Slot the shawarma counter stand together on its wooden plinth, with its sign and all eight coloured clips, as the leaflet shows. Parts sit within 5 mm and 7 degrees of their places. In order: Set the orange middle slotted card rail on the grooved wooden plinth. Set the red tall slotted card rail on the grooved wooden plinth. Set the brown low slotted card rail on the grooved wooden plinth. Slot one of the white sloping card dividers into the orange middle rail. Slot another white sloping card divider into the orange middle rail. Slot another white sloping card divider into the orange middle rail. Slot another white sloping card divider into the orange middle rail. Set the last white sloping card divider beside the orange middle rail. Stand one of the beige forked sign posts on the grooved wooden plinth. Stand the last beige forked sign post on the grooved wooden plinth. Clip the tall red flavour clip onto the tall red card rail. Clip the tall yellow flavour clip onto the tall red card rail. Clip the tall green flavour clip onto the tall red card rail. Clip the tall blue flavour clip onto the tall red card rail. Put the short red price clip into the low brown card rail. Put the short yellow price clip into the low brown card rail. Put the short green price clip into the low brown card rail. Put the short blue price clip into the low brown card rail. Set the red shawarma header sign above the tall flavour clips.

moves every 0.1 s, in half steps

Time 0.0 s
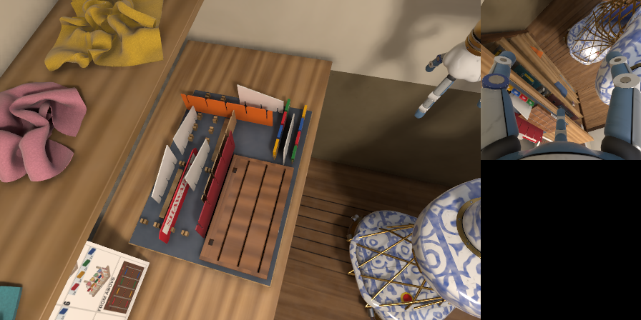C564 R606662368500600500513500401142t500418647i571541647m429541647e665582315

hold
Rt500506500i495497500m505497500
Rt500512500i490494500m510494500
R500498500t500511500i490494500m510494500
Rt500509499i491495499m509495499
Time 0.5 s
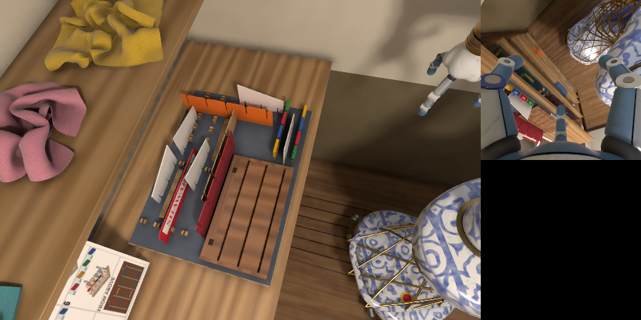C564 R606662368500600500513500401124t500430647i561535647m439535647e665582315

Rt500506500i491495500m509495500
Rt500505500i490495500m510495500
Rt500506500i490494500m510494500
Rt500507500i490494500m510494500
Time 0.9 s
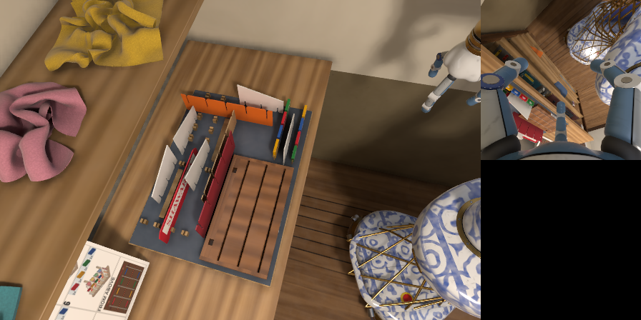C564 R606662368500600500513500401102t500437647i549529647m451529647e665582315

Rt500508500i490494500m510494500
Rt500508500i490494500m510494500
Rt500508500i490494500m510494500
Rt500508500i490494500m510494500
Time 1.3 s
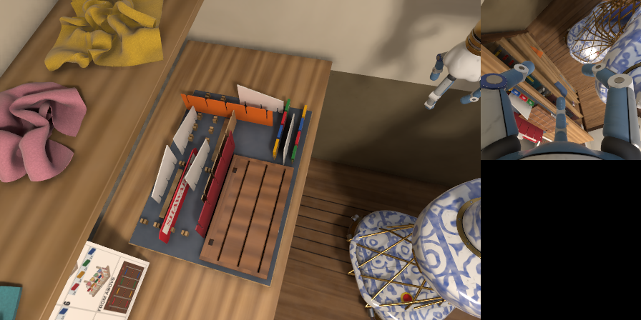C564 R606662368500600500513500401077t500447647i538522647m462522647e665582315

Rt500509500i489494500m511494500
Rt500510500i489494500m511494500
Rt500512500i489494500m511494500
Rt500512500i489494500m511494500
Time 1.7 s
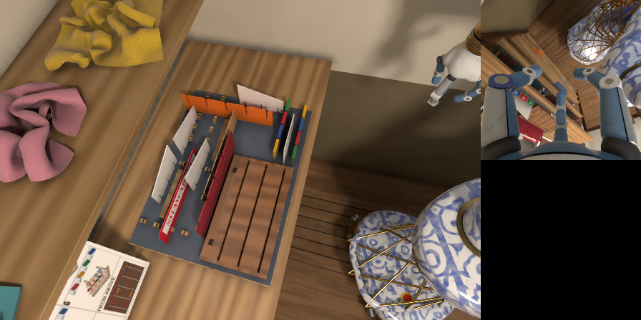C564 R606662368500600500513500401053t500458647i527516647m473516647e665582315

Rt500512500i494496500m506496500
Rt500513500i495497500m505497500
Rt500513500i496498500m504498500
Rt500504499i494496498m506496498
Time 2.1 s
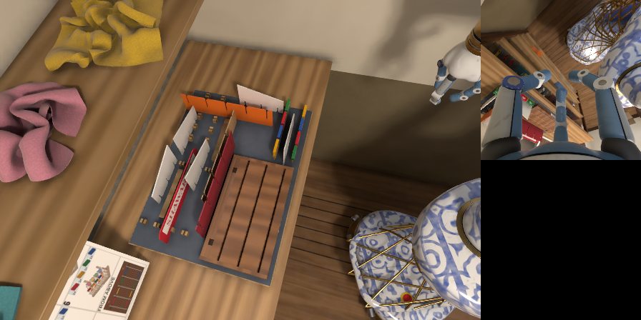C564 R606662368500600500513500401029t500476647i519511647m481511647e665582315

Rt500512494i481489490m519489490
Rt500502499i499499499m501499499
Rt500509497i492496496m508496496
Rt500496503i510506505m490506505
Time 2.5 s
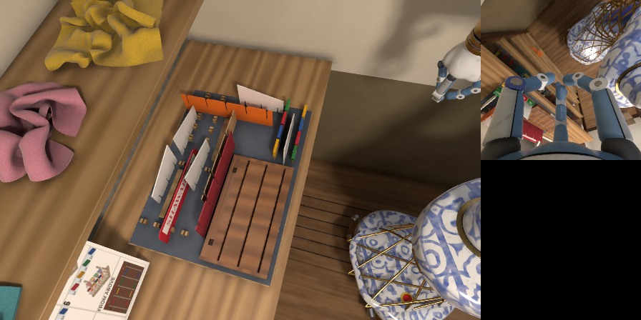C564 R606662368500600500513500401011t500482644i510506643m490506643e665582315

Rt500498501i503502502m497502502
Rt500497503i508504504m492504504
hold
Ri503502501m497502501 B503500496
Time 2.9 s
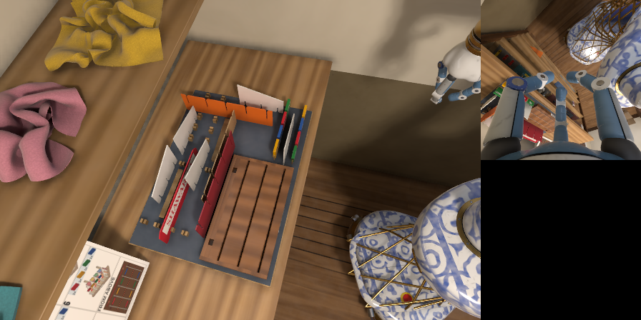C564 R606662368500600500513500401024t500479647i517510647m483510647e665582315

B511500486
B521499472
B531498459
B538498449
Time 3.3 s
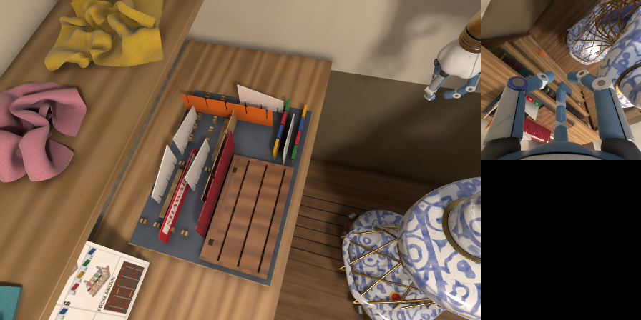C564 R602662370500600500504500400025t500479647i518510647m483510647e659582313

B544497441
B547496436
B548496436
B546497439
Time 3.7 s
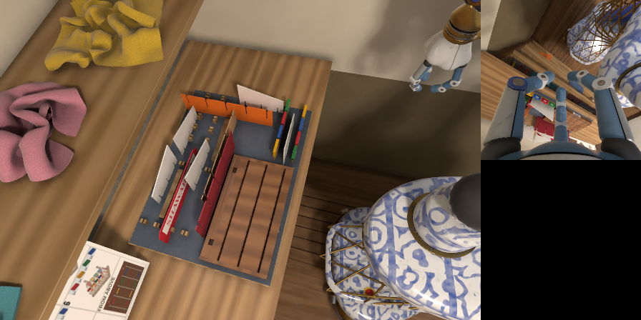C564 R597662377500600500485500401025t500479647i518510647m482510647e642582310

B540498447
B533498456
B524499468
B514500482
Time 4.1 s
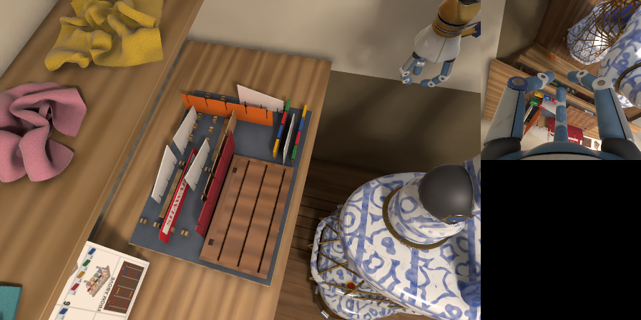C564 R594662381500600500474500403025t500479647i518510647m482510647e630582310

hold
hold
hold
R480496503t500502499i498499499m502499499 B500500500
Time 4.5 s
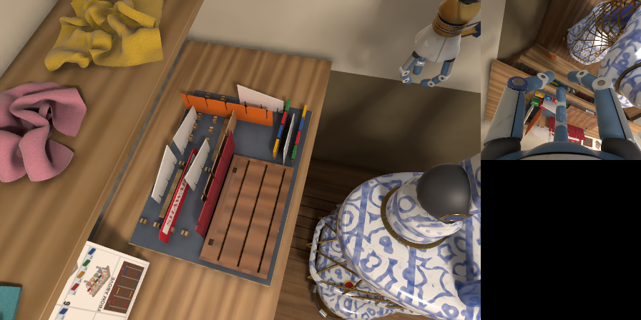C564 R593662381500600500474500404025t500479647i517510647m483510647e628582310

R456496505t500507497i492495496m508495496
R427508510498500499500t500503499i498498499m502498499
R409524514t500506498i493496497m507496497
R396532515t500509496i489493494m511493494
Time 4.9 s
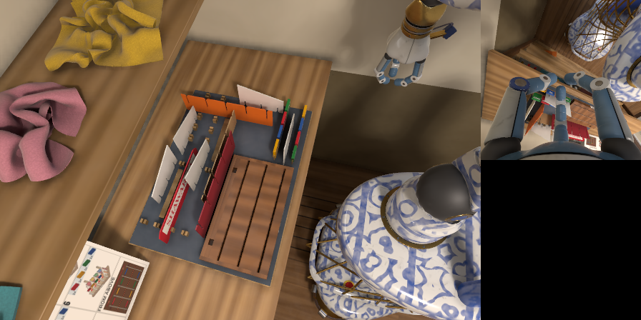C564 R577665384501600499474499404012t500485645i512507644m488507644e619578316

R392532514t500498501i503502502m497502502
R392532514500500500500
R391532515t500493504
R390532517502502501500
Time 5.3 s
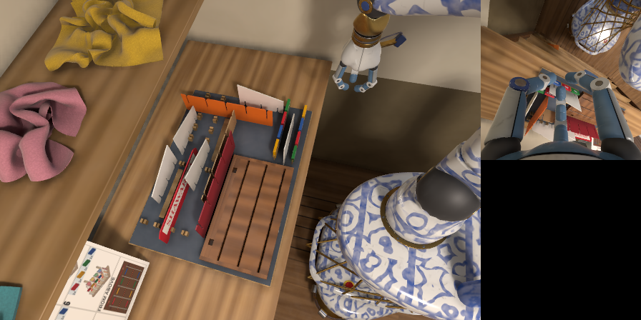C564 R555671386502600498473499404019t500482646i515509646m485509646e604576329

R388532516
R388534516
R389534514
R389534514e442542577
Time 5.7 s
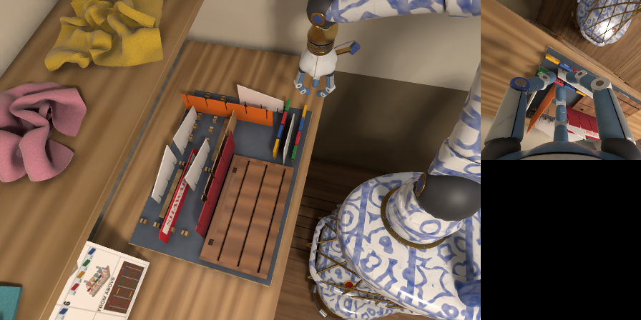C564 R532678390502600498473499404020t500482647i516509646m484509646e596584349

R391536515e432544567
R391538515500500503500e429548561
R392538514e423552555
R392536514e421554545
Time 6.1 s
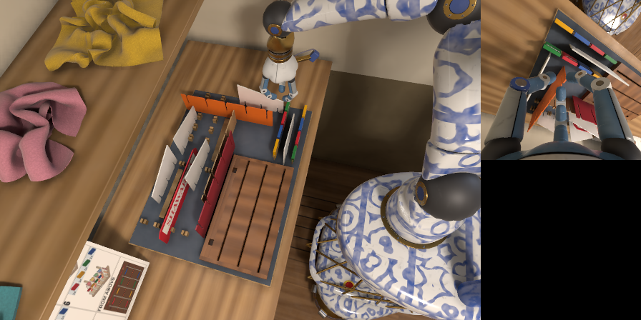C564 R509686393502600498473498404020t500482647i516509646m484509646e581595362

R393534512503502502500
R398528513
R405520513
R408510513e431560518
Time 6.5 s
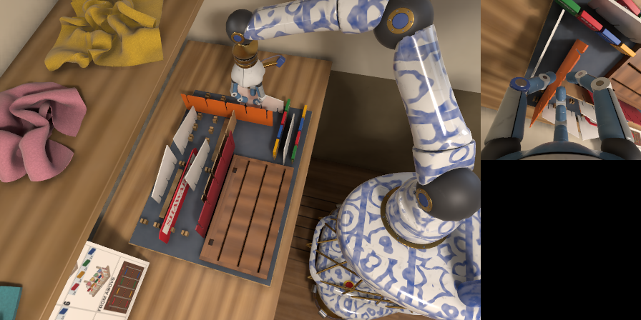C564 R491690395501600498472498404020t500482647i516509646m484509646e564607369

R410504513e428560509
R410496513e424560498
R412492511e419568491
R430496510e431558488
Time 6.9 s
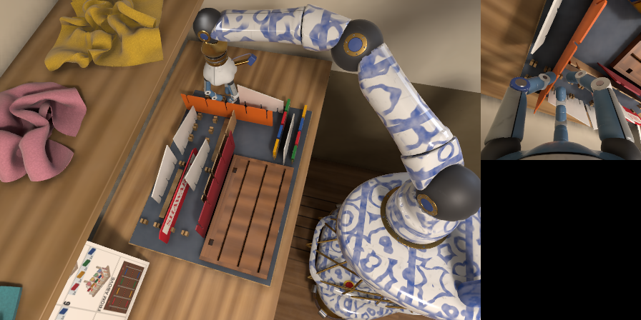C564 R470689397501600498472498404020t500482647i516509646m484509646e547620369

R451504508
R474510505
R490514503
R499512502
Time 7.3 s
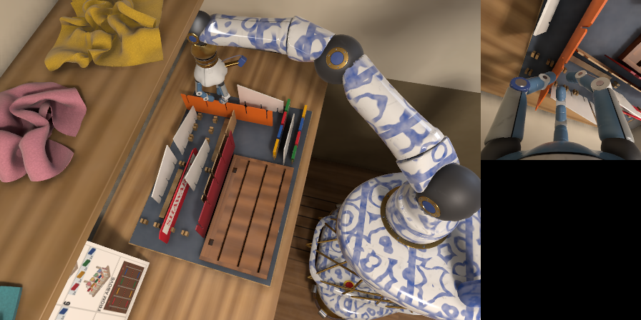C564 R465691398501600499472499404020t500482647i516509646m484509646e539627367

R502508501
R500506500502500501500
R500504500
hold
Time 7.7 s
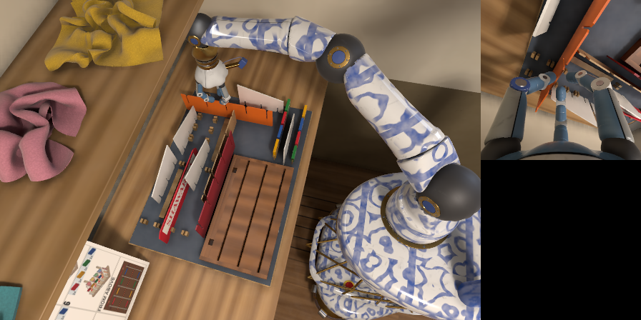C564 R465692398500600499472499404020t500482647i516509646m484509646e540627368

hold
hold
R500510497
R499520494500498503500
R499526494
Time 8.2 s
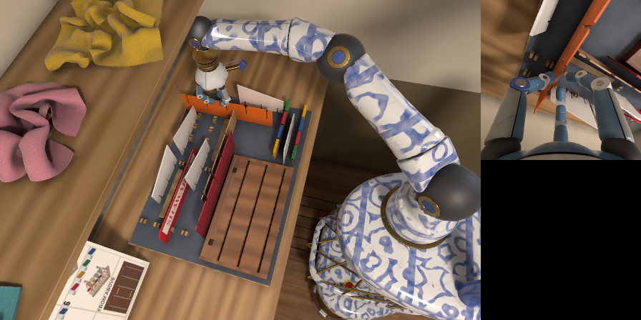C564 R465694398499600500472499404020t500482647i516509646m484509646e541627368

R501524498
R500522500
R500516500
hold
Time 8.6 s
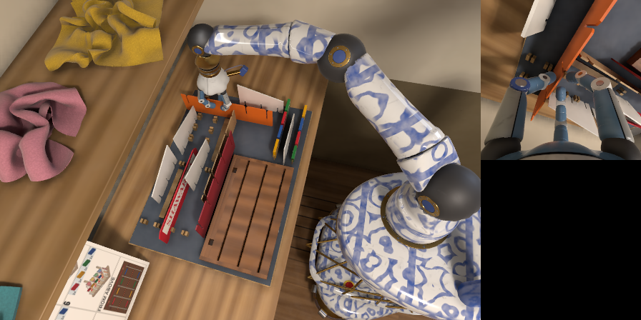C564 R465699398499600499473499404020t500482647i516509646m484509646e541628369

hold
R500500500t500504499i498499500m502499500
Rt500506499i496498500m504498500
Rt500506500
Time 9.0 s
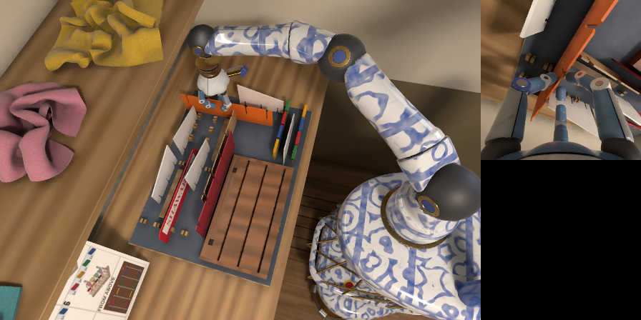C564 R465699398499600500473499404016t500485646i514508646m486508646e541628369

Rt500504500i496498500m504498500
Rt500504500i496498500m504498500
Rt500505500i496498500m504497500
Rt500499500i496497500m504497500
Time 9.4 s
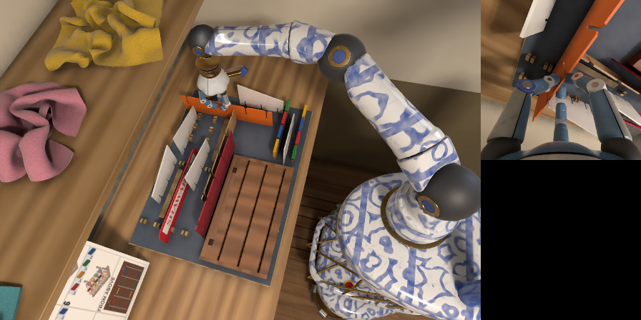C564 R465699398499600500473499404007t500490647i511507647m490507647e541628369

Rt500499500i495497500m500499500
Ri495496499
Rt500501499m501499499
Rt500513493i485491489m516490490
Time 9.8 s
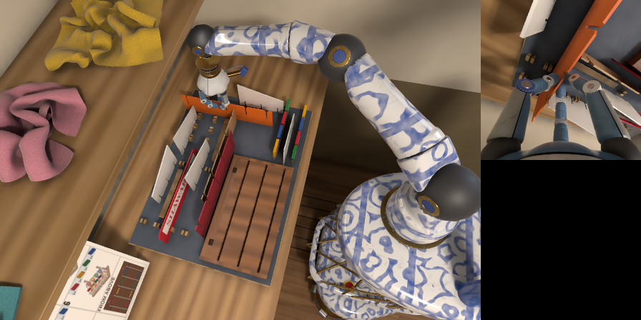C564 R465699398499600500473499404005t500488647i507505647m490506647e541628369

Rt500524485i473484476m529483477
R500498500t500531477i466480464m535480465
R500492500t500530478i468480466
R500484500t500529479i468480466m533481467
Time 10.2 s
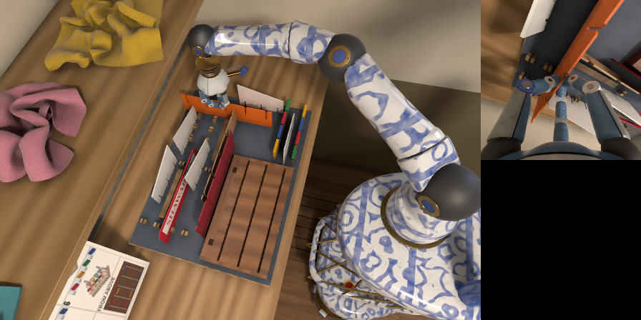C564 R465699398499600500473499404000t500491645i504504645m494504645e541628369

R500476500
R500472500
R500480500
hold
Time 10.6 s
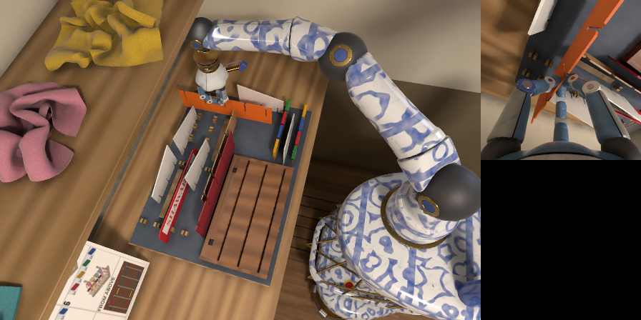C564 R465694398499600500473499404000t500491645i504504645m494504645e541627369

hold
hold
R513484502502512504500
R526470505506524509500
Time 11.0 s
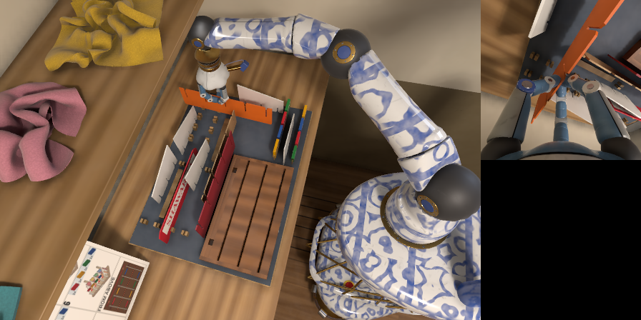C564 R466692398497600501467500406000t500491645i504504645m494504645e543625369

R538464506506536515500
R543466502505546516500
R545460494503550512500e564430488
R540452483501550508500e549432474
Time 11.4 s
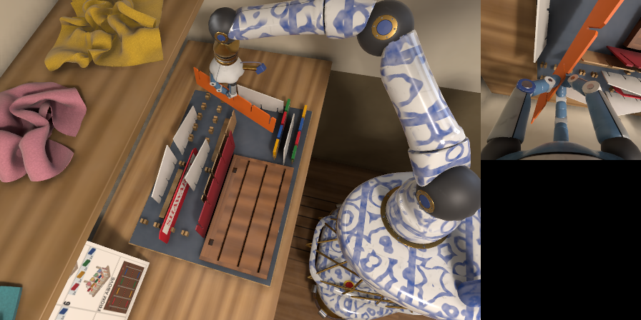C564 R474686398489599507442499419000t500491645i504504645m494504645e557611369

R532454467499546504500e534440468
R528462453494542501500
R525472434493538500500
R523482420492538497500
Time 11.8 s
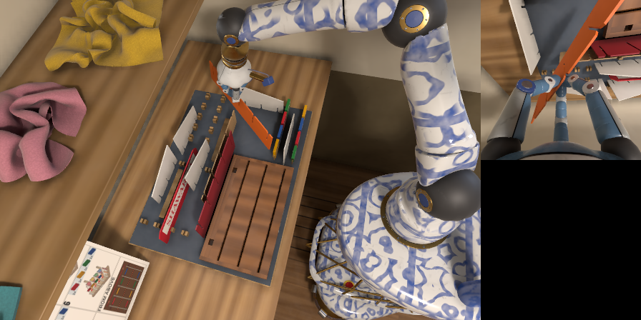C564 R481677387489599509418496443000t500491645i504504645m494504645e564599362

R522490401491538496500
R520498390490538497500e507456450
R521504386488538496500e504460448
R522508384488538496500e502466451
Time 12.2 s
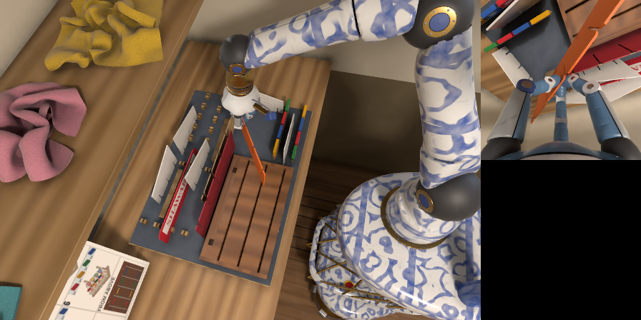C564 R485678364493600505405495470000t500491645i504504645m494504645e566590352

R519514384488538496500e499472454
R518516386488538496500e494476458
R515518384486540495500e490480460
R511518383488542496500e486484459
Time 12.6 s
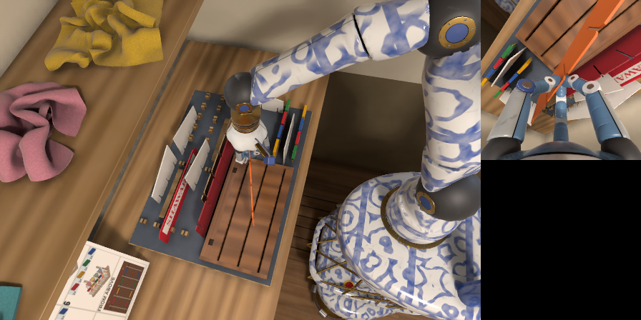C564 R489681340496600499400496499000t500491645i504504645m494504645e565584342

R504522388488542496500
R503522400491540496500e481502486
R501524423492532497500e480506497
R500524447494520498500
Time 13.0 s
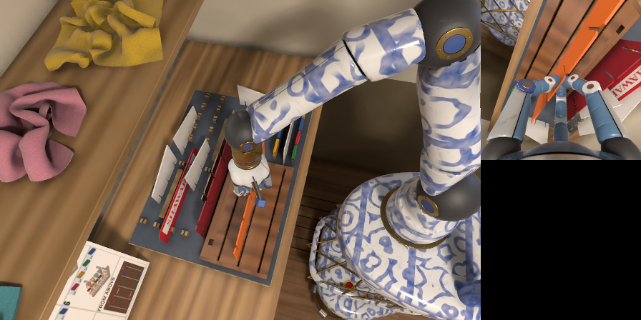C564 R490686321498600495403499525000t500491645i504504645m494504645e561583337

R499520474496510499500
R499514492
R500510500
R500508500e496506512
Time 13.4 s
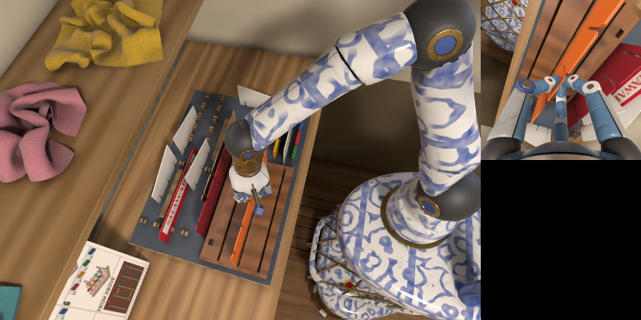C564 R490689319498600494404500528000t500491645i504504645m494504645e559584338

R500506500e498508516
R500504500e499508514
R500502500
hold
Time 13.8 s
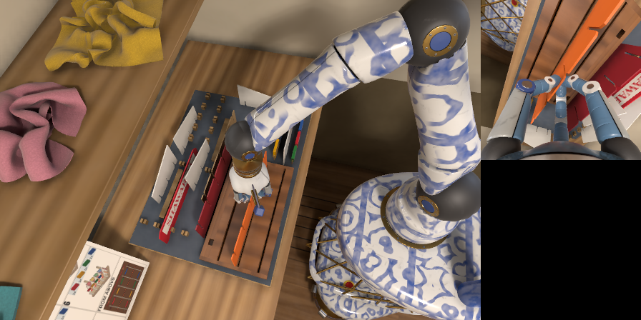C564 R490690319498600494404500528000t500491645i504504645m494504645e559586340

hold
R502508501502498501500
R502516504
R502518504
R502518504499500502500
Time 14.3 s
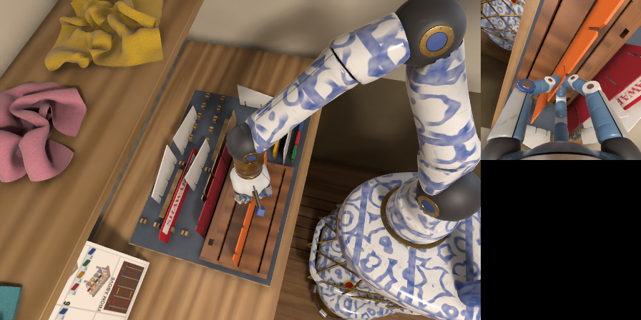C564 R490693320498600494404499527000t500491645i504504645m494504645e558586341

R502516507
R502512507
R502510504
R500510500503500500500
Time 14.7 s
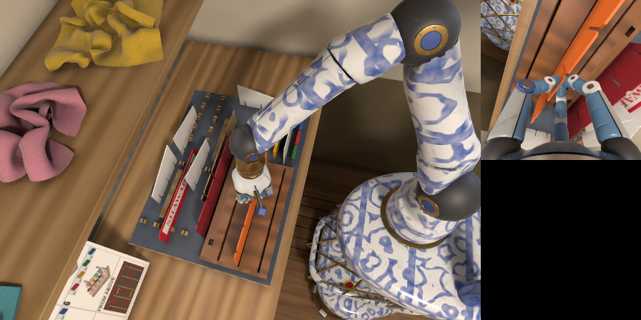C564 R491696321497600494404499527000t500491645i504504645m494504645e557587342

R500510497506500499500
R500510497507500498500e487506498
R498508496507500498500e486508502
R496508495507500498500e484508501
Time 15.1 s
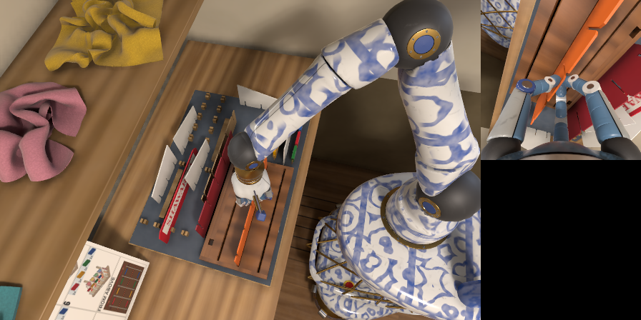C564 R490698320498600498404499527000t500491645i504504645m494504645e555588342

R498506496506500499500e491504498
R501502498
hold
hold
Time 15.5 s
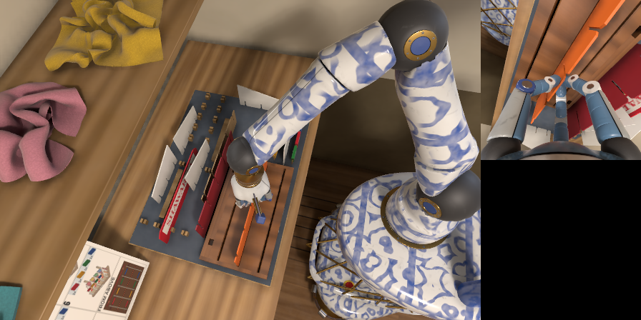C564 R490698319499600500404499527000t500491645i504504645m494504645e554589342

Rt500522486i474484477m527484477
Rt500508496i490494494m510494494
Rt500499500i501500500m500501500
Rt500499500i501500500m499501500
Rt500499499i501500499m499500499
Rt500498499i501500499m499500499
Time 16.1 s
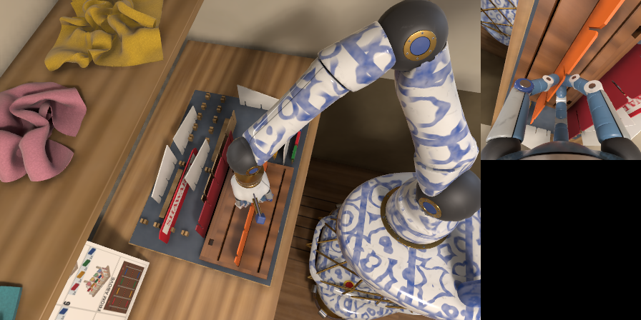C564 R490698319499600500404499527004t500488645i506505645m492505645e554589342

Rt500496500i503501500m497501500
Ri503501500
Rt500498500m498501500
Ri504502500m497501500
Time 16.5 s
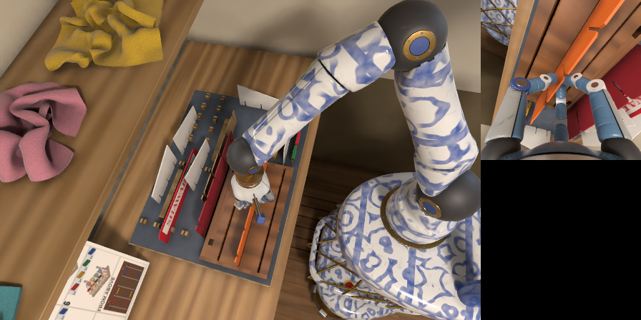C564 R490698319499600500404499527009t500485645i509506645m490506645e554589342

Rt500500501i505502501m497502501
Rt500499501
Rm498501501
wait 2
R497498500
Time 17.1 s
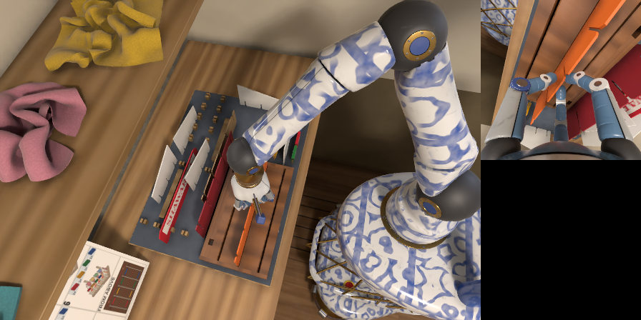C564 R490698319499600500404499527015t500484646i513508646m487508646e554589342

R496492499e499506512
R497482500e507506518
R499470502
R500460500
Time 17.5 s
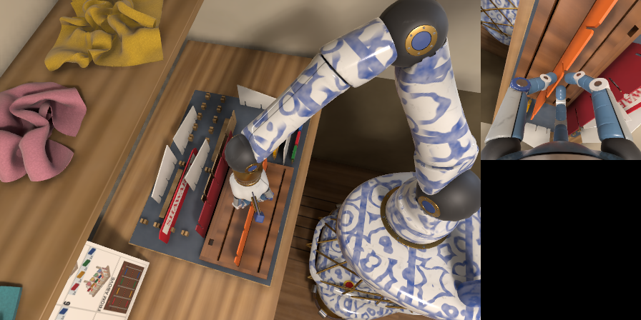C564 R490695320499600500404499527015t500484646i513508646m487508646e555589344

R501450498
R500432500
R500414500501500498500
R500400500
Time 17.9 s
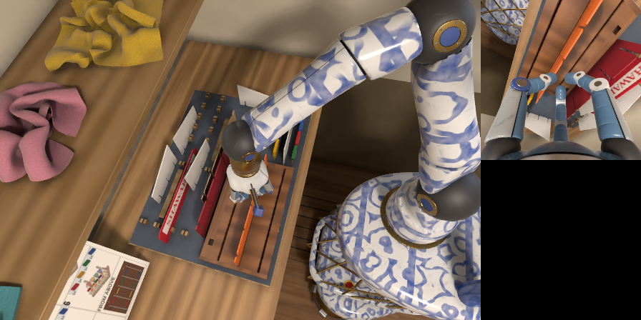C564 R490681319498600501404498527015t500484646i513508646m487508646e562585341

R500392500500500497500
R501390498
R501392498e527480468
R500398500
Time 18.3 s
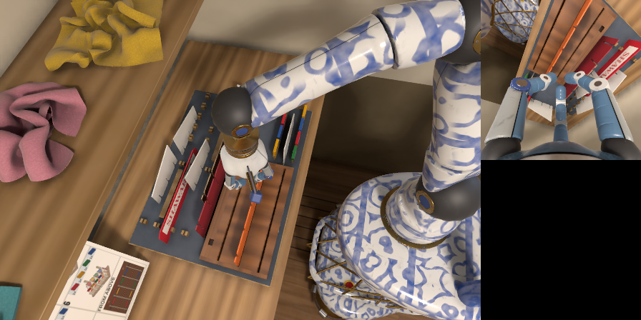C564 R490658319499600500404499527016t500484646i513508646m487508646e569580335

R500406500
R499428502
R500448500
R500474500
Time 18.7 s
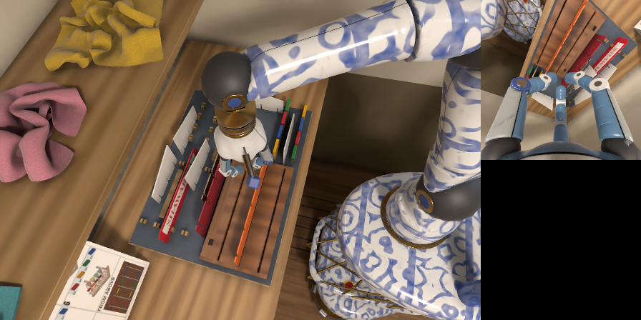C564 R490643319499600500404499526015t500484646i513508646m487508646e571578331

hold
R500500500
hold
hold
R502498501
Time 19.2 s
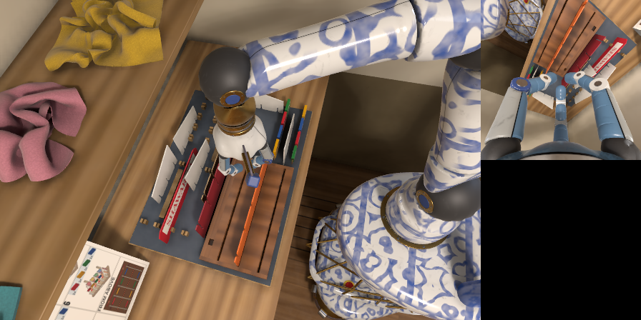C564 R490641319500600500404500526015t500484646i513508646m487508646e571578331

R502492501500500503500
R503486502
R505480504499502504500e517494498
R506474505500502507500e524492495
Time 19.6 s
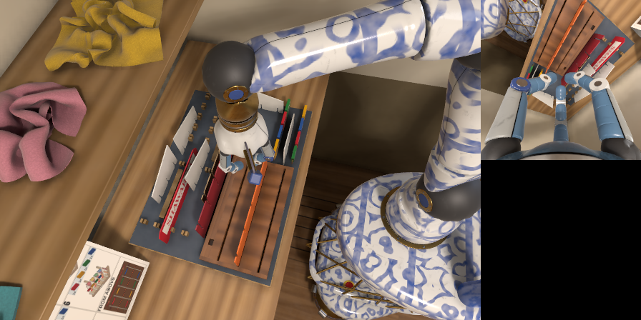C564 R491639319498600500404498527015t500484646i513508646m487508646e573577330

R511470506500502510500e529492492
R512466504501500508500
R513464502501500508500
R513462500503500510500
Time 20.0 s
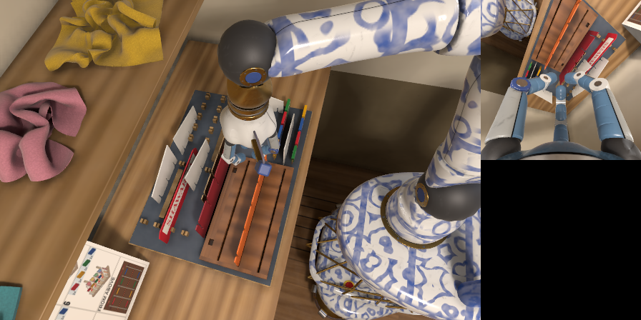C564 R492632320491600501404491527015t500484646i513508646m487508646e579575328

R514464498504502511500e532490471
R512466497504502508500e528490463
R510472493506500505500e520490460
R508480493508500503500e515490456
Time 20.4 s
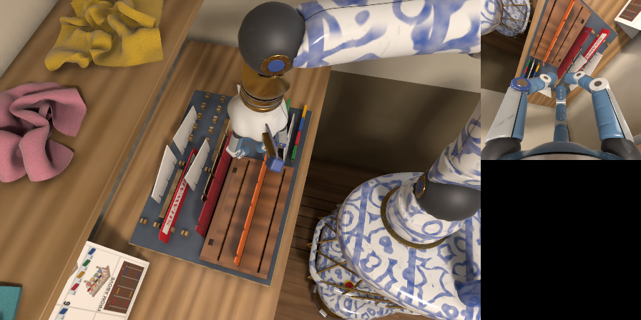C564 R495625320484599504405484528015t500484646i513508646m487508646e585573321

R504488491506500502500e509492454
R500496490506500499500e502494457
R497504490507498498500e494496458
R494512491505498496500e486498462
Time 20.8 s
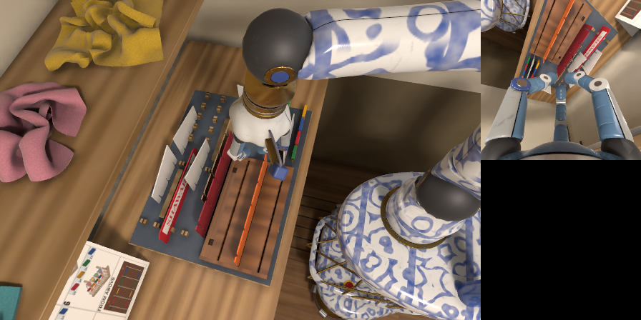C564 R495623318484598508405482527015t500484646i513508646m487508646e586572312

R492520494502500494500e480500467
R490524497500500493500e475500474
R487528500499500492500
R488532503497500490500
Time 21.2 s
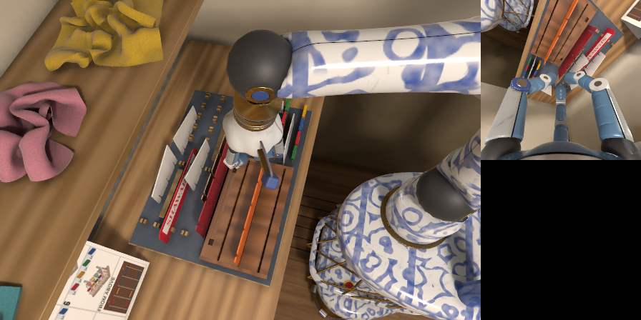C564 R493629317489599510404487526015t500484646i513508646m487508646e581572306

R489534504496500492500
R491532506494500491500
R492530507493500492500e474504505
R492528507495500494500e479504512
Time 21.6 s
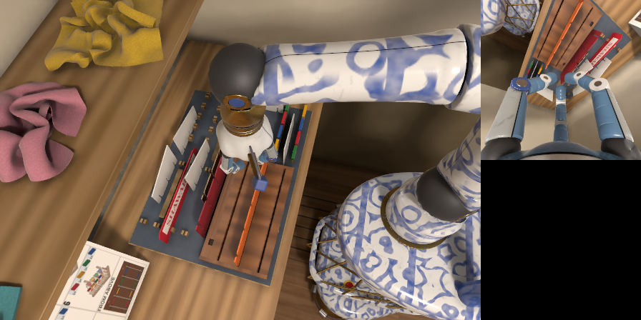C564 R491636317496600506404494526015t500484646i513508646m487508646e575573305

R494526508494500495500e483504512
R495520506494500495500e484504508
R496516505494500498500e487502508
R496510505496500499500
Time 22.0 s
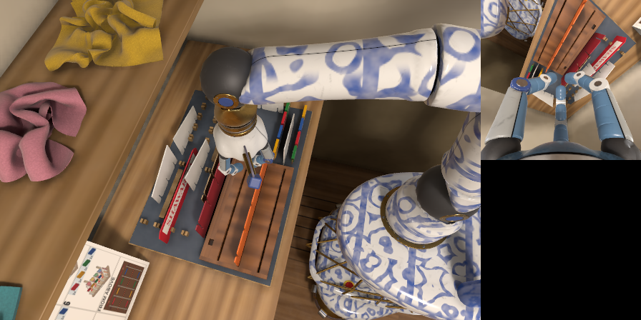C564 R490640319499600502404499526015t500484646i513508646m487508646e572574307

R499506504
R499502502498500499500
R500500500
hold
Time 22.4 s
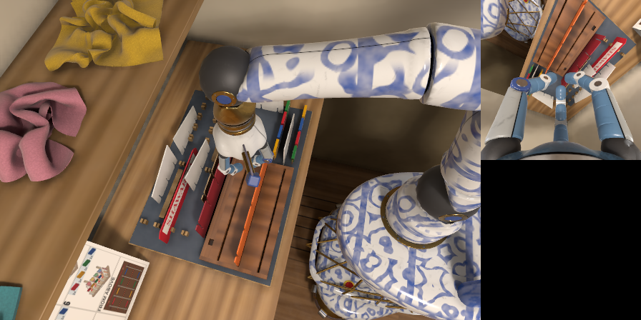C564 R490641319500600500404500526015t500484646i513508646m487508646e571574308

hold
R494514505t500498500i502501500m498501500
R485532514500500503500
R475560524
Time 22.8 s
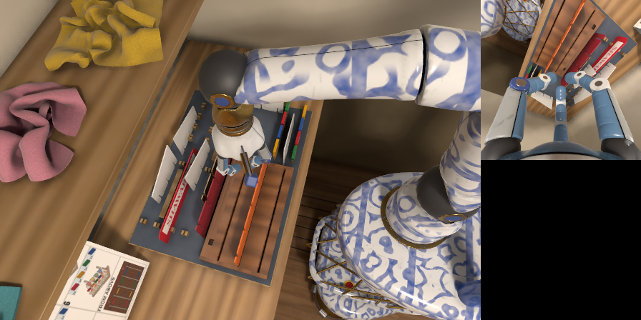C564 R488645320499600500403499526018t500483646i515509646m485508646e569574308

R468582529502502504500
R462596534502502504500
R458602539501500506500
R456598542
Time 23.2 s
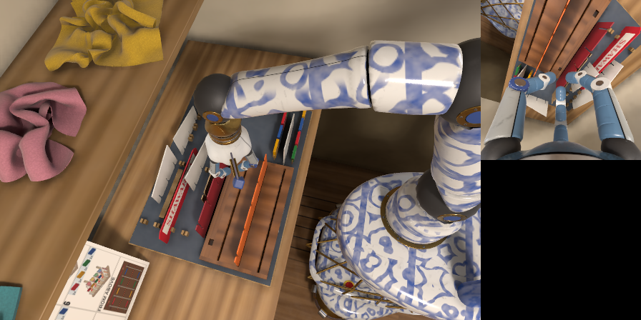C564 R481664327497600501404497527020t500482646i515509646m485509646e559578311

R450594543500500503500
R444584545500502500500
R439570544498502496500
R451554536499500494500
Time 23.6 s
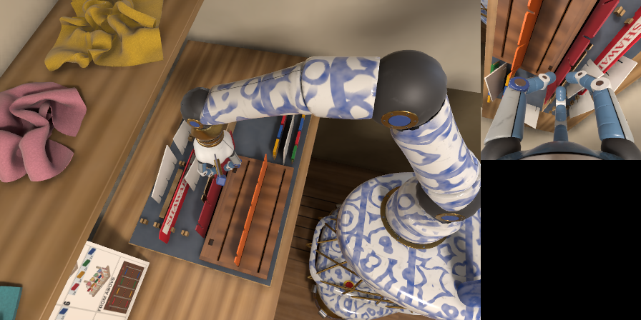C564 R469681336499600500404499528020t500482646i515509646m485509646e543587316

R466542522500500497500
R484528508500500500500
R495516504
R499510502
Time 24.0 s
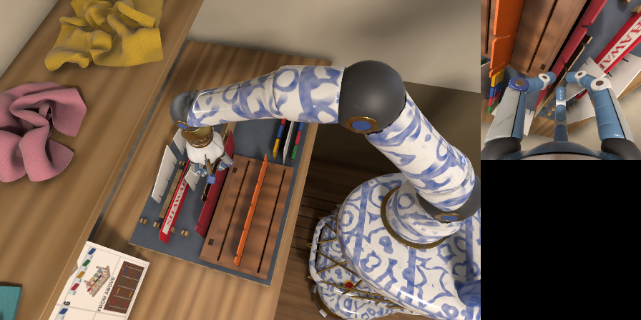C564 R465688339501600500404501528020t500482646i515509646m485509646e536592318

R500508500
R501506498
R500504500
hold
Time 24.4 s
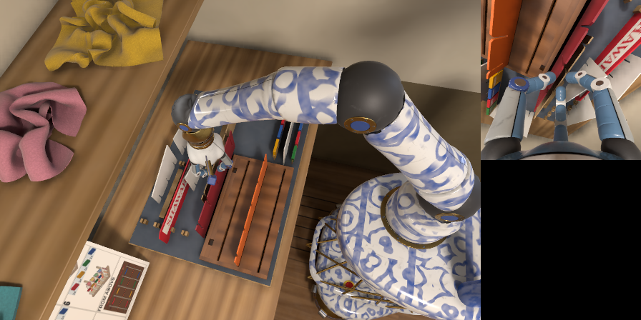C564 R465690339500600500404500528020t500482646i515509646m485509646e536592318

hold
hold
R501510498
R501520498502500501500
R501524498
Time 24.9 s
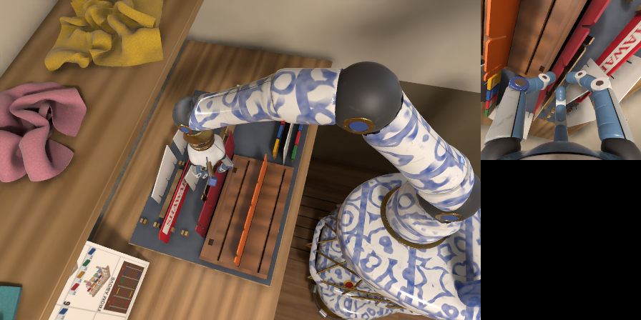C564 R465692339500600500404500528020t500482646i515509646m485509646e535593318

R502524501
R500520500
R500514500
R500508500
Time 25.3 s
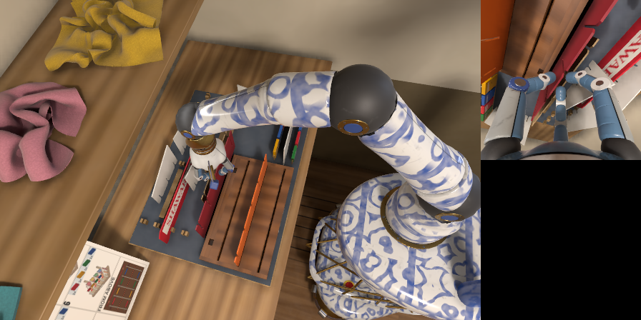C564 R465696339500600500404500528020t500482646i515509646m485509646e534594319

hold
hold
Rt500502500i499499500m502499500
Rt500504500i497498500m504498500
Rt500504500
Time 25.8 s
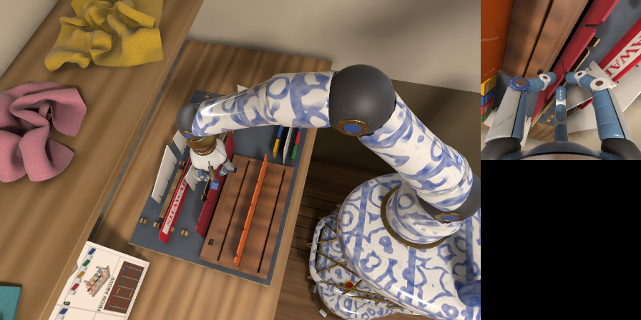C564 R465697339500600500404500528017t500484646i515508646m486508646e533594319

Rt500504500i496498500m504498500
Rt500504500i496498500m504498500
Rt500504500i496498500m504498500
Rt500504500i496498500m504498500
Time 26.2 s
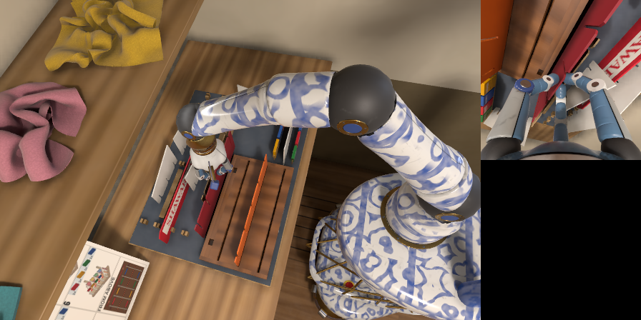C564 R465697339500600500404500528007t500488647i510506646m490506647e534594319

Rt500499500i496497500m504497500
Rt500499500i496497500m499500500
Ri495497500
Rt500507497i493496496m508495496
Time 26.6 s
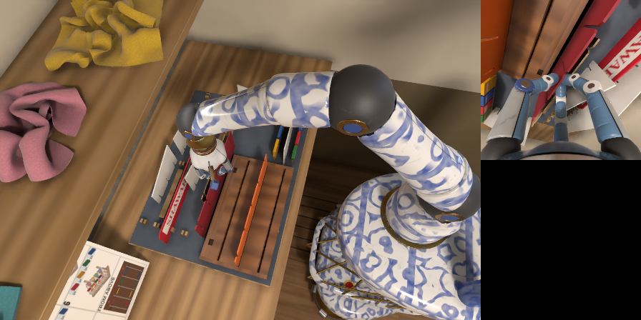C564 R465696339500600500404500528005t500487647i507505647m491505647e534594319

Rt500519490i479488484m523486484
Rt500528481i469481469m534480470
Rt500530478i466480464m535480464
R500498500
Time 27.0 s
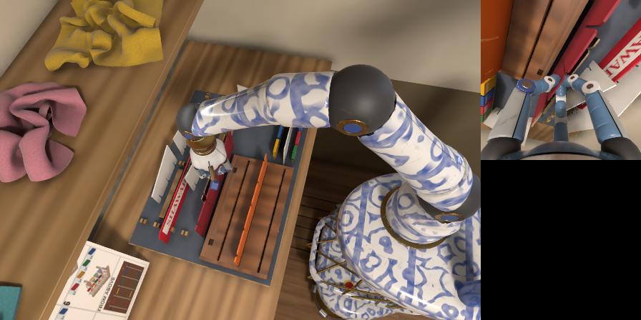C564 R465697339500600500404500528000t500491646i505503646m495503645e533594319

R500492500m534480465
R500484500
R500476500
R500472500
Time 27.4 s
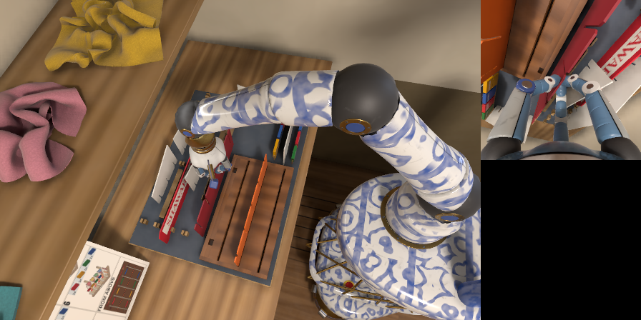C564 R465694339500600500404500528000t500491645i505503646m495504645e535593318

R501480498
hold
hold
hold
R508488493
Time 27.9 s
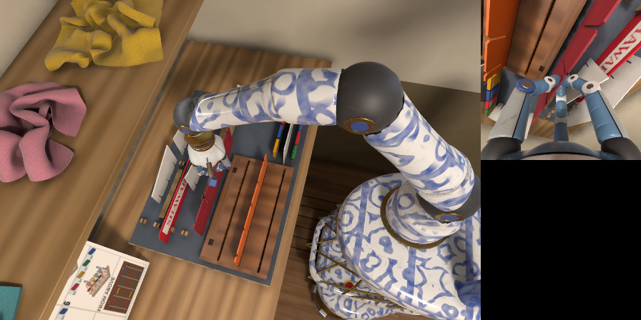C564 R465691339500600500404500528000t500491645i505503646m495504645e535592318

R516478482497500500500
R528476466
R536480455494500501500
R541480448494500501500
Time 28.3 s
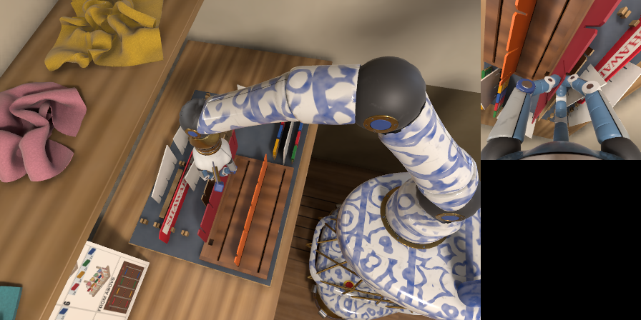C564 R470687333499600498404500528000t500491645i505503646m495504645e541587316

R540480450493502502500
R532488461494502501500
R522500474
R510510487
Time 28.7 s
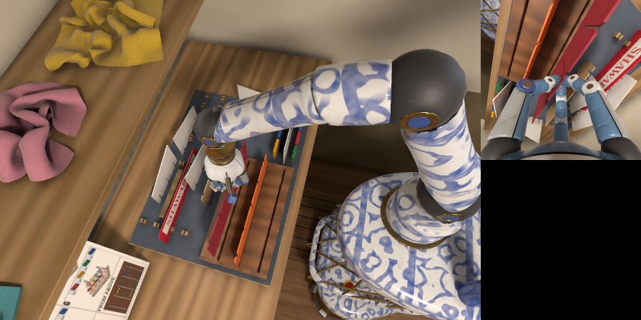C564 R477685324498600495404499529000t500491645i505503646m495504645e548583313

R502512497498500499500
R500512500
R499508502
R500506500
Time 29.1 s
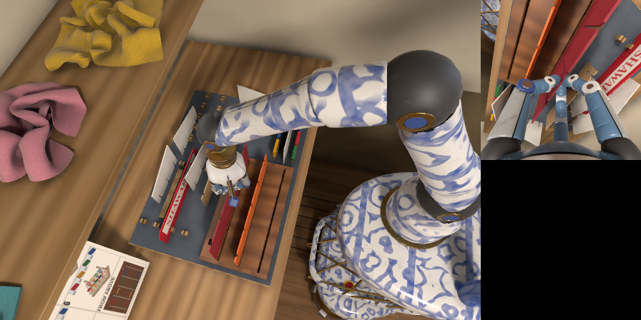C564 R477687324498600495404500529000t500491645i505503646m495504645e547583313

hold
hold
hold
R502506501499500502500
R500514503
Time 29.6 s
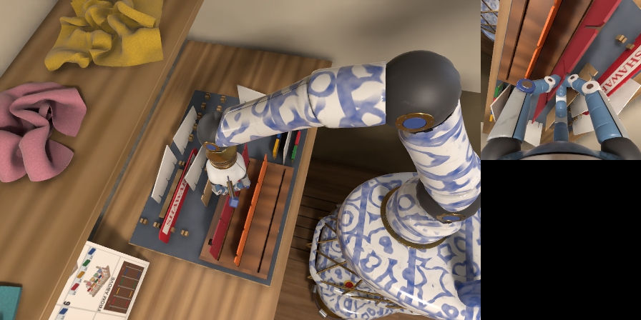C564 R477688324498600494404500529000t500491645i505503646m495504645e547583313

R500516503
R500516503499500502500
R502514504
R502512507
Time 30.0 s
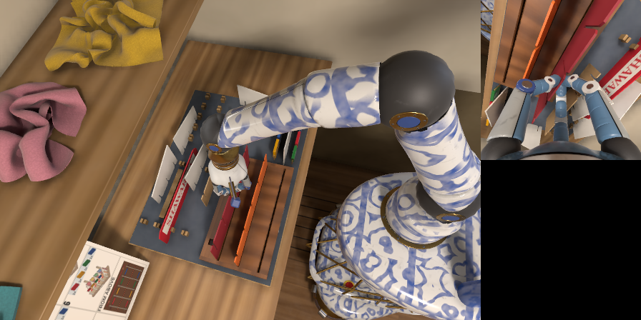C564 R477691324497600494404499529000t500491645i505503646m495504645e546584314

R501512506
R500510500501500498500
R500510497504500498500
R498510496507500498500
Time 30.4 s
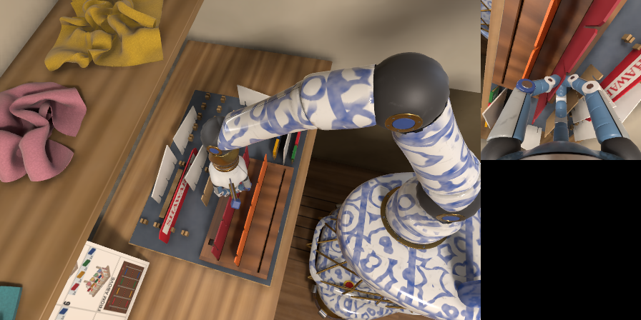C564 R477694324498600495404499529000t500491645i505504646m495504645e545585314

R499510494508500499500
R498508493508500499500
R499506494
hold
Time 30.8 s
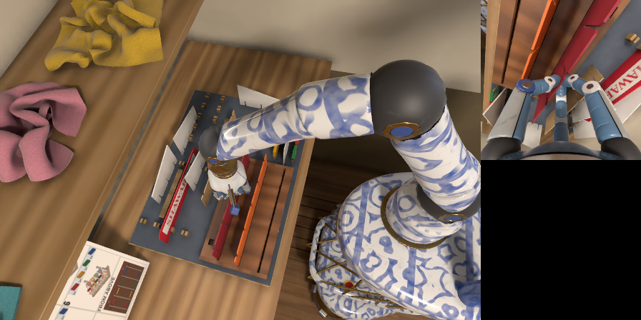C564 R477695323499600500404499529000t500491645i505504645m495504645e544585312

hold
Rt500515491i481488485m520488485
Rt500500501i499500500m501500500
Rt500499500i501500500m499500500
Rt500499500i501501500m499501500
Rt500499499i501500499m499500499
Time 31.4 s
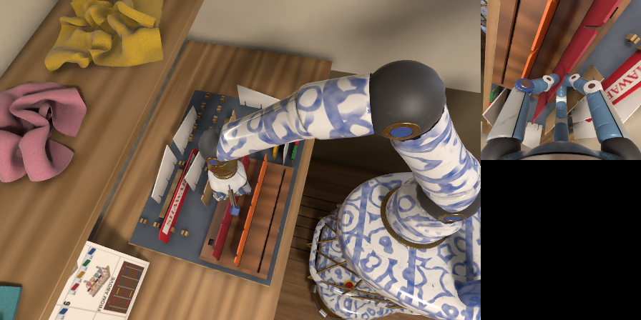C564 R477695323499600500404499529003t500488646i507505646m493505646e544585312

Rt500498499i502501499m499500499
R500500500t500494500i506503500m495502500
Rt500493501i506503501m494503501
Rt500495501i505502501
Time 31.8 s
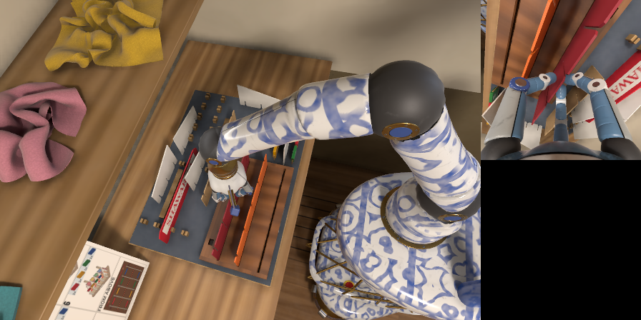C564 R477696323499600500404499529014t500482646i512508646m488507646e543585312

Rt500500501
Ri502500500
Rt500502500m499500500
hold
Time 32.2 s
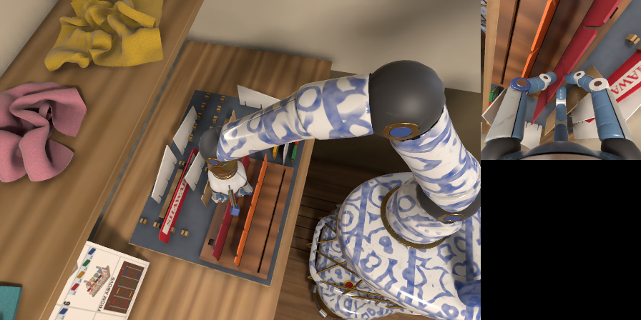C564 R477695323499600500404499529016t500483647i514508646m486508647e543585312

hold
R499496502501500498500
R497492500
R497482500
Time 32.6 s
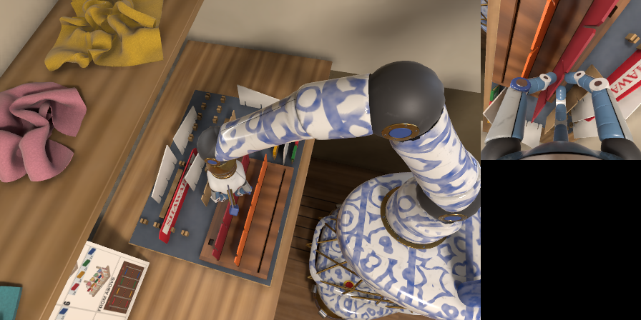C564 R477694323499600500404499529017t500484647i514508646m486508646e543586311

R499472502t500498500i502501500m498501500
R496470512
R492476527
R488486543
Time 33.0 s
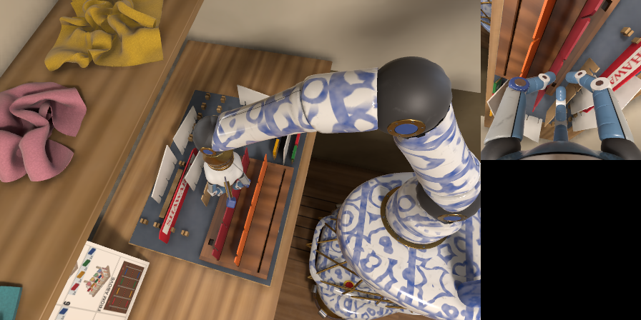C564 R475689327499600500404499529020t500482647i516509646m484509646e545585312

R486496552
R484502558
R482506564
R479510577500498500500
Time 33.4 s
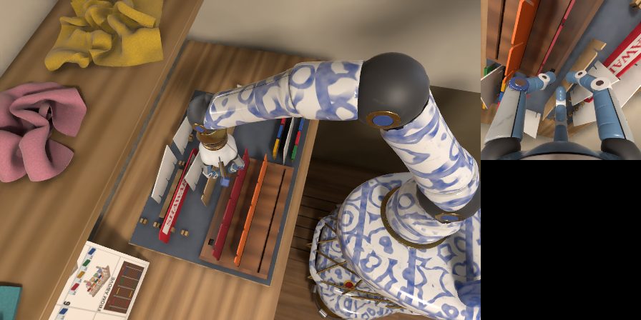C564 R472689340500600500404500528021t500482647i516509646m484509647e541588317

R478514589
R477516593
R475514589
R482516564
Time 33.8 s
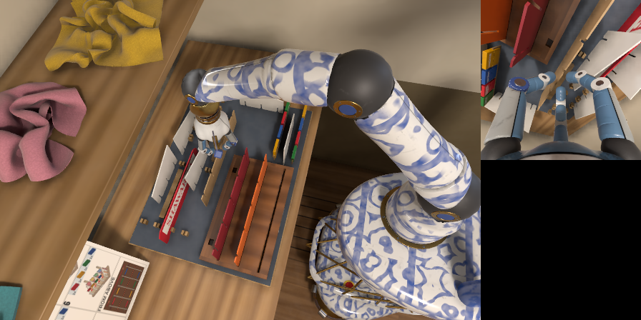C564 R467693358500600499404500528021t500482647i516509646m484509647e535595326

R490518540
R494518518
R498514506
R500512500
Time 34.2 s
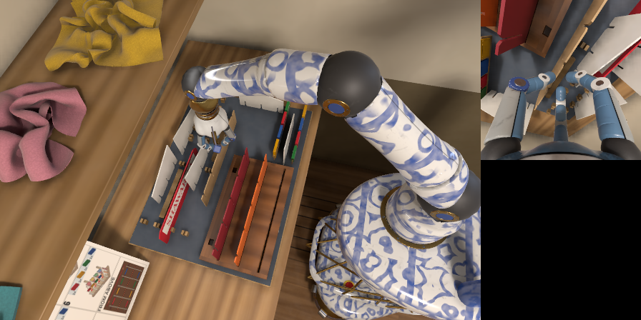C564 R466696362500600500404500528021t500482647i516509646m484509647e532599329

R500508500
R500506500
hold
R501502498
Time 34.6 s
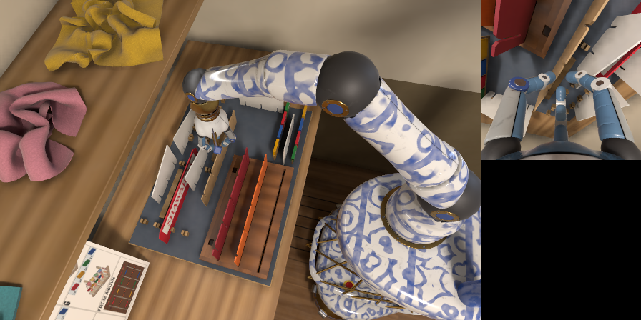C564 R466697362499600500404499528021t500482647i516509646m484509647e532599330

hold
R500500500501500498500
hold
hold
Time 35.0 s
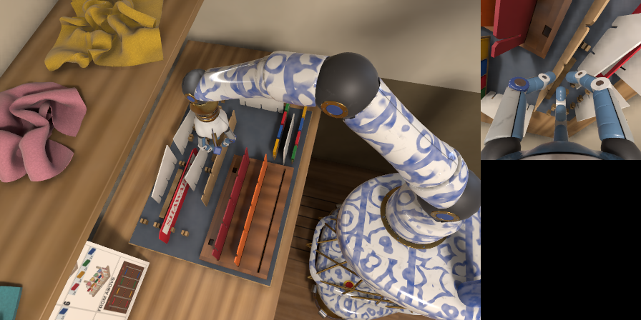C564 R466698362500600500404500528021t500482647i516509646m484509647e532599329

R500508500
R501518498
R501522498
R500522500
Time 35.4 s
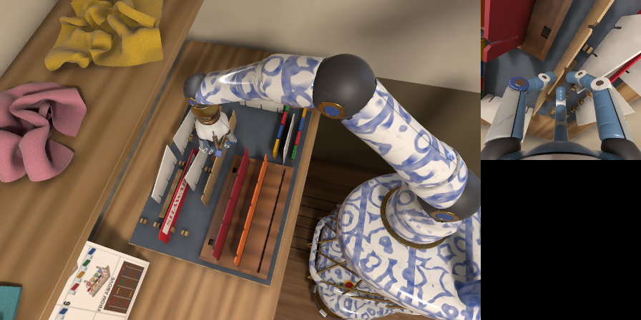C564 R466701362500600500404500528021t500482647i516509646m484509647e531600330

R500520500
R500514500
R500506500
hold
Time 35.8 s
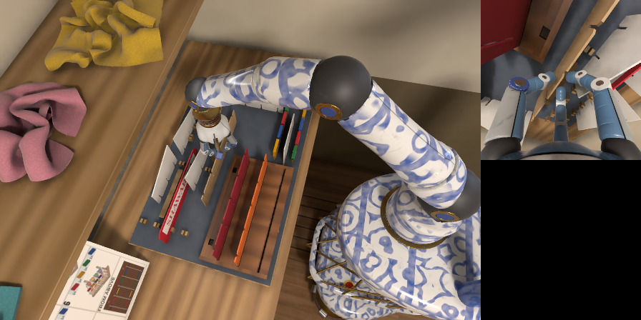C564 R466704362500600500404500528021t500482647i516509646m484509647e530601330

Rt500503500i498499500m502499500
Rt500505500i496498500m504498500
Rt500505500
Rt500505500i496498500m504497500
Rt500505500i496498500m504497500
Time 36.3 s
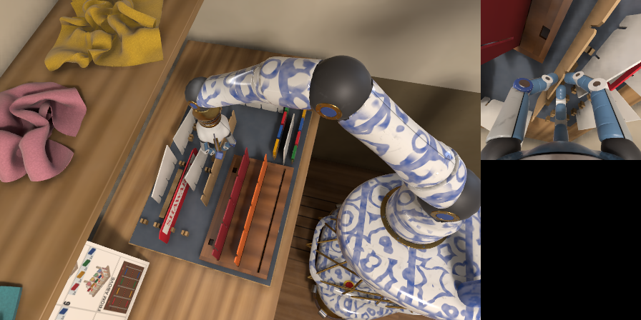C564 R466704362500600500404500528012t500487647i512507647m488507647e530601330

Rt500505500i496498500m504497500
Rt500503500i496497500m505497500
Rt500500499i495497500m500500499
Rt500499499i495496499m500500499
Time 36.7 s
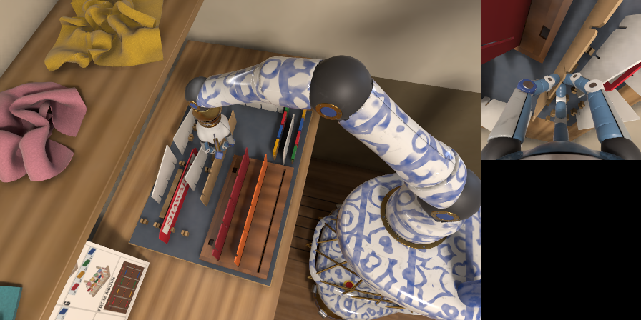C564 R466704362500600500404500528006t500489647i509506648m491506648e530601330

Rt500503499i498498499m503498499
Rt500515493i485491489m517490490
Rt500526484i472483475m530483476
R500498500t500532476i465479463m535479464
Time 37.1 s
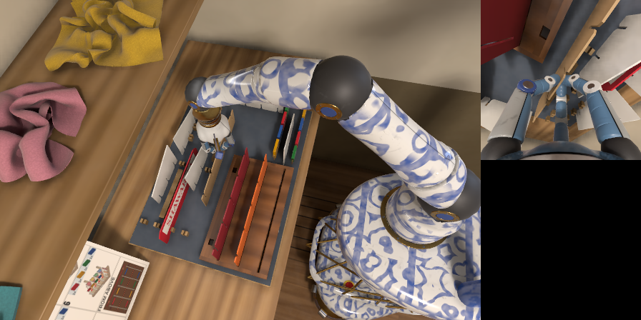C564 R466704362500600500404500528000t500491646i506504646m494505646e530601330

R500492500t500531477i466479465m533479466
R500484500t500530478m533479466
R500476500
R500472500
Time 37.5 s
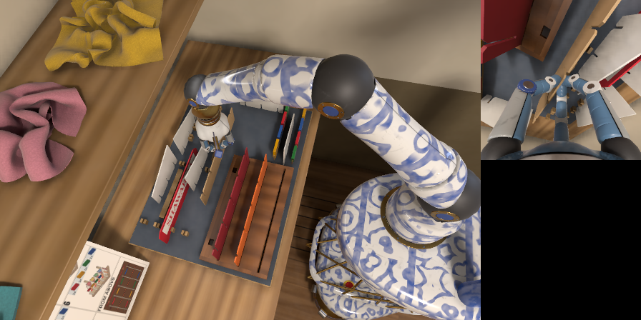C564 R466701362500600500404500528000t500492646i505504645m495505645e531600330

R500482500
R500492500
hold
hold
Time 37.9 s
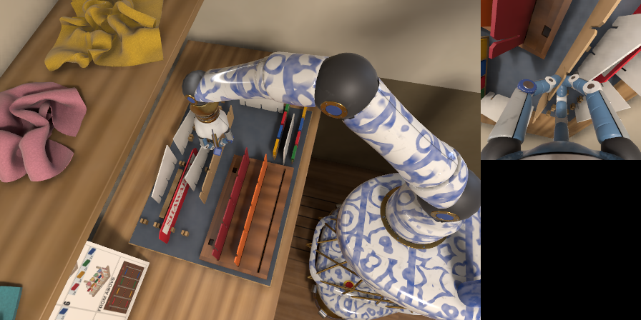C564 R466698362500600500404500528000t500492646i505504645m495505645e531599329

R507480490
R517458478
R531438458500502503500
R543428442501504506500
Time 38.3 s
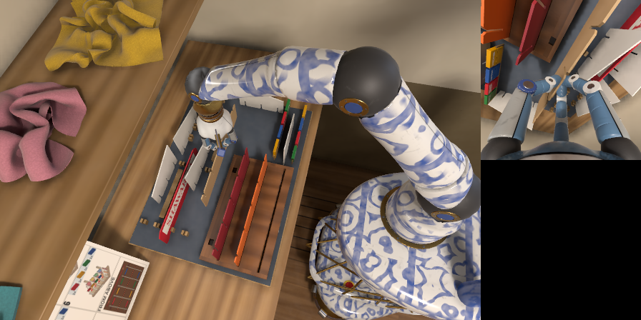C564 R470689356498600501404498529000t500492646i505504645m495505645e537593326

R551420433501504506500
R551422433501502506500
R549436434
R549456434
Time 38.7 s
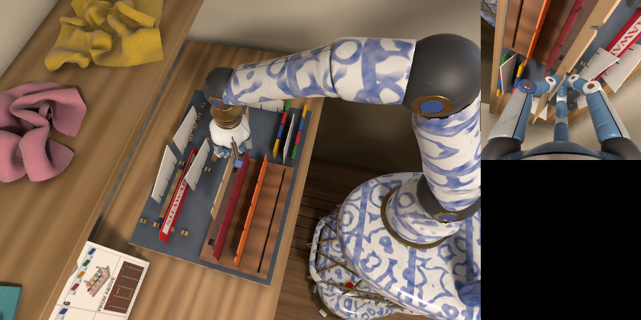C564 R481675342494600502405494530000t500492646i505504645m495505645e553581316

R555482431496500495500
R563506427496500492500
R558524433496500492500
R551534443496500495500
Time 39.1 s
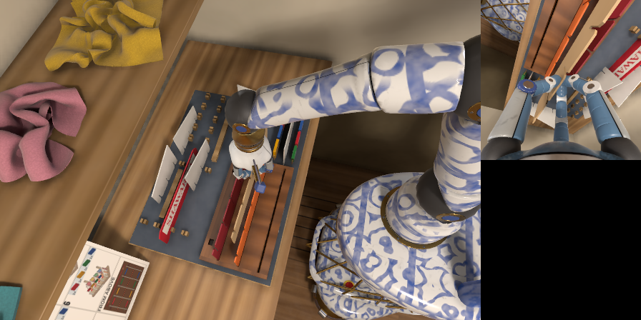C564 R493676328498600500405498530000t500492646i505504645m495505645e564576311

R542538454495500496500
R537542458494498498500
R533544462494498498500
R531546466493500500500
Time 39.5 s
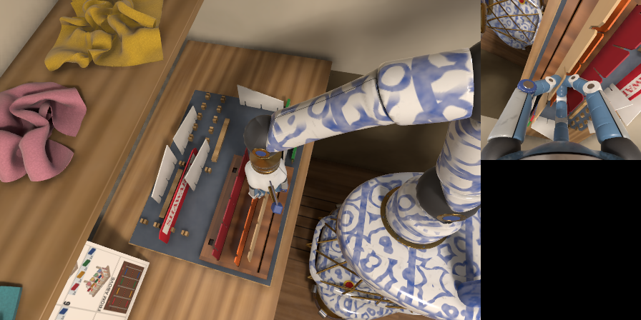C564 R501686319499600497404500529000t500492646i505504645m495505645e566575309

R525544474
R517540480496500499500
R508528489
R502518497
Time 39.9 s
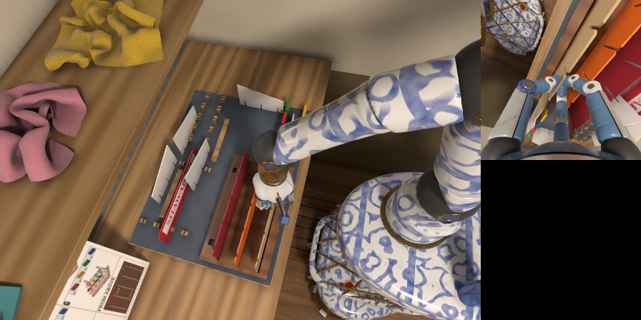C564 R504693315499600494404501529000t500492646i505504645m495505645e564576309

R500512500
R500510500
hold
R502502501
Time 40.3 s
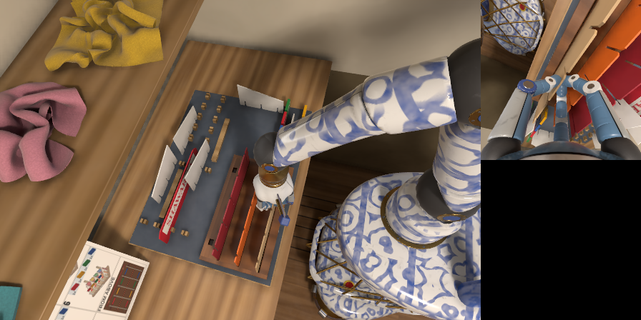C564 R504695315499600494404501529000t500492646i505504645m495505645e563576310

hold
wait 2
R499504502499500502500
R500510503
R502514504499500502500
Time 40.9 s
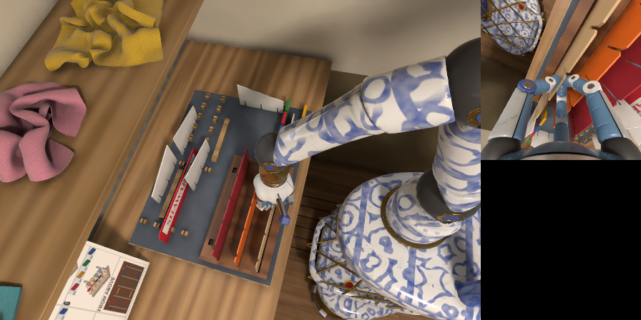C564 R504696316499600494404501529000t500492646i505504645m495505645e562576310

R502516504499500502500
R502514504
R502512507
R501510506
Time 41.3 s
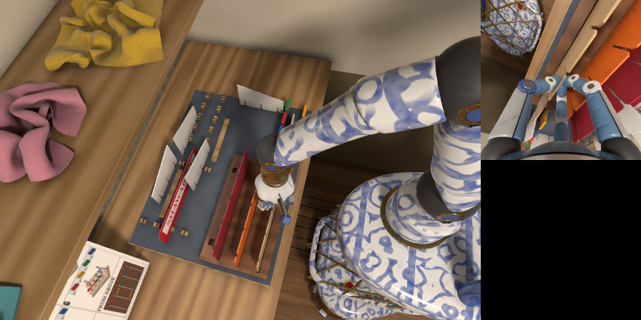C564 R504699317498600493404500529000t500492646i505504645m495505645e560577311

R499512502503500500500
R498510499506500499500
R500508497507500498500
R499508494507500498500
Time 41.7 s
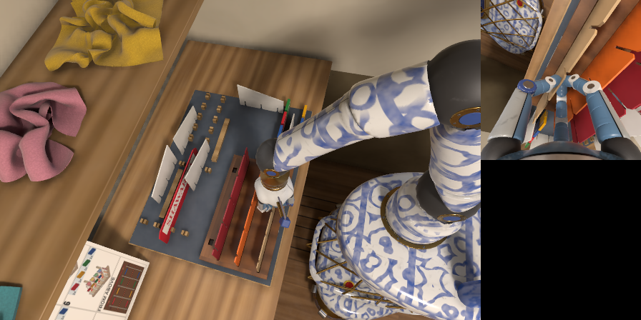C564 R504701316499600496404500529000t500492646i505504645m495504645e559578310

R499508494507500498500
R498506496506500499500
hold
hold
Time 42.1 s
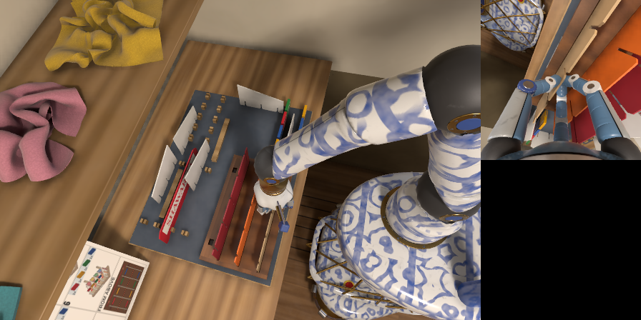C564 R504702316500600500404500529000t500492646i505504645m495504645e557578309

hold
R500502500t500516491i481488486m519488486
Rt500501500i499500500m501500500
Rt500499500i501500500m499500500
Rt500499500i501500500m499500500
Rt500498499i501500499m499500499
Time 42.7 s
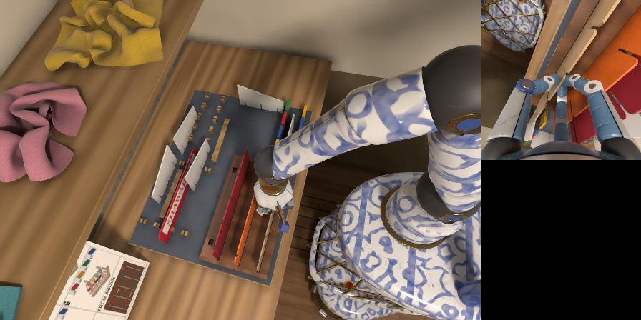C564 R504702316500600500404500529003t500489647i507506646m493506646e557578309

Rt500498499i502501499m498501499
Rt500494500i505502500m495502500
Rt500494500i506502501m494502501
Rt500496501
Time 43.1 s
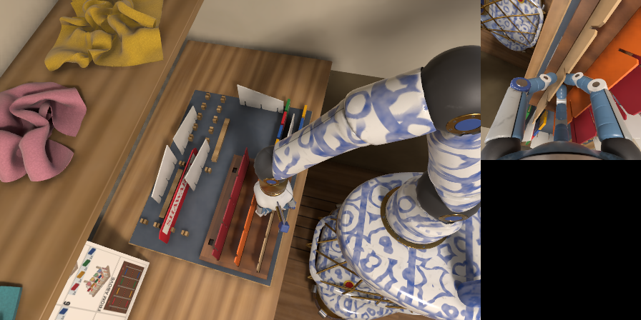C564 R504702315500600500404500529012t500484646i511507646m489508646e557578309

Rm497501501
Rt500501500
Rt500501500i501500500
Rm499500500
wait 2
R497496500
R496492502
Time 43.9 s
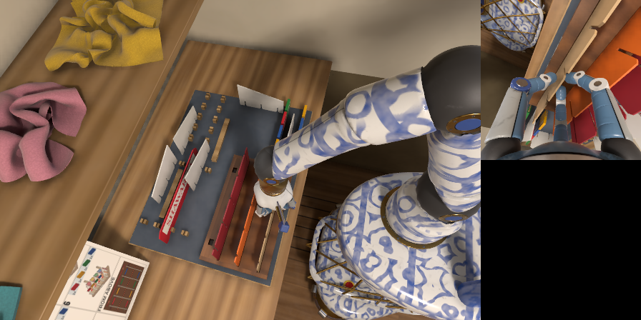C564 R504702315500600500404500529016t500484647i514508647m486508646e557578309

R497482500
R500472503t500498500i502501500m498501500
R506468519
R510470540
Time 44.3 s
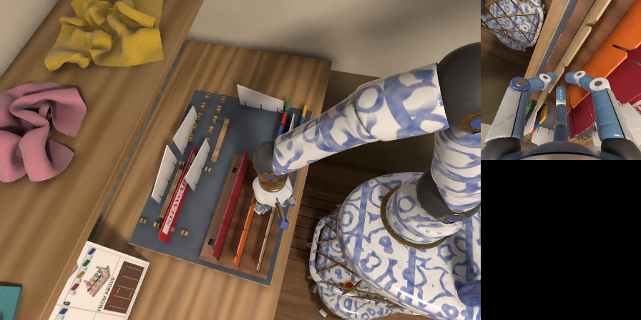C564 R503697317500600500404500529019t500482647i515509647m485509646e561577309

R513476565500498500500
R518480586501498498500
R520480600501498498500
R523476610501498498500
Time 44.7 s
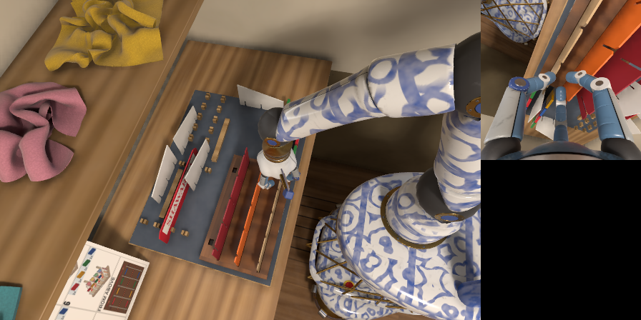C564 R507692334500600500404500528020t500482647i516509647m484509646e565576313

R522478604
R522482594503498500500
R524488591
R527490588501498498500
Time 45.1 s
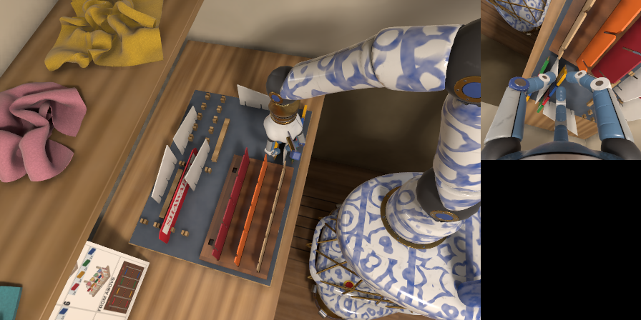C564 R512688354500600500404500526020t500482647i516509647m484509646e565576318

R521500571501498498500
R514510548
R508514523
R503514510
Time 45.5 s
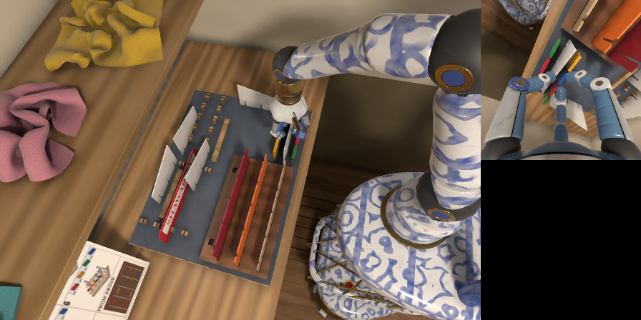C564 R515690365500600500403500525020t500482647i516509647m484509646e563578322

R502512501
R500510500
hold
R498502499
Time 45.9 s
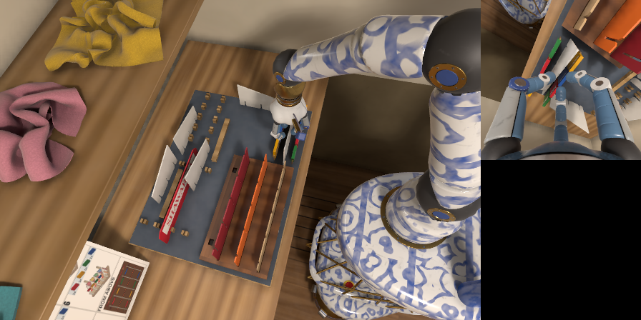C564 R515692366500600500403500525020t500482647i516509647m484509646e562578323

hold
R501502498
hold
hold
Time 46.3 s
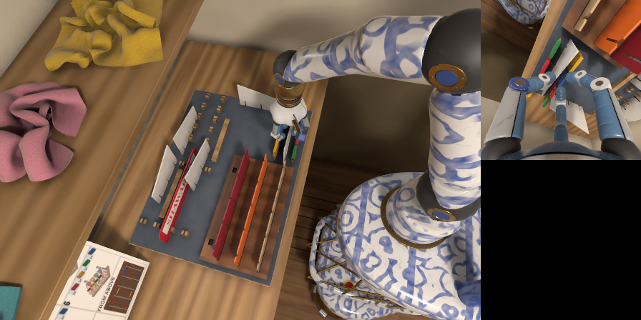C564 R515692366500600501403500525020t500482647i516509647m484509646e562578323

R500508500
R500518500
R500524500499500502500
R500524500
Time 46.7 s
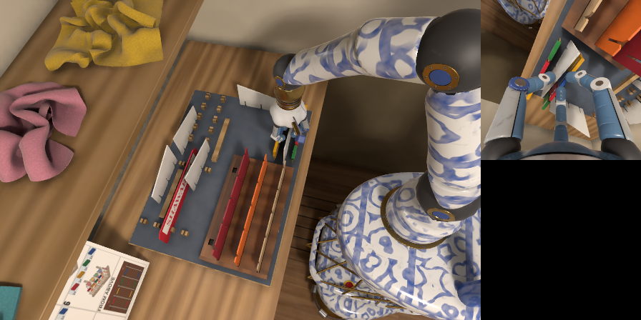C564 R515695365500600500403500526020t500482647i516509647m484509646e561579324

R500520500
R498514499
R501508498
hold
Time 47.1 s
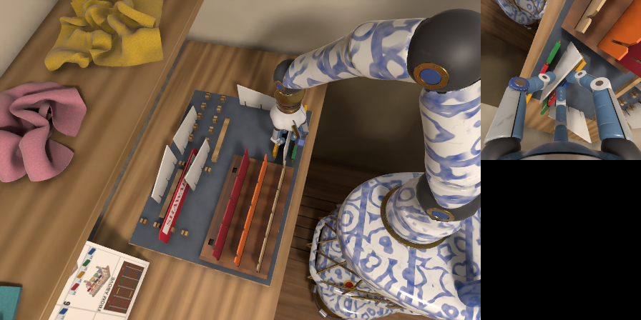C564 R515698365500600500403500525020t500482647i516509647m484509646e559580325

R500500500
Rt500503500i498499500m502499500
Rt500505500i496497500m504498500
Rt500505500
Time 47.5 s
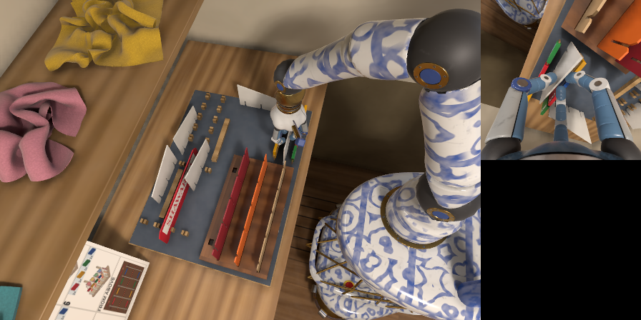C564 R515698365500600500403500525015t500485647i514508647m486508647e559580325

Rt500505500i495497500m504497500
Rt500505500i495498500m504497500
Rt500505500i495498500m504497500
Rt500501500i497498500m504497500
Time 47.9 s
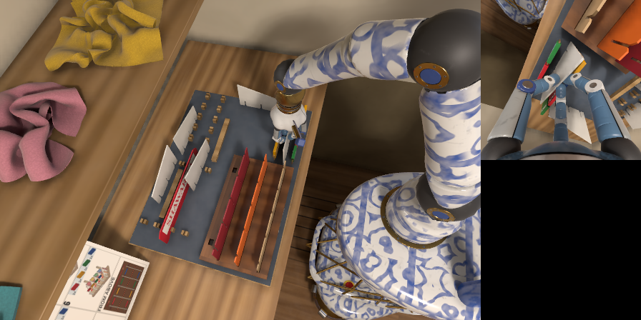C564 R515698365500600500403500525006t500490647i509506647m490506647e559580325

Rt500499499i500499499m505497499
Rm506497499
Rt500503499i497498499m502499499
Rt500516492i483490489m514491490
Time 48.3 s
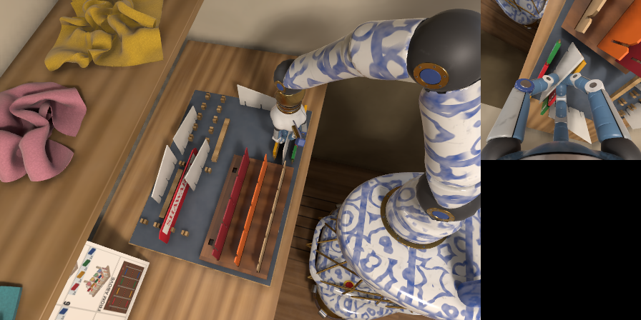C564 R515698365500600500403500525004t500488647i509505647m493505647e559580325

Rt500526484i470483476m526484477
Rt500532477i465479465m534479465
R500492500t500530478m533479466
R500484500m533480466
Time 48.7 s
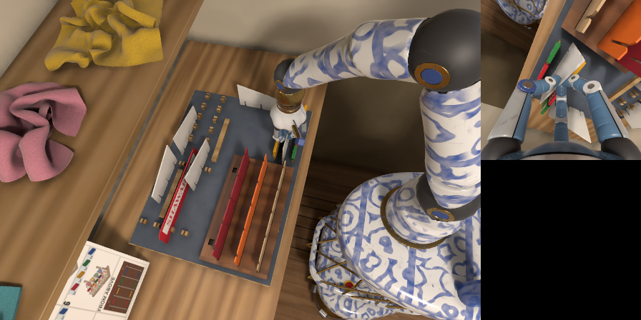C564 R515698365500600500403500526000t500492646i505504645m495504645e559580325

R500476500t500529479
R500472500
R500480500
hold
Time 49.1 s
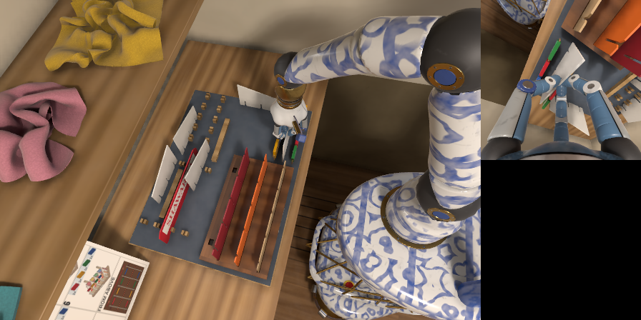C564 R515693365500600500403500525000t500492646i505504645m495504645e562578323

hold
hold
R497480488500506500500
R492462474498512499500
R487450458498522499500
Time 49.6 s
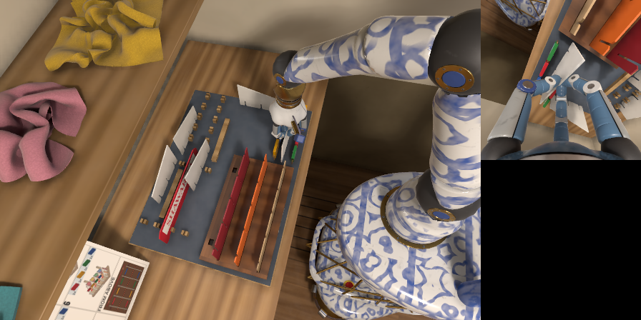C564 R514689363500600500404500529000t500492646i505504645m495504645e564577321

R483446447498528499500
R479446439498532496500
R475448434498536496500
R469450429498540499500
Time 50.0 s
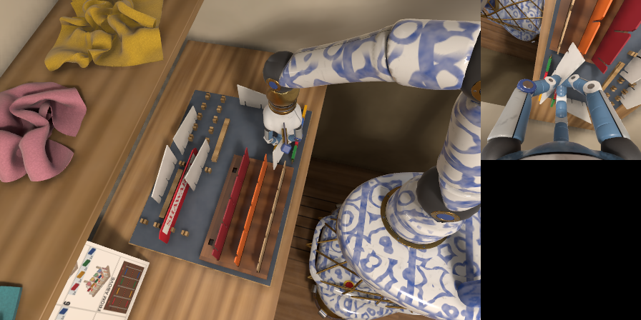C564 R510678350502600499414502550000t500492646i505504645m495504645e569575314

R462450421498544499500
R455456416498548499500
R449462411500552500500
R444470405502556501500
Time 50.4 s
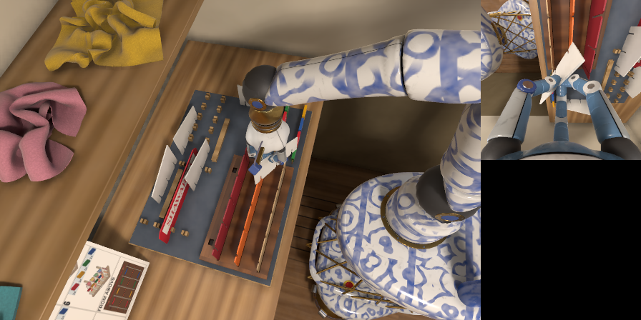C564 R501669333502600499436502577000t500492646i505504645m495504645e571574310

R442480401499558502500
R441488398499560502500
R444494398499560502500
R445496396500560500500
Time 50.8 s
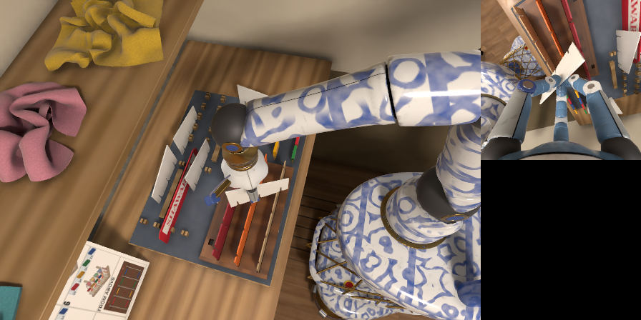C564 R489666312501600499473501596000t500492646i505504645m495504645e565575306

R447498397500560500500
R451498403499556502500
R456500409499552502500
R465506431499540502500
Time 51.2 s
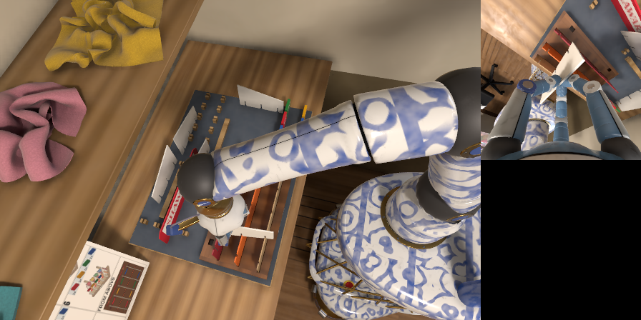C564 R479665291502600500514500599000t500492646i505504645m495504645e555579301

R476514455499528502500
R488516479
R498512493499504502500
R500510500
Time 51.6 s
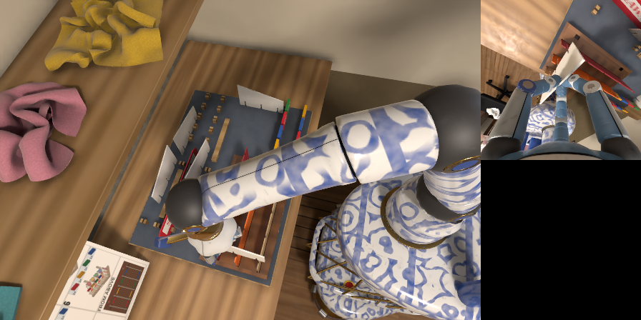C564 R475668285501600499526500596000t500492646i505504645m495504645e551581298

R500508500
R500506500
R500504500
hold
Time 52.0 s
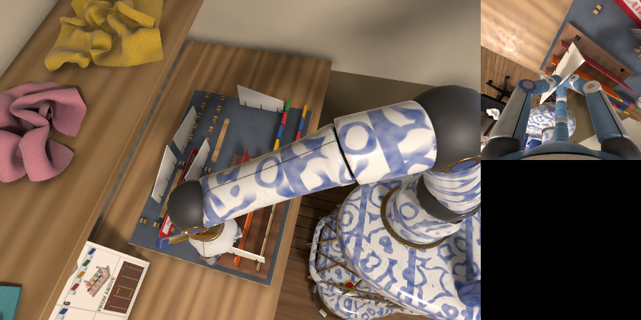C564 R475670285501600499526501596000t500492646i505504645m495504645e551581298

hold
hold
R503508502501500498500
R503514502
R502518501501500498500
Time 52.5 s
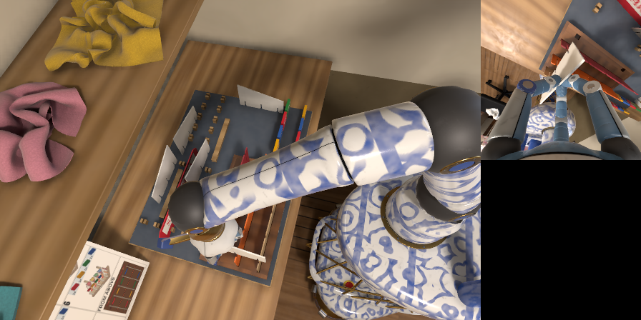C564 R476671285502600499526500596000t500492646i505504645m495504645e551581298

R502516501
R502518501
R500522500
R500526500
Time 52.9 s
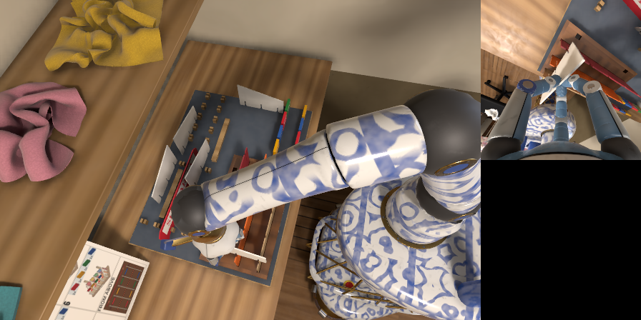C564 R476675285502600500526500596000t500492646i505504645m495504645e549582298

R501528498
R500528500
R500528500
R502534501
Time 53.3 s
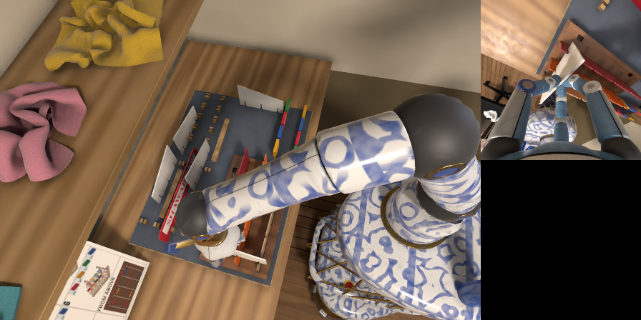C564 R476681285502600500526500596000t500492646i505504645m495504645e547583297

R502538501
R500538500
R500536500
R503530500
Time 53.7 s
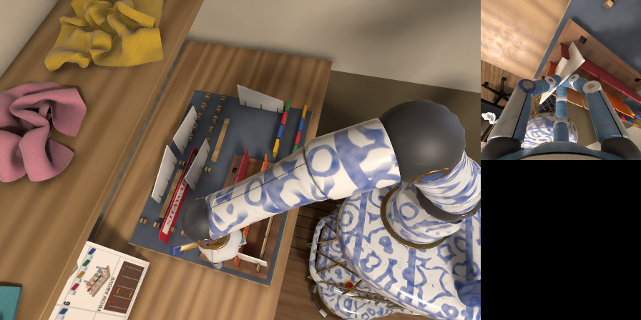C564 R476689285502600500526500596000t500492646i505504645m495504645e544585297

R500526500
R500518500
R500512500
hold
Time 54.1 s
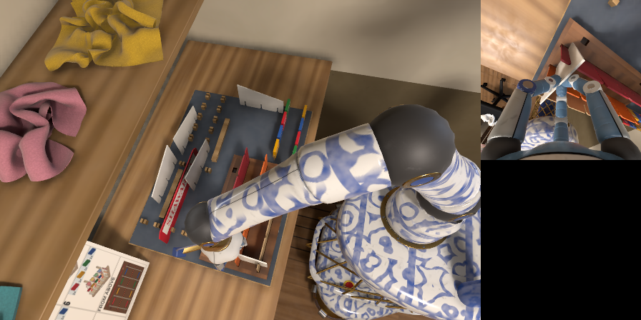C564 R476694285502600500526500596000t500492645i505504645m495504645e542586296

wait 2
Rt500524484i472482474m528483474
Rt500510495i488492492m512493492
Rt500499500i500500501m499500500
Rt500499500i501500500
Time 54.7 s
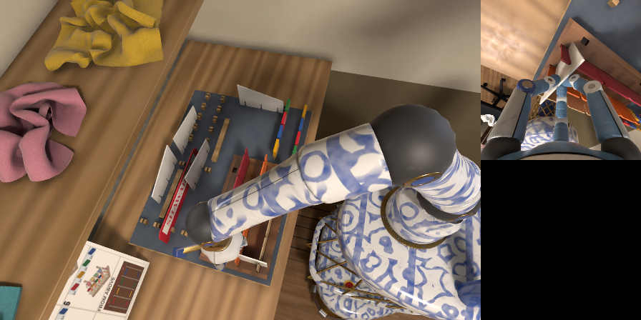C564 R476693285502600500526500596002t500490646i506505646m494505646e542586296

R502504501t500499500i501500500m499500500
Rt500499499i502501499m499501499
R500502500t500495499i505502499m495502499
Rt500494500i506502500m494502500
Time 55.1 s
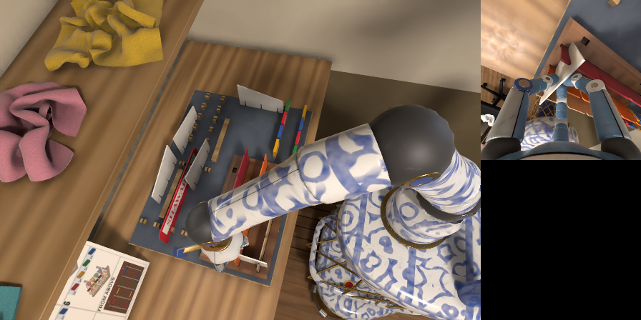C564 R476694285502600500526500596008t500486645i509507645m491507645e542587296

Rt500494501
Rt500498501i504501501m496501501
Rm498501501
Rt500501500
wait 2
R500496503
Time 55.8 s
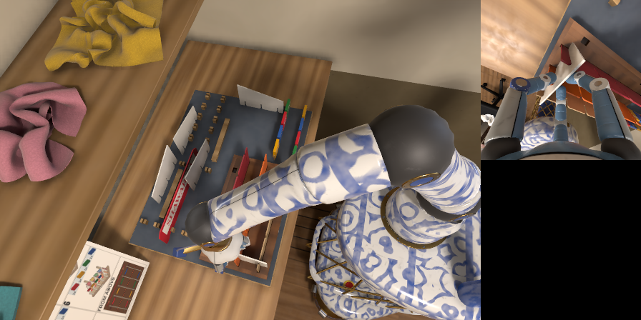C564 R476694285502600500526500596017t500483646i514508646m486508647e542587296

R501492506
R502482504
R502474504t500498500i502501500m498501500
R502470517
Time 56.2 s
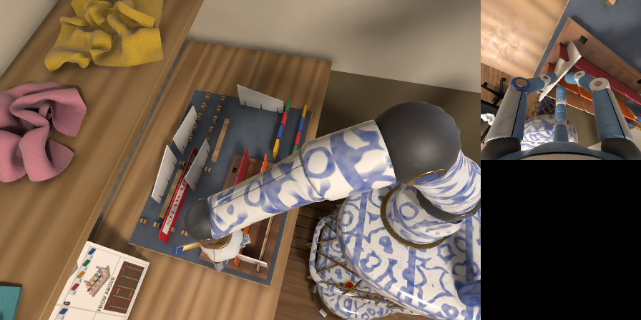C564 R476691286502600500526500596017t500483646i514508646m486508647e544585297

R505476534t500499500
R507484550
R507490563
R511494576
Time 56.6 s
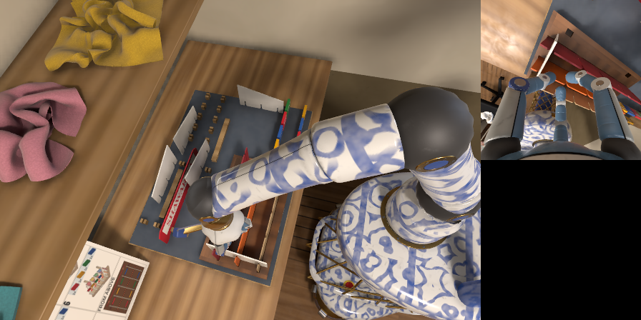C564 R477687294502600500526500596020t500482646i516509646m484509647e547583300

R512498587
R514498591
R511498591501502498500
R513496592
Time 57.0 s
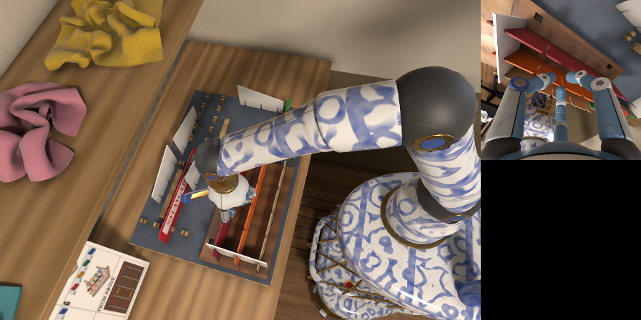C564 R480686312502600499526500596020t500482646i516509646m484509647e549582306

R513498592
R515498594
R513498595502502501500
R514498598
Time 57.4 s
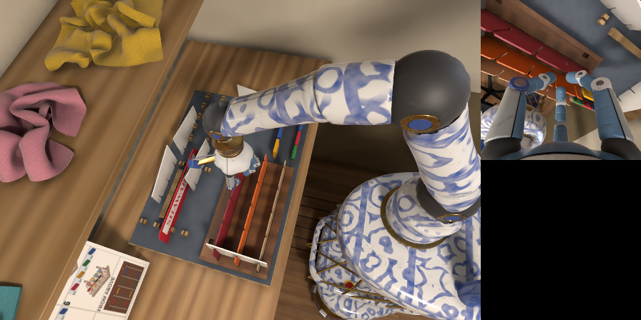C564 R483686334502600499528500596020t500482646i516509646m484509647e549582313

R514498601
R514498601
R514500601
R516502602
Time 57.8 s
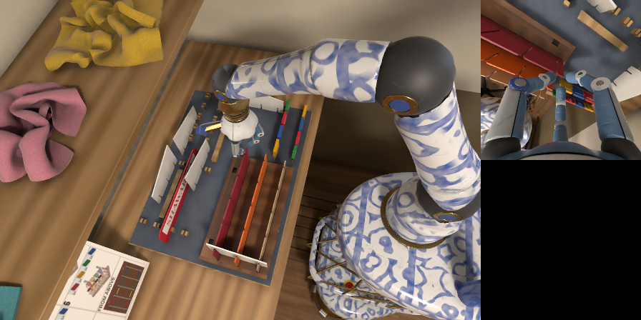C564 R486686355502600499528500596020t500482646i516509646m484509647e547584320

R513502605502502501500
R515502609
R517502610
R516502615
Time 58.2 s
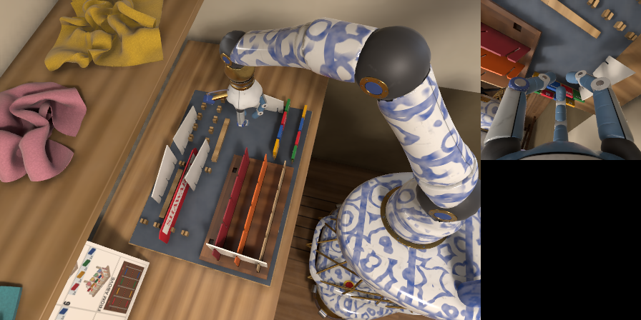C564 R488686375501600500529500596020t500482646i516509646m484509647e544589331

R516502612
R517504608
R514506601502502501500
R511512578
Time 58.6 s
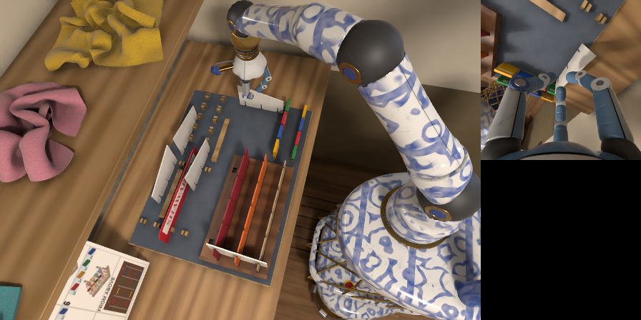C564 R492687401501600499529500596020t500482646i516509646m484509647e542597343

R507516550
R503516522
R501514508
R500510500
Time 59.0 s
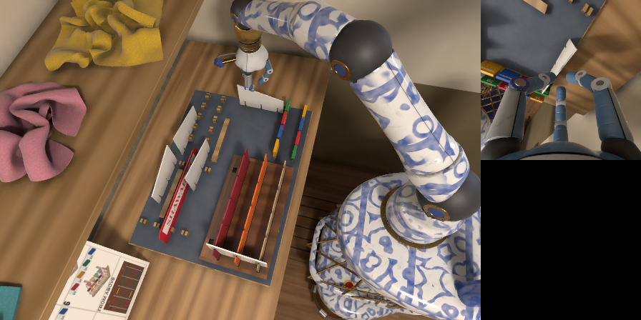C564 R493690408501600500529500596020t500482646i516509646m484509647e541601348

R500508500
R498506499
R500504500
R501502498
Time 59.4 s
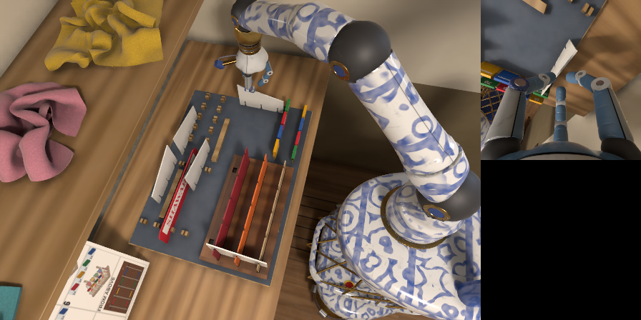C564 R493692408501600500529500596020t500482646i516509646m484509647e540602348

hold
hold
hold
R500508500
R500518500
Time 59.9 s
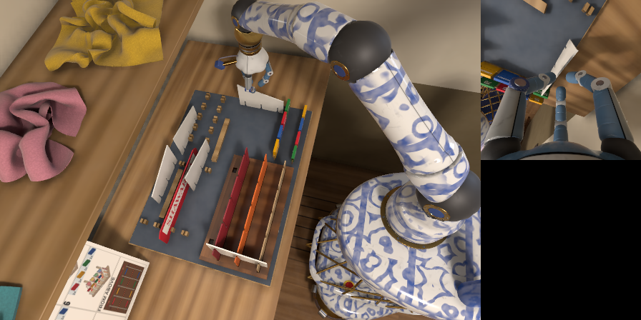C564 R493693407501600500530500596020t500482646i516509646m484509647e540602348

R498524499
R500524500
R501520498
R500514500
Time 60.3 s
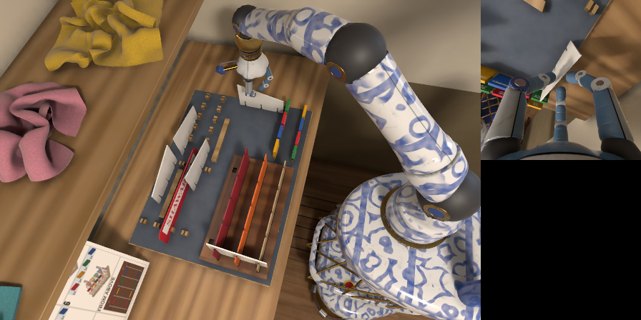C564 R493697407501600500530500596020t500482646i516509646m484509647e539603349

R500508500
hold
hold
Rt500502500i498499500m502499500
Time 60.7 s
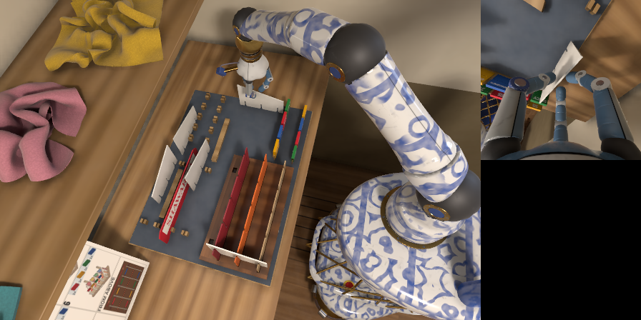C564 R493699407501600500530500596020t500482646i516509646m484509647e539604349

Rt500505500i496498500m504497500
hold
Rt500505500i496498500m504497500
Rt500505500i496498500m505498500
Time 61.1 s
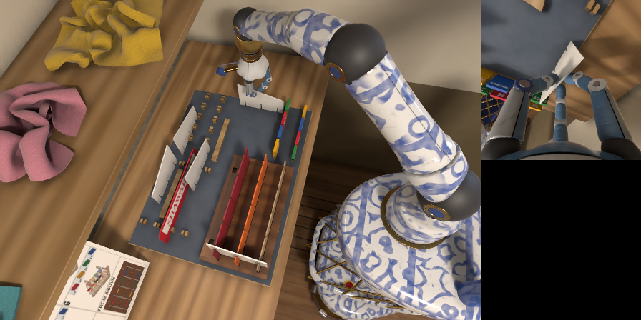C564 R493699407501600500530500596010t500488646i512507646m488506647e539604349

Ri496498500m505498500
Ri496498500m505497500
Rt500499500i496497500m500499499
Ri495497500
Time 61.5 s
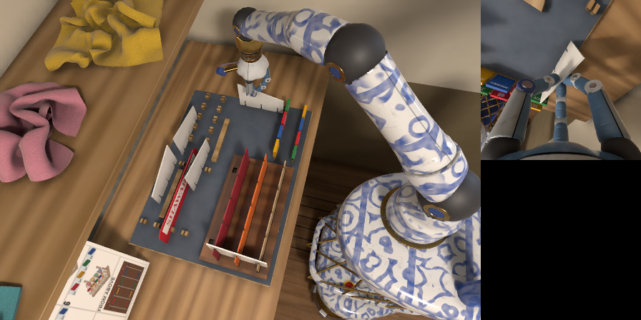C564 R493698407501600500530500596005t500488647i508506647m491506647e539604349

Ri495496499
Rt500508497i492495495m509494496
Rt500520489i479487483m524486484
Rt500530480i469481468m534481470
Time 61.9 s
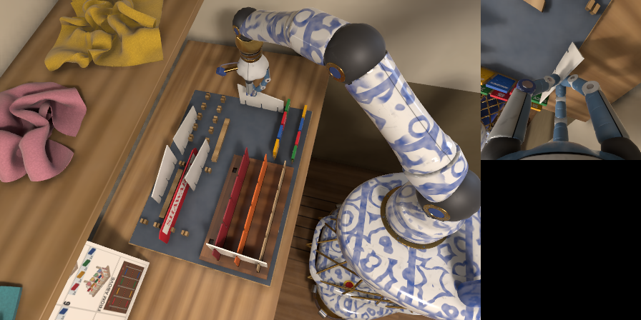C564 R493699407501600500530500596000t500490647i505504646m493504646e539604349

Rt500531477i467480464m535480465
R500498500i467480465
R500492500
R500484500t500529479
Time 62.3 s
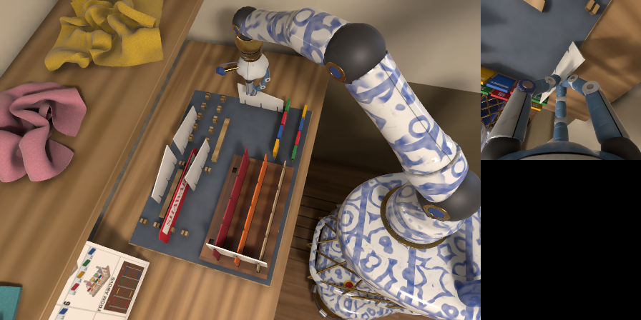C564 R493698407501600500530500596000t500491646i504504645m495504645e539603349

R500476500
R500472500
R500480500
hold
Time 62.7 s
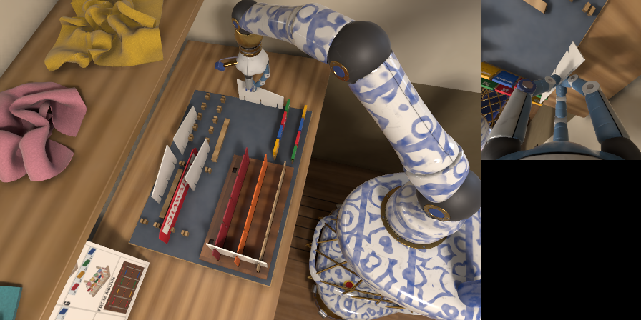C564 R493693407501600500529500596000t500491646i504504645m495504645e540602348

hold
hold
R495482484500500503500
R491466466
R487456448502500504500
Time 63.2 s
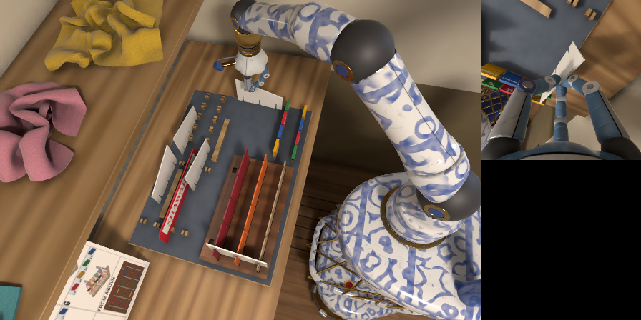C564 R492690404500600500529500596000t500491646i504504645m495504645e541599345

R485458436502500504500
R485458426502498504500e526456455
R485458421500498503500
R486454409500498503500
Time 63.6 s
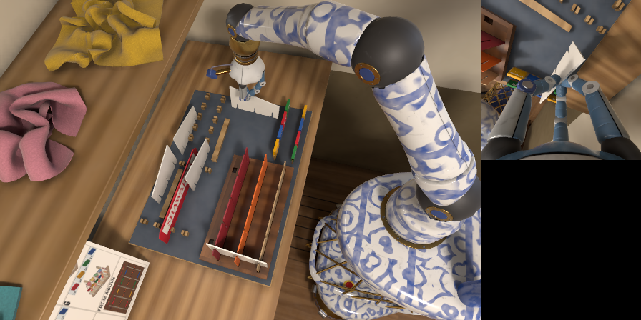C564 R489681389496600502529499596000t500491646i504504645m495504645e546590335

R489452399
R493452392
R494456388
R493464392
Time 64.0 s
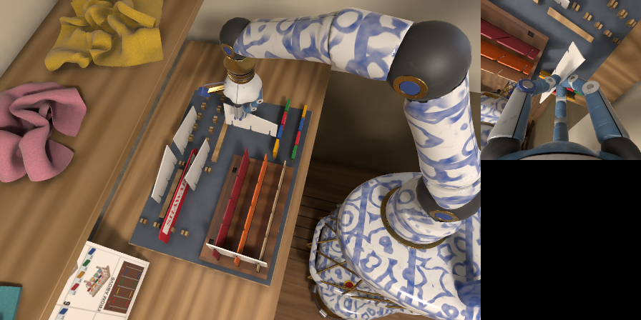C564 R487671367495600503528499596000t500491646i504504645m495504645e554582322

R494470395
R492476394498498496500
R490482390
R488488386496498495500
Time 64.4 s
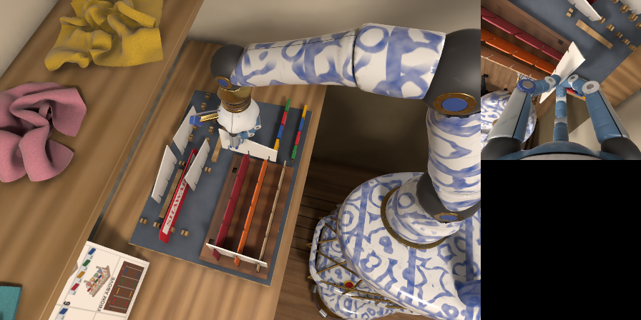C564 R486666347497600503527498596000t500491646i504504645m495504645e559578314

R486492382
R485496381496500495500
R486498382496500495500
R485500386496498495500
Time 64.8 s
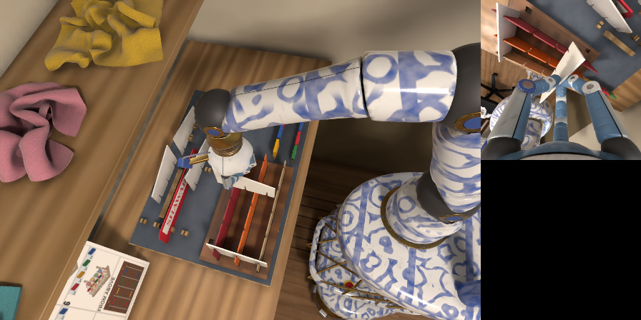C564 R483665320500600501527499596000t500491646i504504645m495504645e559577308

R486502392
R490508417497500498500
R494514445497500498500
R496516475
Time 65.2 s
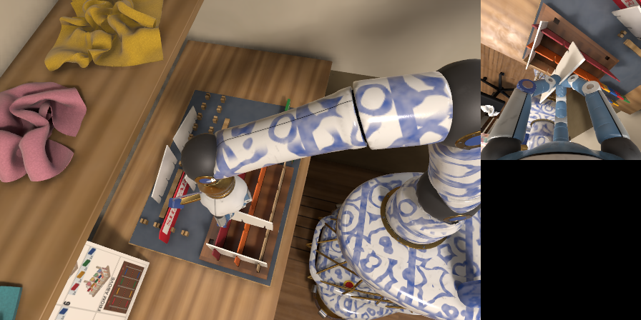C564 R480667302503600500526499596000t500491646i504504645m495504645e556578304

R499514492
R502512501
R502510501
hold
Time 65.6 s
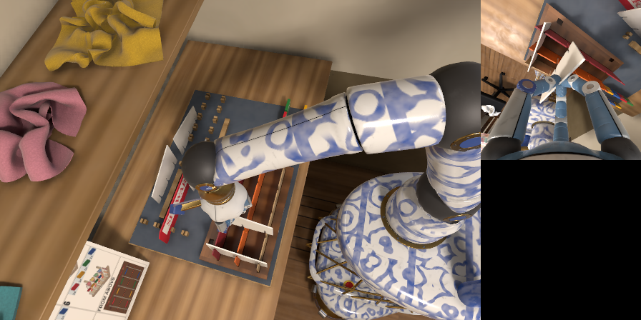C564 R480669300503600499526500597000t500491646i504504645m495504645e555579304

R500502500
hold
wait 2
R500506503
R502512504
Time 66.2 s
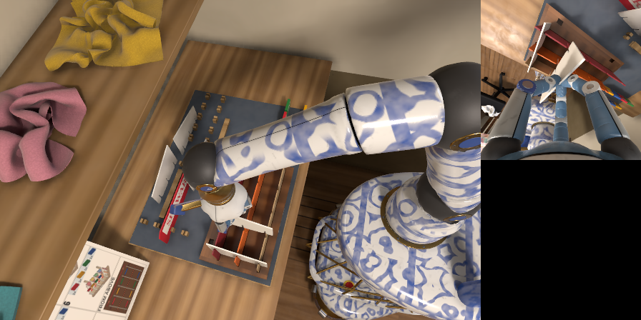C564 R480670301503600499526500597000t500491646i504504645m495504645e555579304

R502516504
R502516501
R500518500
R500520500
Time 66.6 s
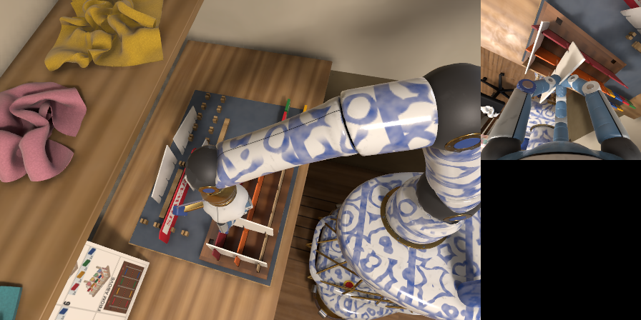C564 R481674301503600499526500596000t500491646i504504645m495504645e554579304

R500524500
R500528500
R500530500
R500530500
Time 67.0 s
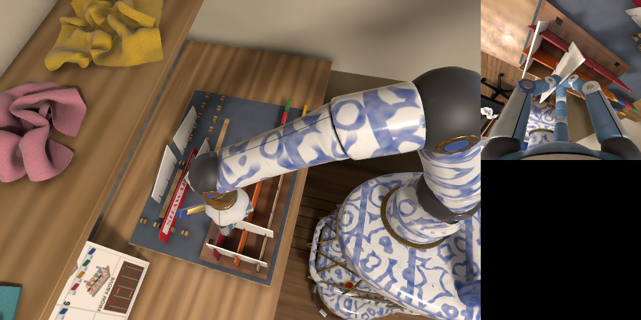C564 R481680301503600499526500597000t500491646i504504645m495504645e552581304

R503532500
R502536501
R500538500
R500538500
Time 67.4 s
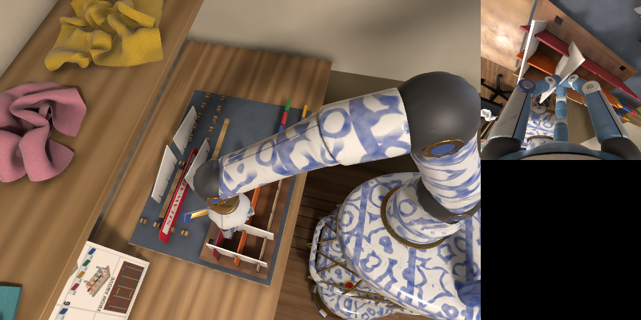C564 R481687301503600499526500597000t500491646i504504645m495504645e549582304

R500532500
R500524500
R502518501
R502512501
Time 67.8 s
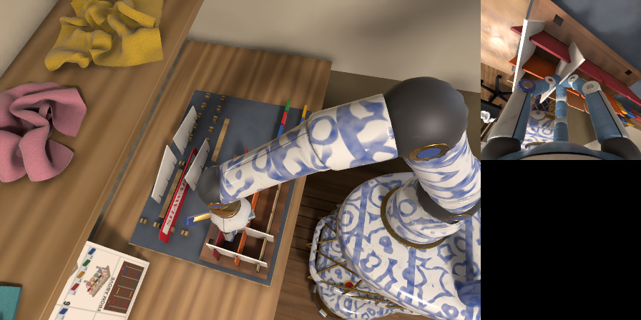C564 R481693301503600499526500597000t500491646i504504645m495504645e546584303

R500506500
hold
R500502500500498500500
hold
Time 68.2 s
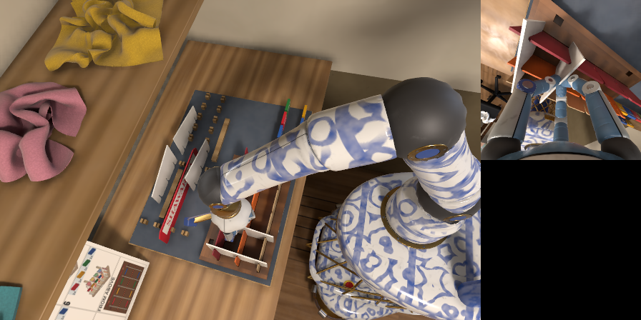C564 R481693301503600499525500597000t500491646i504504645m495504645e546584303

hold
Rt500523485i474484476m527484476
Rt500508496i490494494m510494494
Rt500499500i501500500m499500500
Rt500499500i501500500m499500500
Rt500499500i501501500m499501500
Rt500499499i501501499m499501499
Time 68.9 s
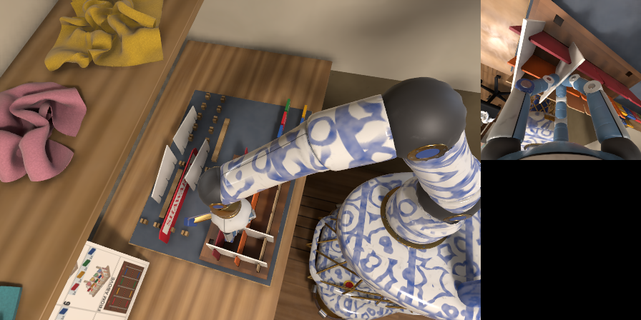C564 R481693301503600499525500597003t500489646i506505646m492505646e546584303

Rt500495500i506503500m496502500
Rt500494500i506502500m495502500
Ri506502501m495502501
Rt500499500
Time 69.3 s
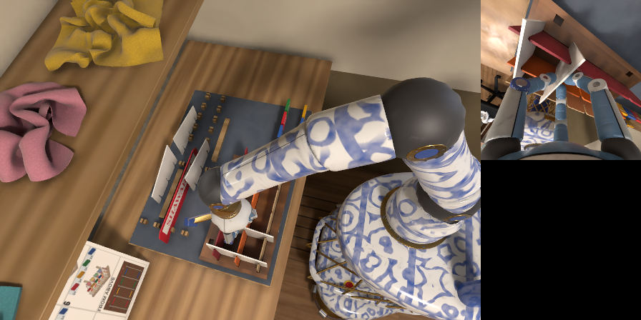C564 R481694301503600499525500597014t500483646i512508646m488507646e546584303

hold
Rm498501500
Ri501500500
Rm499500500
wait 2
R500498503
R502492504
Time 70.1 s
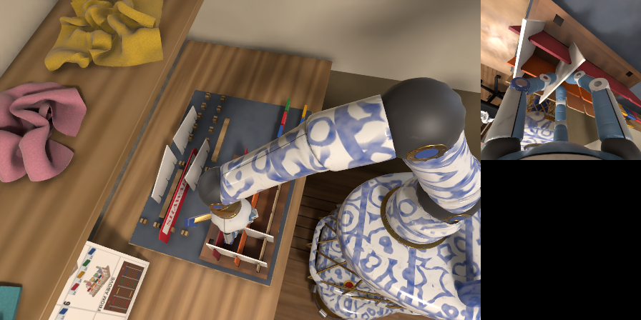C564 R481694301503600499525500597017t500483646i514508646m486508646e546584303

R502482504
R499472502t500498500i502501500m499501500
R486466505500498503500
R472464511500494503500
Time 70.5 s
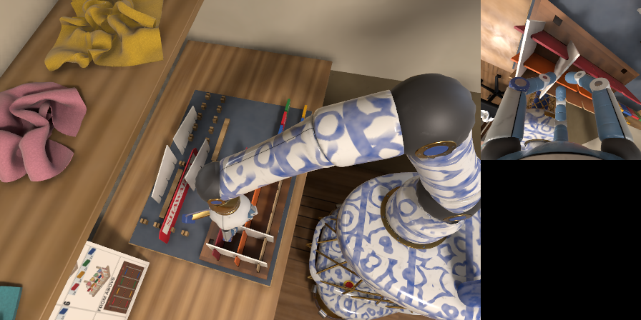C564 R480688302502600500525500597019t500482646i515509646m485509646e548582304

R452470521502488504500
R438480529501486506500
R433490532502484507500
R431498535502482507500
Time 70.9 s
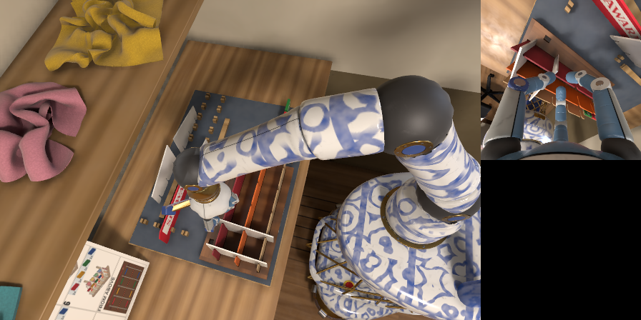C564 R468684307499600500515500599020t500482646i516509647m485509646e543586306

R422512541504480508500
R411524548506478509500
R405534553507476510500
R405540556507476510500
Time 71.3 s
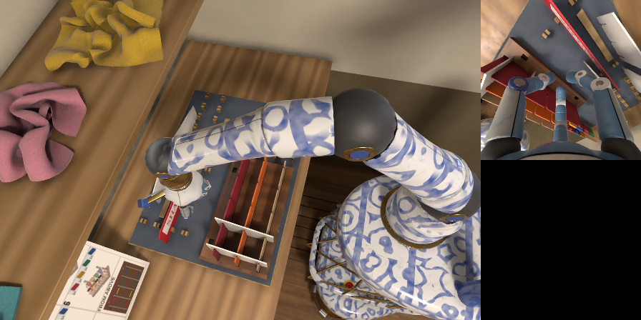C564 R450688317494600503500497600020t500482646i516509647m485509646e530596310

R412536554506478509500
R418528549506480509500
R424510548504480508500
R428498546504480508500
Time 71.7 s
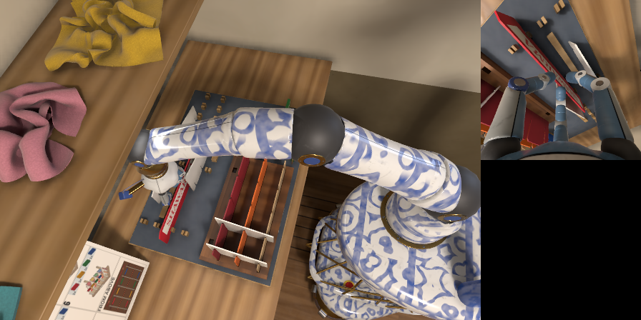C564 R432693327488599505484494599020t500482646i516509647m485509646e518611315

R443496539504486508500
R461500528502490507500
R480506517
R492512507500498503500
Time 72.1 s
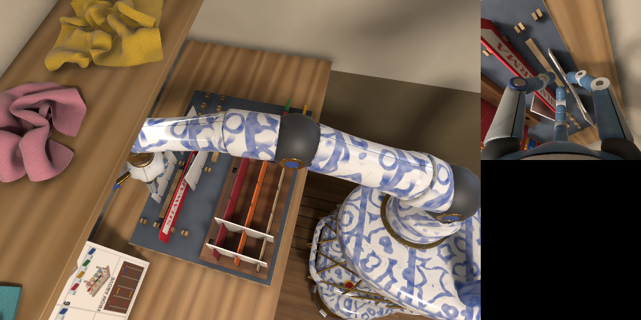C564 R423694334485599505477492597020t500482646i516509647m485509646e513622319

R498512499
R500508497
R500506500
hold
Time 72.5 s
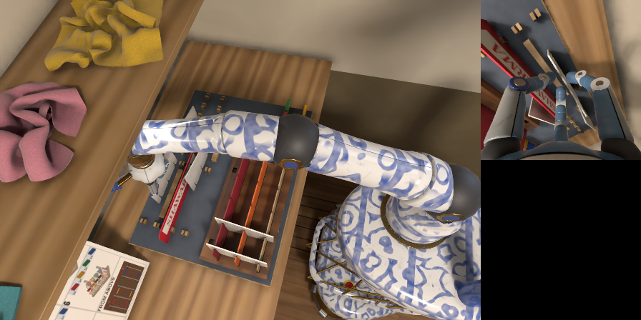C564 R423696334484599505477491597020t500482646i516509647m485509646e513622319

hold
hold
R500510500
R502520501
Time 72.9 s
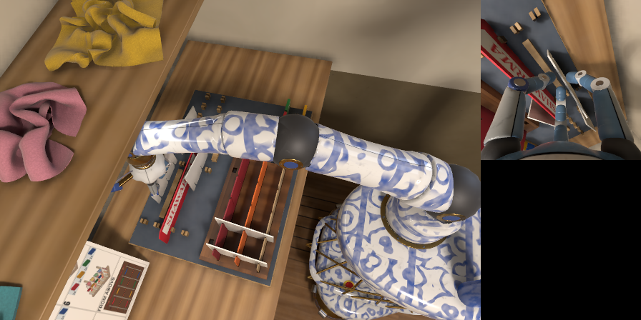C564 R423697334484599505477491597020t500482646i516509647m485509646e513622319

R502526501
R503526500
R500522500
R500516500
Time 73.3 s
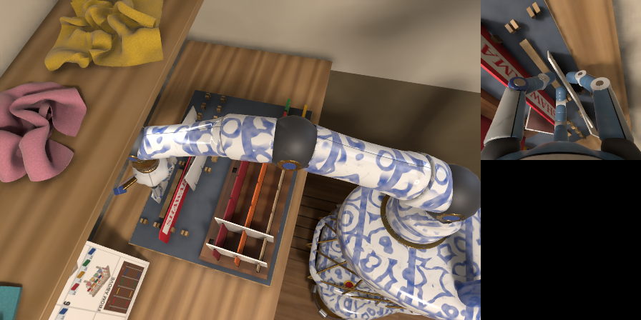C564 R423702334484599505477491597020t500482646i516509647m485509646e512623319

R500508500
hold
hold
Rt500502500i498499500m502499500
Rt500504500i496497500m503498500
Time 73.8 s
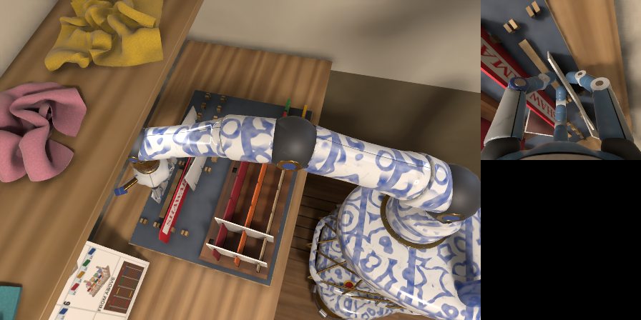C564 R423703334484599505477491597019t500482646i515509647m485509646e512623319

Rt500504500m503498500
Rt500504500i496497500m504498500
Rt500504500i495498500m504498500
Rt500504500i495498500m504498500
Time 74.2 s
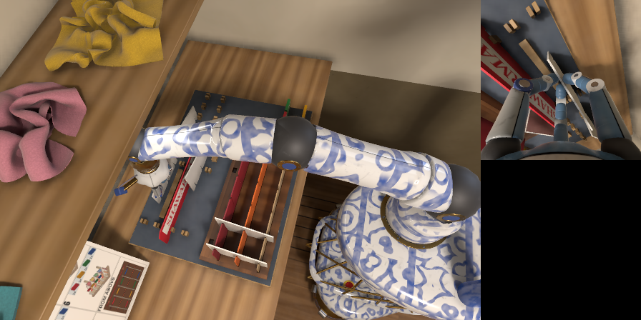C564 R423703334484599505477491597008t500488646i510506647m489506646e512623319

Rt500504500i495498500m504498500
Rt500505500i500500499m504497500
Rt500505500i500500499m505497500
Rt500506500m506497500
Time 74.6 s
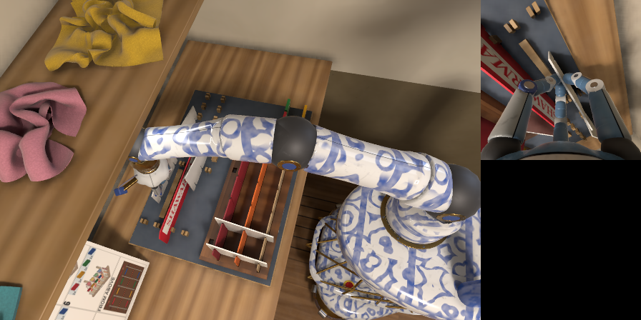C564 R423703334484599505477491597004t500492647i511507647m492504647e512623319

Rt500505497i490494495m508496495
Rt500516489i476486483m521488483
Rt500526480i465479469m532481468
Rt500529477i463479464m535481463
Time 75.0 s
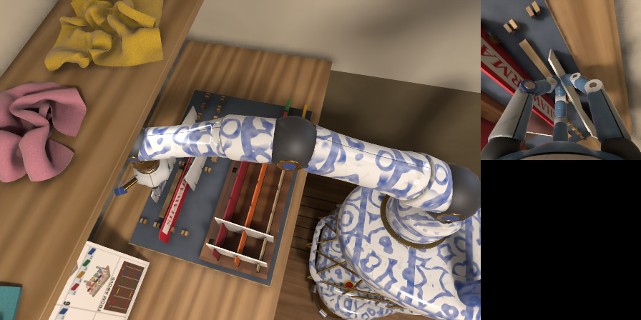C564 R423703334484599505477491597000t500494645i508505646m494502646e512623319

R500498500t500528478i464479465m534481464
R500492500m534481465
R500484500t500527479
R500476500
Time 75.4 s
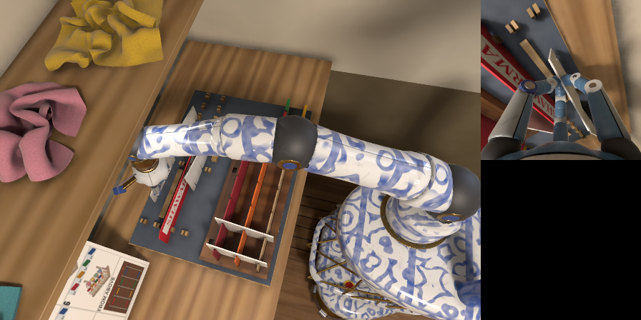C564 R423701334484599505477491597000t500494645i508505646m495502646e513623319

R500472500
R500482500
R500492500
hold
hold
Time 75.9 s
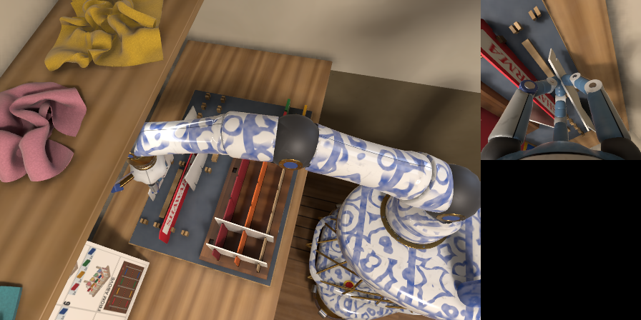C564 R423698334484599505477491597000t500494645i508505646m495502646e513622319

R512480497501492506500
R528460493502482514500e548414509
R554442485505470524500
R572438481507458528500
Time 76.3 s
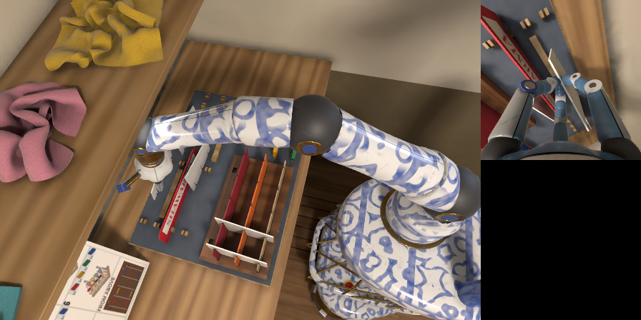C564 R428691333474596504466487593000t500494645i508505646m495502646e522607320

R580438477509454522500
R578446479510454510500
R577452478511452498500
R584454475513448492500i465479466
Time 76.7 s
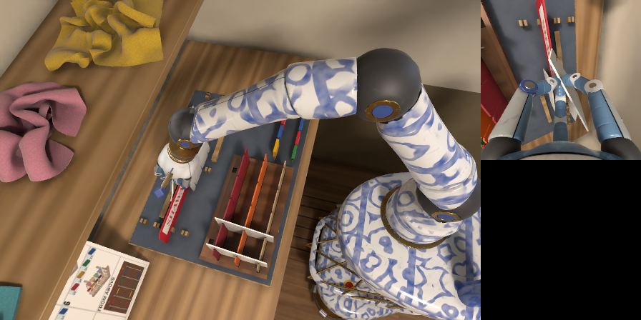C564 R444679328463593500439475576000t500494645i508505646m495502646e542588321

R593460473515442486500
R598470473514440481500
R599480475514440478500
R599486475512440477500
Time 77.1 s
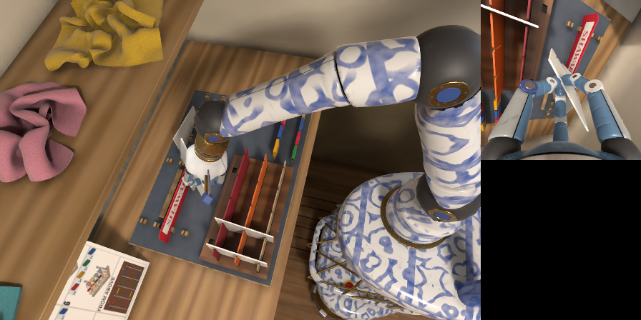C564 R465672322472596497412476541000t500494645i508505646m495502646e557579319

R600490473512440477500
R602492471511438476500
R599492472508440476500
R592492474506442479500
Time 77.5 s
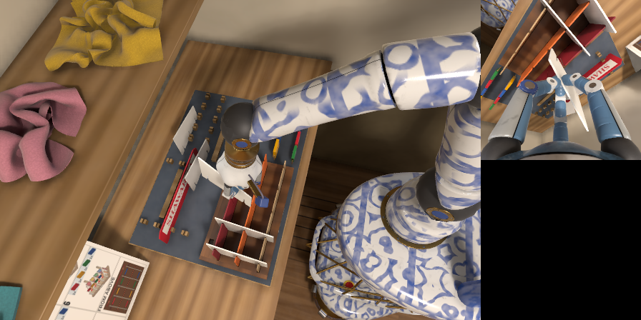C564 R486670316488599497401487497000t500494645i508505646m495502646e568575314

R573500480505454484500
R548510486502470487500
R525516494500484493500
R508514499
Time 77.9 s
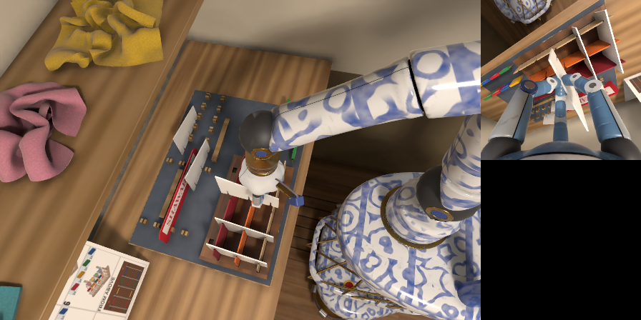C564 R497672313496600497404495473000t500494645i508505646m495502646e573573310

R503510500500500497500
R500508500
R500506500
R500504500
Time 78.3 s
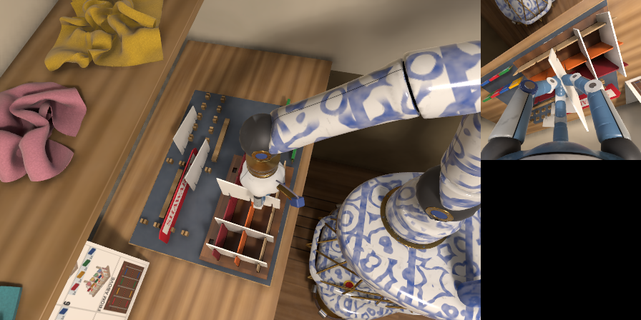C564 R498673313497600497404496473000t500494645i508505646m495502646e572574311

hold
hold
hold
R500506500502500501500
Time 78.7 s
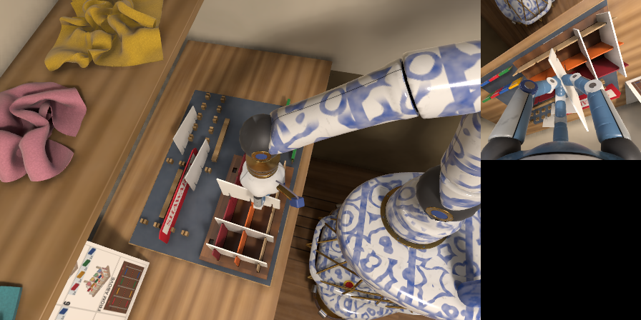C564 R498674313497600497404496473000t500494645i508505646m495502646e572574311

R498512499503498500500
R498516499
R500516500
R502518501
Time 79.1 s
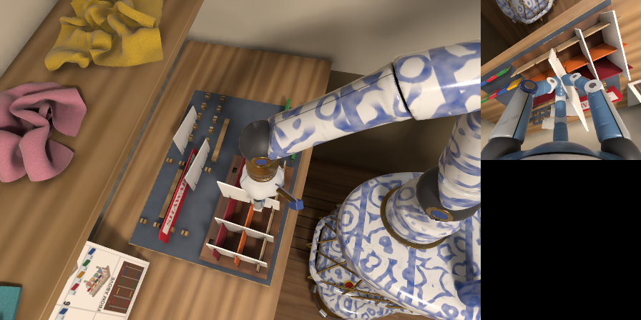C564 R497677313497600498404497472000t500494645i508505646m495502646e570574312

R500522500
R500526500
R500526500
R500526500
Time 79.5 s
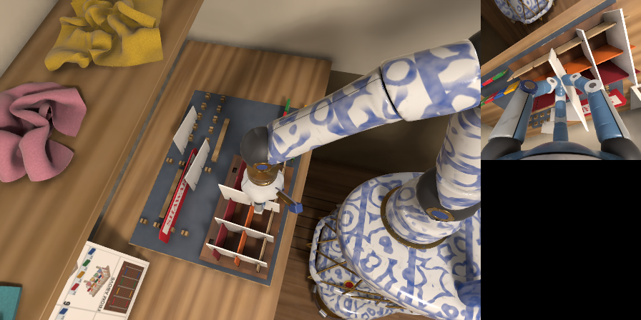C564 R497683313497600498404497472000t500494645i508505646m495502646e568575313

R500530500
R500534500
R500536500
R500538500
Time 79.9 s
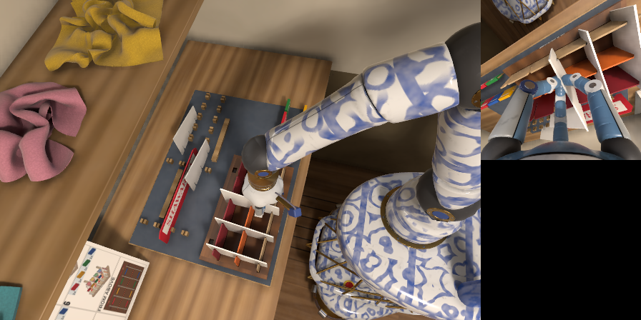C564 R497690313497600498404497472000t500494645i508505646m495502646e564576315

R500536500
R500532500
R500524500
R500518500
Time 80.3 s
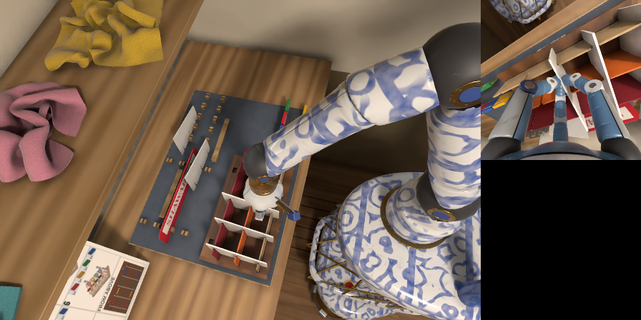C564 R497696313497600498404497472000t500494645i508505646m495502646e559578317

R500512500
R500506500
hold
hold
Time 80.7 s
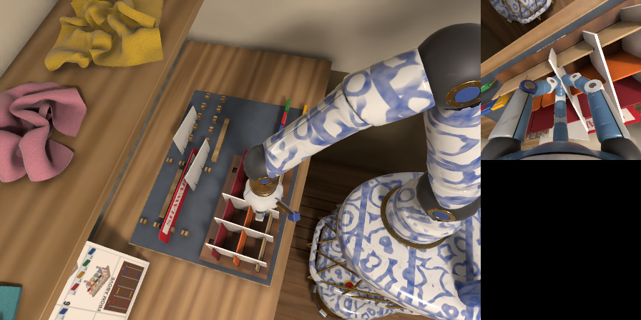C564 R497698313497600498404497472000t500494645i508505646m495502646e558579318

hold
hold
hold
hold
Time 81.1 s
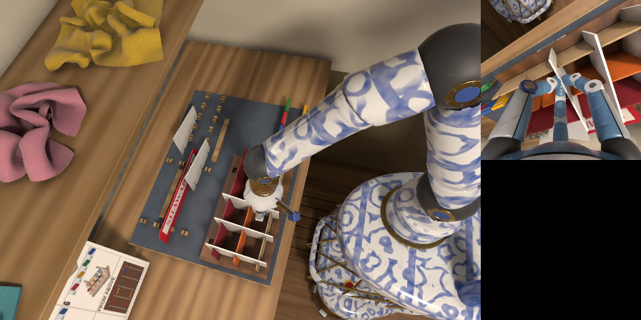C564 R497698313497600498404497472000t500494645i508505646m495502646e558579318

hold
hold
Rt500525481i467481470m532483469
Rt500512493i483490489m516491489
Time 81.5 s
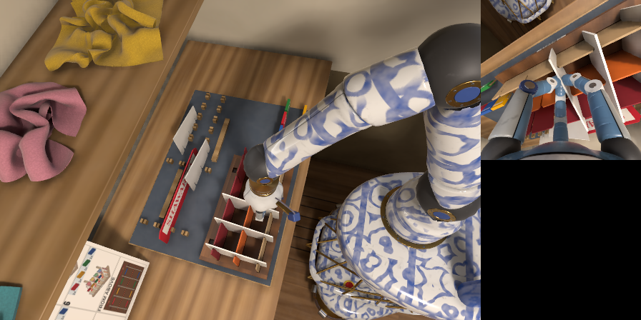C564 R497698313497600498404497472000t500494645i508505646m495502646e558579318

Rt500499500i500499500m500500501
Rt500499500i501500500m499500500
Rt500499500i501501500m499501500
Rt500499499i501501499m499501499
Rt500497499i502502499m498502499
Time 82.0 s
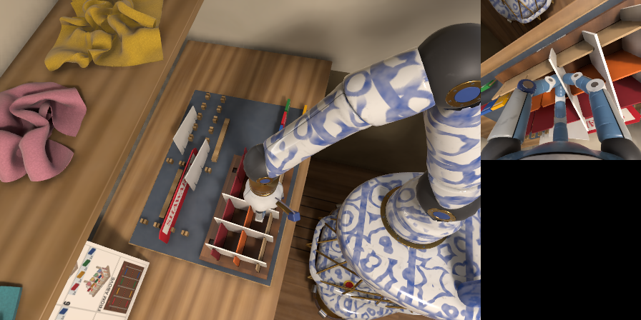C564 R497698313497600498404497472004t500491646i511506646m492503646e558579318

Rt500493500i505503500m494504500
Rt500492501m494505500
Rt500495502i502501501m495504501
Rt500498501
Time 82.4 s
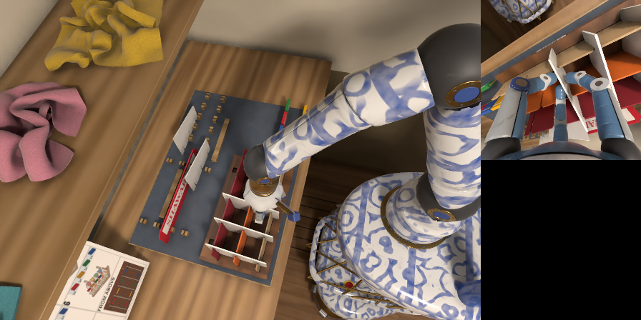C564 R497698313497600498404497472017t500484646i515509646m487507646e558579318

hold
R500500500
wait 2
R500496500
R500492503
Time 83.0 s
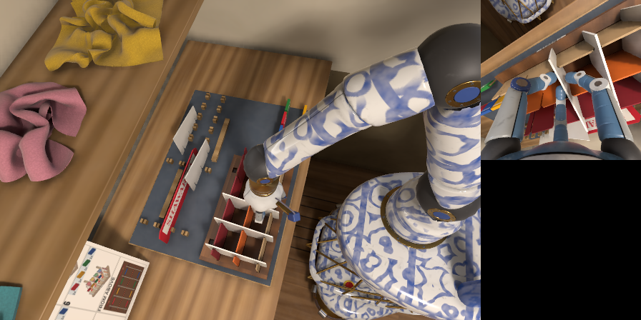C564 R497697313497600498404497472017t500484647i514509647m486508646e558579318

R500482503
R500472503t500498500i501500500m498501500
R493468510500502503500
R480470520500506503500m499501500
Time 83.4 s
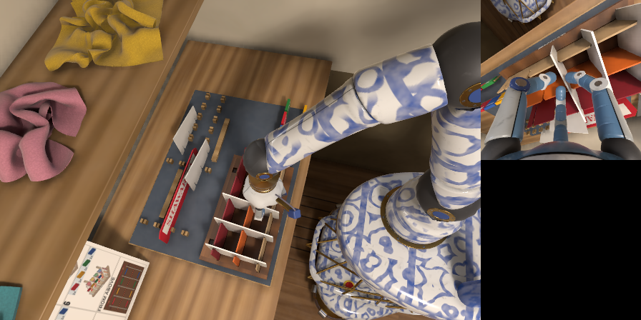C564 R497692314496600498404496472019t500482647i515509647m485509646e562577316

R468474533502508504500
R458480543502510504500
R454484548502512507500e484510525
R450486553502514507500
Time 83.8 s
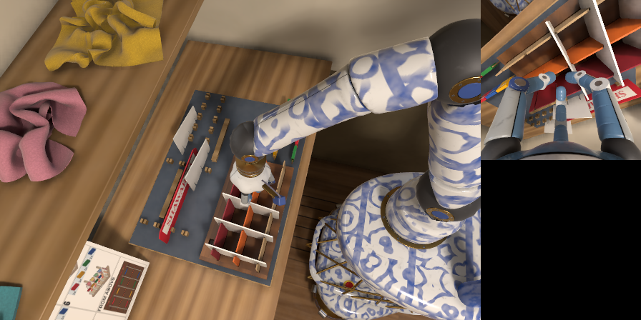C564 R489688322493600500402493479020t500482647i515509647m484509646e560578320

R447488557501514508500
R440490563503516510500
R437494567503518510500
R436498572502518511500
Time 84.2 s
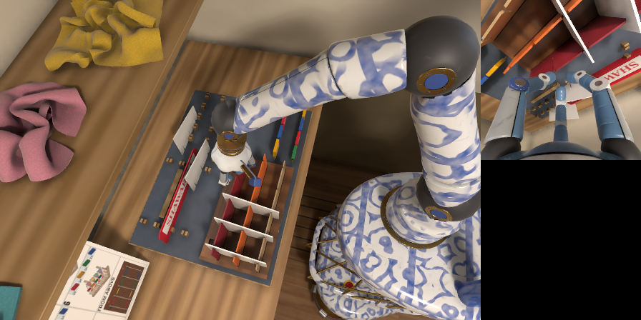C564 R476686335488599502401488491020t500482647i515509647m484509646e554582325

R432506577500518513500
R427514580502520514500
R423520582502520514500
R422522584501520516500
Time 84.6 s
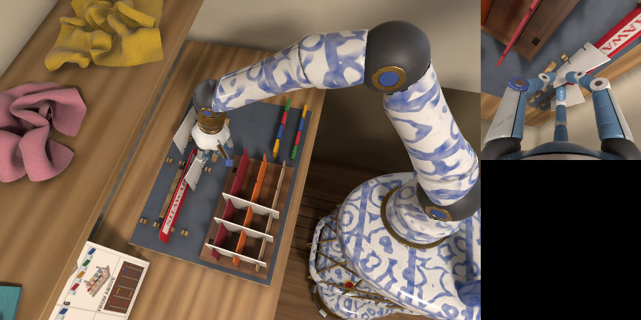C564 R461688352480598505402480504020t500482647i515509647m484509646e544590333

R422518587499520514500
R422510584499520512500
R423500575500520507500
R432492564499516504500
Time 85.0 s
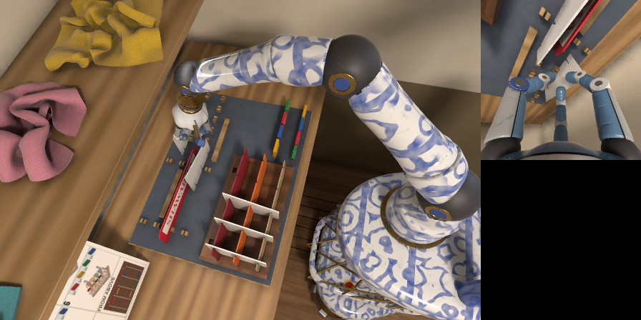C564 R445691369475597506405474518020t500482647i515509647m484509646e534603341

R444494551499512504500
R461502536500508503500
R480508517
R492512504502502501500
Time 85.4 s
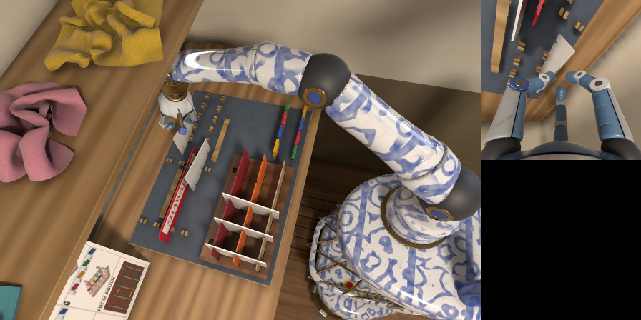C564 R436691377475596507407474524020t500482647i515509647m484509646e527614344

R498510499
R498508499
R500506500
R502504501
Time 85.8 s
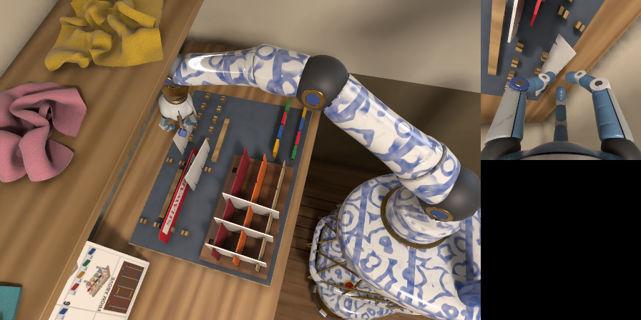C564 R436693377474596508407473525020t500482647i515509647m484509646e526614343

hold
hold
hold
R500508500499500502500
R500518500
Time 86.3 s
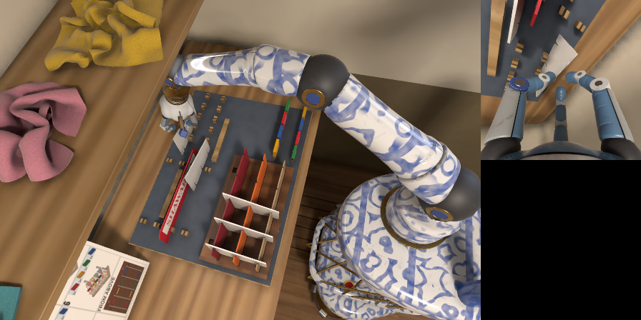C564 R436694377474596508407473525020t500482647i515509647m484509646e526614344

R500524500499500502500
R501522498
R501518498
R500512500
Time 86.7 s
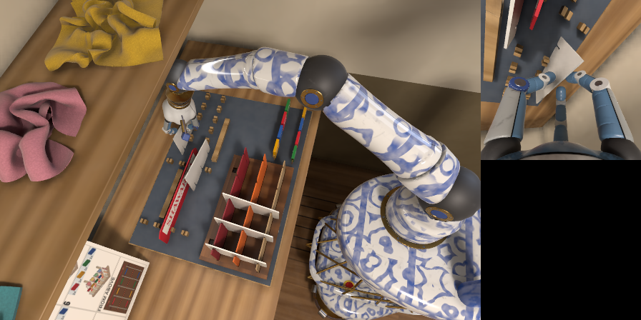C564 R436699377473596507407472525020t500482647i515509647m484509646e526616344

R500506500
R500502500
Rt500503500i497498500m502499500
Rt500505500i495497500m504498500
Rt500505500
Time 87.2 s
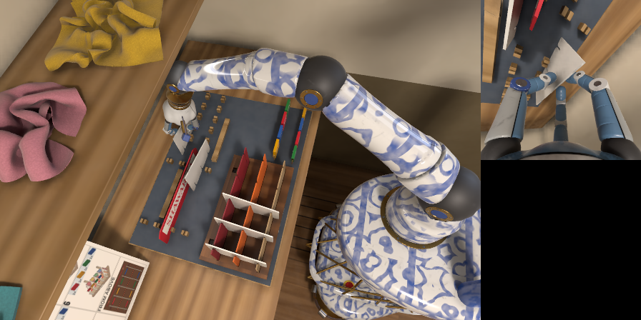C564 R436699377473596507407472525016t500484647i513507647m486508647e526616345

Rt500505500i495497500m504497500
Rt500505500i495497500m504497500
Rt500505500i495497500m504497500
Rt500500499i494496499m505497500
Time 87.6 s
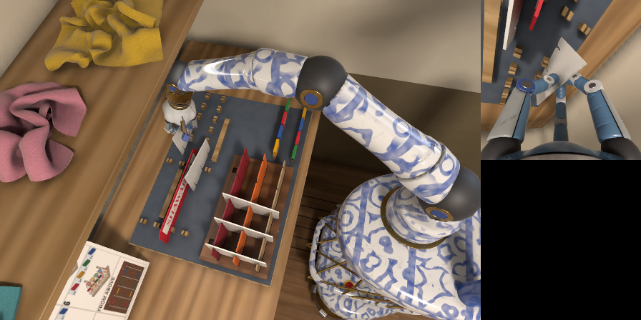C564 R436699377473596507407472525007t500489647i509506648m490506647e526616345

Rt500499499m505497499
Rm506496499
Rt500509497i490494494m508495495
Rt500521489i476486481m522487482
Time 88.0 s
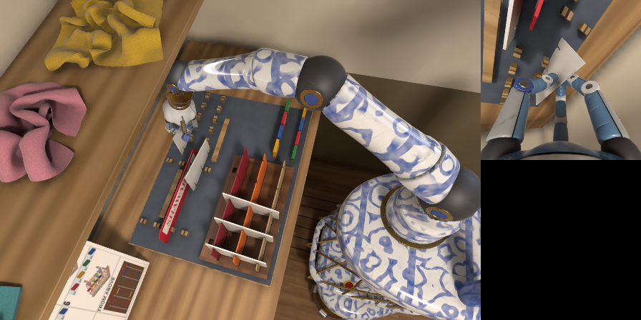C564 R436699377473596507407472525002t500487647i506503648m493504647e526616345

Rt500531479i465480465m533482467
R500498500t500532477i464479461m534481464
R500492500i464479463m533481466
R500484500t500530478
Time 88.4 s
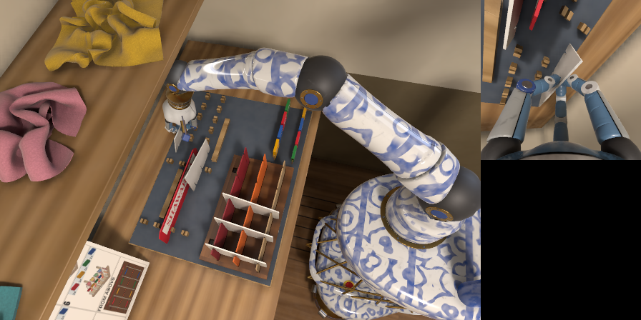C564 R436699377473596507407472525000t500491646i505503646m495503645e526616344

R500476500
R500474500
R500480500
Ri465479463
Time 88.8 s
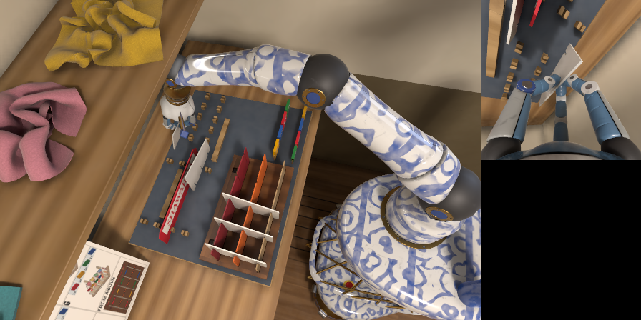C564 R436694377473596507407472525000t500491646i505503646m495503645e527614344

hold
hold
R514482491499510504500
R531466478500522510500
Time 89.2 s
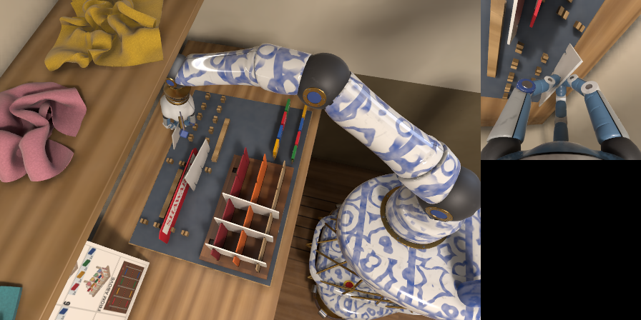C564 R437693377472596508408471527000t500491646i505503646m495503645e528612343

R557452461499540514500
R575448447495554516500
R582444441491560516500
R579442445487560510500
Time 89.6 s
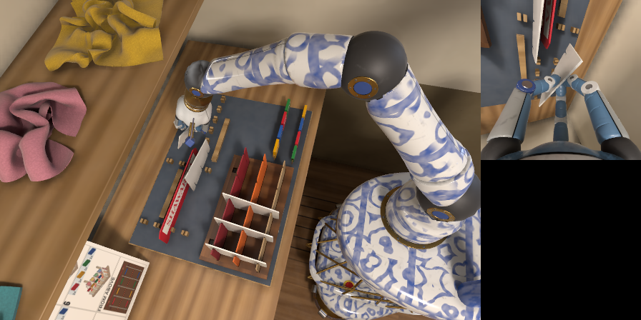C564 R450682367465592516427462557000t500491646i505503646m495503645e542591331

R576442442485560504500
R576444439482562497500
R575450437479564492500
R573458437477564488500
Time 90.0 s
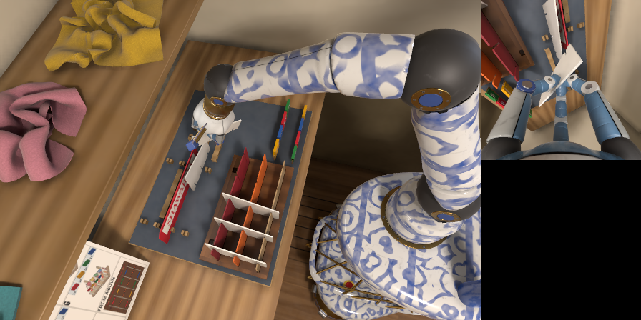C564 R465672356471594520456469584000t500491646i505503646m495503645e555580317

R568470436476564485500
R567480435476564482500
R565488434474564481500
R557492438476560482500
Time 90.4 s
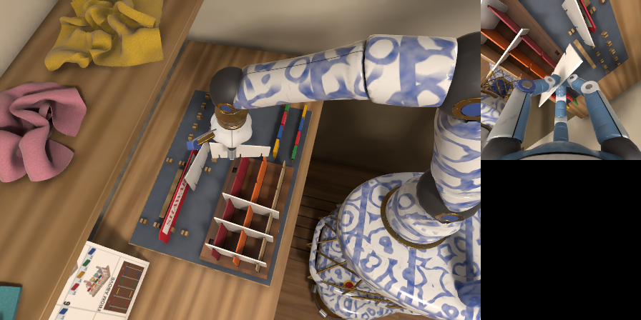C564 R481666341490599512503489599000t500491646i505503646m495503645e562577312

R546504449481548486500
R532514464486534489500
R516516482
R505516494
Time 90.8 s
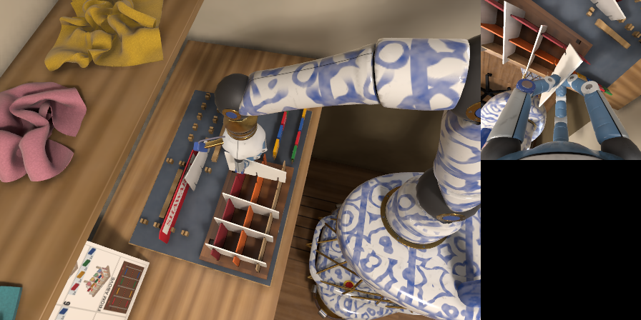C564 R489668333499600503528497596000t500491646i505503646m495503645e563576311

R501512498498502499500
R500508500
R500504500
R500504500
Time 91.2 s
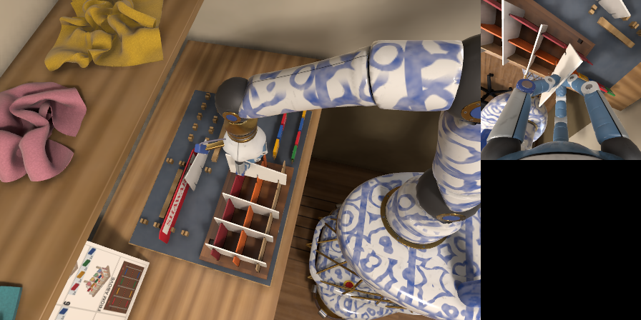C564 R489670332499600502529498596000t500491646i505503646m495503645e563576311

hold
hold
hold
R499506502
R498514503501498498500
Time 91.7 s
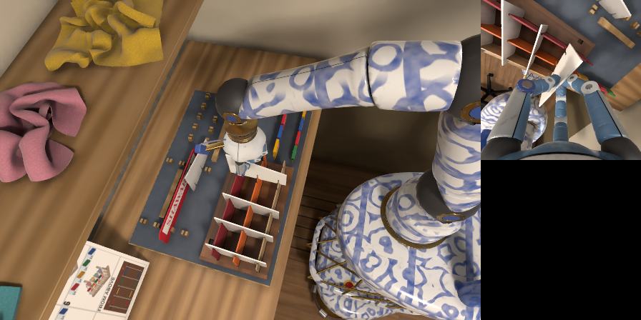C564 R489671332499600502528498596000t500491646i505503646m495503645e562576311

R499516502
R500516500
R500520500
R500522500
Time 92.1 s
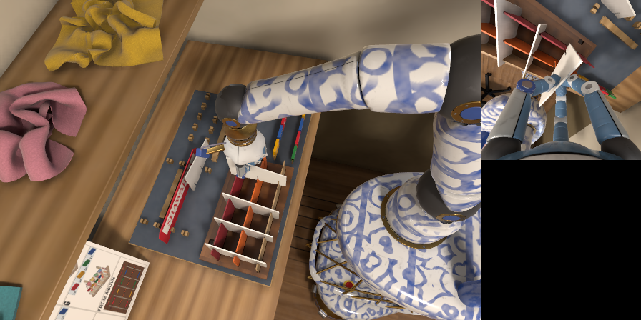C564 R489675333500600503528497596000t500491646i505503646m495503645e560577311

R500524500
R500526500
R500528500
R500532500
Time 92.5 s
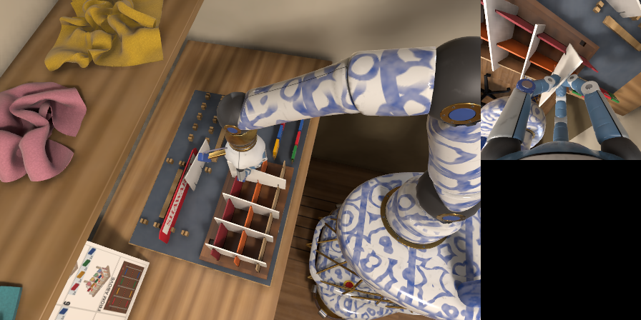C564 R489680333500600503528497596000t500491646i505503646m495503645e558578312

R500534500
R500538500
R503538500
R502536501e486508512
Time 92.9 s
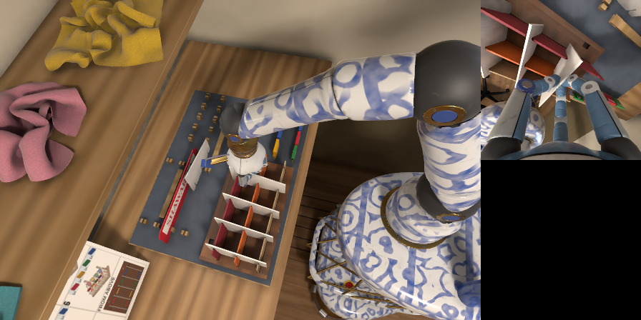C564 R489688333500600503528497596000t500491646i505503646m495503645e554580312

R500530500
R500524500
R500516500
R502512501
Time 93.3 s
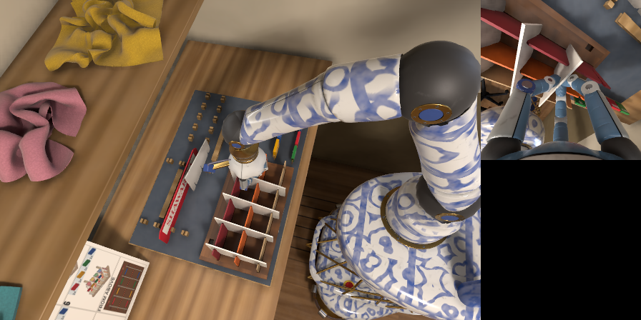C564 R489693333500600503528497596000t500491646i505503646m495503645e552581314

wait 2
R500504500
hold
Rt500523485i471483474m527484476
Rt500508496i489493493m510494494
Rt500499500i501500500m499500500
Rt500499500i501500500m499500500
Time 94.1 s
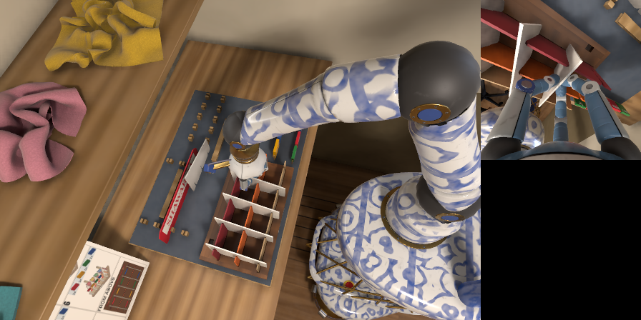C564 R489694333500600503528497596000t500489646i505504647m494504646e551581314

Rt500499500i501501500m499501500
Rt500498499i501501499m499501499
Rt500495499i505503499m495503499
Rt500493500i507503500m494503500
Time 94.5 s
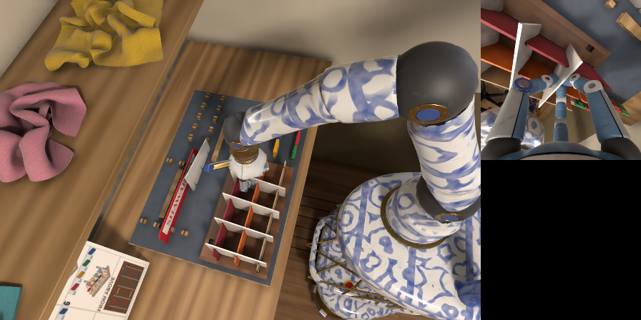C564 R489695333500600503528497596006t500486646i508505646m492505645e551581314

Rt500495501
Rt500499501
Rt500502501m498501501
Rt500502500
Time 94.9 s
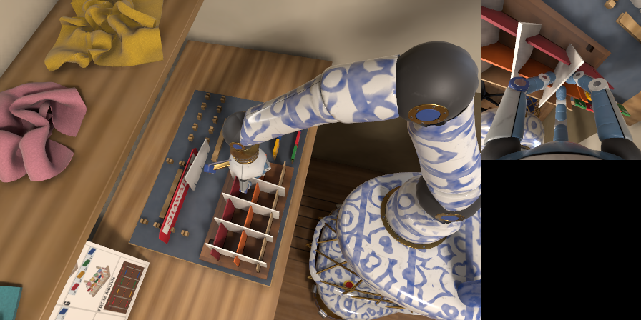C564 R489695333500600503528497596016t500482647i513508647m487508646e551581314

hold
hold
R500496503
R500492503
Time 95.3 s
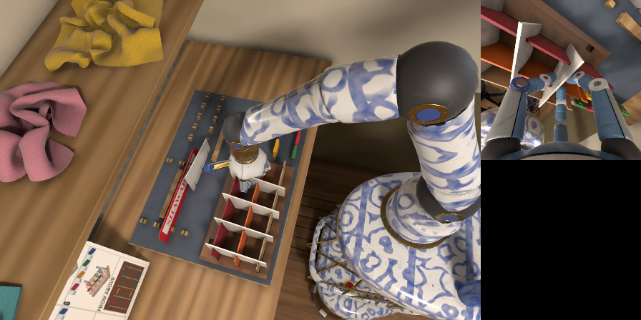C564 R489694333500600503528497596016t500484646i514508647m486508646e551581314

R500482503
R499472502500498500500
R490466503499490502500
R481466506500478503500
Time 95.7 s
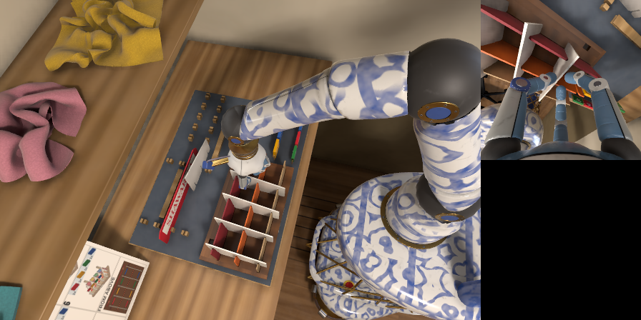C564 R488689333499600503525498597016t500484646i514508647m486508646e554580314

R466474509502460504500
R454482511504448505500
R446490512505442506500
R444496511505440506500
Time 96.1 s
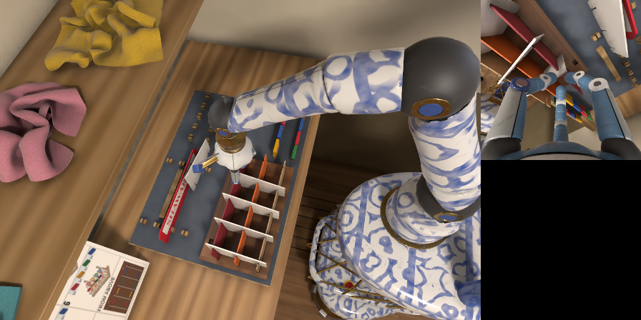C564 R479685336495600504491496600016t500484646i514508647m486508646e551581316

R442504511507438508500
R442512514507436508500
R444516515510436507500
R444520518510436507500
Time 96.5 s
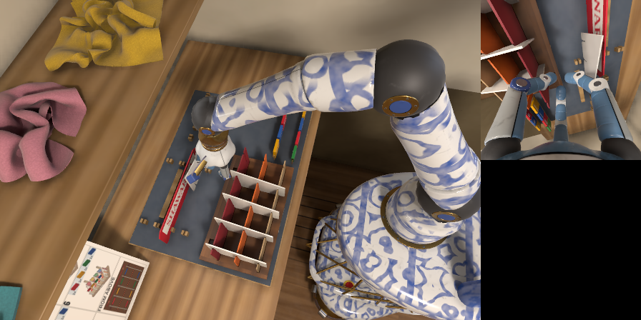C564 R469687338489599504452491587016t500484646i514508647m486508646e545586320

R444518518511436506500
R442514521512436507500
R442502521510438503500
R443490519510442500500
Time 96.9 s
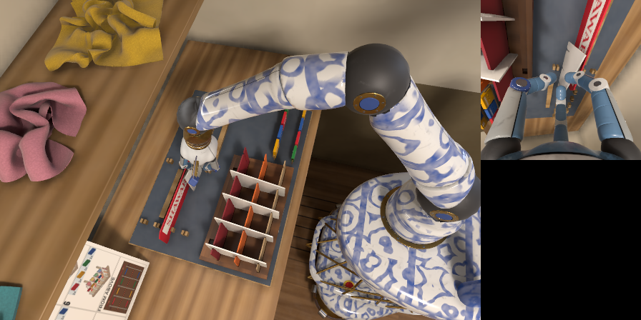C564 R455690342483598505416483551016t500484646i514508647m486508646e538592326

R451492518508454499500
R466500512505468496500
R482506507
R494512501500494500500
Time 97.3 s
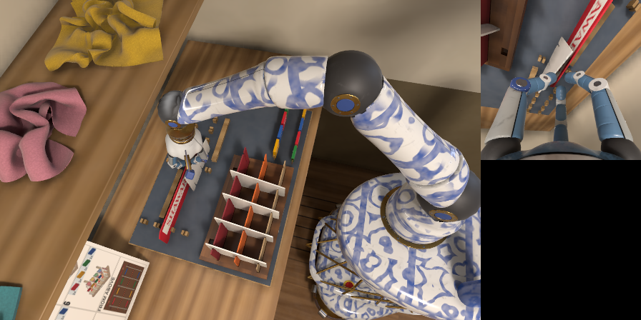C564 R447689345484599505405483528016t500484646i514508647m486508646e532598329

R500512500
R500508500
R500506500
hold
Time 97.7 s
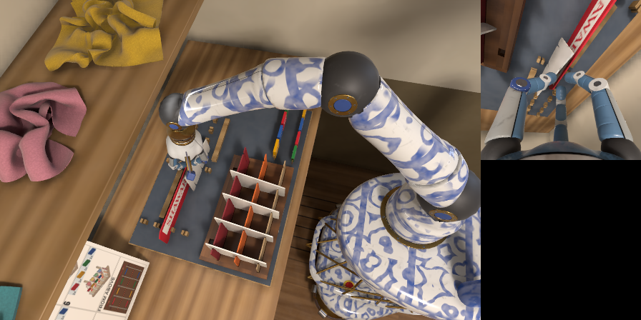C564 R447692345484599504405483527016t500484646i514508647m486508646e532599330

hold
hold
R503510500
R503520500502502501500
R503526500
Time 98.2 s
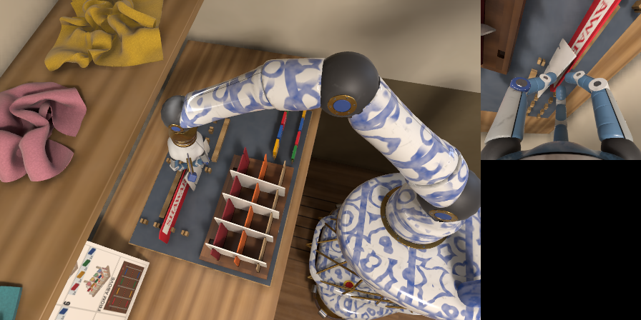C564 R447694345483598505405483528016t500484646i514508647m486508646e532599330

R501526498
R500520500
R500514500
R500508500
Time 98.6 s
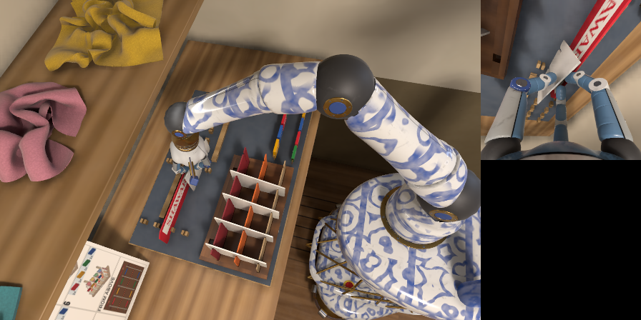C564 R447698345483598505406482528016t500484646i514508647m486508646e531601330

hold
hold
Rt500502500i497498500m502498500
Rt500505500i495497500m504497500
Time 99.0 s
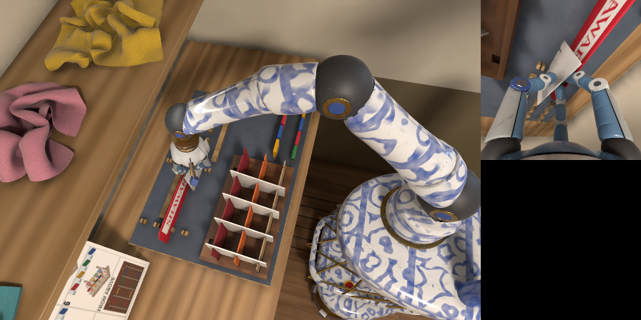C564 R447699345483598505406482528016t500484646i514508647m486508647e530601330

hold
Rt500505500i495497499m504498500
Rt500505500i495497499m504498500
Rt500499500i495497500m505497500
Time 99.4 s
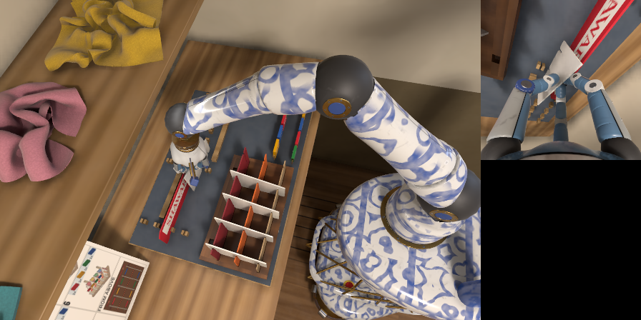C564 R447699345483598505406482528007t500488647i509505647m490506647e530601330

Ri495497500m505497500
Rt500501499i497498499m504497499
Rt500515493i485491488m515491489
Rt500526485i472484474m528484475
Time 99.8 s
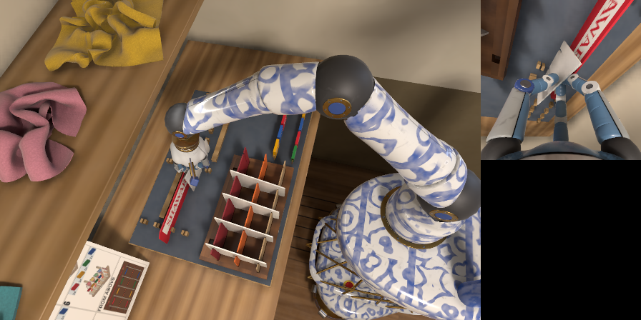C564 R447699345483598505406482528001t500489647i506504647m493504647e530601330

R502498501t500533477i465479462m535480463
R500492500t500531478i466479464
R500484500m533480465
R500476500
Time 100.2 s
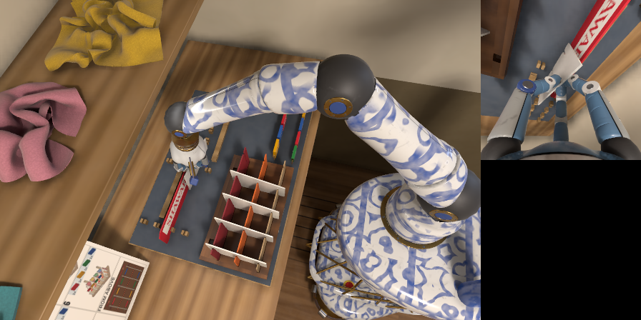C564 R447697345483598505406482528000t500491646i505504646m495504646e531600330

R500472500
R500480500
hold
hold
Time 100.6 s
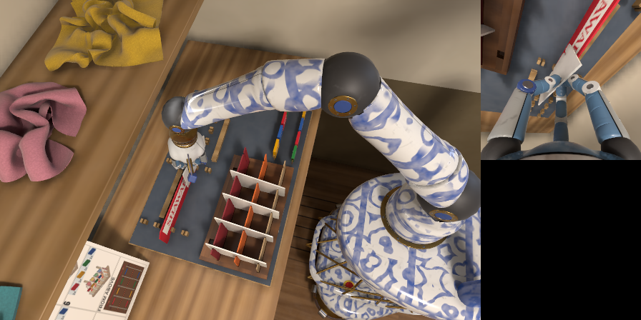C564 R447693345483598505406482528000t500491646i505504646m495504646e532599329

hold
hold
hold
hold
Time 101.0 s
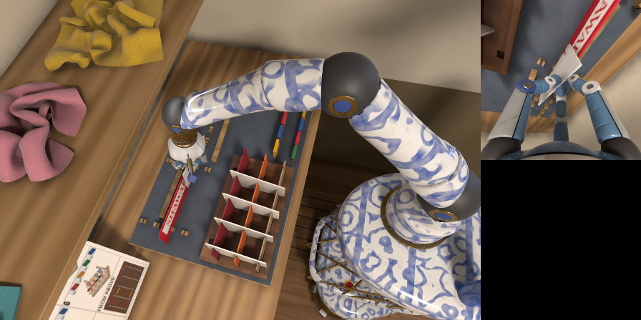C564 R447693345483598505406482528000t500491646i505504646m495504646e532599329

hold
R510486500500506500500
R523470502500514503500
R541460506502528504500
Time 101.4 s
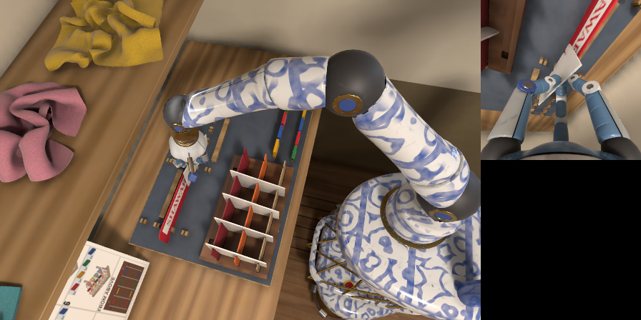C564 R450690345483598506407481532000t500491646i505504646m495504646e534596328

R556458509501540506500
R570448510501552506500
R582440514498562506500
R584436515496566502500
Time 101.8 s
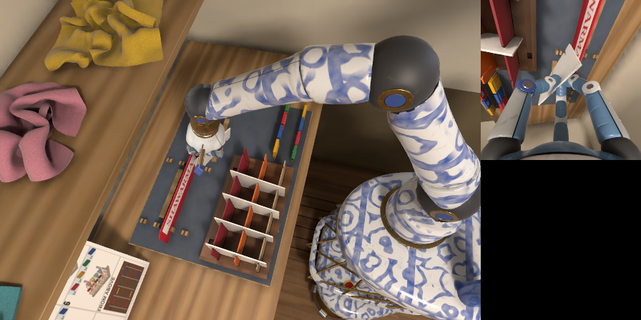C564 R463680348481597513425477563000t500491646i505504646m495504646e547585322

R579438515493568500500
R569448512491568496500
R562456507489568494500
R556470502488566493500
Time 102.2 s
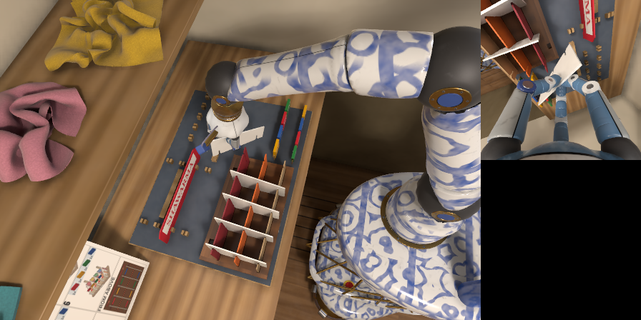C564 R477670350488598515459481589000t500491646i505504646m495504646e558578316

R551480499485566494500
R546486495485566494500
R545490494486562492500
R536500495488548493500
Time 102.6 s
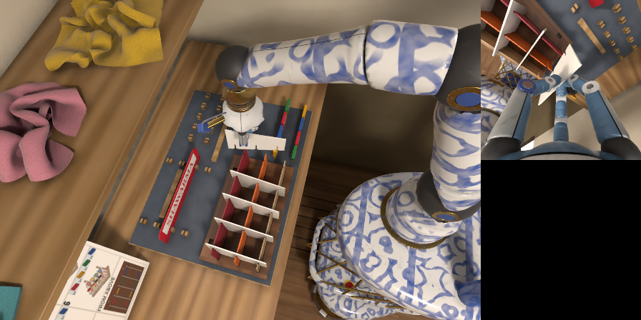C564 R490665349499600507510493599000t500491646i505504646m495504646e562577315

R525510496491532496500
R513514500495518496500
R503514500
R500512500
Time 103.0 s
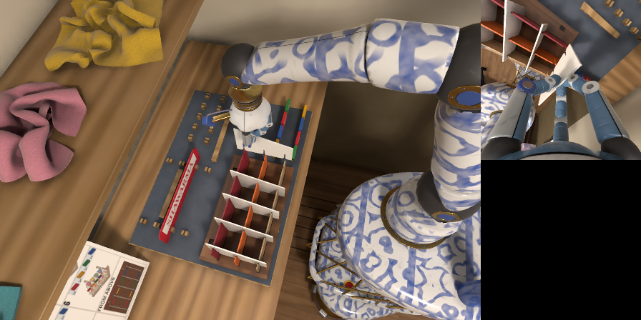C564 R493668349502600503525497597000t500491646i505504646m495504646e562577316

R500510500
hold
R500504500
hold
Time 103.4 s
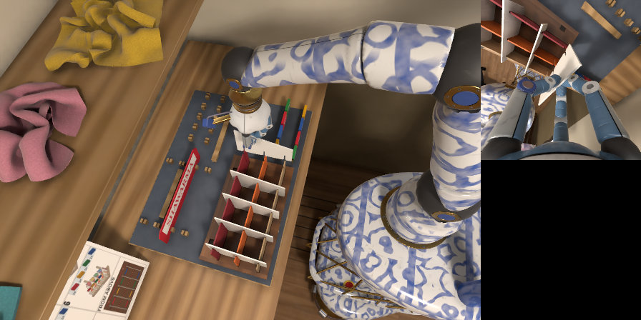C564 R493669349502600503525497597000t500491646i505504646m495504646e561577316

hold
hold
R498508499500502497500
R497516500
R497518500
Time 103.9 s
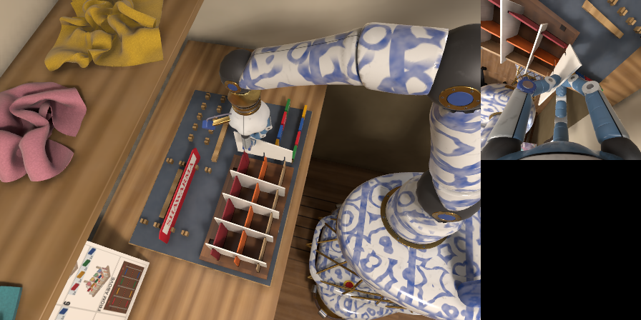C564 R493671349503600503526496597000t500491646i505504646m495504646e560578316

R500516500500502500500
R500520500
R500522500
R502524501
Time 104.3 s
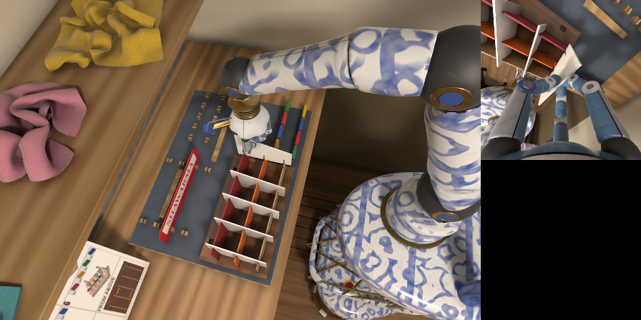C564 R493675349503600503527496596000t500491646i505504646m495504646e558578317

R502526501e494504511
R500530500
R500530500
R500534500
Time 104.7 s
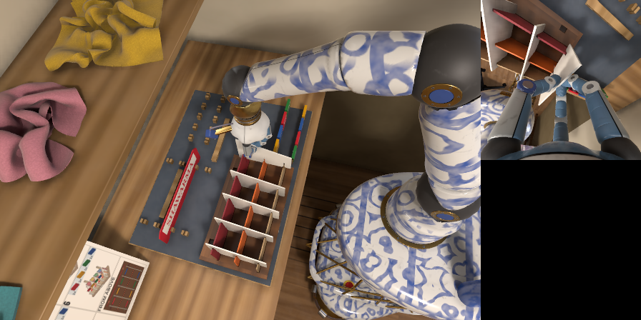C564 R493681349503600503527496596000t500491646i505504646m495504646e556580318

R500538500
R500538500
R501536498
R503530500
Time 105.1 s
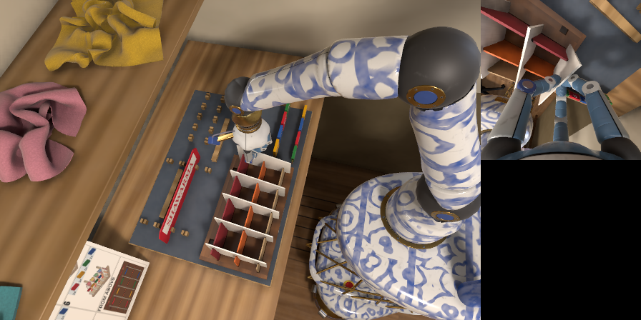C564 R493688349503600503527496596000t500491646i505504646m495504646e553581320

R502526501
R500518500
R500512500
hold
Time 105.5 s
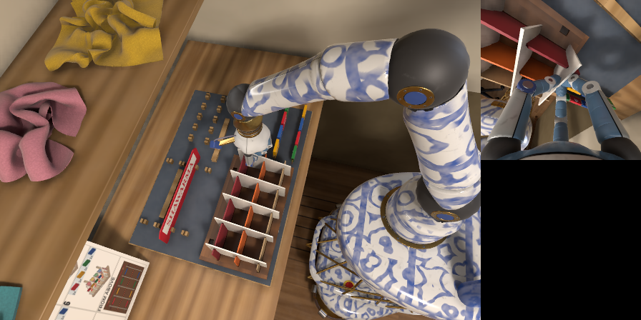C564 R493694349503600503527496596000t500491646i505504646m495504646e551582321

hold
R500506500
hold
R500508500
Rt500523485i473483476m527484476
Rt500508496i490494494m510494494
Rt500499500i501500500m499500500
Rt500499500i501500500m499500500
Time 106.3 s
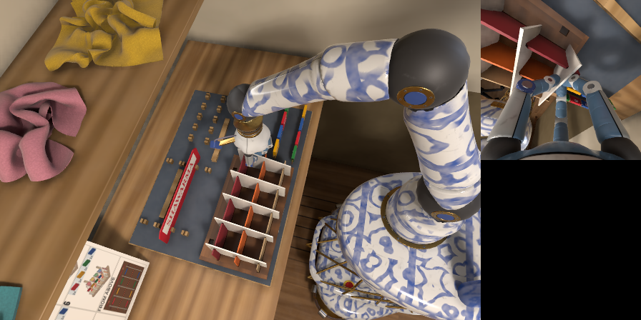C564 R493694349503600503527496596002t500490646i506505646m493505646e551582321

Rt500498500i501500500m499500500
Rt500498499i501500499m499500499
Rt500495500i506503500m495502500
Rt500494500i507503500m494503500
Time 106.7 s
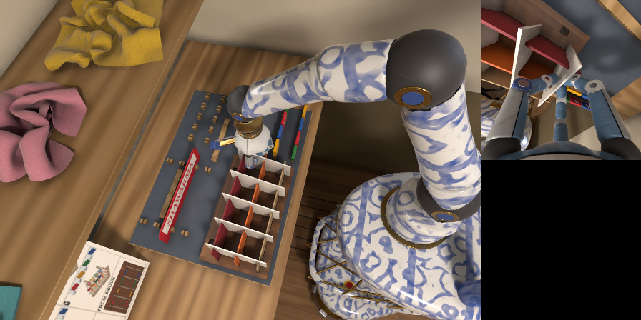C564 R493695349503600503527496596008t500486646i509507646m491506646e551583321

Ri507503501
R500500500t500499501
Ri505501501
Ri506501501m499500500
hold
Ri507502502
hold
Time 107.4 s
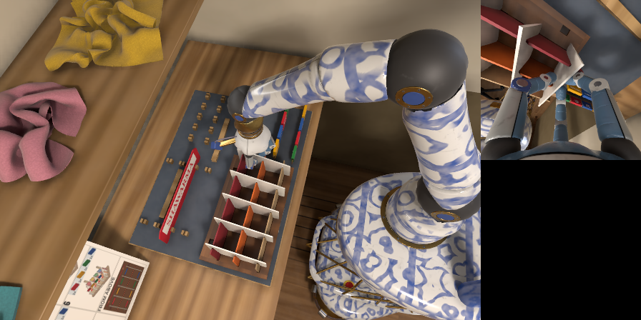C564 R493695349503600503527496596015t500484647i512508645m487508646e551583321

R499500502i508502503
R498498503
R499494504i508502503
R499482504
R496472502500498500500t500497500i508502502m497501501
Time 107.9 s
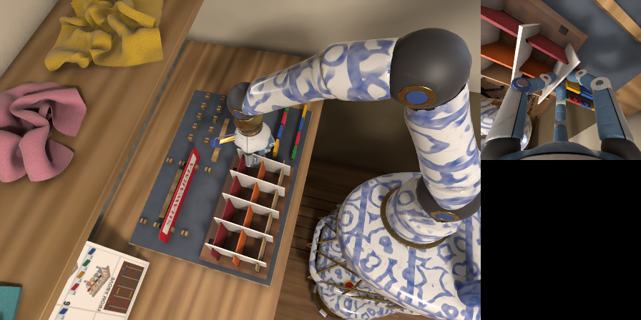C564 R493692349503600503527496596020t500483647i519509648m486508646e552582320

R484466505500488500500t500492500i508504500m492504501
R466468512500478503500t500487500i508506499m488507501
R444480521504464505500t500484500i510508499m485509500
R427494527507452508500t500482500i512509499m484509500
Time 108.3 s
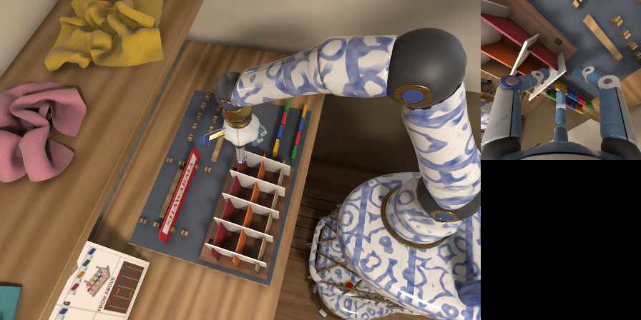C564 R484687352500600505507495600047t500468647i528516647m473515647e551583321

R416510529510444510500t500482499i514509499m484510499
R412524527514440511500t500484499i513508499m486508499
R411536525517436510500
R412544524520434507500
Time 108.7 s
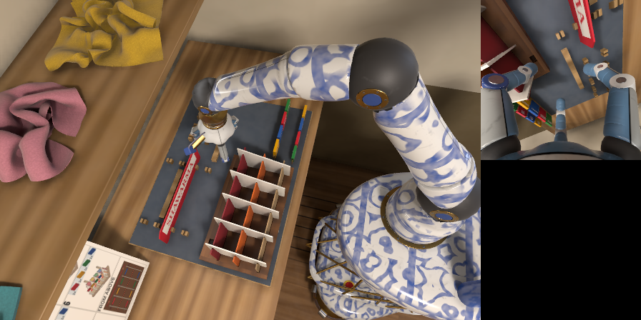C564 R466692358490599512464485592081t500450646i542524646m458524646e541590326

R416548522521436506500
R427546517521444506500
R446542512516458505500
R464540508510470503500
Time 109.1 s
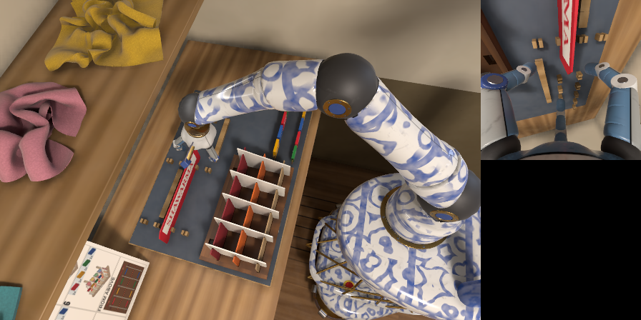C564 R452702362482597519435474571084t500450646i543525646m457525646e531600329

R482530504506484502500
R496520502
R501512498
R500510500
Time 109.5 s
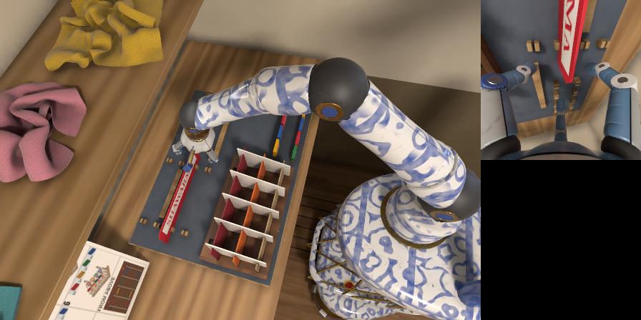C564 R450706362481596520432473568084t500450646i543525646m457525646e529602330

R500506500
R500504500
hold
hold
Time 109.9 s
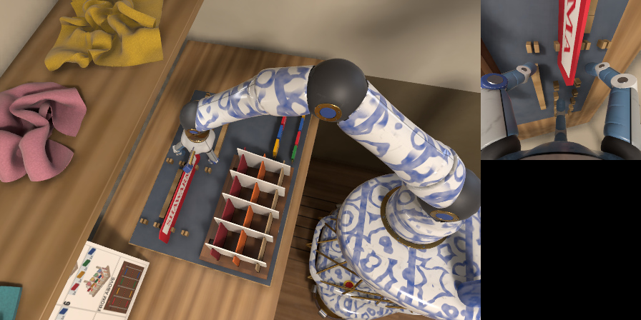C564 R450707362481596520432472568084t500450646i543525646m457525646e529603330

hold
R501514498
R500530497
R500532497
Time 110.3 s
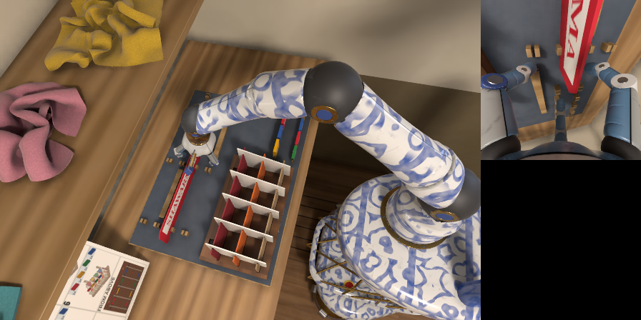C564 R450711362481596520432472568084t500450646i543525646m457525646e527604330

R500522500
R502512507
R505506514
R506500519
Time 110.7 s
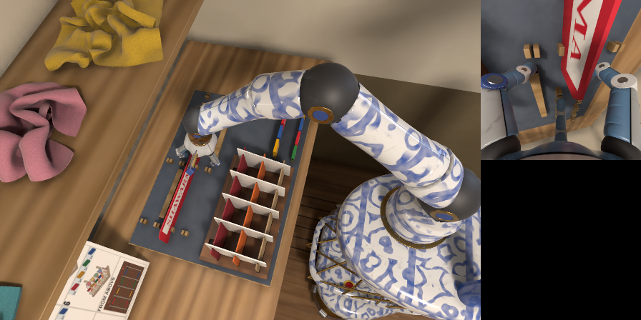C564 R451713364481596520432472568084t500450646i543525646m457525646e526606331

R506500525
R507500530
R509500532
R509498532
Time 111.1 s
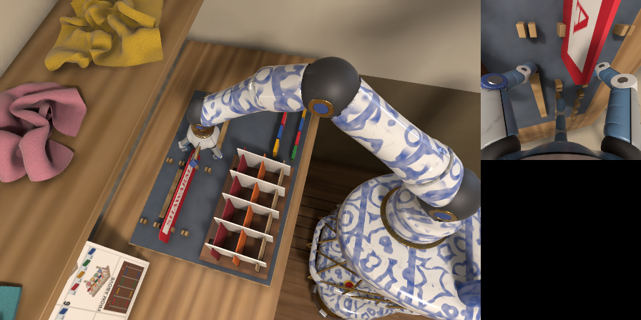C564 R452713370481596520432472568084t500450646i543525646m457525646e528606334

R509498532
R509500532
R509500532
R509500532
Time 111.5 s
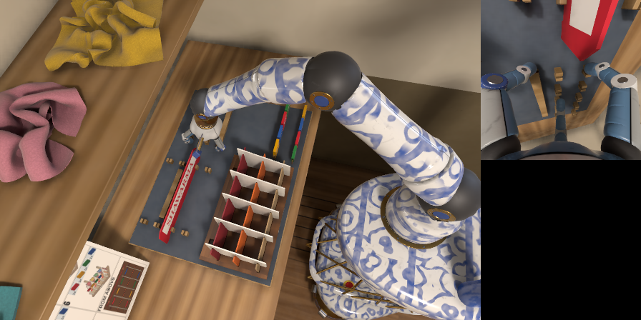C564 R454713376481596520432472568084t500450646i543525646m457525646e529607338

R507498528e507504520
R505494514e506500512
R502488501e504496501
R499474494e508488493
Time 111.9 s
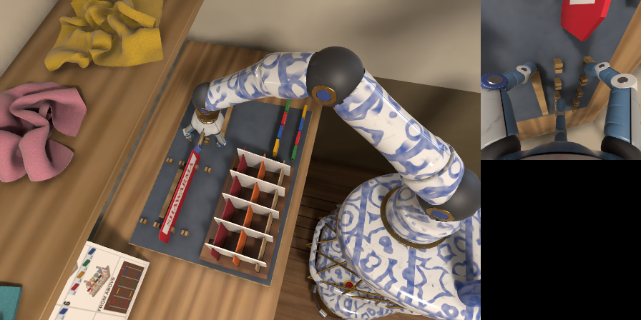C564 R455711379481596520432472568084t500450646i543525646m457525646e530607340

R499464494e509484492
R498472496e506488495
Re501496498
hold
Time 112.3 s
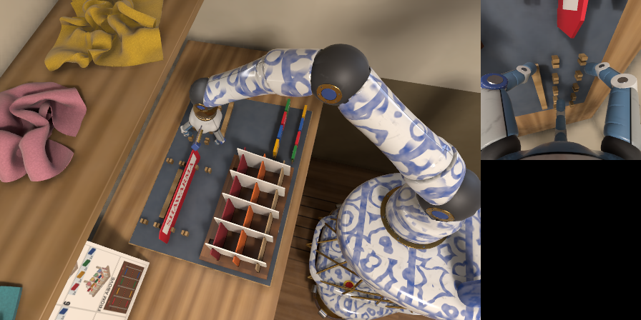C564 R454707378481596520432472568084t500450646i543525646m457525646e532605339

hold
Rt500503500i498498500m503499500
Rt500509500i493496500m507496500
Rt500512500i490494500m511494500
Rt500512500i490494500m510494500
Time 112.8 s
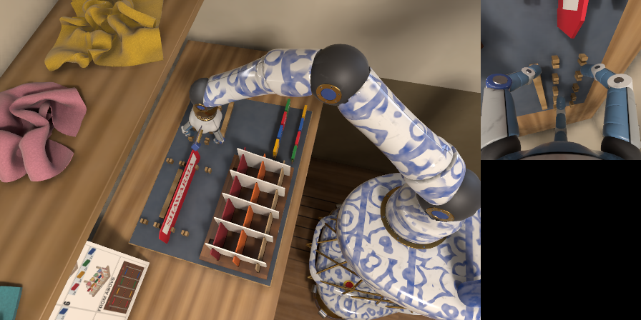C564 R454707378481596520432472568066t500459646i536521646m465521646e531605339

Rt500511500i490494500m510494500
Rt500511500i490494500m510494500
Rt500511500i490494500m510494500
Rt500511500i490494500m510494500
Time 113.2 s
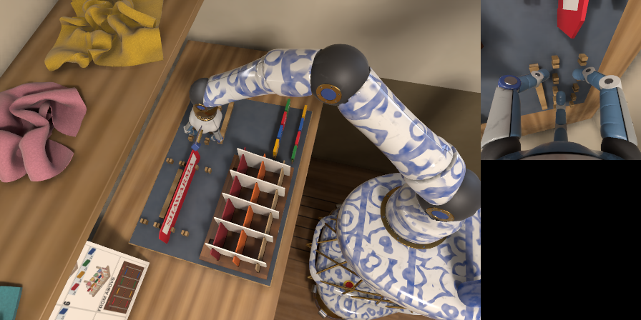C564 R454707378481596520432472568043t500471646i526515647m475515646e531605339

Rt500507498i490494497m510494497
Rt500501500i499499500m501500500
Rt500501500i498499500m502499500
Rt500512496i486492494m514492494
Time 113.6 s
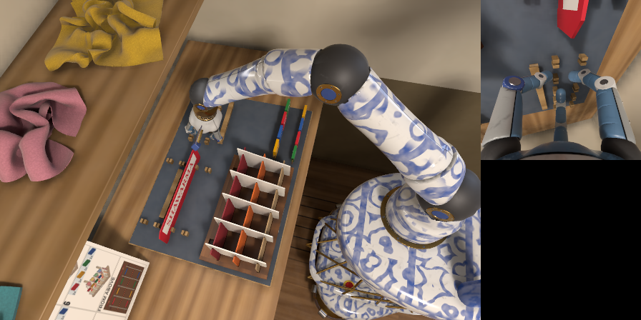C564 R454707378481596520432472568029t500477646i519511646m481511646e531605339

Rt500500501i500500501m500500501
Rt500503499i495497498m504497498
R503498500501500498500t500494503i507504504m493504504
R510494503507502490500i504503502
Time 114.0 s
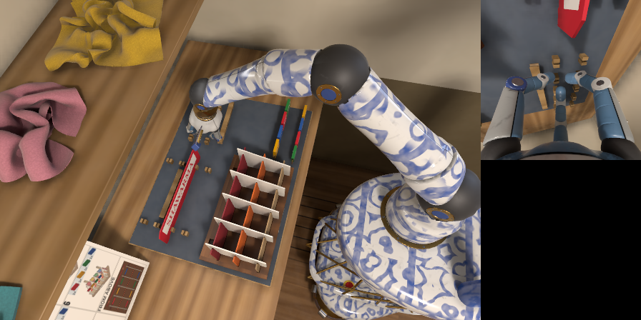C564 R455707378481596520432472568019t500481645i515508645m486508644e531605339

R521490506513504482500
R537492508520506470500
R546496509526506462500
R538502509525506466500
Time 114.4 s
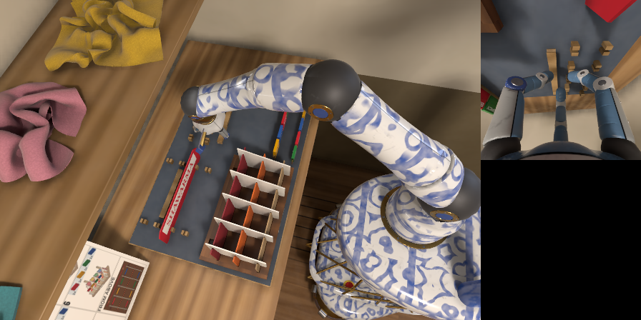C564 R463706380503594535428478566027t500478647i518511647m482511647e527605332

R525508506518504476500
R514512505511502486500
R506514502
R502512501
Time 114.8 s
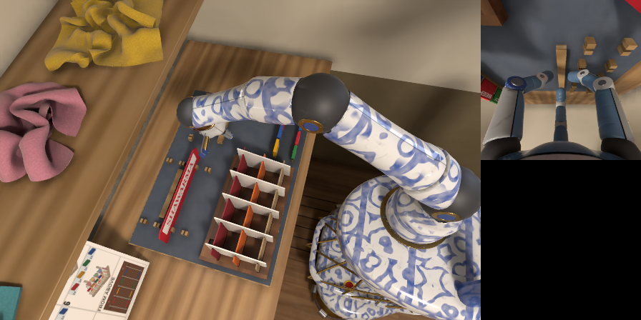C564 R466708381511591541427479566027t500478647i518511647m482511647e523609329

R502510501
R500506500
hold
R500502500
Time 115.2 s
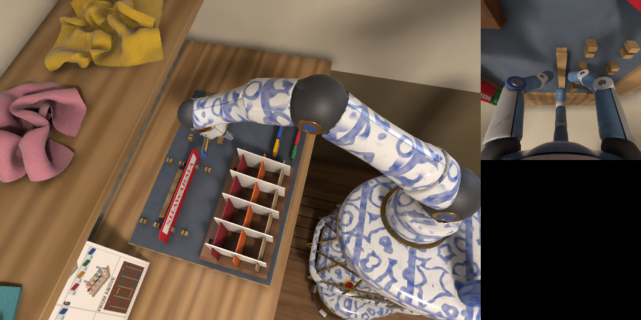C564 R466709381511591541427479566027t500478647i518511647m482511647e523609329

hold
R500500500
hold
R500500500
R497508500
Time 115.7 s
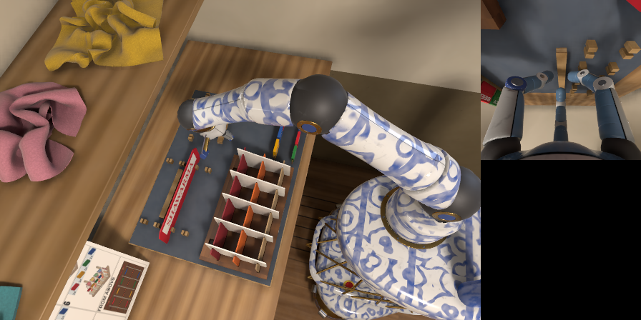C564 R466710381511591541427479566027t500478647i518511647m482511647e523609329

R497518500497496500500
R498524499
R500524500
R500520500
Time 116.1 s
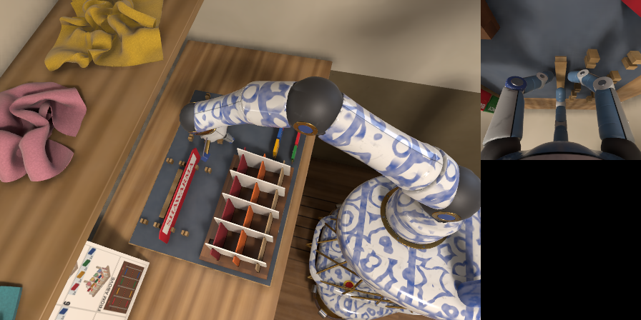C564 R465714381510591540426480565027t500478647i518511647m482511647e521612330

R500516500
hold
hold
Rt500503500i498498500m503498500
Rt500505500i496497500m505497500
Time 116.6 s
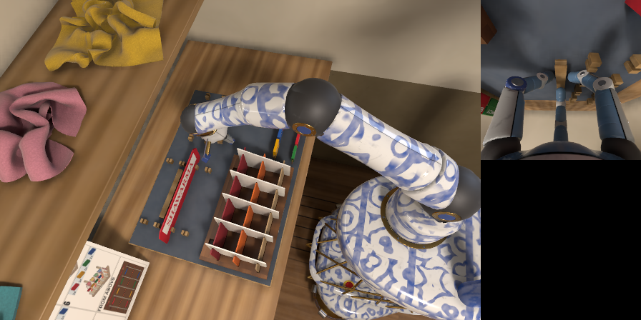C564 R465716381510591540426480565025t500479647i517511647m483510647e521613330

hold
Rt500505500i496497500m504497500
Rt500501499i498498499m503498498
Rt500502499i497498499m504498498
Rt500504498i496497498m506497497
R500496500t500504499m504498499
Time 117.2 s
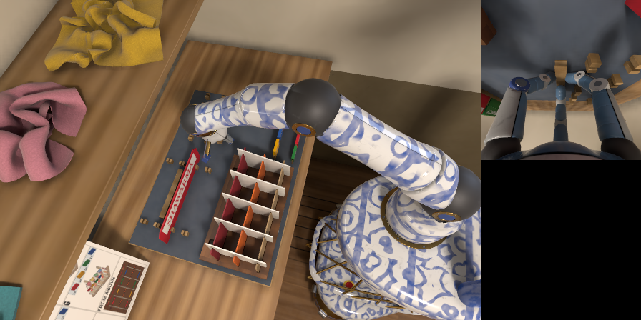C564 R465716381510591540426480565016t500483646i514509647m487507646e521613330

R500488503
R502476504m502499500
R502464507m501499500
R502456511m502499499
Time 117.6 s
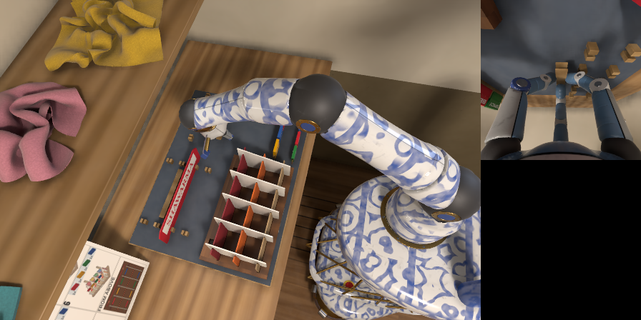C564 R466711382510591540426480565014t500484647i513509647m489506646e522610330

R504452515
R506450519
R506454525
R505460526
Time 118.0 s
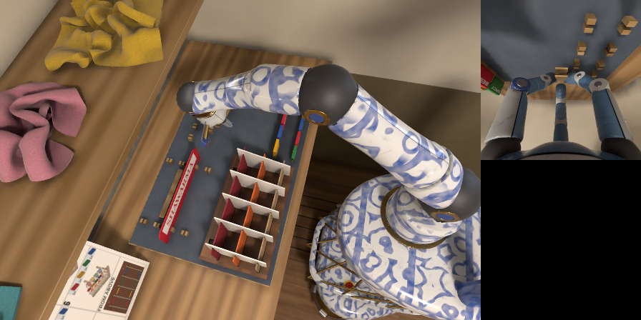C564 R467700387510591540426480565013t500484647i513509647m491505645e526606331

R505468524
R505476516
R503484512
hold
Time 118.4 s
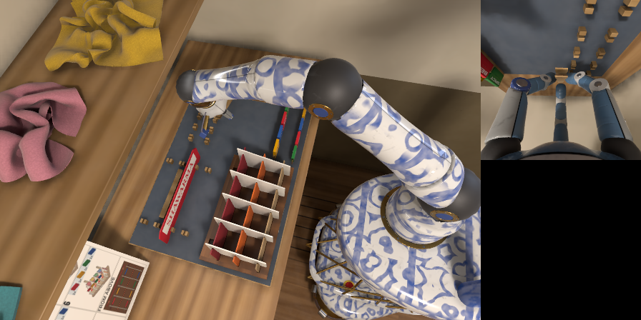C564 R467696390510591540426480565013t500484647i513509647m491505645e528605332

hold
hold
R500496500t500503499i497495498
R500492500
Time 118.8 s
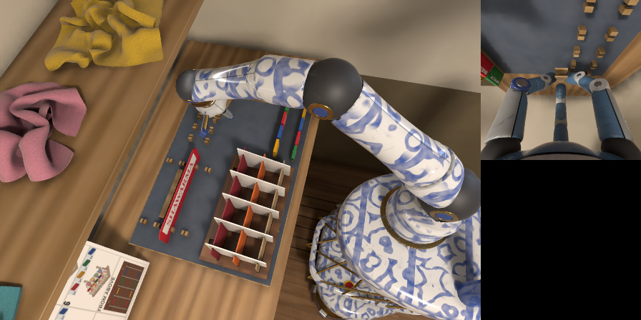C564 R467696390510591540426480565013t500484647i513509647m491505645e528605332

R500486500
R501484498
R500486500
R500492500
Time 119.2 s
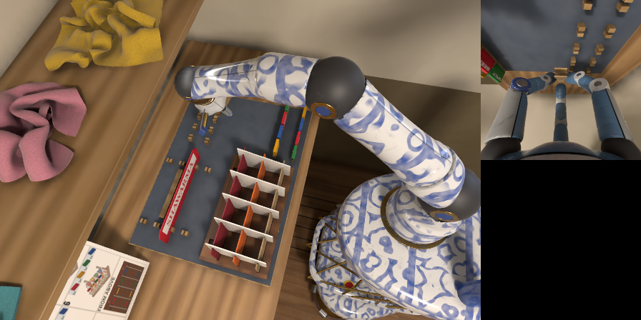C564 R467693390510591540426480565013t500484647i514509647m491505645e528604332

R500496500
hold
hold
hold
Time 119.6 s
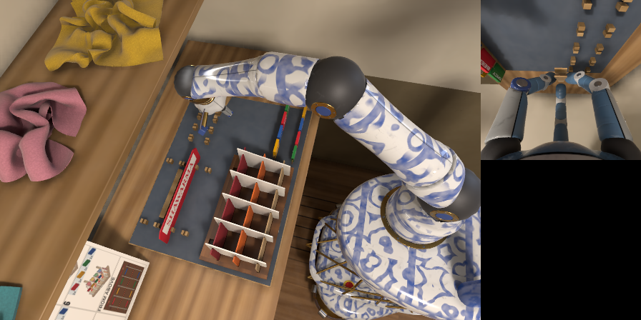C564 R467692390510591540426480565013t500484647i514509647m491505645e529604332

R502488491501512506500
R502478481500526513500e510484493
R502480467500540520500
R503488460496552525500
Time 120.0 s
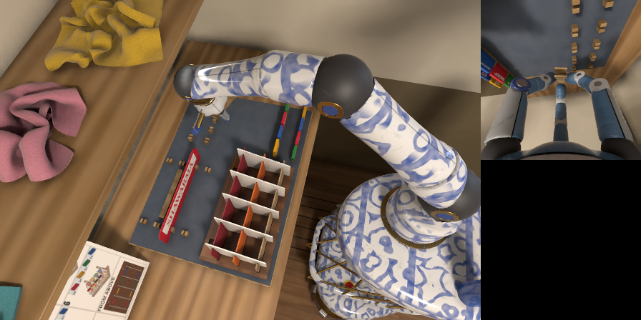C564 R468689385509592538445473579013t500484647i514509647m491505645e530601330

R502488457491556528500
R504486458490558530500
R504484455487558530500t500504498i496495498m502499499
R504482455483556530500t500505498i496495497
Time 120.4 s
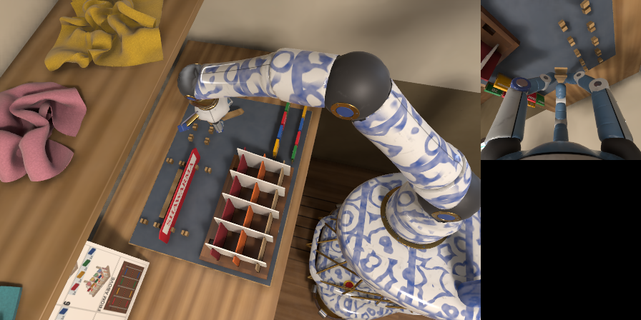C564 R468687377504595530482471594012t500484647i513508647m491505645e534596326

R502480457477556530500t500506498i495494497m503498499
R504476458476556529500i494494497m503498499
R502474457473554530500
R502474457470552527500t500506497
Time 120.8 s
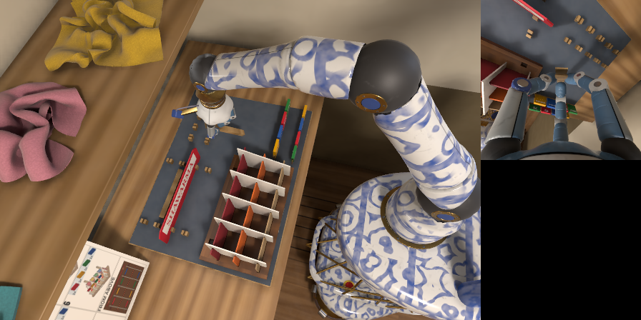C564 R468682366489599512531491595009t500484647i513509647m495503643e541589324

R503474460465550526500
R506474459462550524500
R517476460460548520500
R523480462461544516500
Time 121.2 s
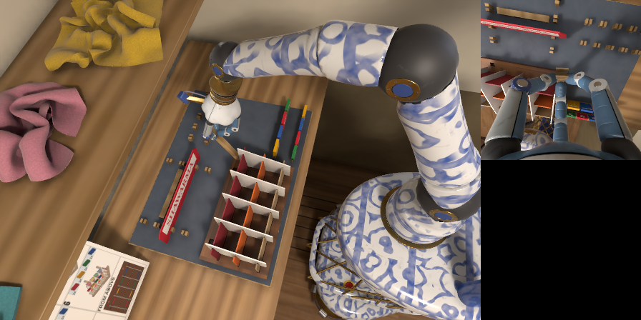C564 R470676357475596493562522576008t500485646i513509647m495503643e550584324

R526492472467534510500
R523504482476524505500t500505498i495492496
R513512492486512502500t500504498i496493497m499501500
R504514498t500503499i498494498m497502501
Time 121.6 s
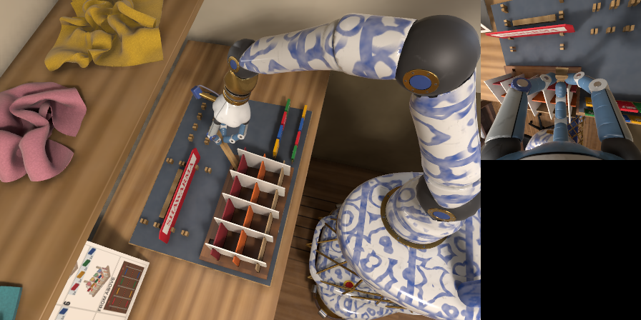C564 R473677353469594484571534561009t500484646i513509647m495503643e555581325

R501514498
R500510500
R500506500
hold
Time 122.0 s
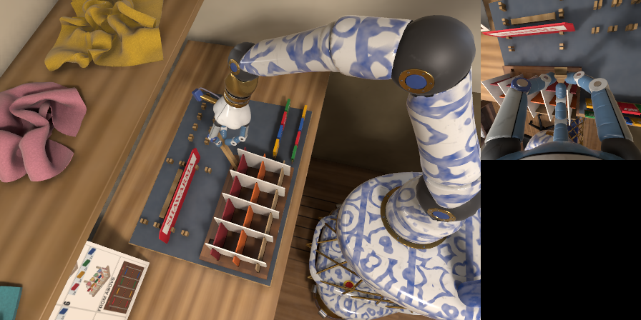C564 R473679353469594483571534562011t500484647i513508647m492505644e554582326

hold
hold
R496488505503496500500
R493480510508492499500
R486484515515484496500
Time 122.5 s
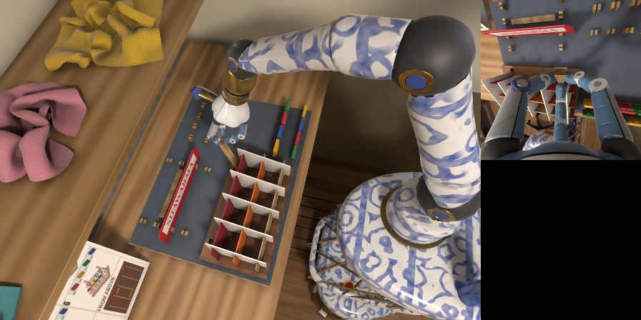C564 R473677354470594485569532564011t500484647i513508647m492505644e554582325

R481494518521478496500
R480504520523474492500
R484508521523474492500
R489512522523472490500
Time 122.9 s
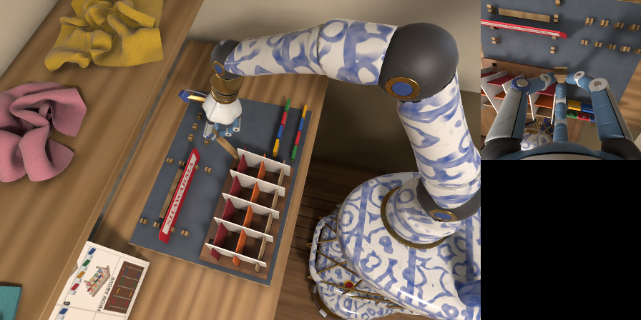C564 R469678358476597495557518580012t500484647i514508647m492505644e549584325

R492514524521472488500
R493514522522472487500
R496514522522474487500
R499514522520474487500
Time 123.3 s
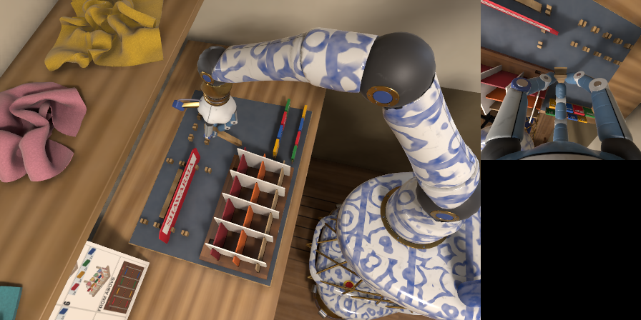C564 R468681364485599506541501591012t500484647i514508647m492505644e544587325

R500514523518472486500
R499512522515474486500
R498510516513478490500
R500506510508488493500
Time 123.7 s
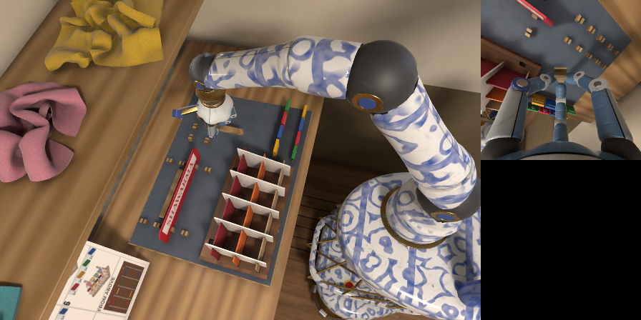C564 R468683368492599515523487597012t500484647i514508647m492505644e540590325

hold
hold
hold
hold
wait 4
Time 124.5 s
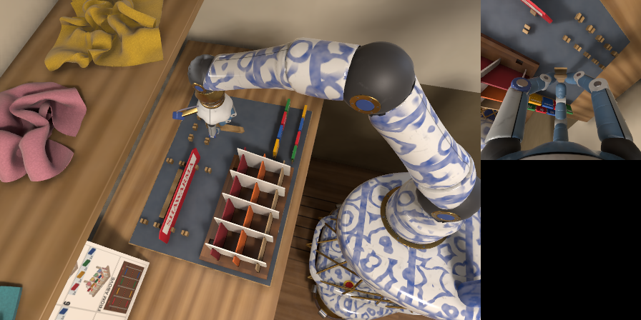C564 R468684369493599516521486597012t500484647i514508647m492505644e540590325

R503492482502508507500
R503486462504518518500
R501482436504532528500
R499484419501542536500
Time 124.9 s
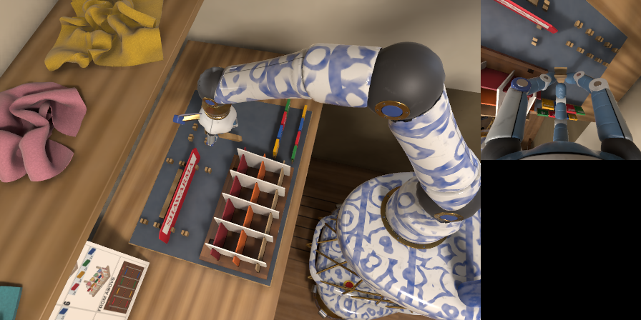C564 R468681359482596520539488591012t500484647i514508647m492505644e545585319

R499482409497546538500
R503478412494546535500
R511486436495536524500t500505498i496495498m501499500
R515496464496522512500i495494497m502499499
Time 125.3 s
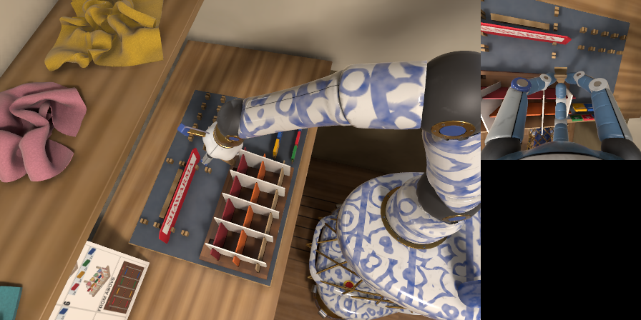C564 R469678344468591525565502576011t500484647i514508647m492504644e555579308

R512506484498512506500t500506497
R505510496
R500512500t500504498i497495498m499501501
R500510500m498501501
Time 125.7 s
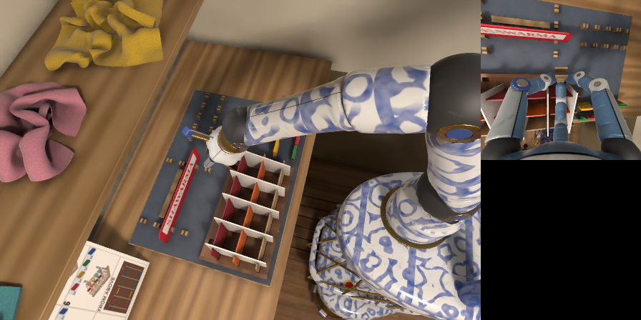C564 R470680343467591525567503574010t500484646i513509647m493504644e556578306

R500506500
R502504501
hold
R500500500
hold
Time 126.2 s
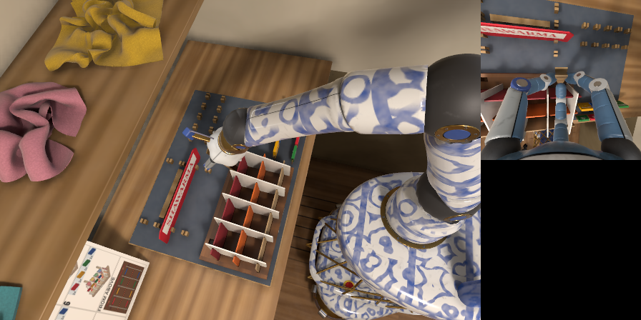C564 R470681343468591525567503574012t500484646i513509647m492505645e556579306

hold
R502504501504500501500
R502508501506500502500
R501510498506500502500
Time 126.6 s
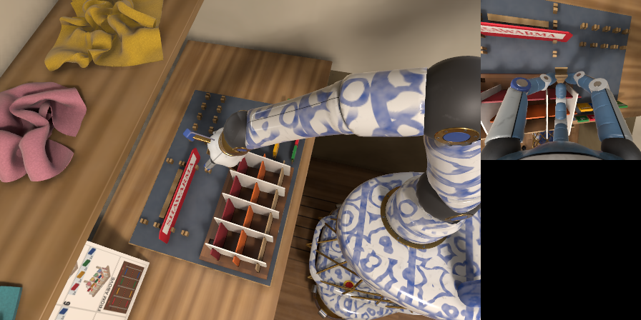C564 R470681343467590527567502574012t500484646i513509647m492505645e555579305

R500510500
R500508500
R500506500
R500504500
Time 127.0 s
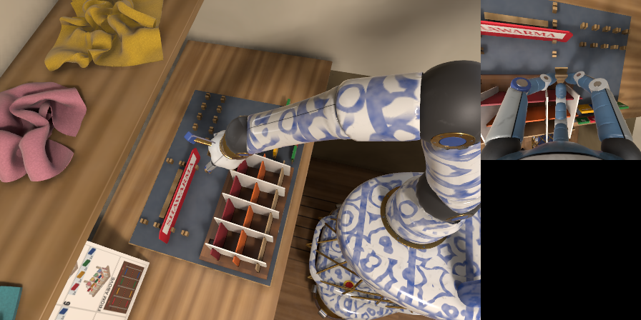C564 R470683343467590529567501574012t500484646i513509647m492505645e554579305

R500504500
hold
hold
hold
R500502500
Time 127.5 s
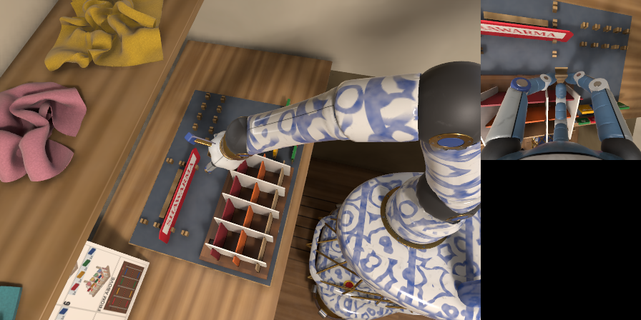C564 R470684343467590529567501574012t500484646i513509647m492505645e554579305

hold
hold
hold
R500498500
R498494499
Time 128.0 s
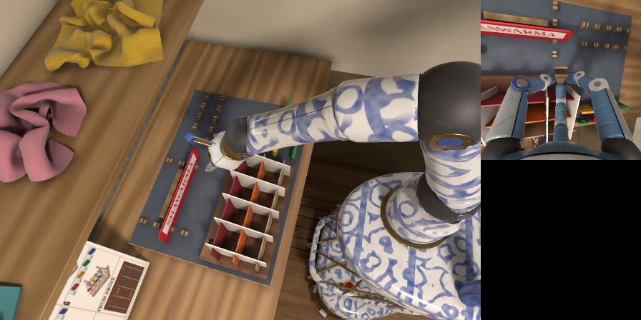C564 R470684343467590529567501574012t500484646i514508647m492505645e554579305

R494496495
R494498495499500502500
R509500502495500514500
R527500510491500526500
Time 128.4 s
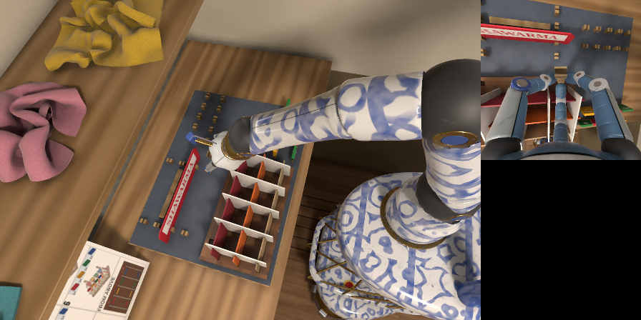C564 R470684342464589528567504574012t500484646i514508647m492505645e555579305

R539500514490500530500
R538504513491500528500
R534510511491500526500
R529514512493500522500
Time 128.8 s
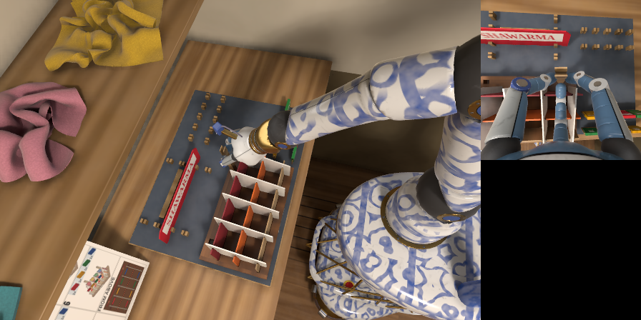C564 R478685345444580521564525573012t500484646i514508647m492505645e565576311

R521512508494500515500
R509510502497498508500
R503506500
hold
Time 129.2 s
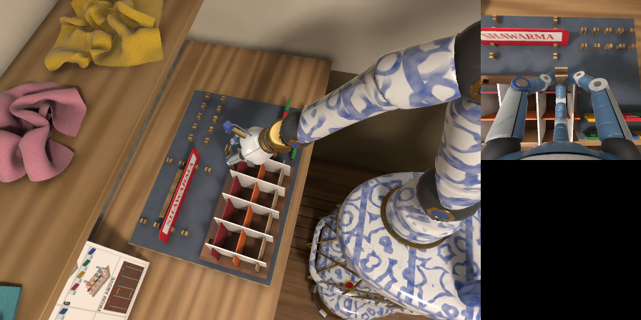C564 R480686346440577520562530573012t500484646i514508647m492505645e567575317

hold
hold
Rt500502500i498498499
Rt500499500i499500500
Ri501500500m499501500
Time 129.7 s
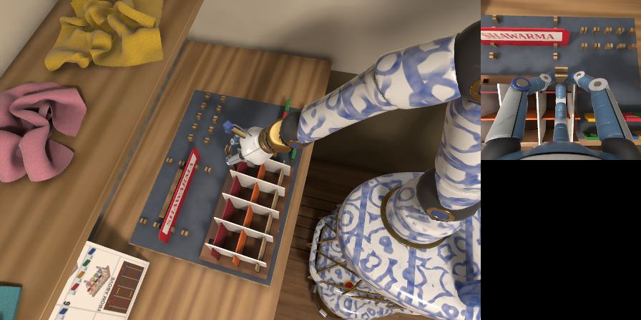C564 R480687346440578519562530573012t500484647i514509647m492505645e567575317

Rt500498499i502500500m498501500
Ri503501499m497502500
Rt500497500i503501500m497502500
Rt500494500i506503500m491505501
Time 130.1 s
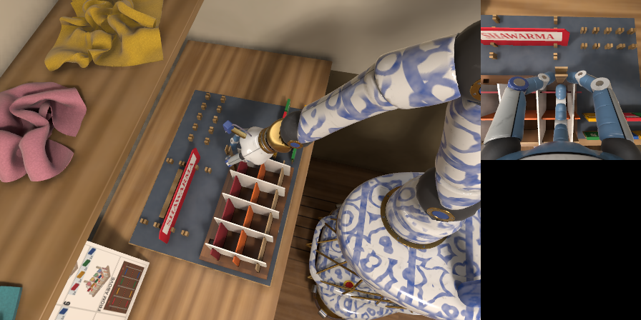C564 R480687346440578519562530573017t500481646i516510647m489506644e567575317

Rt500495500i505502500
Rt500497500m492504502
hold
hold
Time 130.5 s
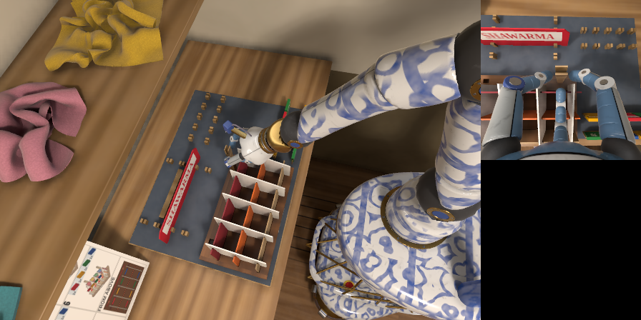C564 R480687346440578519562530573030t500476646i521512647m481511646e567575317

hold
hold
R502496501
R502490501
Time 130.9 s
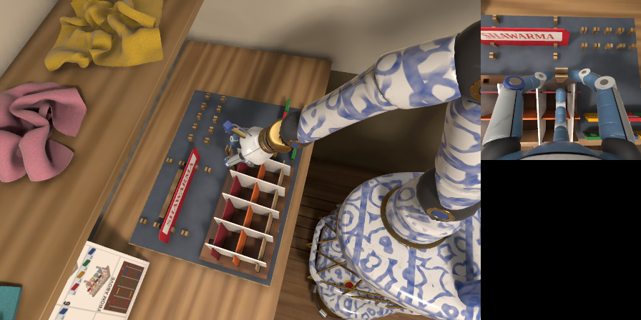C564 R480686346440578519562529573031t500476646i521512647m480511646e567575317

R500478500
R500468500
R500462500
R500456500
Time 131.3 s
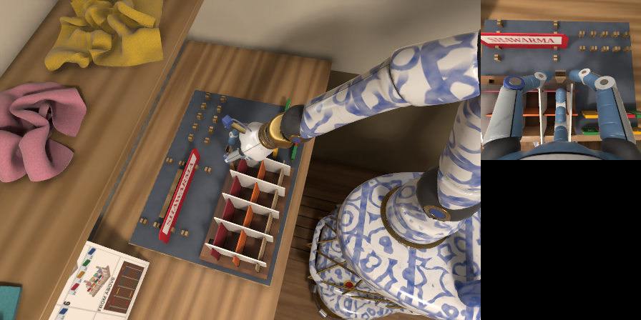C564 R480681346440578520562530573031t500476646i521512647m480511646e572574315

R497446500
R499440502
R500446500
R498460499
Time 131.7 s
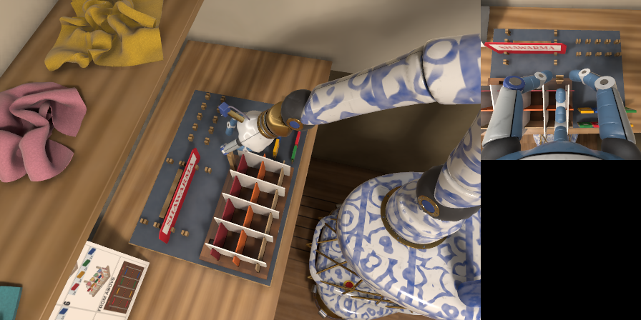C564 R480669346440578520562530573031t500476646i521512647m480511646e579572311

R498478499
hold
hold
hold
B503497500
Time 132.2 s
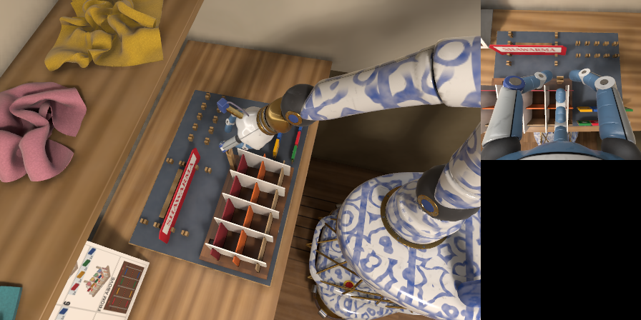C564 R480666346440578519562530573031t500476646i521512647m480511646e581572309

B512489500
B522479500
B528473500
B525475500
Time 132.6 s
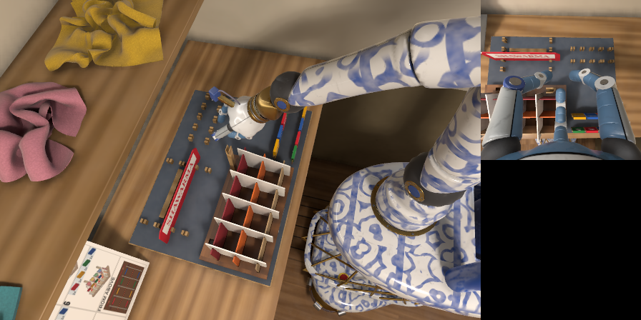C564 R474666355440578519562530573031t500476646i521512647m480511646e575572318

B517483500
hold
hold
hold
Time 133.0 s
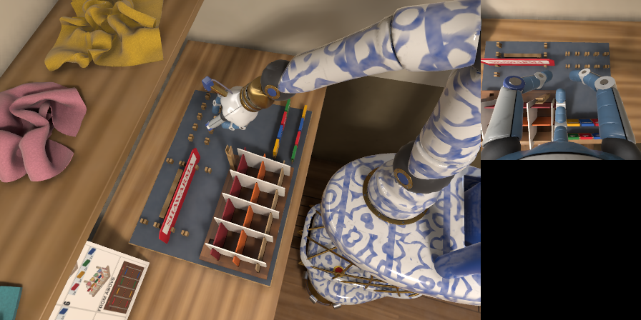C564 R471666360440578519562530573031t500476646i521512647m480511646e572572323

R499500502
hold
hold
hold
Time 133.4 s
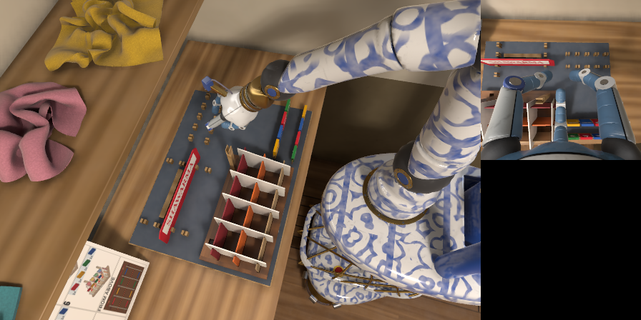C564 R471666360440578519562530573031t500476646i521512647m480511646e572572323

hold
R489504494503486502500t500495500i504503500m495503500
R476510489508472503500t500489500i509505500m490506500
R460528483512456501500t500485500i513508500m486508500
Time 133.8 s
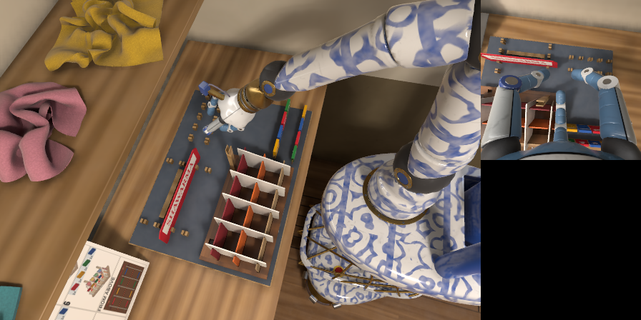C564 R468668359437576514551528582044t500469647i526515647m474515647e571573326

R451544478516444502500t500486500i513507500m487508500
R445548476516438502500
R446542475514436501500
R448536473515434496500
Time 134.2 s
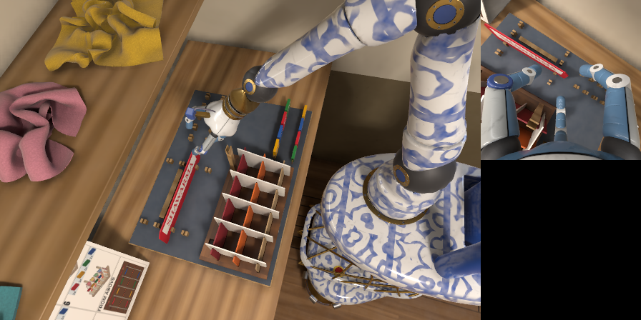C564 R457677353435576493510517598068t500458647i536521647m464521647e562578346

R449534471515434494500
R452532471514436491500
R453530472516436489500
R454528471515436486500e428550529
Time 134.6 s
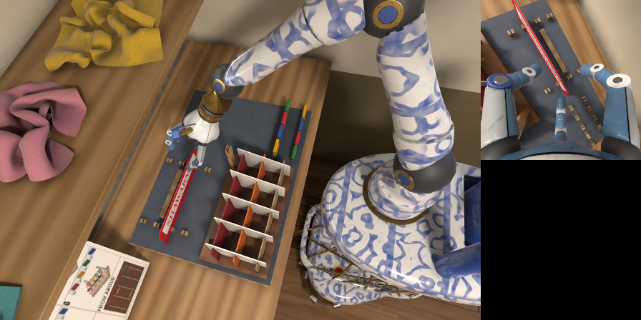C564 R447684346449582474464507593069t500458647i537521647m463521647e549587357

R457528470516438485500e426554522
R458530469516438482500
R461530468516438482500
R466534465516440482500
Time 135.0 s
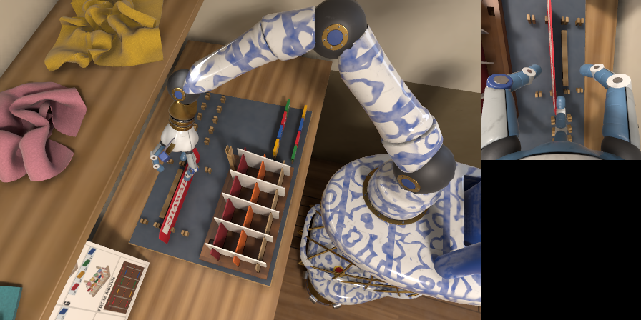C564 R439691339475591466427505568069t500458647i537521647m463521647e533599360

R474538461516440482500
R484544455516442479500
R492550454516446479500
R500548463512458484500
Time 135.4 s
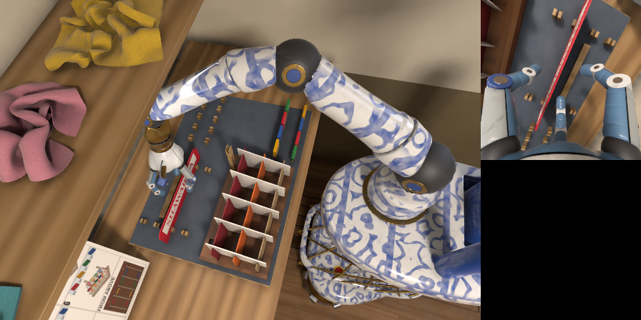C564 R437701330501596471407512534069t500458647i537521647m463521647e516614353

R504542475508472489500
R503530490
R501518496
R501510498500500500500
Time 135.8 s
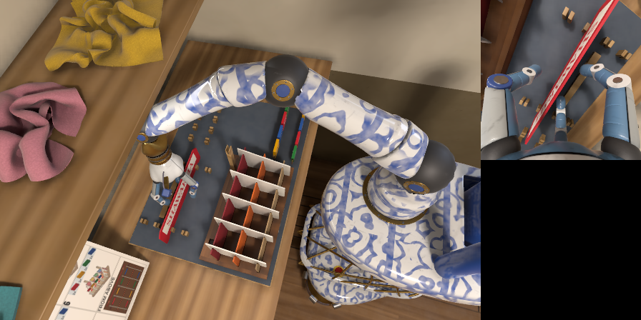C564 R438706328507596474404514526069t500458647i537521647m463521647e511619350

R500508500
R500506500
R500504500
hold
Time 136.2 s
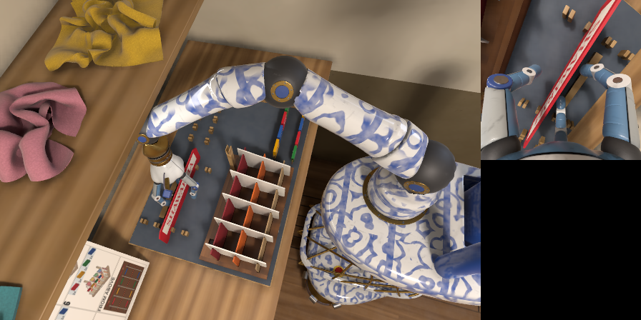C564 R438708328507596474404514526069t500458647i537521647m463521647e511620350

hold
hold
R500514500500500503500
R500530500
R500532500499500502500
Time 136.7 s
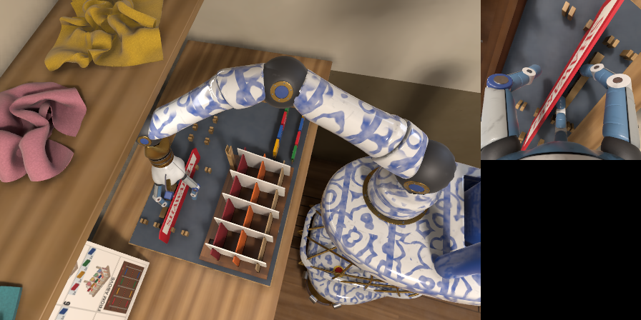C564 R438711328506596474404513526069t500458647i537521647m463521647e510621350

R499522502
R492510504
R484502505
R478500506
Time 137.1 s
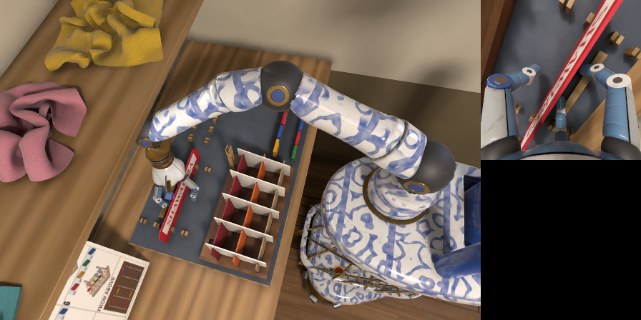C564 R436714329506596473404513526069t500458647i537521647m463521647e509624350

R477500508
R486496505
R497490500
R504474498
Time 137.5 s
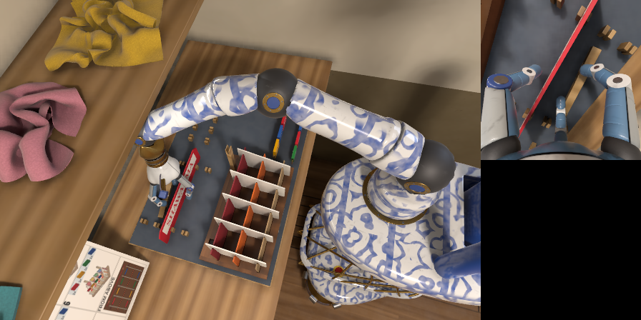C564 R433713330506596473404513526069t500458647i537521647m463521647e507627349

R507464498
R506472499
hold
hold
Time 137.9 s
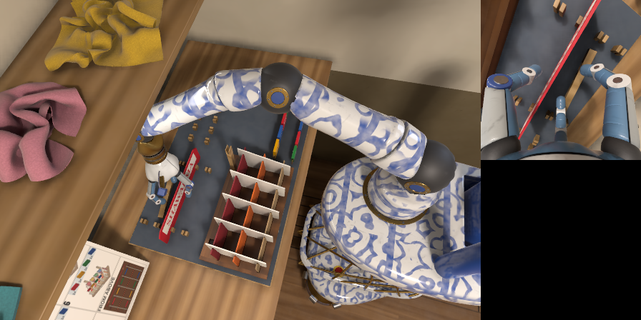C564 R434708329506596473404513526069t500458647i537521647m463521647e509623349

hold
R500486503499496502500
R502472504498494503500t500503500i497499500m502499500
R504466508495490504500t500508500i492496500m507496500
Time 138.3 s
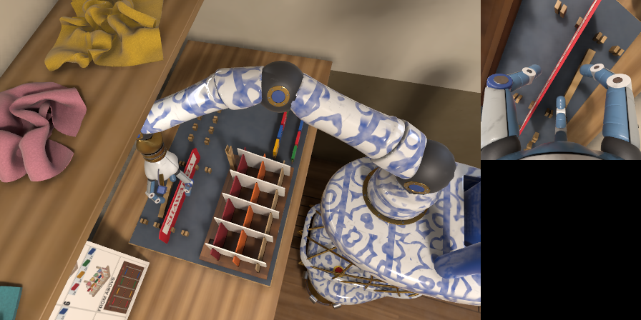C564 R434705330506596473404512524068t500458647i537521647m463521647e509622350

R504468511492486504500t500512500i489494500m510494500
R502470514491484506500t500512500i489494500m510494500
R501472516492484507500t500512500i489494500m510494500
R499474514491484508500t500502500i498499500m502499500
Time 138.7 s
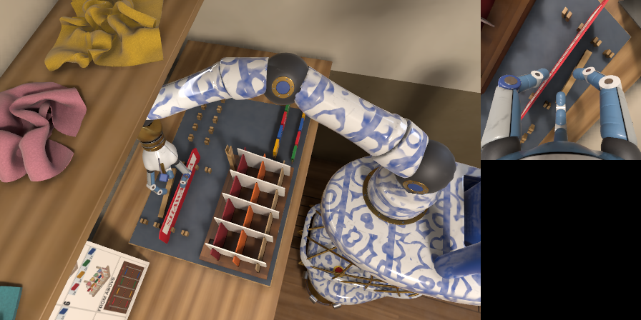C564 R435699332505595468401509512042t500472647i525514647m474515647e511621353

R494476518491482508500t500504499i494496498m506496498
R487480520491482508500t500502500i498498500m502499500
R483488522492482511500t500505500i496498500m504498500
R482500524492482514500m503499501
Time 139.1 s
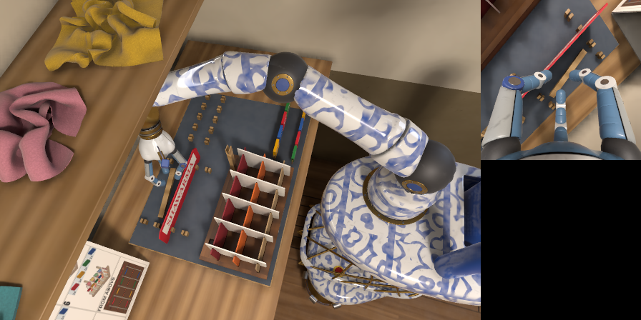C564 R432694336503593462400502499033t500476646i521512646m478513646e511623355

R483508522492480514500i498499499m502499499
R487516520492480514500t500505498i493496497m506496497
R490522520494480515500t500501500i499499500m501499500
R493524520494482515500t500503499i496497499m504497499
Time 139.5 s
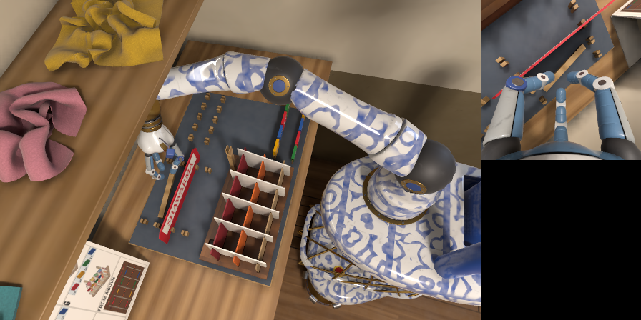C564 R429697341499590457402491485023t500480645i516509645m483510645e510629359

R494524518495482516500t500498501i503502502m498501502
R494526518495482516500
R494526518495484516500i503502501
R496528515496488512500
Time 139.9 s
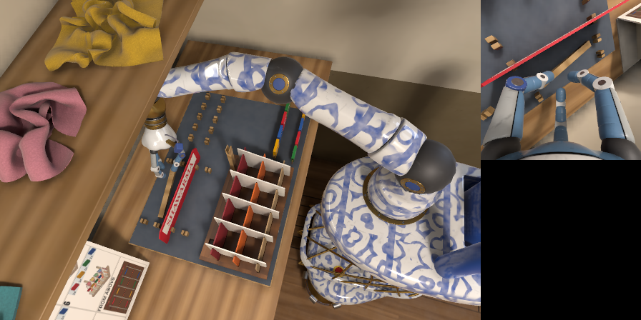C564 R428703345494588453406479473027t500479646i518511647m481511647e511634362

R498526509498492509500
R499522504
R499516502500498503500e501512508
R500512500
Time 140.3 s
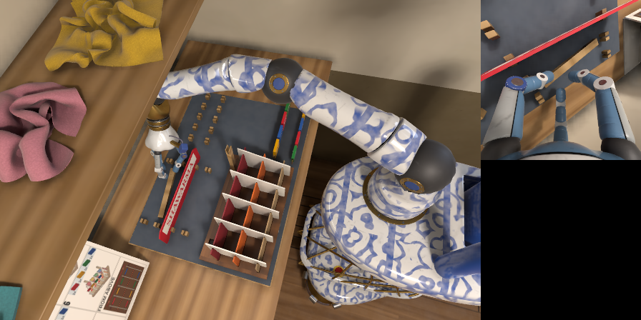C564 R427708346492587452408475469027t500479646i519511646m481511647e511637364

R500508500500500500500
R501506498
R500504500
hold
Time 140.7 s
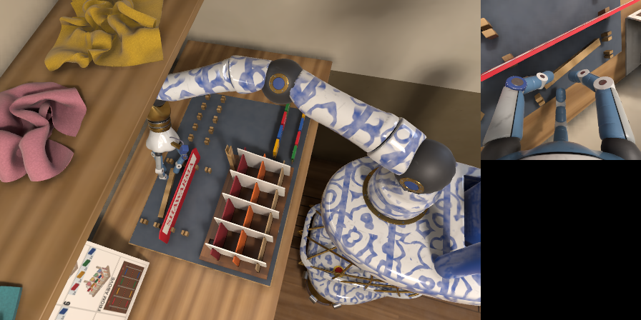C564 R427709346492587452408475469027t500479646i519511646m481511647e511638365

R500500500
hold
hold
R498508499
R498518499
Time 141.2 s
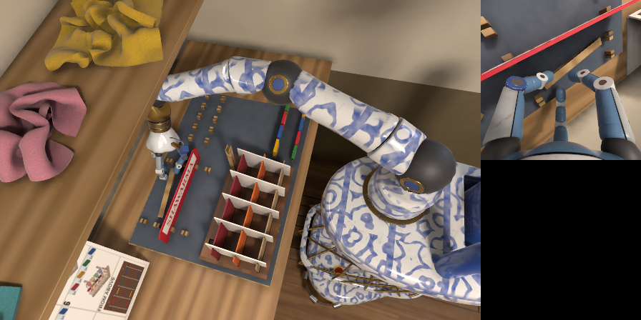C564 R427710346493587452408475469028t500479646i519511646m481511647e511638365

R498524499
R500522500
R500520500
R500514500
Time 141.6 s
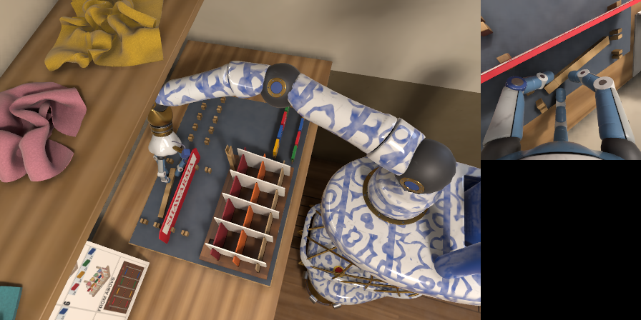C564 R427715345493587452408475469028t500479646i519511646m481511647e511641365

R500506500
hold
Rt500504500i496498500m505498500
hold
Rt500504500i496498500m505497500
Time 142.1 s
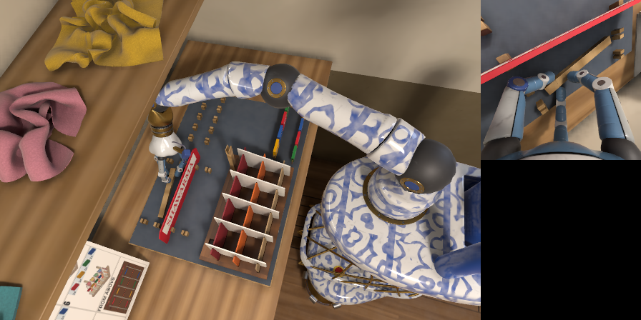C564 R427715345492587452408475469022t500481646i517510647m484510647e511641365

R500500500t500504500i496497500m504497500
Rt500501500i498499499m502498499
Rt500503498i497498498m504497497
R500496500m504497497
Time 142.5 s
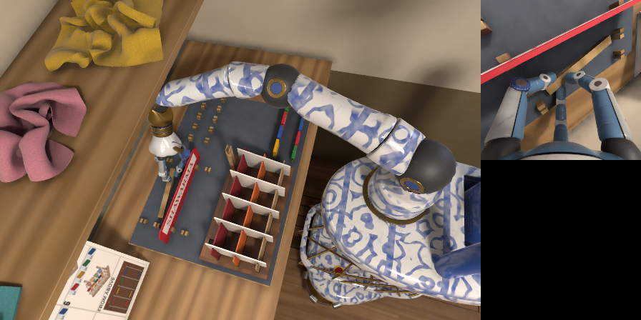C564 R427715346492587452408475469017t500483647i513508646m486509647e511641365

R501490498t500505499i497498499m505496498
R500480497t500504499
R499468494
R500458490
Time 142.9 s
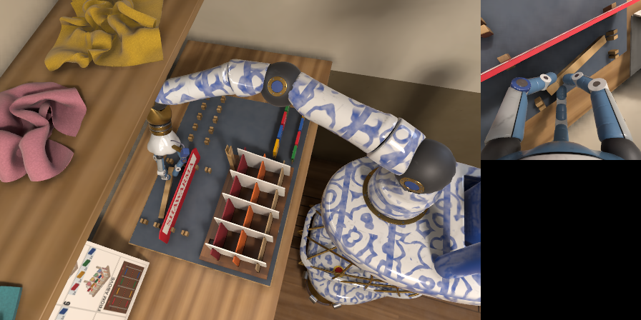C564 R427712345492587452408475469013t500484646i510506645m487509647e511639364

R499450484
R497450480
R496448475
R498452473
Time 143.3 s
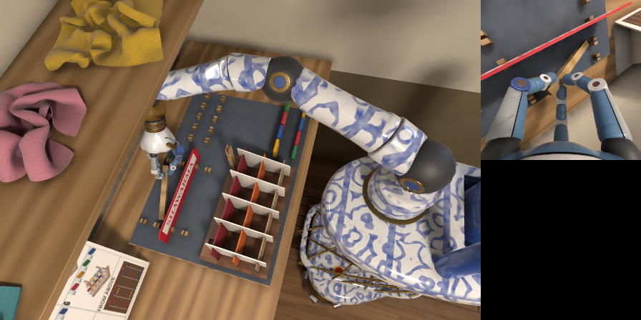C564 R427701341492588452408475469013t500484646i510506645m487509647e512633362

R498460473
R497470478
R498480483
R499490492m503495498
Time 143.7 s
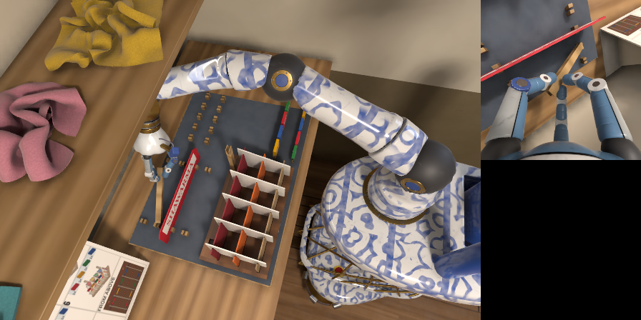C564 R426694336492588452408475469013t500484646i510506645m487509647e512629360

hold
R500498500
hold
hold
R502496501t500505498i498499499m505493497
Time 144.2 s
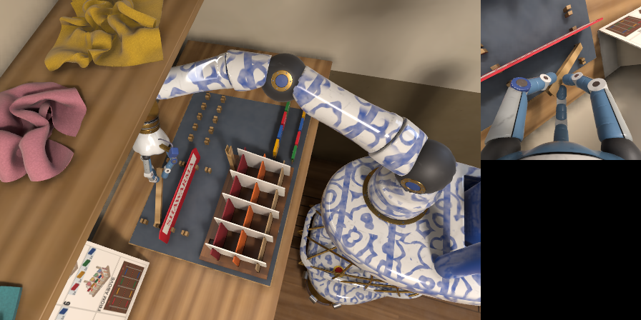C564 R426694336492587452408475469013t500484646i510506645m487509647e511629360

R502492501t500506498i497498499
R500486500
R500484500
R500486500
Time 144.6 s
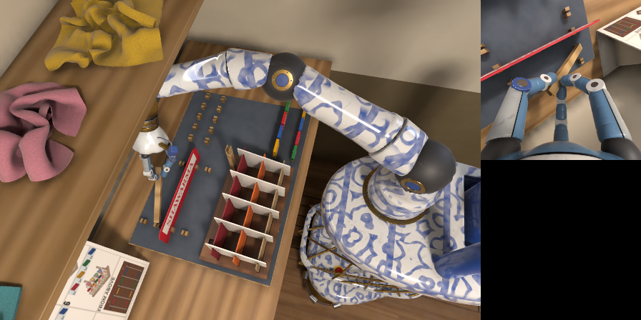C564 R426692336493588452408475469011t500484647i508504644m487509647e512628360

R500490500
hold
hold
hold
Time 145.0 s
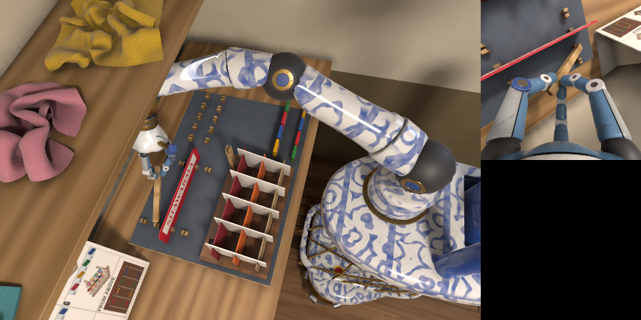C564 R426690336492588452408475469010t500484647i507504644m487509647e512627359

R498486489490494507500
R495472476481490516500
R500470460475484526500
R508472446475478534500
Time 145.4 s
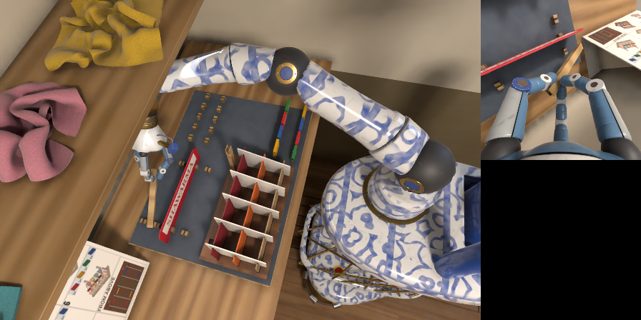C564 R425686331487581442414462466010t500484647i507504644m487509647e514626363

R523472440483474540500e551476551
R540474440498474543500e563460550
R553480443516472542500e564440531
R558486446528470539500
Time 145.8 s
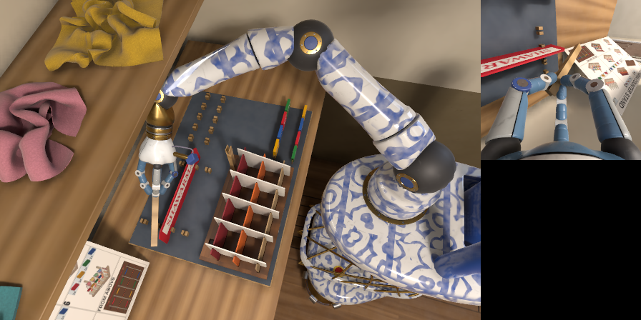C564 R431681320477573436433441456010t500484647i507504644m487509647e526618372

R554492451539466532500
R552496457545464526500
R545494456550464520500
R540492460552464514500
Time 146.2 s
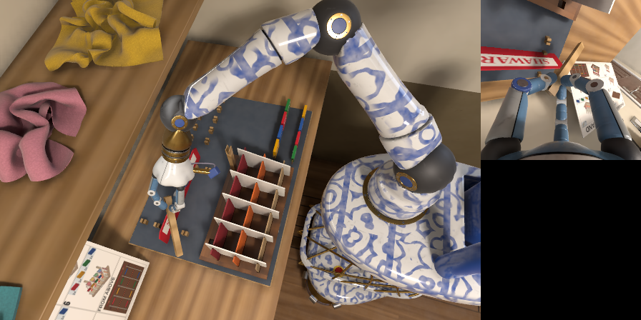C564 R442680310473584453461446426010t500484647i507504644m487509647e533602364

R533488462551466509500m504492496
R528484466551468506500
R523484470548472503500
R520484470546474499500
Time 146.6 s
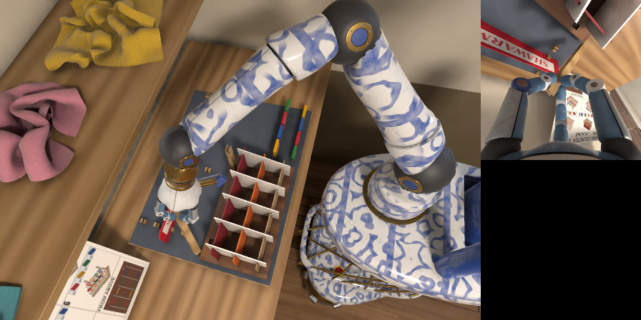C564 R449678303475595483488479403010t500484647i507504644m487508646e534592348

R517484470542474497500
R517484470544474495500
R516486472544474495500
R516488469542476494500
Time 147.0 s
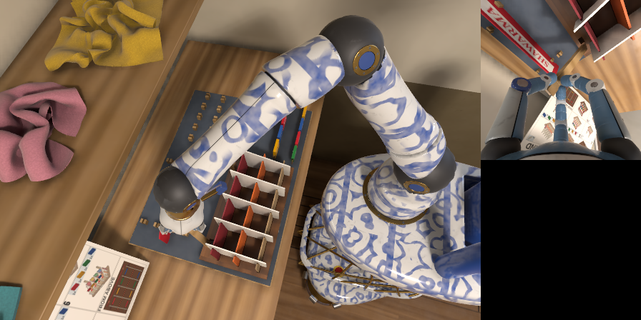C564 R453675298479597509507510401011t500484647i507504644m486508646e532589335

R512496474538480493500
R507504480529484494500
R504510488517492498500
R504514495506498499500
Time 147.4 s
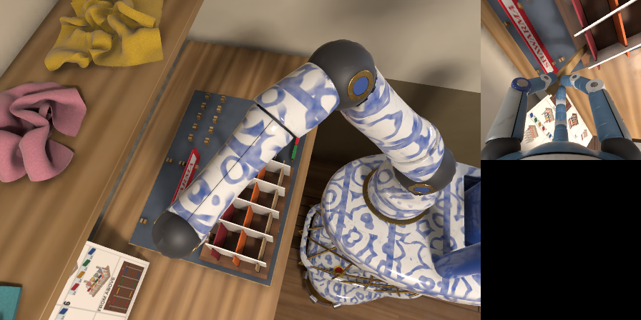C564 R455675294480594526519530406011t500484647i507504644m486508646e528591327

R502514501
R499510502
R500506500
hold
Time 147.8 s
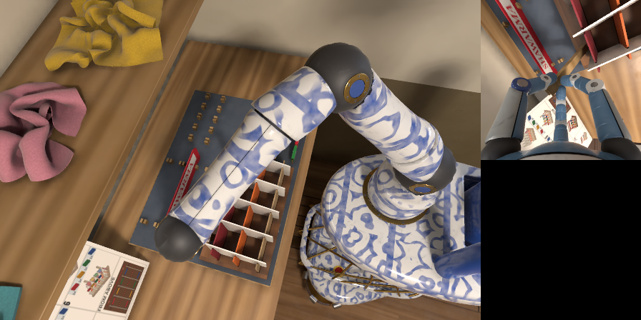C564 R455678294480594527519530407011t500484647i507504644m486508646e527591327

hold
hold
R502506491506490509500e504498498
R500512483511484516500
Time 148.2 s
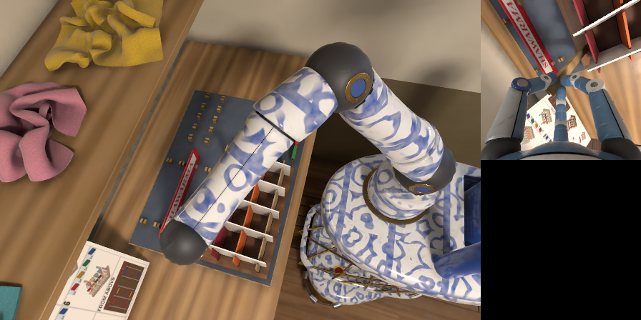C564 R455679293475593528522534408011t500484647i507504644m486508646e527591327

R500512480509486512500
R499506482
R500508490t500506497m505494498
R501510496
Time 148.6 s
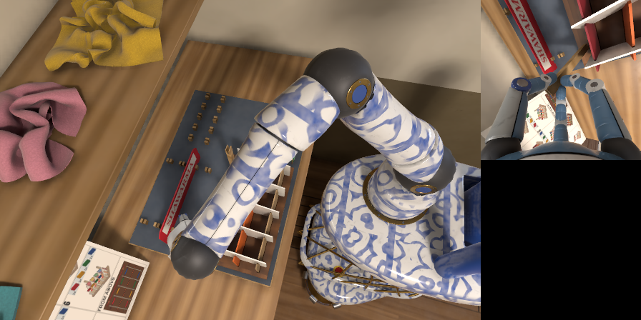C564 R455680290471591529524537410011t500484647i507504644m486508647e527591324

R501510498
R500508500
R500504500499500502500
R500502500
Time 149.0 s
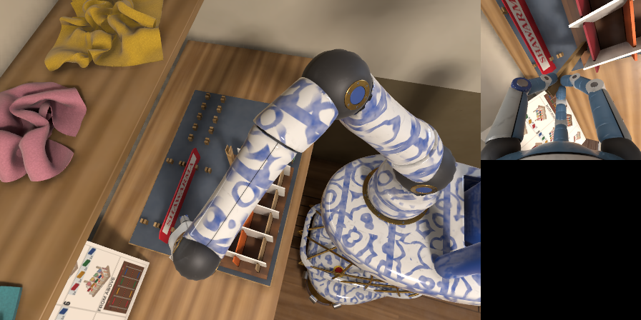C564 R455682290470591529524536410011t500485646i507504644m486509647e526592324

hold
hold
R500498503492492501500
R499496504486484502500
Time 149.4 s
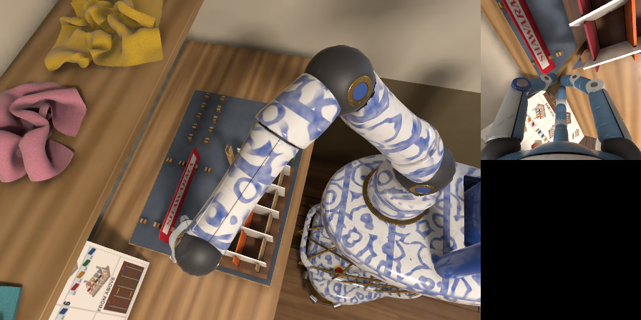C564 R454682290469592524527533410011t500485646i507504644m486509648e527591325

R495498504489486502500
R492500497495494504500
R509500502495500514500m506493496
R530498510491500526500
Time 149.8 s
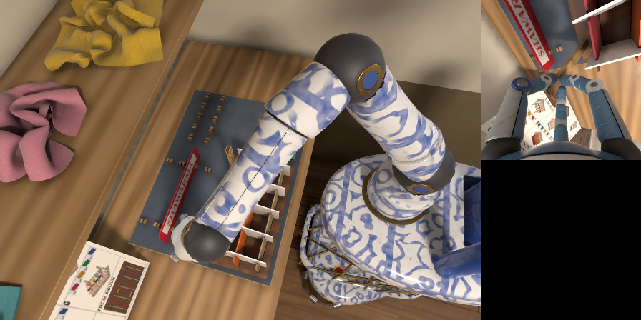C564 R454682290464591519530531410011t500485646i507504644m486509648e531589328

R541500516488500529500
R541506516490500527500
R536512512491500526500
R534514511492500521500
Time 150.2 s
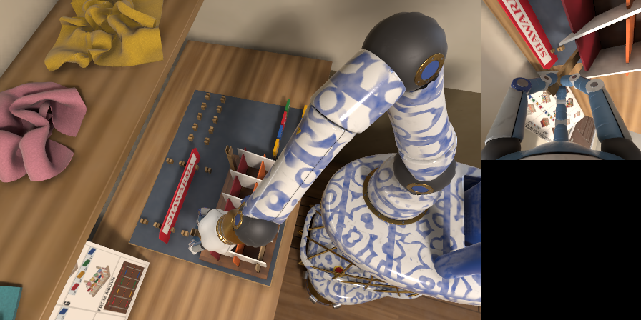C564 R462683293444582512523529407010t500485646i507504644m486509647e545580325

R524514508493500512500
R512510504496500505500
hold
R501504498
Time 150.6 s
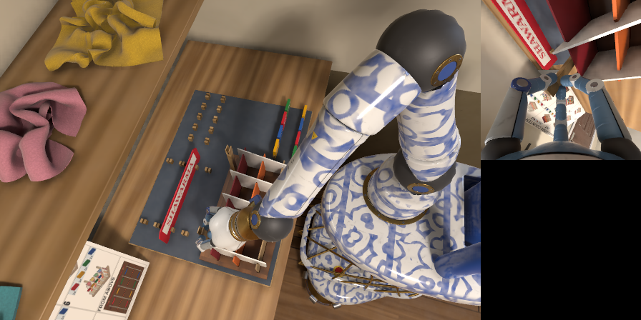C564 R465684294440580510522528406010t500485646i507504644m486508647e549578324

hold
hold
R499502502500500500500t500504499m505496498
Rt500501499m502499499
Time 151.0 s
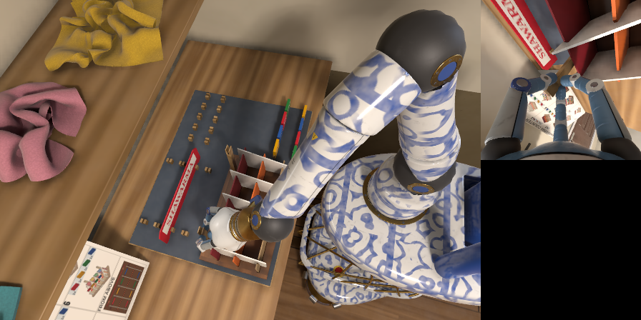C564 R465685294440580510522528406011t500484646i507504644m486508647e549578324

Rt500499500m499500500
Rt500499500i501501500m499501500
Rt500498500i502501500m498501500
Rt500498500i503502500m498501500
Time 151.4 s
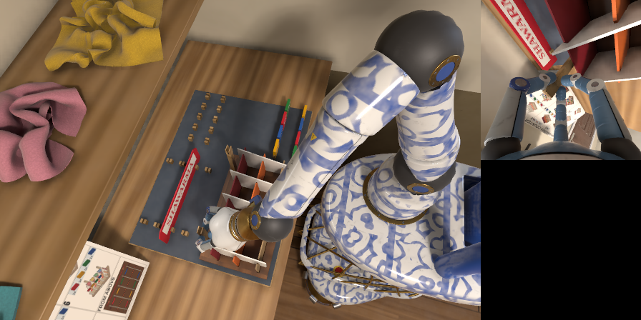C564 R465685294440580510522528406014t500483646i508504644m484509647e548578324

Rt500494500i508504501m495502500
Ri510506502m495502499
Ri509505502
Ri506504502
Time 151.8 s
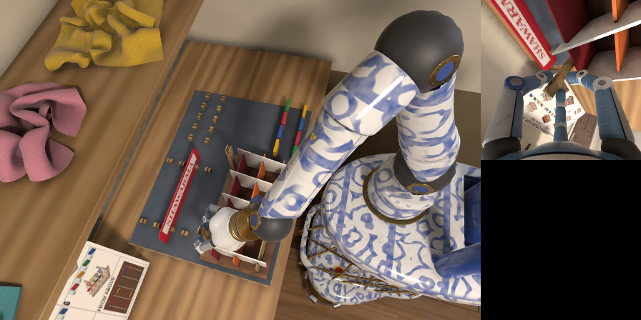C564 R465685294440580510522528406029t500477646i518510645m479511646e548578324

Rm500501500
hold
hold
Ri501501500
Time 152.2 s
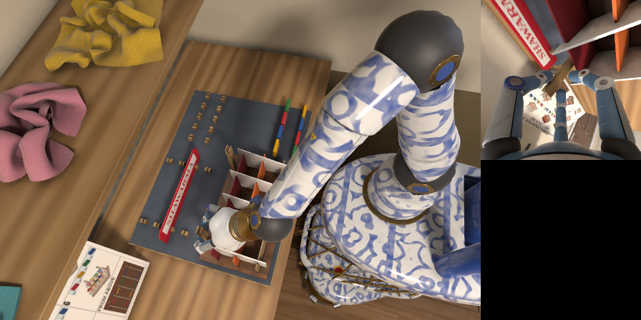C564 R465685294440580510522528406030t500477646i520511646m480512647e548578324

hold
hold
R500496500
R500492500
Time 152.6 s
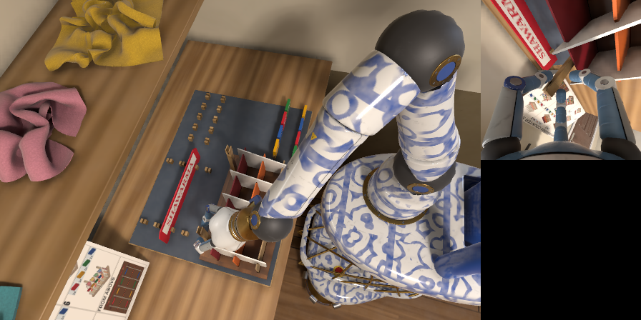C564 R465684294440580510522528406031t500477646i520512646m480512647e549578324

R500484500
R500476500
R500464500
R502456501t500501500i500499500m501499500
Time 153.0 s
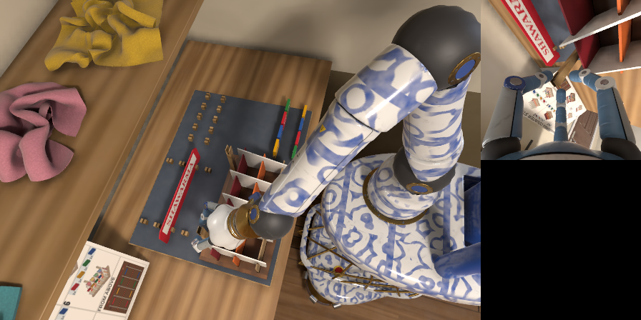C564 R465678294440580510522528406031t500477646i520512646m480512647e553577323

R508464513499510502500i499499500m502498500
R516476532496520505500t500505498i494497498m506496497
R527494553492536507500t500502500i498499500m501499500
R539508572487550508500t500502499i498499499m503498499
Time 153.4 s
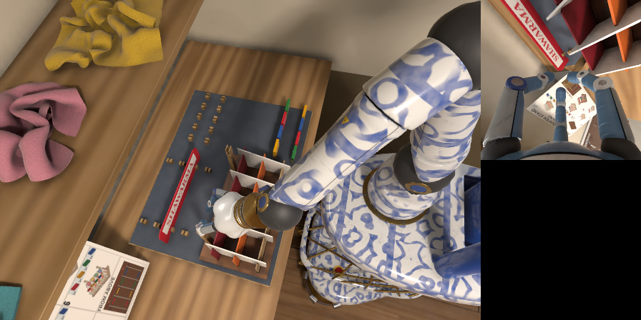C564 R469675302440578518503524403024t500480646i517510645m483510645e561574321

R545514584484558508500t500498501i502501501m498501501
R548514589482562507500t500501500i499499500m502499500
R551514591481564506500t500504499i495497498m505497498
R550514593480562503500
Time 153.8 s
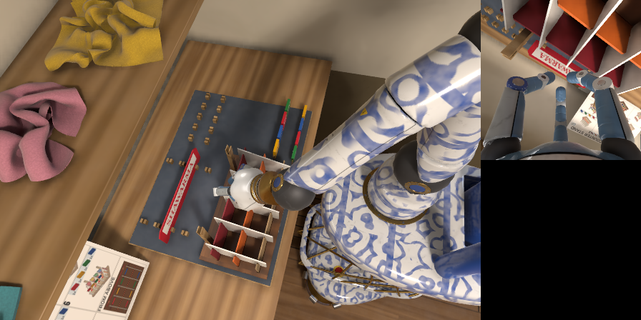C564 R479678321447579532459510409019t500482645i515509645m486508645e568573319

R550514593477562500500t500498501i502501501m498502501
R549512592477560500500m495503502
R549514594476562499500
R549516594474560498500
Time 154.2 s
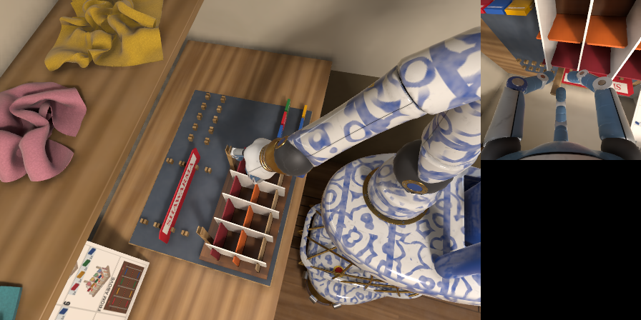C564 R490681341463585538424496435025t500479647i518510646m482510646e573572318

R546518592472558497500
R546520592472556494500
R544524591470554493500
R544528591470554493500
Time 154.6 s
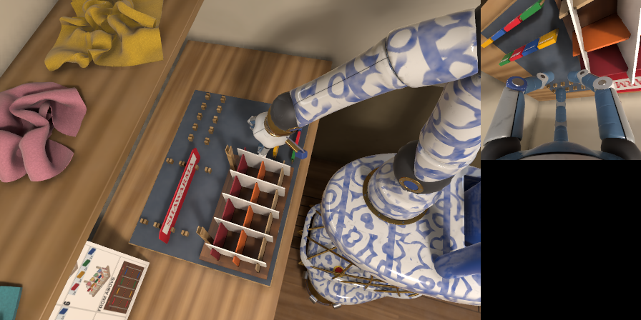C564 R500686359480593530405489472026t500479647i518511646m482511646e571572322

R543530595469556492500
R544532598467554490500
R542534594467550490500e468520586
R539536587468546489500
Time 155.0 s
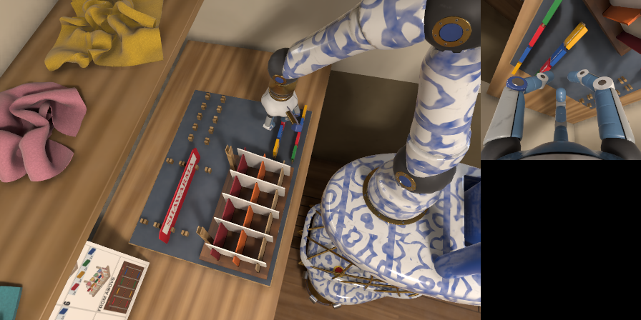C564 R510693379495599511401494512026t500479647i518511646m482511646e564575337

R531534568474536491500
R520530543485524494500
R510524520492512497500
R504518508
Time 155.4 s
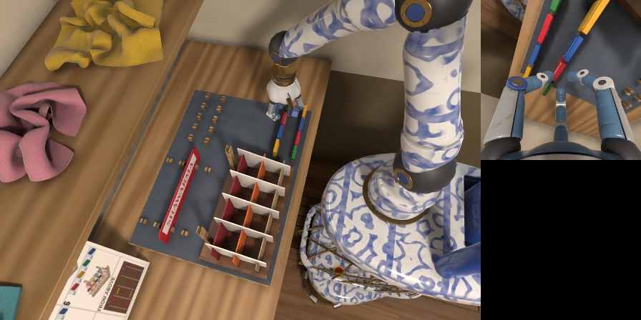C564 R513699387500600499404500528026t500479647i518511646m482511646e560580350

R502512501
R500508497
R498506499
R499504502
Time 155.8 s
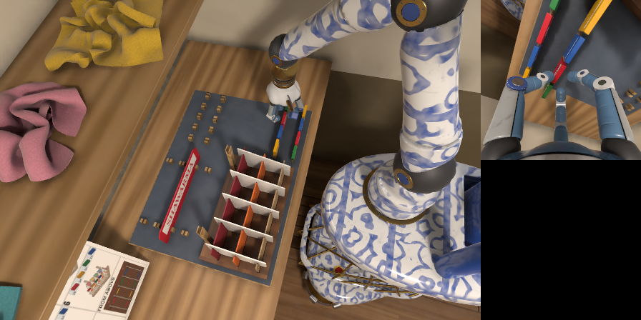C564 R513701386500600500404500527026t500479647i518511646m482511646e559581351

hold
R500500500
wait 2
R500508500
R499518502501500498500
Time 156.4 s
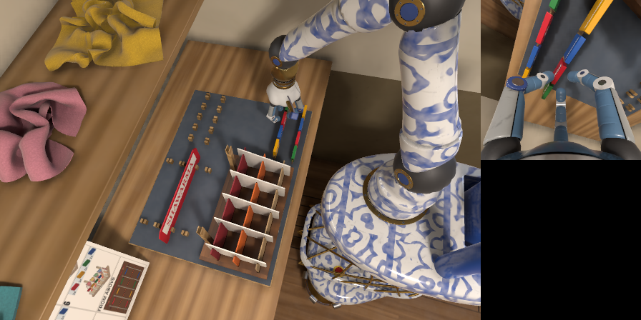C564 R513702387500600500404500527026t500479647i518511646m482511646e559581352

R499524502
R498522499
R500518500
R500514500
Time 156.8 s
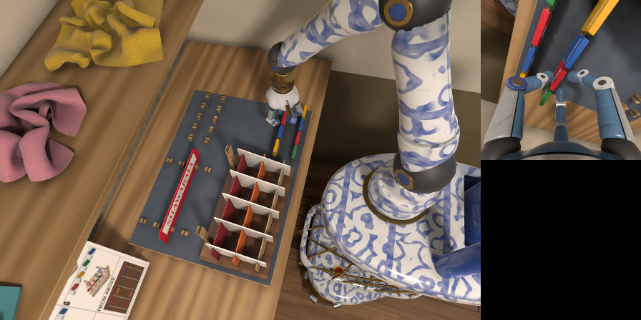C564 R513707387501600500404501527026t500479647i518511646m482511646e557583354

hold
hold
hold
Rt500505500i496498500m504498500
hold
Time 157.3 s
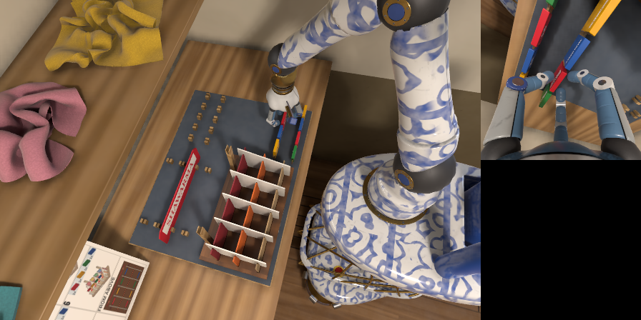C564 R513707387501600501404501527025t500480647i518510646m482510646e556583354

Rt500505500i496498500m504498500
Rt500501500i499499500m501499500
Rt500507497i493496496m507496496
Rt500512494i486492492m514492492
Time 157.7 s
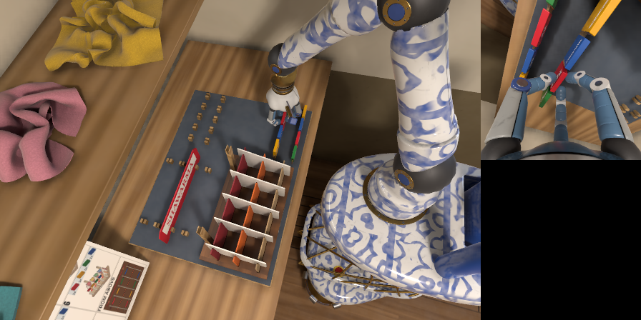C564 R513707387501600501404501527016t500484647i514508646m486508646e556583354

R500496500t500515492i483490489m517490489
R499488502i487491492m513492492
R499480502t500514493i492492495m508492495
R500472500i493493496m507493496
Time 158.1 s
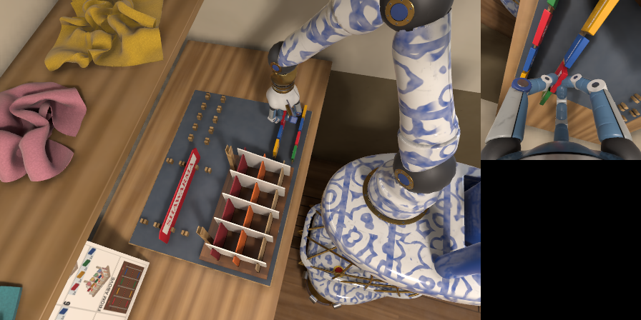C564 R513705387501600500404501527005t500486646i506506642m494506642e557582353

R500474500t500513494i494493496m506493496
Rt500512494i495493496m505493496
Rt500510495i497493497m503493497
Rt500509495i499494498m501494498
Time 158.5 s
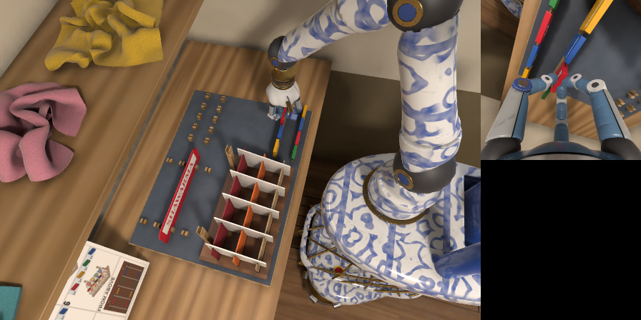C564 R513702387501600501404501527005t500486646i507506643m493505643e558581352

Rt500508496i500495499m500495499
R498492499t500508496i501496500m499496500
R500480497i502496500m498496500
R499472494
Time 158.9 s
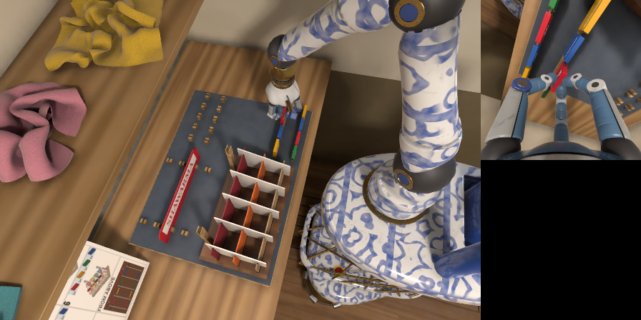C564 R513700386501600501404500528006t500485646i508505644m493505644e559581350

R497470490498500499500
R492468484t500508496i502496500m498496500
R490468477500500497500i503496500m497496500
R484464461
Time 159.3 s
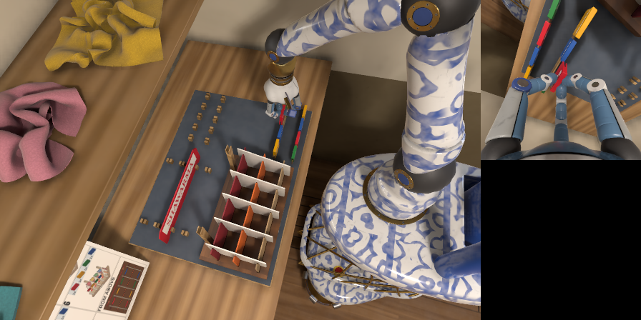C564 R512694383502600500404501527006t500485646i508505644m492505644e561578346

R477460440
R470456420500498500500t500510495i502495500m498495500
R463460407498498499500t500511495
R461468408i501494499m499494499
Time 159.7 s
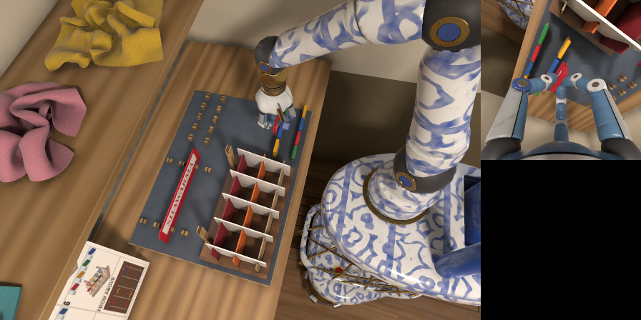C564 R506685368502600501404502527006t500485646i508505644m492505644e563575336

R463476420t500509495i502494499m498494499
R467482430t500509496i502495500m498495500
R471486438
R472488441
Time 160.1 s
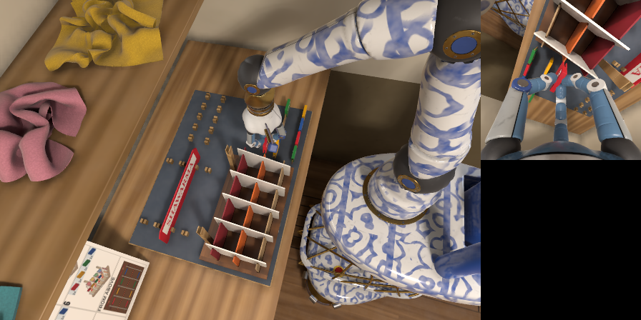C564 R500681354503600501404502527006t500485646i508505643m492505643e563574331

R470490440
R467492438t500508496i503497501m496497501
R466492432t500507497i504498501m496498501
R464494428t500506497i505499501m495499501
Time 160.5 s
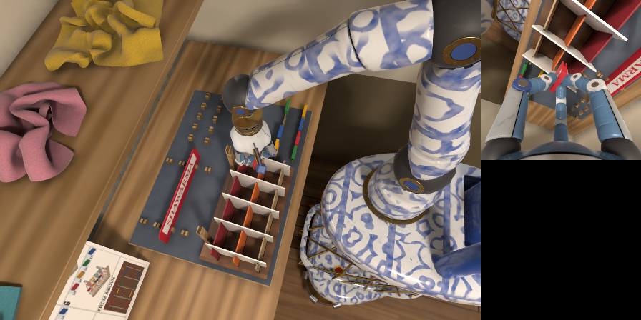C564 R492679339503600501404503527007t500485647i508505644m492505644e560575330

R459494424t500505497
R458494423t500504498i501500500m499500500
R459496422t500505498i497498498m503498498
R458496423t500508497i493496496m507496496
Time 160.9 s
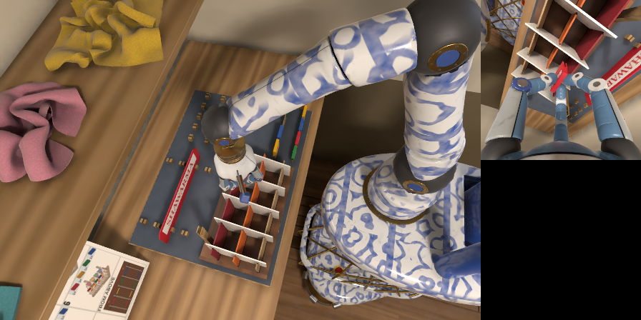C564 R484678323503600501404503527009t500485646i510507644m490507644e554577329

R459496424t500509496i492494495m508494495e459516502
R458496426i493495496
R460498427t500509496m505495497
R463498432t500508496i496496498m504496498
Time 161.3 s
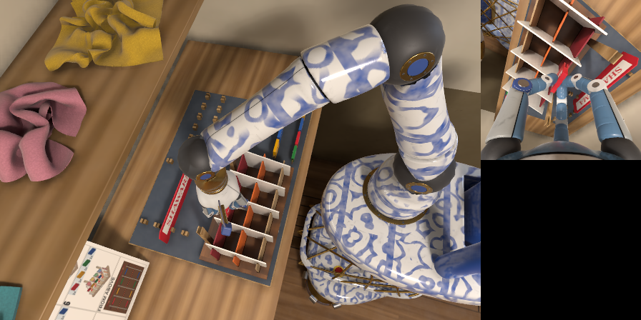C564 R475677307503600501404503527006t500486646i507506643m493506643e544581328

R467500440499500502500i497496498m503496498
R472504451t500507497
R479510462i498497499m502497499
R486514475t500506497i499497499
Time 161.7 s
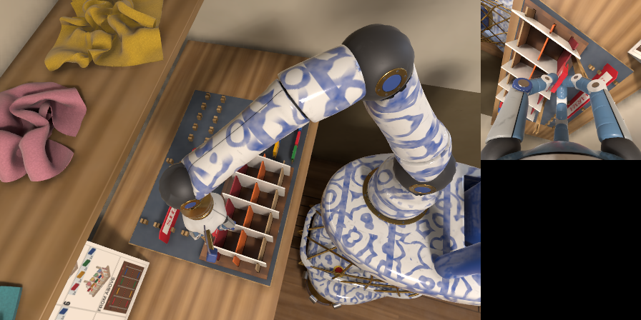C564 R469678296503600501404503527006t500486646i507506643m493506644e537584326

R496514489499500502500m501497499
R498512499t500505498i500498500
R502510501t500504498m500498500
R500508500i501498500m499498500
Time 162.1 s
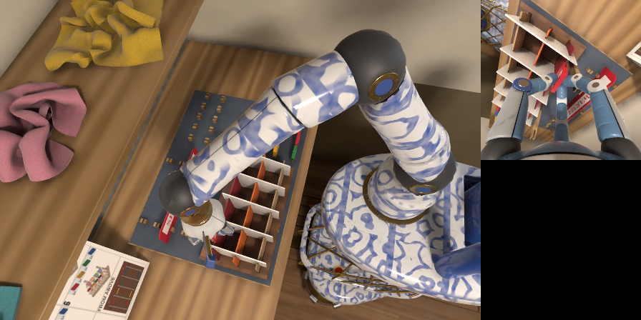C564 R468681295502600500404502527007t500486646i508507644m492507644e535585325

hold
R500502500t500503499i501499500m499499500
hold
hold
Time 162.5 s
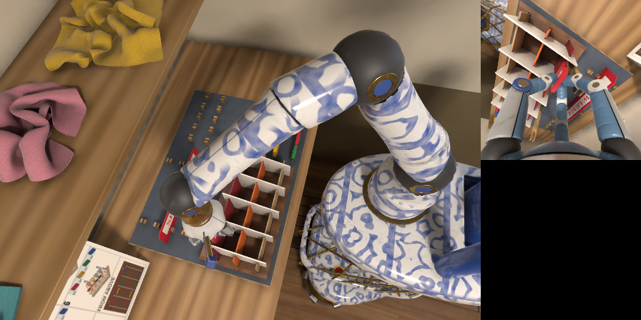C564 R468682295502600500404502527008t500486647i508507644m492507644e535585325

hold
R499500502i501499500m498499500
R496500502500500497500
R496502502t500503499i502499501
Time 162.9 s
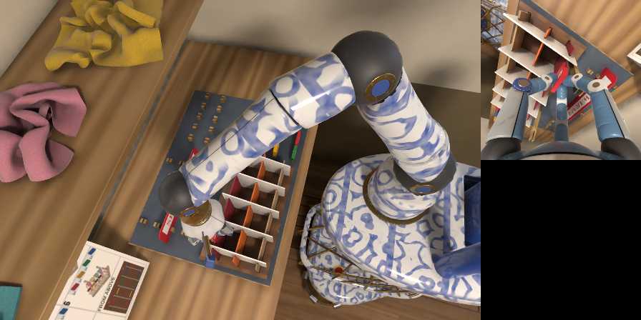C564 R468682295504600500404503527008t500486647i508507644m491507644e534586325

Ri501499500m499498500
R500504500t500503498i500498500m500498500
R500506500t500504498i500498500
R499510502i501498500
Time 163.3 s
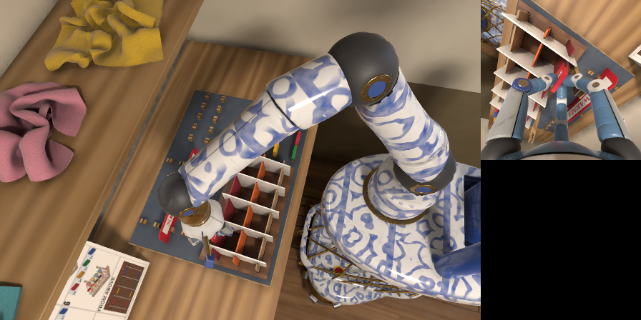C564 R468683295504600500404504527008t500486646i508507644m491507644e533586325

R500510500i500498500
R502506501m500498500
hold
R500500500
Ri501498500
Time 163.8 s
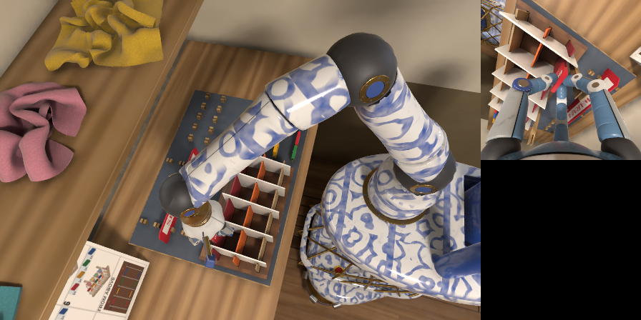C564 R468684295504600500404504527008t500486646i508507645m491507644e533587325

R500502500t500503499i502499500m499499500
R503506500
R506512499m498499501
R504516498i502499501
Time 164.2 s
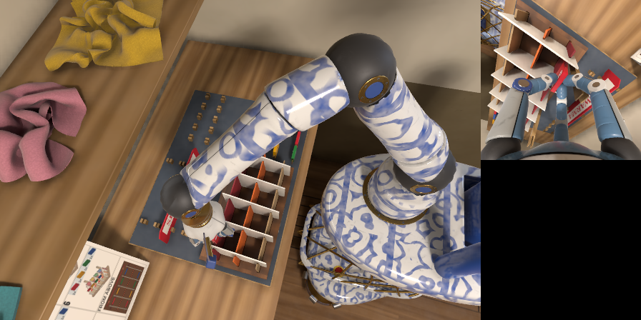C564 R468686295504600500404504527009t500486647i509507644m491507645e533587325

R503514500
R502510501
R502506501t500502499i501499500m499499500
Rt500501500i500499500m500499500
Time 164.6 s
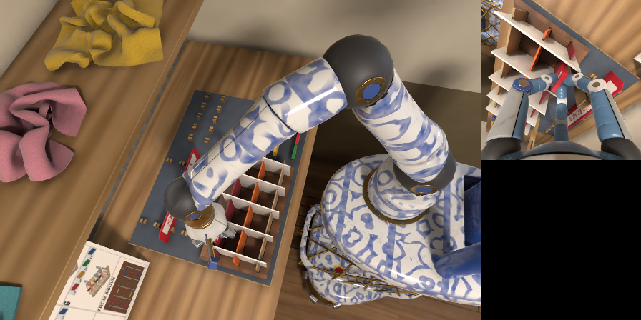C564 R469688295504600500404503527010t500486647i510508645m490507645e532587325

Rt500499500i500500499m499500500
Rt500498500i501501500m499501500
Rt500498500i502501500m498501500
Rt500498500i503501500m497501500
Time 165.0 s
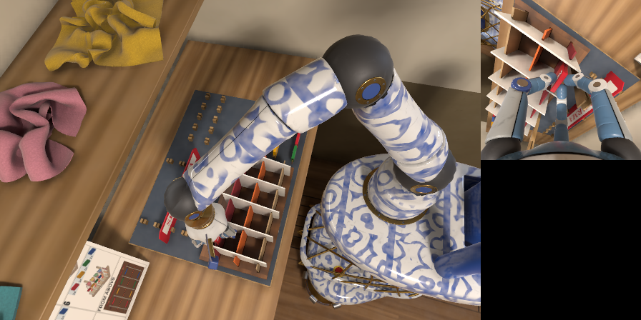C564 R469688295504600500404503527012t500484647i510508645m490508645e532587325

hold
Ri503501501m497501501
Ri503500501m497501501
hold
Ri502500501m498500501
hold
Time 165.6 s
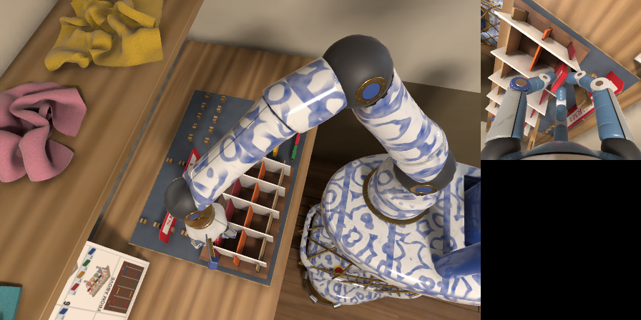C564 R469688295504600500404504527019t500482647i515509646m485509646e532587325

hold
R498496499
R497492500
R497482500
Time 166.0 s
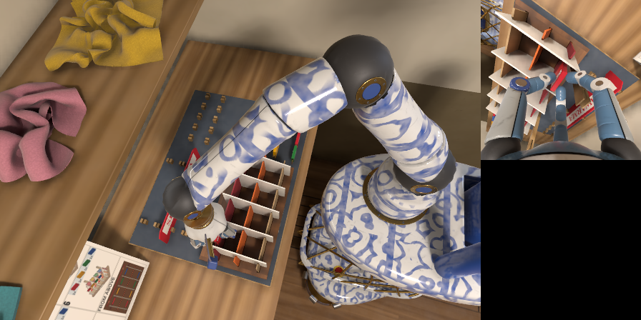C564 R469688295504600500404504527019t500482647i515509646m485509647e532587325

R502472501t500497500i502501500m498501500
R511472506501504498500i503502500m497501500
R520478510501508498500
R530490517500512500500i502501500
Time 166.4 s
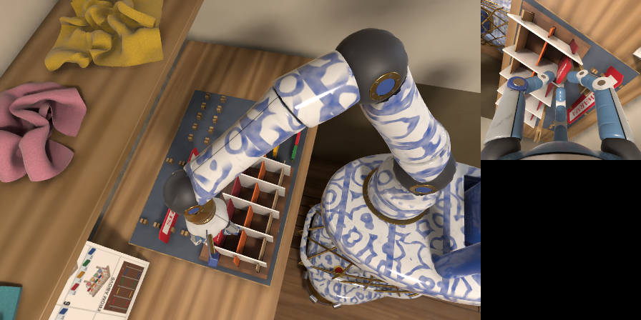C564 R471682296504600500405504530025t500480647i518510646m482510647e536585325

R540498527502516501500
R543504540502522501500
R543504550500524500500
R545504564500528500500
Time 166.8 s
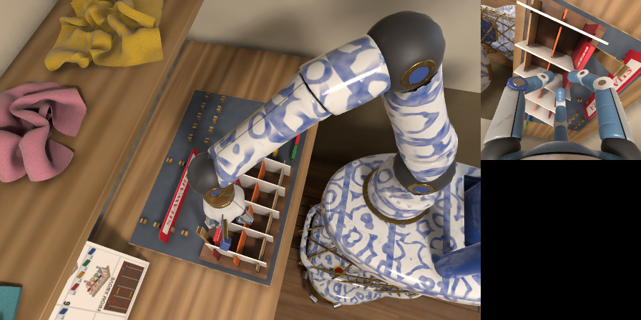C564 R480683305503600500411503545026t500479647i518511646m482510647e545580326

R548504576502532501500
R549504587502536501500
R553502595500540500500
R554502601500540500500
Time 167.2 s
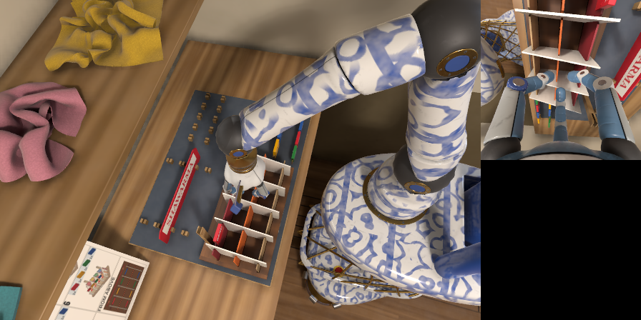C564 R491684324501600499426502568026t500479647i518511646m482510647e556576327

R554506601503540500500
R554510598503540500500
R550514593502540501500
R545520586502538501500
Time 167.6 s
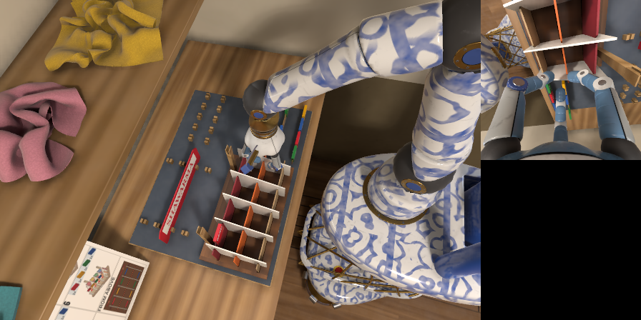C564 R501686344500600499449501586026t500479647i518511646m482510647e564574327

R540526580501536498500
R533536575501534498500
R529546572501532498500
R519546554503526500500
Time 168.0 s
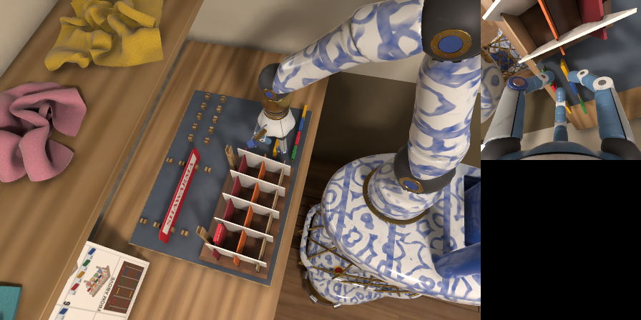C564 R508693358501600499469501595026t500479647i518511646m482510647e562575333

R510540533503516500500
R505528514
R502518504
R501510498
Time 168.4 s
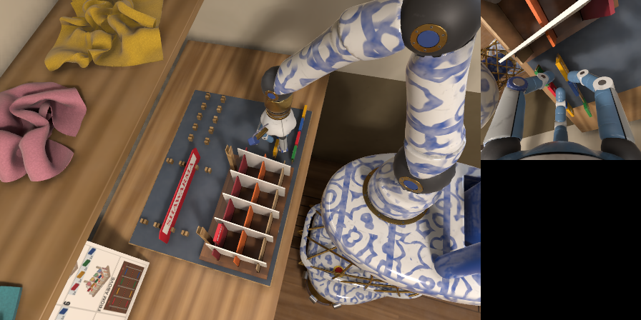C564 R509700362501600500475500597026t500479647i518511646m482510647e558577337

R498508499e498502509
R500506500
hold
hold
R500500500
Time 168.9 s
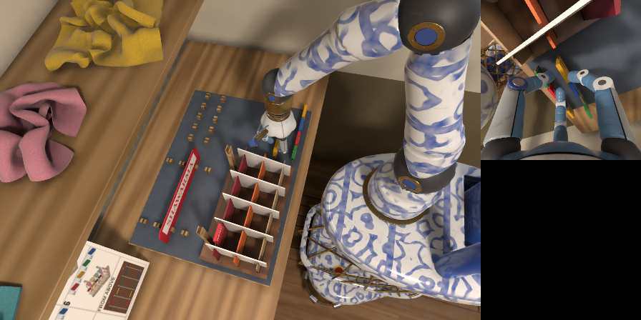C564 R509701362501600500475500597026t500479647i518511646m482510647e557577338

R500500500500502500500
hold
hold
R499508502499500502500
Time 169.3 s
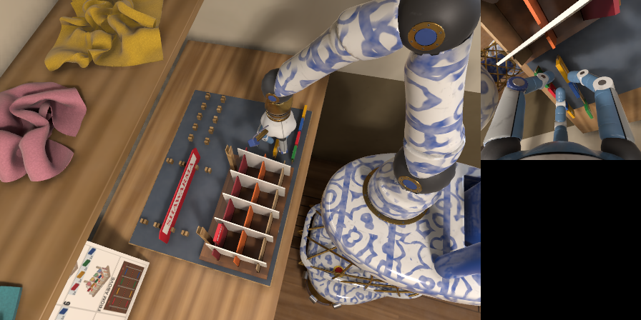C564 R509701362501600500476500597026t500479647i518511646m482510647e557577338

R497518500500500503500
R498524499500502503500
R501524498
R502520501
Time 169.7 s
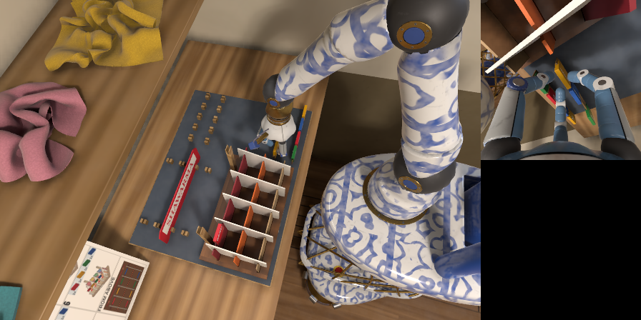C564 R509705362500600500477500597026t500479647i518511646m482510647e555578340

R500514500
hold
hold
R500500500
Rt500506500i496498500m505498500
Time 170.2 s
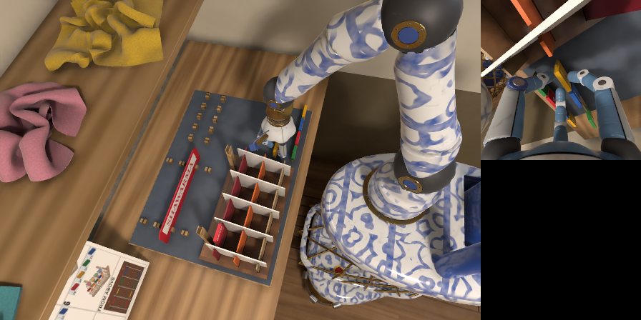C564 R509707362500600500477500597026t500480647i518511646m482510647e554579341

hold
Ri496498500m505498500
Rt500502499i499499499m502499499
R500496500t500505498i495497498m506496497
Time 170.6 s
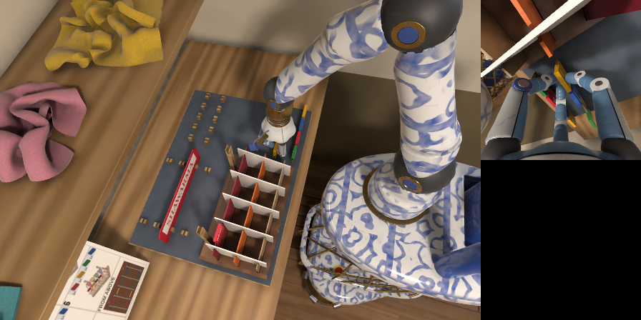C564 R509707362500600500477500597015t500486646i514509646m487508646e554579341

R500488500t500500499i498499500m501499500
R500480500t500502499i498499499m502499499
R500474500t500504498i494496497m505498498
R500476500t500507497i491494495m509495495
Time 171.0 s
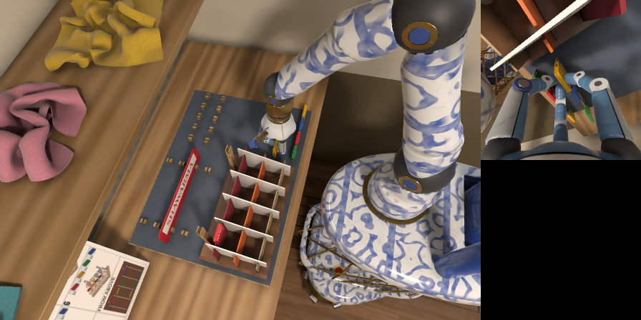C564 R509703362499600500477500597010t500488645i513508646m489506645e556578339

hold
Rm506497497
Rt500503499i493496496m503501499
Rt500502499i494496497m502502500
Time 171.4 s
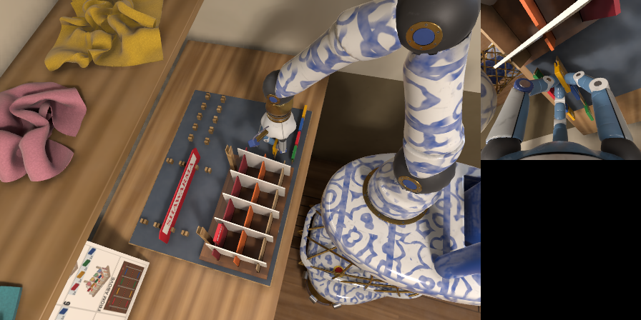C564 R509702362499600500477500597007t500490645i513507645m491503644e557577338

R500492500t500501500i495497498m501503501
R500480497i496497498m501504501
R496462489t500500501i497497498
R492448481500498500500t500499500m500504500
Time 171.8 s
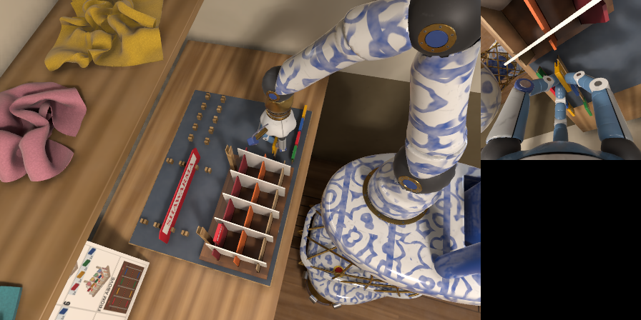C564 R508697361499600500477500597008t500489645i514508646m491505645e559576336

R486442475t500498501i498498499m499503501
R484442468501498498500i498499499m498503501
R481450466
R481460466
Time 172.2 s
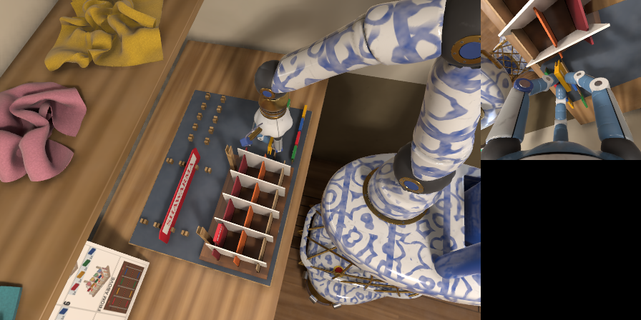C564 R505685354500600501476499597012t500488646i514508646m489506646e565574329

R478468463500500500500i499499499
R473472460t500499500
R468478453500498500500i499500500m500501500
R462484444502498501500i498499499
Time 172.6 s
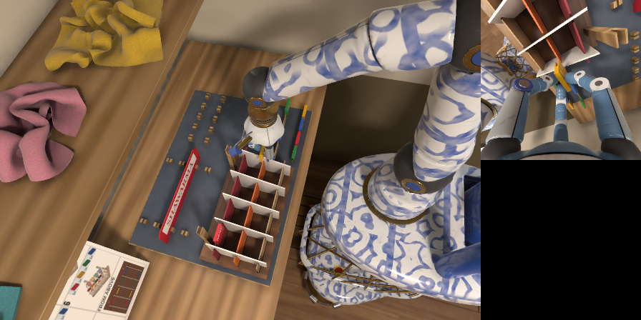C564 R499680345500600502475498597013t500487646i514508646m488507646e566573326

R458490436t500502499i496498499m503498499
R455494434t500504499i495497498m504497498
R455496436500498500500t500504498i495497497m505497497
R457498435502498501500i495497498m504498498
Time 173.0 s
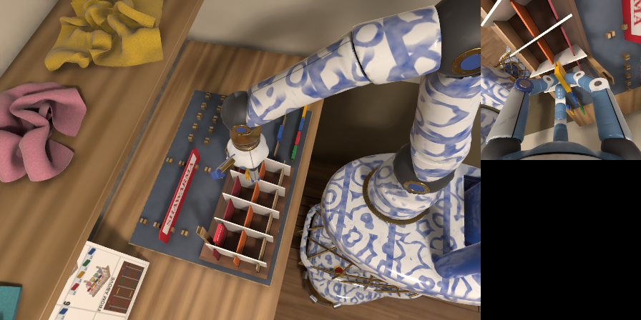C564 R490679331500600503474497597009t500489646i513508646m490505645e561574326

R458498436t500502500i497498499m502500500
R460496440502500501500t500501500m501501500
R461494443
R459494442i498498499m501502500
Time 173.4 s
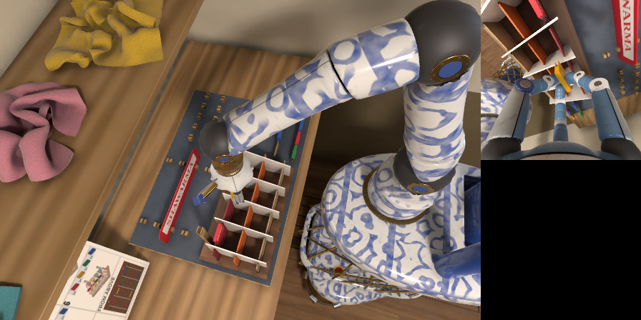C564 R481678318500600505474495596010t500489646i514508646m490505645e554576325

R464496448502498501500t500500499m500502501
R469504454t500499500
R480512470i499499499
R490514487m500502500
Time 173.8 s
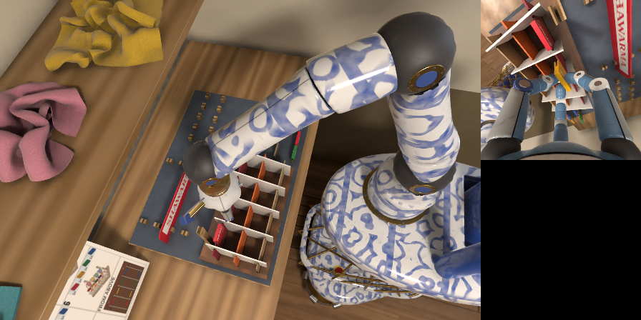C564 R476679310500600506473494596011t500488646i514508646m489506646e547579324

R497512498
R502510501i499500500m499500500
R502508501
R500504500i498499500m501499500e498502509
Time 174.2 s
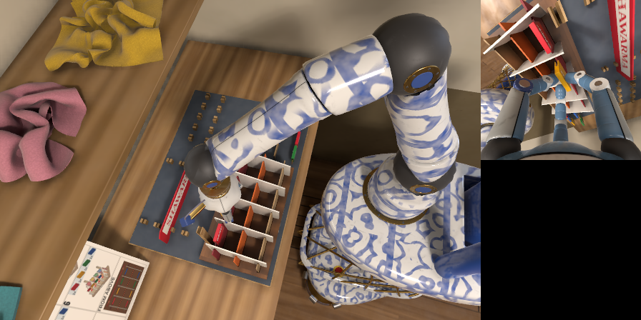C564 R475681310499600506473494596012t500488646i514508646m488506646e546579324

R500502500t500501500i498499499
Rm501500500
hold
Ri499499500m500501500
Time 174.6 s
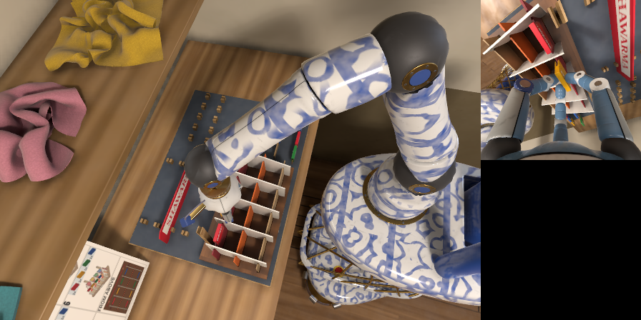C564 R475681310499600506473494596011t500488646i514508646m489506646e545580325

Rt500499500
R500502500
R500504500503500500500
R499506502
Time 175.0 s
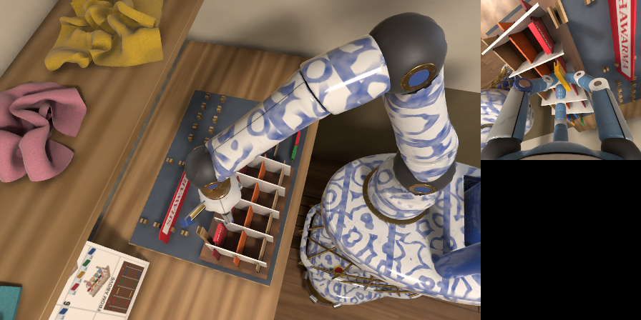C564 R475682310499600507473493596012t500487646i514508647m489506646e545580325

R499508502503500500500i499500499
R502510501
R501510498
R500508500
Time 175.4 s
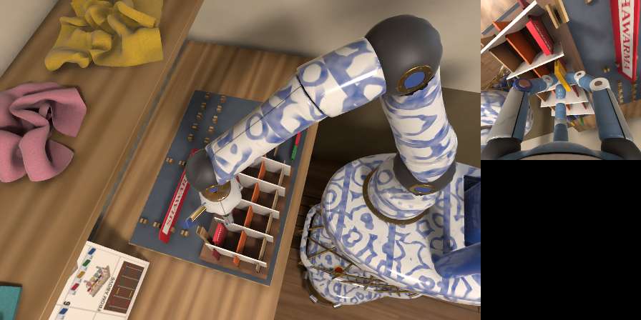C564 R475684310500600508473493596012t500487646i514508646m489506646e544580325

R500504500
hold
hold
R500500500
hold
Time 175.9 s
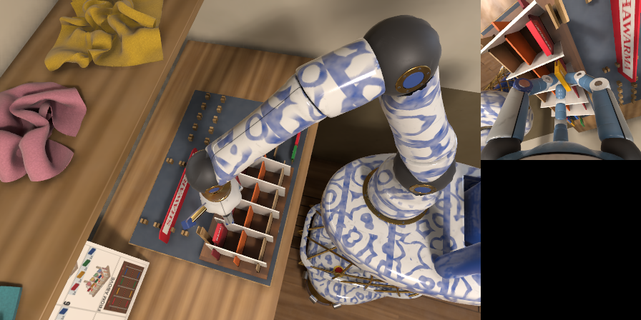C564 R475684310499600508473493596012t500487646i514508646m489506646e544581325

R500504500
R500510500
R502514501
R503514500
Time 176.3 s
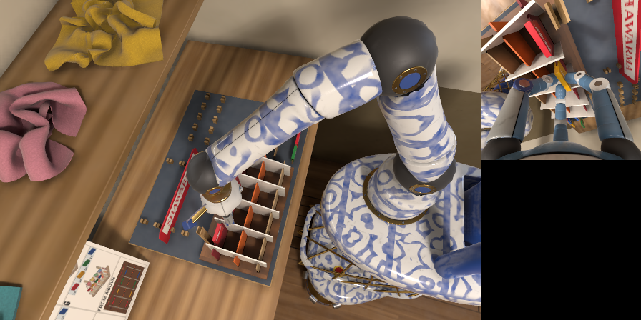C564 R476686310500600508474493596012t500487646i514508646m489506646e543581325

R501512498
hold
R499504502m500501500
Rt500498500i501500500m498502500
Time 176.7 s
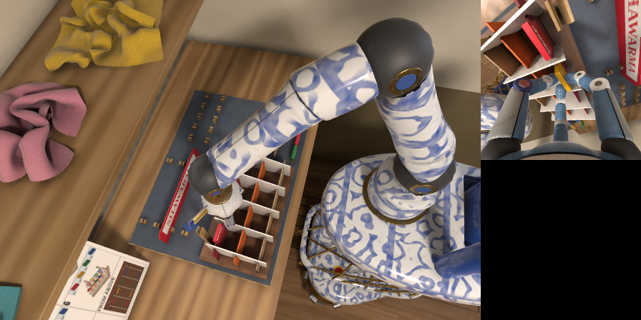C564 R476688310499600508473493596012t500487646i514508646m489506646e542581325

Rt500496500m496503500
Rt500495500i501501500
hold
hold
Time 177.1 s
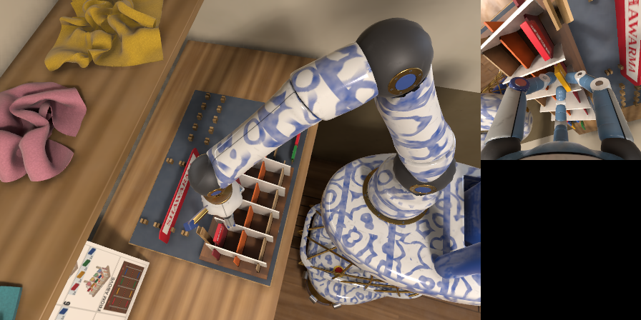C564 R476688310499600508473493596020t500482646i515509646m485509646e542582325

hold
hold
R500496500
R500492500
R500482500
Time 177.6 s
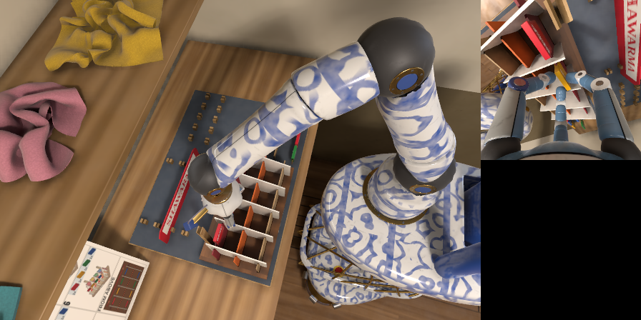C564 R476687310500600508473493596020t500482646i515509646m485509646e542581325

R500472503t500497500i503501500m497501500
R508470516
R520476533
R535488554
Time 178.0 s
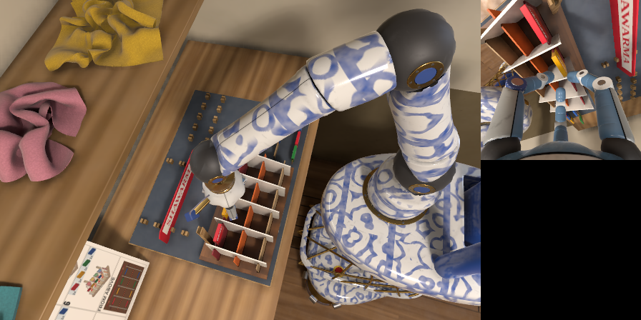C564 R478682315499600507473493596025t500479646i518510646m482510646e547579325

R544496571498502499500
R552502587497502500500
R557506598
R555508597498500499500
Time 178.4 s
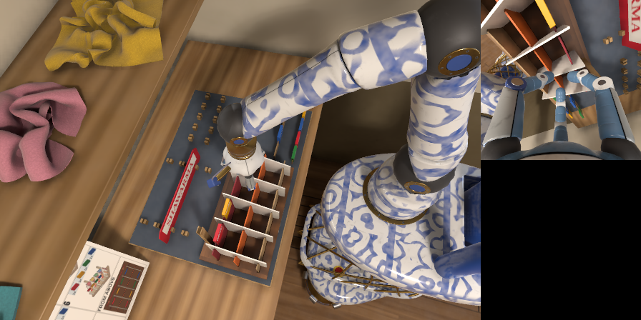C564 R489683333498600506474494596026t500479646i518510646m482510646e557575327

R550508593
R546512592498502499500
R543514592498502499500
R542518597
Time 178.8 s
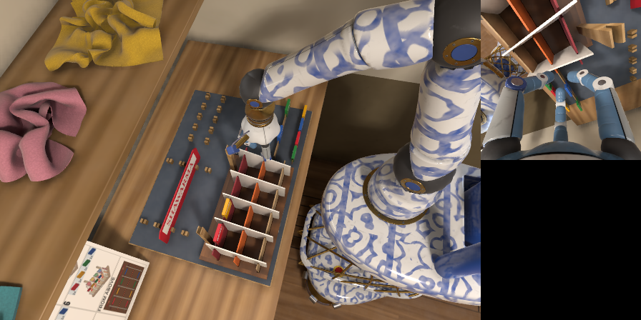C564 R499685353499600504475496597026t500479646i518510646m482510646e562575330

R544522601498500496500
R544526601
R546528602498502499500
R547526603
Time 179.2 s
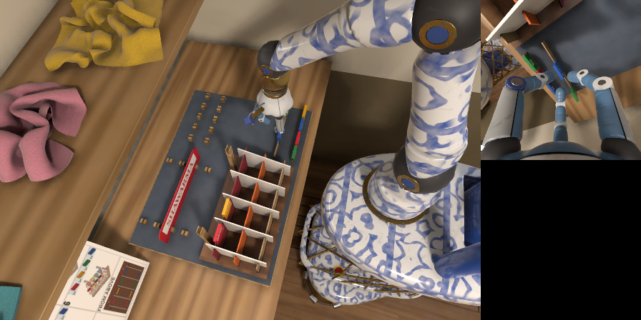C564 R508691374500600501476499597026t500479646i518510646m482510646e561576337

R547524600498502499500e497514553
R545524596
R543522590
R532522567500500500500
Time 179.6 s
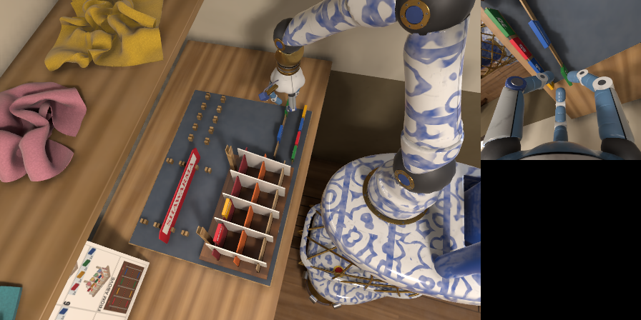C564 R518696394500600500476500597026t500479646i518510646m482510646e560579348

R522524544
R509520522
R502516507
R500510500
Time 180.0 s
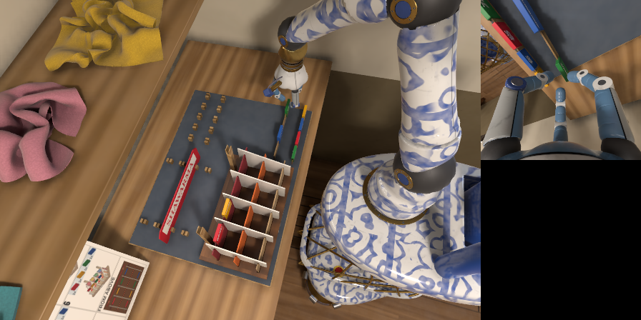C564 R519700398500600500476501597026t500479646i518510646m482510646e559582353

R500508500
R500506500
R498504499
hold
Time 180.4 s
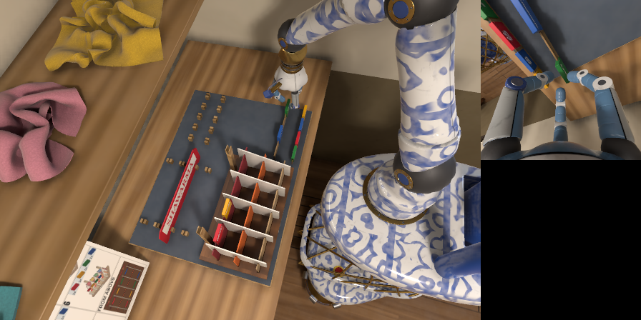C564 R519701398500600500476500597026t500479646i518510646m482510646e559582354

hold
hold
R501510498
R501518498499500502500
R500524500
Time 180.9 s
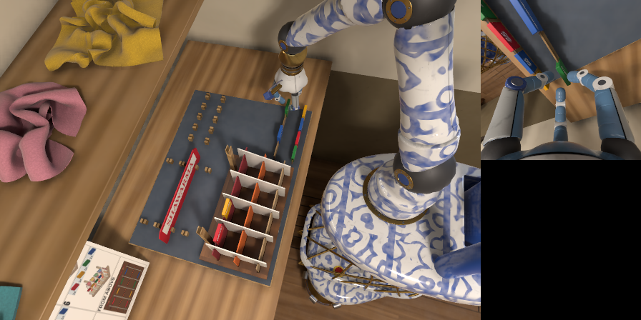C564 R519703398500600499476501597026t500479646i518510646m482510646e558583355

R500524500
R500520500
R500514500
hold
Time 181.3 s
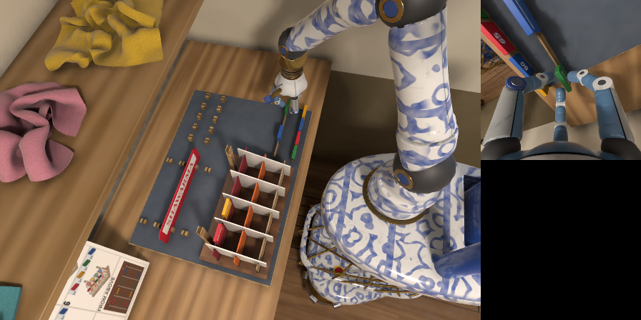C564 R519707398500600499476501597026t500479646i518510646m482510646e557585357

hold
hold
Rt500504500i496498500m504498500
hold
hold
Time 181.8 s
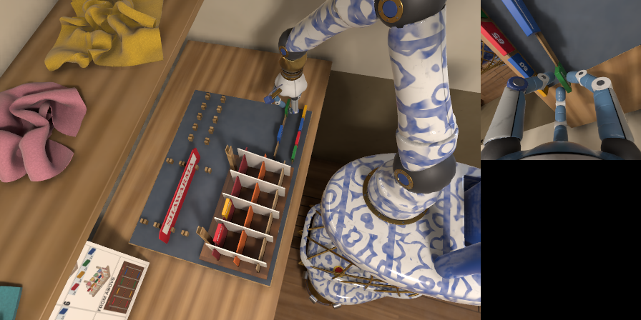C564 R519708398500600499476501597021t500482646i516509646m484509646e557585357

Ri499499500
Rt500506498i492495496m508495496
Rt500501500i499499500m501500500
Rt500503499i494497498m505497498
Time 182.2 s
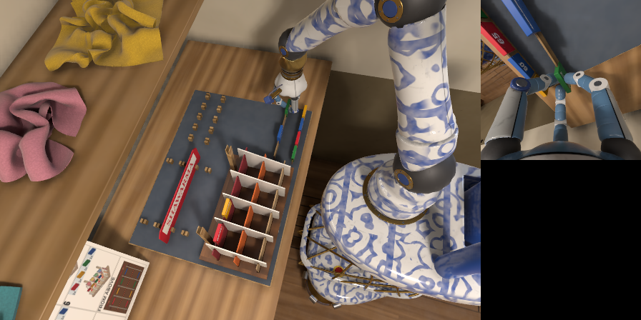C564 R519708398500600499476501597012t500485645i513507646m488506645e557585357

Rt500508496i487493493m511494494
Rt500513493i481489488m518490489
Rt500511494i483490489m515493491
R502496501t500509496i483489489m511498495
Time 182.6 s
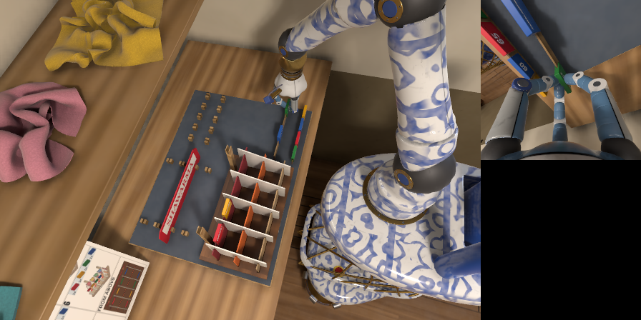C564 R519708398500600499476501597005t500489644i512507645m493501642e557585357

R502490501t500507497i485490491m508501497
R501480498t500506497i486490491m507501497
R501472498t500505498i487491493m507502498
R500474500t500504498i489491493m505503498
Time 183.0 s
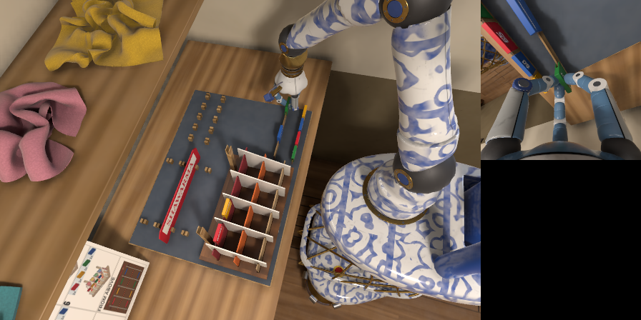C564 R519705398499600499476501597005t500489644i512507646m493501643e558583355

Rt500503499i490492494m504504499
Rt500502499i491494495m504500498
Rt500501500i494496497m501502500
Rt500500499
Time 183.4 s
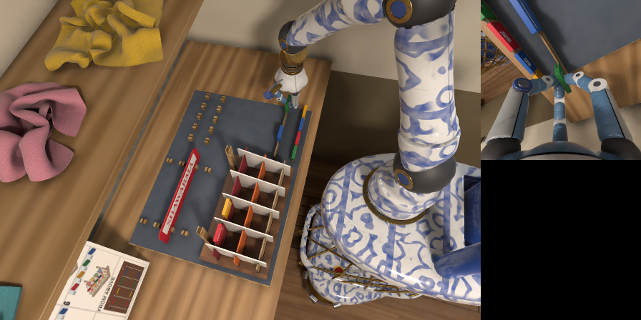C564 R519702398500600499476501597006t500489644i512508646m492501643e558583355

R498492493t500500499i495496498m501503501
R492478481t500500499
R482466461t500501500i494495497m502502500
R470460440t500502500i492494496m504501499
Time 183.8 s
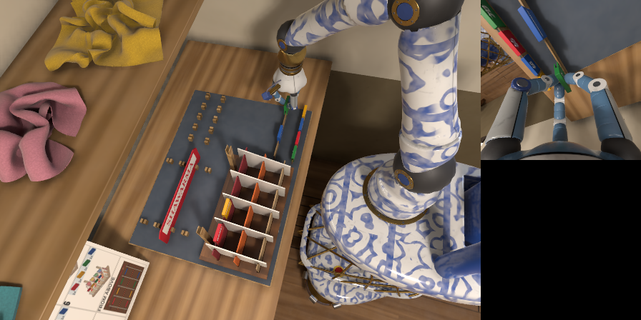C564 R517699394500600499476500597007t500488644i512508647m492502644e559581351

R464460425t500503499i492494495
R461460418500500500500i491494495
R458456413t500503499
R454452405500500500500i492494496
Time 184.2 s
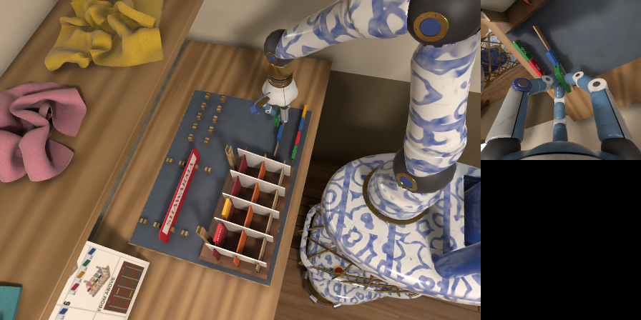C564 R509690377500600500476500597006t500488644i512508646m492501643e561576339

R452452404
R451454403t500501499i493495496m503502499
R449460404t500501500i494495497m501503500
R449470409500500500500t500499501i496496498m500504501
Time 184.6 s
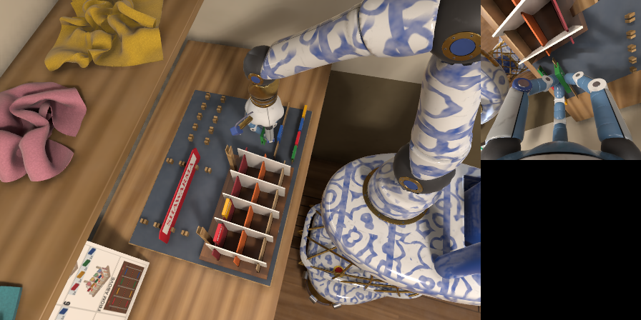C564 R499680357500600501476499597007t500488644i512508647m492502643e564574330

R447480410
R445488411500500500500m500504501
R445492411t500499500i497497498m499504501
R445496413500500500500i498498498
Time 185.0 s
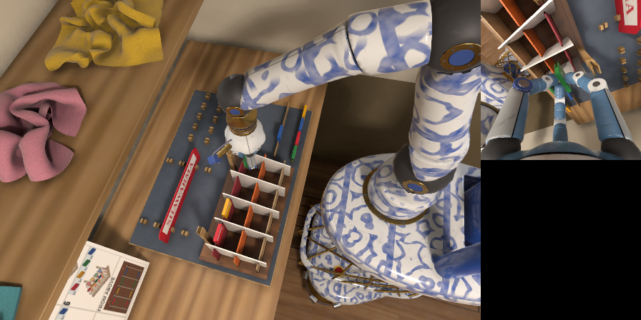C564 R489677340500600502476498597008t500487645i513507647m491503644e559575328

R453502427t500498501m498504502e462510504
R465512446m500502501e468510506
R478516469t500502499i494497497m503500499e476508505
R491516486t500502499m503500499
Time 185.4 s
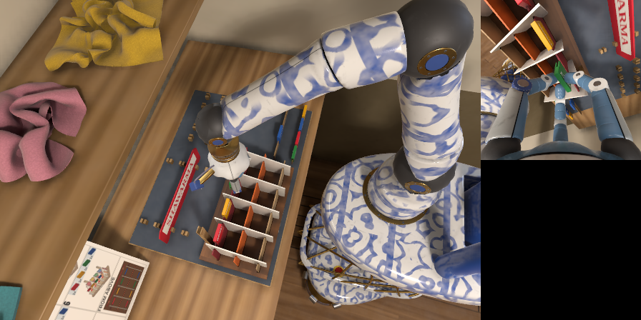C564 R480679326501600502476498597011t500486646i513507646m490505645e552577329

R498512496i495498498m502500499
R502510501
R500506503
R500504503
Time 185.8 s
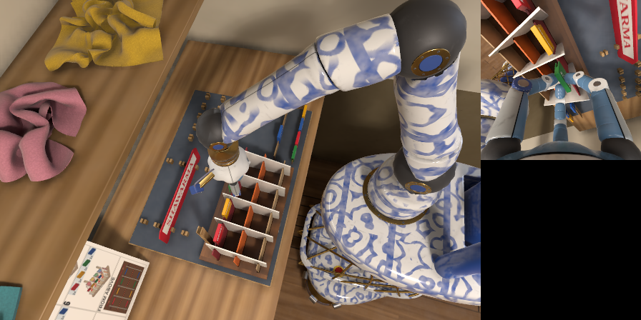C564 R480681325500600502476498597010t500487645i513507646m490504645e550578329

R500502500
hold
R500500500i496497498
hold
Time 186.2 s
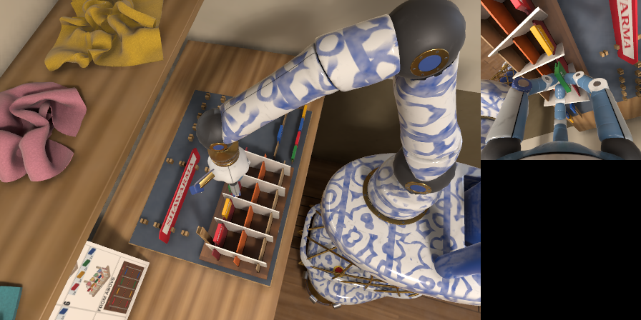C564 R480682325500600502476498597010t500487645i513507646m490504645e550578329

hold
R500502500502498497500
R499506502503498492500
R497510500
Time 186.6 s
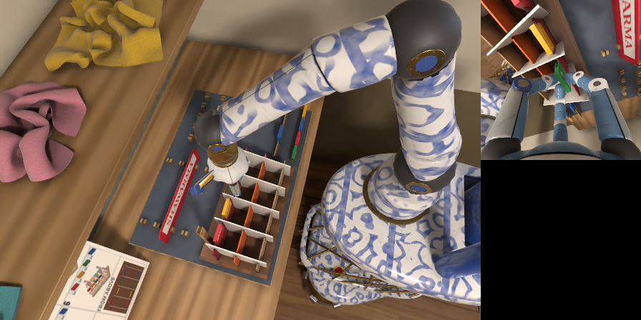C564 R480682326503600503475497597010t500487645i513507646m490504645e549579329

R497510500
R500510500
R501510498
hold
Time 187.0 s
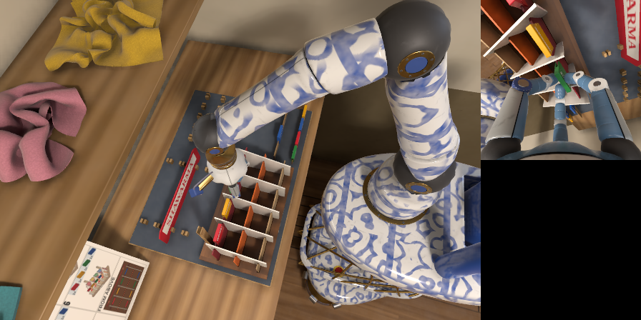C564 R480684326504600503475498597010t500487645i513507646m490504645e547579330

R500502500
Rm502501500
hold
hold
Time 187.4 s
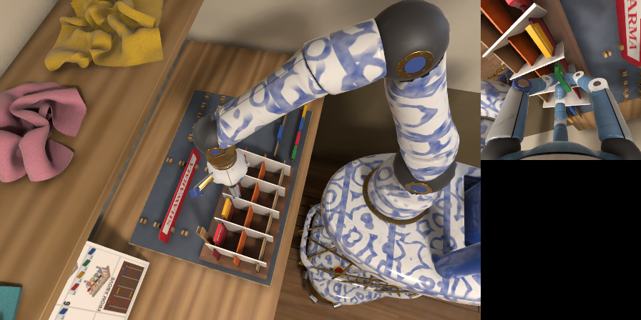C564 R480685326504600503475498597010t500487645i513507646m490505645e547579330

R500506500
R500512500
R502516501
R503514500
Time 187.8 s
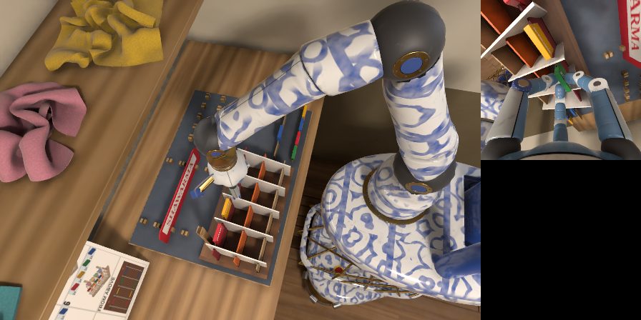C564 R480687326504600503475498597010t500487645i513507646m490505645e546580330

R500508500
R500504500i497498499
R500502500t500501500i499499500m501500500
Rt500499500i501500500m499500500
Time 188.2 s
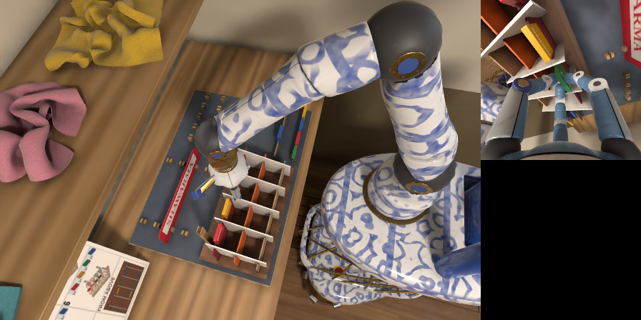C564 R480688326504600503475498597011t500487646i514507647m490505646e545580330

Rt500498500i501501500m498501500
Rt500497500i502501500
Rm498502500
hold
Rm497502501
Rt500499501m497502501
Rt500498501m498502501
hold
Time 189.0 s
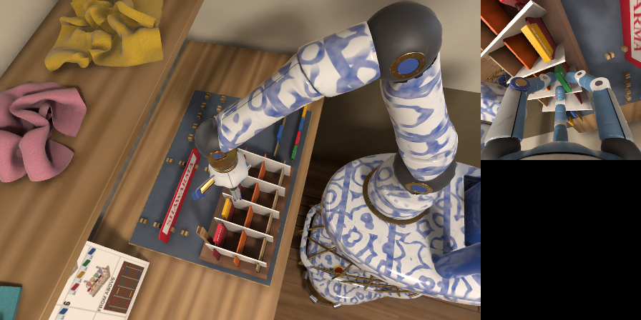C564 R480688326504600503475498597018t500483646i515509647m486507646e545580330

Rm499501500
R500498500m499501500
R500492500
R500482500
R503472502501498498500t500497500i502502500m498502500
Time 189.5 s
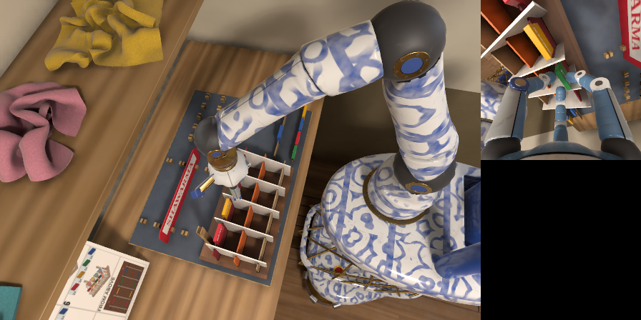C564 R480686326504600504475497597020t500482647i516509647m484509646e546580330

R511470516501490498500i503502500m497502500
R522476531498480499500
R536486549497470500500
R546496562498460499500
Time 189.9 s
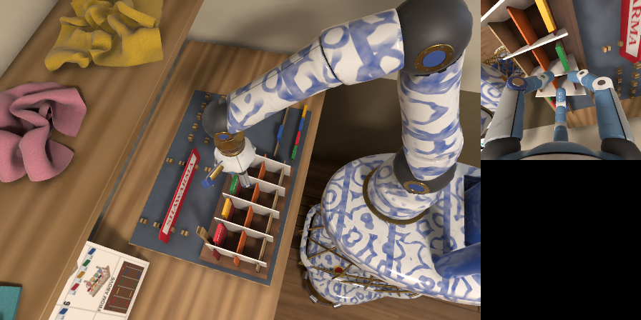C564 R485682333503600503459498591026t500479647i518511647m482511646e552577330

R549502572498454499500
R549506577498452499500
R549516582498452499500
R546526582498454499500
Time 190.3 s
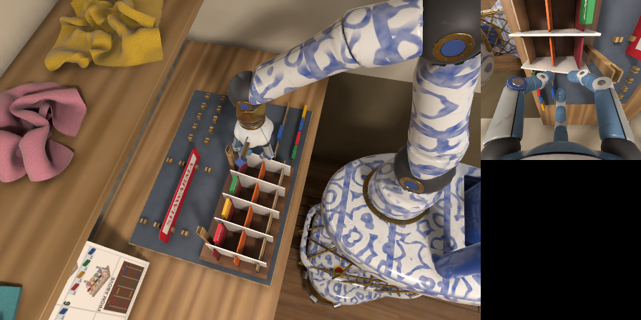C564 R495683347502600502434500575026t500479647i518511647m481511646e559575332

R543538585499452502500
R547546588499450502500
R549544587498448499500
R549538582498452499500e507510548
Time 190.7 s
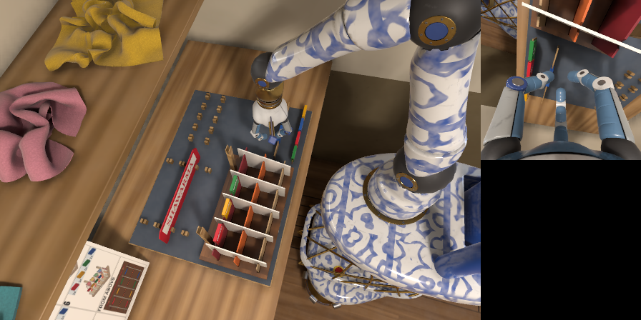C564 R505693368501600500410501543026t500479647i518511647m481511646e560577339

R539534564500462500500
R524530541502476501500
R511522518500488500500
R504516505500496500500
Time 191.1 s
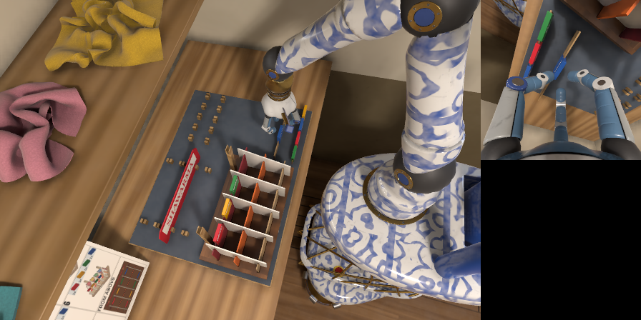C564 R510699375500600500404500528026t500479647i518511647m481511646e561579347

R500512500
R500508500
R499504502
R500504500
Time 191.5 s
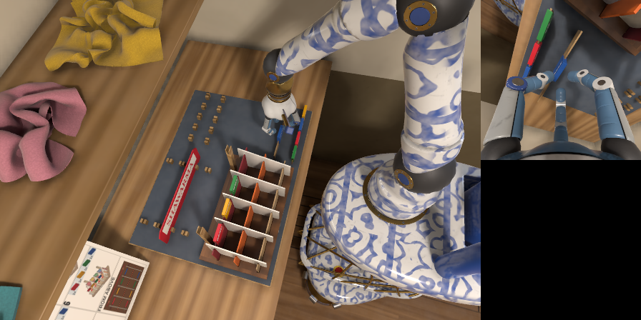C564 R510701376500600500404500528026t500479647i518511647m481511646e560579348

hold
R500500500
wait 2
R500510500
R500520500498498499500
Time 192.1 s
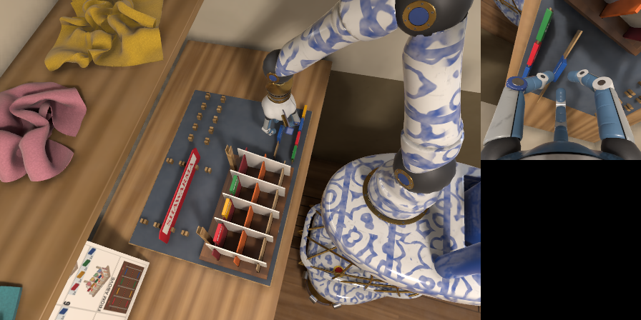C564 R510702375500600500404500528026t500479647i518511647m481511646e559580348

R500524500
R500522500
R501520498
R500514500
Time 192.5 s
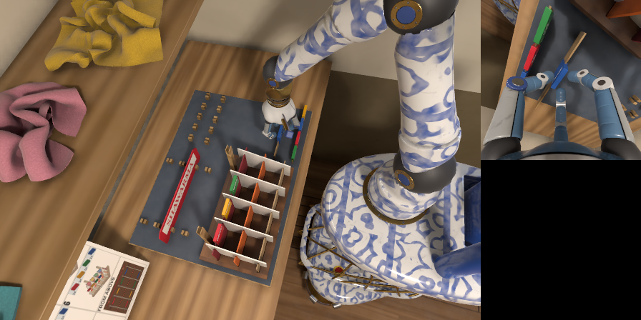C564 R510706375501600499404501527026t500479647i518511647m481511646e557582351

hold
R500502500
Rt500503500i497498500m502499500
Rt500505500i495497500m504498500
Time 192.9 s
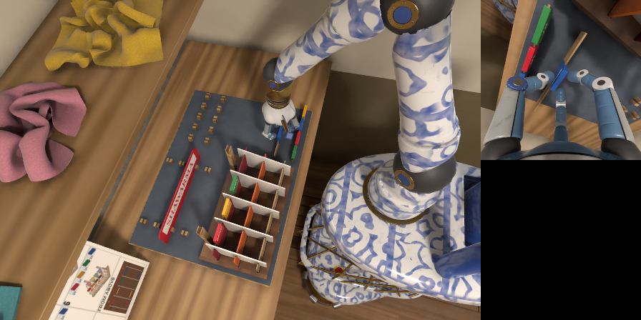C564 R510707375501600500404501527024t500480647i517510647m482510646e556582352

Rt500505500
Rt500504500i496498500m504498500
Rt500503499i496498498m503498499
Rt500507496i490494494m509495495
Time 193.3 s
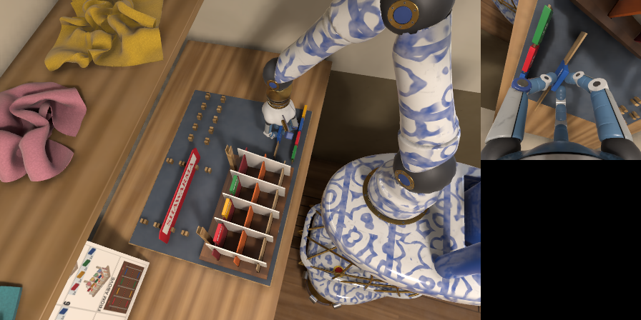C564 R510707375501600500404501527014t500485647i512507646m487508646e556582352

Rt500501500i500499500m501499500
R500492500i501500501
R500484500t500504498i498498499m501498500
R500476500t500509496i491494495m508495496
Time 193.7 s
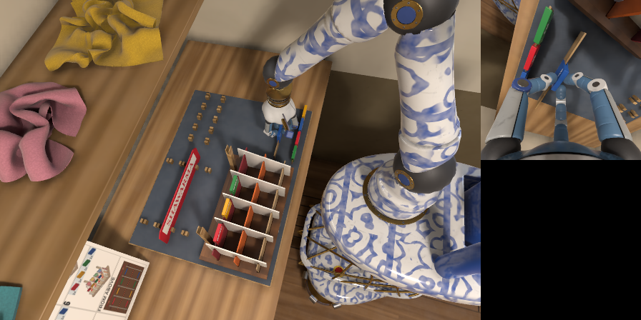C564 R510705375501600500404501527011t500485646i510507646m489507646e557581351

R500472500t500508496i492495495
R500480500i495495497m505496497
Rt500505498i499496499m500498499
Rt500504498i501497500m498498500
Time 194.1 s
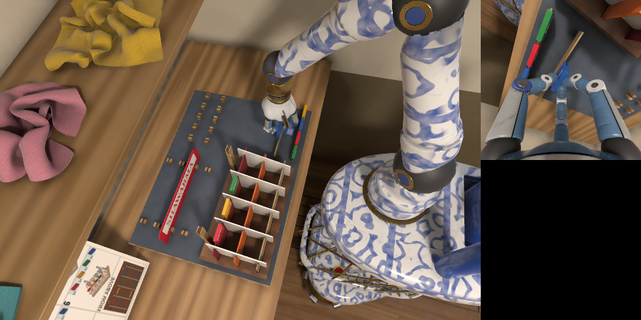C564 R510702375501600500404501527007t500486646i507506644m492506644e559580349

Ri502497500
R498498499t500503499m497498501
R495486494
R490472487t500504498
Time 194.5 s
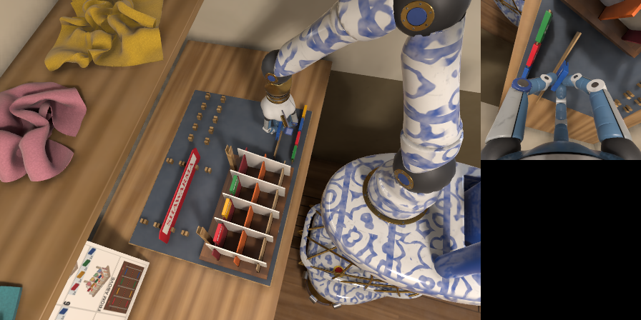C564 R509700375501600499404501527008t500485647i508506644m490506645e559580348

R477458470501500498500i502498500
R462448454t500504499i500499500m500499500
R450438440500500497500t500503499
R445432436500500497500t500504499i499498500
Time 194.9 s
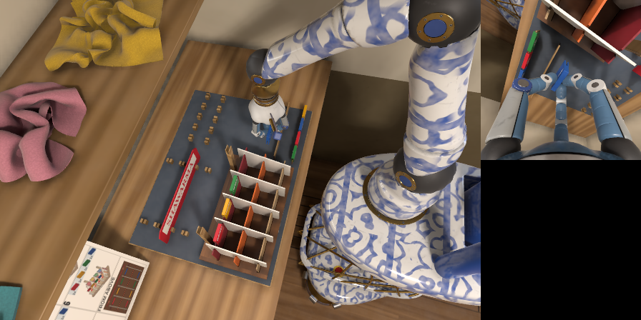C564 R501689365502600500404502527008t500485647i508506645m491506645e560577341

R451440443i500498500
R455450446t500503499i501499500m499500500
R459466452500498497500t500502499i502499501m498500501
R459478452i502500501
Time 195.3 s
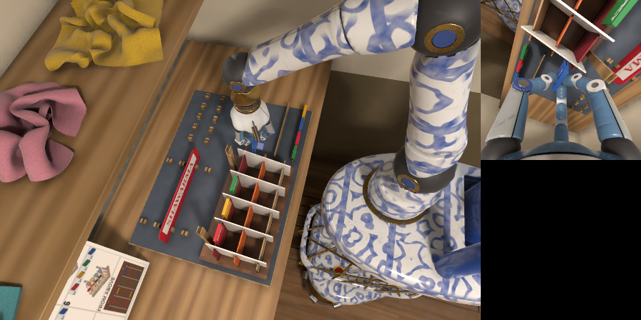C564 R493680355503600501404503527009t500485647i508507645m490507645e559576336

R456488452t500501499i502500501m497500501
R456492452500500500500
R463500460
R473508470t500501500i502500500
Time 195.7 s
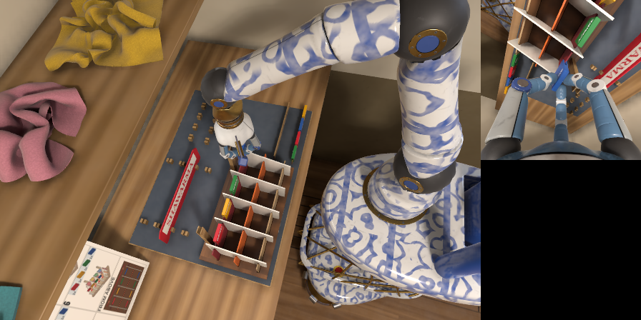C564 R484678344505600501404504527011t500485646i509507646m488508646e553578336

R485512484500500500500i501499500m500499500
R495514494i500499499m502499499
R500512500t500502499i499499499
R500508500i499499500m501500500
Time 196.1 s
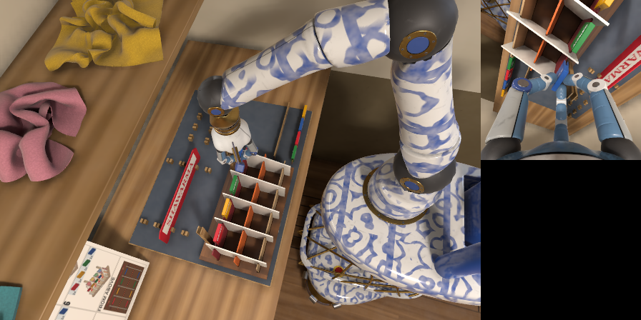C564 R482681343505600501404504527011t500485647i510507645m489508646e551579337

R500506500
Ri499499500m501499500
Rt500501500i500499500
Rm500499500
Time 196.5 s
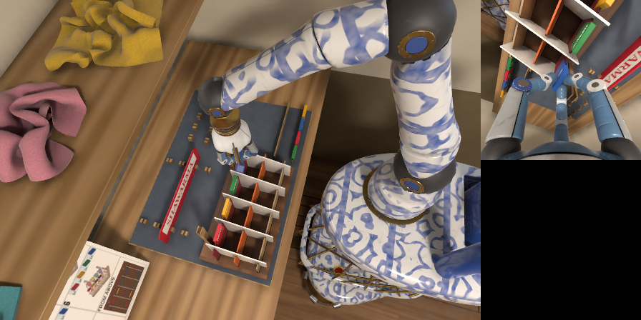C564 R482682343505600501404504526011t500485647i510507646m489508646e551579337

hold
Rm499499500
Ri501500500
R503500502500506507500
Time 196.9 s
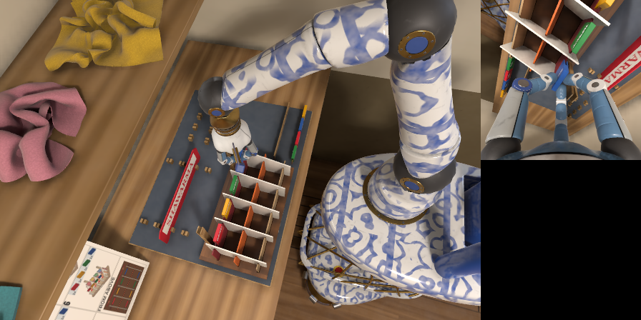C564 R482682343504600501404504527012t500485647i510507646m489507646e551579337

R505502504499510512500
R506502502500508510500
R502504501499504504500m499500500
R499506502
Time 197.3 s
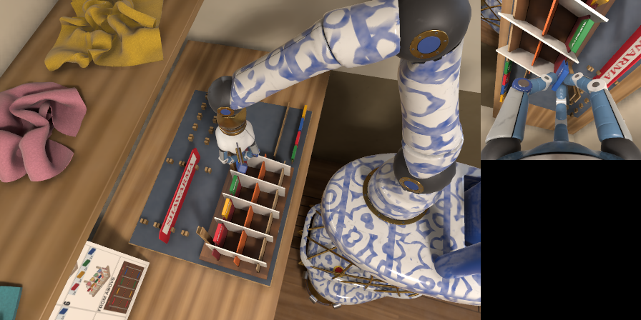C564 R483682343499600501405498532012t500485647i510507646m488508646e554578336

R500508500
R500508500
R500510500
hold
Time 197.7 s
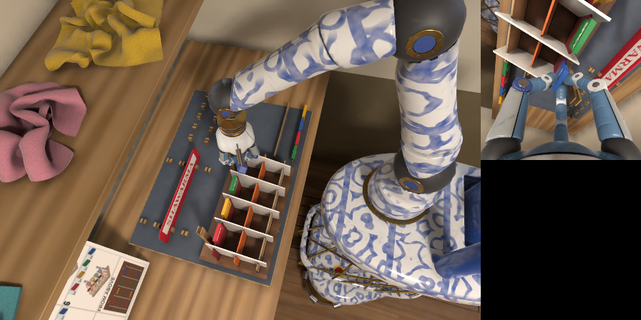C564 R483684343499600501405498532012t500485647i510507646m488508646e553578336

Ri500499500
hold
Ri501499500
R500502500
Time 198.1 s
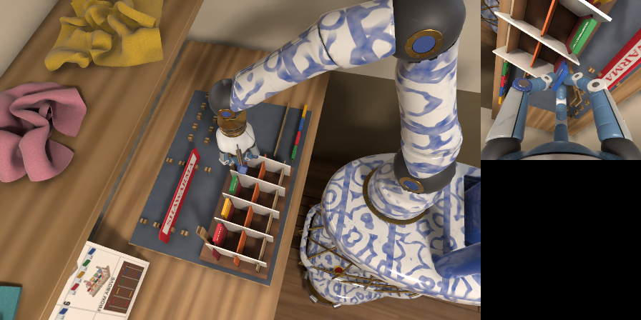C564 R483685343499600501405498532012t500485647i510507646m488508646e553578336

R500508500
R500514500
R500514500
R500512500
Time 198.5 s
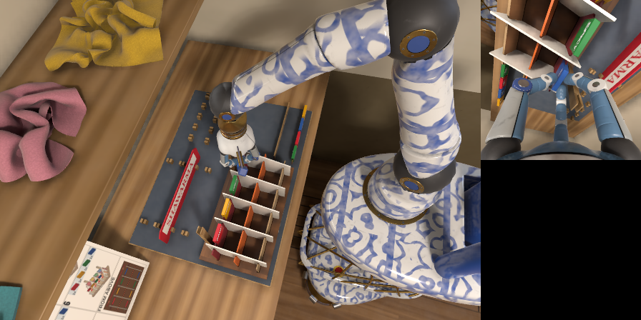C564 R483687343499600501405499532012t500485647i511507646m488508646e551579337

R500508500
R500506500
Rt500501500
Rt500499500i501500500m499500500
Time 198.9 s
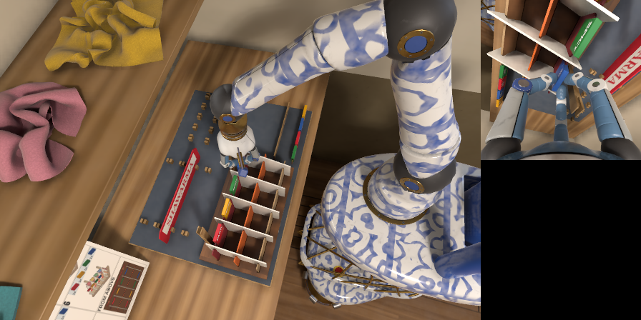C564 R483688343499600501405498532012t500485647i511507646m488508646e551579338

Rt500498500i501501500m499501500
Rt500497500i502501500m498501500
Rt500497500i503502500m497502500
Ri503502500m498501500
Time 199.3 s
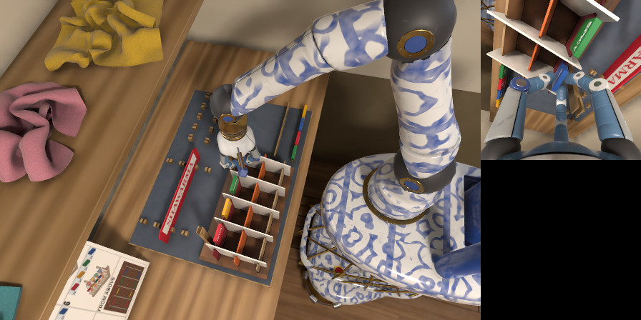C564 R483688343499600501405498532018t500482647i513508646m486509646e551579338

Ri503501500m498500500
hold
Ri502500501
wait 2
R499496502t500501499
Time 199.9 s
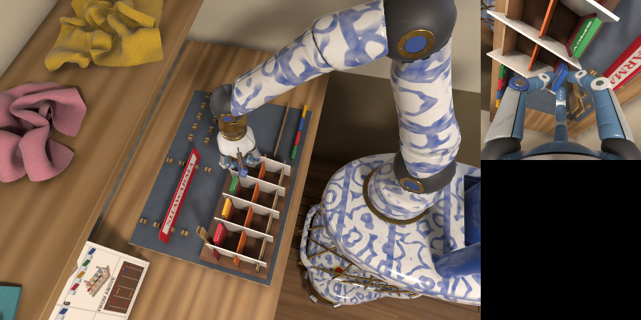C564 R483688343499600501405498532021t500481647i516509647m484509646e551579338

R499492502
R500482500
R503472500t500497500i502501499m497502500
R515472506500508500500i502501500
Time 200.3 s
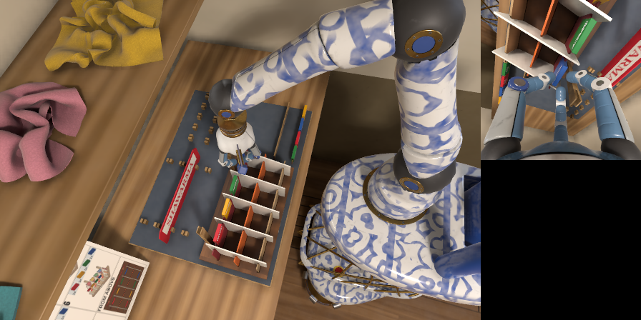C564 R483685343498600501405498532021t500481646i516509647m484509646e553578336

R532480511500518500500
R547492518500526500500
R556506525498530499500
R560518530498536499500
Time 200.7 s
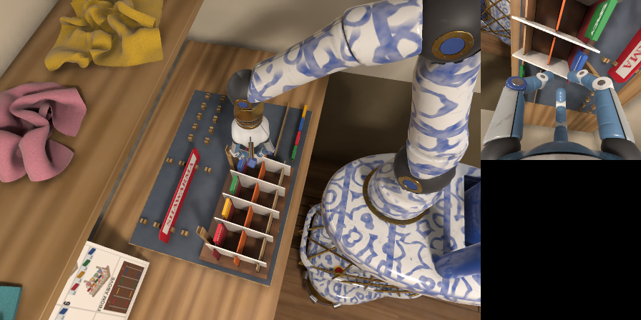C564 R493684348498600500413498550026t500479646i518510647m482511646e560575333

R561526536498540499500
R564532541498542499500
R566538545500546497500
R571542551500552497500
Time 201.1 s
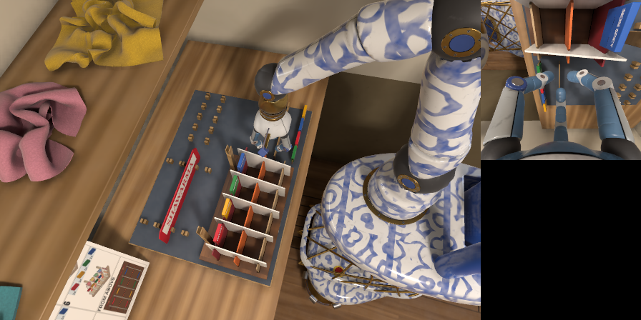C564 R505690355499600500430499572026t500479646i518510647m482511646e564574332

R578544556501558498500
R578540559501558498500
R575538554501554498500
R556534542501540498500
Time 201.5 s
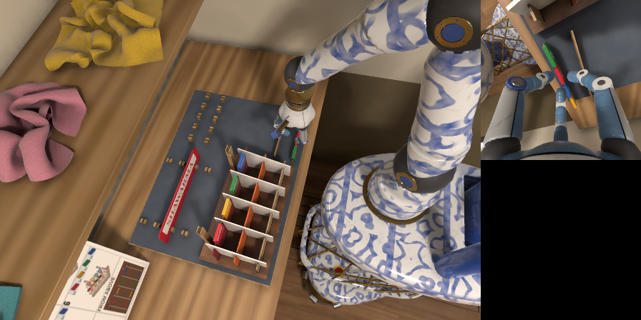C564 R522700368500600500469500595026t500479646i518510647m482511646e565575336

R534530525501524498500
R516524512500512500500
R505516504500504500500
R500510500e498504513
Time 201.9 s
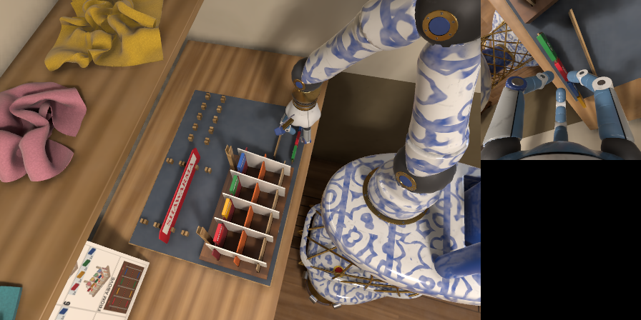C564 R525704370500600500477500597026t500479646i518510647m482511646e563576340

R498508499
R500506500
hold
R500502500
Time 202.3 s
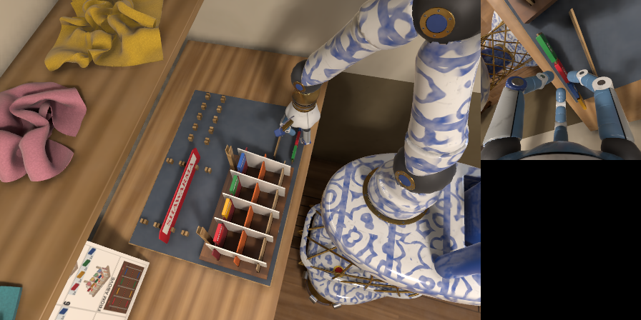C564 R525705370500600500476500597026t500479646i518510647m482511646e563576341

R500500500
hold
hold
R501510498
R501518498500498503500
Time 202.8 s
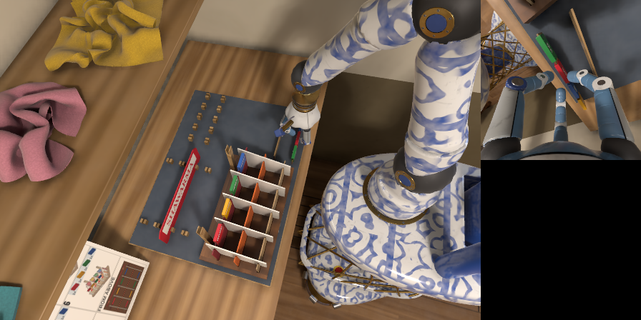C564 R525705370500600500476500597026t500479646i518510647m482511646e563577342

R501524498
R500524500500500503500
R500520500
R500514500
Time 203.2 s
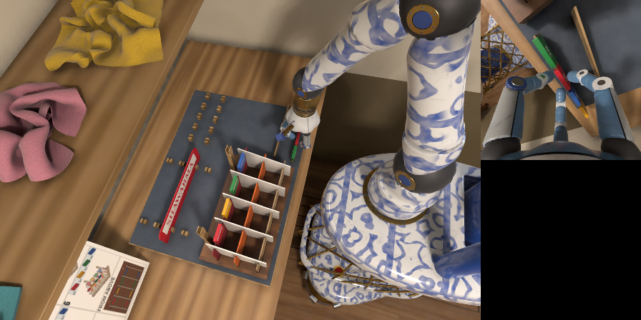C564 R526711370499600500476500597026t500479646i518510647m482511646e560578345

hold
R500502500
hold
Rt500505500i495498500m503498500
hold
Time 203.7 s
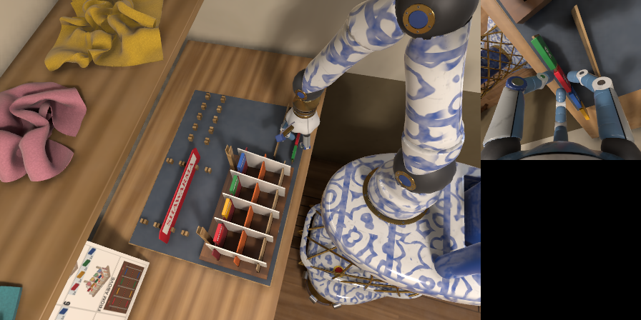C564 R526712370498600500476499597025t500480646i517510647m482511646e560579346

Rt500505500i495497500m503498500
Rt500503500m504498500
Rt500502499i497498498m502499499
Rt500506497i491495495m508495496
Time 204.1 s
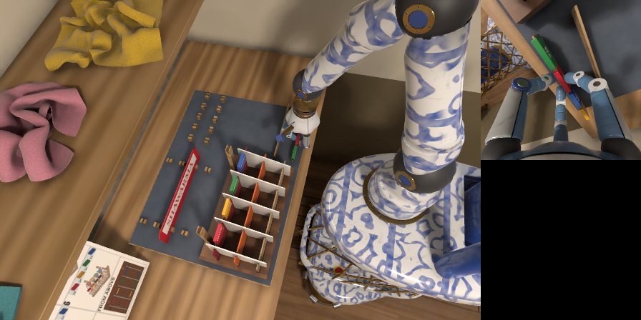C564 R525712370498600500476499597015t500485646i513508647m486508646e560579346

hold
Rt500504498i493496496m505498498
R503496500t500505498i491494495m504499498
R501488498t500506498i489493494m505499498
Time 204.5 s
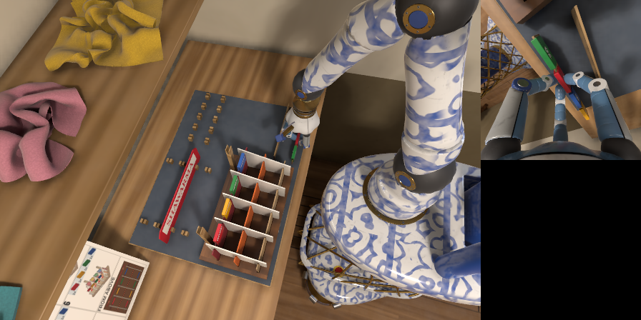C564 R526712370498600500476499597010t500487645i512507646m489505644e560578345

R500480500
R502472501t500505497i488491492m506499497
R502476501t500503498i492493495m503501499
R500486500t500502499i493493496m502502500
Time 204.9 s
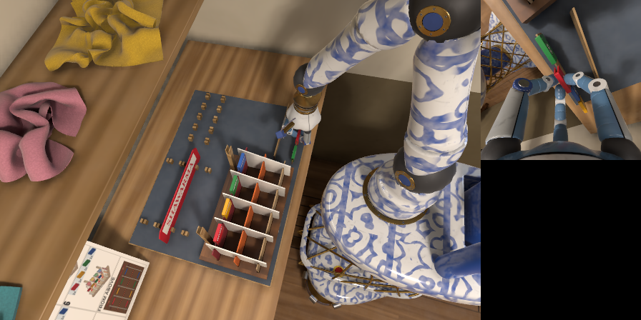C564 R526707370498600500476499597008t500488645i512507646m490505644e563577342

Rt500503498i491492494m503502499
Rt500505498i489491493m506501498
Rt500506497i487490492m508500497
R499492492t500507497
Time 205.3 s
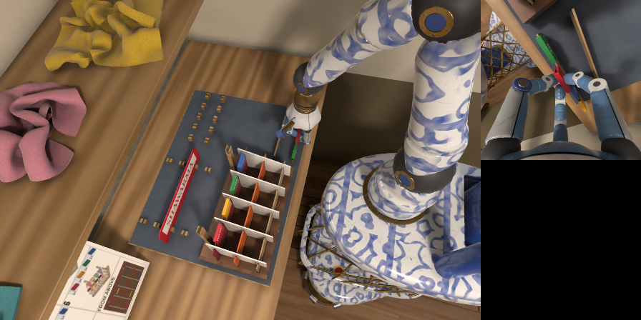C564 R526706370498600500476499597008t500488645i512507646m490505644e563576342

R496476482
R492460461t500506497i488491493m506501498
R484452438t500503498i491492494m504503499
R477450420t500502499i493493495m502504500
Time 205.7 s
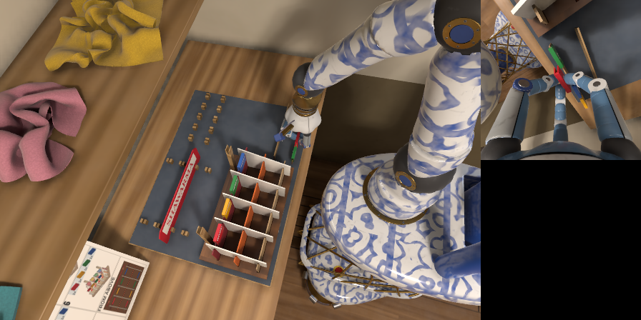C564 R524699362498600501476499597008t500489645i512507646m490505644e568574332

R477454415500498500500i492492495
R475460416t500505498i489494494m505498497
R475468421t500506497i488493493m507496496
R472476421498500499500
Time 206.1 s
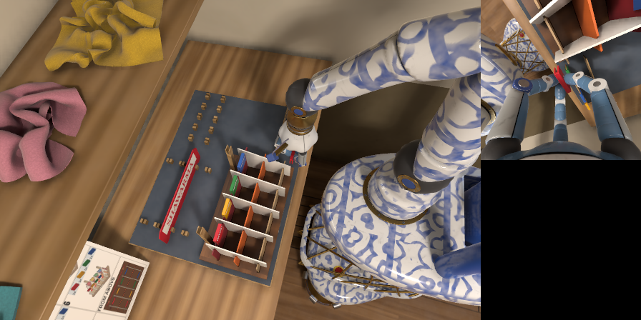C564 R519691347498600502475498597008t500488645i512507646m490505643e574572321

R466482412500500500500t500506497i488492493m507498497
R461488403m507500498
R458496396500500500500m506501498
R457502398501500498500t500504498m506502498
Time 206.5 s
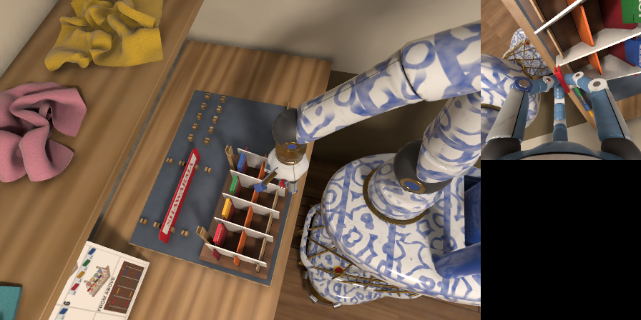C564 R512688328499600503475497597006t500490644i512507646m491502643e574572319

R460504397i489492494
R463504400i490492494m505503498
R465502404499500502500t500503499
R465502406i490493495m505503499
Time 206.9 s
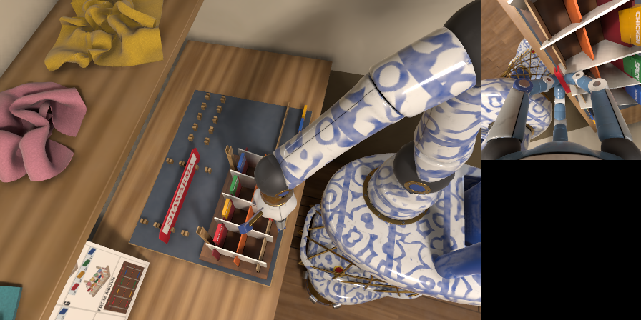C564 R504688305500600505475495597007t500490644i512507646m491503643e563573321

R467502410500498500500
R473506420e440518503
R480512437t500502499i490493495m504503499e449518501
R486516462499500502500t500501500i492494496m502504500
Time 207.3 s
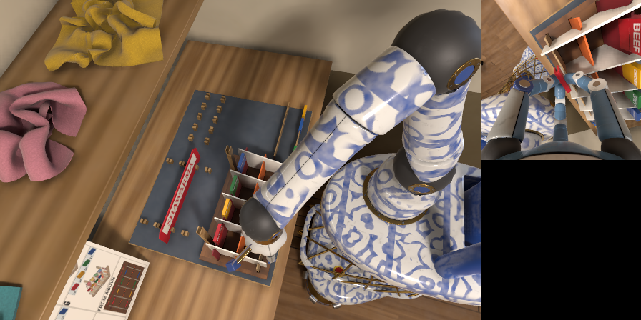C564 R498690289500600506474495596007t500490644i512507646m491504643e551577322

R495514484t500498501i495496497m499506501
R500512497
R500510500m499505501
R500508500m500502500
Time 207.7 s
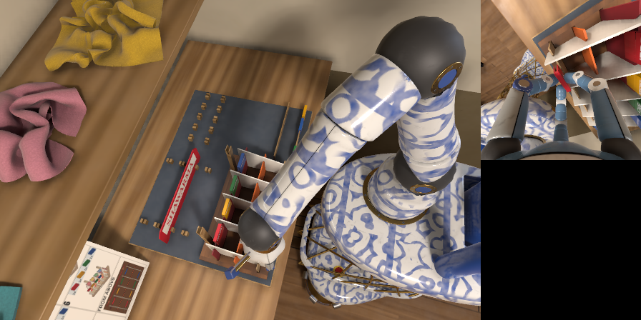C564 R497693286500600505474495596011t500488645i513507646m489507644e548578321

R500504500i493497497m502500500
Rt500501499m503499499
R499500502t500502499i492497496m504500499
hold
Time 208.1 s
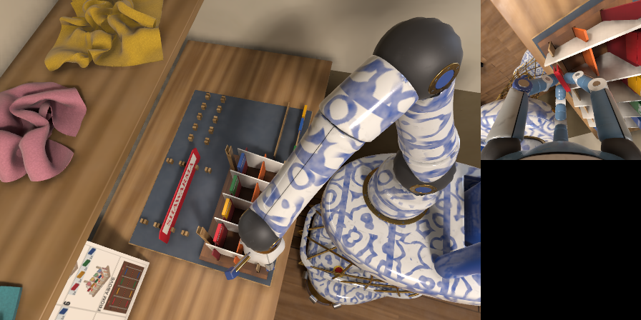C564 R497693286500600505474495596010t500488645i513507646m489506645e547579321

R500500500
hold
R499500502502500501500
R499502504503500502500t500501500
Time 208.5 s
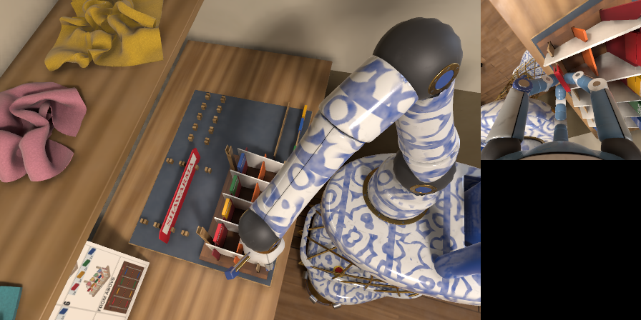C564 R497693287499600506474494596010t500488645i513507646m489506645e547579321

R499504504503500502500
R499504502
R499506502
R500508500t500500499i493498497m502500499
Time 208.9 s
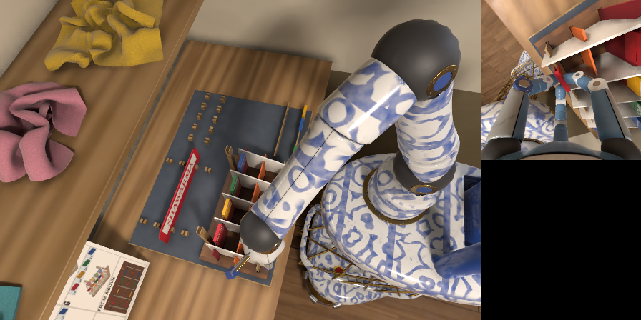C564 R497695287498600507474493596010t500488645i513507646m489506645e547579321

R500510500t500499500
R500510500i494499497
R500508500t500501500i492498497m504500499
Rt500503499i491497496m505499498
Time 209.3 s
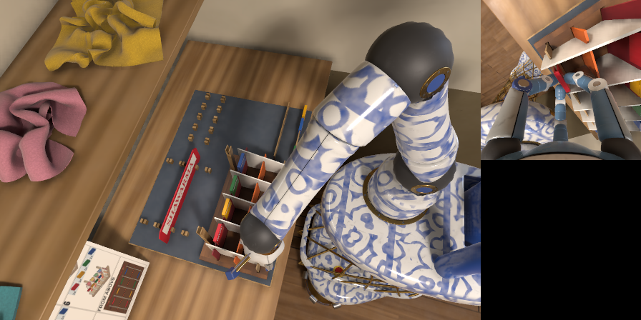C564 R497696287498600507474493596010t500487645i512507646m489506644e545579321

Ri490497496
Rm505499498
Ri491497496m504500498
R502504501t500501500i492498497m503500499
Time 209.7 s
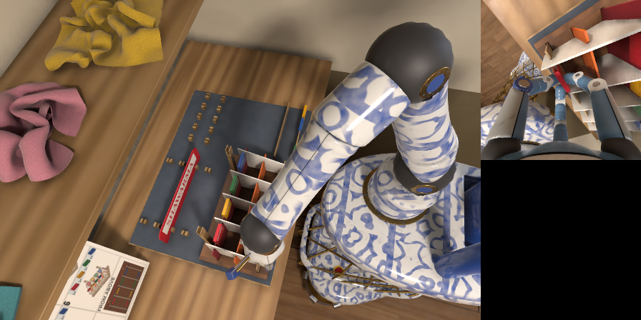C564 R497697287498600507474493596009t500488645i512507646m489505644e545580321

R502510501t500500501i493498497
R503514500m503501499
R503514500t500499500i494498497m502501499
R503512500m501502500
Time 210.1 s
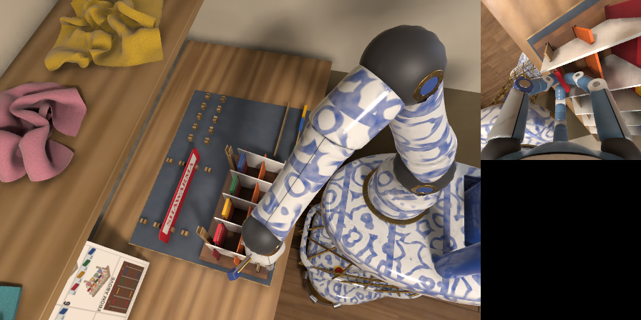C564 R497699287498600507474493596010t500488646i512507647m489506644e544580320

R500508500
Ri497499499m501501500
Ri500500501m501500499
Ri501501500m499500500
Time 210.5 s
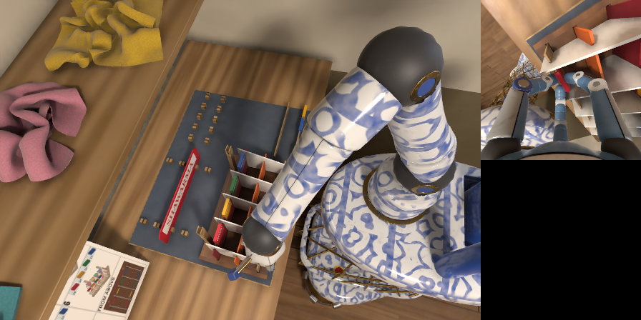C564 R497700287498600507474493596011t500487645i513508647m488506645e543581320

R500502500t500498501i501501500m499501500
Rt500497500i502501499m498501500
Rt500496500m497502500
Ri502501500
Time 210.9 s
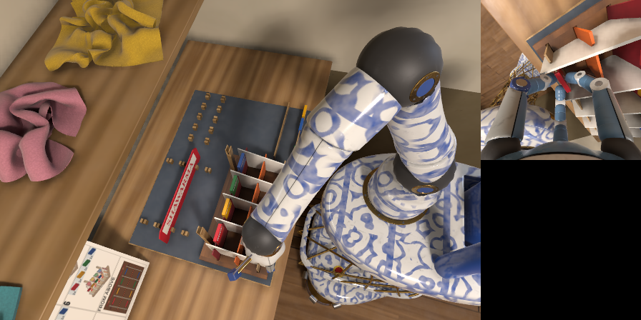C564 R497700287498600507474492596015t500484646i515509646m488506644e543581320

Rm496503501
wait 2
R502496501m497503501
R502492501
R500482500500500500500m498502501
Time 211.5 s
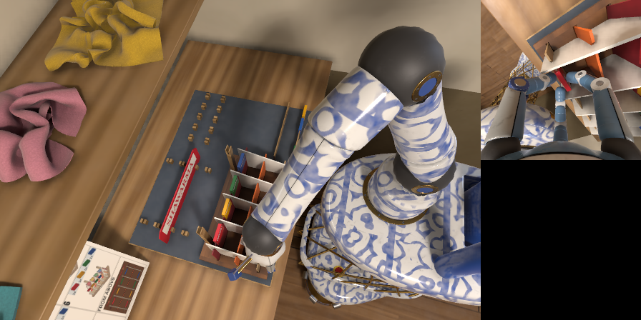C564 R497700287498600507474492596019t500483645i516509647m484508644e544580320

R500472503t500497501i502501500m497502501
R506468515m499501501
R513468532t500497501i502501500
R518472549m500500501
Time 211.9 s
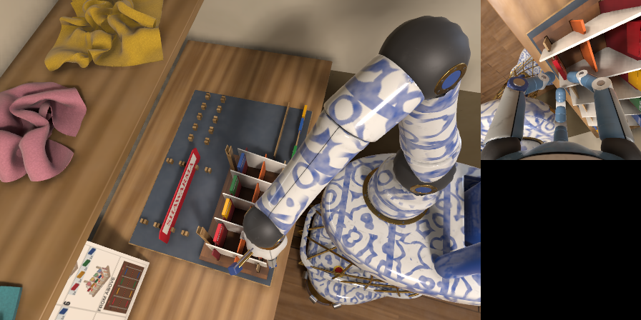C564 R499693290498600507474493596024t500481646i517510647m482510646e550577321

R524478561t500499500m500500501
R528482576t500499500
R533484590498500499500
R535488604498502499500
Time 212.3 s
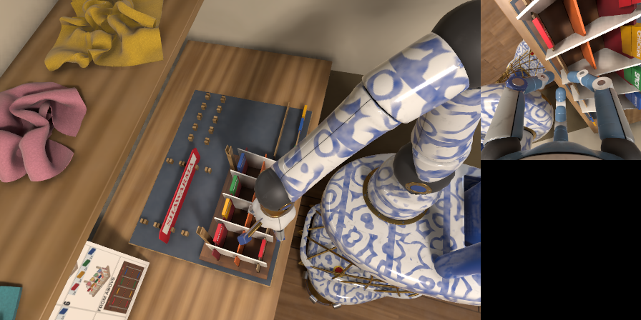C564 R504689305498600506474494596025t500479646i518511647m482510646e564573321

R537492613
R538496616500500497500
R538502616500500497500
R535506614
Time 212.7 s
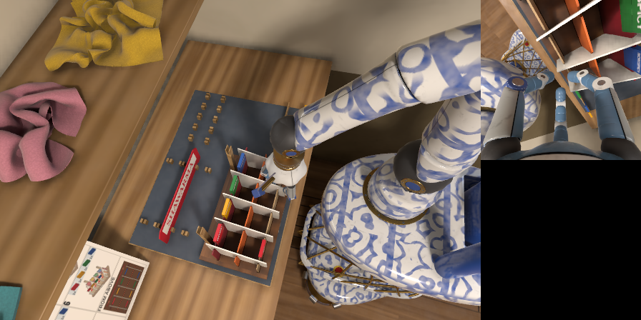C564 R512689329498600504475496597025t500479647i518511647m482510646e574572319

R534510611500500497500
R534514608
R535518609501502498500
R536520612501502498500
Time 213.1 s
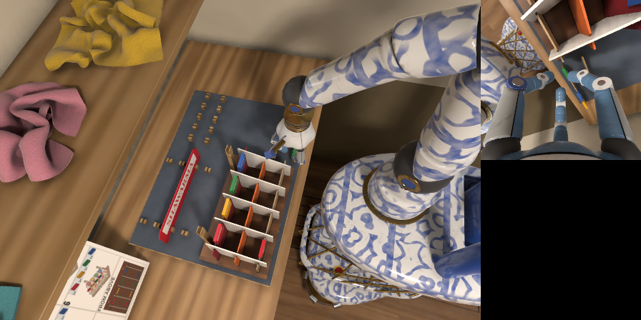C564 R519692352499600502475497597025t500479647i518511647m482510646e572572324

R536522615500500500500
R537524618498500499500
R538526616e480514573
R536526612
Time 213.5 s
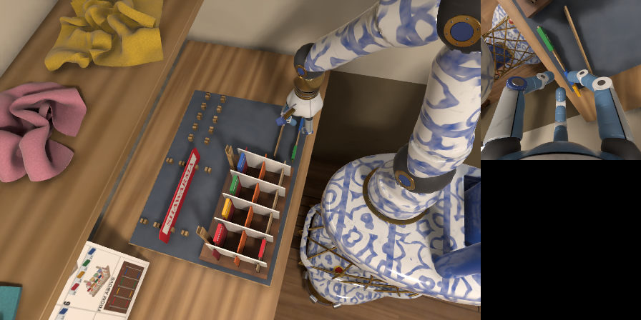C564 R527696376499600500476500597025t500479647i518511647m482510646e568574337

R533526602501500498500
R525526579
R516526555
R508522526
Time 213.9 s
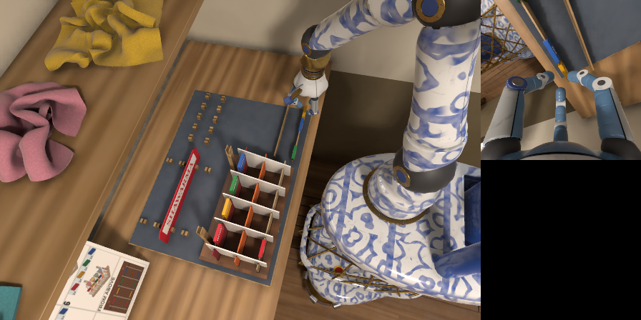C564 R532702393500600500476500597025t500479647i518511647m482510646e566578349

R501518508501500498500
R499512502
R500508500
R500506500
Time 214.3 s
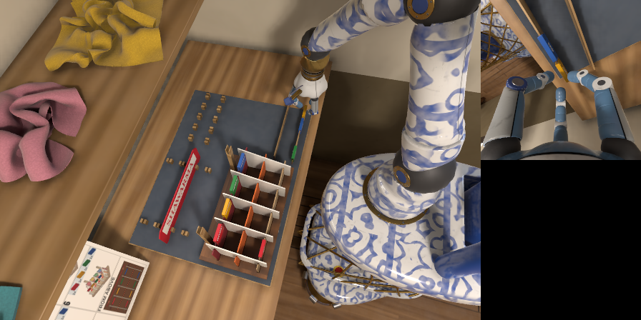C564 R533705394500600500476500597025t500479647i518511647m482510646e564580352

R500504500
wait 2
R500500500
hold
R500502500
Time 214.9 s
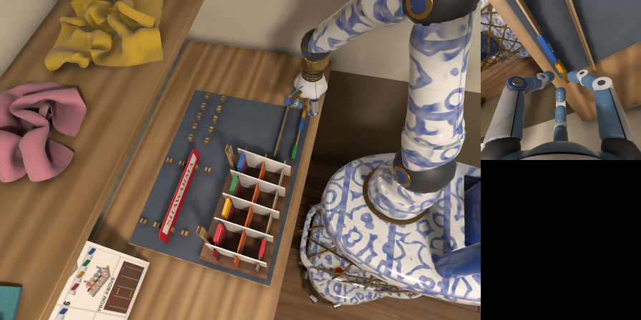C564 R533705394500600500476500597025t500479647i518511647m482510646e564580352

R500508500500500503500
R500518500499500504500
R500522500
R500524500
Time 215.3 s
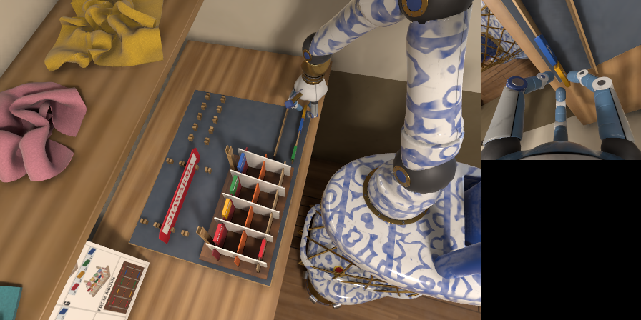C564 R533709394498600500476500597025t500479647i518511647m482510646e564581355

R501520498
R500514500
hold
hold
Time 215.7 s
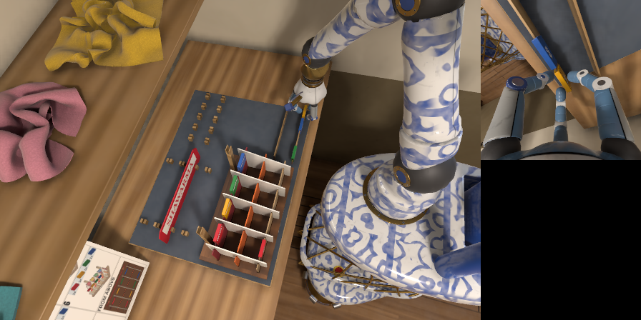C564 R533712394498600500476500597025t500479647i518511647m482510646e562582357

hold
Rt500505500i495497500m504498500
hold
Rt500505500m504498500
Rt500503499i495497498m505497498
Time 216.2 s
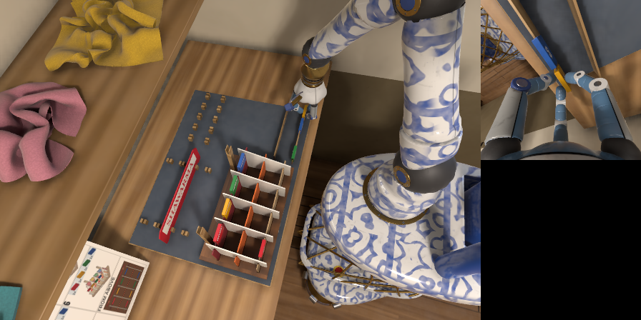C564 R533712394498600500476500597017t500484647i514508647m486508647e563582357

Rt500508496i488493493m511494494
Rt500512494i483490490m516491491
R501496498t500507497i488493493m509495495
R501488498t500502499i492495495m503501499
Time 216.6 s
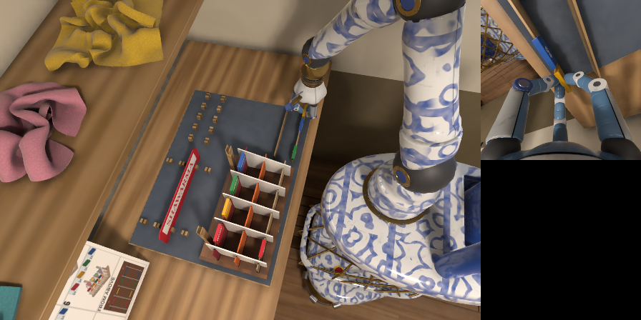C564 R533711394498600500476499597006t500489644i512508646m492502643e563582356

R501480498i493495496m500504501
R502472501t500500499i494495497m500504501
R502476501t500501500i493494496
R500488500t500501500m502503500
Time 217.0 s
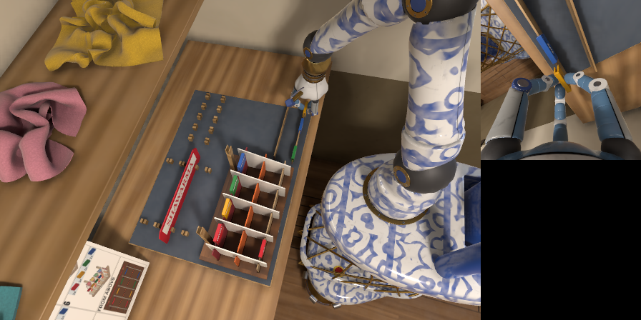C564 R533707394498600500476499597008t500488644i513508646m491504644e564580353

Rt500502499i491493495m504502499
Rt500502499
Ri492494496m503503500
R499492492t500501500m502504500
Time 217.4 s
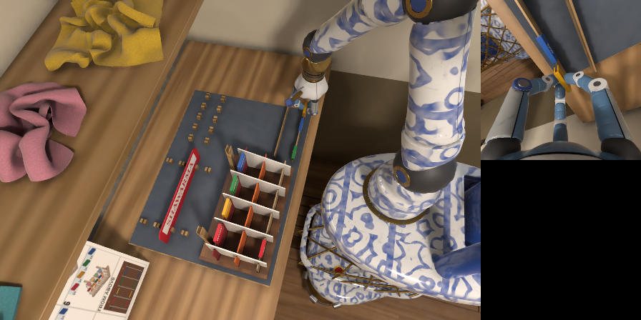C564 R533706394498600500476500597008t500488644i513507646m491504644e564580353

R497480480i494496496m502500499
R492470461i494496497
R485468441m501501500
R479468419t500501499i495497497
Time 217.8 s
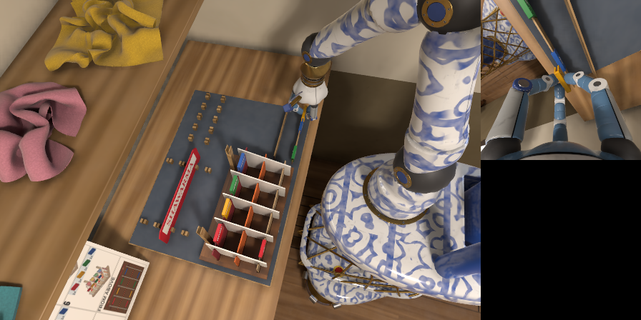C564 R530700384498600501476499597008t500488645i513508646m491503644e566577345

R473466402
R470464390t500502499i493495497m503501499
R469464389500500500500t500503499i492494496m505500498
R467466390t500505498i489493495m507499497
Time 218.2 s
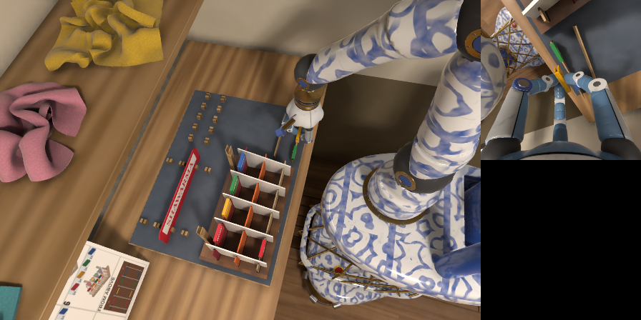C564 R524693362498600502476498597007t500488645i512507646m491503643e571573329

R466472392
R465478394t500503499i491494495m505501498
R464484398500498500500t500502499i492494495m504502499
R461488398t500501500i494495496m502503500
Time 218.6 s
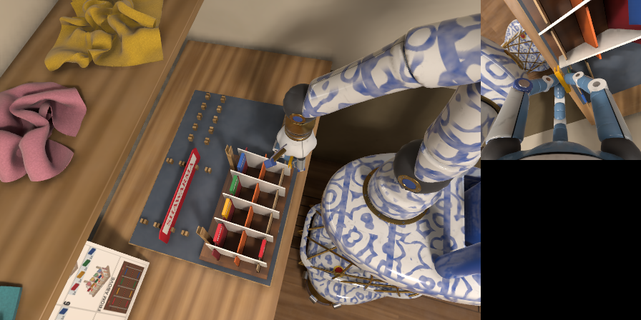C564 R518689343499600503475497597007t500489645i512507646m492502643e576572319

R458492396500500500500t500501500i495496497m501503501
R457498395t500500501
R457500398500500500500i496496498m501503501
R457502400t500499500i497497498m500504500
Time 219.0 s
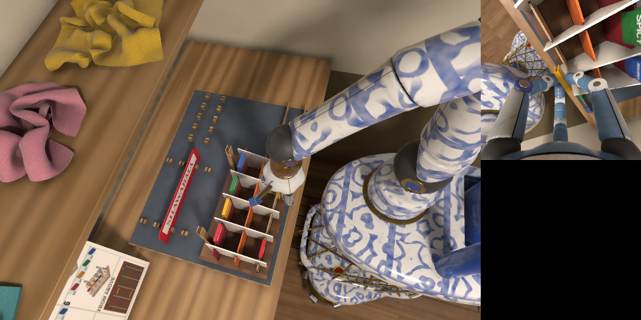C564 R509688319499600505475495597008t500488646i513508647m491503645e572572319

R458502403500500500500t500499500i498497499m500504501
R464506418t500498500i498498499m499504501
R473514440499500502500i498499499m498502501e451512518
R483518462
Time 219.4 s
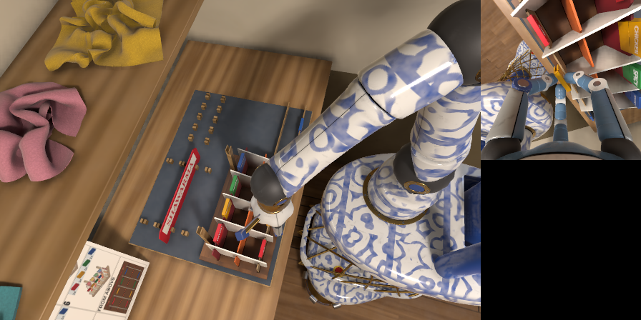C564 R502690304500600506475494597012t500486646i514507647m489505645e561574323

R492516484i497499498m500501500
R498512496t500502499i495497497m502500499
R500510500i495497498m503500499
R500508500t500503499i494497498m504499499
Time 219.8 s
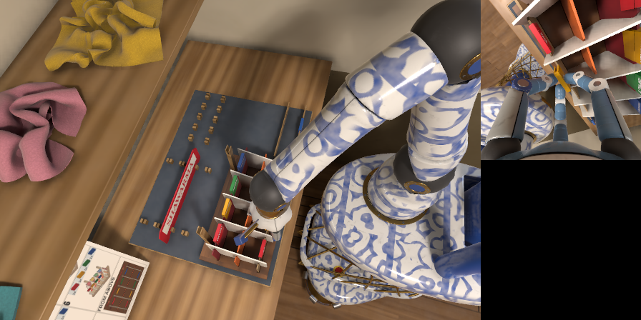C564 R502693302499600505475495597011t500487645i513507646m489505645e558575324

Rt500503499i493496497m505499498
R500502500m504499498
Rt500501499i495497497
Rt500501500i496497498m501501500
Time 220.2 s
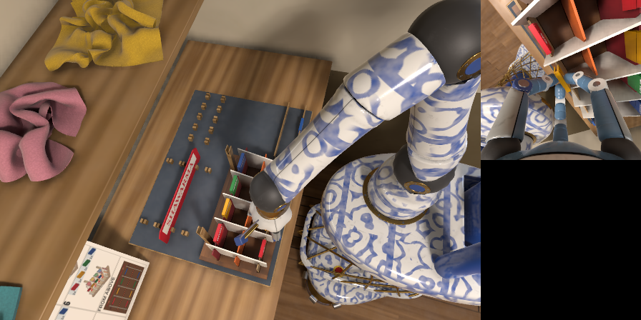C564 R502693302499600505475495597009t500487645i513507646m490504645e557575324

hold
Rt500501500
R499502502
R499506502501500498500
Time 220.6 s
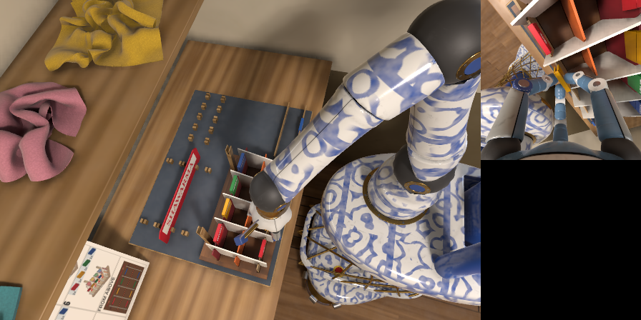C564 R502693303499600505475495597010t500487646i513507647m489505645e557575324

R497508500i497498499m501501500
R498508499t500499500m500502500
R500508500i498499499
R502510501
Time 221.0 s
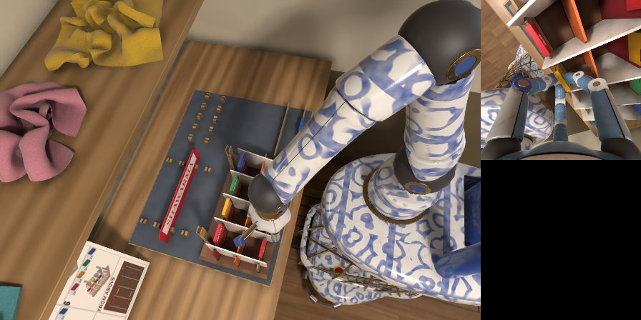C564 R501695303500600506475494597012t500486646i513507647m489505645e555576325

R500510500
Rt500502499i496497497m503500499
hold
Ri495497497
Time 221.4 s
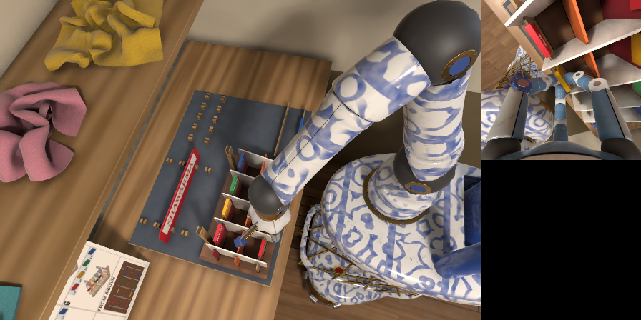C564 R501696303500600506475494597010t500487645i513507646m489505645e553576325

Rt500502499i494497498m503500499
R502502501t500503499i493496497m504499498
R502510501
R500514500
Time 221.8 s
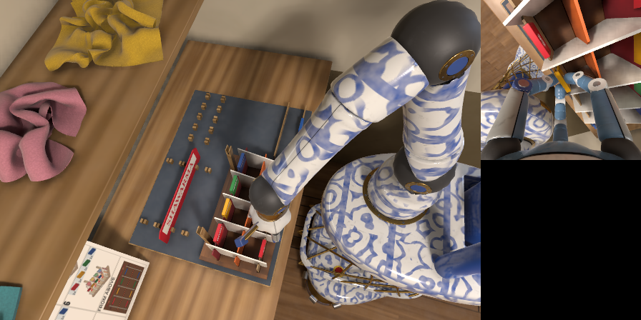C564 R502698303500600506475494597009t500487645i513507646m490505645e553577325

R500514500m503500499
R502512501t500501499i495497497
R502508501t500501500m502501500
R500504500i497498499m501500500
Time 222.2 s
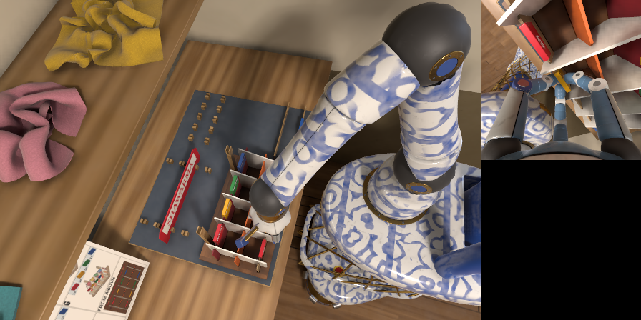C564 R502700303500600506475494597010t500487645i513507646m489505645e551578326

Rt500501500i500500501m501500500
Rt500499500i501500500m500500499
Rt500498500i501501500m499501500
Rt500497500i502501499m498501500
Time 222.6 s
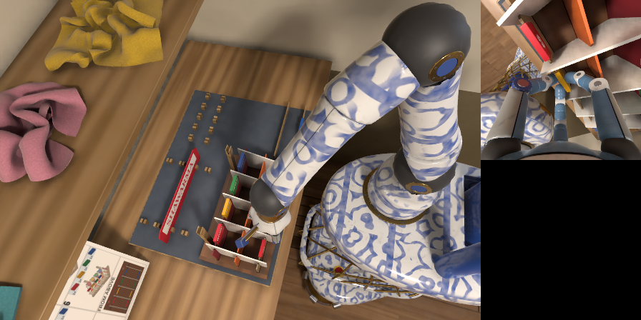C564 R502700303500600506475494597012t500487645i514508647m489505645e551578326

Rt500497500m498502500
Rm498501500
Rt500498500i501501500m498502500
Rm497502501
Rt500498501m497502501
Ri501500500m498502501
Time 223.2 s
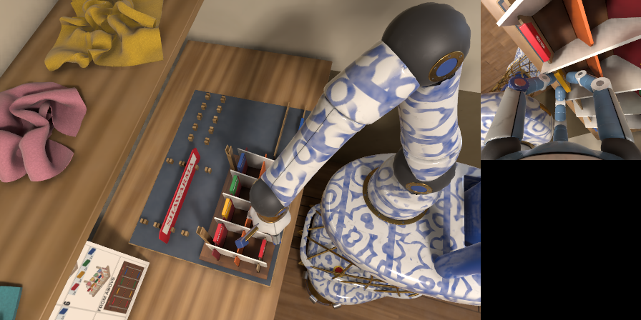C564 R502700303500600506475494597020t500482646i516509646m485508645e550578326

R500500500m498502501
hold
R500498500m498502501
R500496500
R500484500
R500468500m500500501
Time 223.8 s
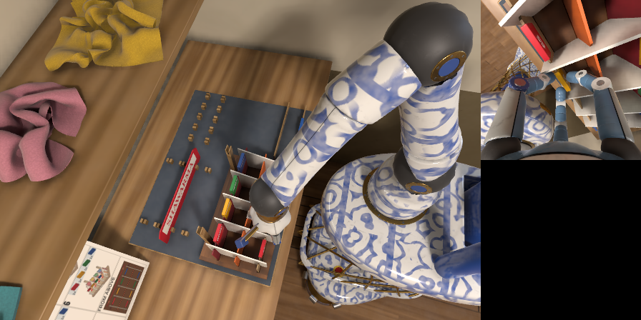C564 R502699303500600506475494597022t500482646i517509646m483509646e552577326

R502456501
R500456500m501500500
R500466500
hold
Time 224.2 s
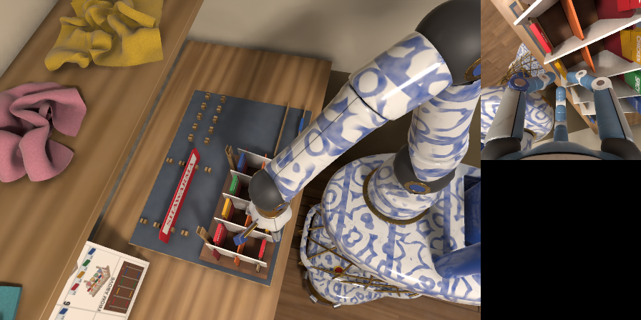C564 R502691303500600506475494597022t500482646i517509646m484509647e559575323

R500496500
hold
Rm499500500
B496500500
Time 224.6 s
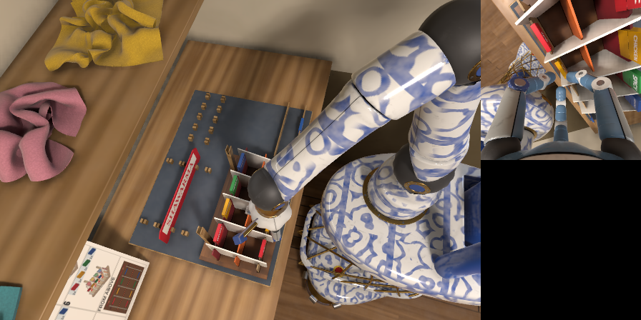C564 R502690303500600506475494597021t500481646i517509646m484509647e559575323

B485500500
B472500500
B468500500
B476500500
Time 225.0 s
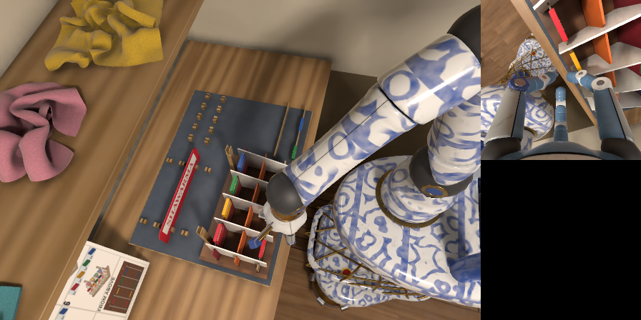C564 R509690300500600506475494597022t500481646i517509646m483510647e568575321

hold
hold
hold
hold
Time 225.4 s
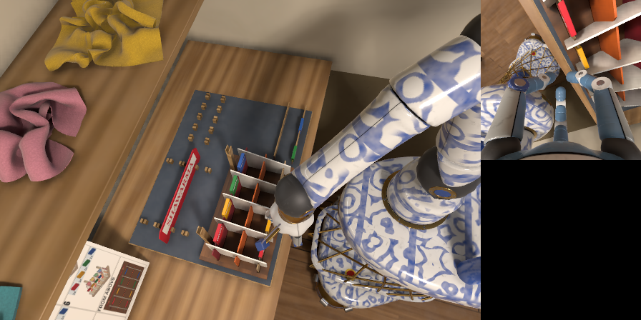C564 R513690299500600506475494597022t500481646i517509646m483510647e571575320

hold
hold
hold
R503492520t500498500i501501500m499501500
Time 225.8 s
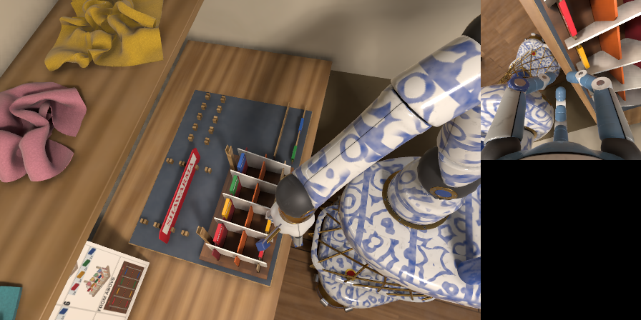C564 R513690299500600506475494597022t500481646i517509646m483509647e571575320

R506488542i502501500
R511496571498500499500t500498500
R515506594
R515508609497502500500m499500500
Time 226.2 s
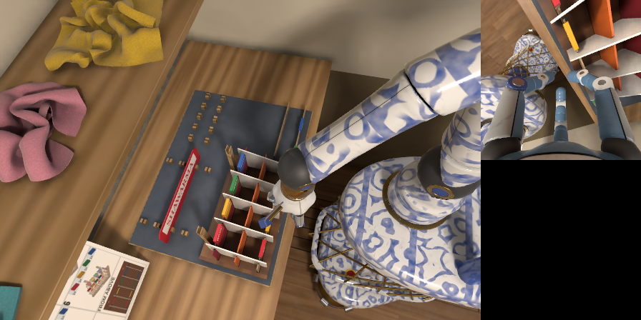C564 R515689313500600504475496597025t500479647i518510646m482510647e576573320

R516504612497502500500
R519504612
R517508608498500499500
R517516598
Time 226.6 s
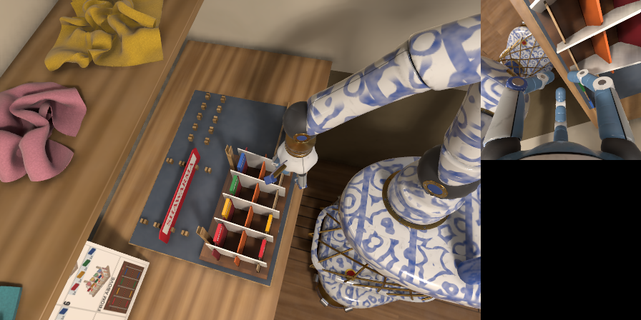C564 R519691336500600501476499597026t500479647i518510646m482510647e578573324

R514524591500500500500
R511534581500500500500
R510542573
R508542556500500500500
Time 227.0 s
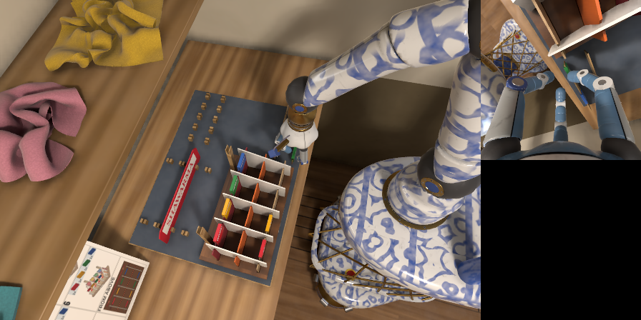C564 R521698353500600500476500597026t500479647i518510646m482510647e574576333

R505536536
R501528518
R499518504e491508518
R500512500
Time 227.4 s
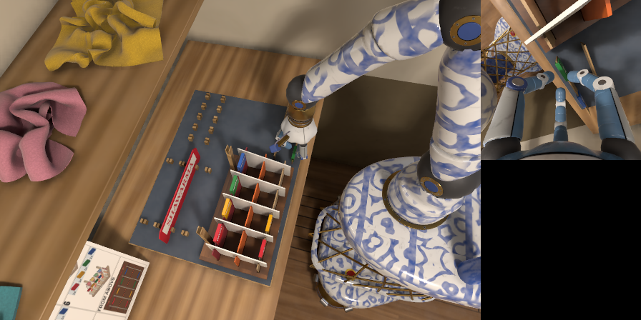C564 R522704358500600500476500597026t500479647i518510646m482510647e570578340

R500508500
R500506500
R500504500
hold
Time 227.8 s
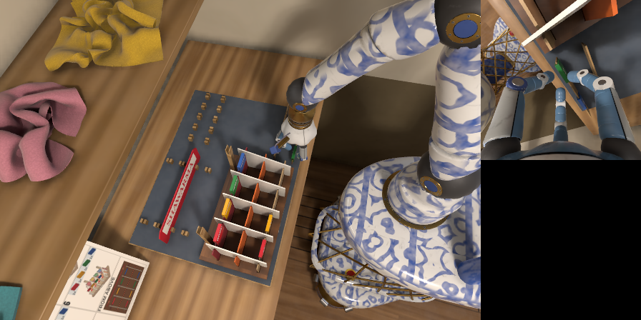C564 R522705358500600500476500597026t500479647i518510646m482510647e570578341

hold
hold
R501508498
R501518498500500497500
R500526500
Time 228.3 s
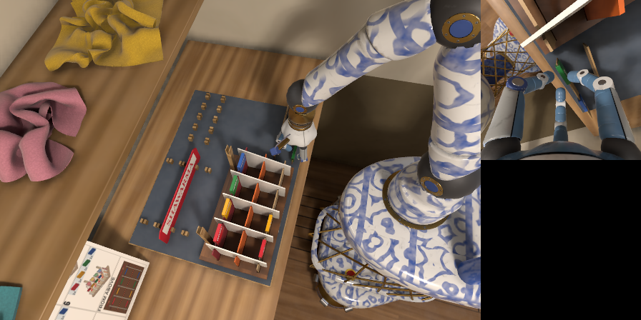C564 R522707358501600500476500597026t500479647i518510646m482510647e568579342

R500526500
R500520500
R500512500
R500506500
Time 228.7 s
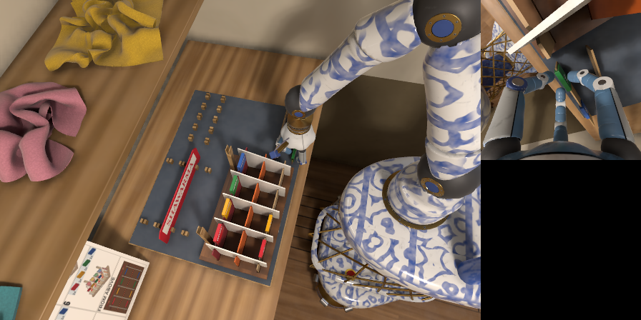C564 R522712358502600500476500597026t500479647i518510646m482510647e565581344

hold
hold
R500500500t500503500i498499500m503499500
Rt500505500i496498500m505498500
hold
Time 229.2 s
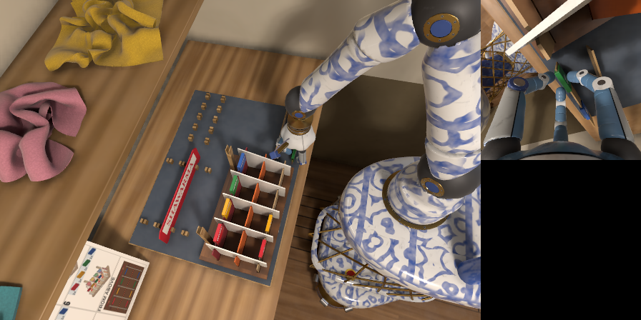C564 R522712358501600500476500597022t500482647i517510646m484510647e565581344

Rt500504500i496498500m504498500
Rt500503499i496498499m504497498
Rt500508496i489494495m511493494
R500498500t500512494i484491491m516491491
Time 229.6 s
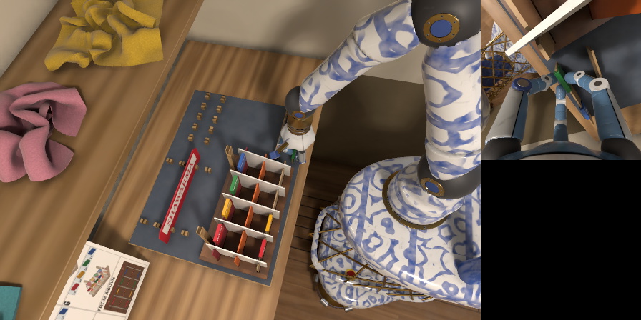C564 R522712358501600500476500597011t500487645i513508646m489506645e565581344

R500492500t500498501i499500500m499501501
R500484500t500499501i496497498m499503501
R501476498t500501499i493495496m501502500
R500474500t500501499i495496497m501502500
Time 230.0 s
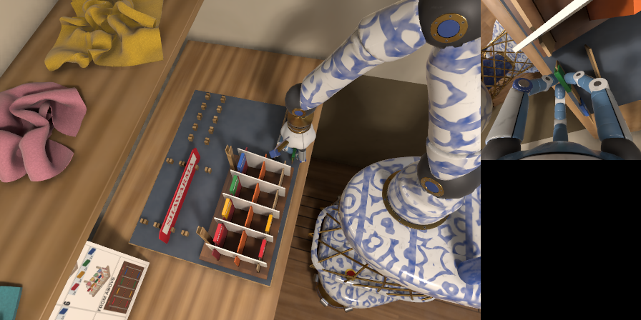C564 R522709358501600500476500597009t500488645i513508646m490504645e567580343

R500482500t500501500
Rm502502500
R500498500t500502499i494496497m503502499
Rt500502500m503502500
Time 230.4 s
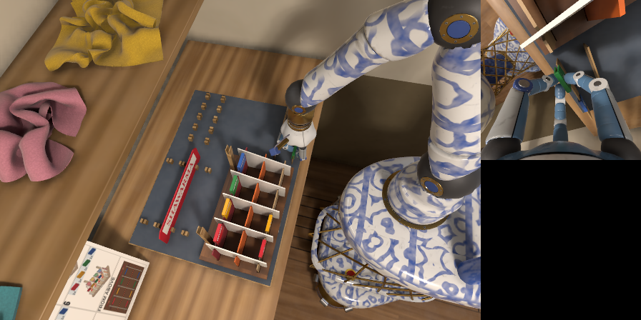C564 R522707358501600500476500597009t500488645i513507646m491504645e568579341

R500496500t500501500i496497498m501503500
R498486496i496498498m501501500
R498470489
R495454474t500499500i497498499m500501500
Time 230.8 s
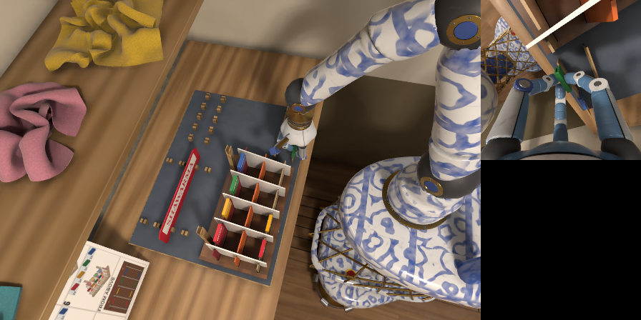C564 R522704357501600500476500597009t500488646i513508646m490505645e570578339

R490444463501500498500
R487448458i498498499m499502501
R485458456501500498500t500499500
R483470452
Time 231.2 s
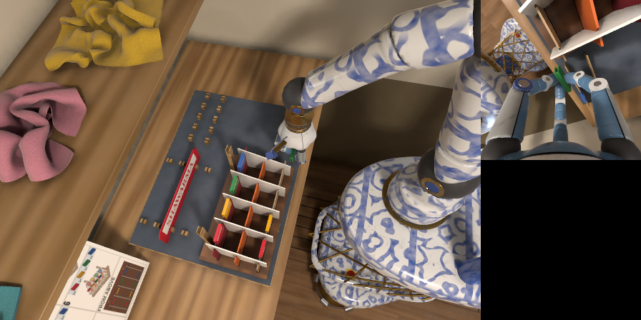C564 R520693349502600501476499597011t500487646i514508647m490505645e575575330

R479478449501500498500m501501500
R474486445t500501500i497499499
R470492440501500498500i496498498m503500499
R468496436503500500500
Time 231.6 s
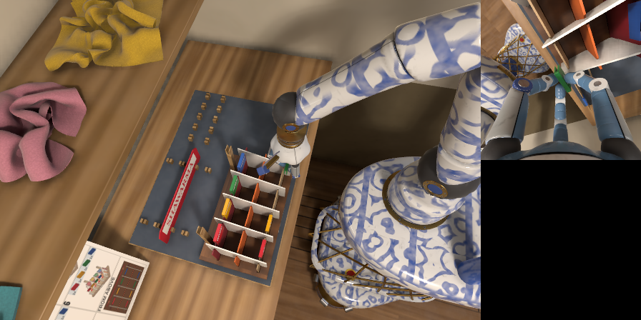C564 R514690337503600503476498597010t500487646i513508647m490505645e574574327

R469498434t500501500
R474498435i497498499m501500500
R476498439501498498500t499500500i497499499m500501500
R478504446i498499499
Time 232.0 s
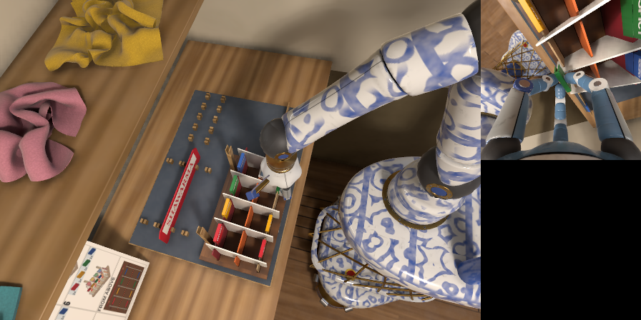C564 R509689325503600504476496597010t500488646i513508647m490505645e570575325

R482512457t500499500i498499499m500501500
R491514478
R498514493m500501500
R500512500i499499499
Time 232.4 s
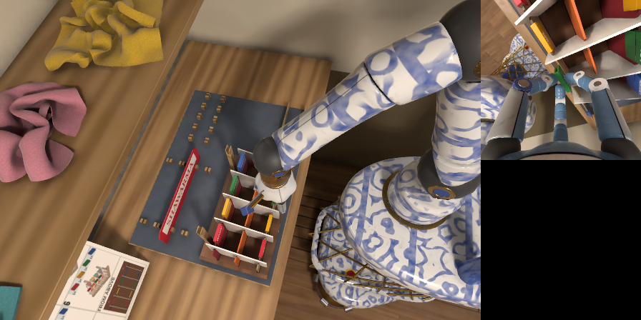C564 R506692318504600505475496597011t500487646i514508647m489505645e565577326

R500508500i498499499e496504509
R500506500t500501500m501500500
Ri496498498m503499499
Rt500502500
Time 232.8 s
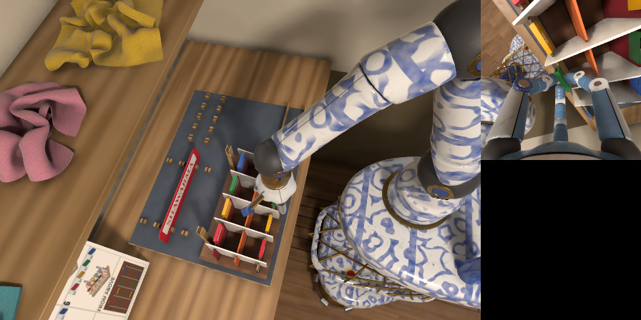C564 R506693318504600505475496597011t500487646i514508646m489505645e565577327

Rm502500499
Rt500501500i497498499m501501500
Rt500499500i498499500m500501500
R499500502
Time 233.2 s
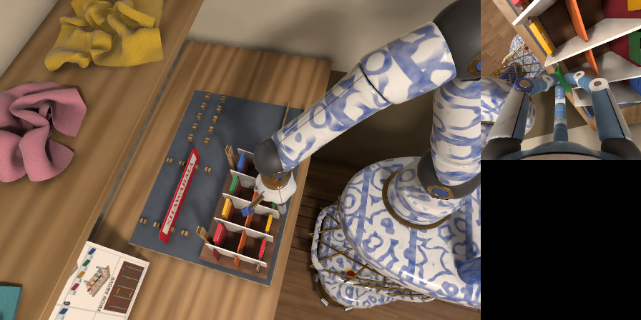C564 R506693318504600505475496597010t500487646i514508647m490505645e565577327

R499502502498502499500i499499500
R498506503495502496500m500501500
R500508503
R502510501
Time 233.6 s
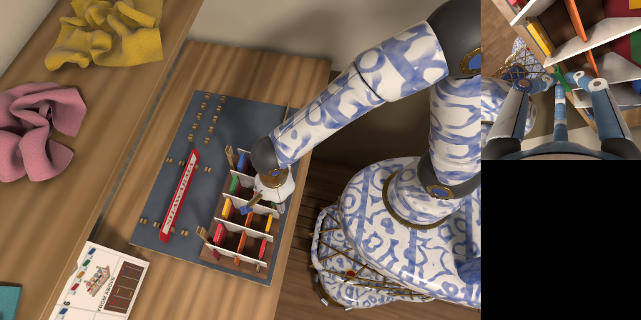C564 R506694318505600503476499597011t500487646i514508647m489505645e563578328

R501510498
R500510500
Ri498499499m499502501
R500502500
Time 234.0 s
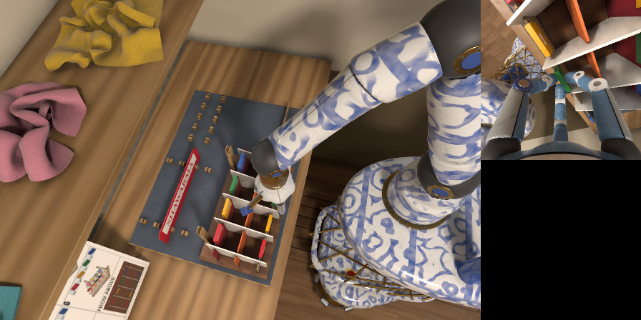C564 R506696318505600503476499597012t500487646i514508647m489505645e562579329

hold
Rm500501500
hold
R500506500i499500499
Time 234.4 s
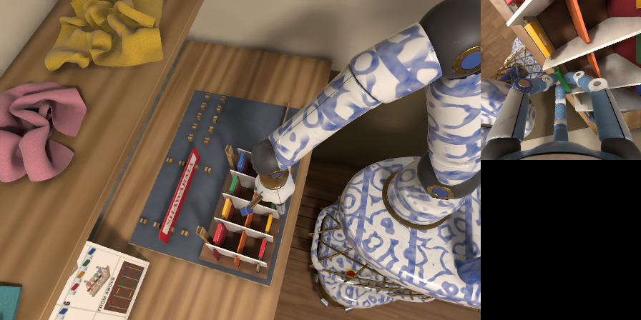C564 R506696318505600503476499597012t500487646i514508647m488506646e562579329

R500512500t500499500
R502516501
R502514501i498499499
R501510498t500502500i497498499m502500500
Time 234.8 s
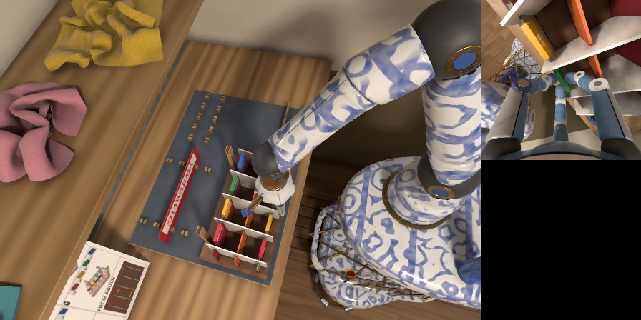C564 R506699318505600503476499597013t500486646i514508647m488506646e560579330

Rt500502499i496497498m503499499
R500502500t500501500i498498499m501500500
Rt500497500i501500500m497502500
Rt500494500i503502500m495504500
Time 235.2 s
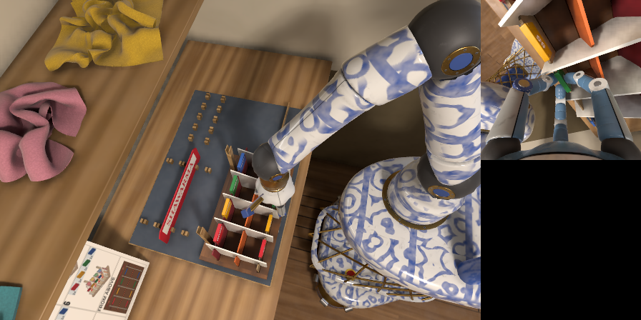C564 R506700318505600503476499597012t500486646i514508646m489506646e559580330

Rt500494500i503502500m495504500
Rm496503501
Rt500499500
hold
hold
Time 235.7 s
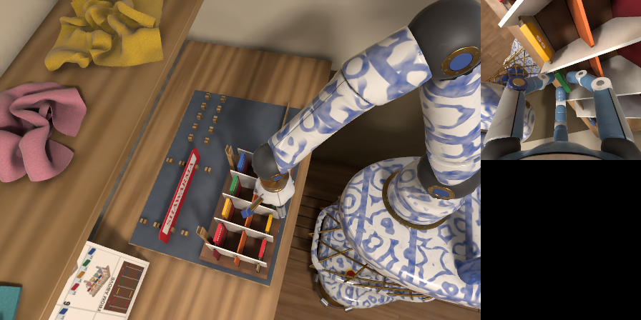C564 R506700318505600503476498597022t500481646i516509646m484509646e559580330

R500496500
R499492502m498501501
R499482502
R502472501t500498500i502501500m498501500
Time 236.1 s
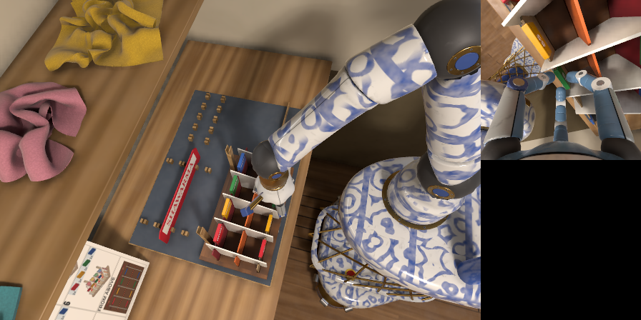C564 R506698318505600503476499597023t500481646i517510646m483510647e561579329

R509466514
R516466529
R522476544
R525484556500500503500
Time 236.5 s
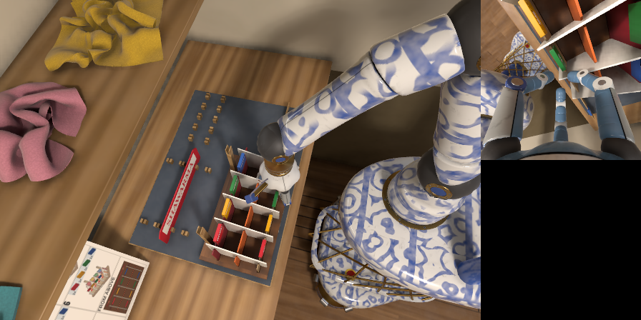C564 R510692325505600503476499597026t500479646i518510647m481511647e568576328

R530490570
R534494578
R533500582499500502500
R530506583
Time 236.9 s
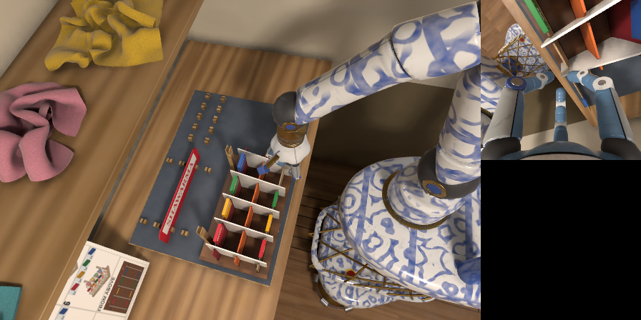C564 R516691342502600502476499597027t500479646i518511647m481511647e574575328

R530514590
R531520598502500501500
R533526605500500503500e498508549
R535528606e498512559
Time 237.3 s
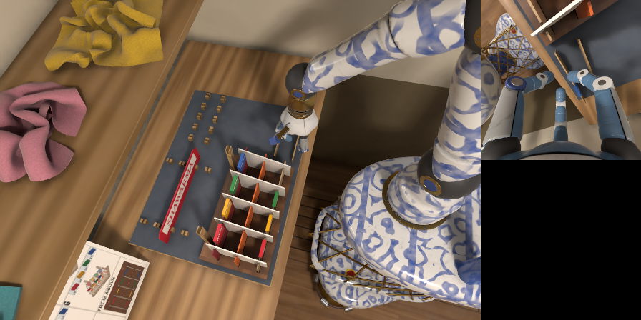C564 R523695362501600501476500597027t500479646i518511647m481511647e575576335

R533528605e499516557
R531526598500500503500e500518553
R525524574
R516524549
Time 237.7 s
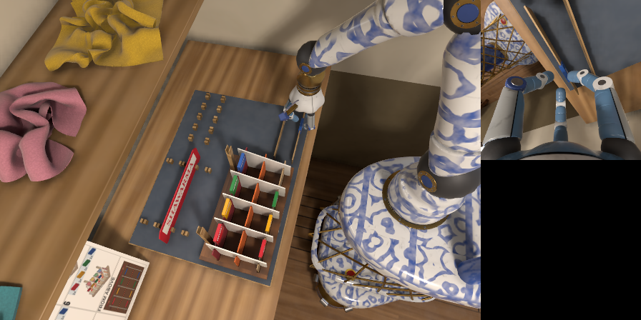C564 R529701380500600500476500597027t500479646i518511647m481511647e575579346

R508522523
R501516508
R500512500
R498510499
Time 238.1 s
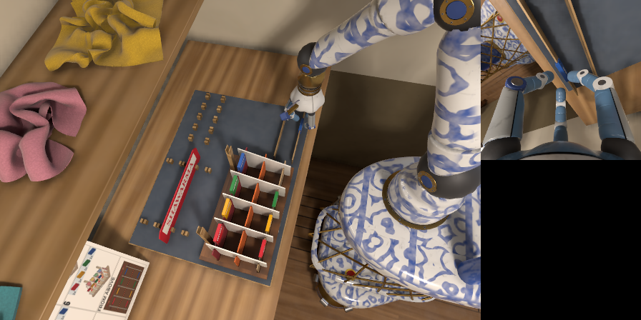C564 R529705382500600501475499597027t500479646i518511647m481511647e574581350

R498506499
R500502500
hold
hold
hold
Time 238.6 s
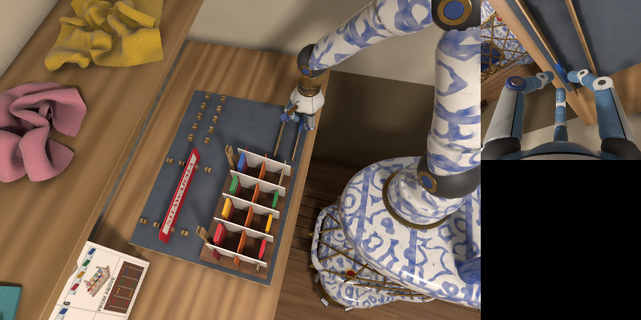C564 R529705382500600501475499597027t500479646i518511647m481511647e573581350

R501510498499502502500
R503520500498502503500
R503526500
R500526500
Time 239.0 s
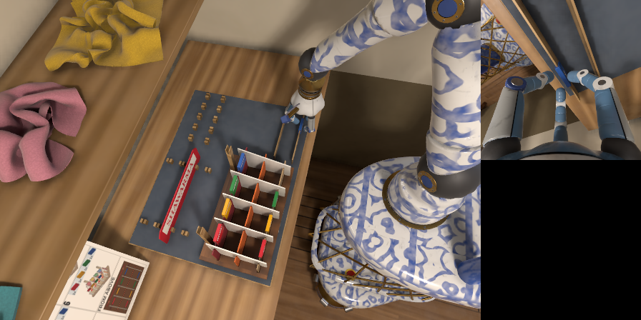C564 R529709382498600500476500597027t500479646i518511647m481511647e572582352

R500520500
R500514500
hold
hold
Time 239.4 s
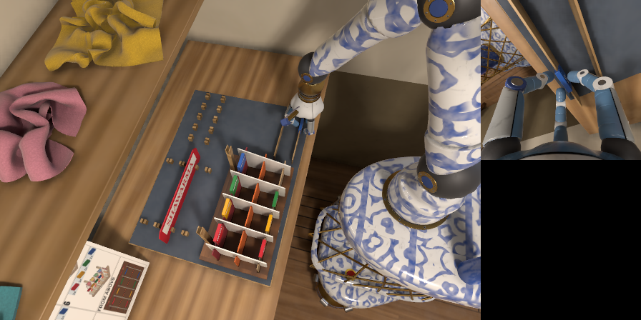C564 R529712382498600500476500597027t500479646i518511647m481511647e571584354

hold
Rt500504500i496498500m505497500
R500500500
Rt500504500i496498500
Ri499499500m501499500
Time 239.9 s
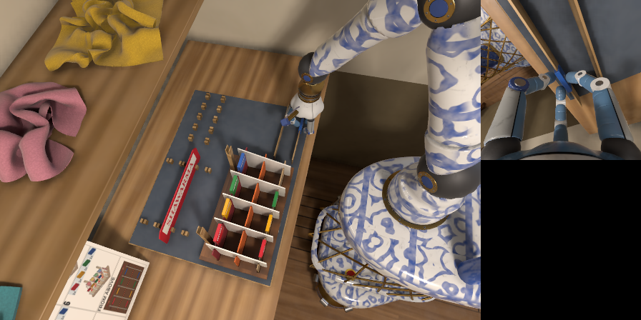C564 R529712382498600500476500597018t500483646i515509647m486508647e571584354

Rt500505498i492495496m508495496
Rt500512494i483490490m517491490
Rt500517491i477487485m522487485
Rt500512493i479488486m517491488
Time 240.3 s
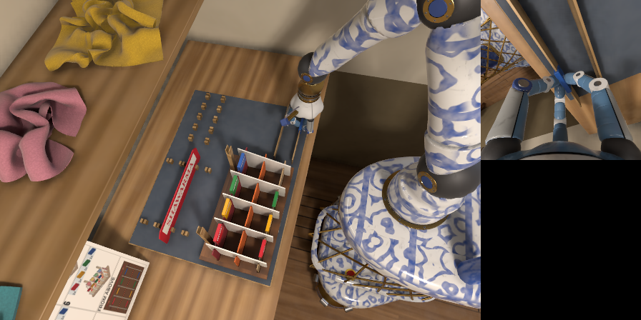C564 R529712382498600500476500597004t500491643i513507645m494501642e571584354

Rt500507497i482490489m510497494
Rt500506497i484491490m509498495
R503494500i484491491m509499496
R503488500t500506497i485491491
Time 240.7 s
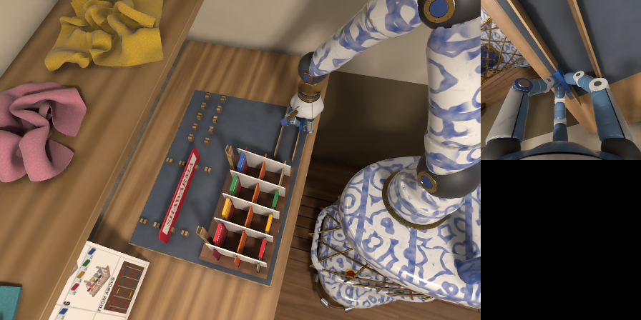C564 R529712382498600500476500597005t500490643i513507646m494502642e571584354

R501480498t500505498m508499497
R501472498t500504498i486491492m507500497
R503474500500500500500i487492493
Rt500503499i488492494m506501498
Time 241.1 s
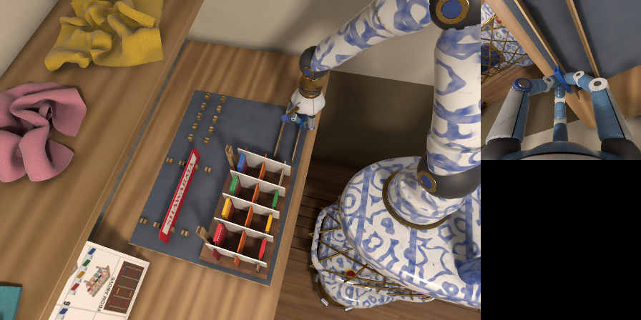C564 R530707382498600500476499597005t500490643i513507646m493502643e573582351

R500498500t500499501i493496497m501501500
hold
Rt500498500i494497497m500502500
R498490493t500498501i496498498m499503501
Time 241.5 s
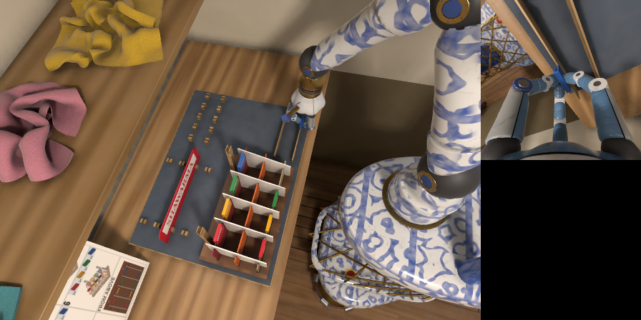C564 R530707382498600500476500597007t500488644i513507646m492502644e573582351

R491476478t500498501i497499499m499504501
R482464451t500499500i496498498m501503500
R471460423502500501500t500501500
R463456402i495497498m502501500
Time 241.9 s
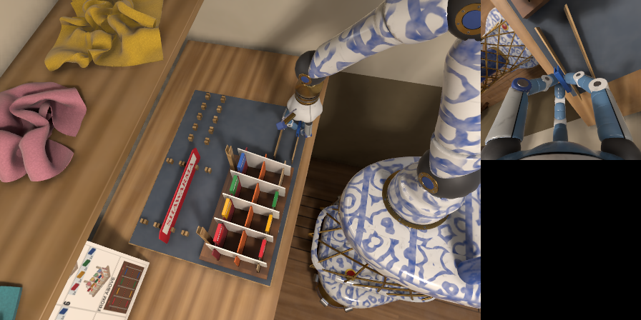C564 R525699370498600501476498597009t500487645i513508646m491503644e574578343

R463452397t500502499i493495496m503500499
R466456399500498500500t500502498i492495495m504499498
R465462404t500503499i492495496m505499499
R466472409500500500500m504500499
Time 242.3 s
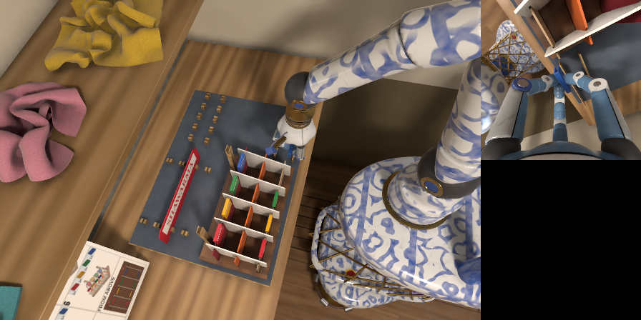C564 R518690349497600502475497597007t500488645i512508646m492502644e577574329

R463482412t500505498i490494495m507499497
R467496425500500500500t500504498i491494495m506500497
R475510444t500502499i493495497m504502499
R482516467t500499501i496497498m501503501
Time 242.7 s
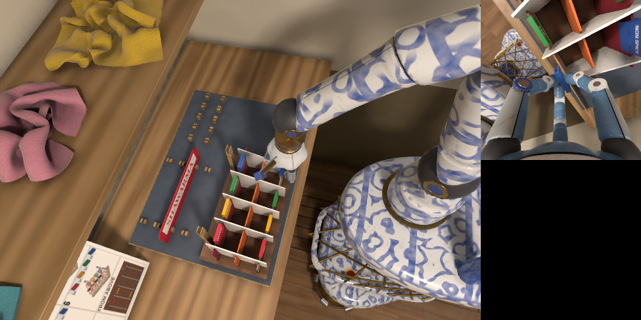C564 R512691335498600503476496597007t500489645i513507646m492502644e575574326

R492516484t500498501m500504501
R500512497i496498498
R502510501i497498498
R499508502t500499501i497498499m500503501
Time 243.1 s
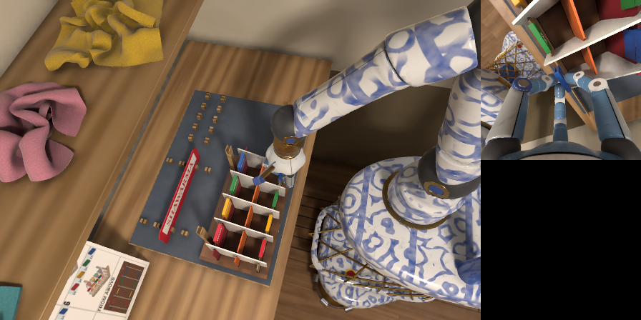C564 R511693334498600503476497597009t500487645i513508647m491503645e572575327

Rt500499501i498498499m499503501
R500502500
Rt500499500m499502501
Ri498499499
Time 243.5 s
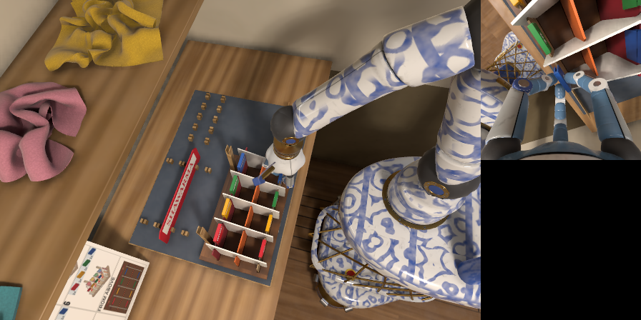C564 R511694334498600503476497597011t500486646i513508647m490504646e572575328

hold
Rt500499500
R500502500m500502500
R500504500501502496500
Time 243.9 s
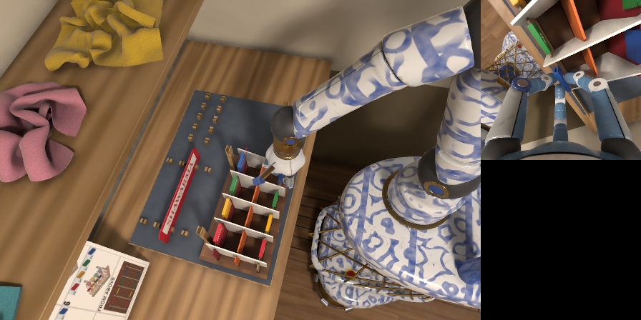C564 R511694334498600503476497597012t500485646i513508647m489505646e572575328

R500506500m501501500e489506514
R500508500t500502499i496498498m502500499
R502510501i495497498m503499499
R501510498
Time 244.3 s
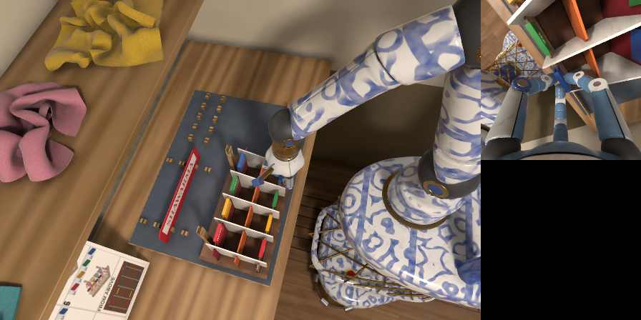C564 R511696334500600503476497597011t500486646i513508647m490505646e570576330

R500508500
R500504500
hold
hold
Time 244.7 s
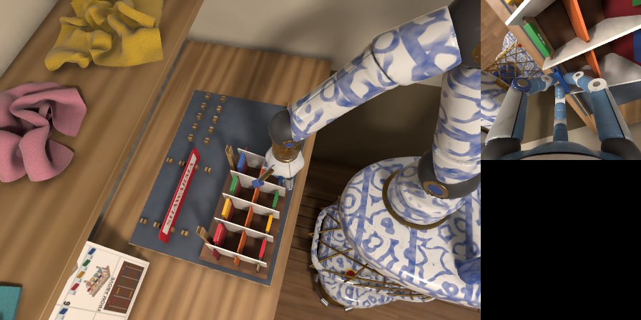C564 R511697334500600503476497597011t500486646i513507647m490504646e569576331

R500506500
R500514500i496498498
R500516500
R502514501t500501500i497498498m502500499
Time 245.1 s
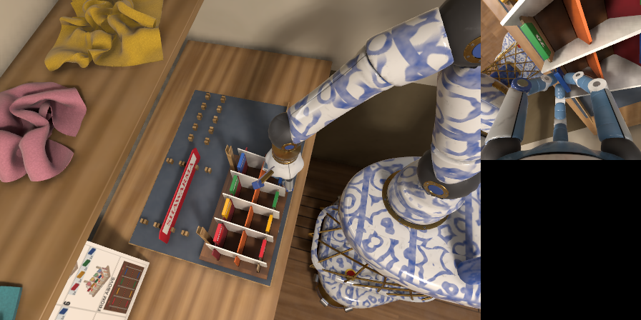C564 R511699334500600503476497597011t500486646i513508647m490504646e568577332

R502508501
R500506500
Rt500499500i498499499m500502500
Rt500497501i501501500m496504501
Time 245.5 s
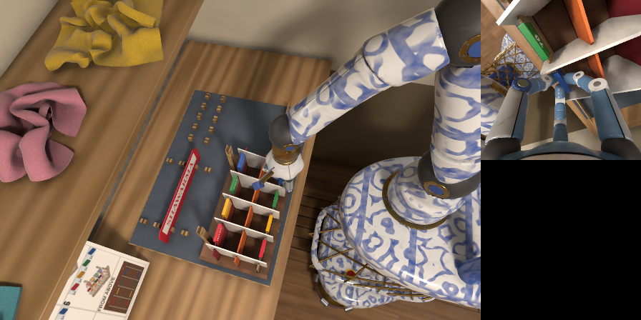C564 R511700334500600503476497597011t500486646i513508646m490505645e567577332

Rt500495501i503502500m494505501
Ri504502500m494505501
Rm494505501
hold
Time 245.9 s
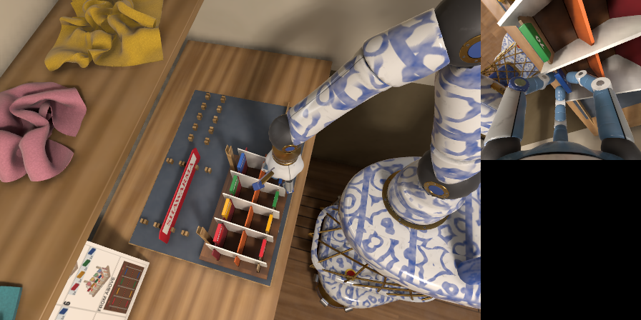C564 R511700334500600503476497597020t500481647i516510646m485507646e567577332

Rm496504502
Rm497504501
Rm497504502
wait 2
R502498501m498504501
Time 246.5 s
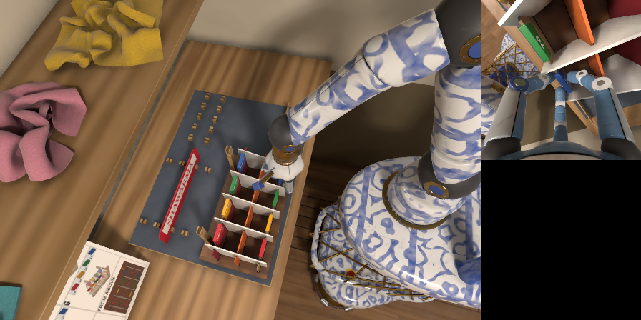C564 R511700334500600503476497597023t500481647i517510646m483509647e567577332

R502494501
R502482501
R497470500t500501500m500502500
R485464496i499499500m502499500
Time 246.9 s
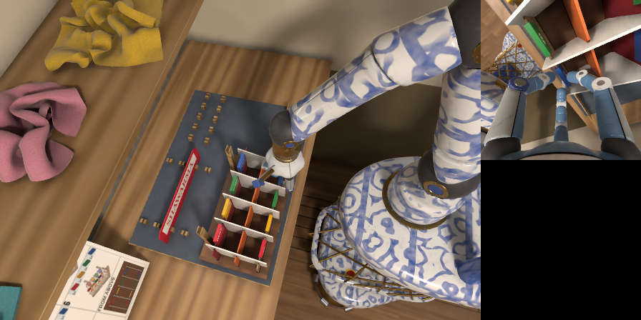C564 R511696334500600503476497597024t500481647i517510646m482512647e569576330

R470460493m503497499
R450460487501500498500
R436460482
R423462479500498500500
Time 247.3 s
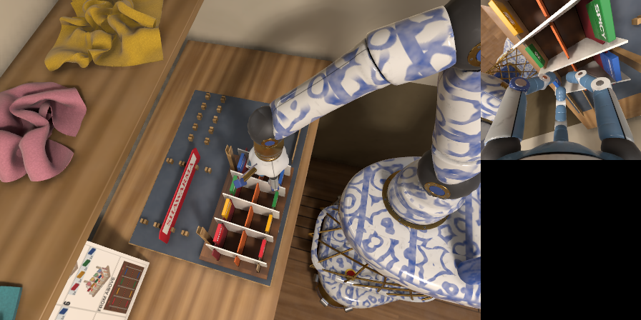C564 R500687331500600504476496597021t500482647i516509646m484509646e567577330

R418462479
R420468480502498501500
R420474480
R412484477
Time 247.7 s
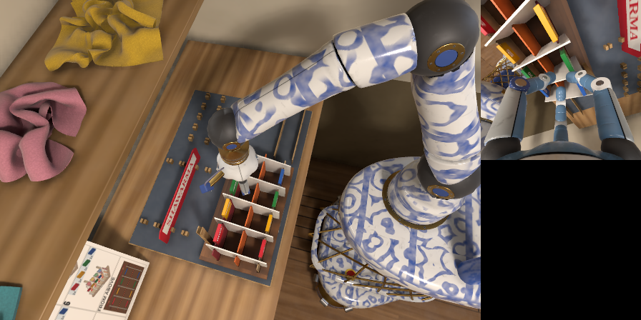C564 R483681327500600505475496597020t500482647i516509646m484509646e557581333

R405496476e426544515
R400516473
R400534473498500503500
R398546469
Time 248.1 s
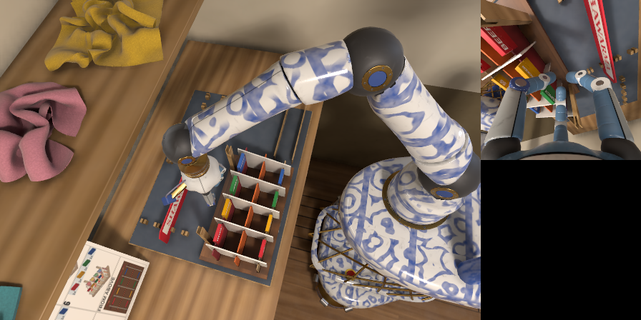C564 R462685321500600504475497597020t500482647i516509646m484509646e539593334

R396548469498500503500
R392536471498500503500
R395520473496500502500
R417512480497502500500
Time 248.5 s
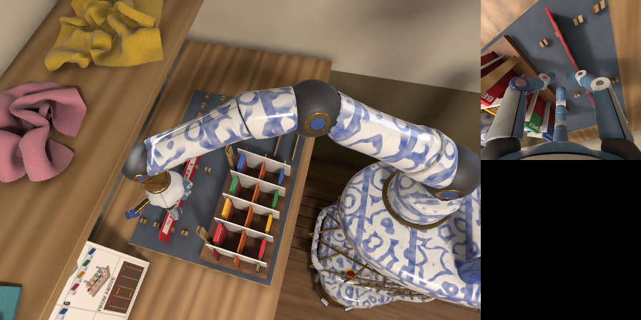C564 R443691315501600502475499597020t500482647i516509646m484509646e521613329

R445512486497502500500
R472512494
R488512499
R497510500
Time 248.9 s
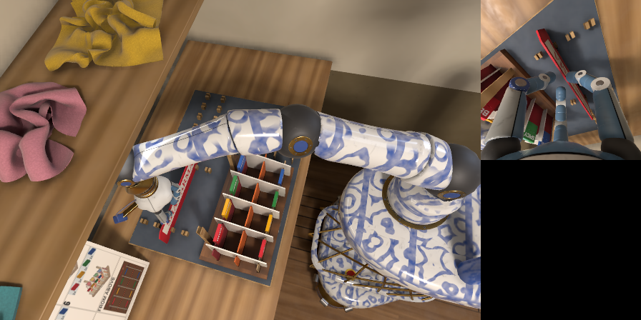C564 R435694314501600500476500597020t500482647i516509646m484509646e515623325

R500508500
R502506501
hold
hold
R500500500
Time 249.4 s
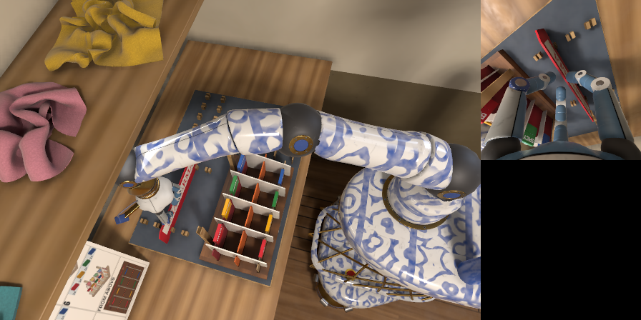C564 R435696314501600500476500597020t500482647i516509646m484509646e515623325

hold
hold
R500508500
R500518500500498500500
R500524500
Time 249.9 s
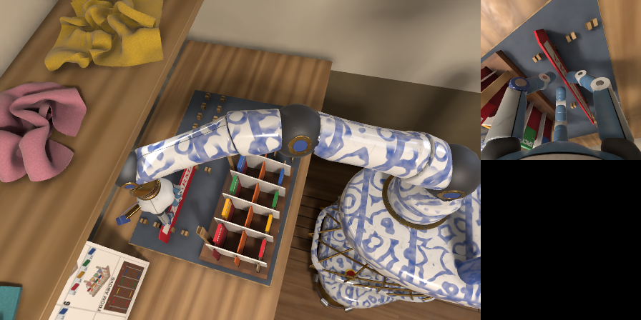C564 R435697314501600500476500597020t500482647i516509646m484509646e515624325

R500524500
R500518500
R500512500
R502506501
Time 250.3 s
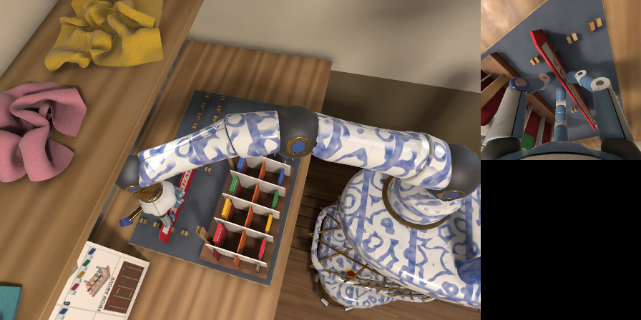C564 R435702314501600500475500597020t500482647i516509646m484509646e514625326

hold
hold
Rt500503500i498499500m502499500
Rt500505500i496498500m504498500
Rt500505500i496498500m504498500
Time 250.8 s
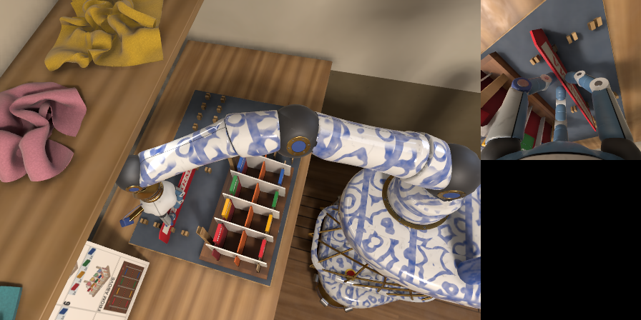C564 R435702314501600500475500597015t500485647i514508647m486508647e514625326

Rt500505500i496498500m504498500
Rt500505500i496498500m504497500
Rt500505500i496498500m504497500
Rt500506500i496497500m504497500
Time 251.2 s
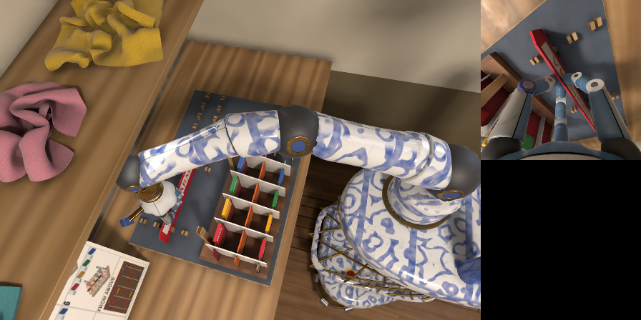C564 R435702314501600500475500597005t500491647i510506647m491505647e514625326

Rt500501500i500500499m505497500
R500500500i500500499m505498500
Rt500508496i491495495m507496496
Rt500520489i476486485m521488484
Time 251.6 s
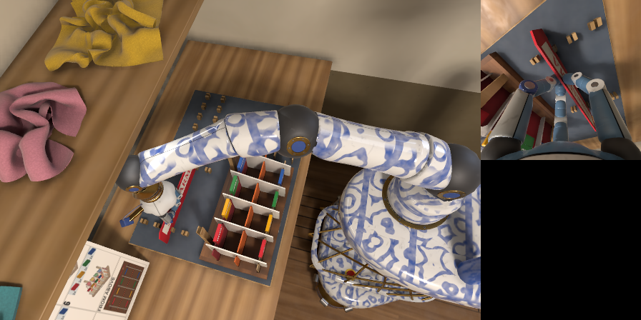C564 R435702314501600500475500597001t500493647i510506646m494503647e514625326

Rt500530479i465480470m532482469
R500498500t500531476i463478464m534480463
R500492500m534481465
R501484498i464478465
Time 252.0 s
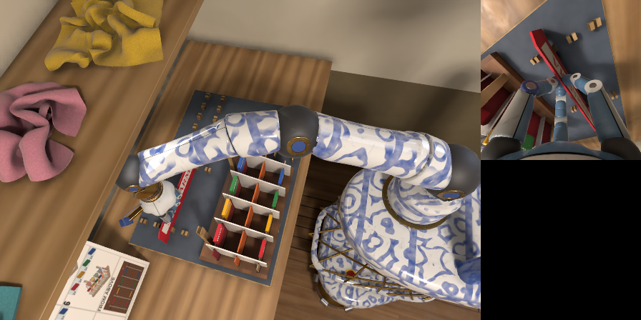C564 R435701314501600500475500597000t500495646i508506646m495503646e514625326

R501476498
R500472500
R500480500
hold
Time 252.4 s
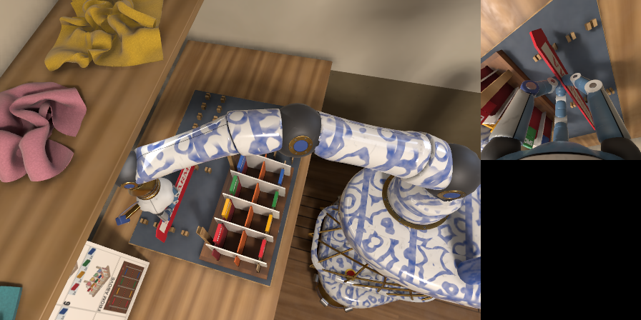C564 R435697313501600500475500597000t500495646i508506646m495503646e515623325

hold
hold
R511486498500500503500
R525474494502500504500e527450518
R547464488504502508500
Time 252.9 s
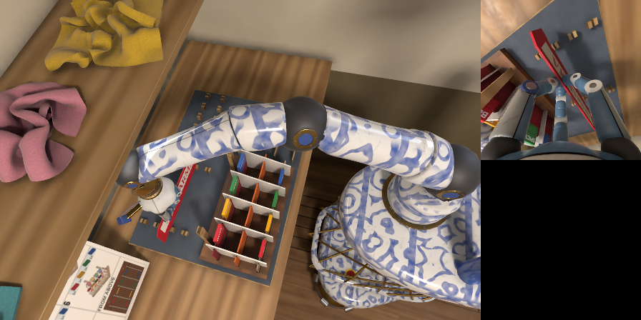C564 R437694313499600501475499597000t500495646i508506646m495503646e517618327

R565462484506500512500
R576450482506500512500
R572440484504500508500
R558432486503500502500
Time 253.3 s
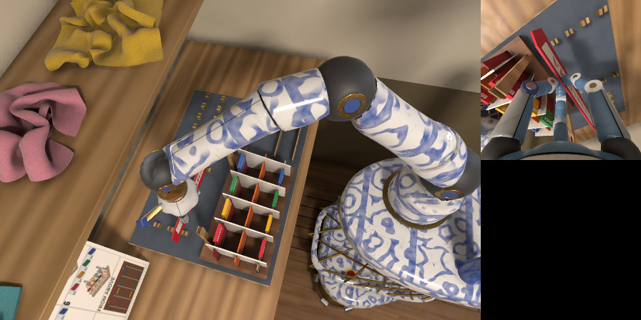C564 R451684309490599505476493597000t500495646i508506646m495503646e532598328

R548422489
R538412489501500496500
R533410490499500492500
R526416492497500488500
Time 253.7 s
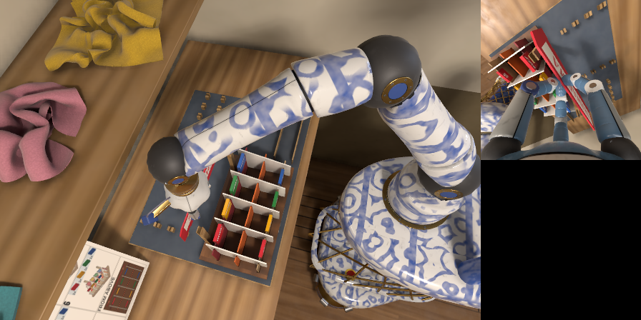C564 R459669308491599506476492597000t500495646i508506646m495503646e542588326

R523428492496500485500
R520450493498500486500
R518474493498500489500e496506505
R510496497498500493500
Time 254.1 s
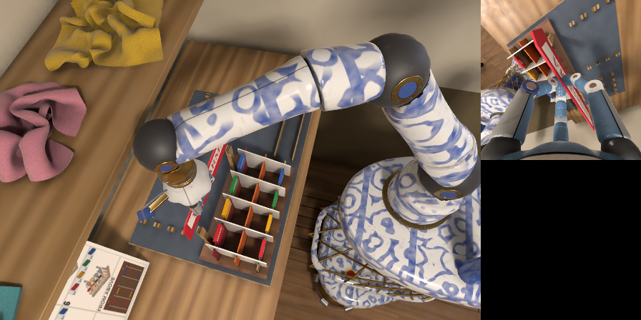C564 R465656306500600504475496597000t500495646i508506646m495503646e543588326

R504508501
R500512500
R500508500
R500506500
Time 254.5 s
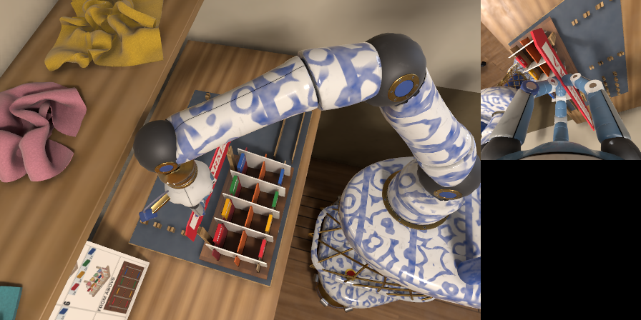C564 R465658306501600503475497597000t500495646i508506646m495503646e543588326

hold
R500502500
hold
hold
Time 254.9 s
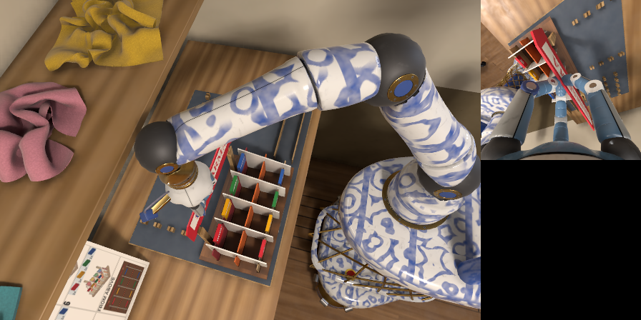C564 R465659306501600503475497597000t500495646i508506646m495503646e543588326

hold
R499506502500498500500
R499512502500496500500
R499514502500496500500
R502514501
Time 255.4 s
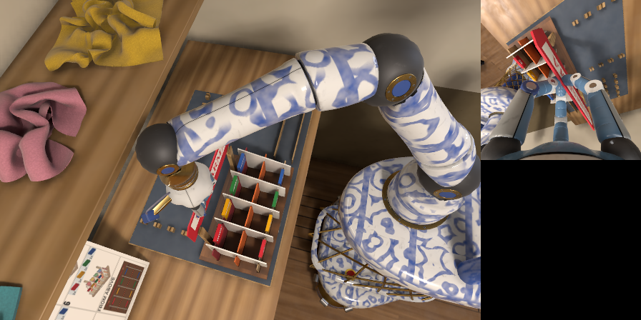C564 R465661306501600503473497596000t500495646i508506646m495503646e542589327

R502514501
R500512500
R501514498
R501518498
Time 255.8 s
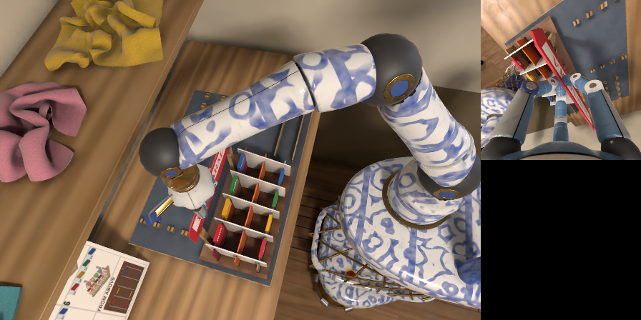C564 R465664306501600503473497596000t500495646i508506646m495503646e542589327

R500516500
R500514500
R502510501
R502508501
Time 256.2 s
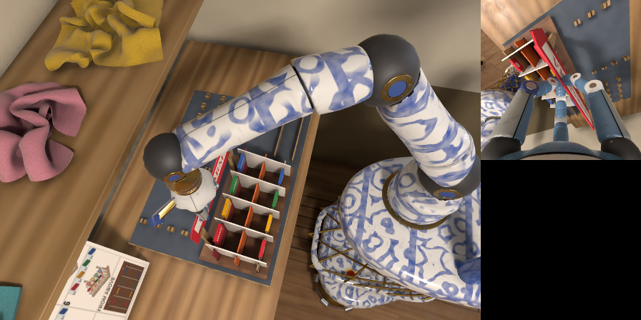C564 R465667306501600503473497596000t500495646i508506646m495503646e542589327

R500504500
hold
hold
hold
R500500500t500516490i480487485m519489485
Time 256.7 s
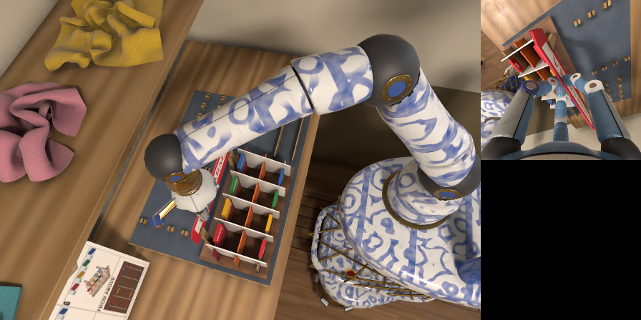C564 R465668306501600503473497596000t500495646i508506646m495503646e541590327

Rt500499500i499500500m501500500
Ri501500500m499500500
Rt500499500i501500500m499501500
Rt500499499i501500499m499501499
Rt500498499i501501499m499501499
Rt500493500i505503499m494504500
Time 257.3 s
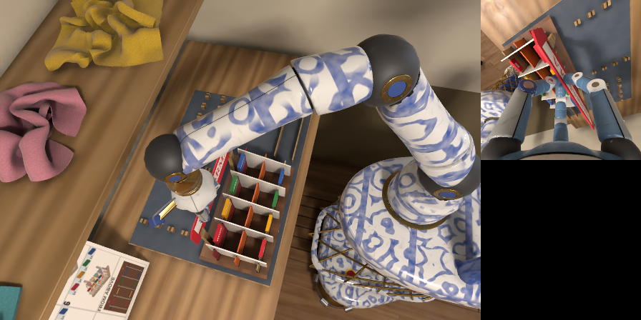C564 R465668306501600503473497596005t500492646i511507646m492504646e541590327

Rt500492501i506503500
Rm495503501
Ri501500501
Ri498499500
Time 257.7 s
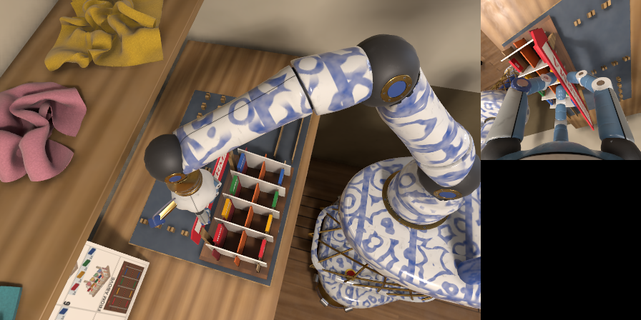C564 R465668306501600503473497596018t500484647i516510646m487508646e541590327

Ri498498500
hold
hold
R500496500
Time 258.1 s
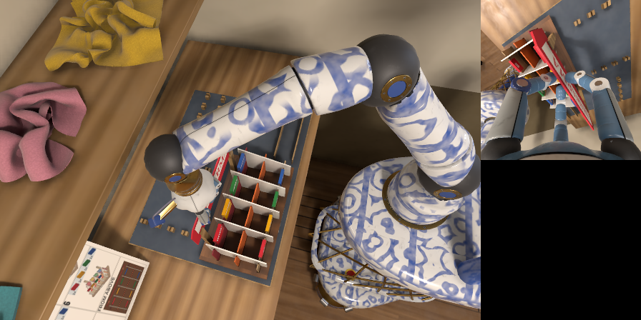C564 R465668306501600503473497596016t500484647i514508646m486508646e541590327

R502492501
R503482500
R504472501t500497500i502501500m497502500
R514470505t500492500i507504500m492504500
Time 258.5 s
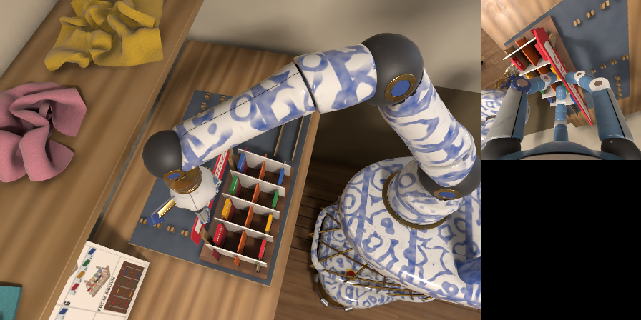C564 R466664306501600503473497596017t500483647i515508646m486508647e543589327

R526474515t500487500i511507500m488507500
R543482522t500489500i510506500
R558488529m493504500
R575488537
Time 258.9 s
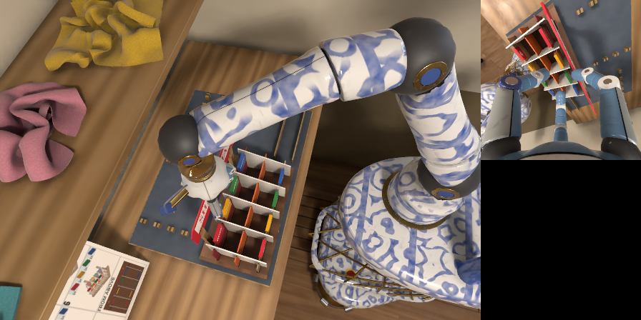C564 R474660310501600503473497596042t500470647i525514646m475514647e552583327

R586486545
R596484549
R596482549
R592482547
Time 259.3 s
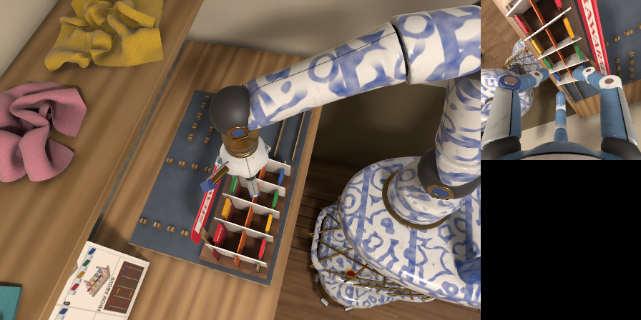C564 R493657320500600503473497596045t500470647i526515646m474515646e572574323

R583482543
R563486533
R545490524
R523496512
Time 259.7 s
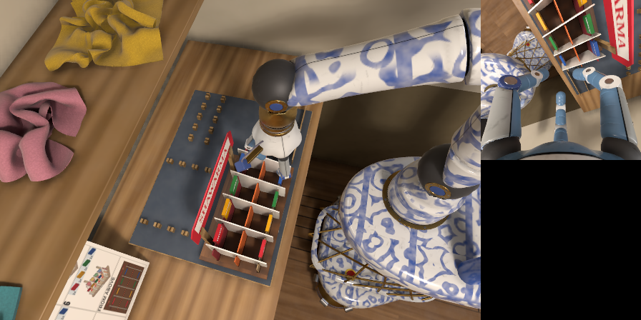C564 R507654327500600503473497596045t500470647i526515646m473515646e585572316

R509498504
hold
hold
hold
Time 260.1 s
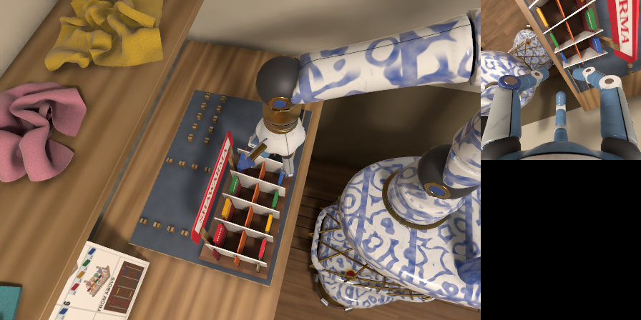C564 R508654327501600503473497596045t500470647i526515646m473515646e586572315

hold
hold
hold
hold
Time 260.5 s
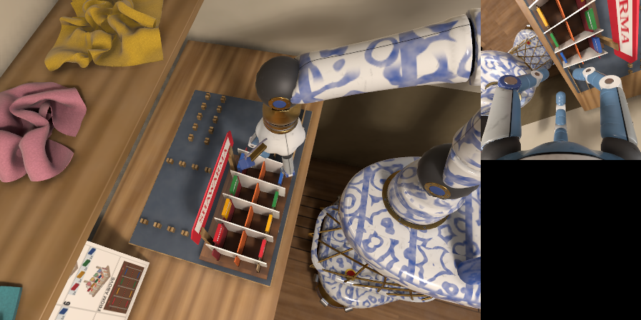C564 R508654327501600503473497596045t500470647i526515646m473515646e586572315

hold
hold
hold
hold
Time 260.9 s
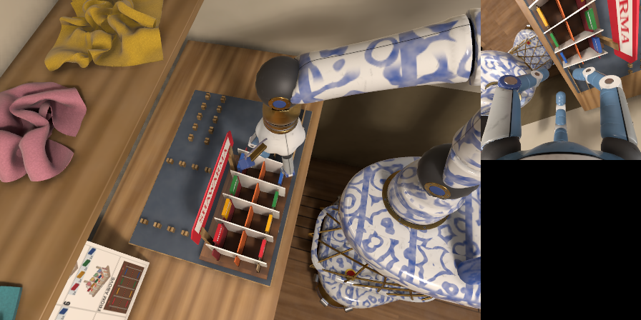C564 R508654327501600503473497596045t500470647i526515646m473515646e586572315

done
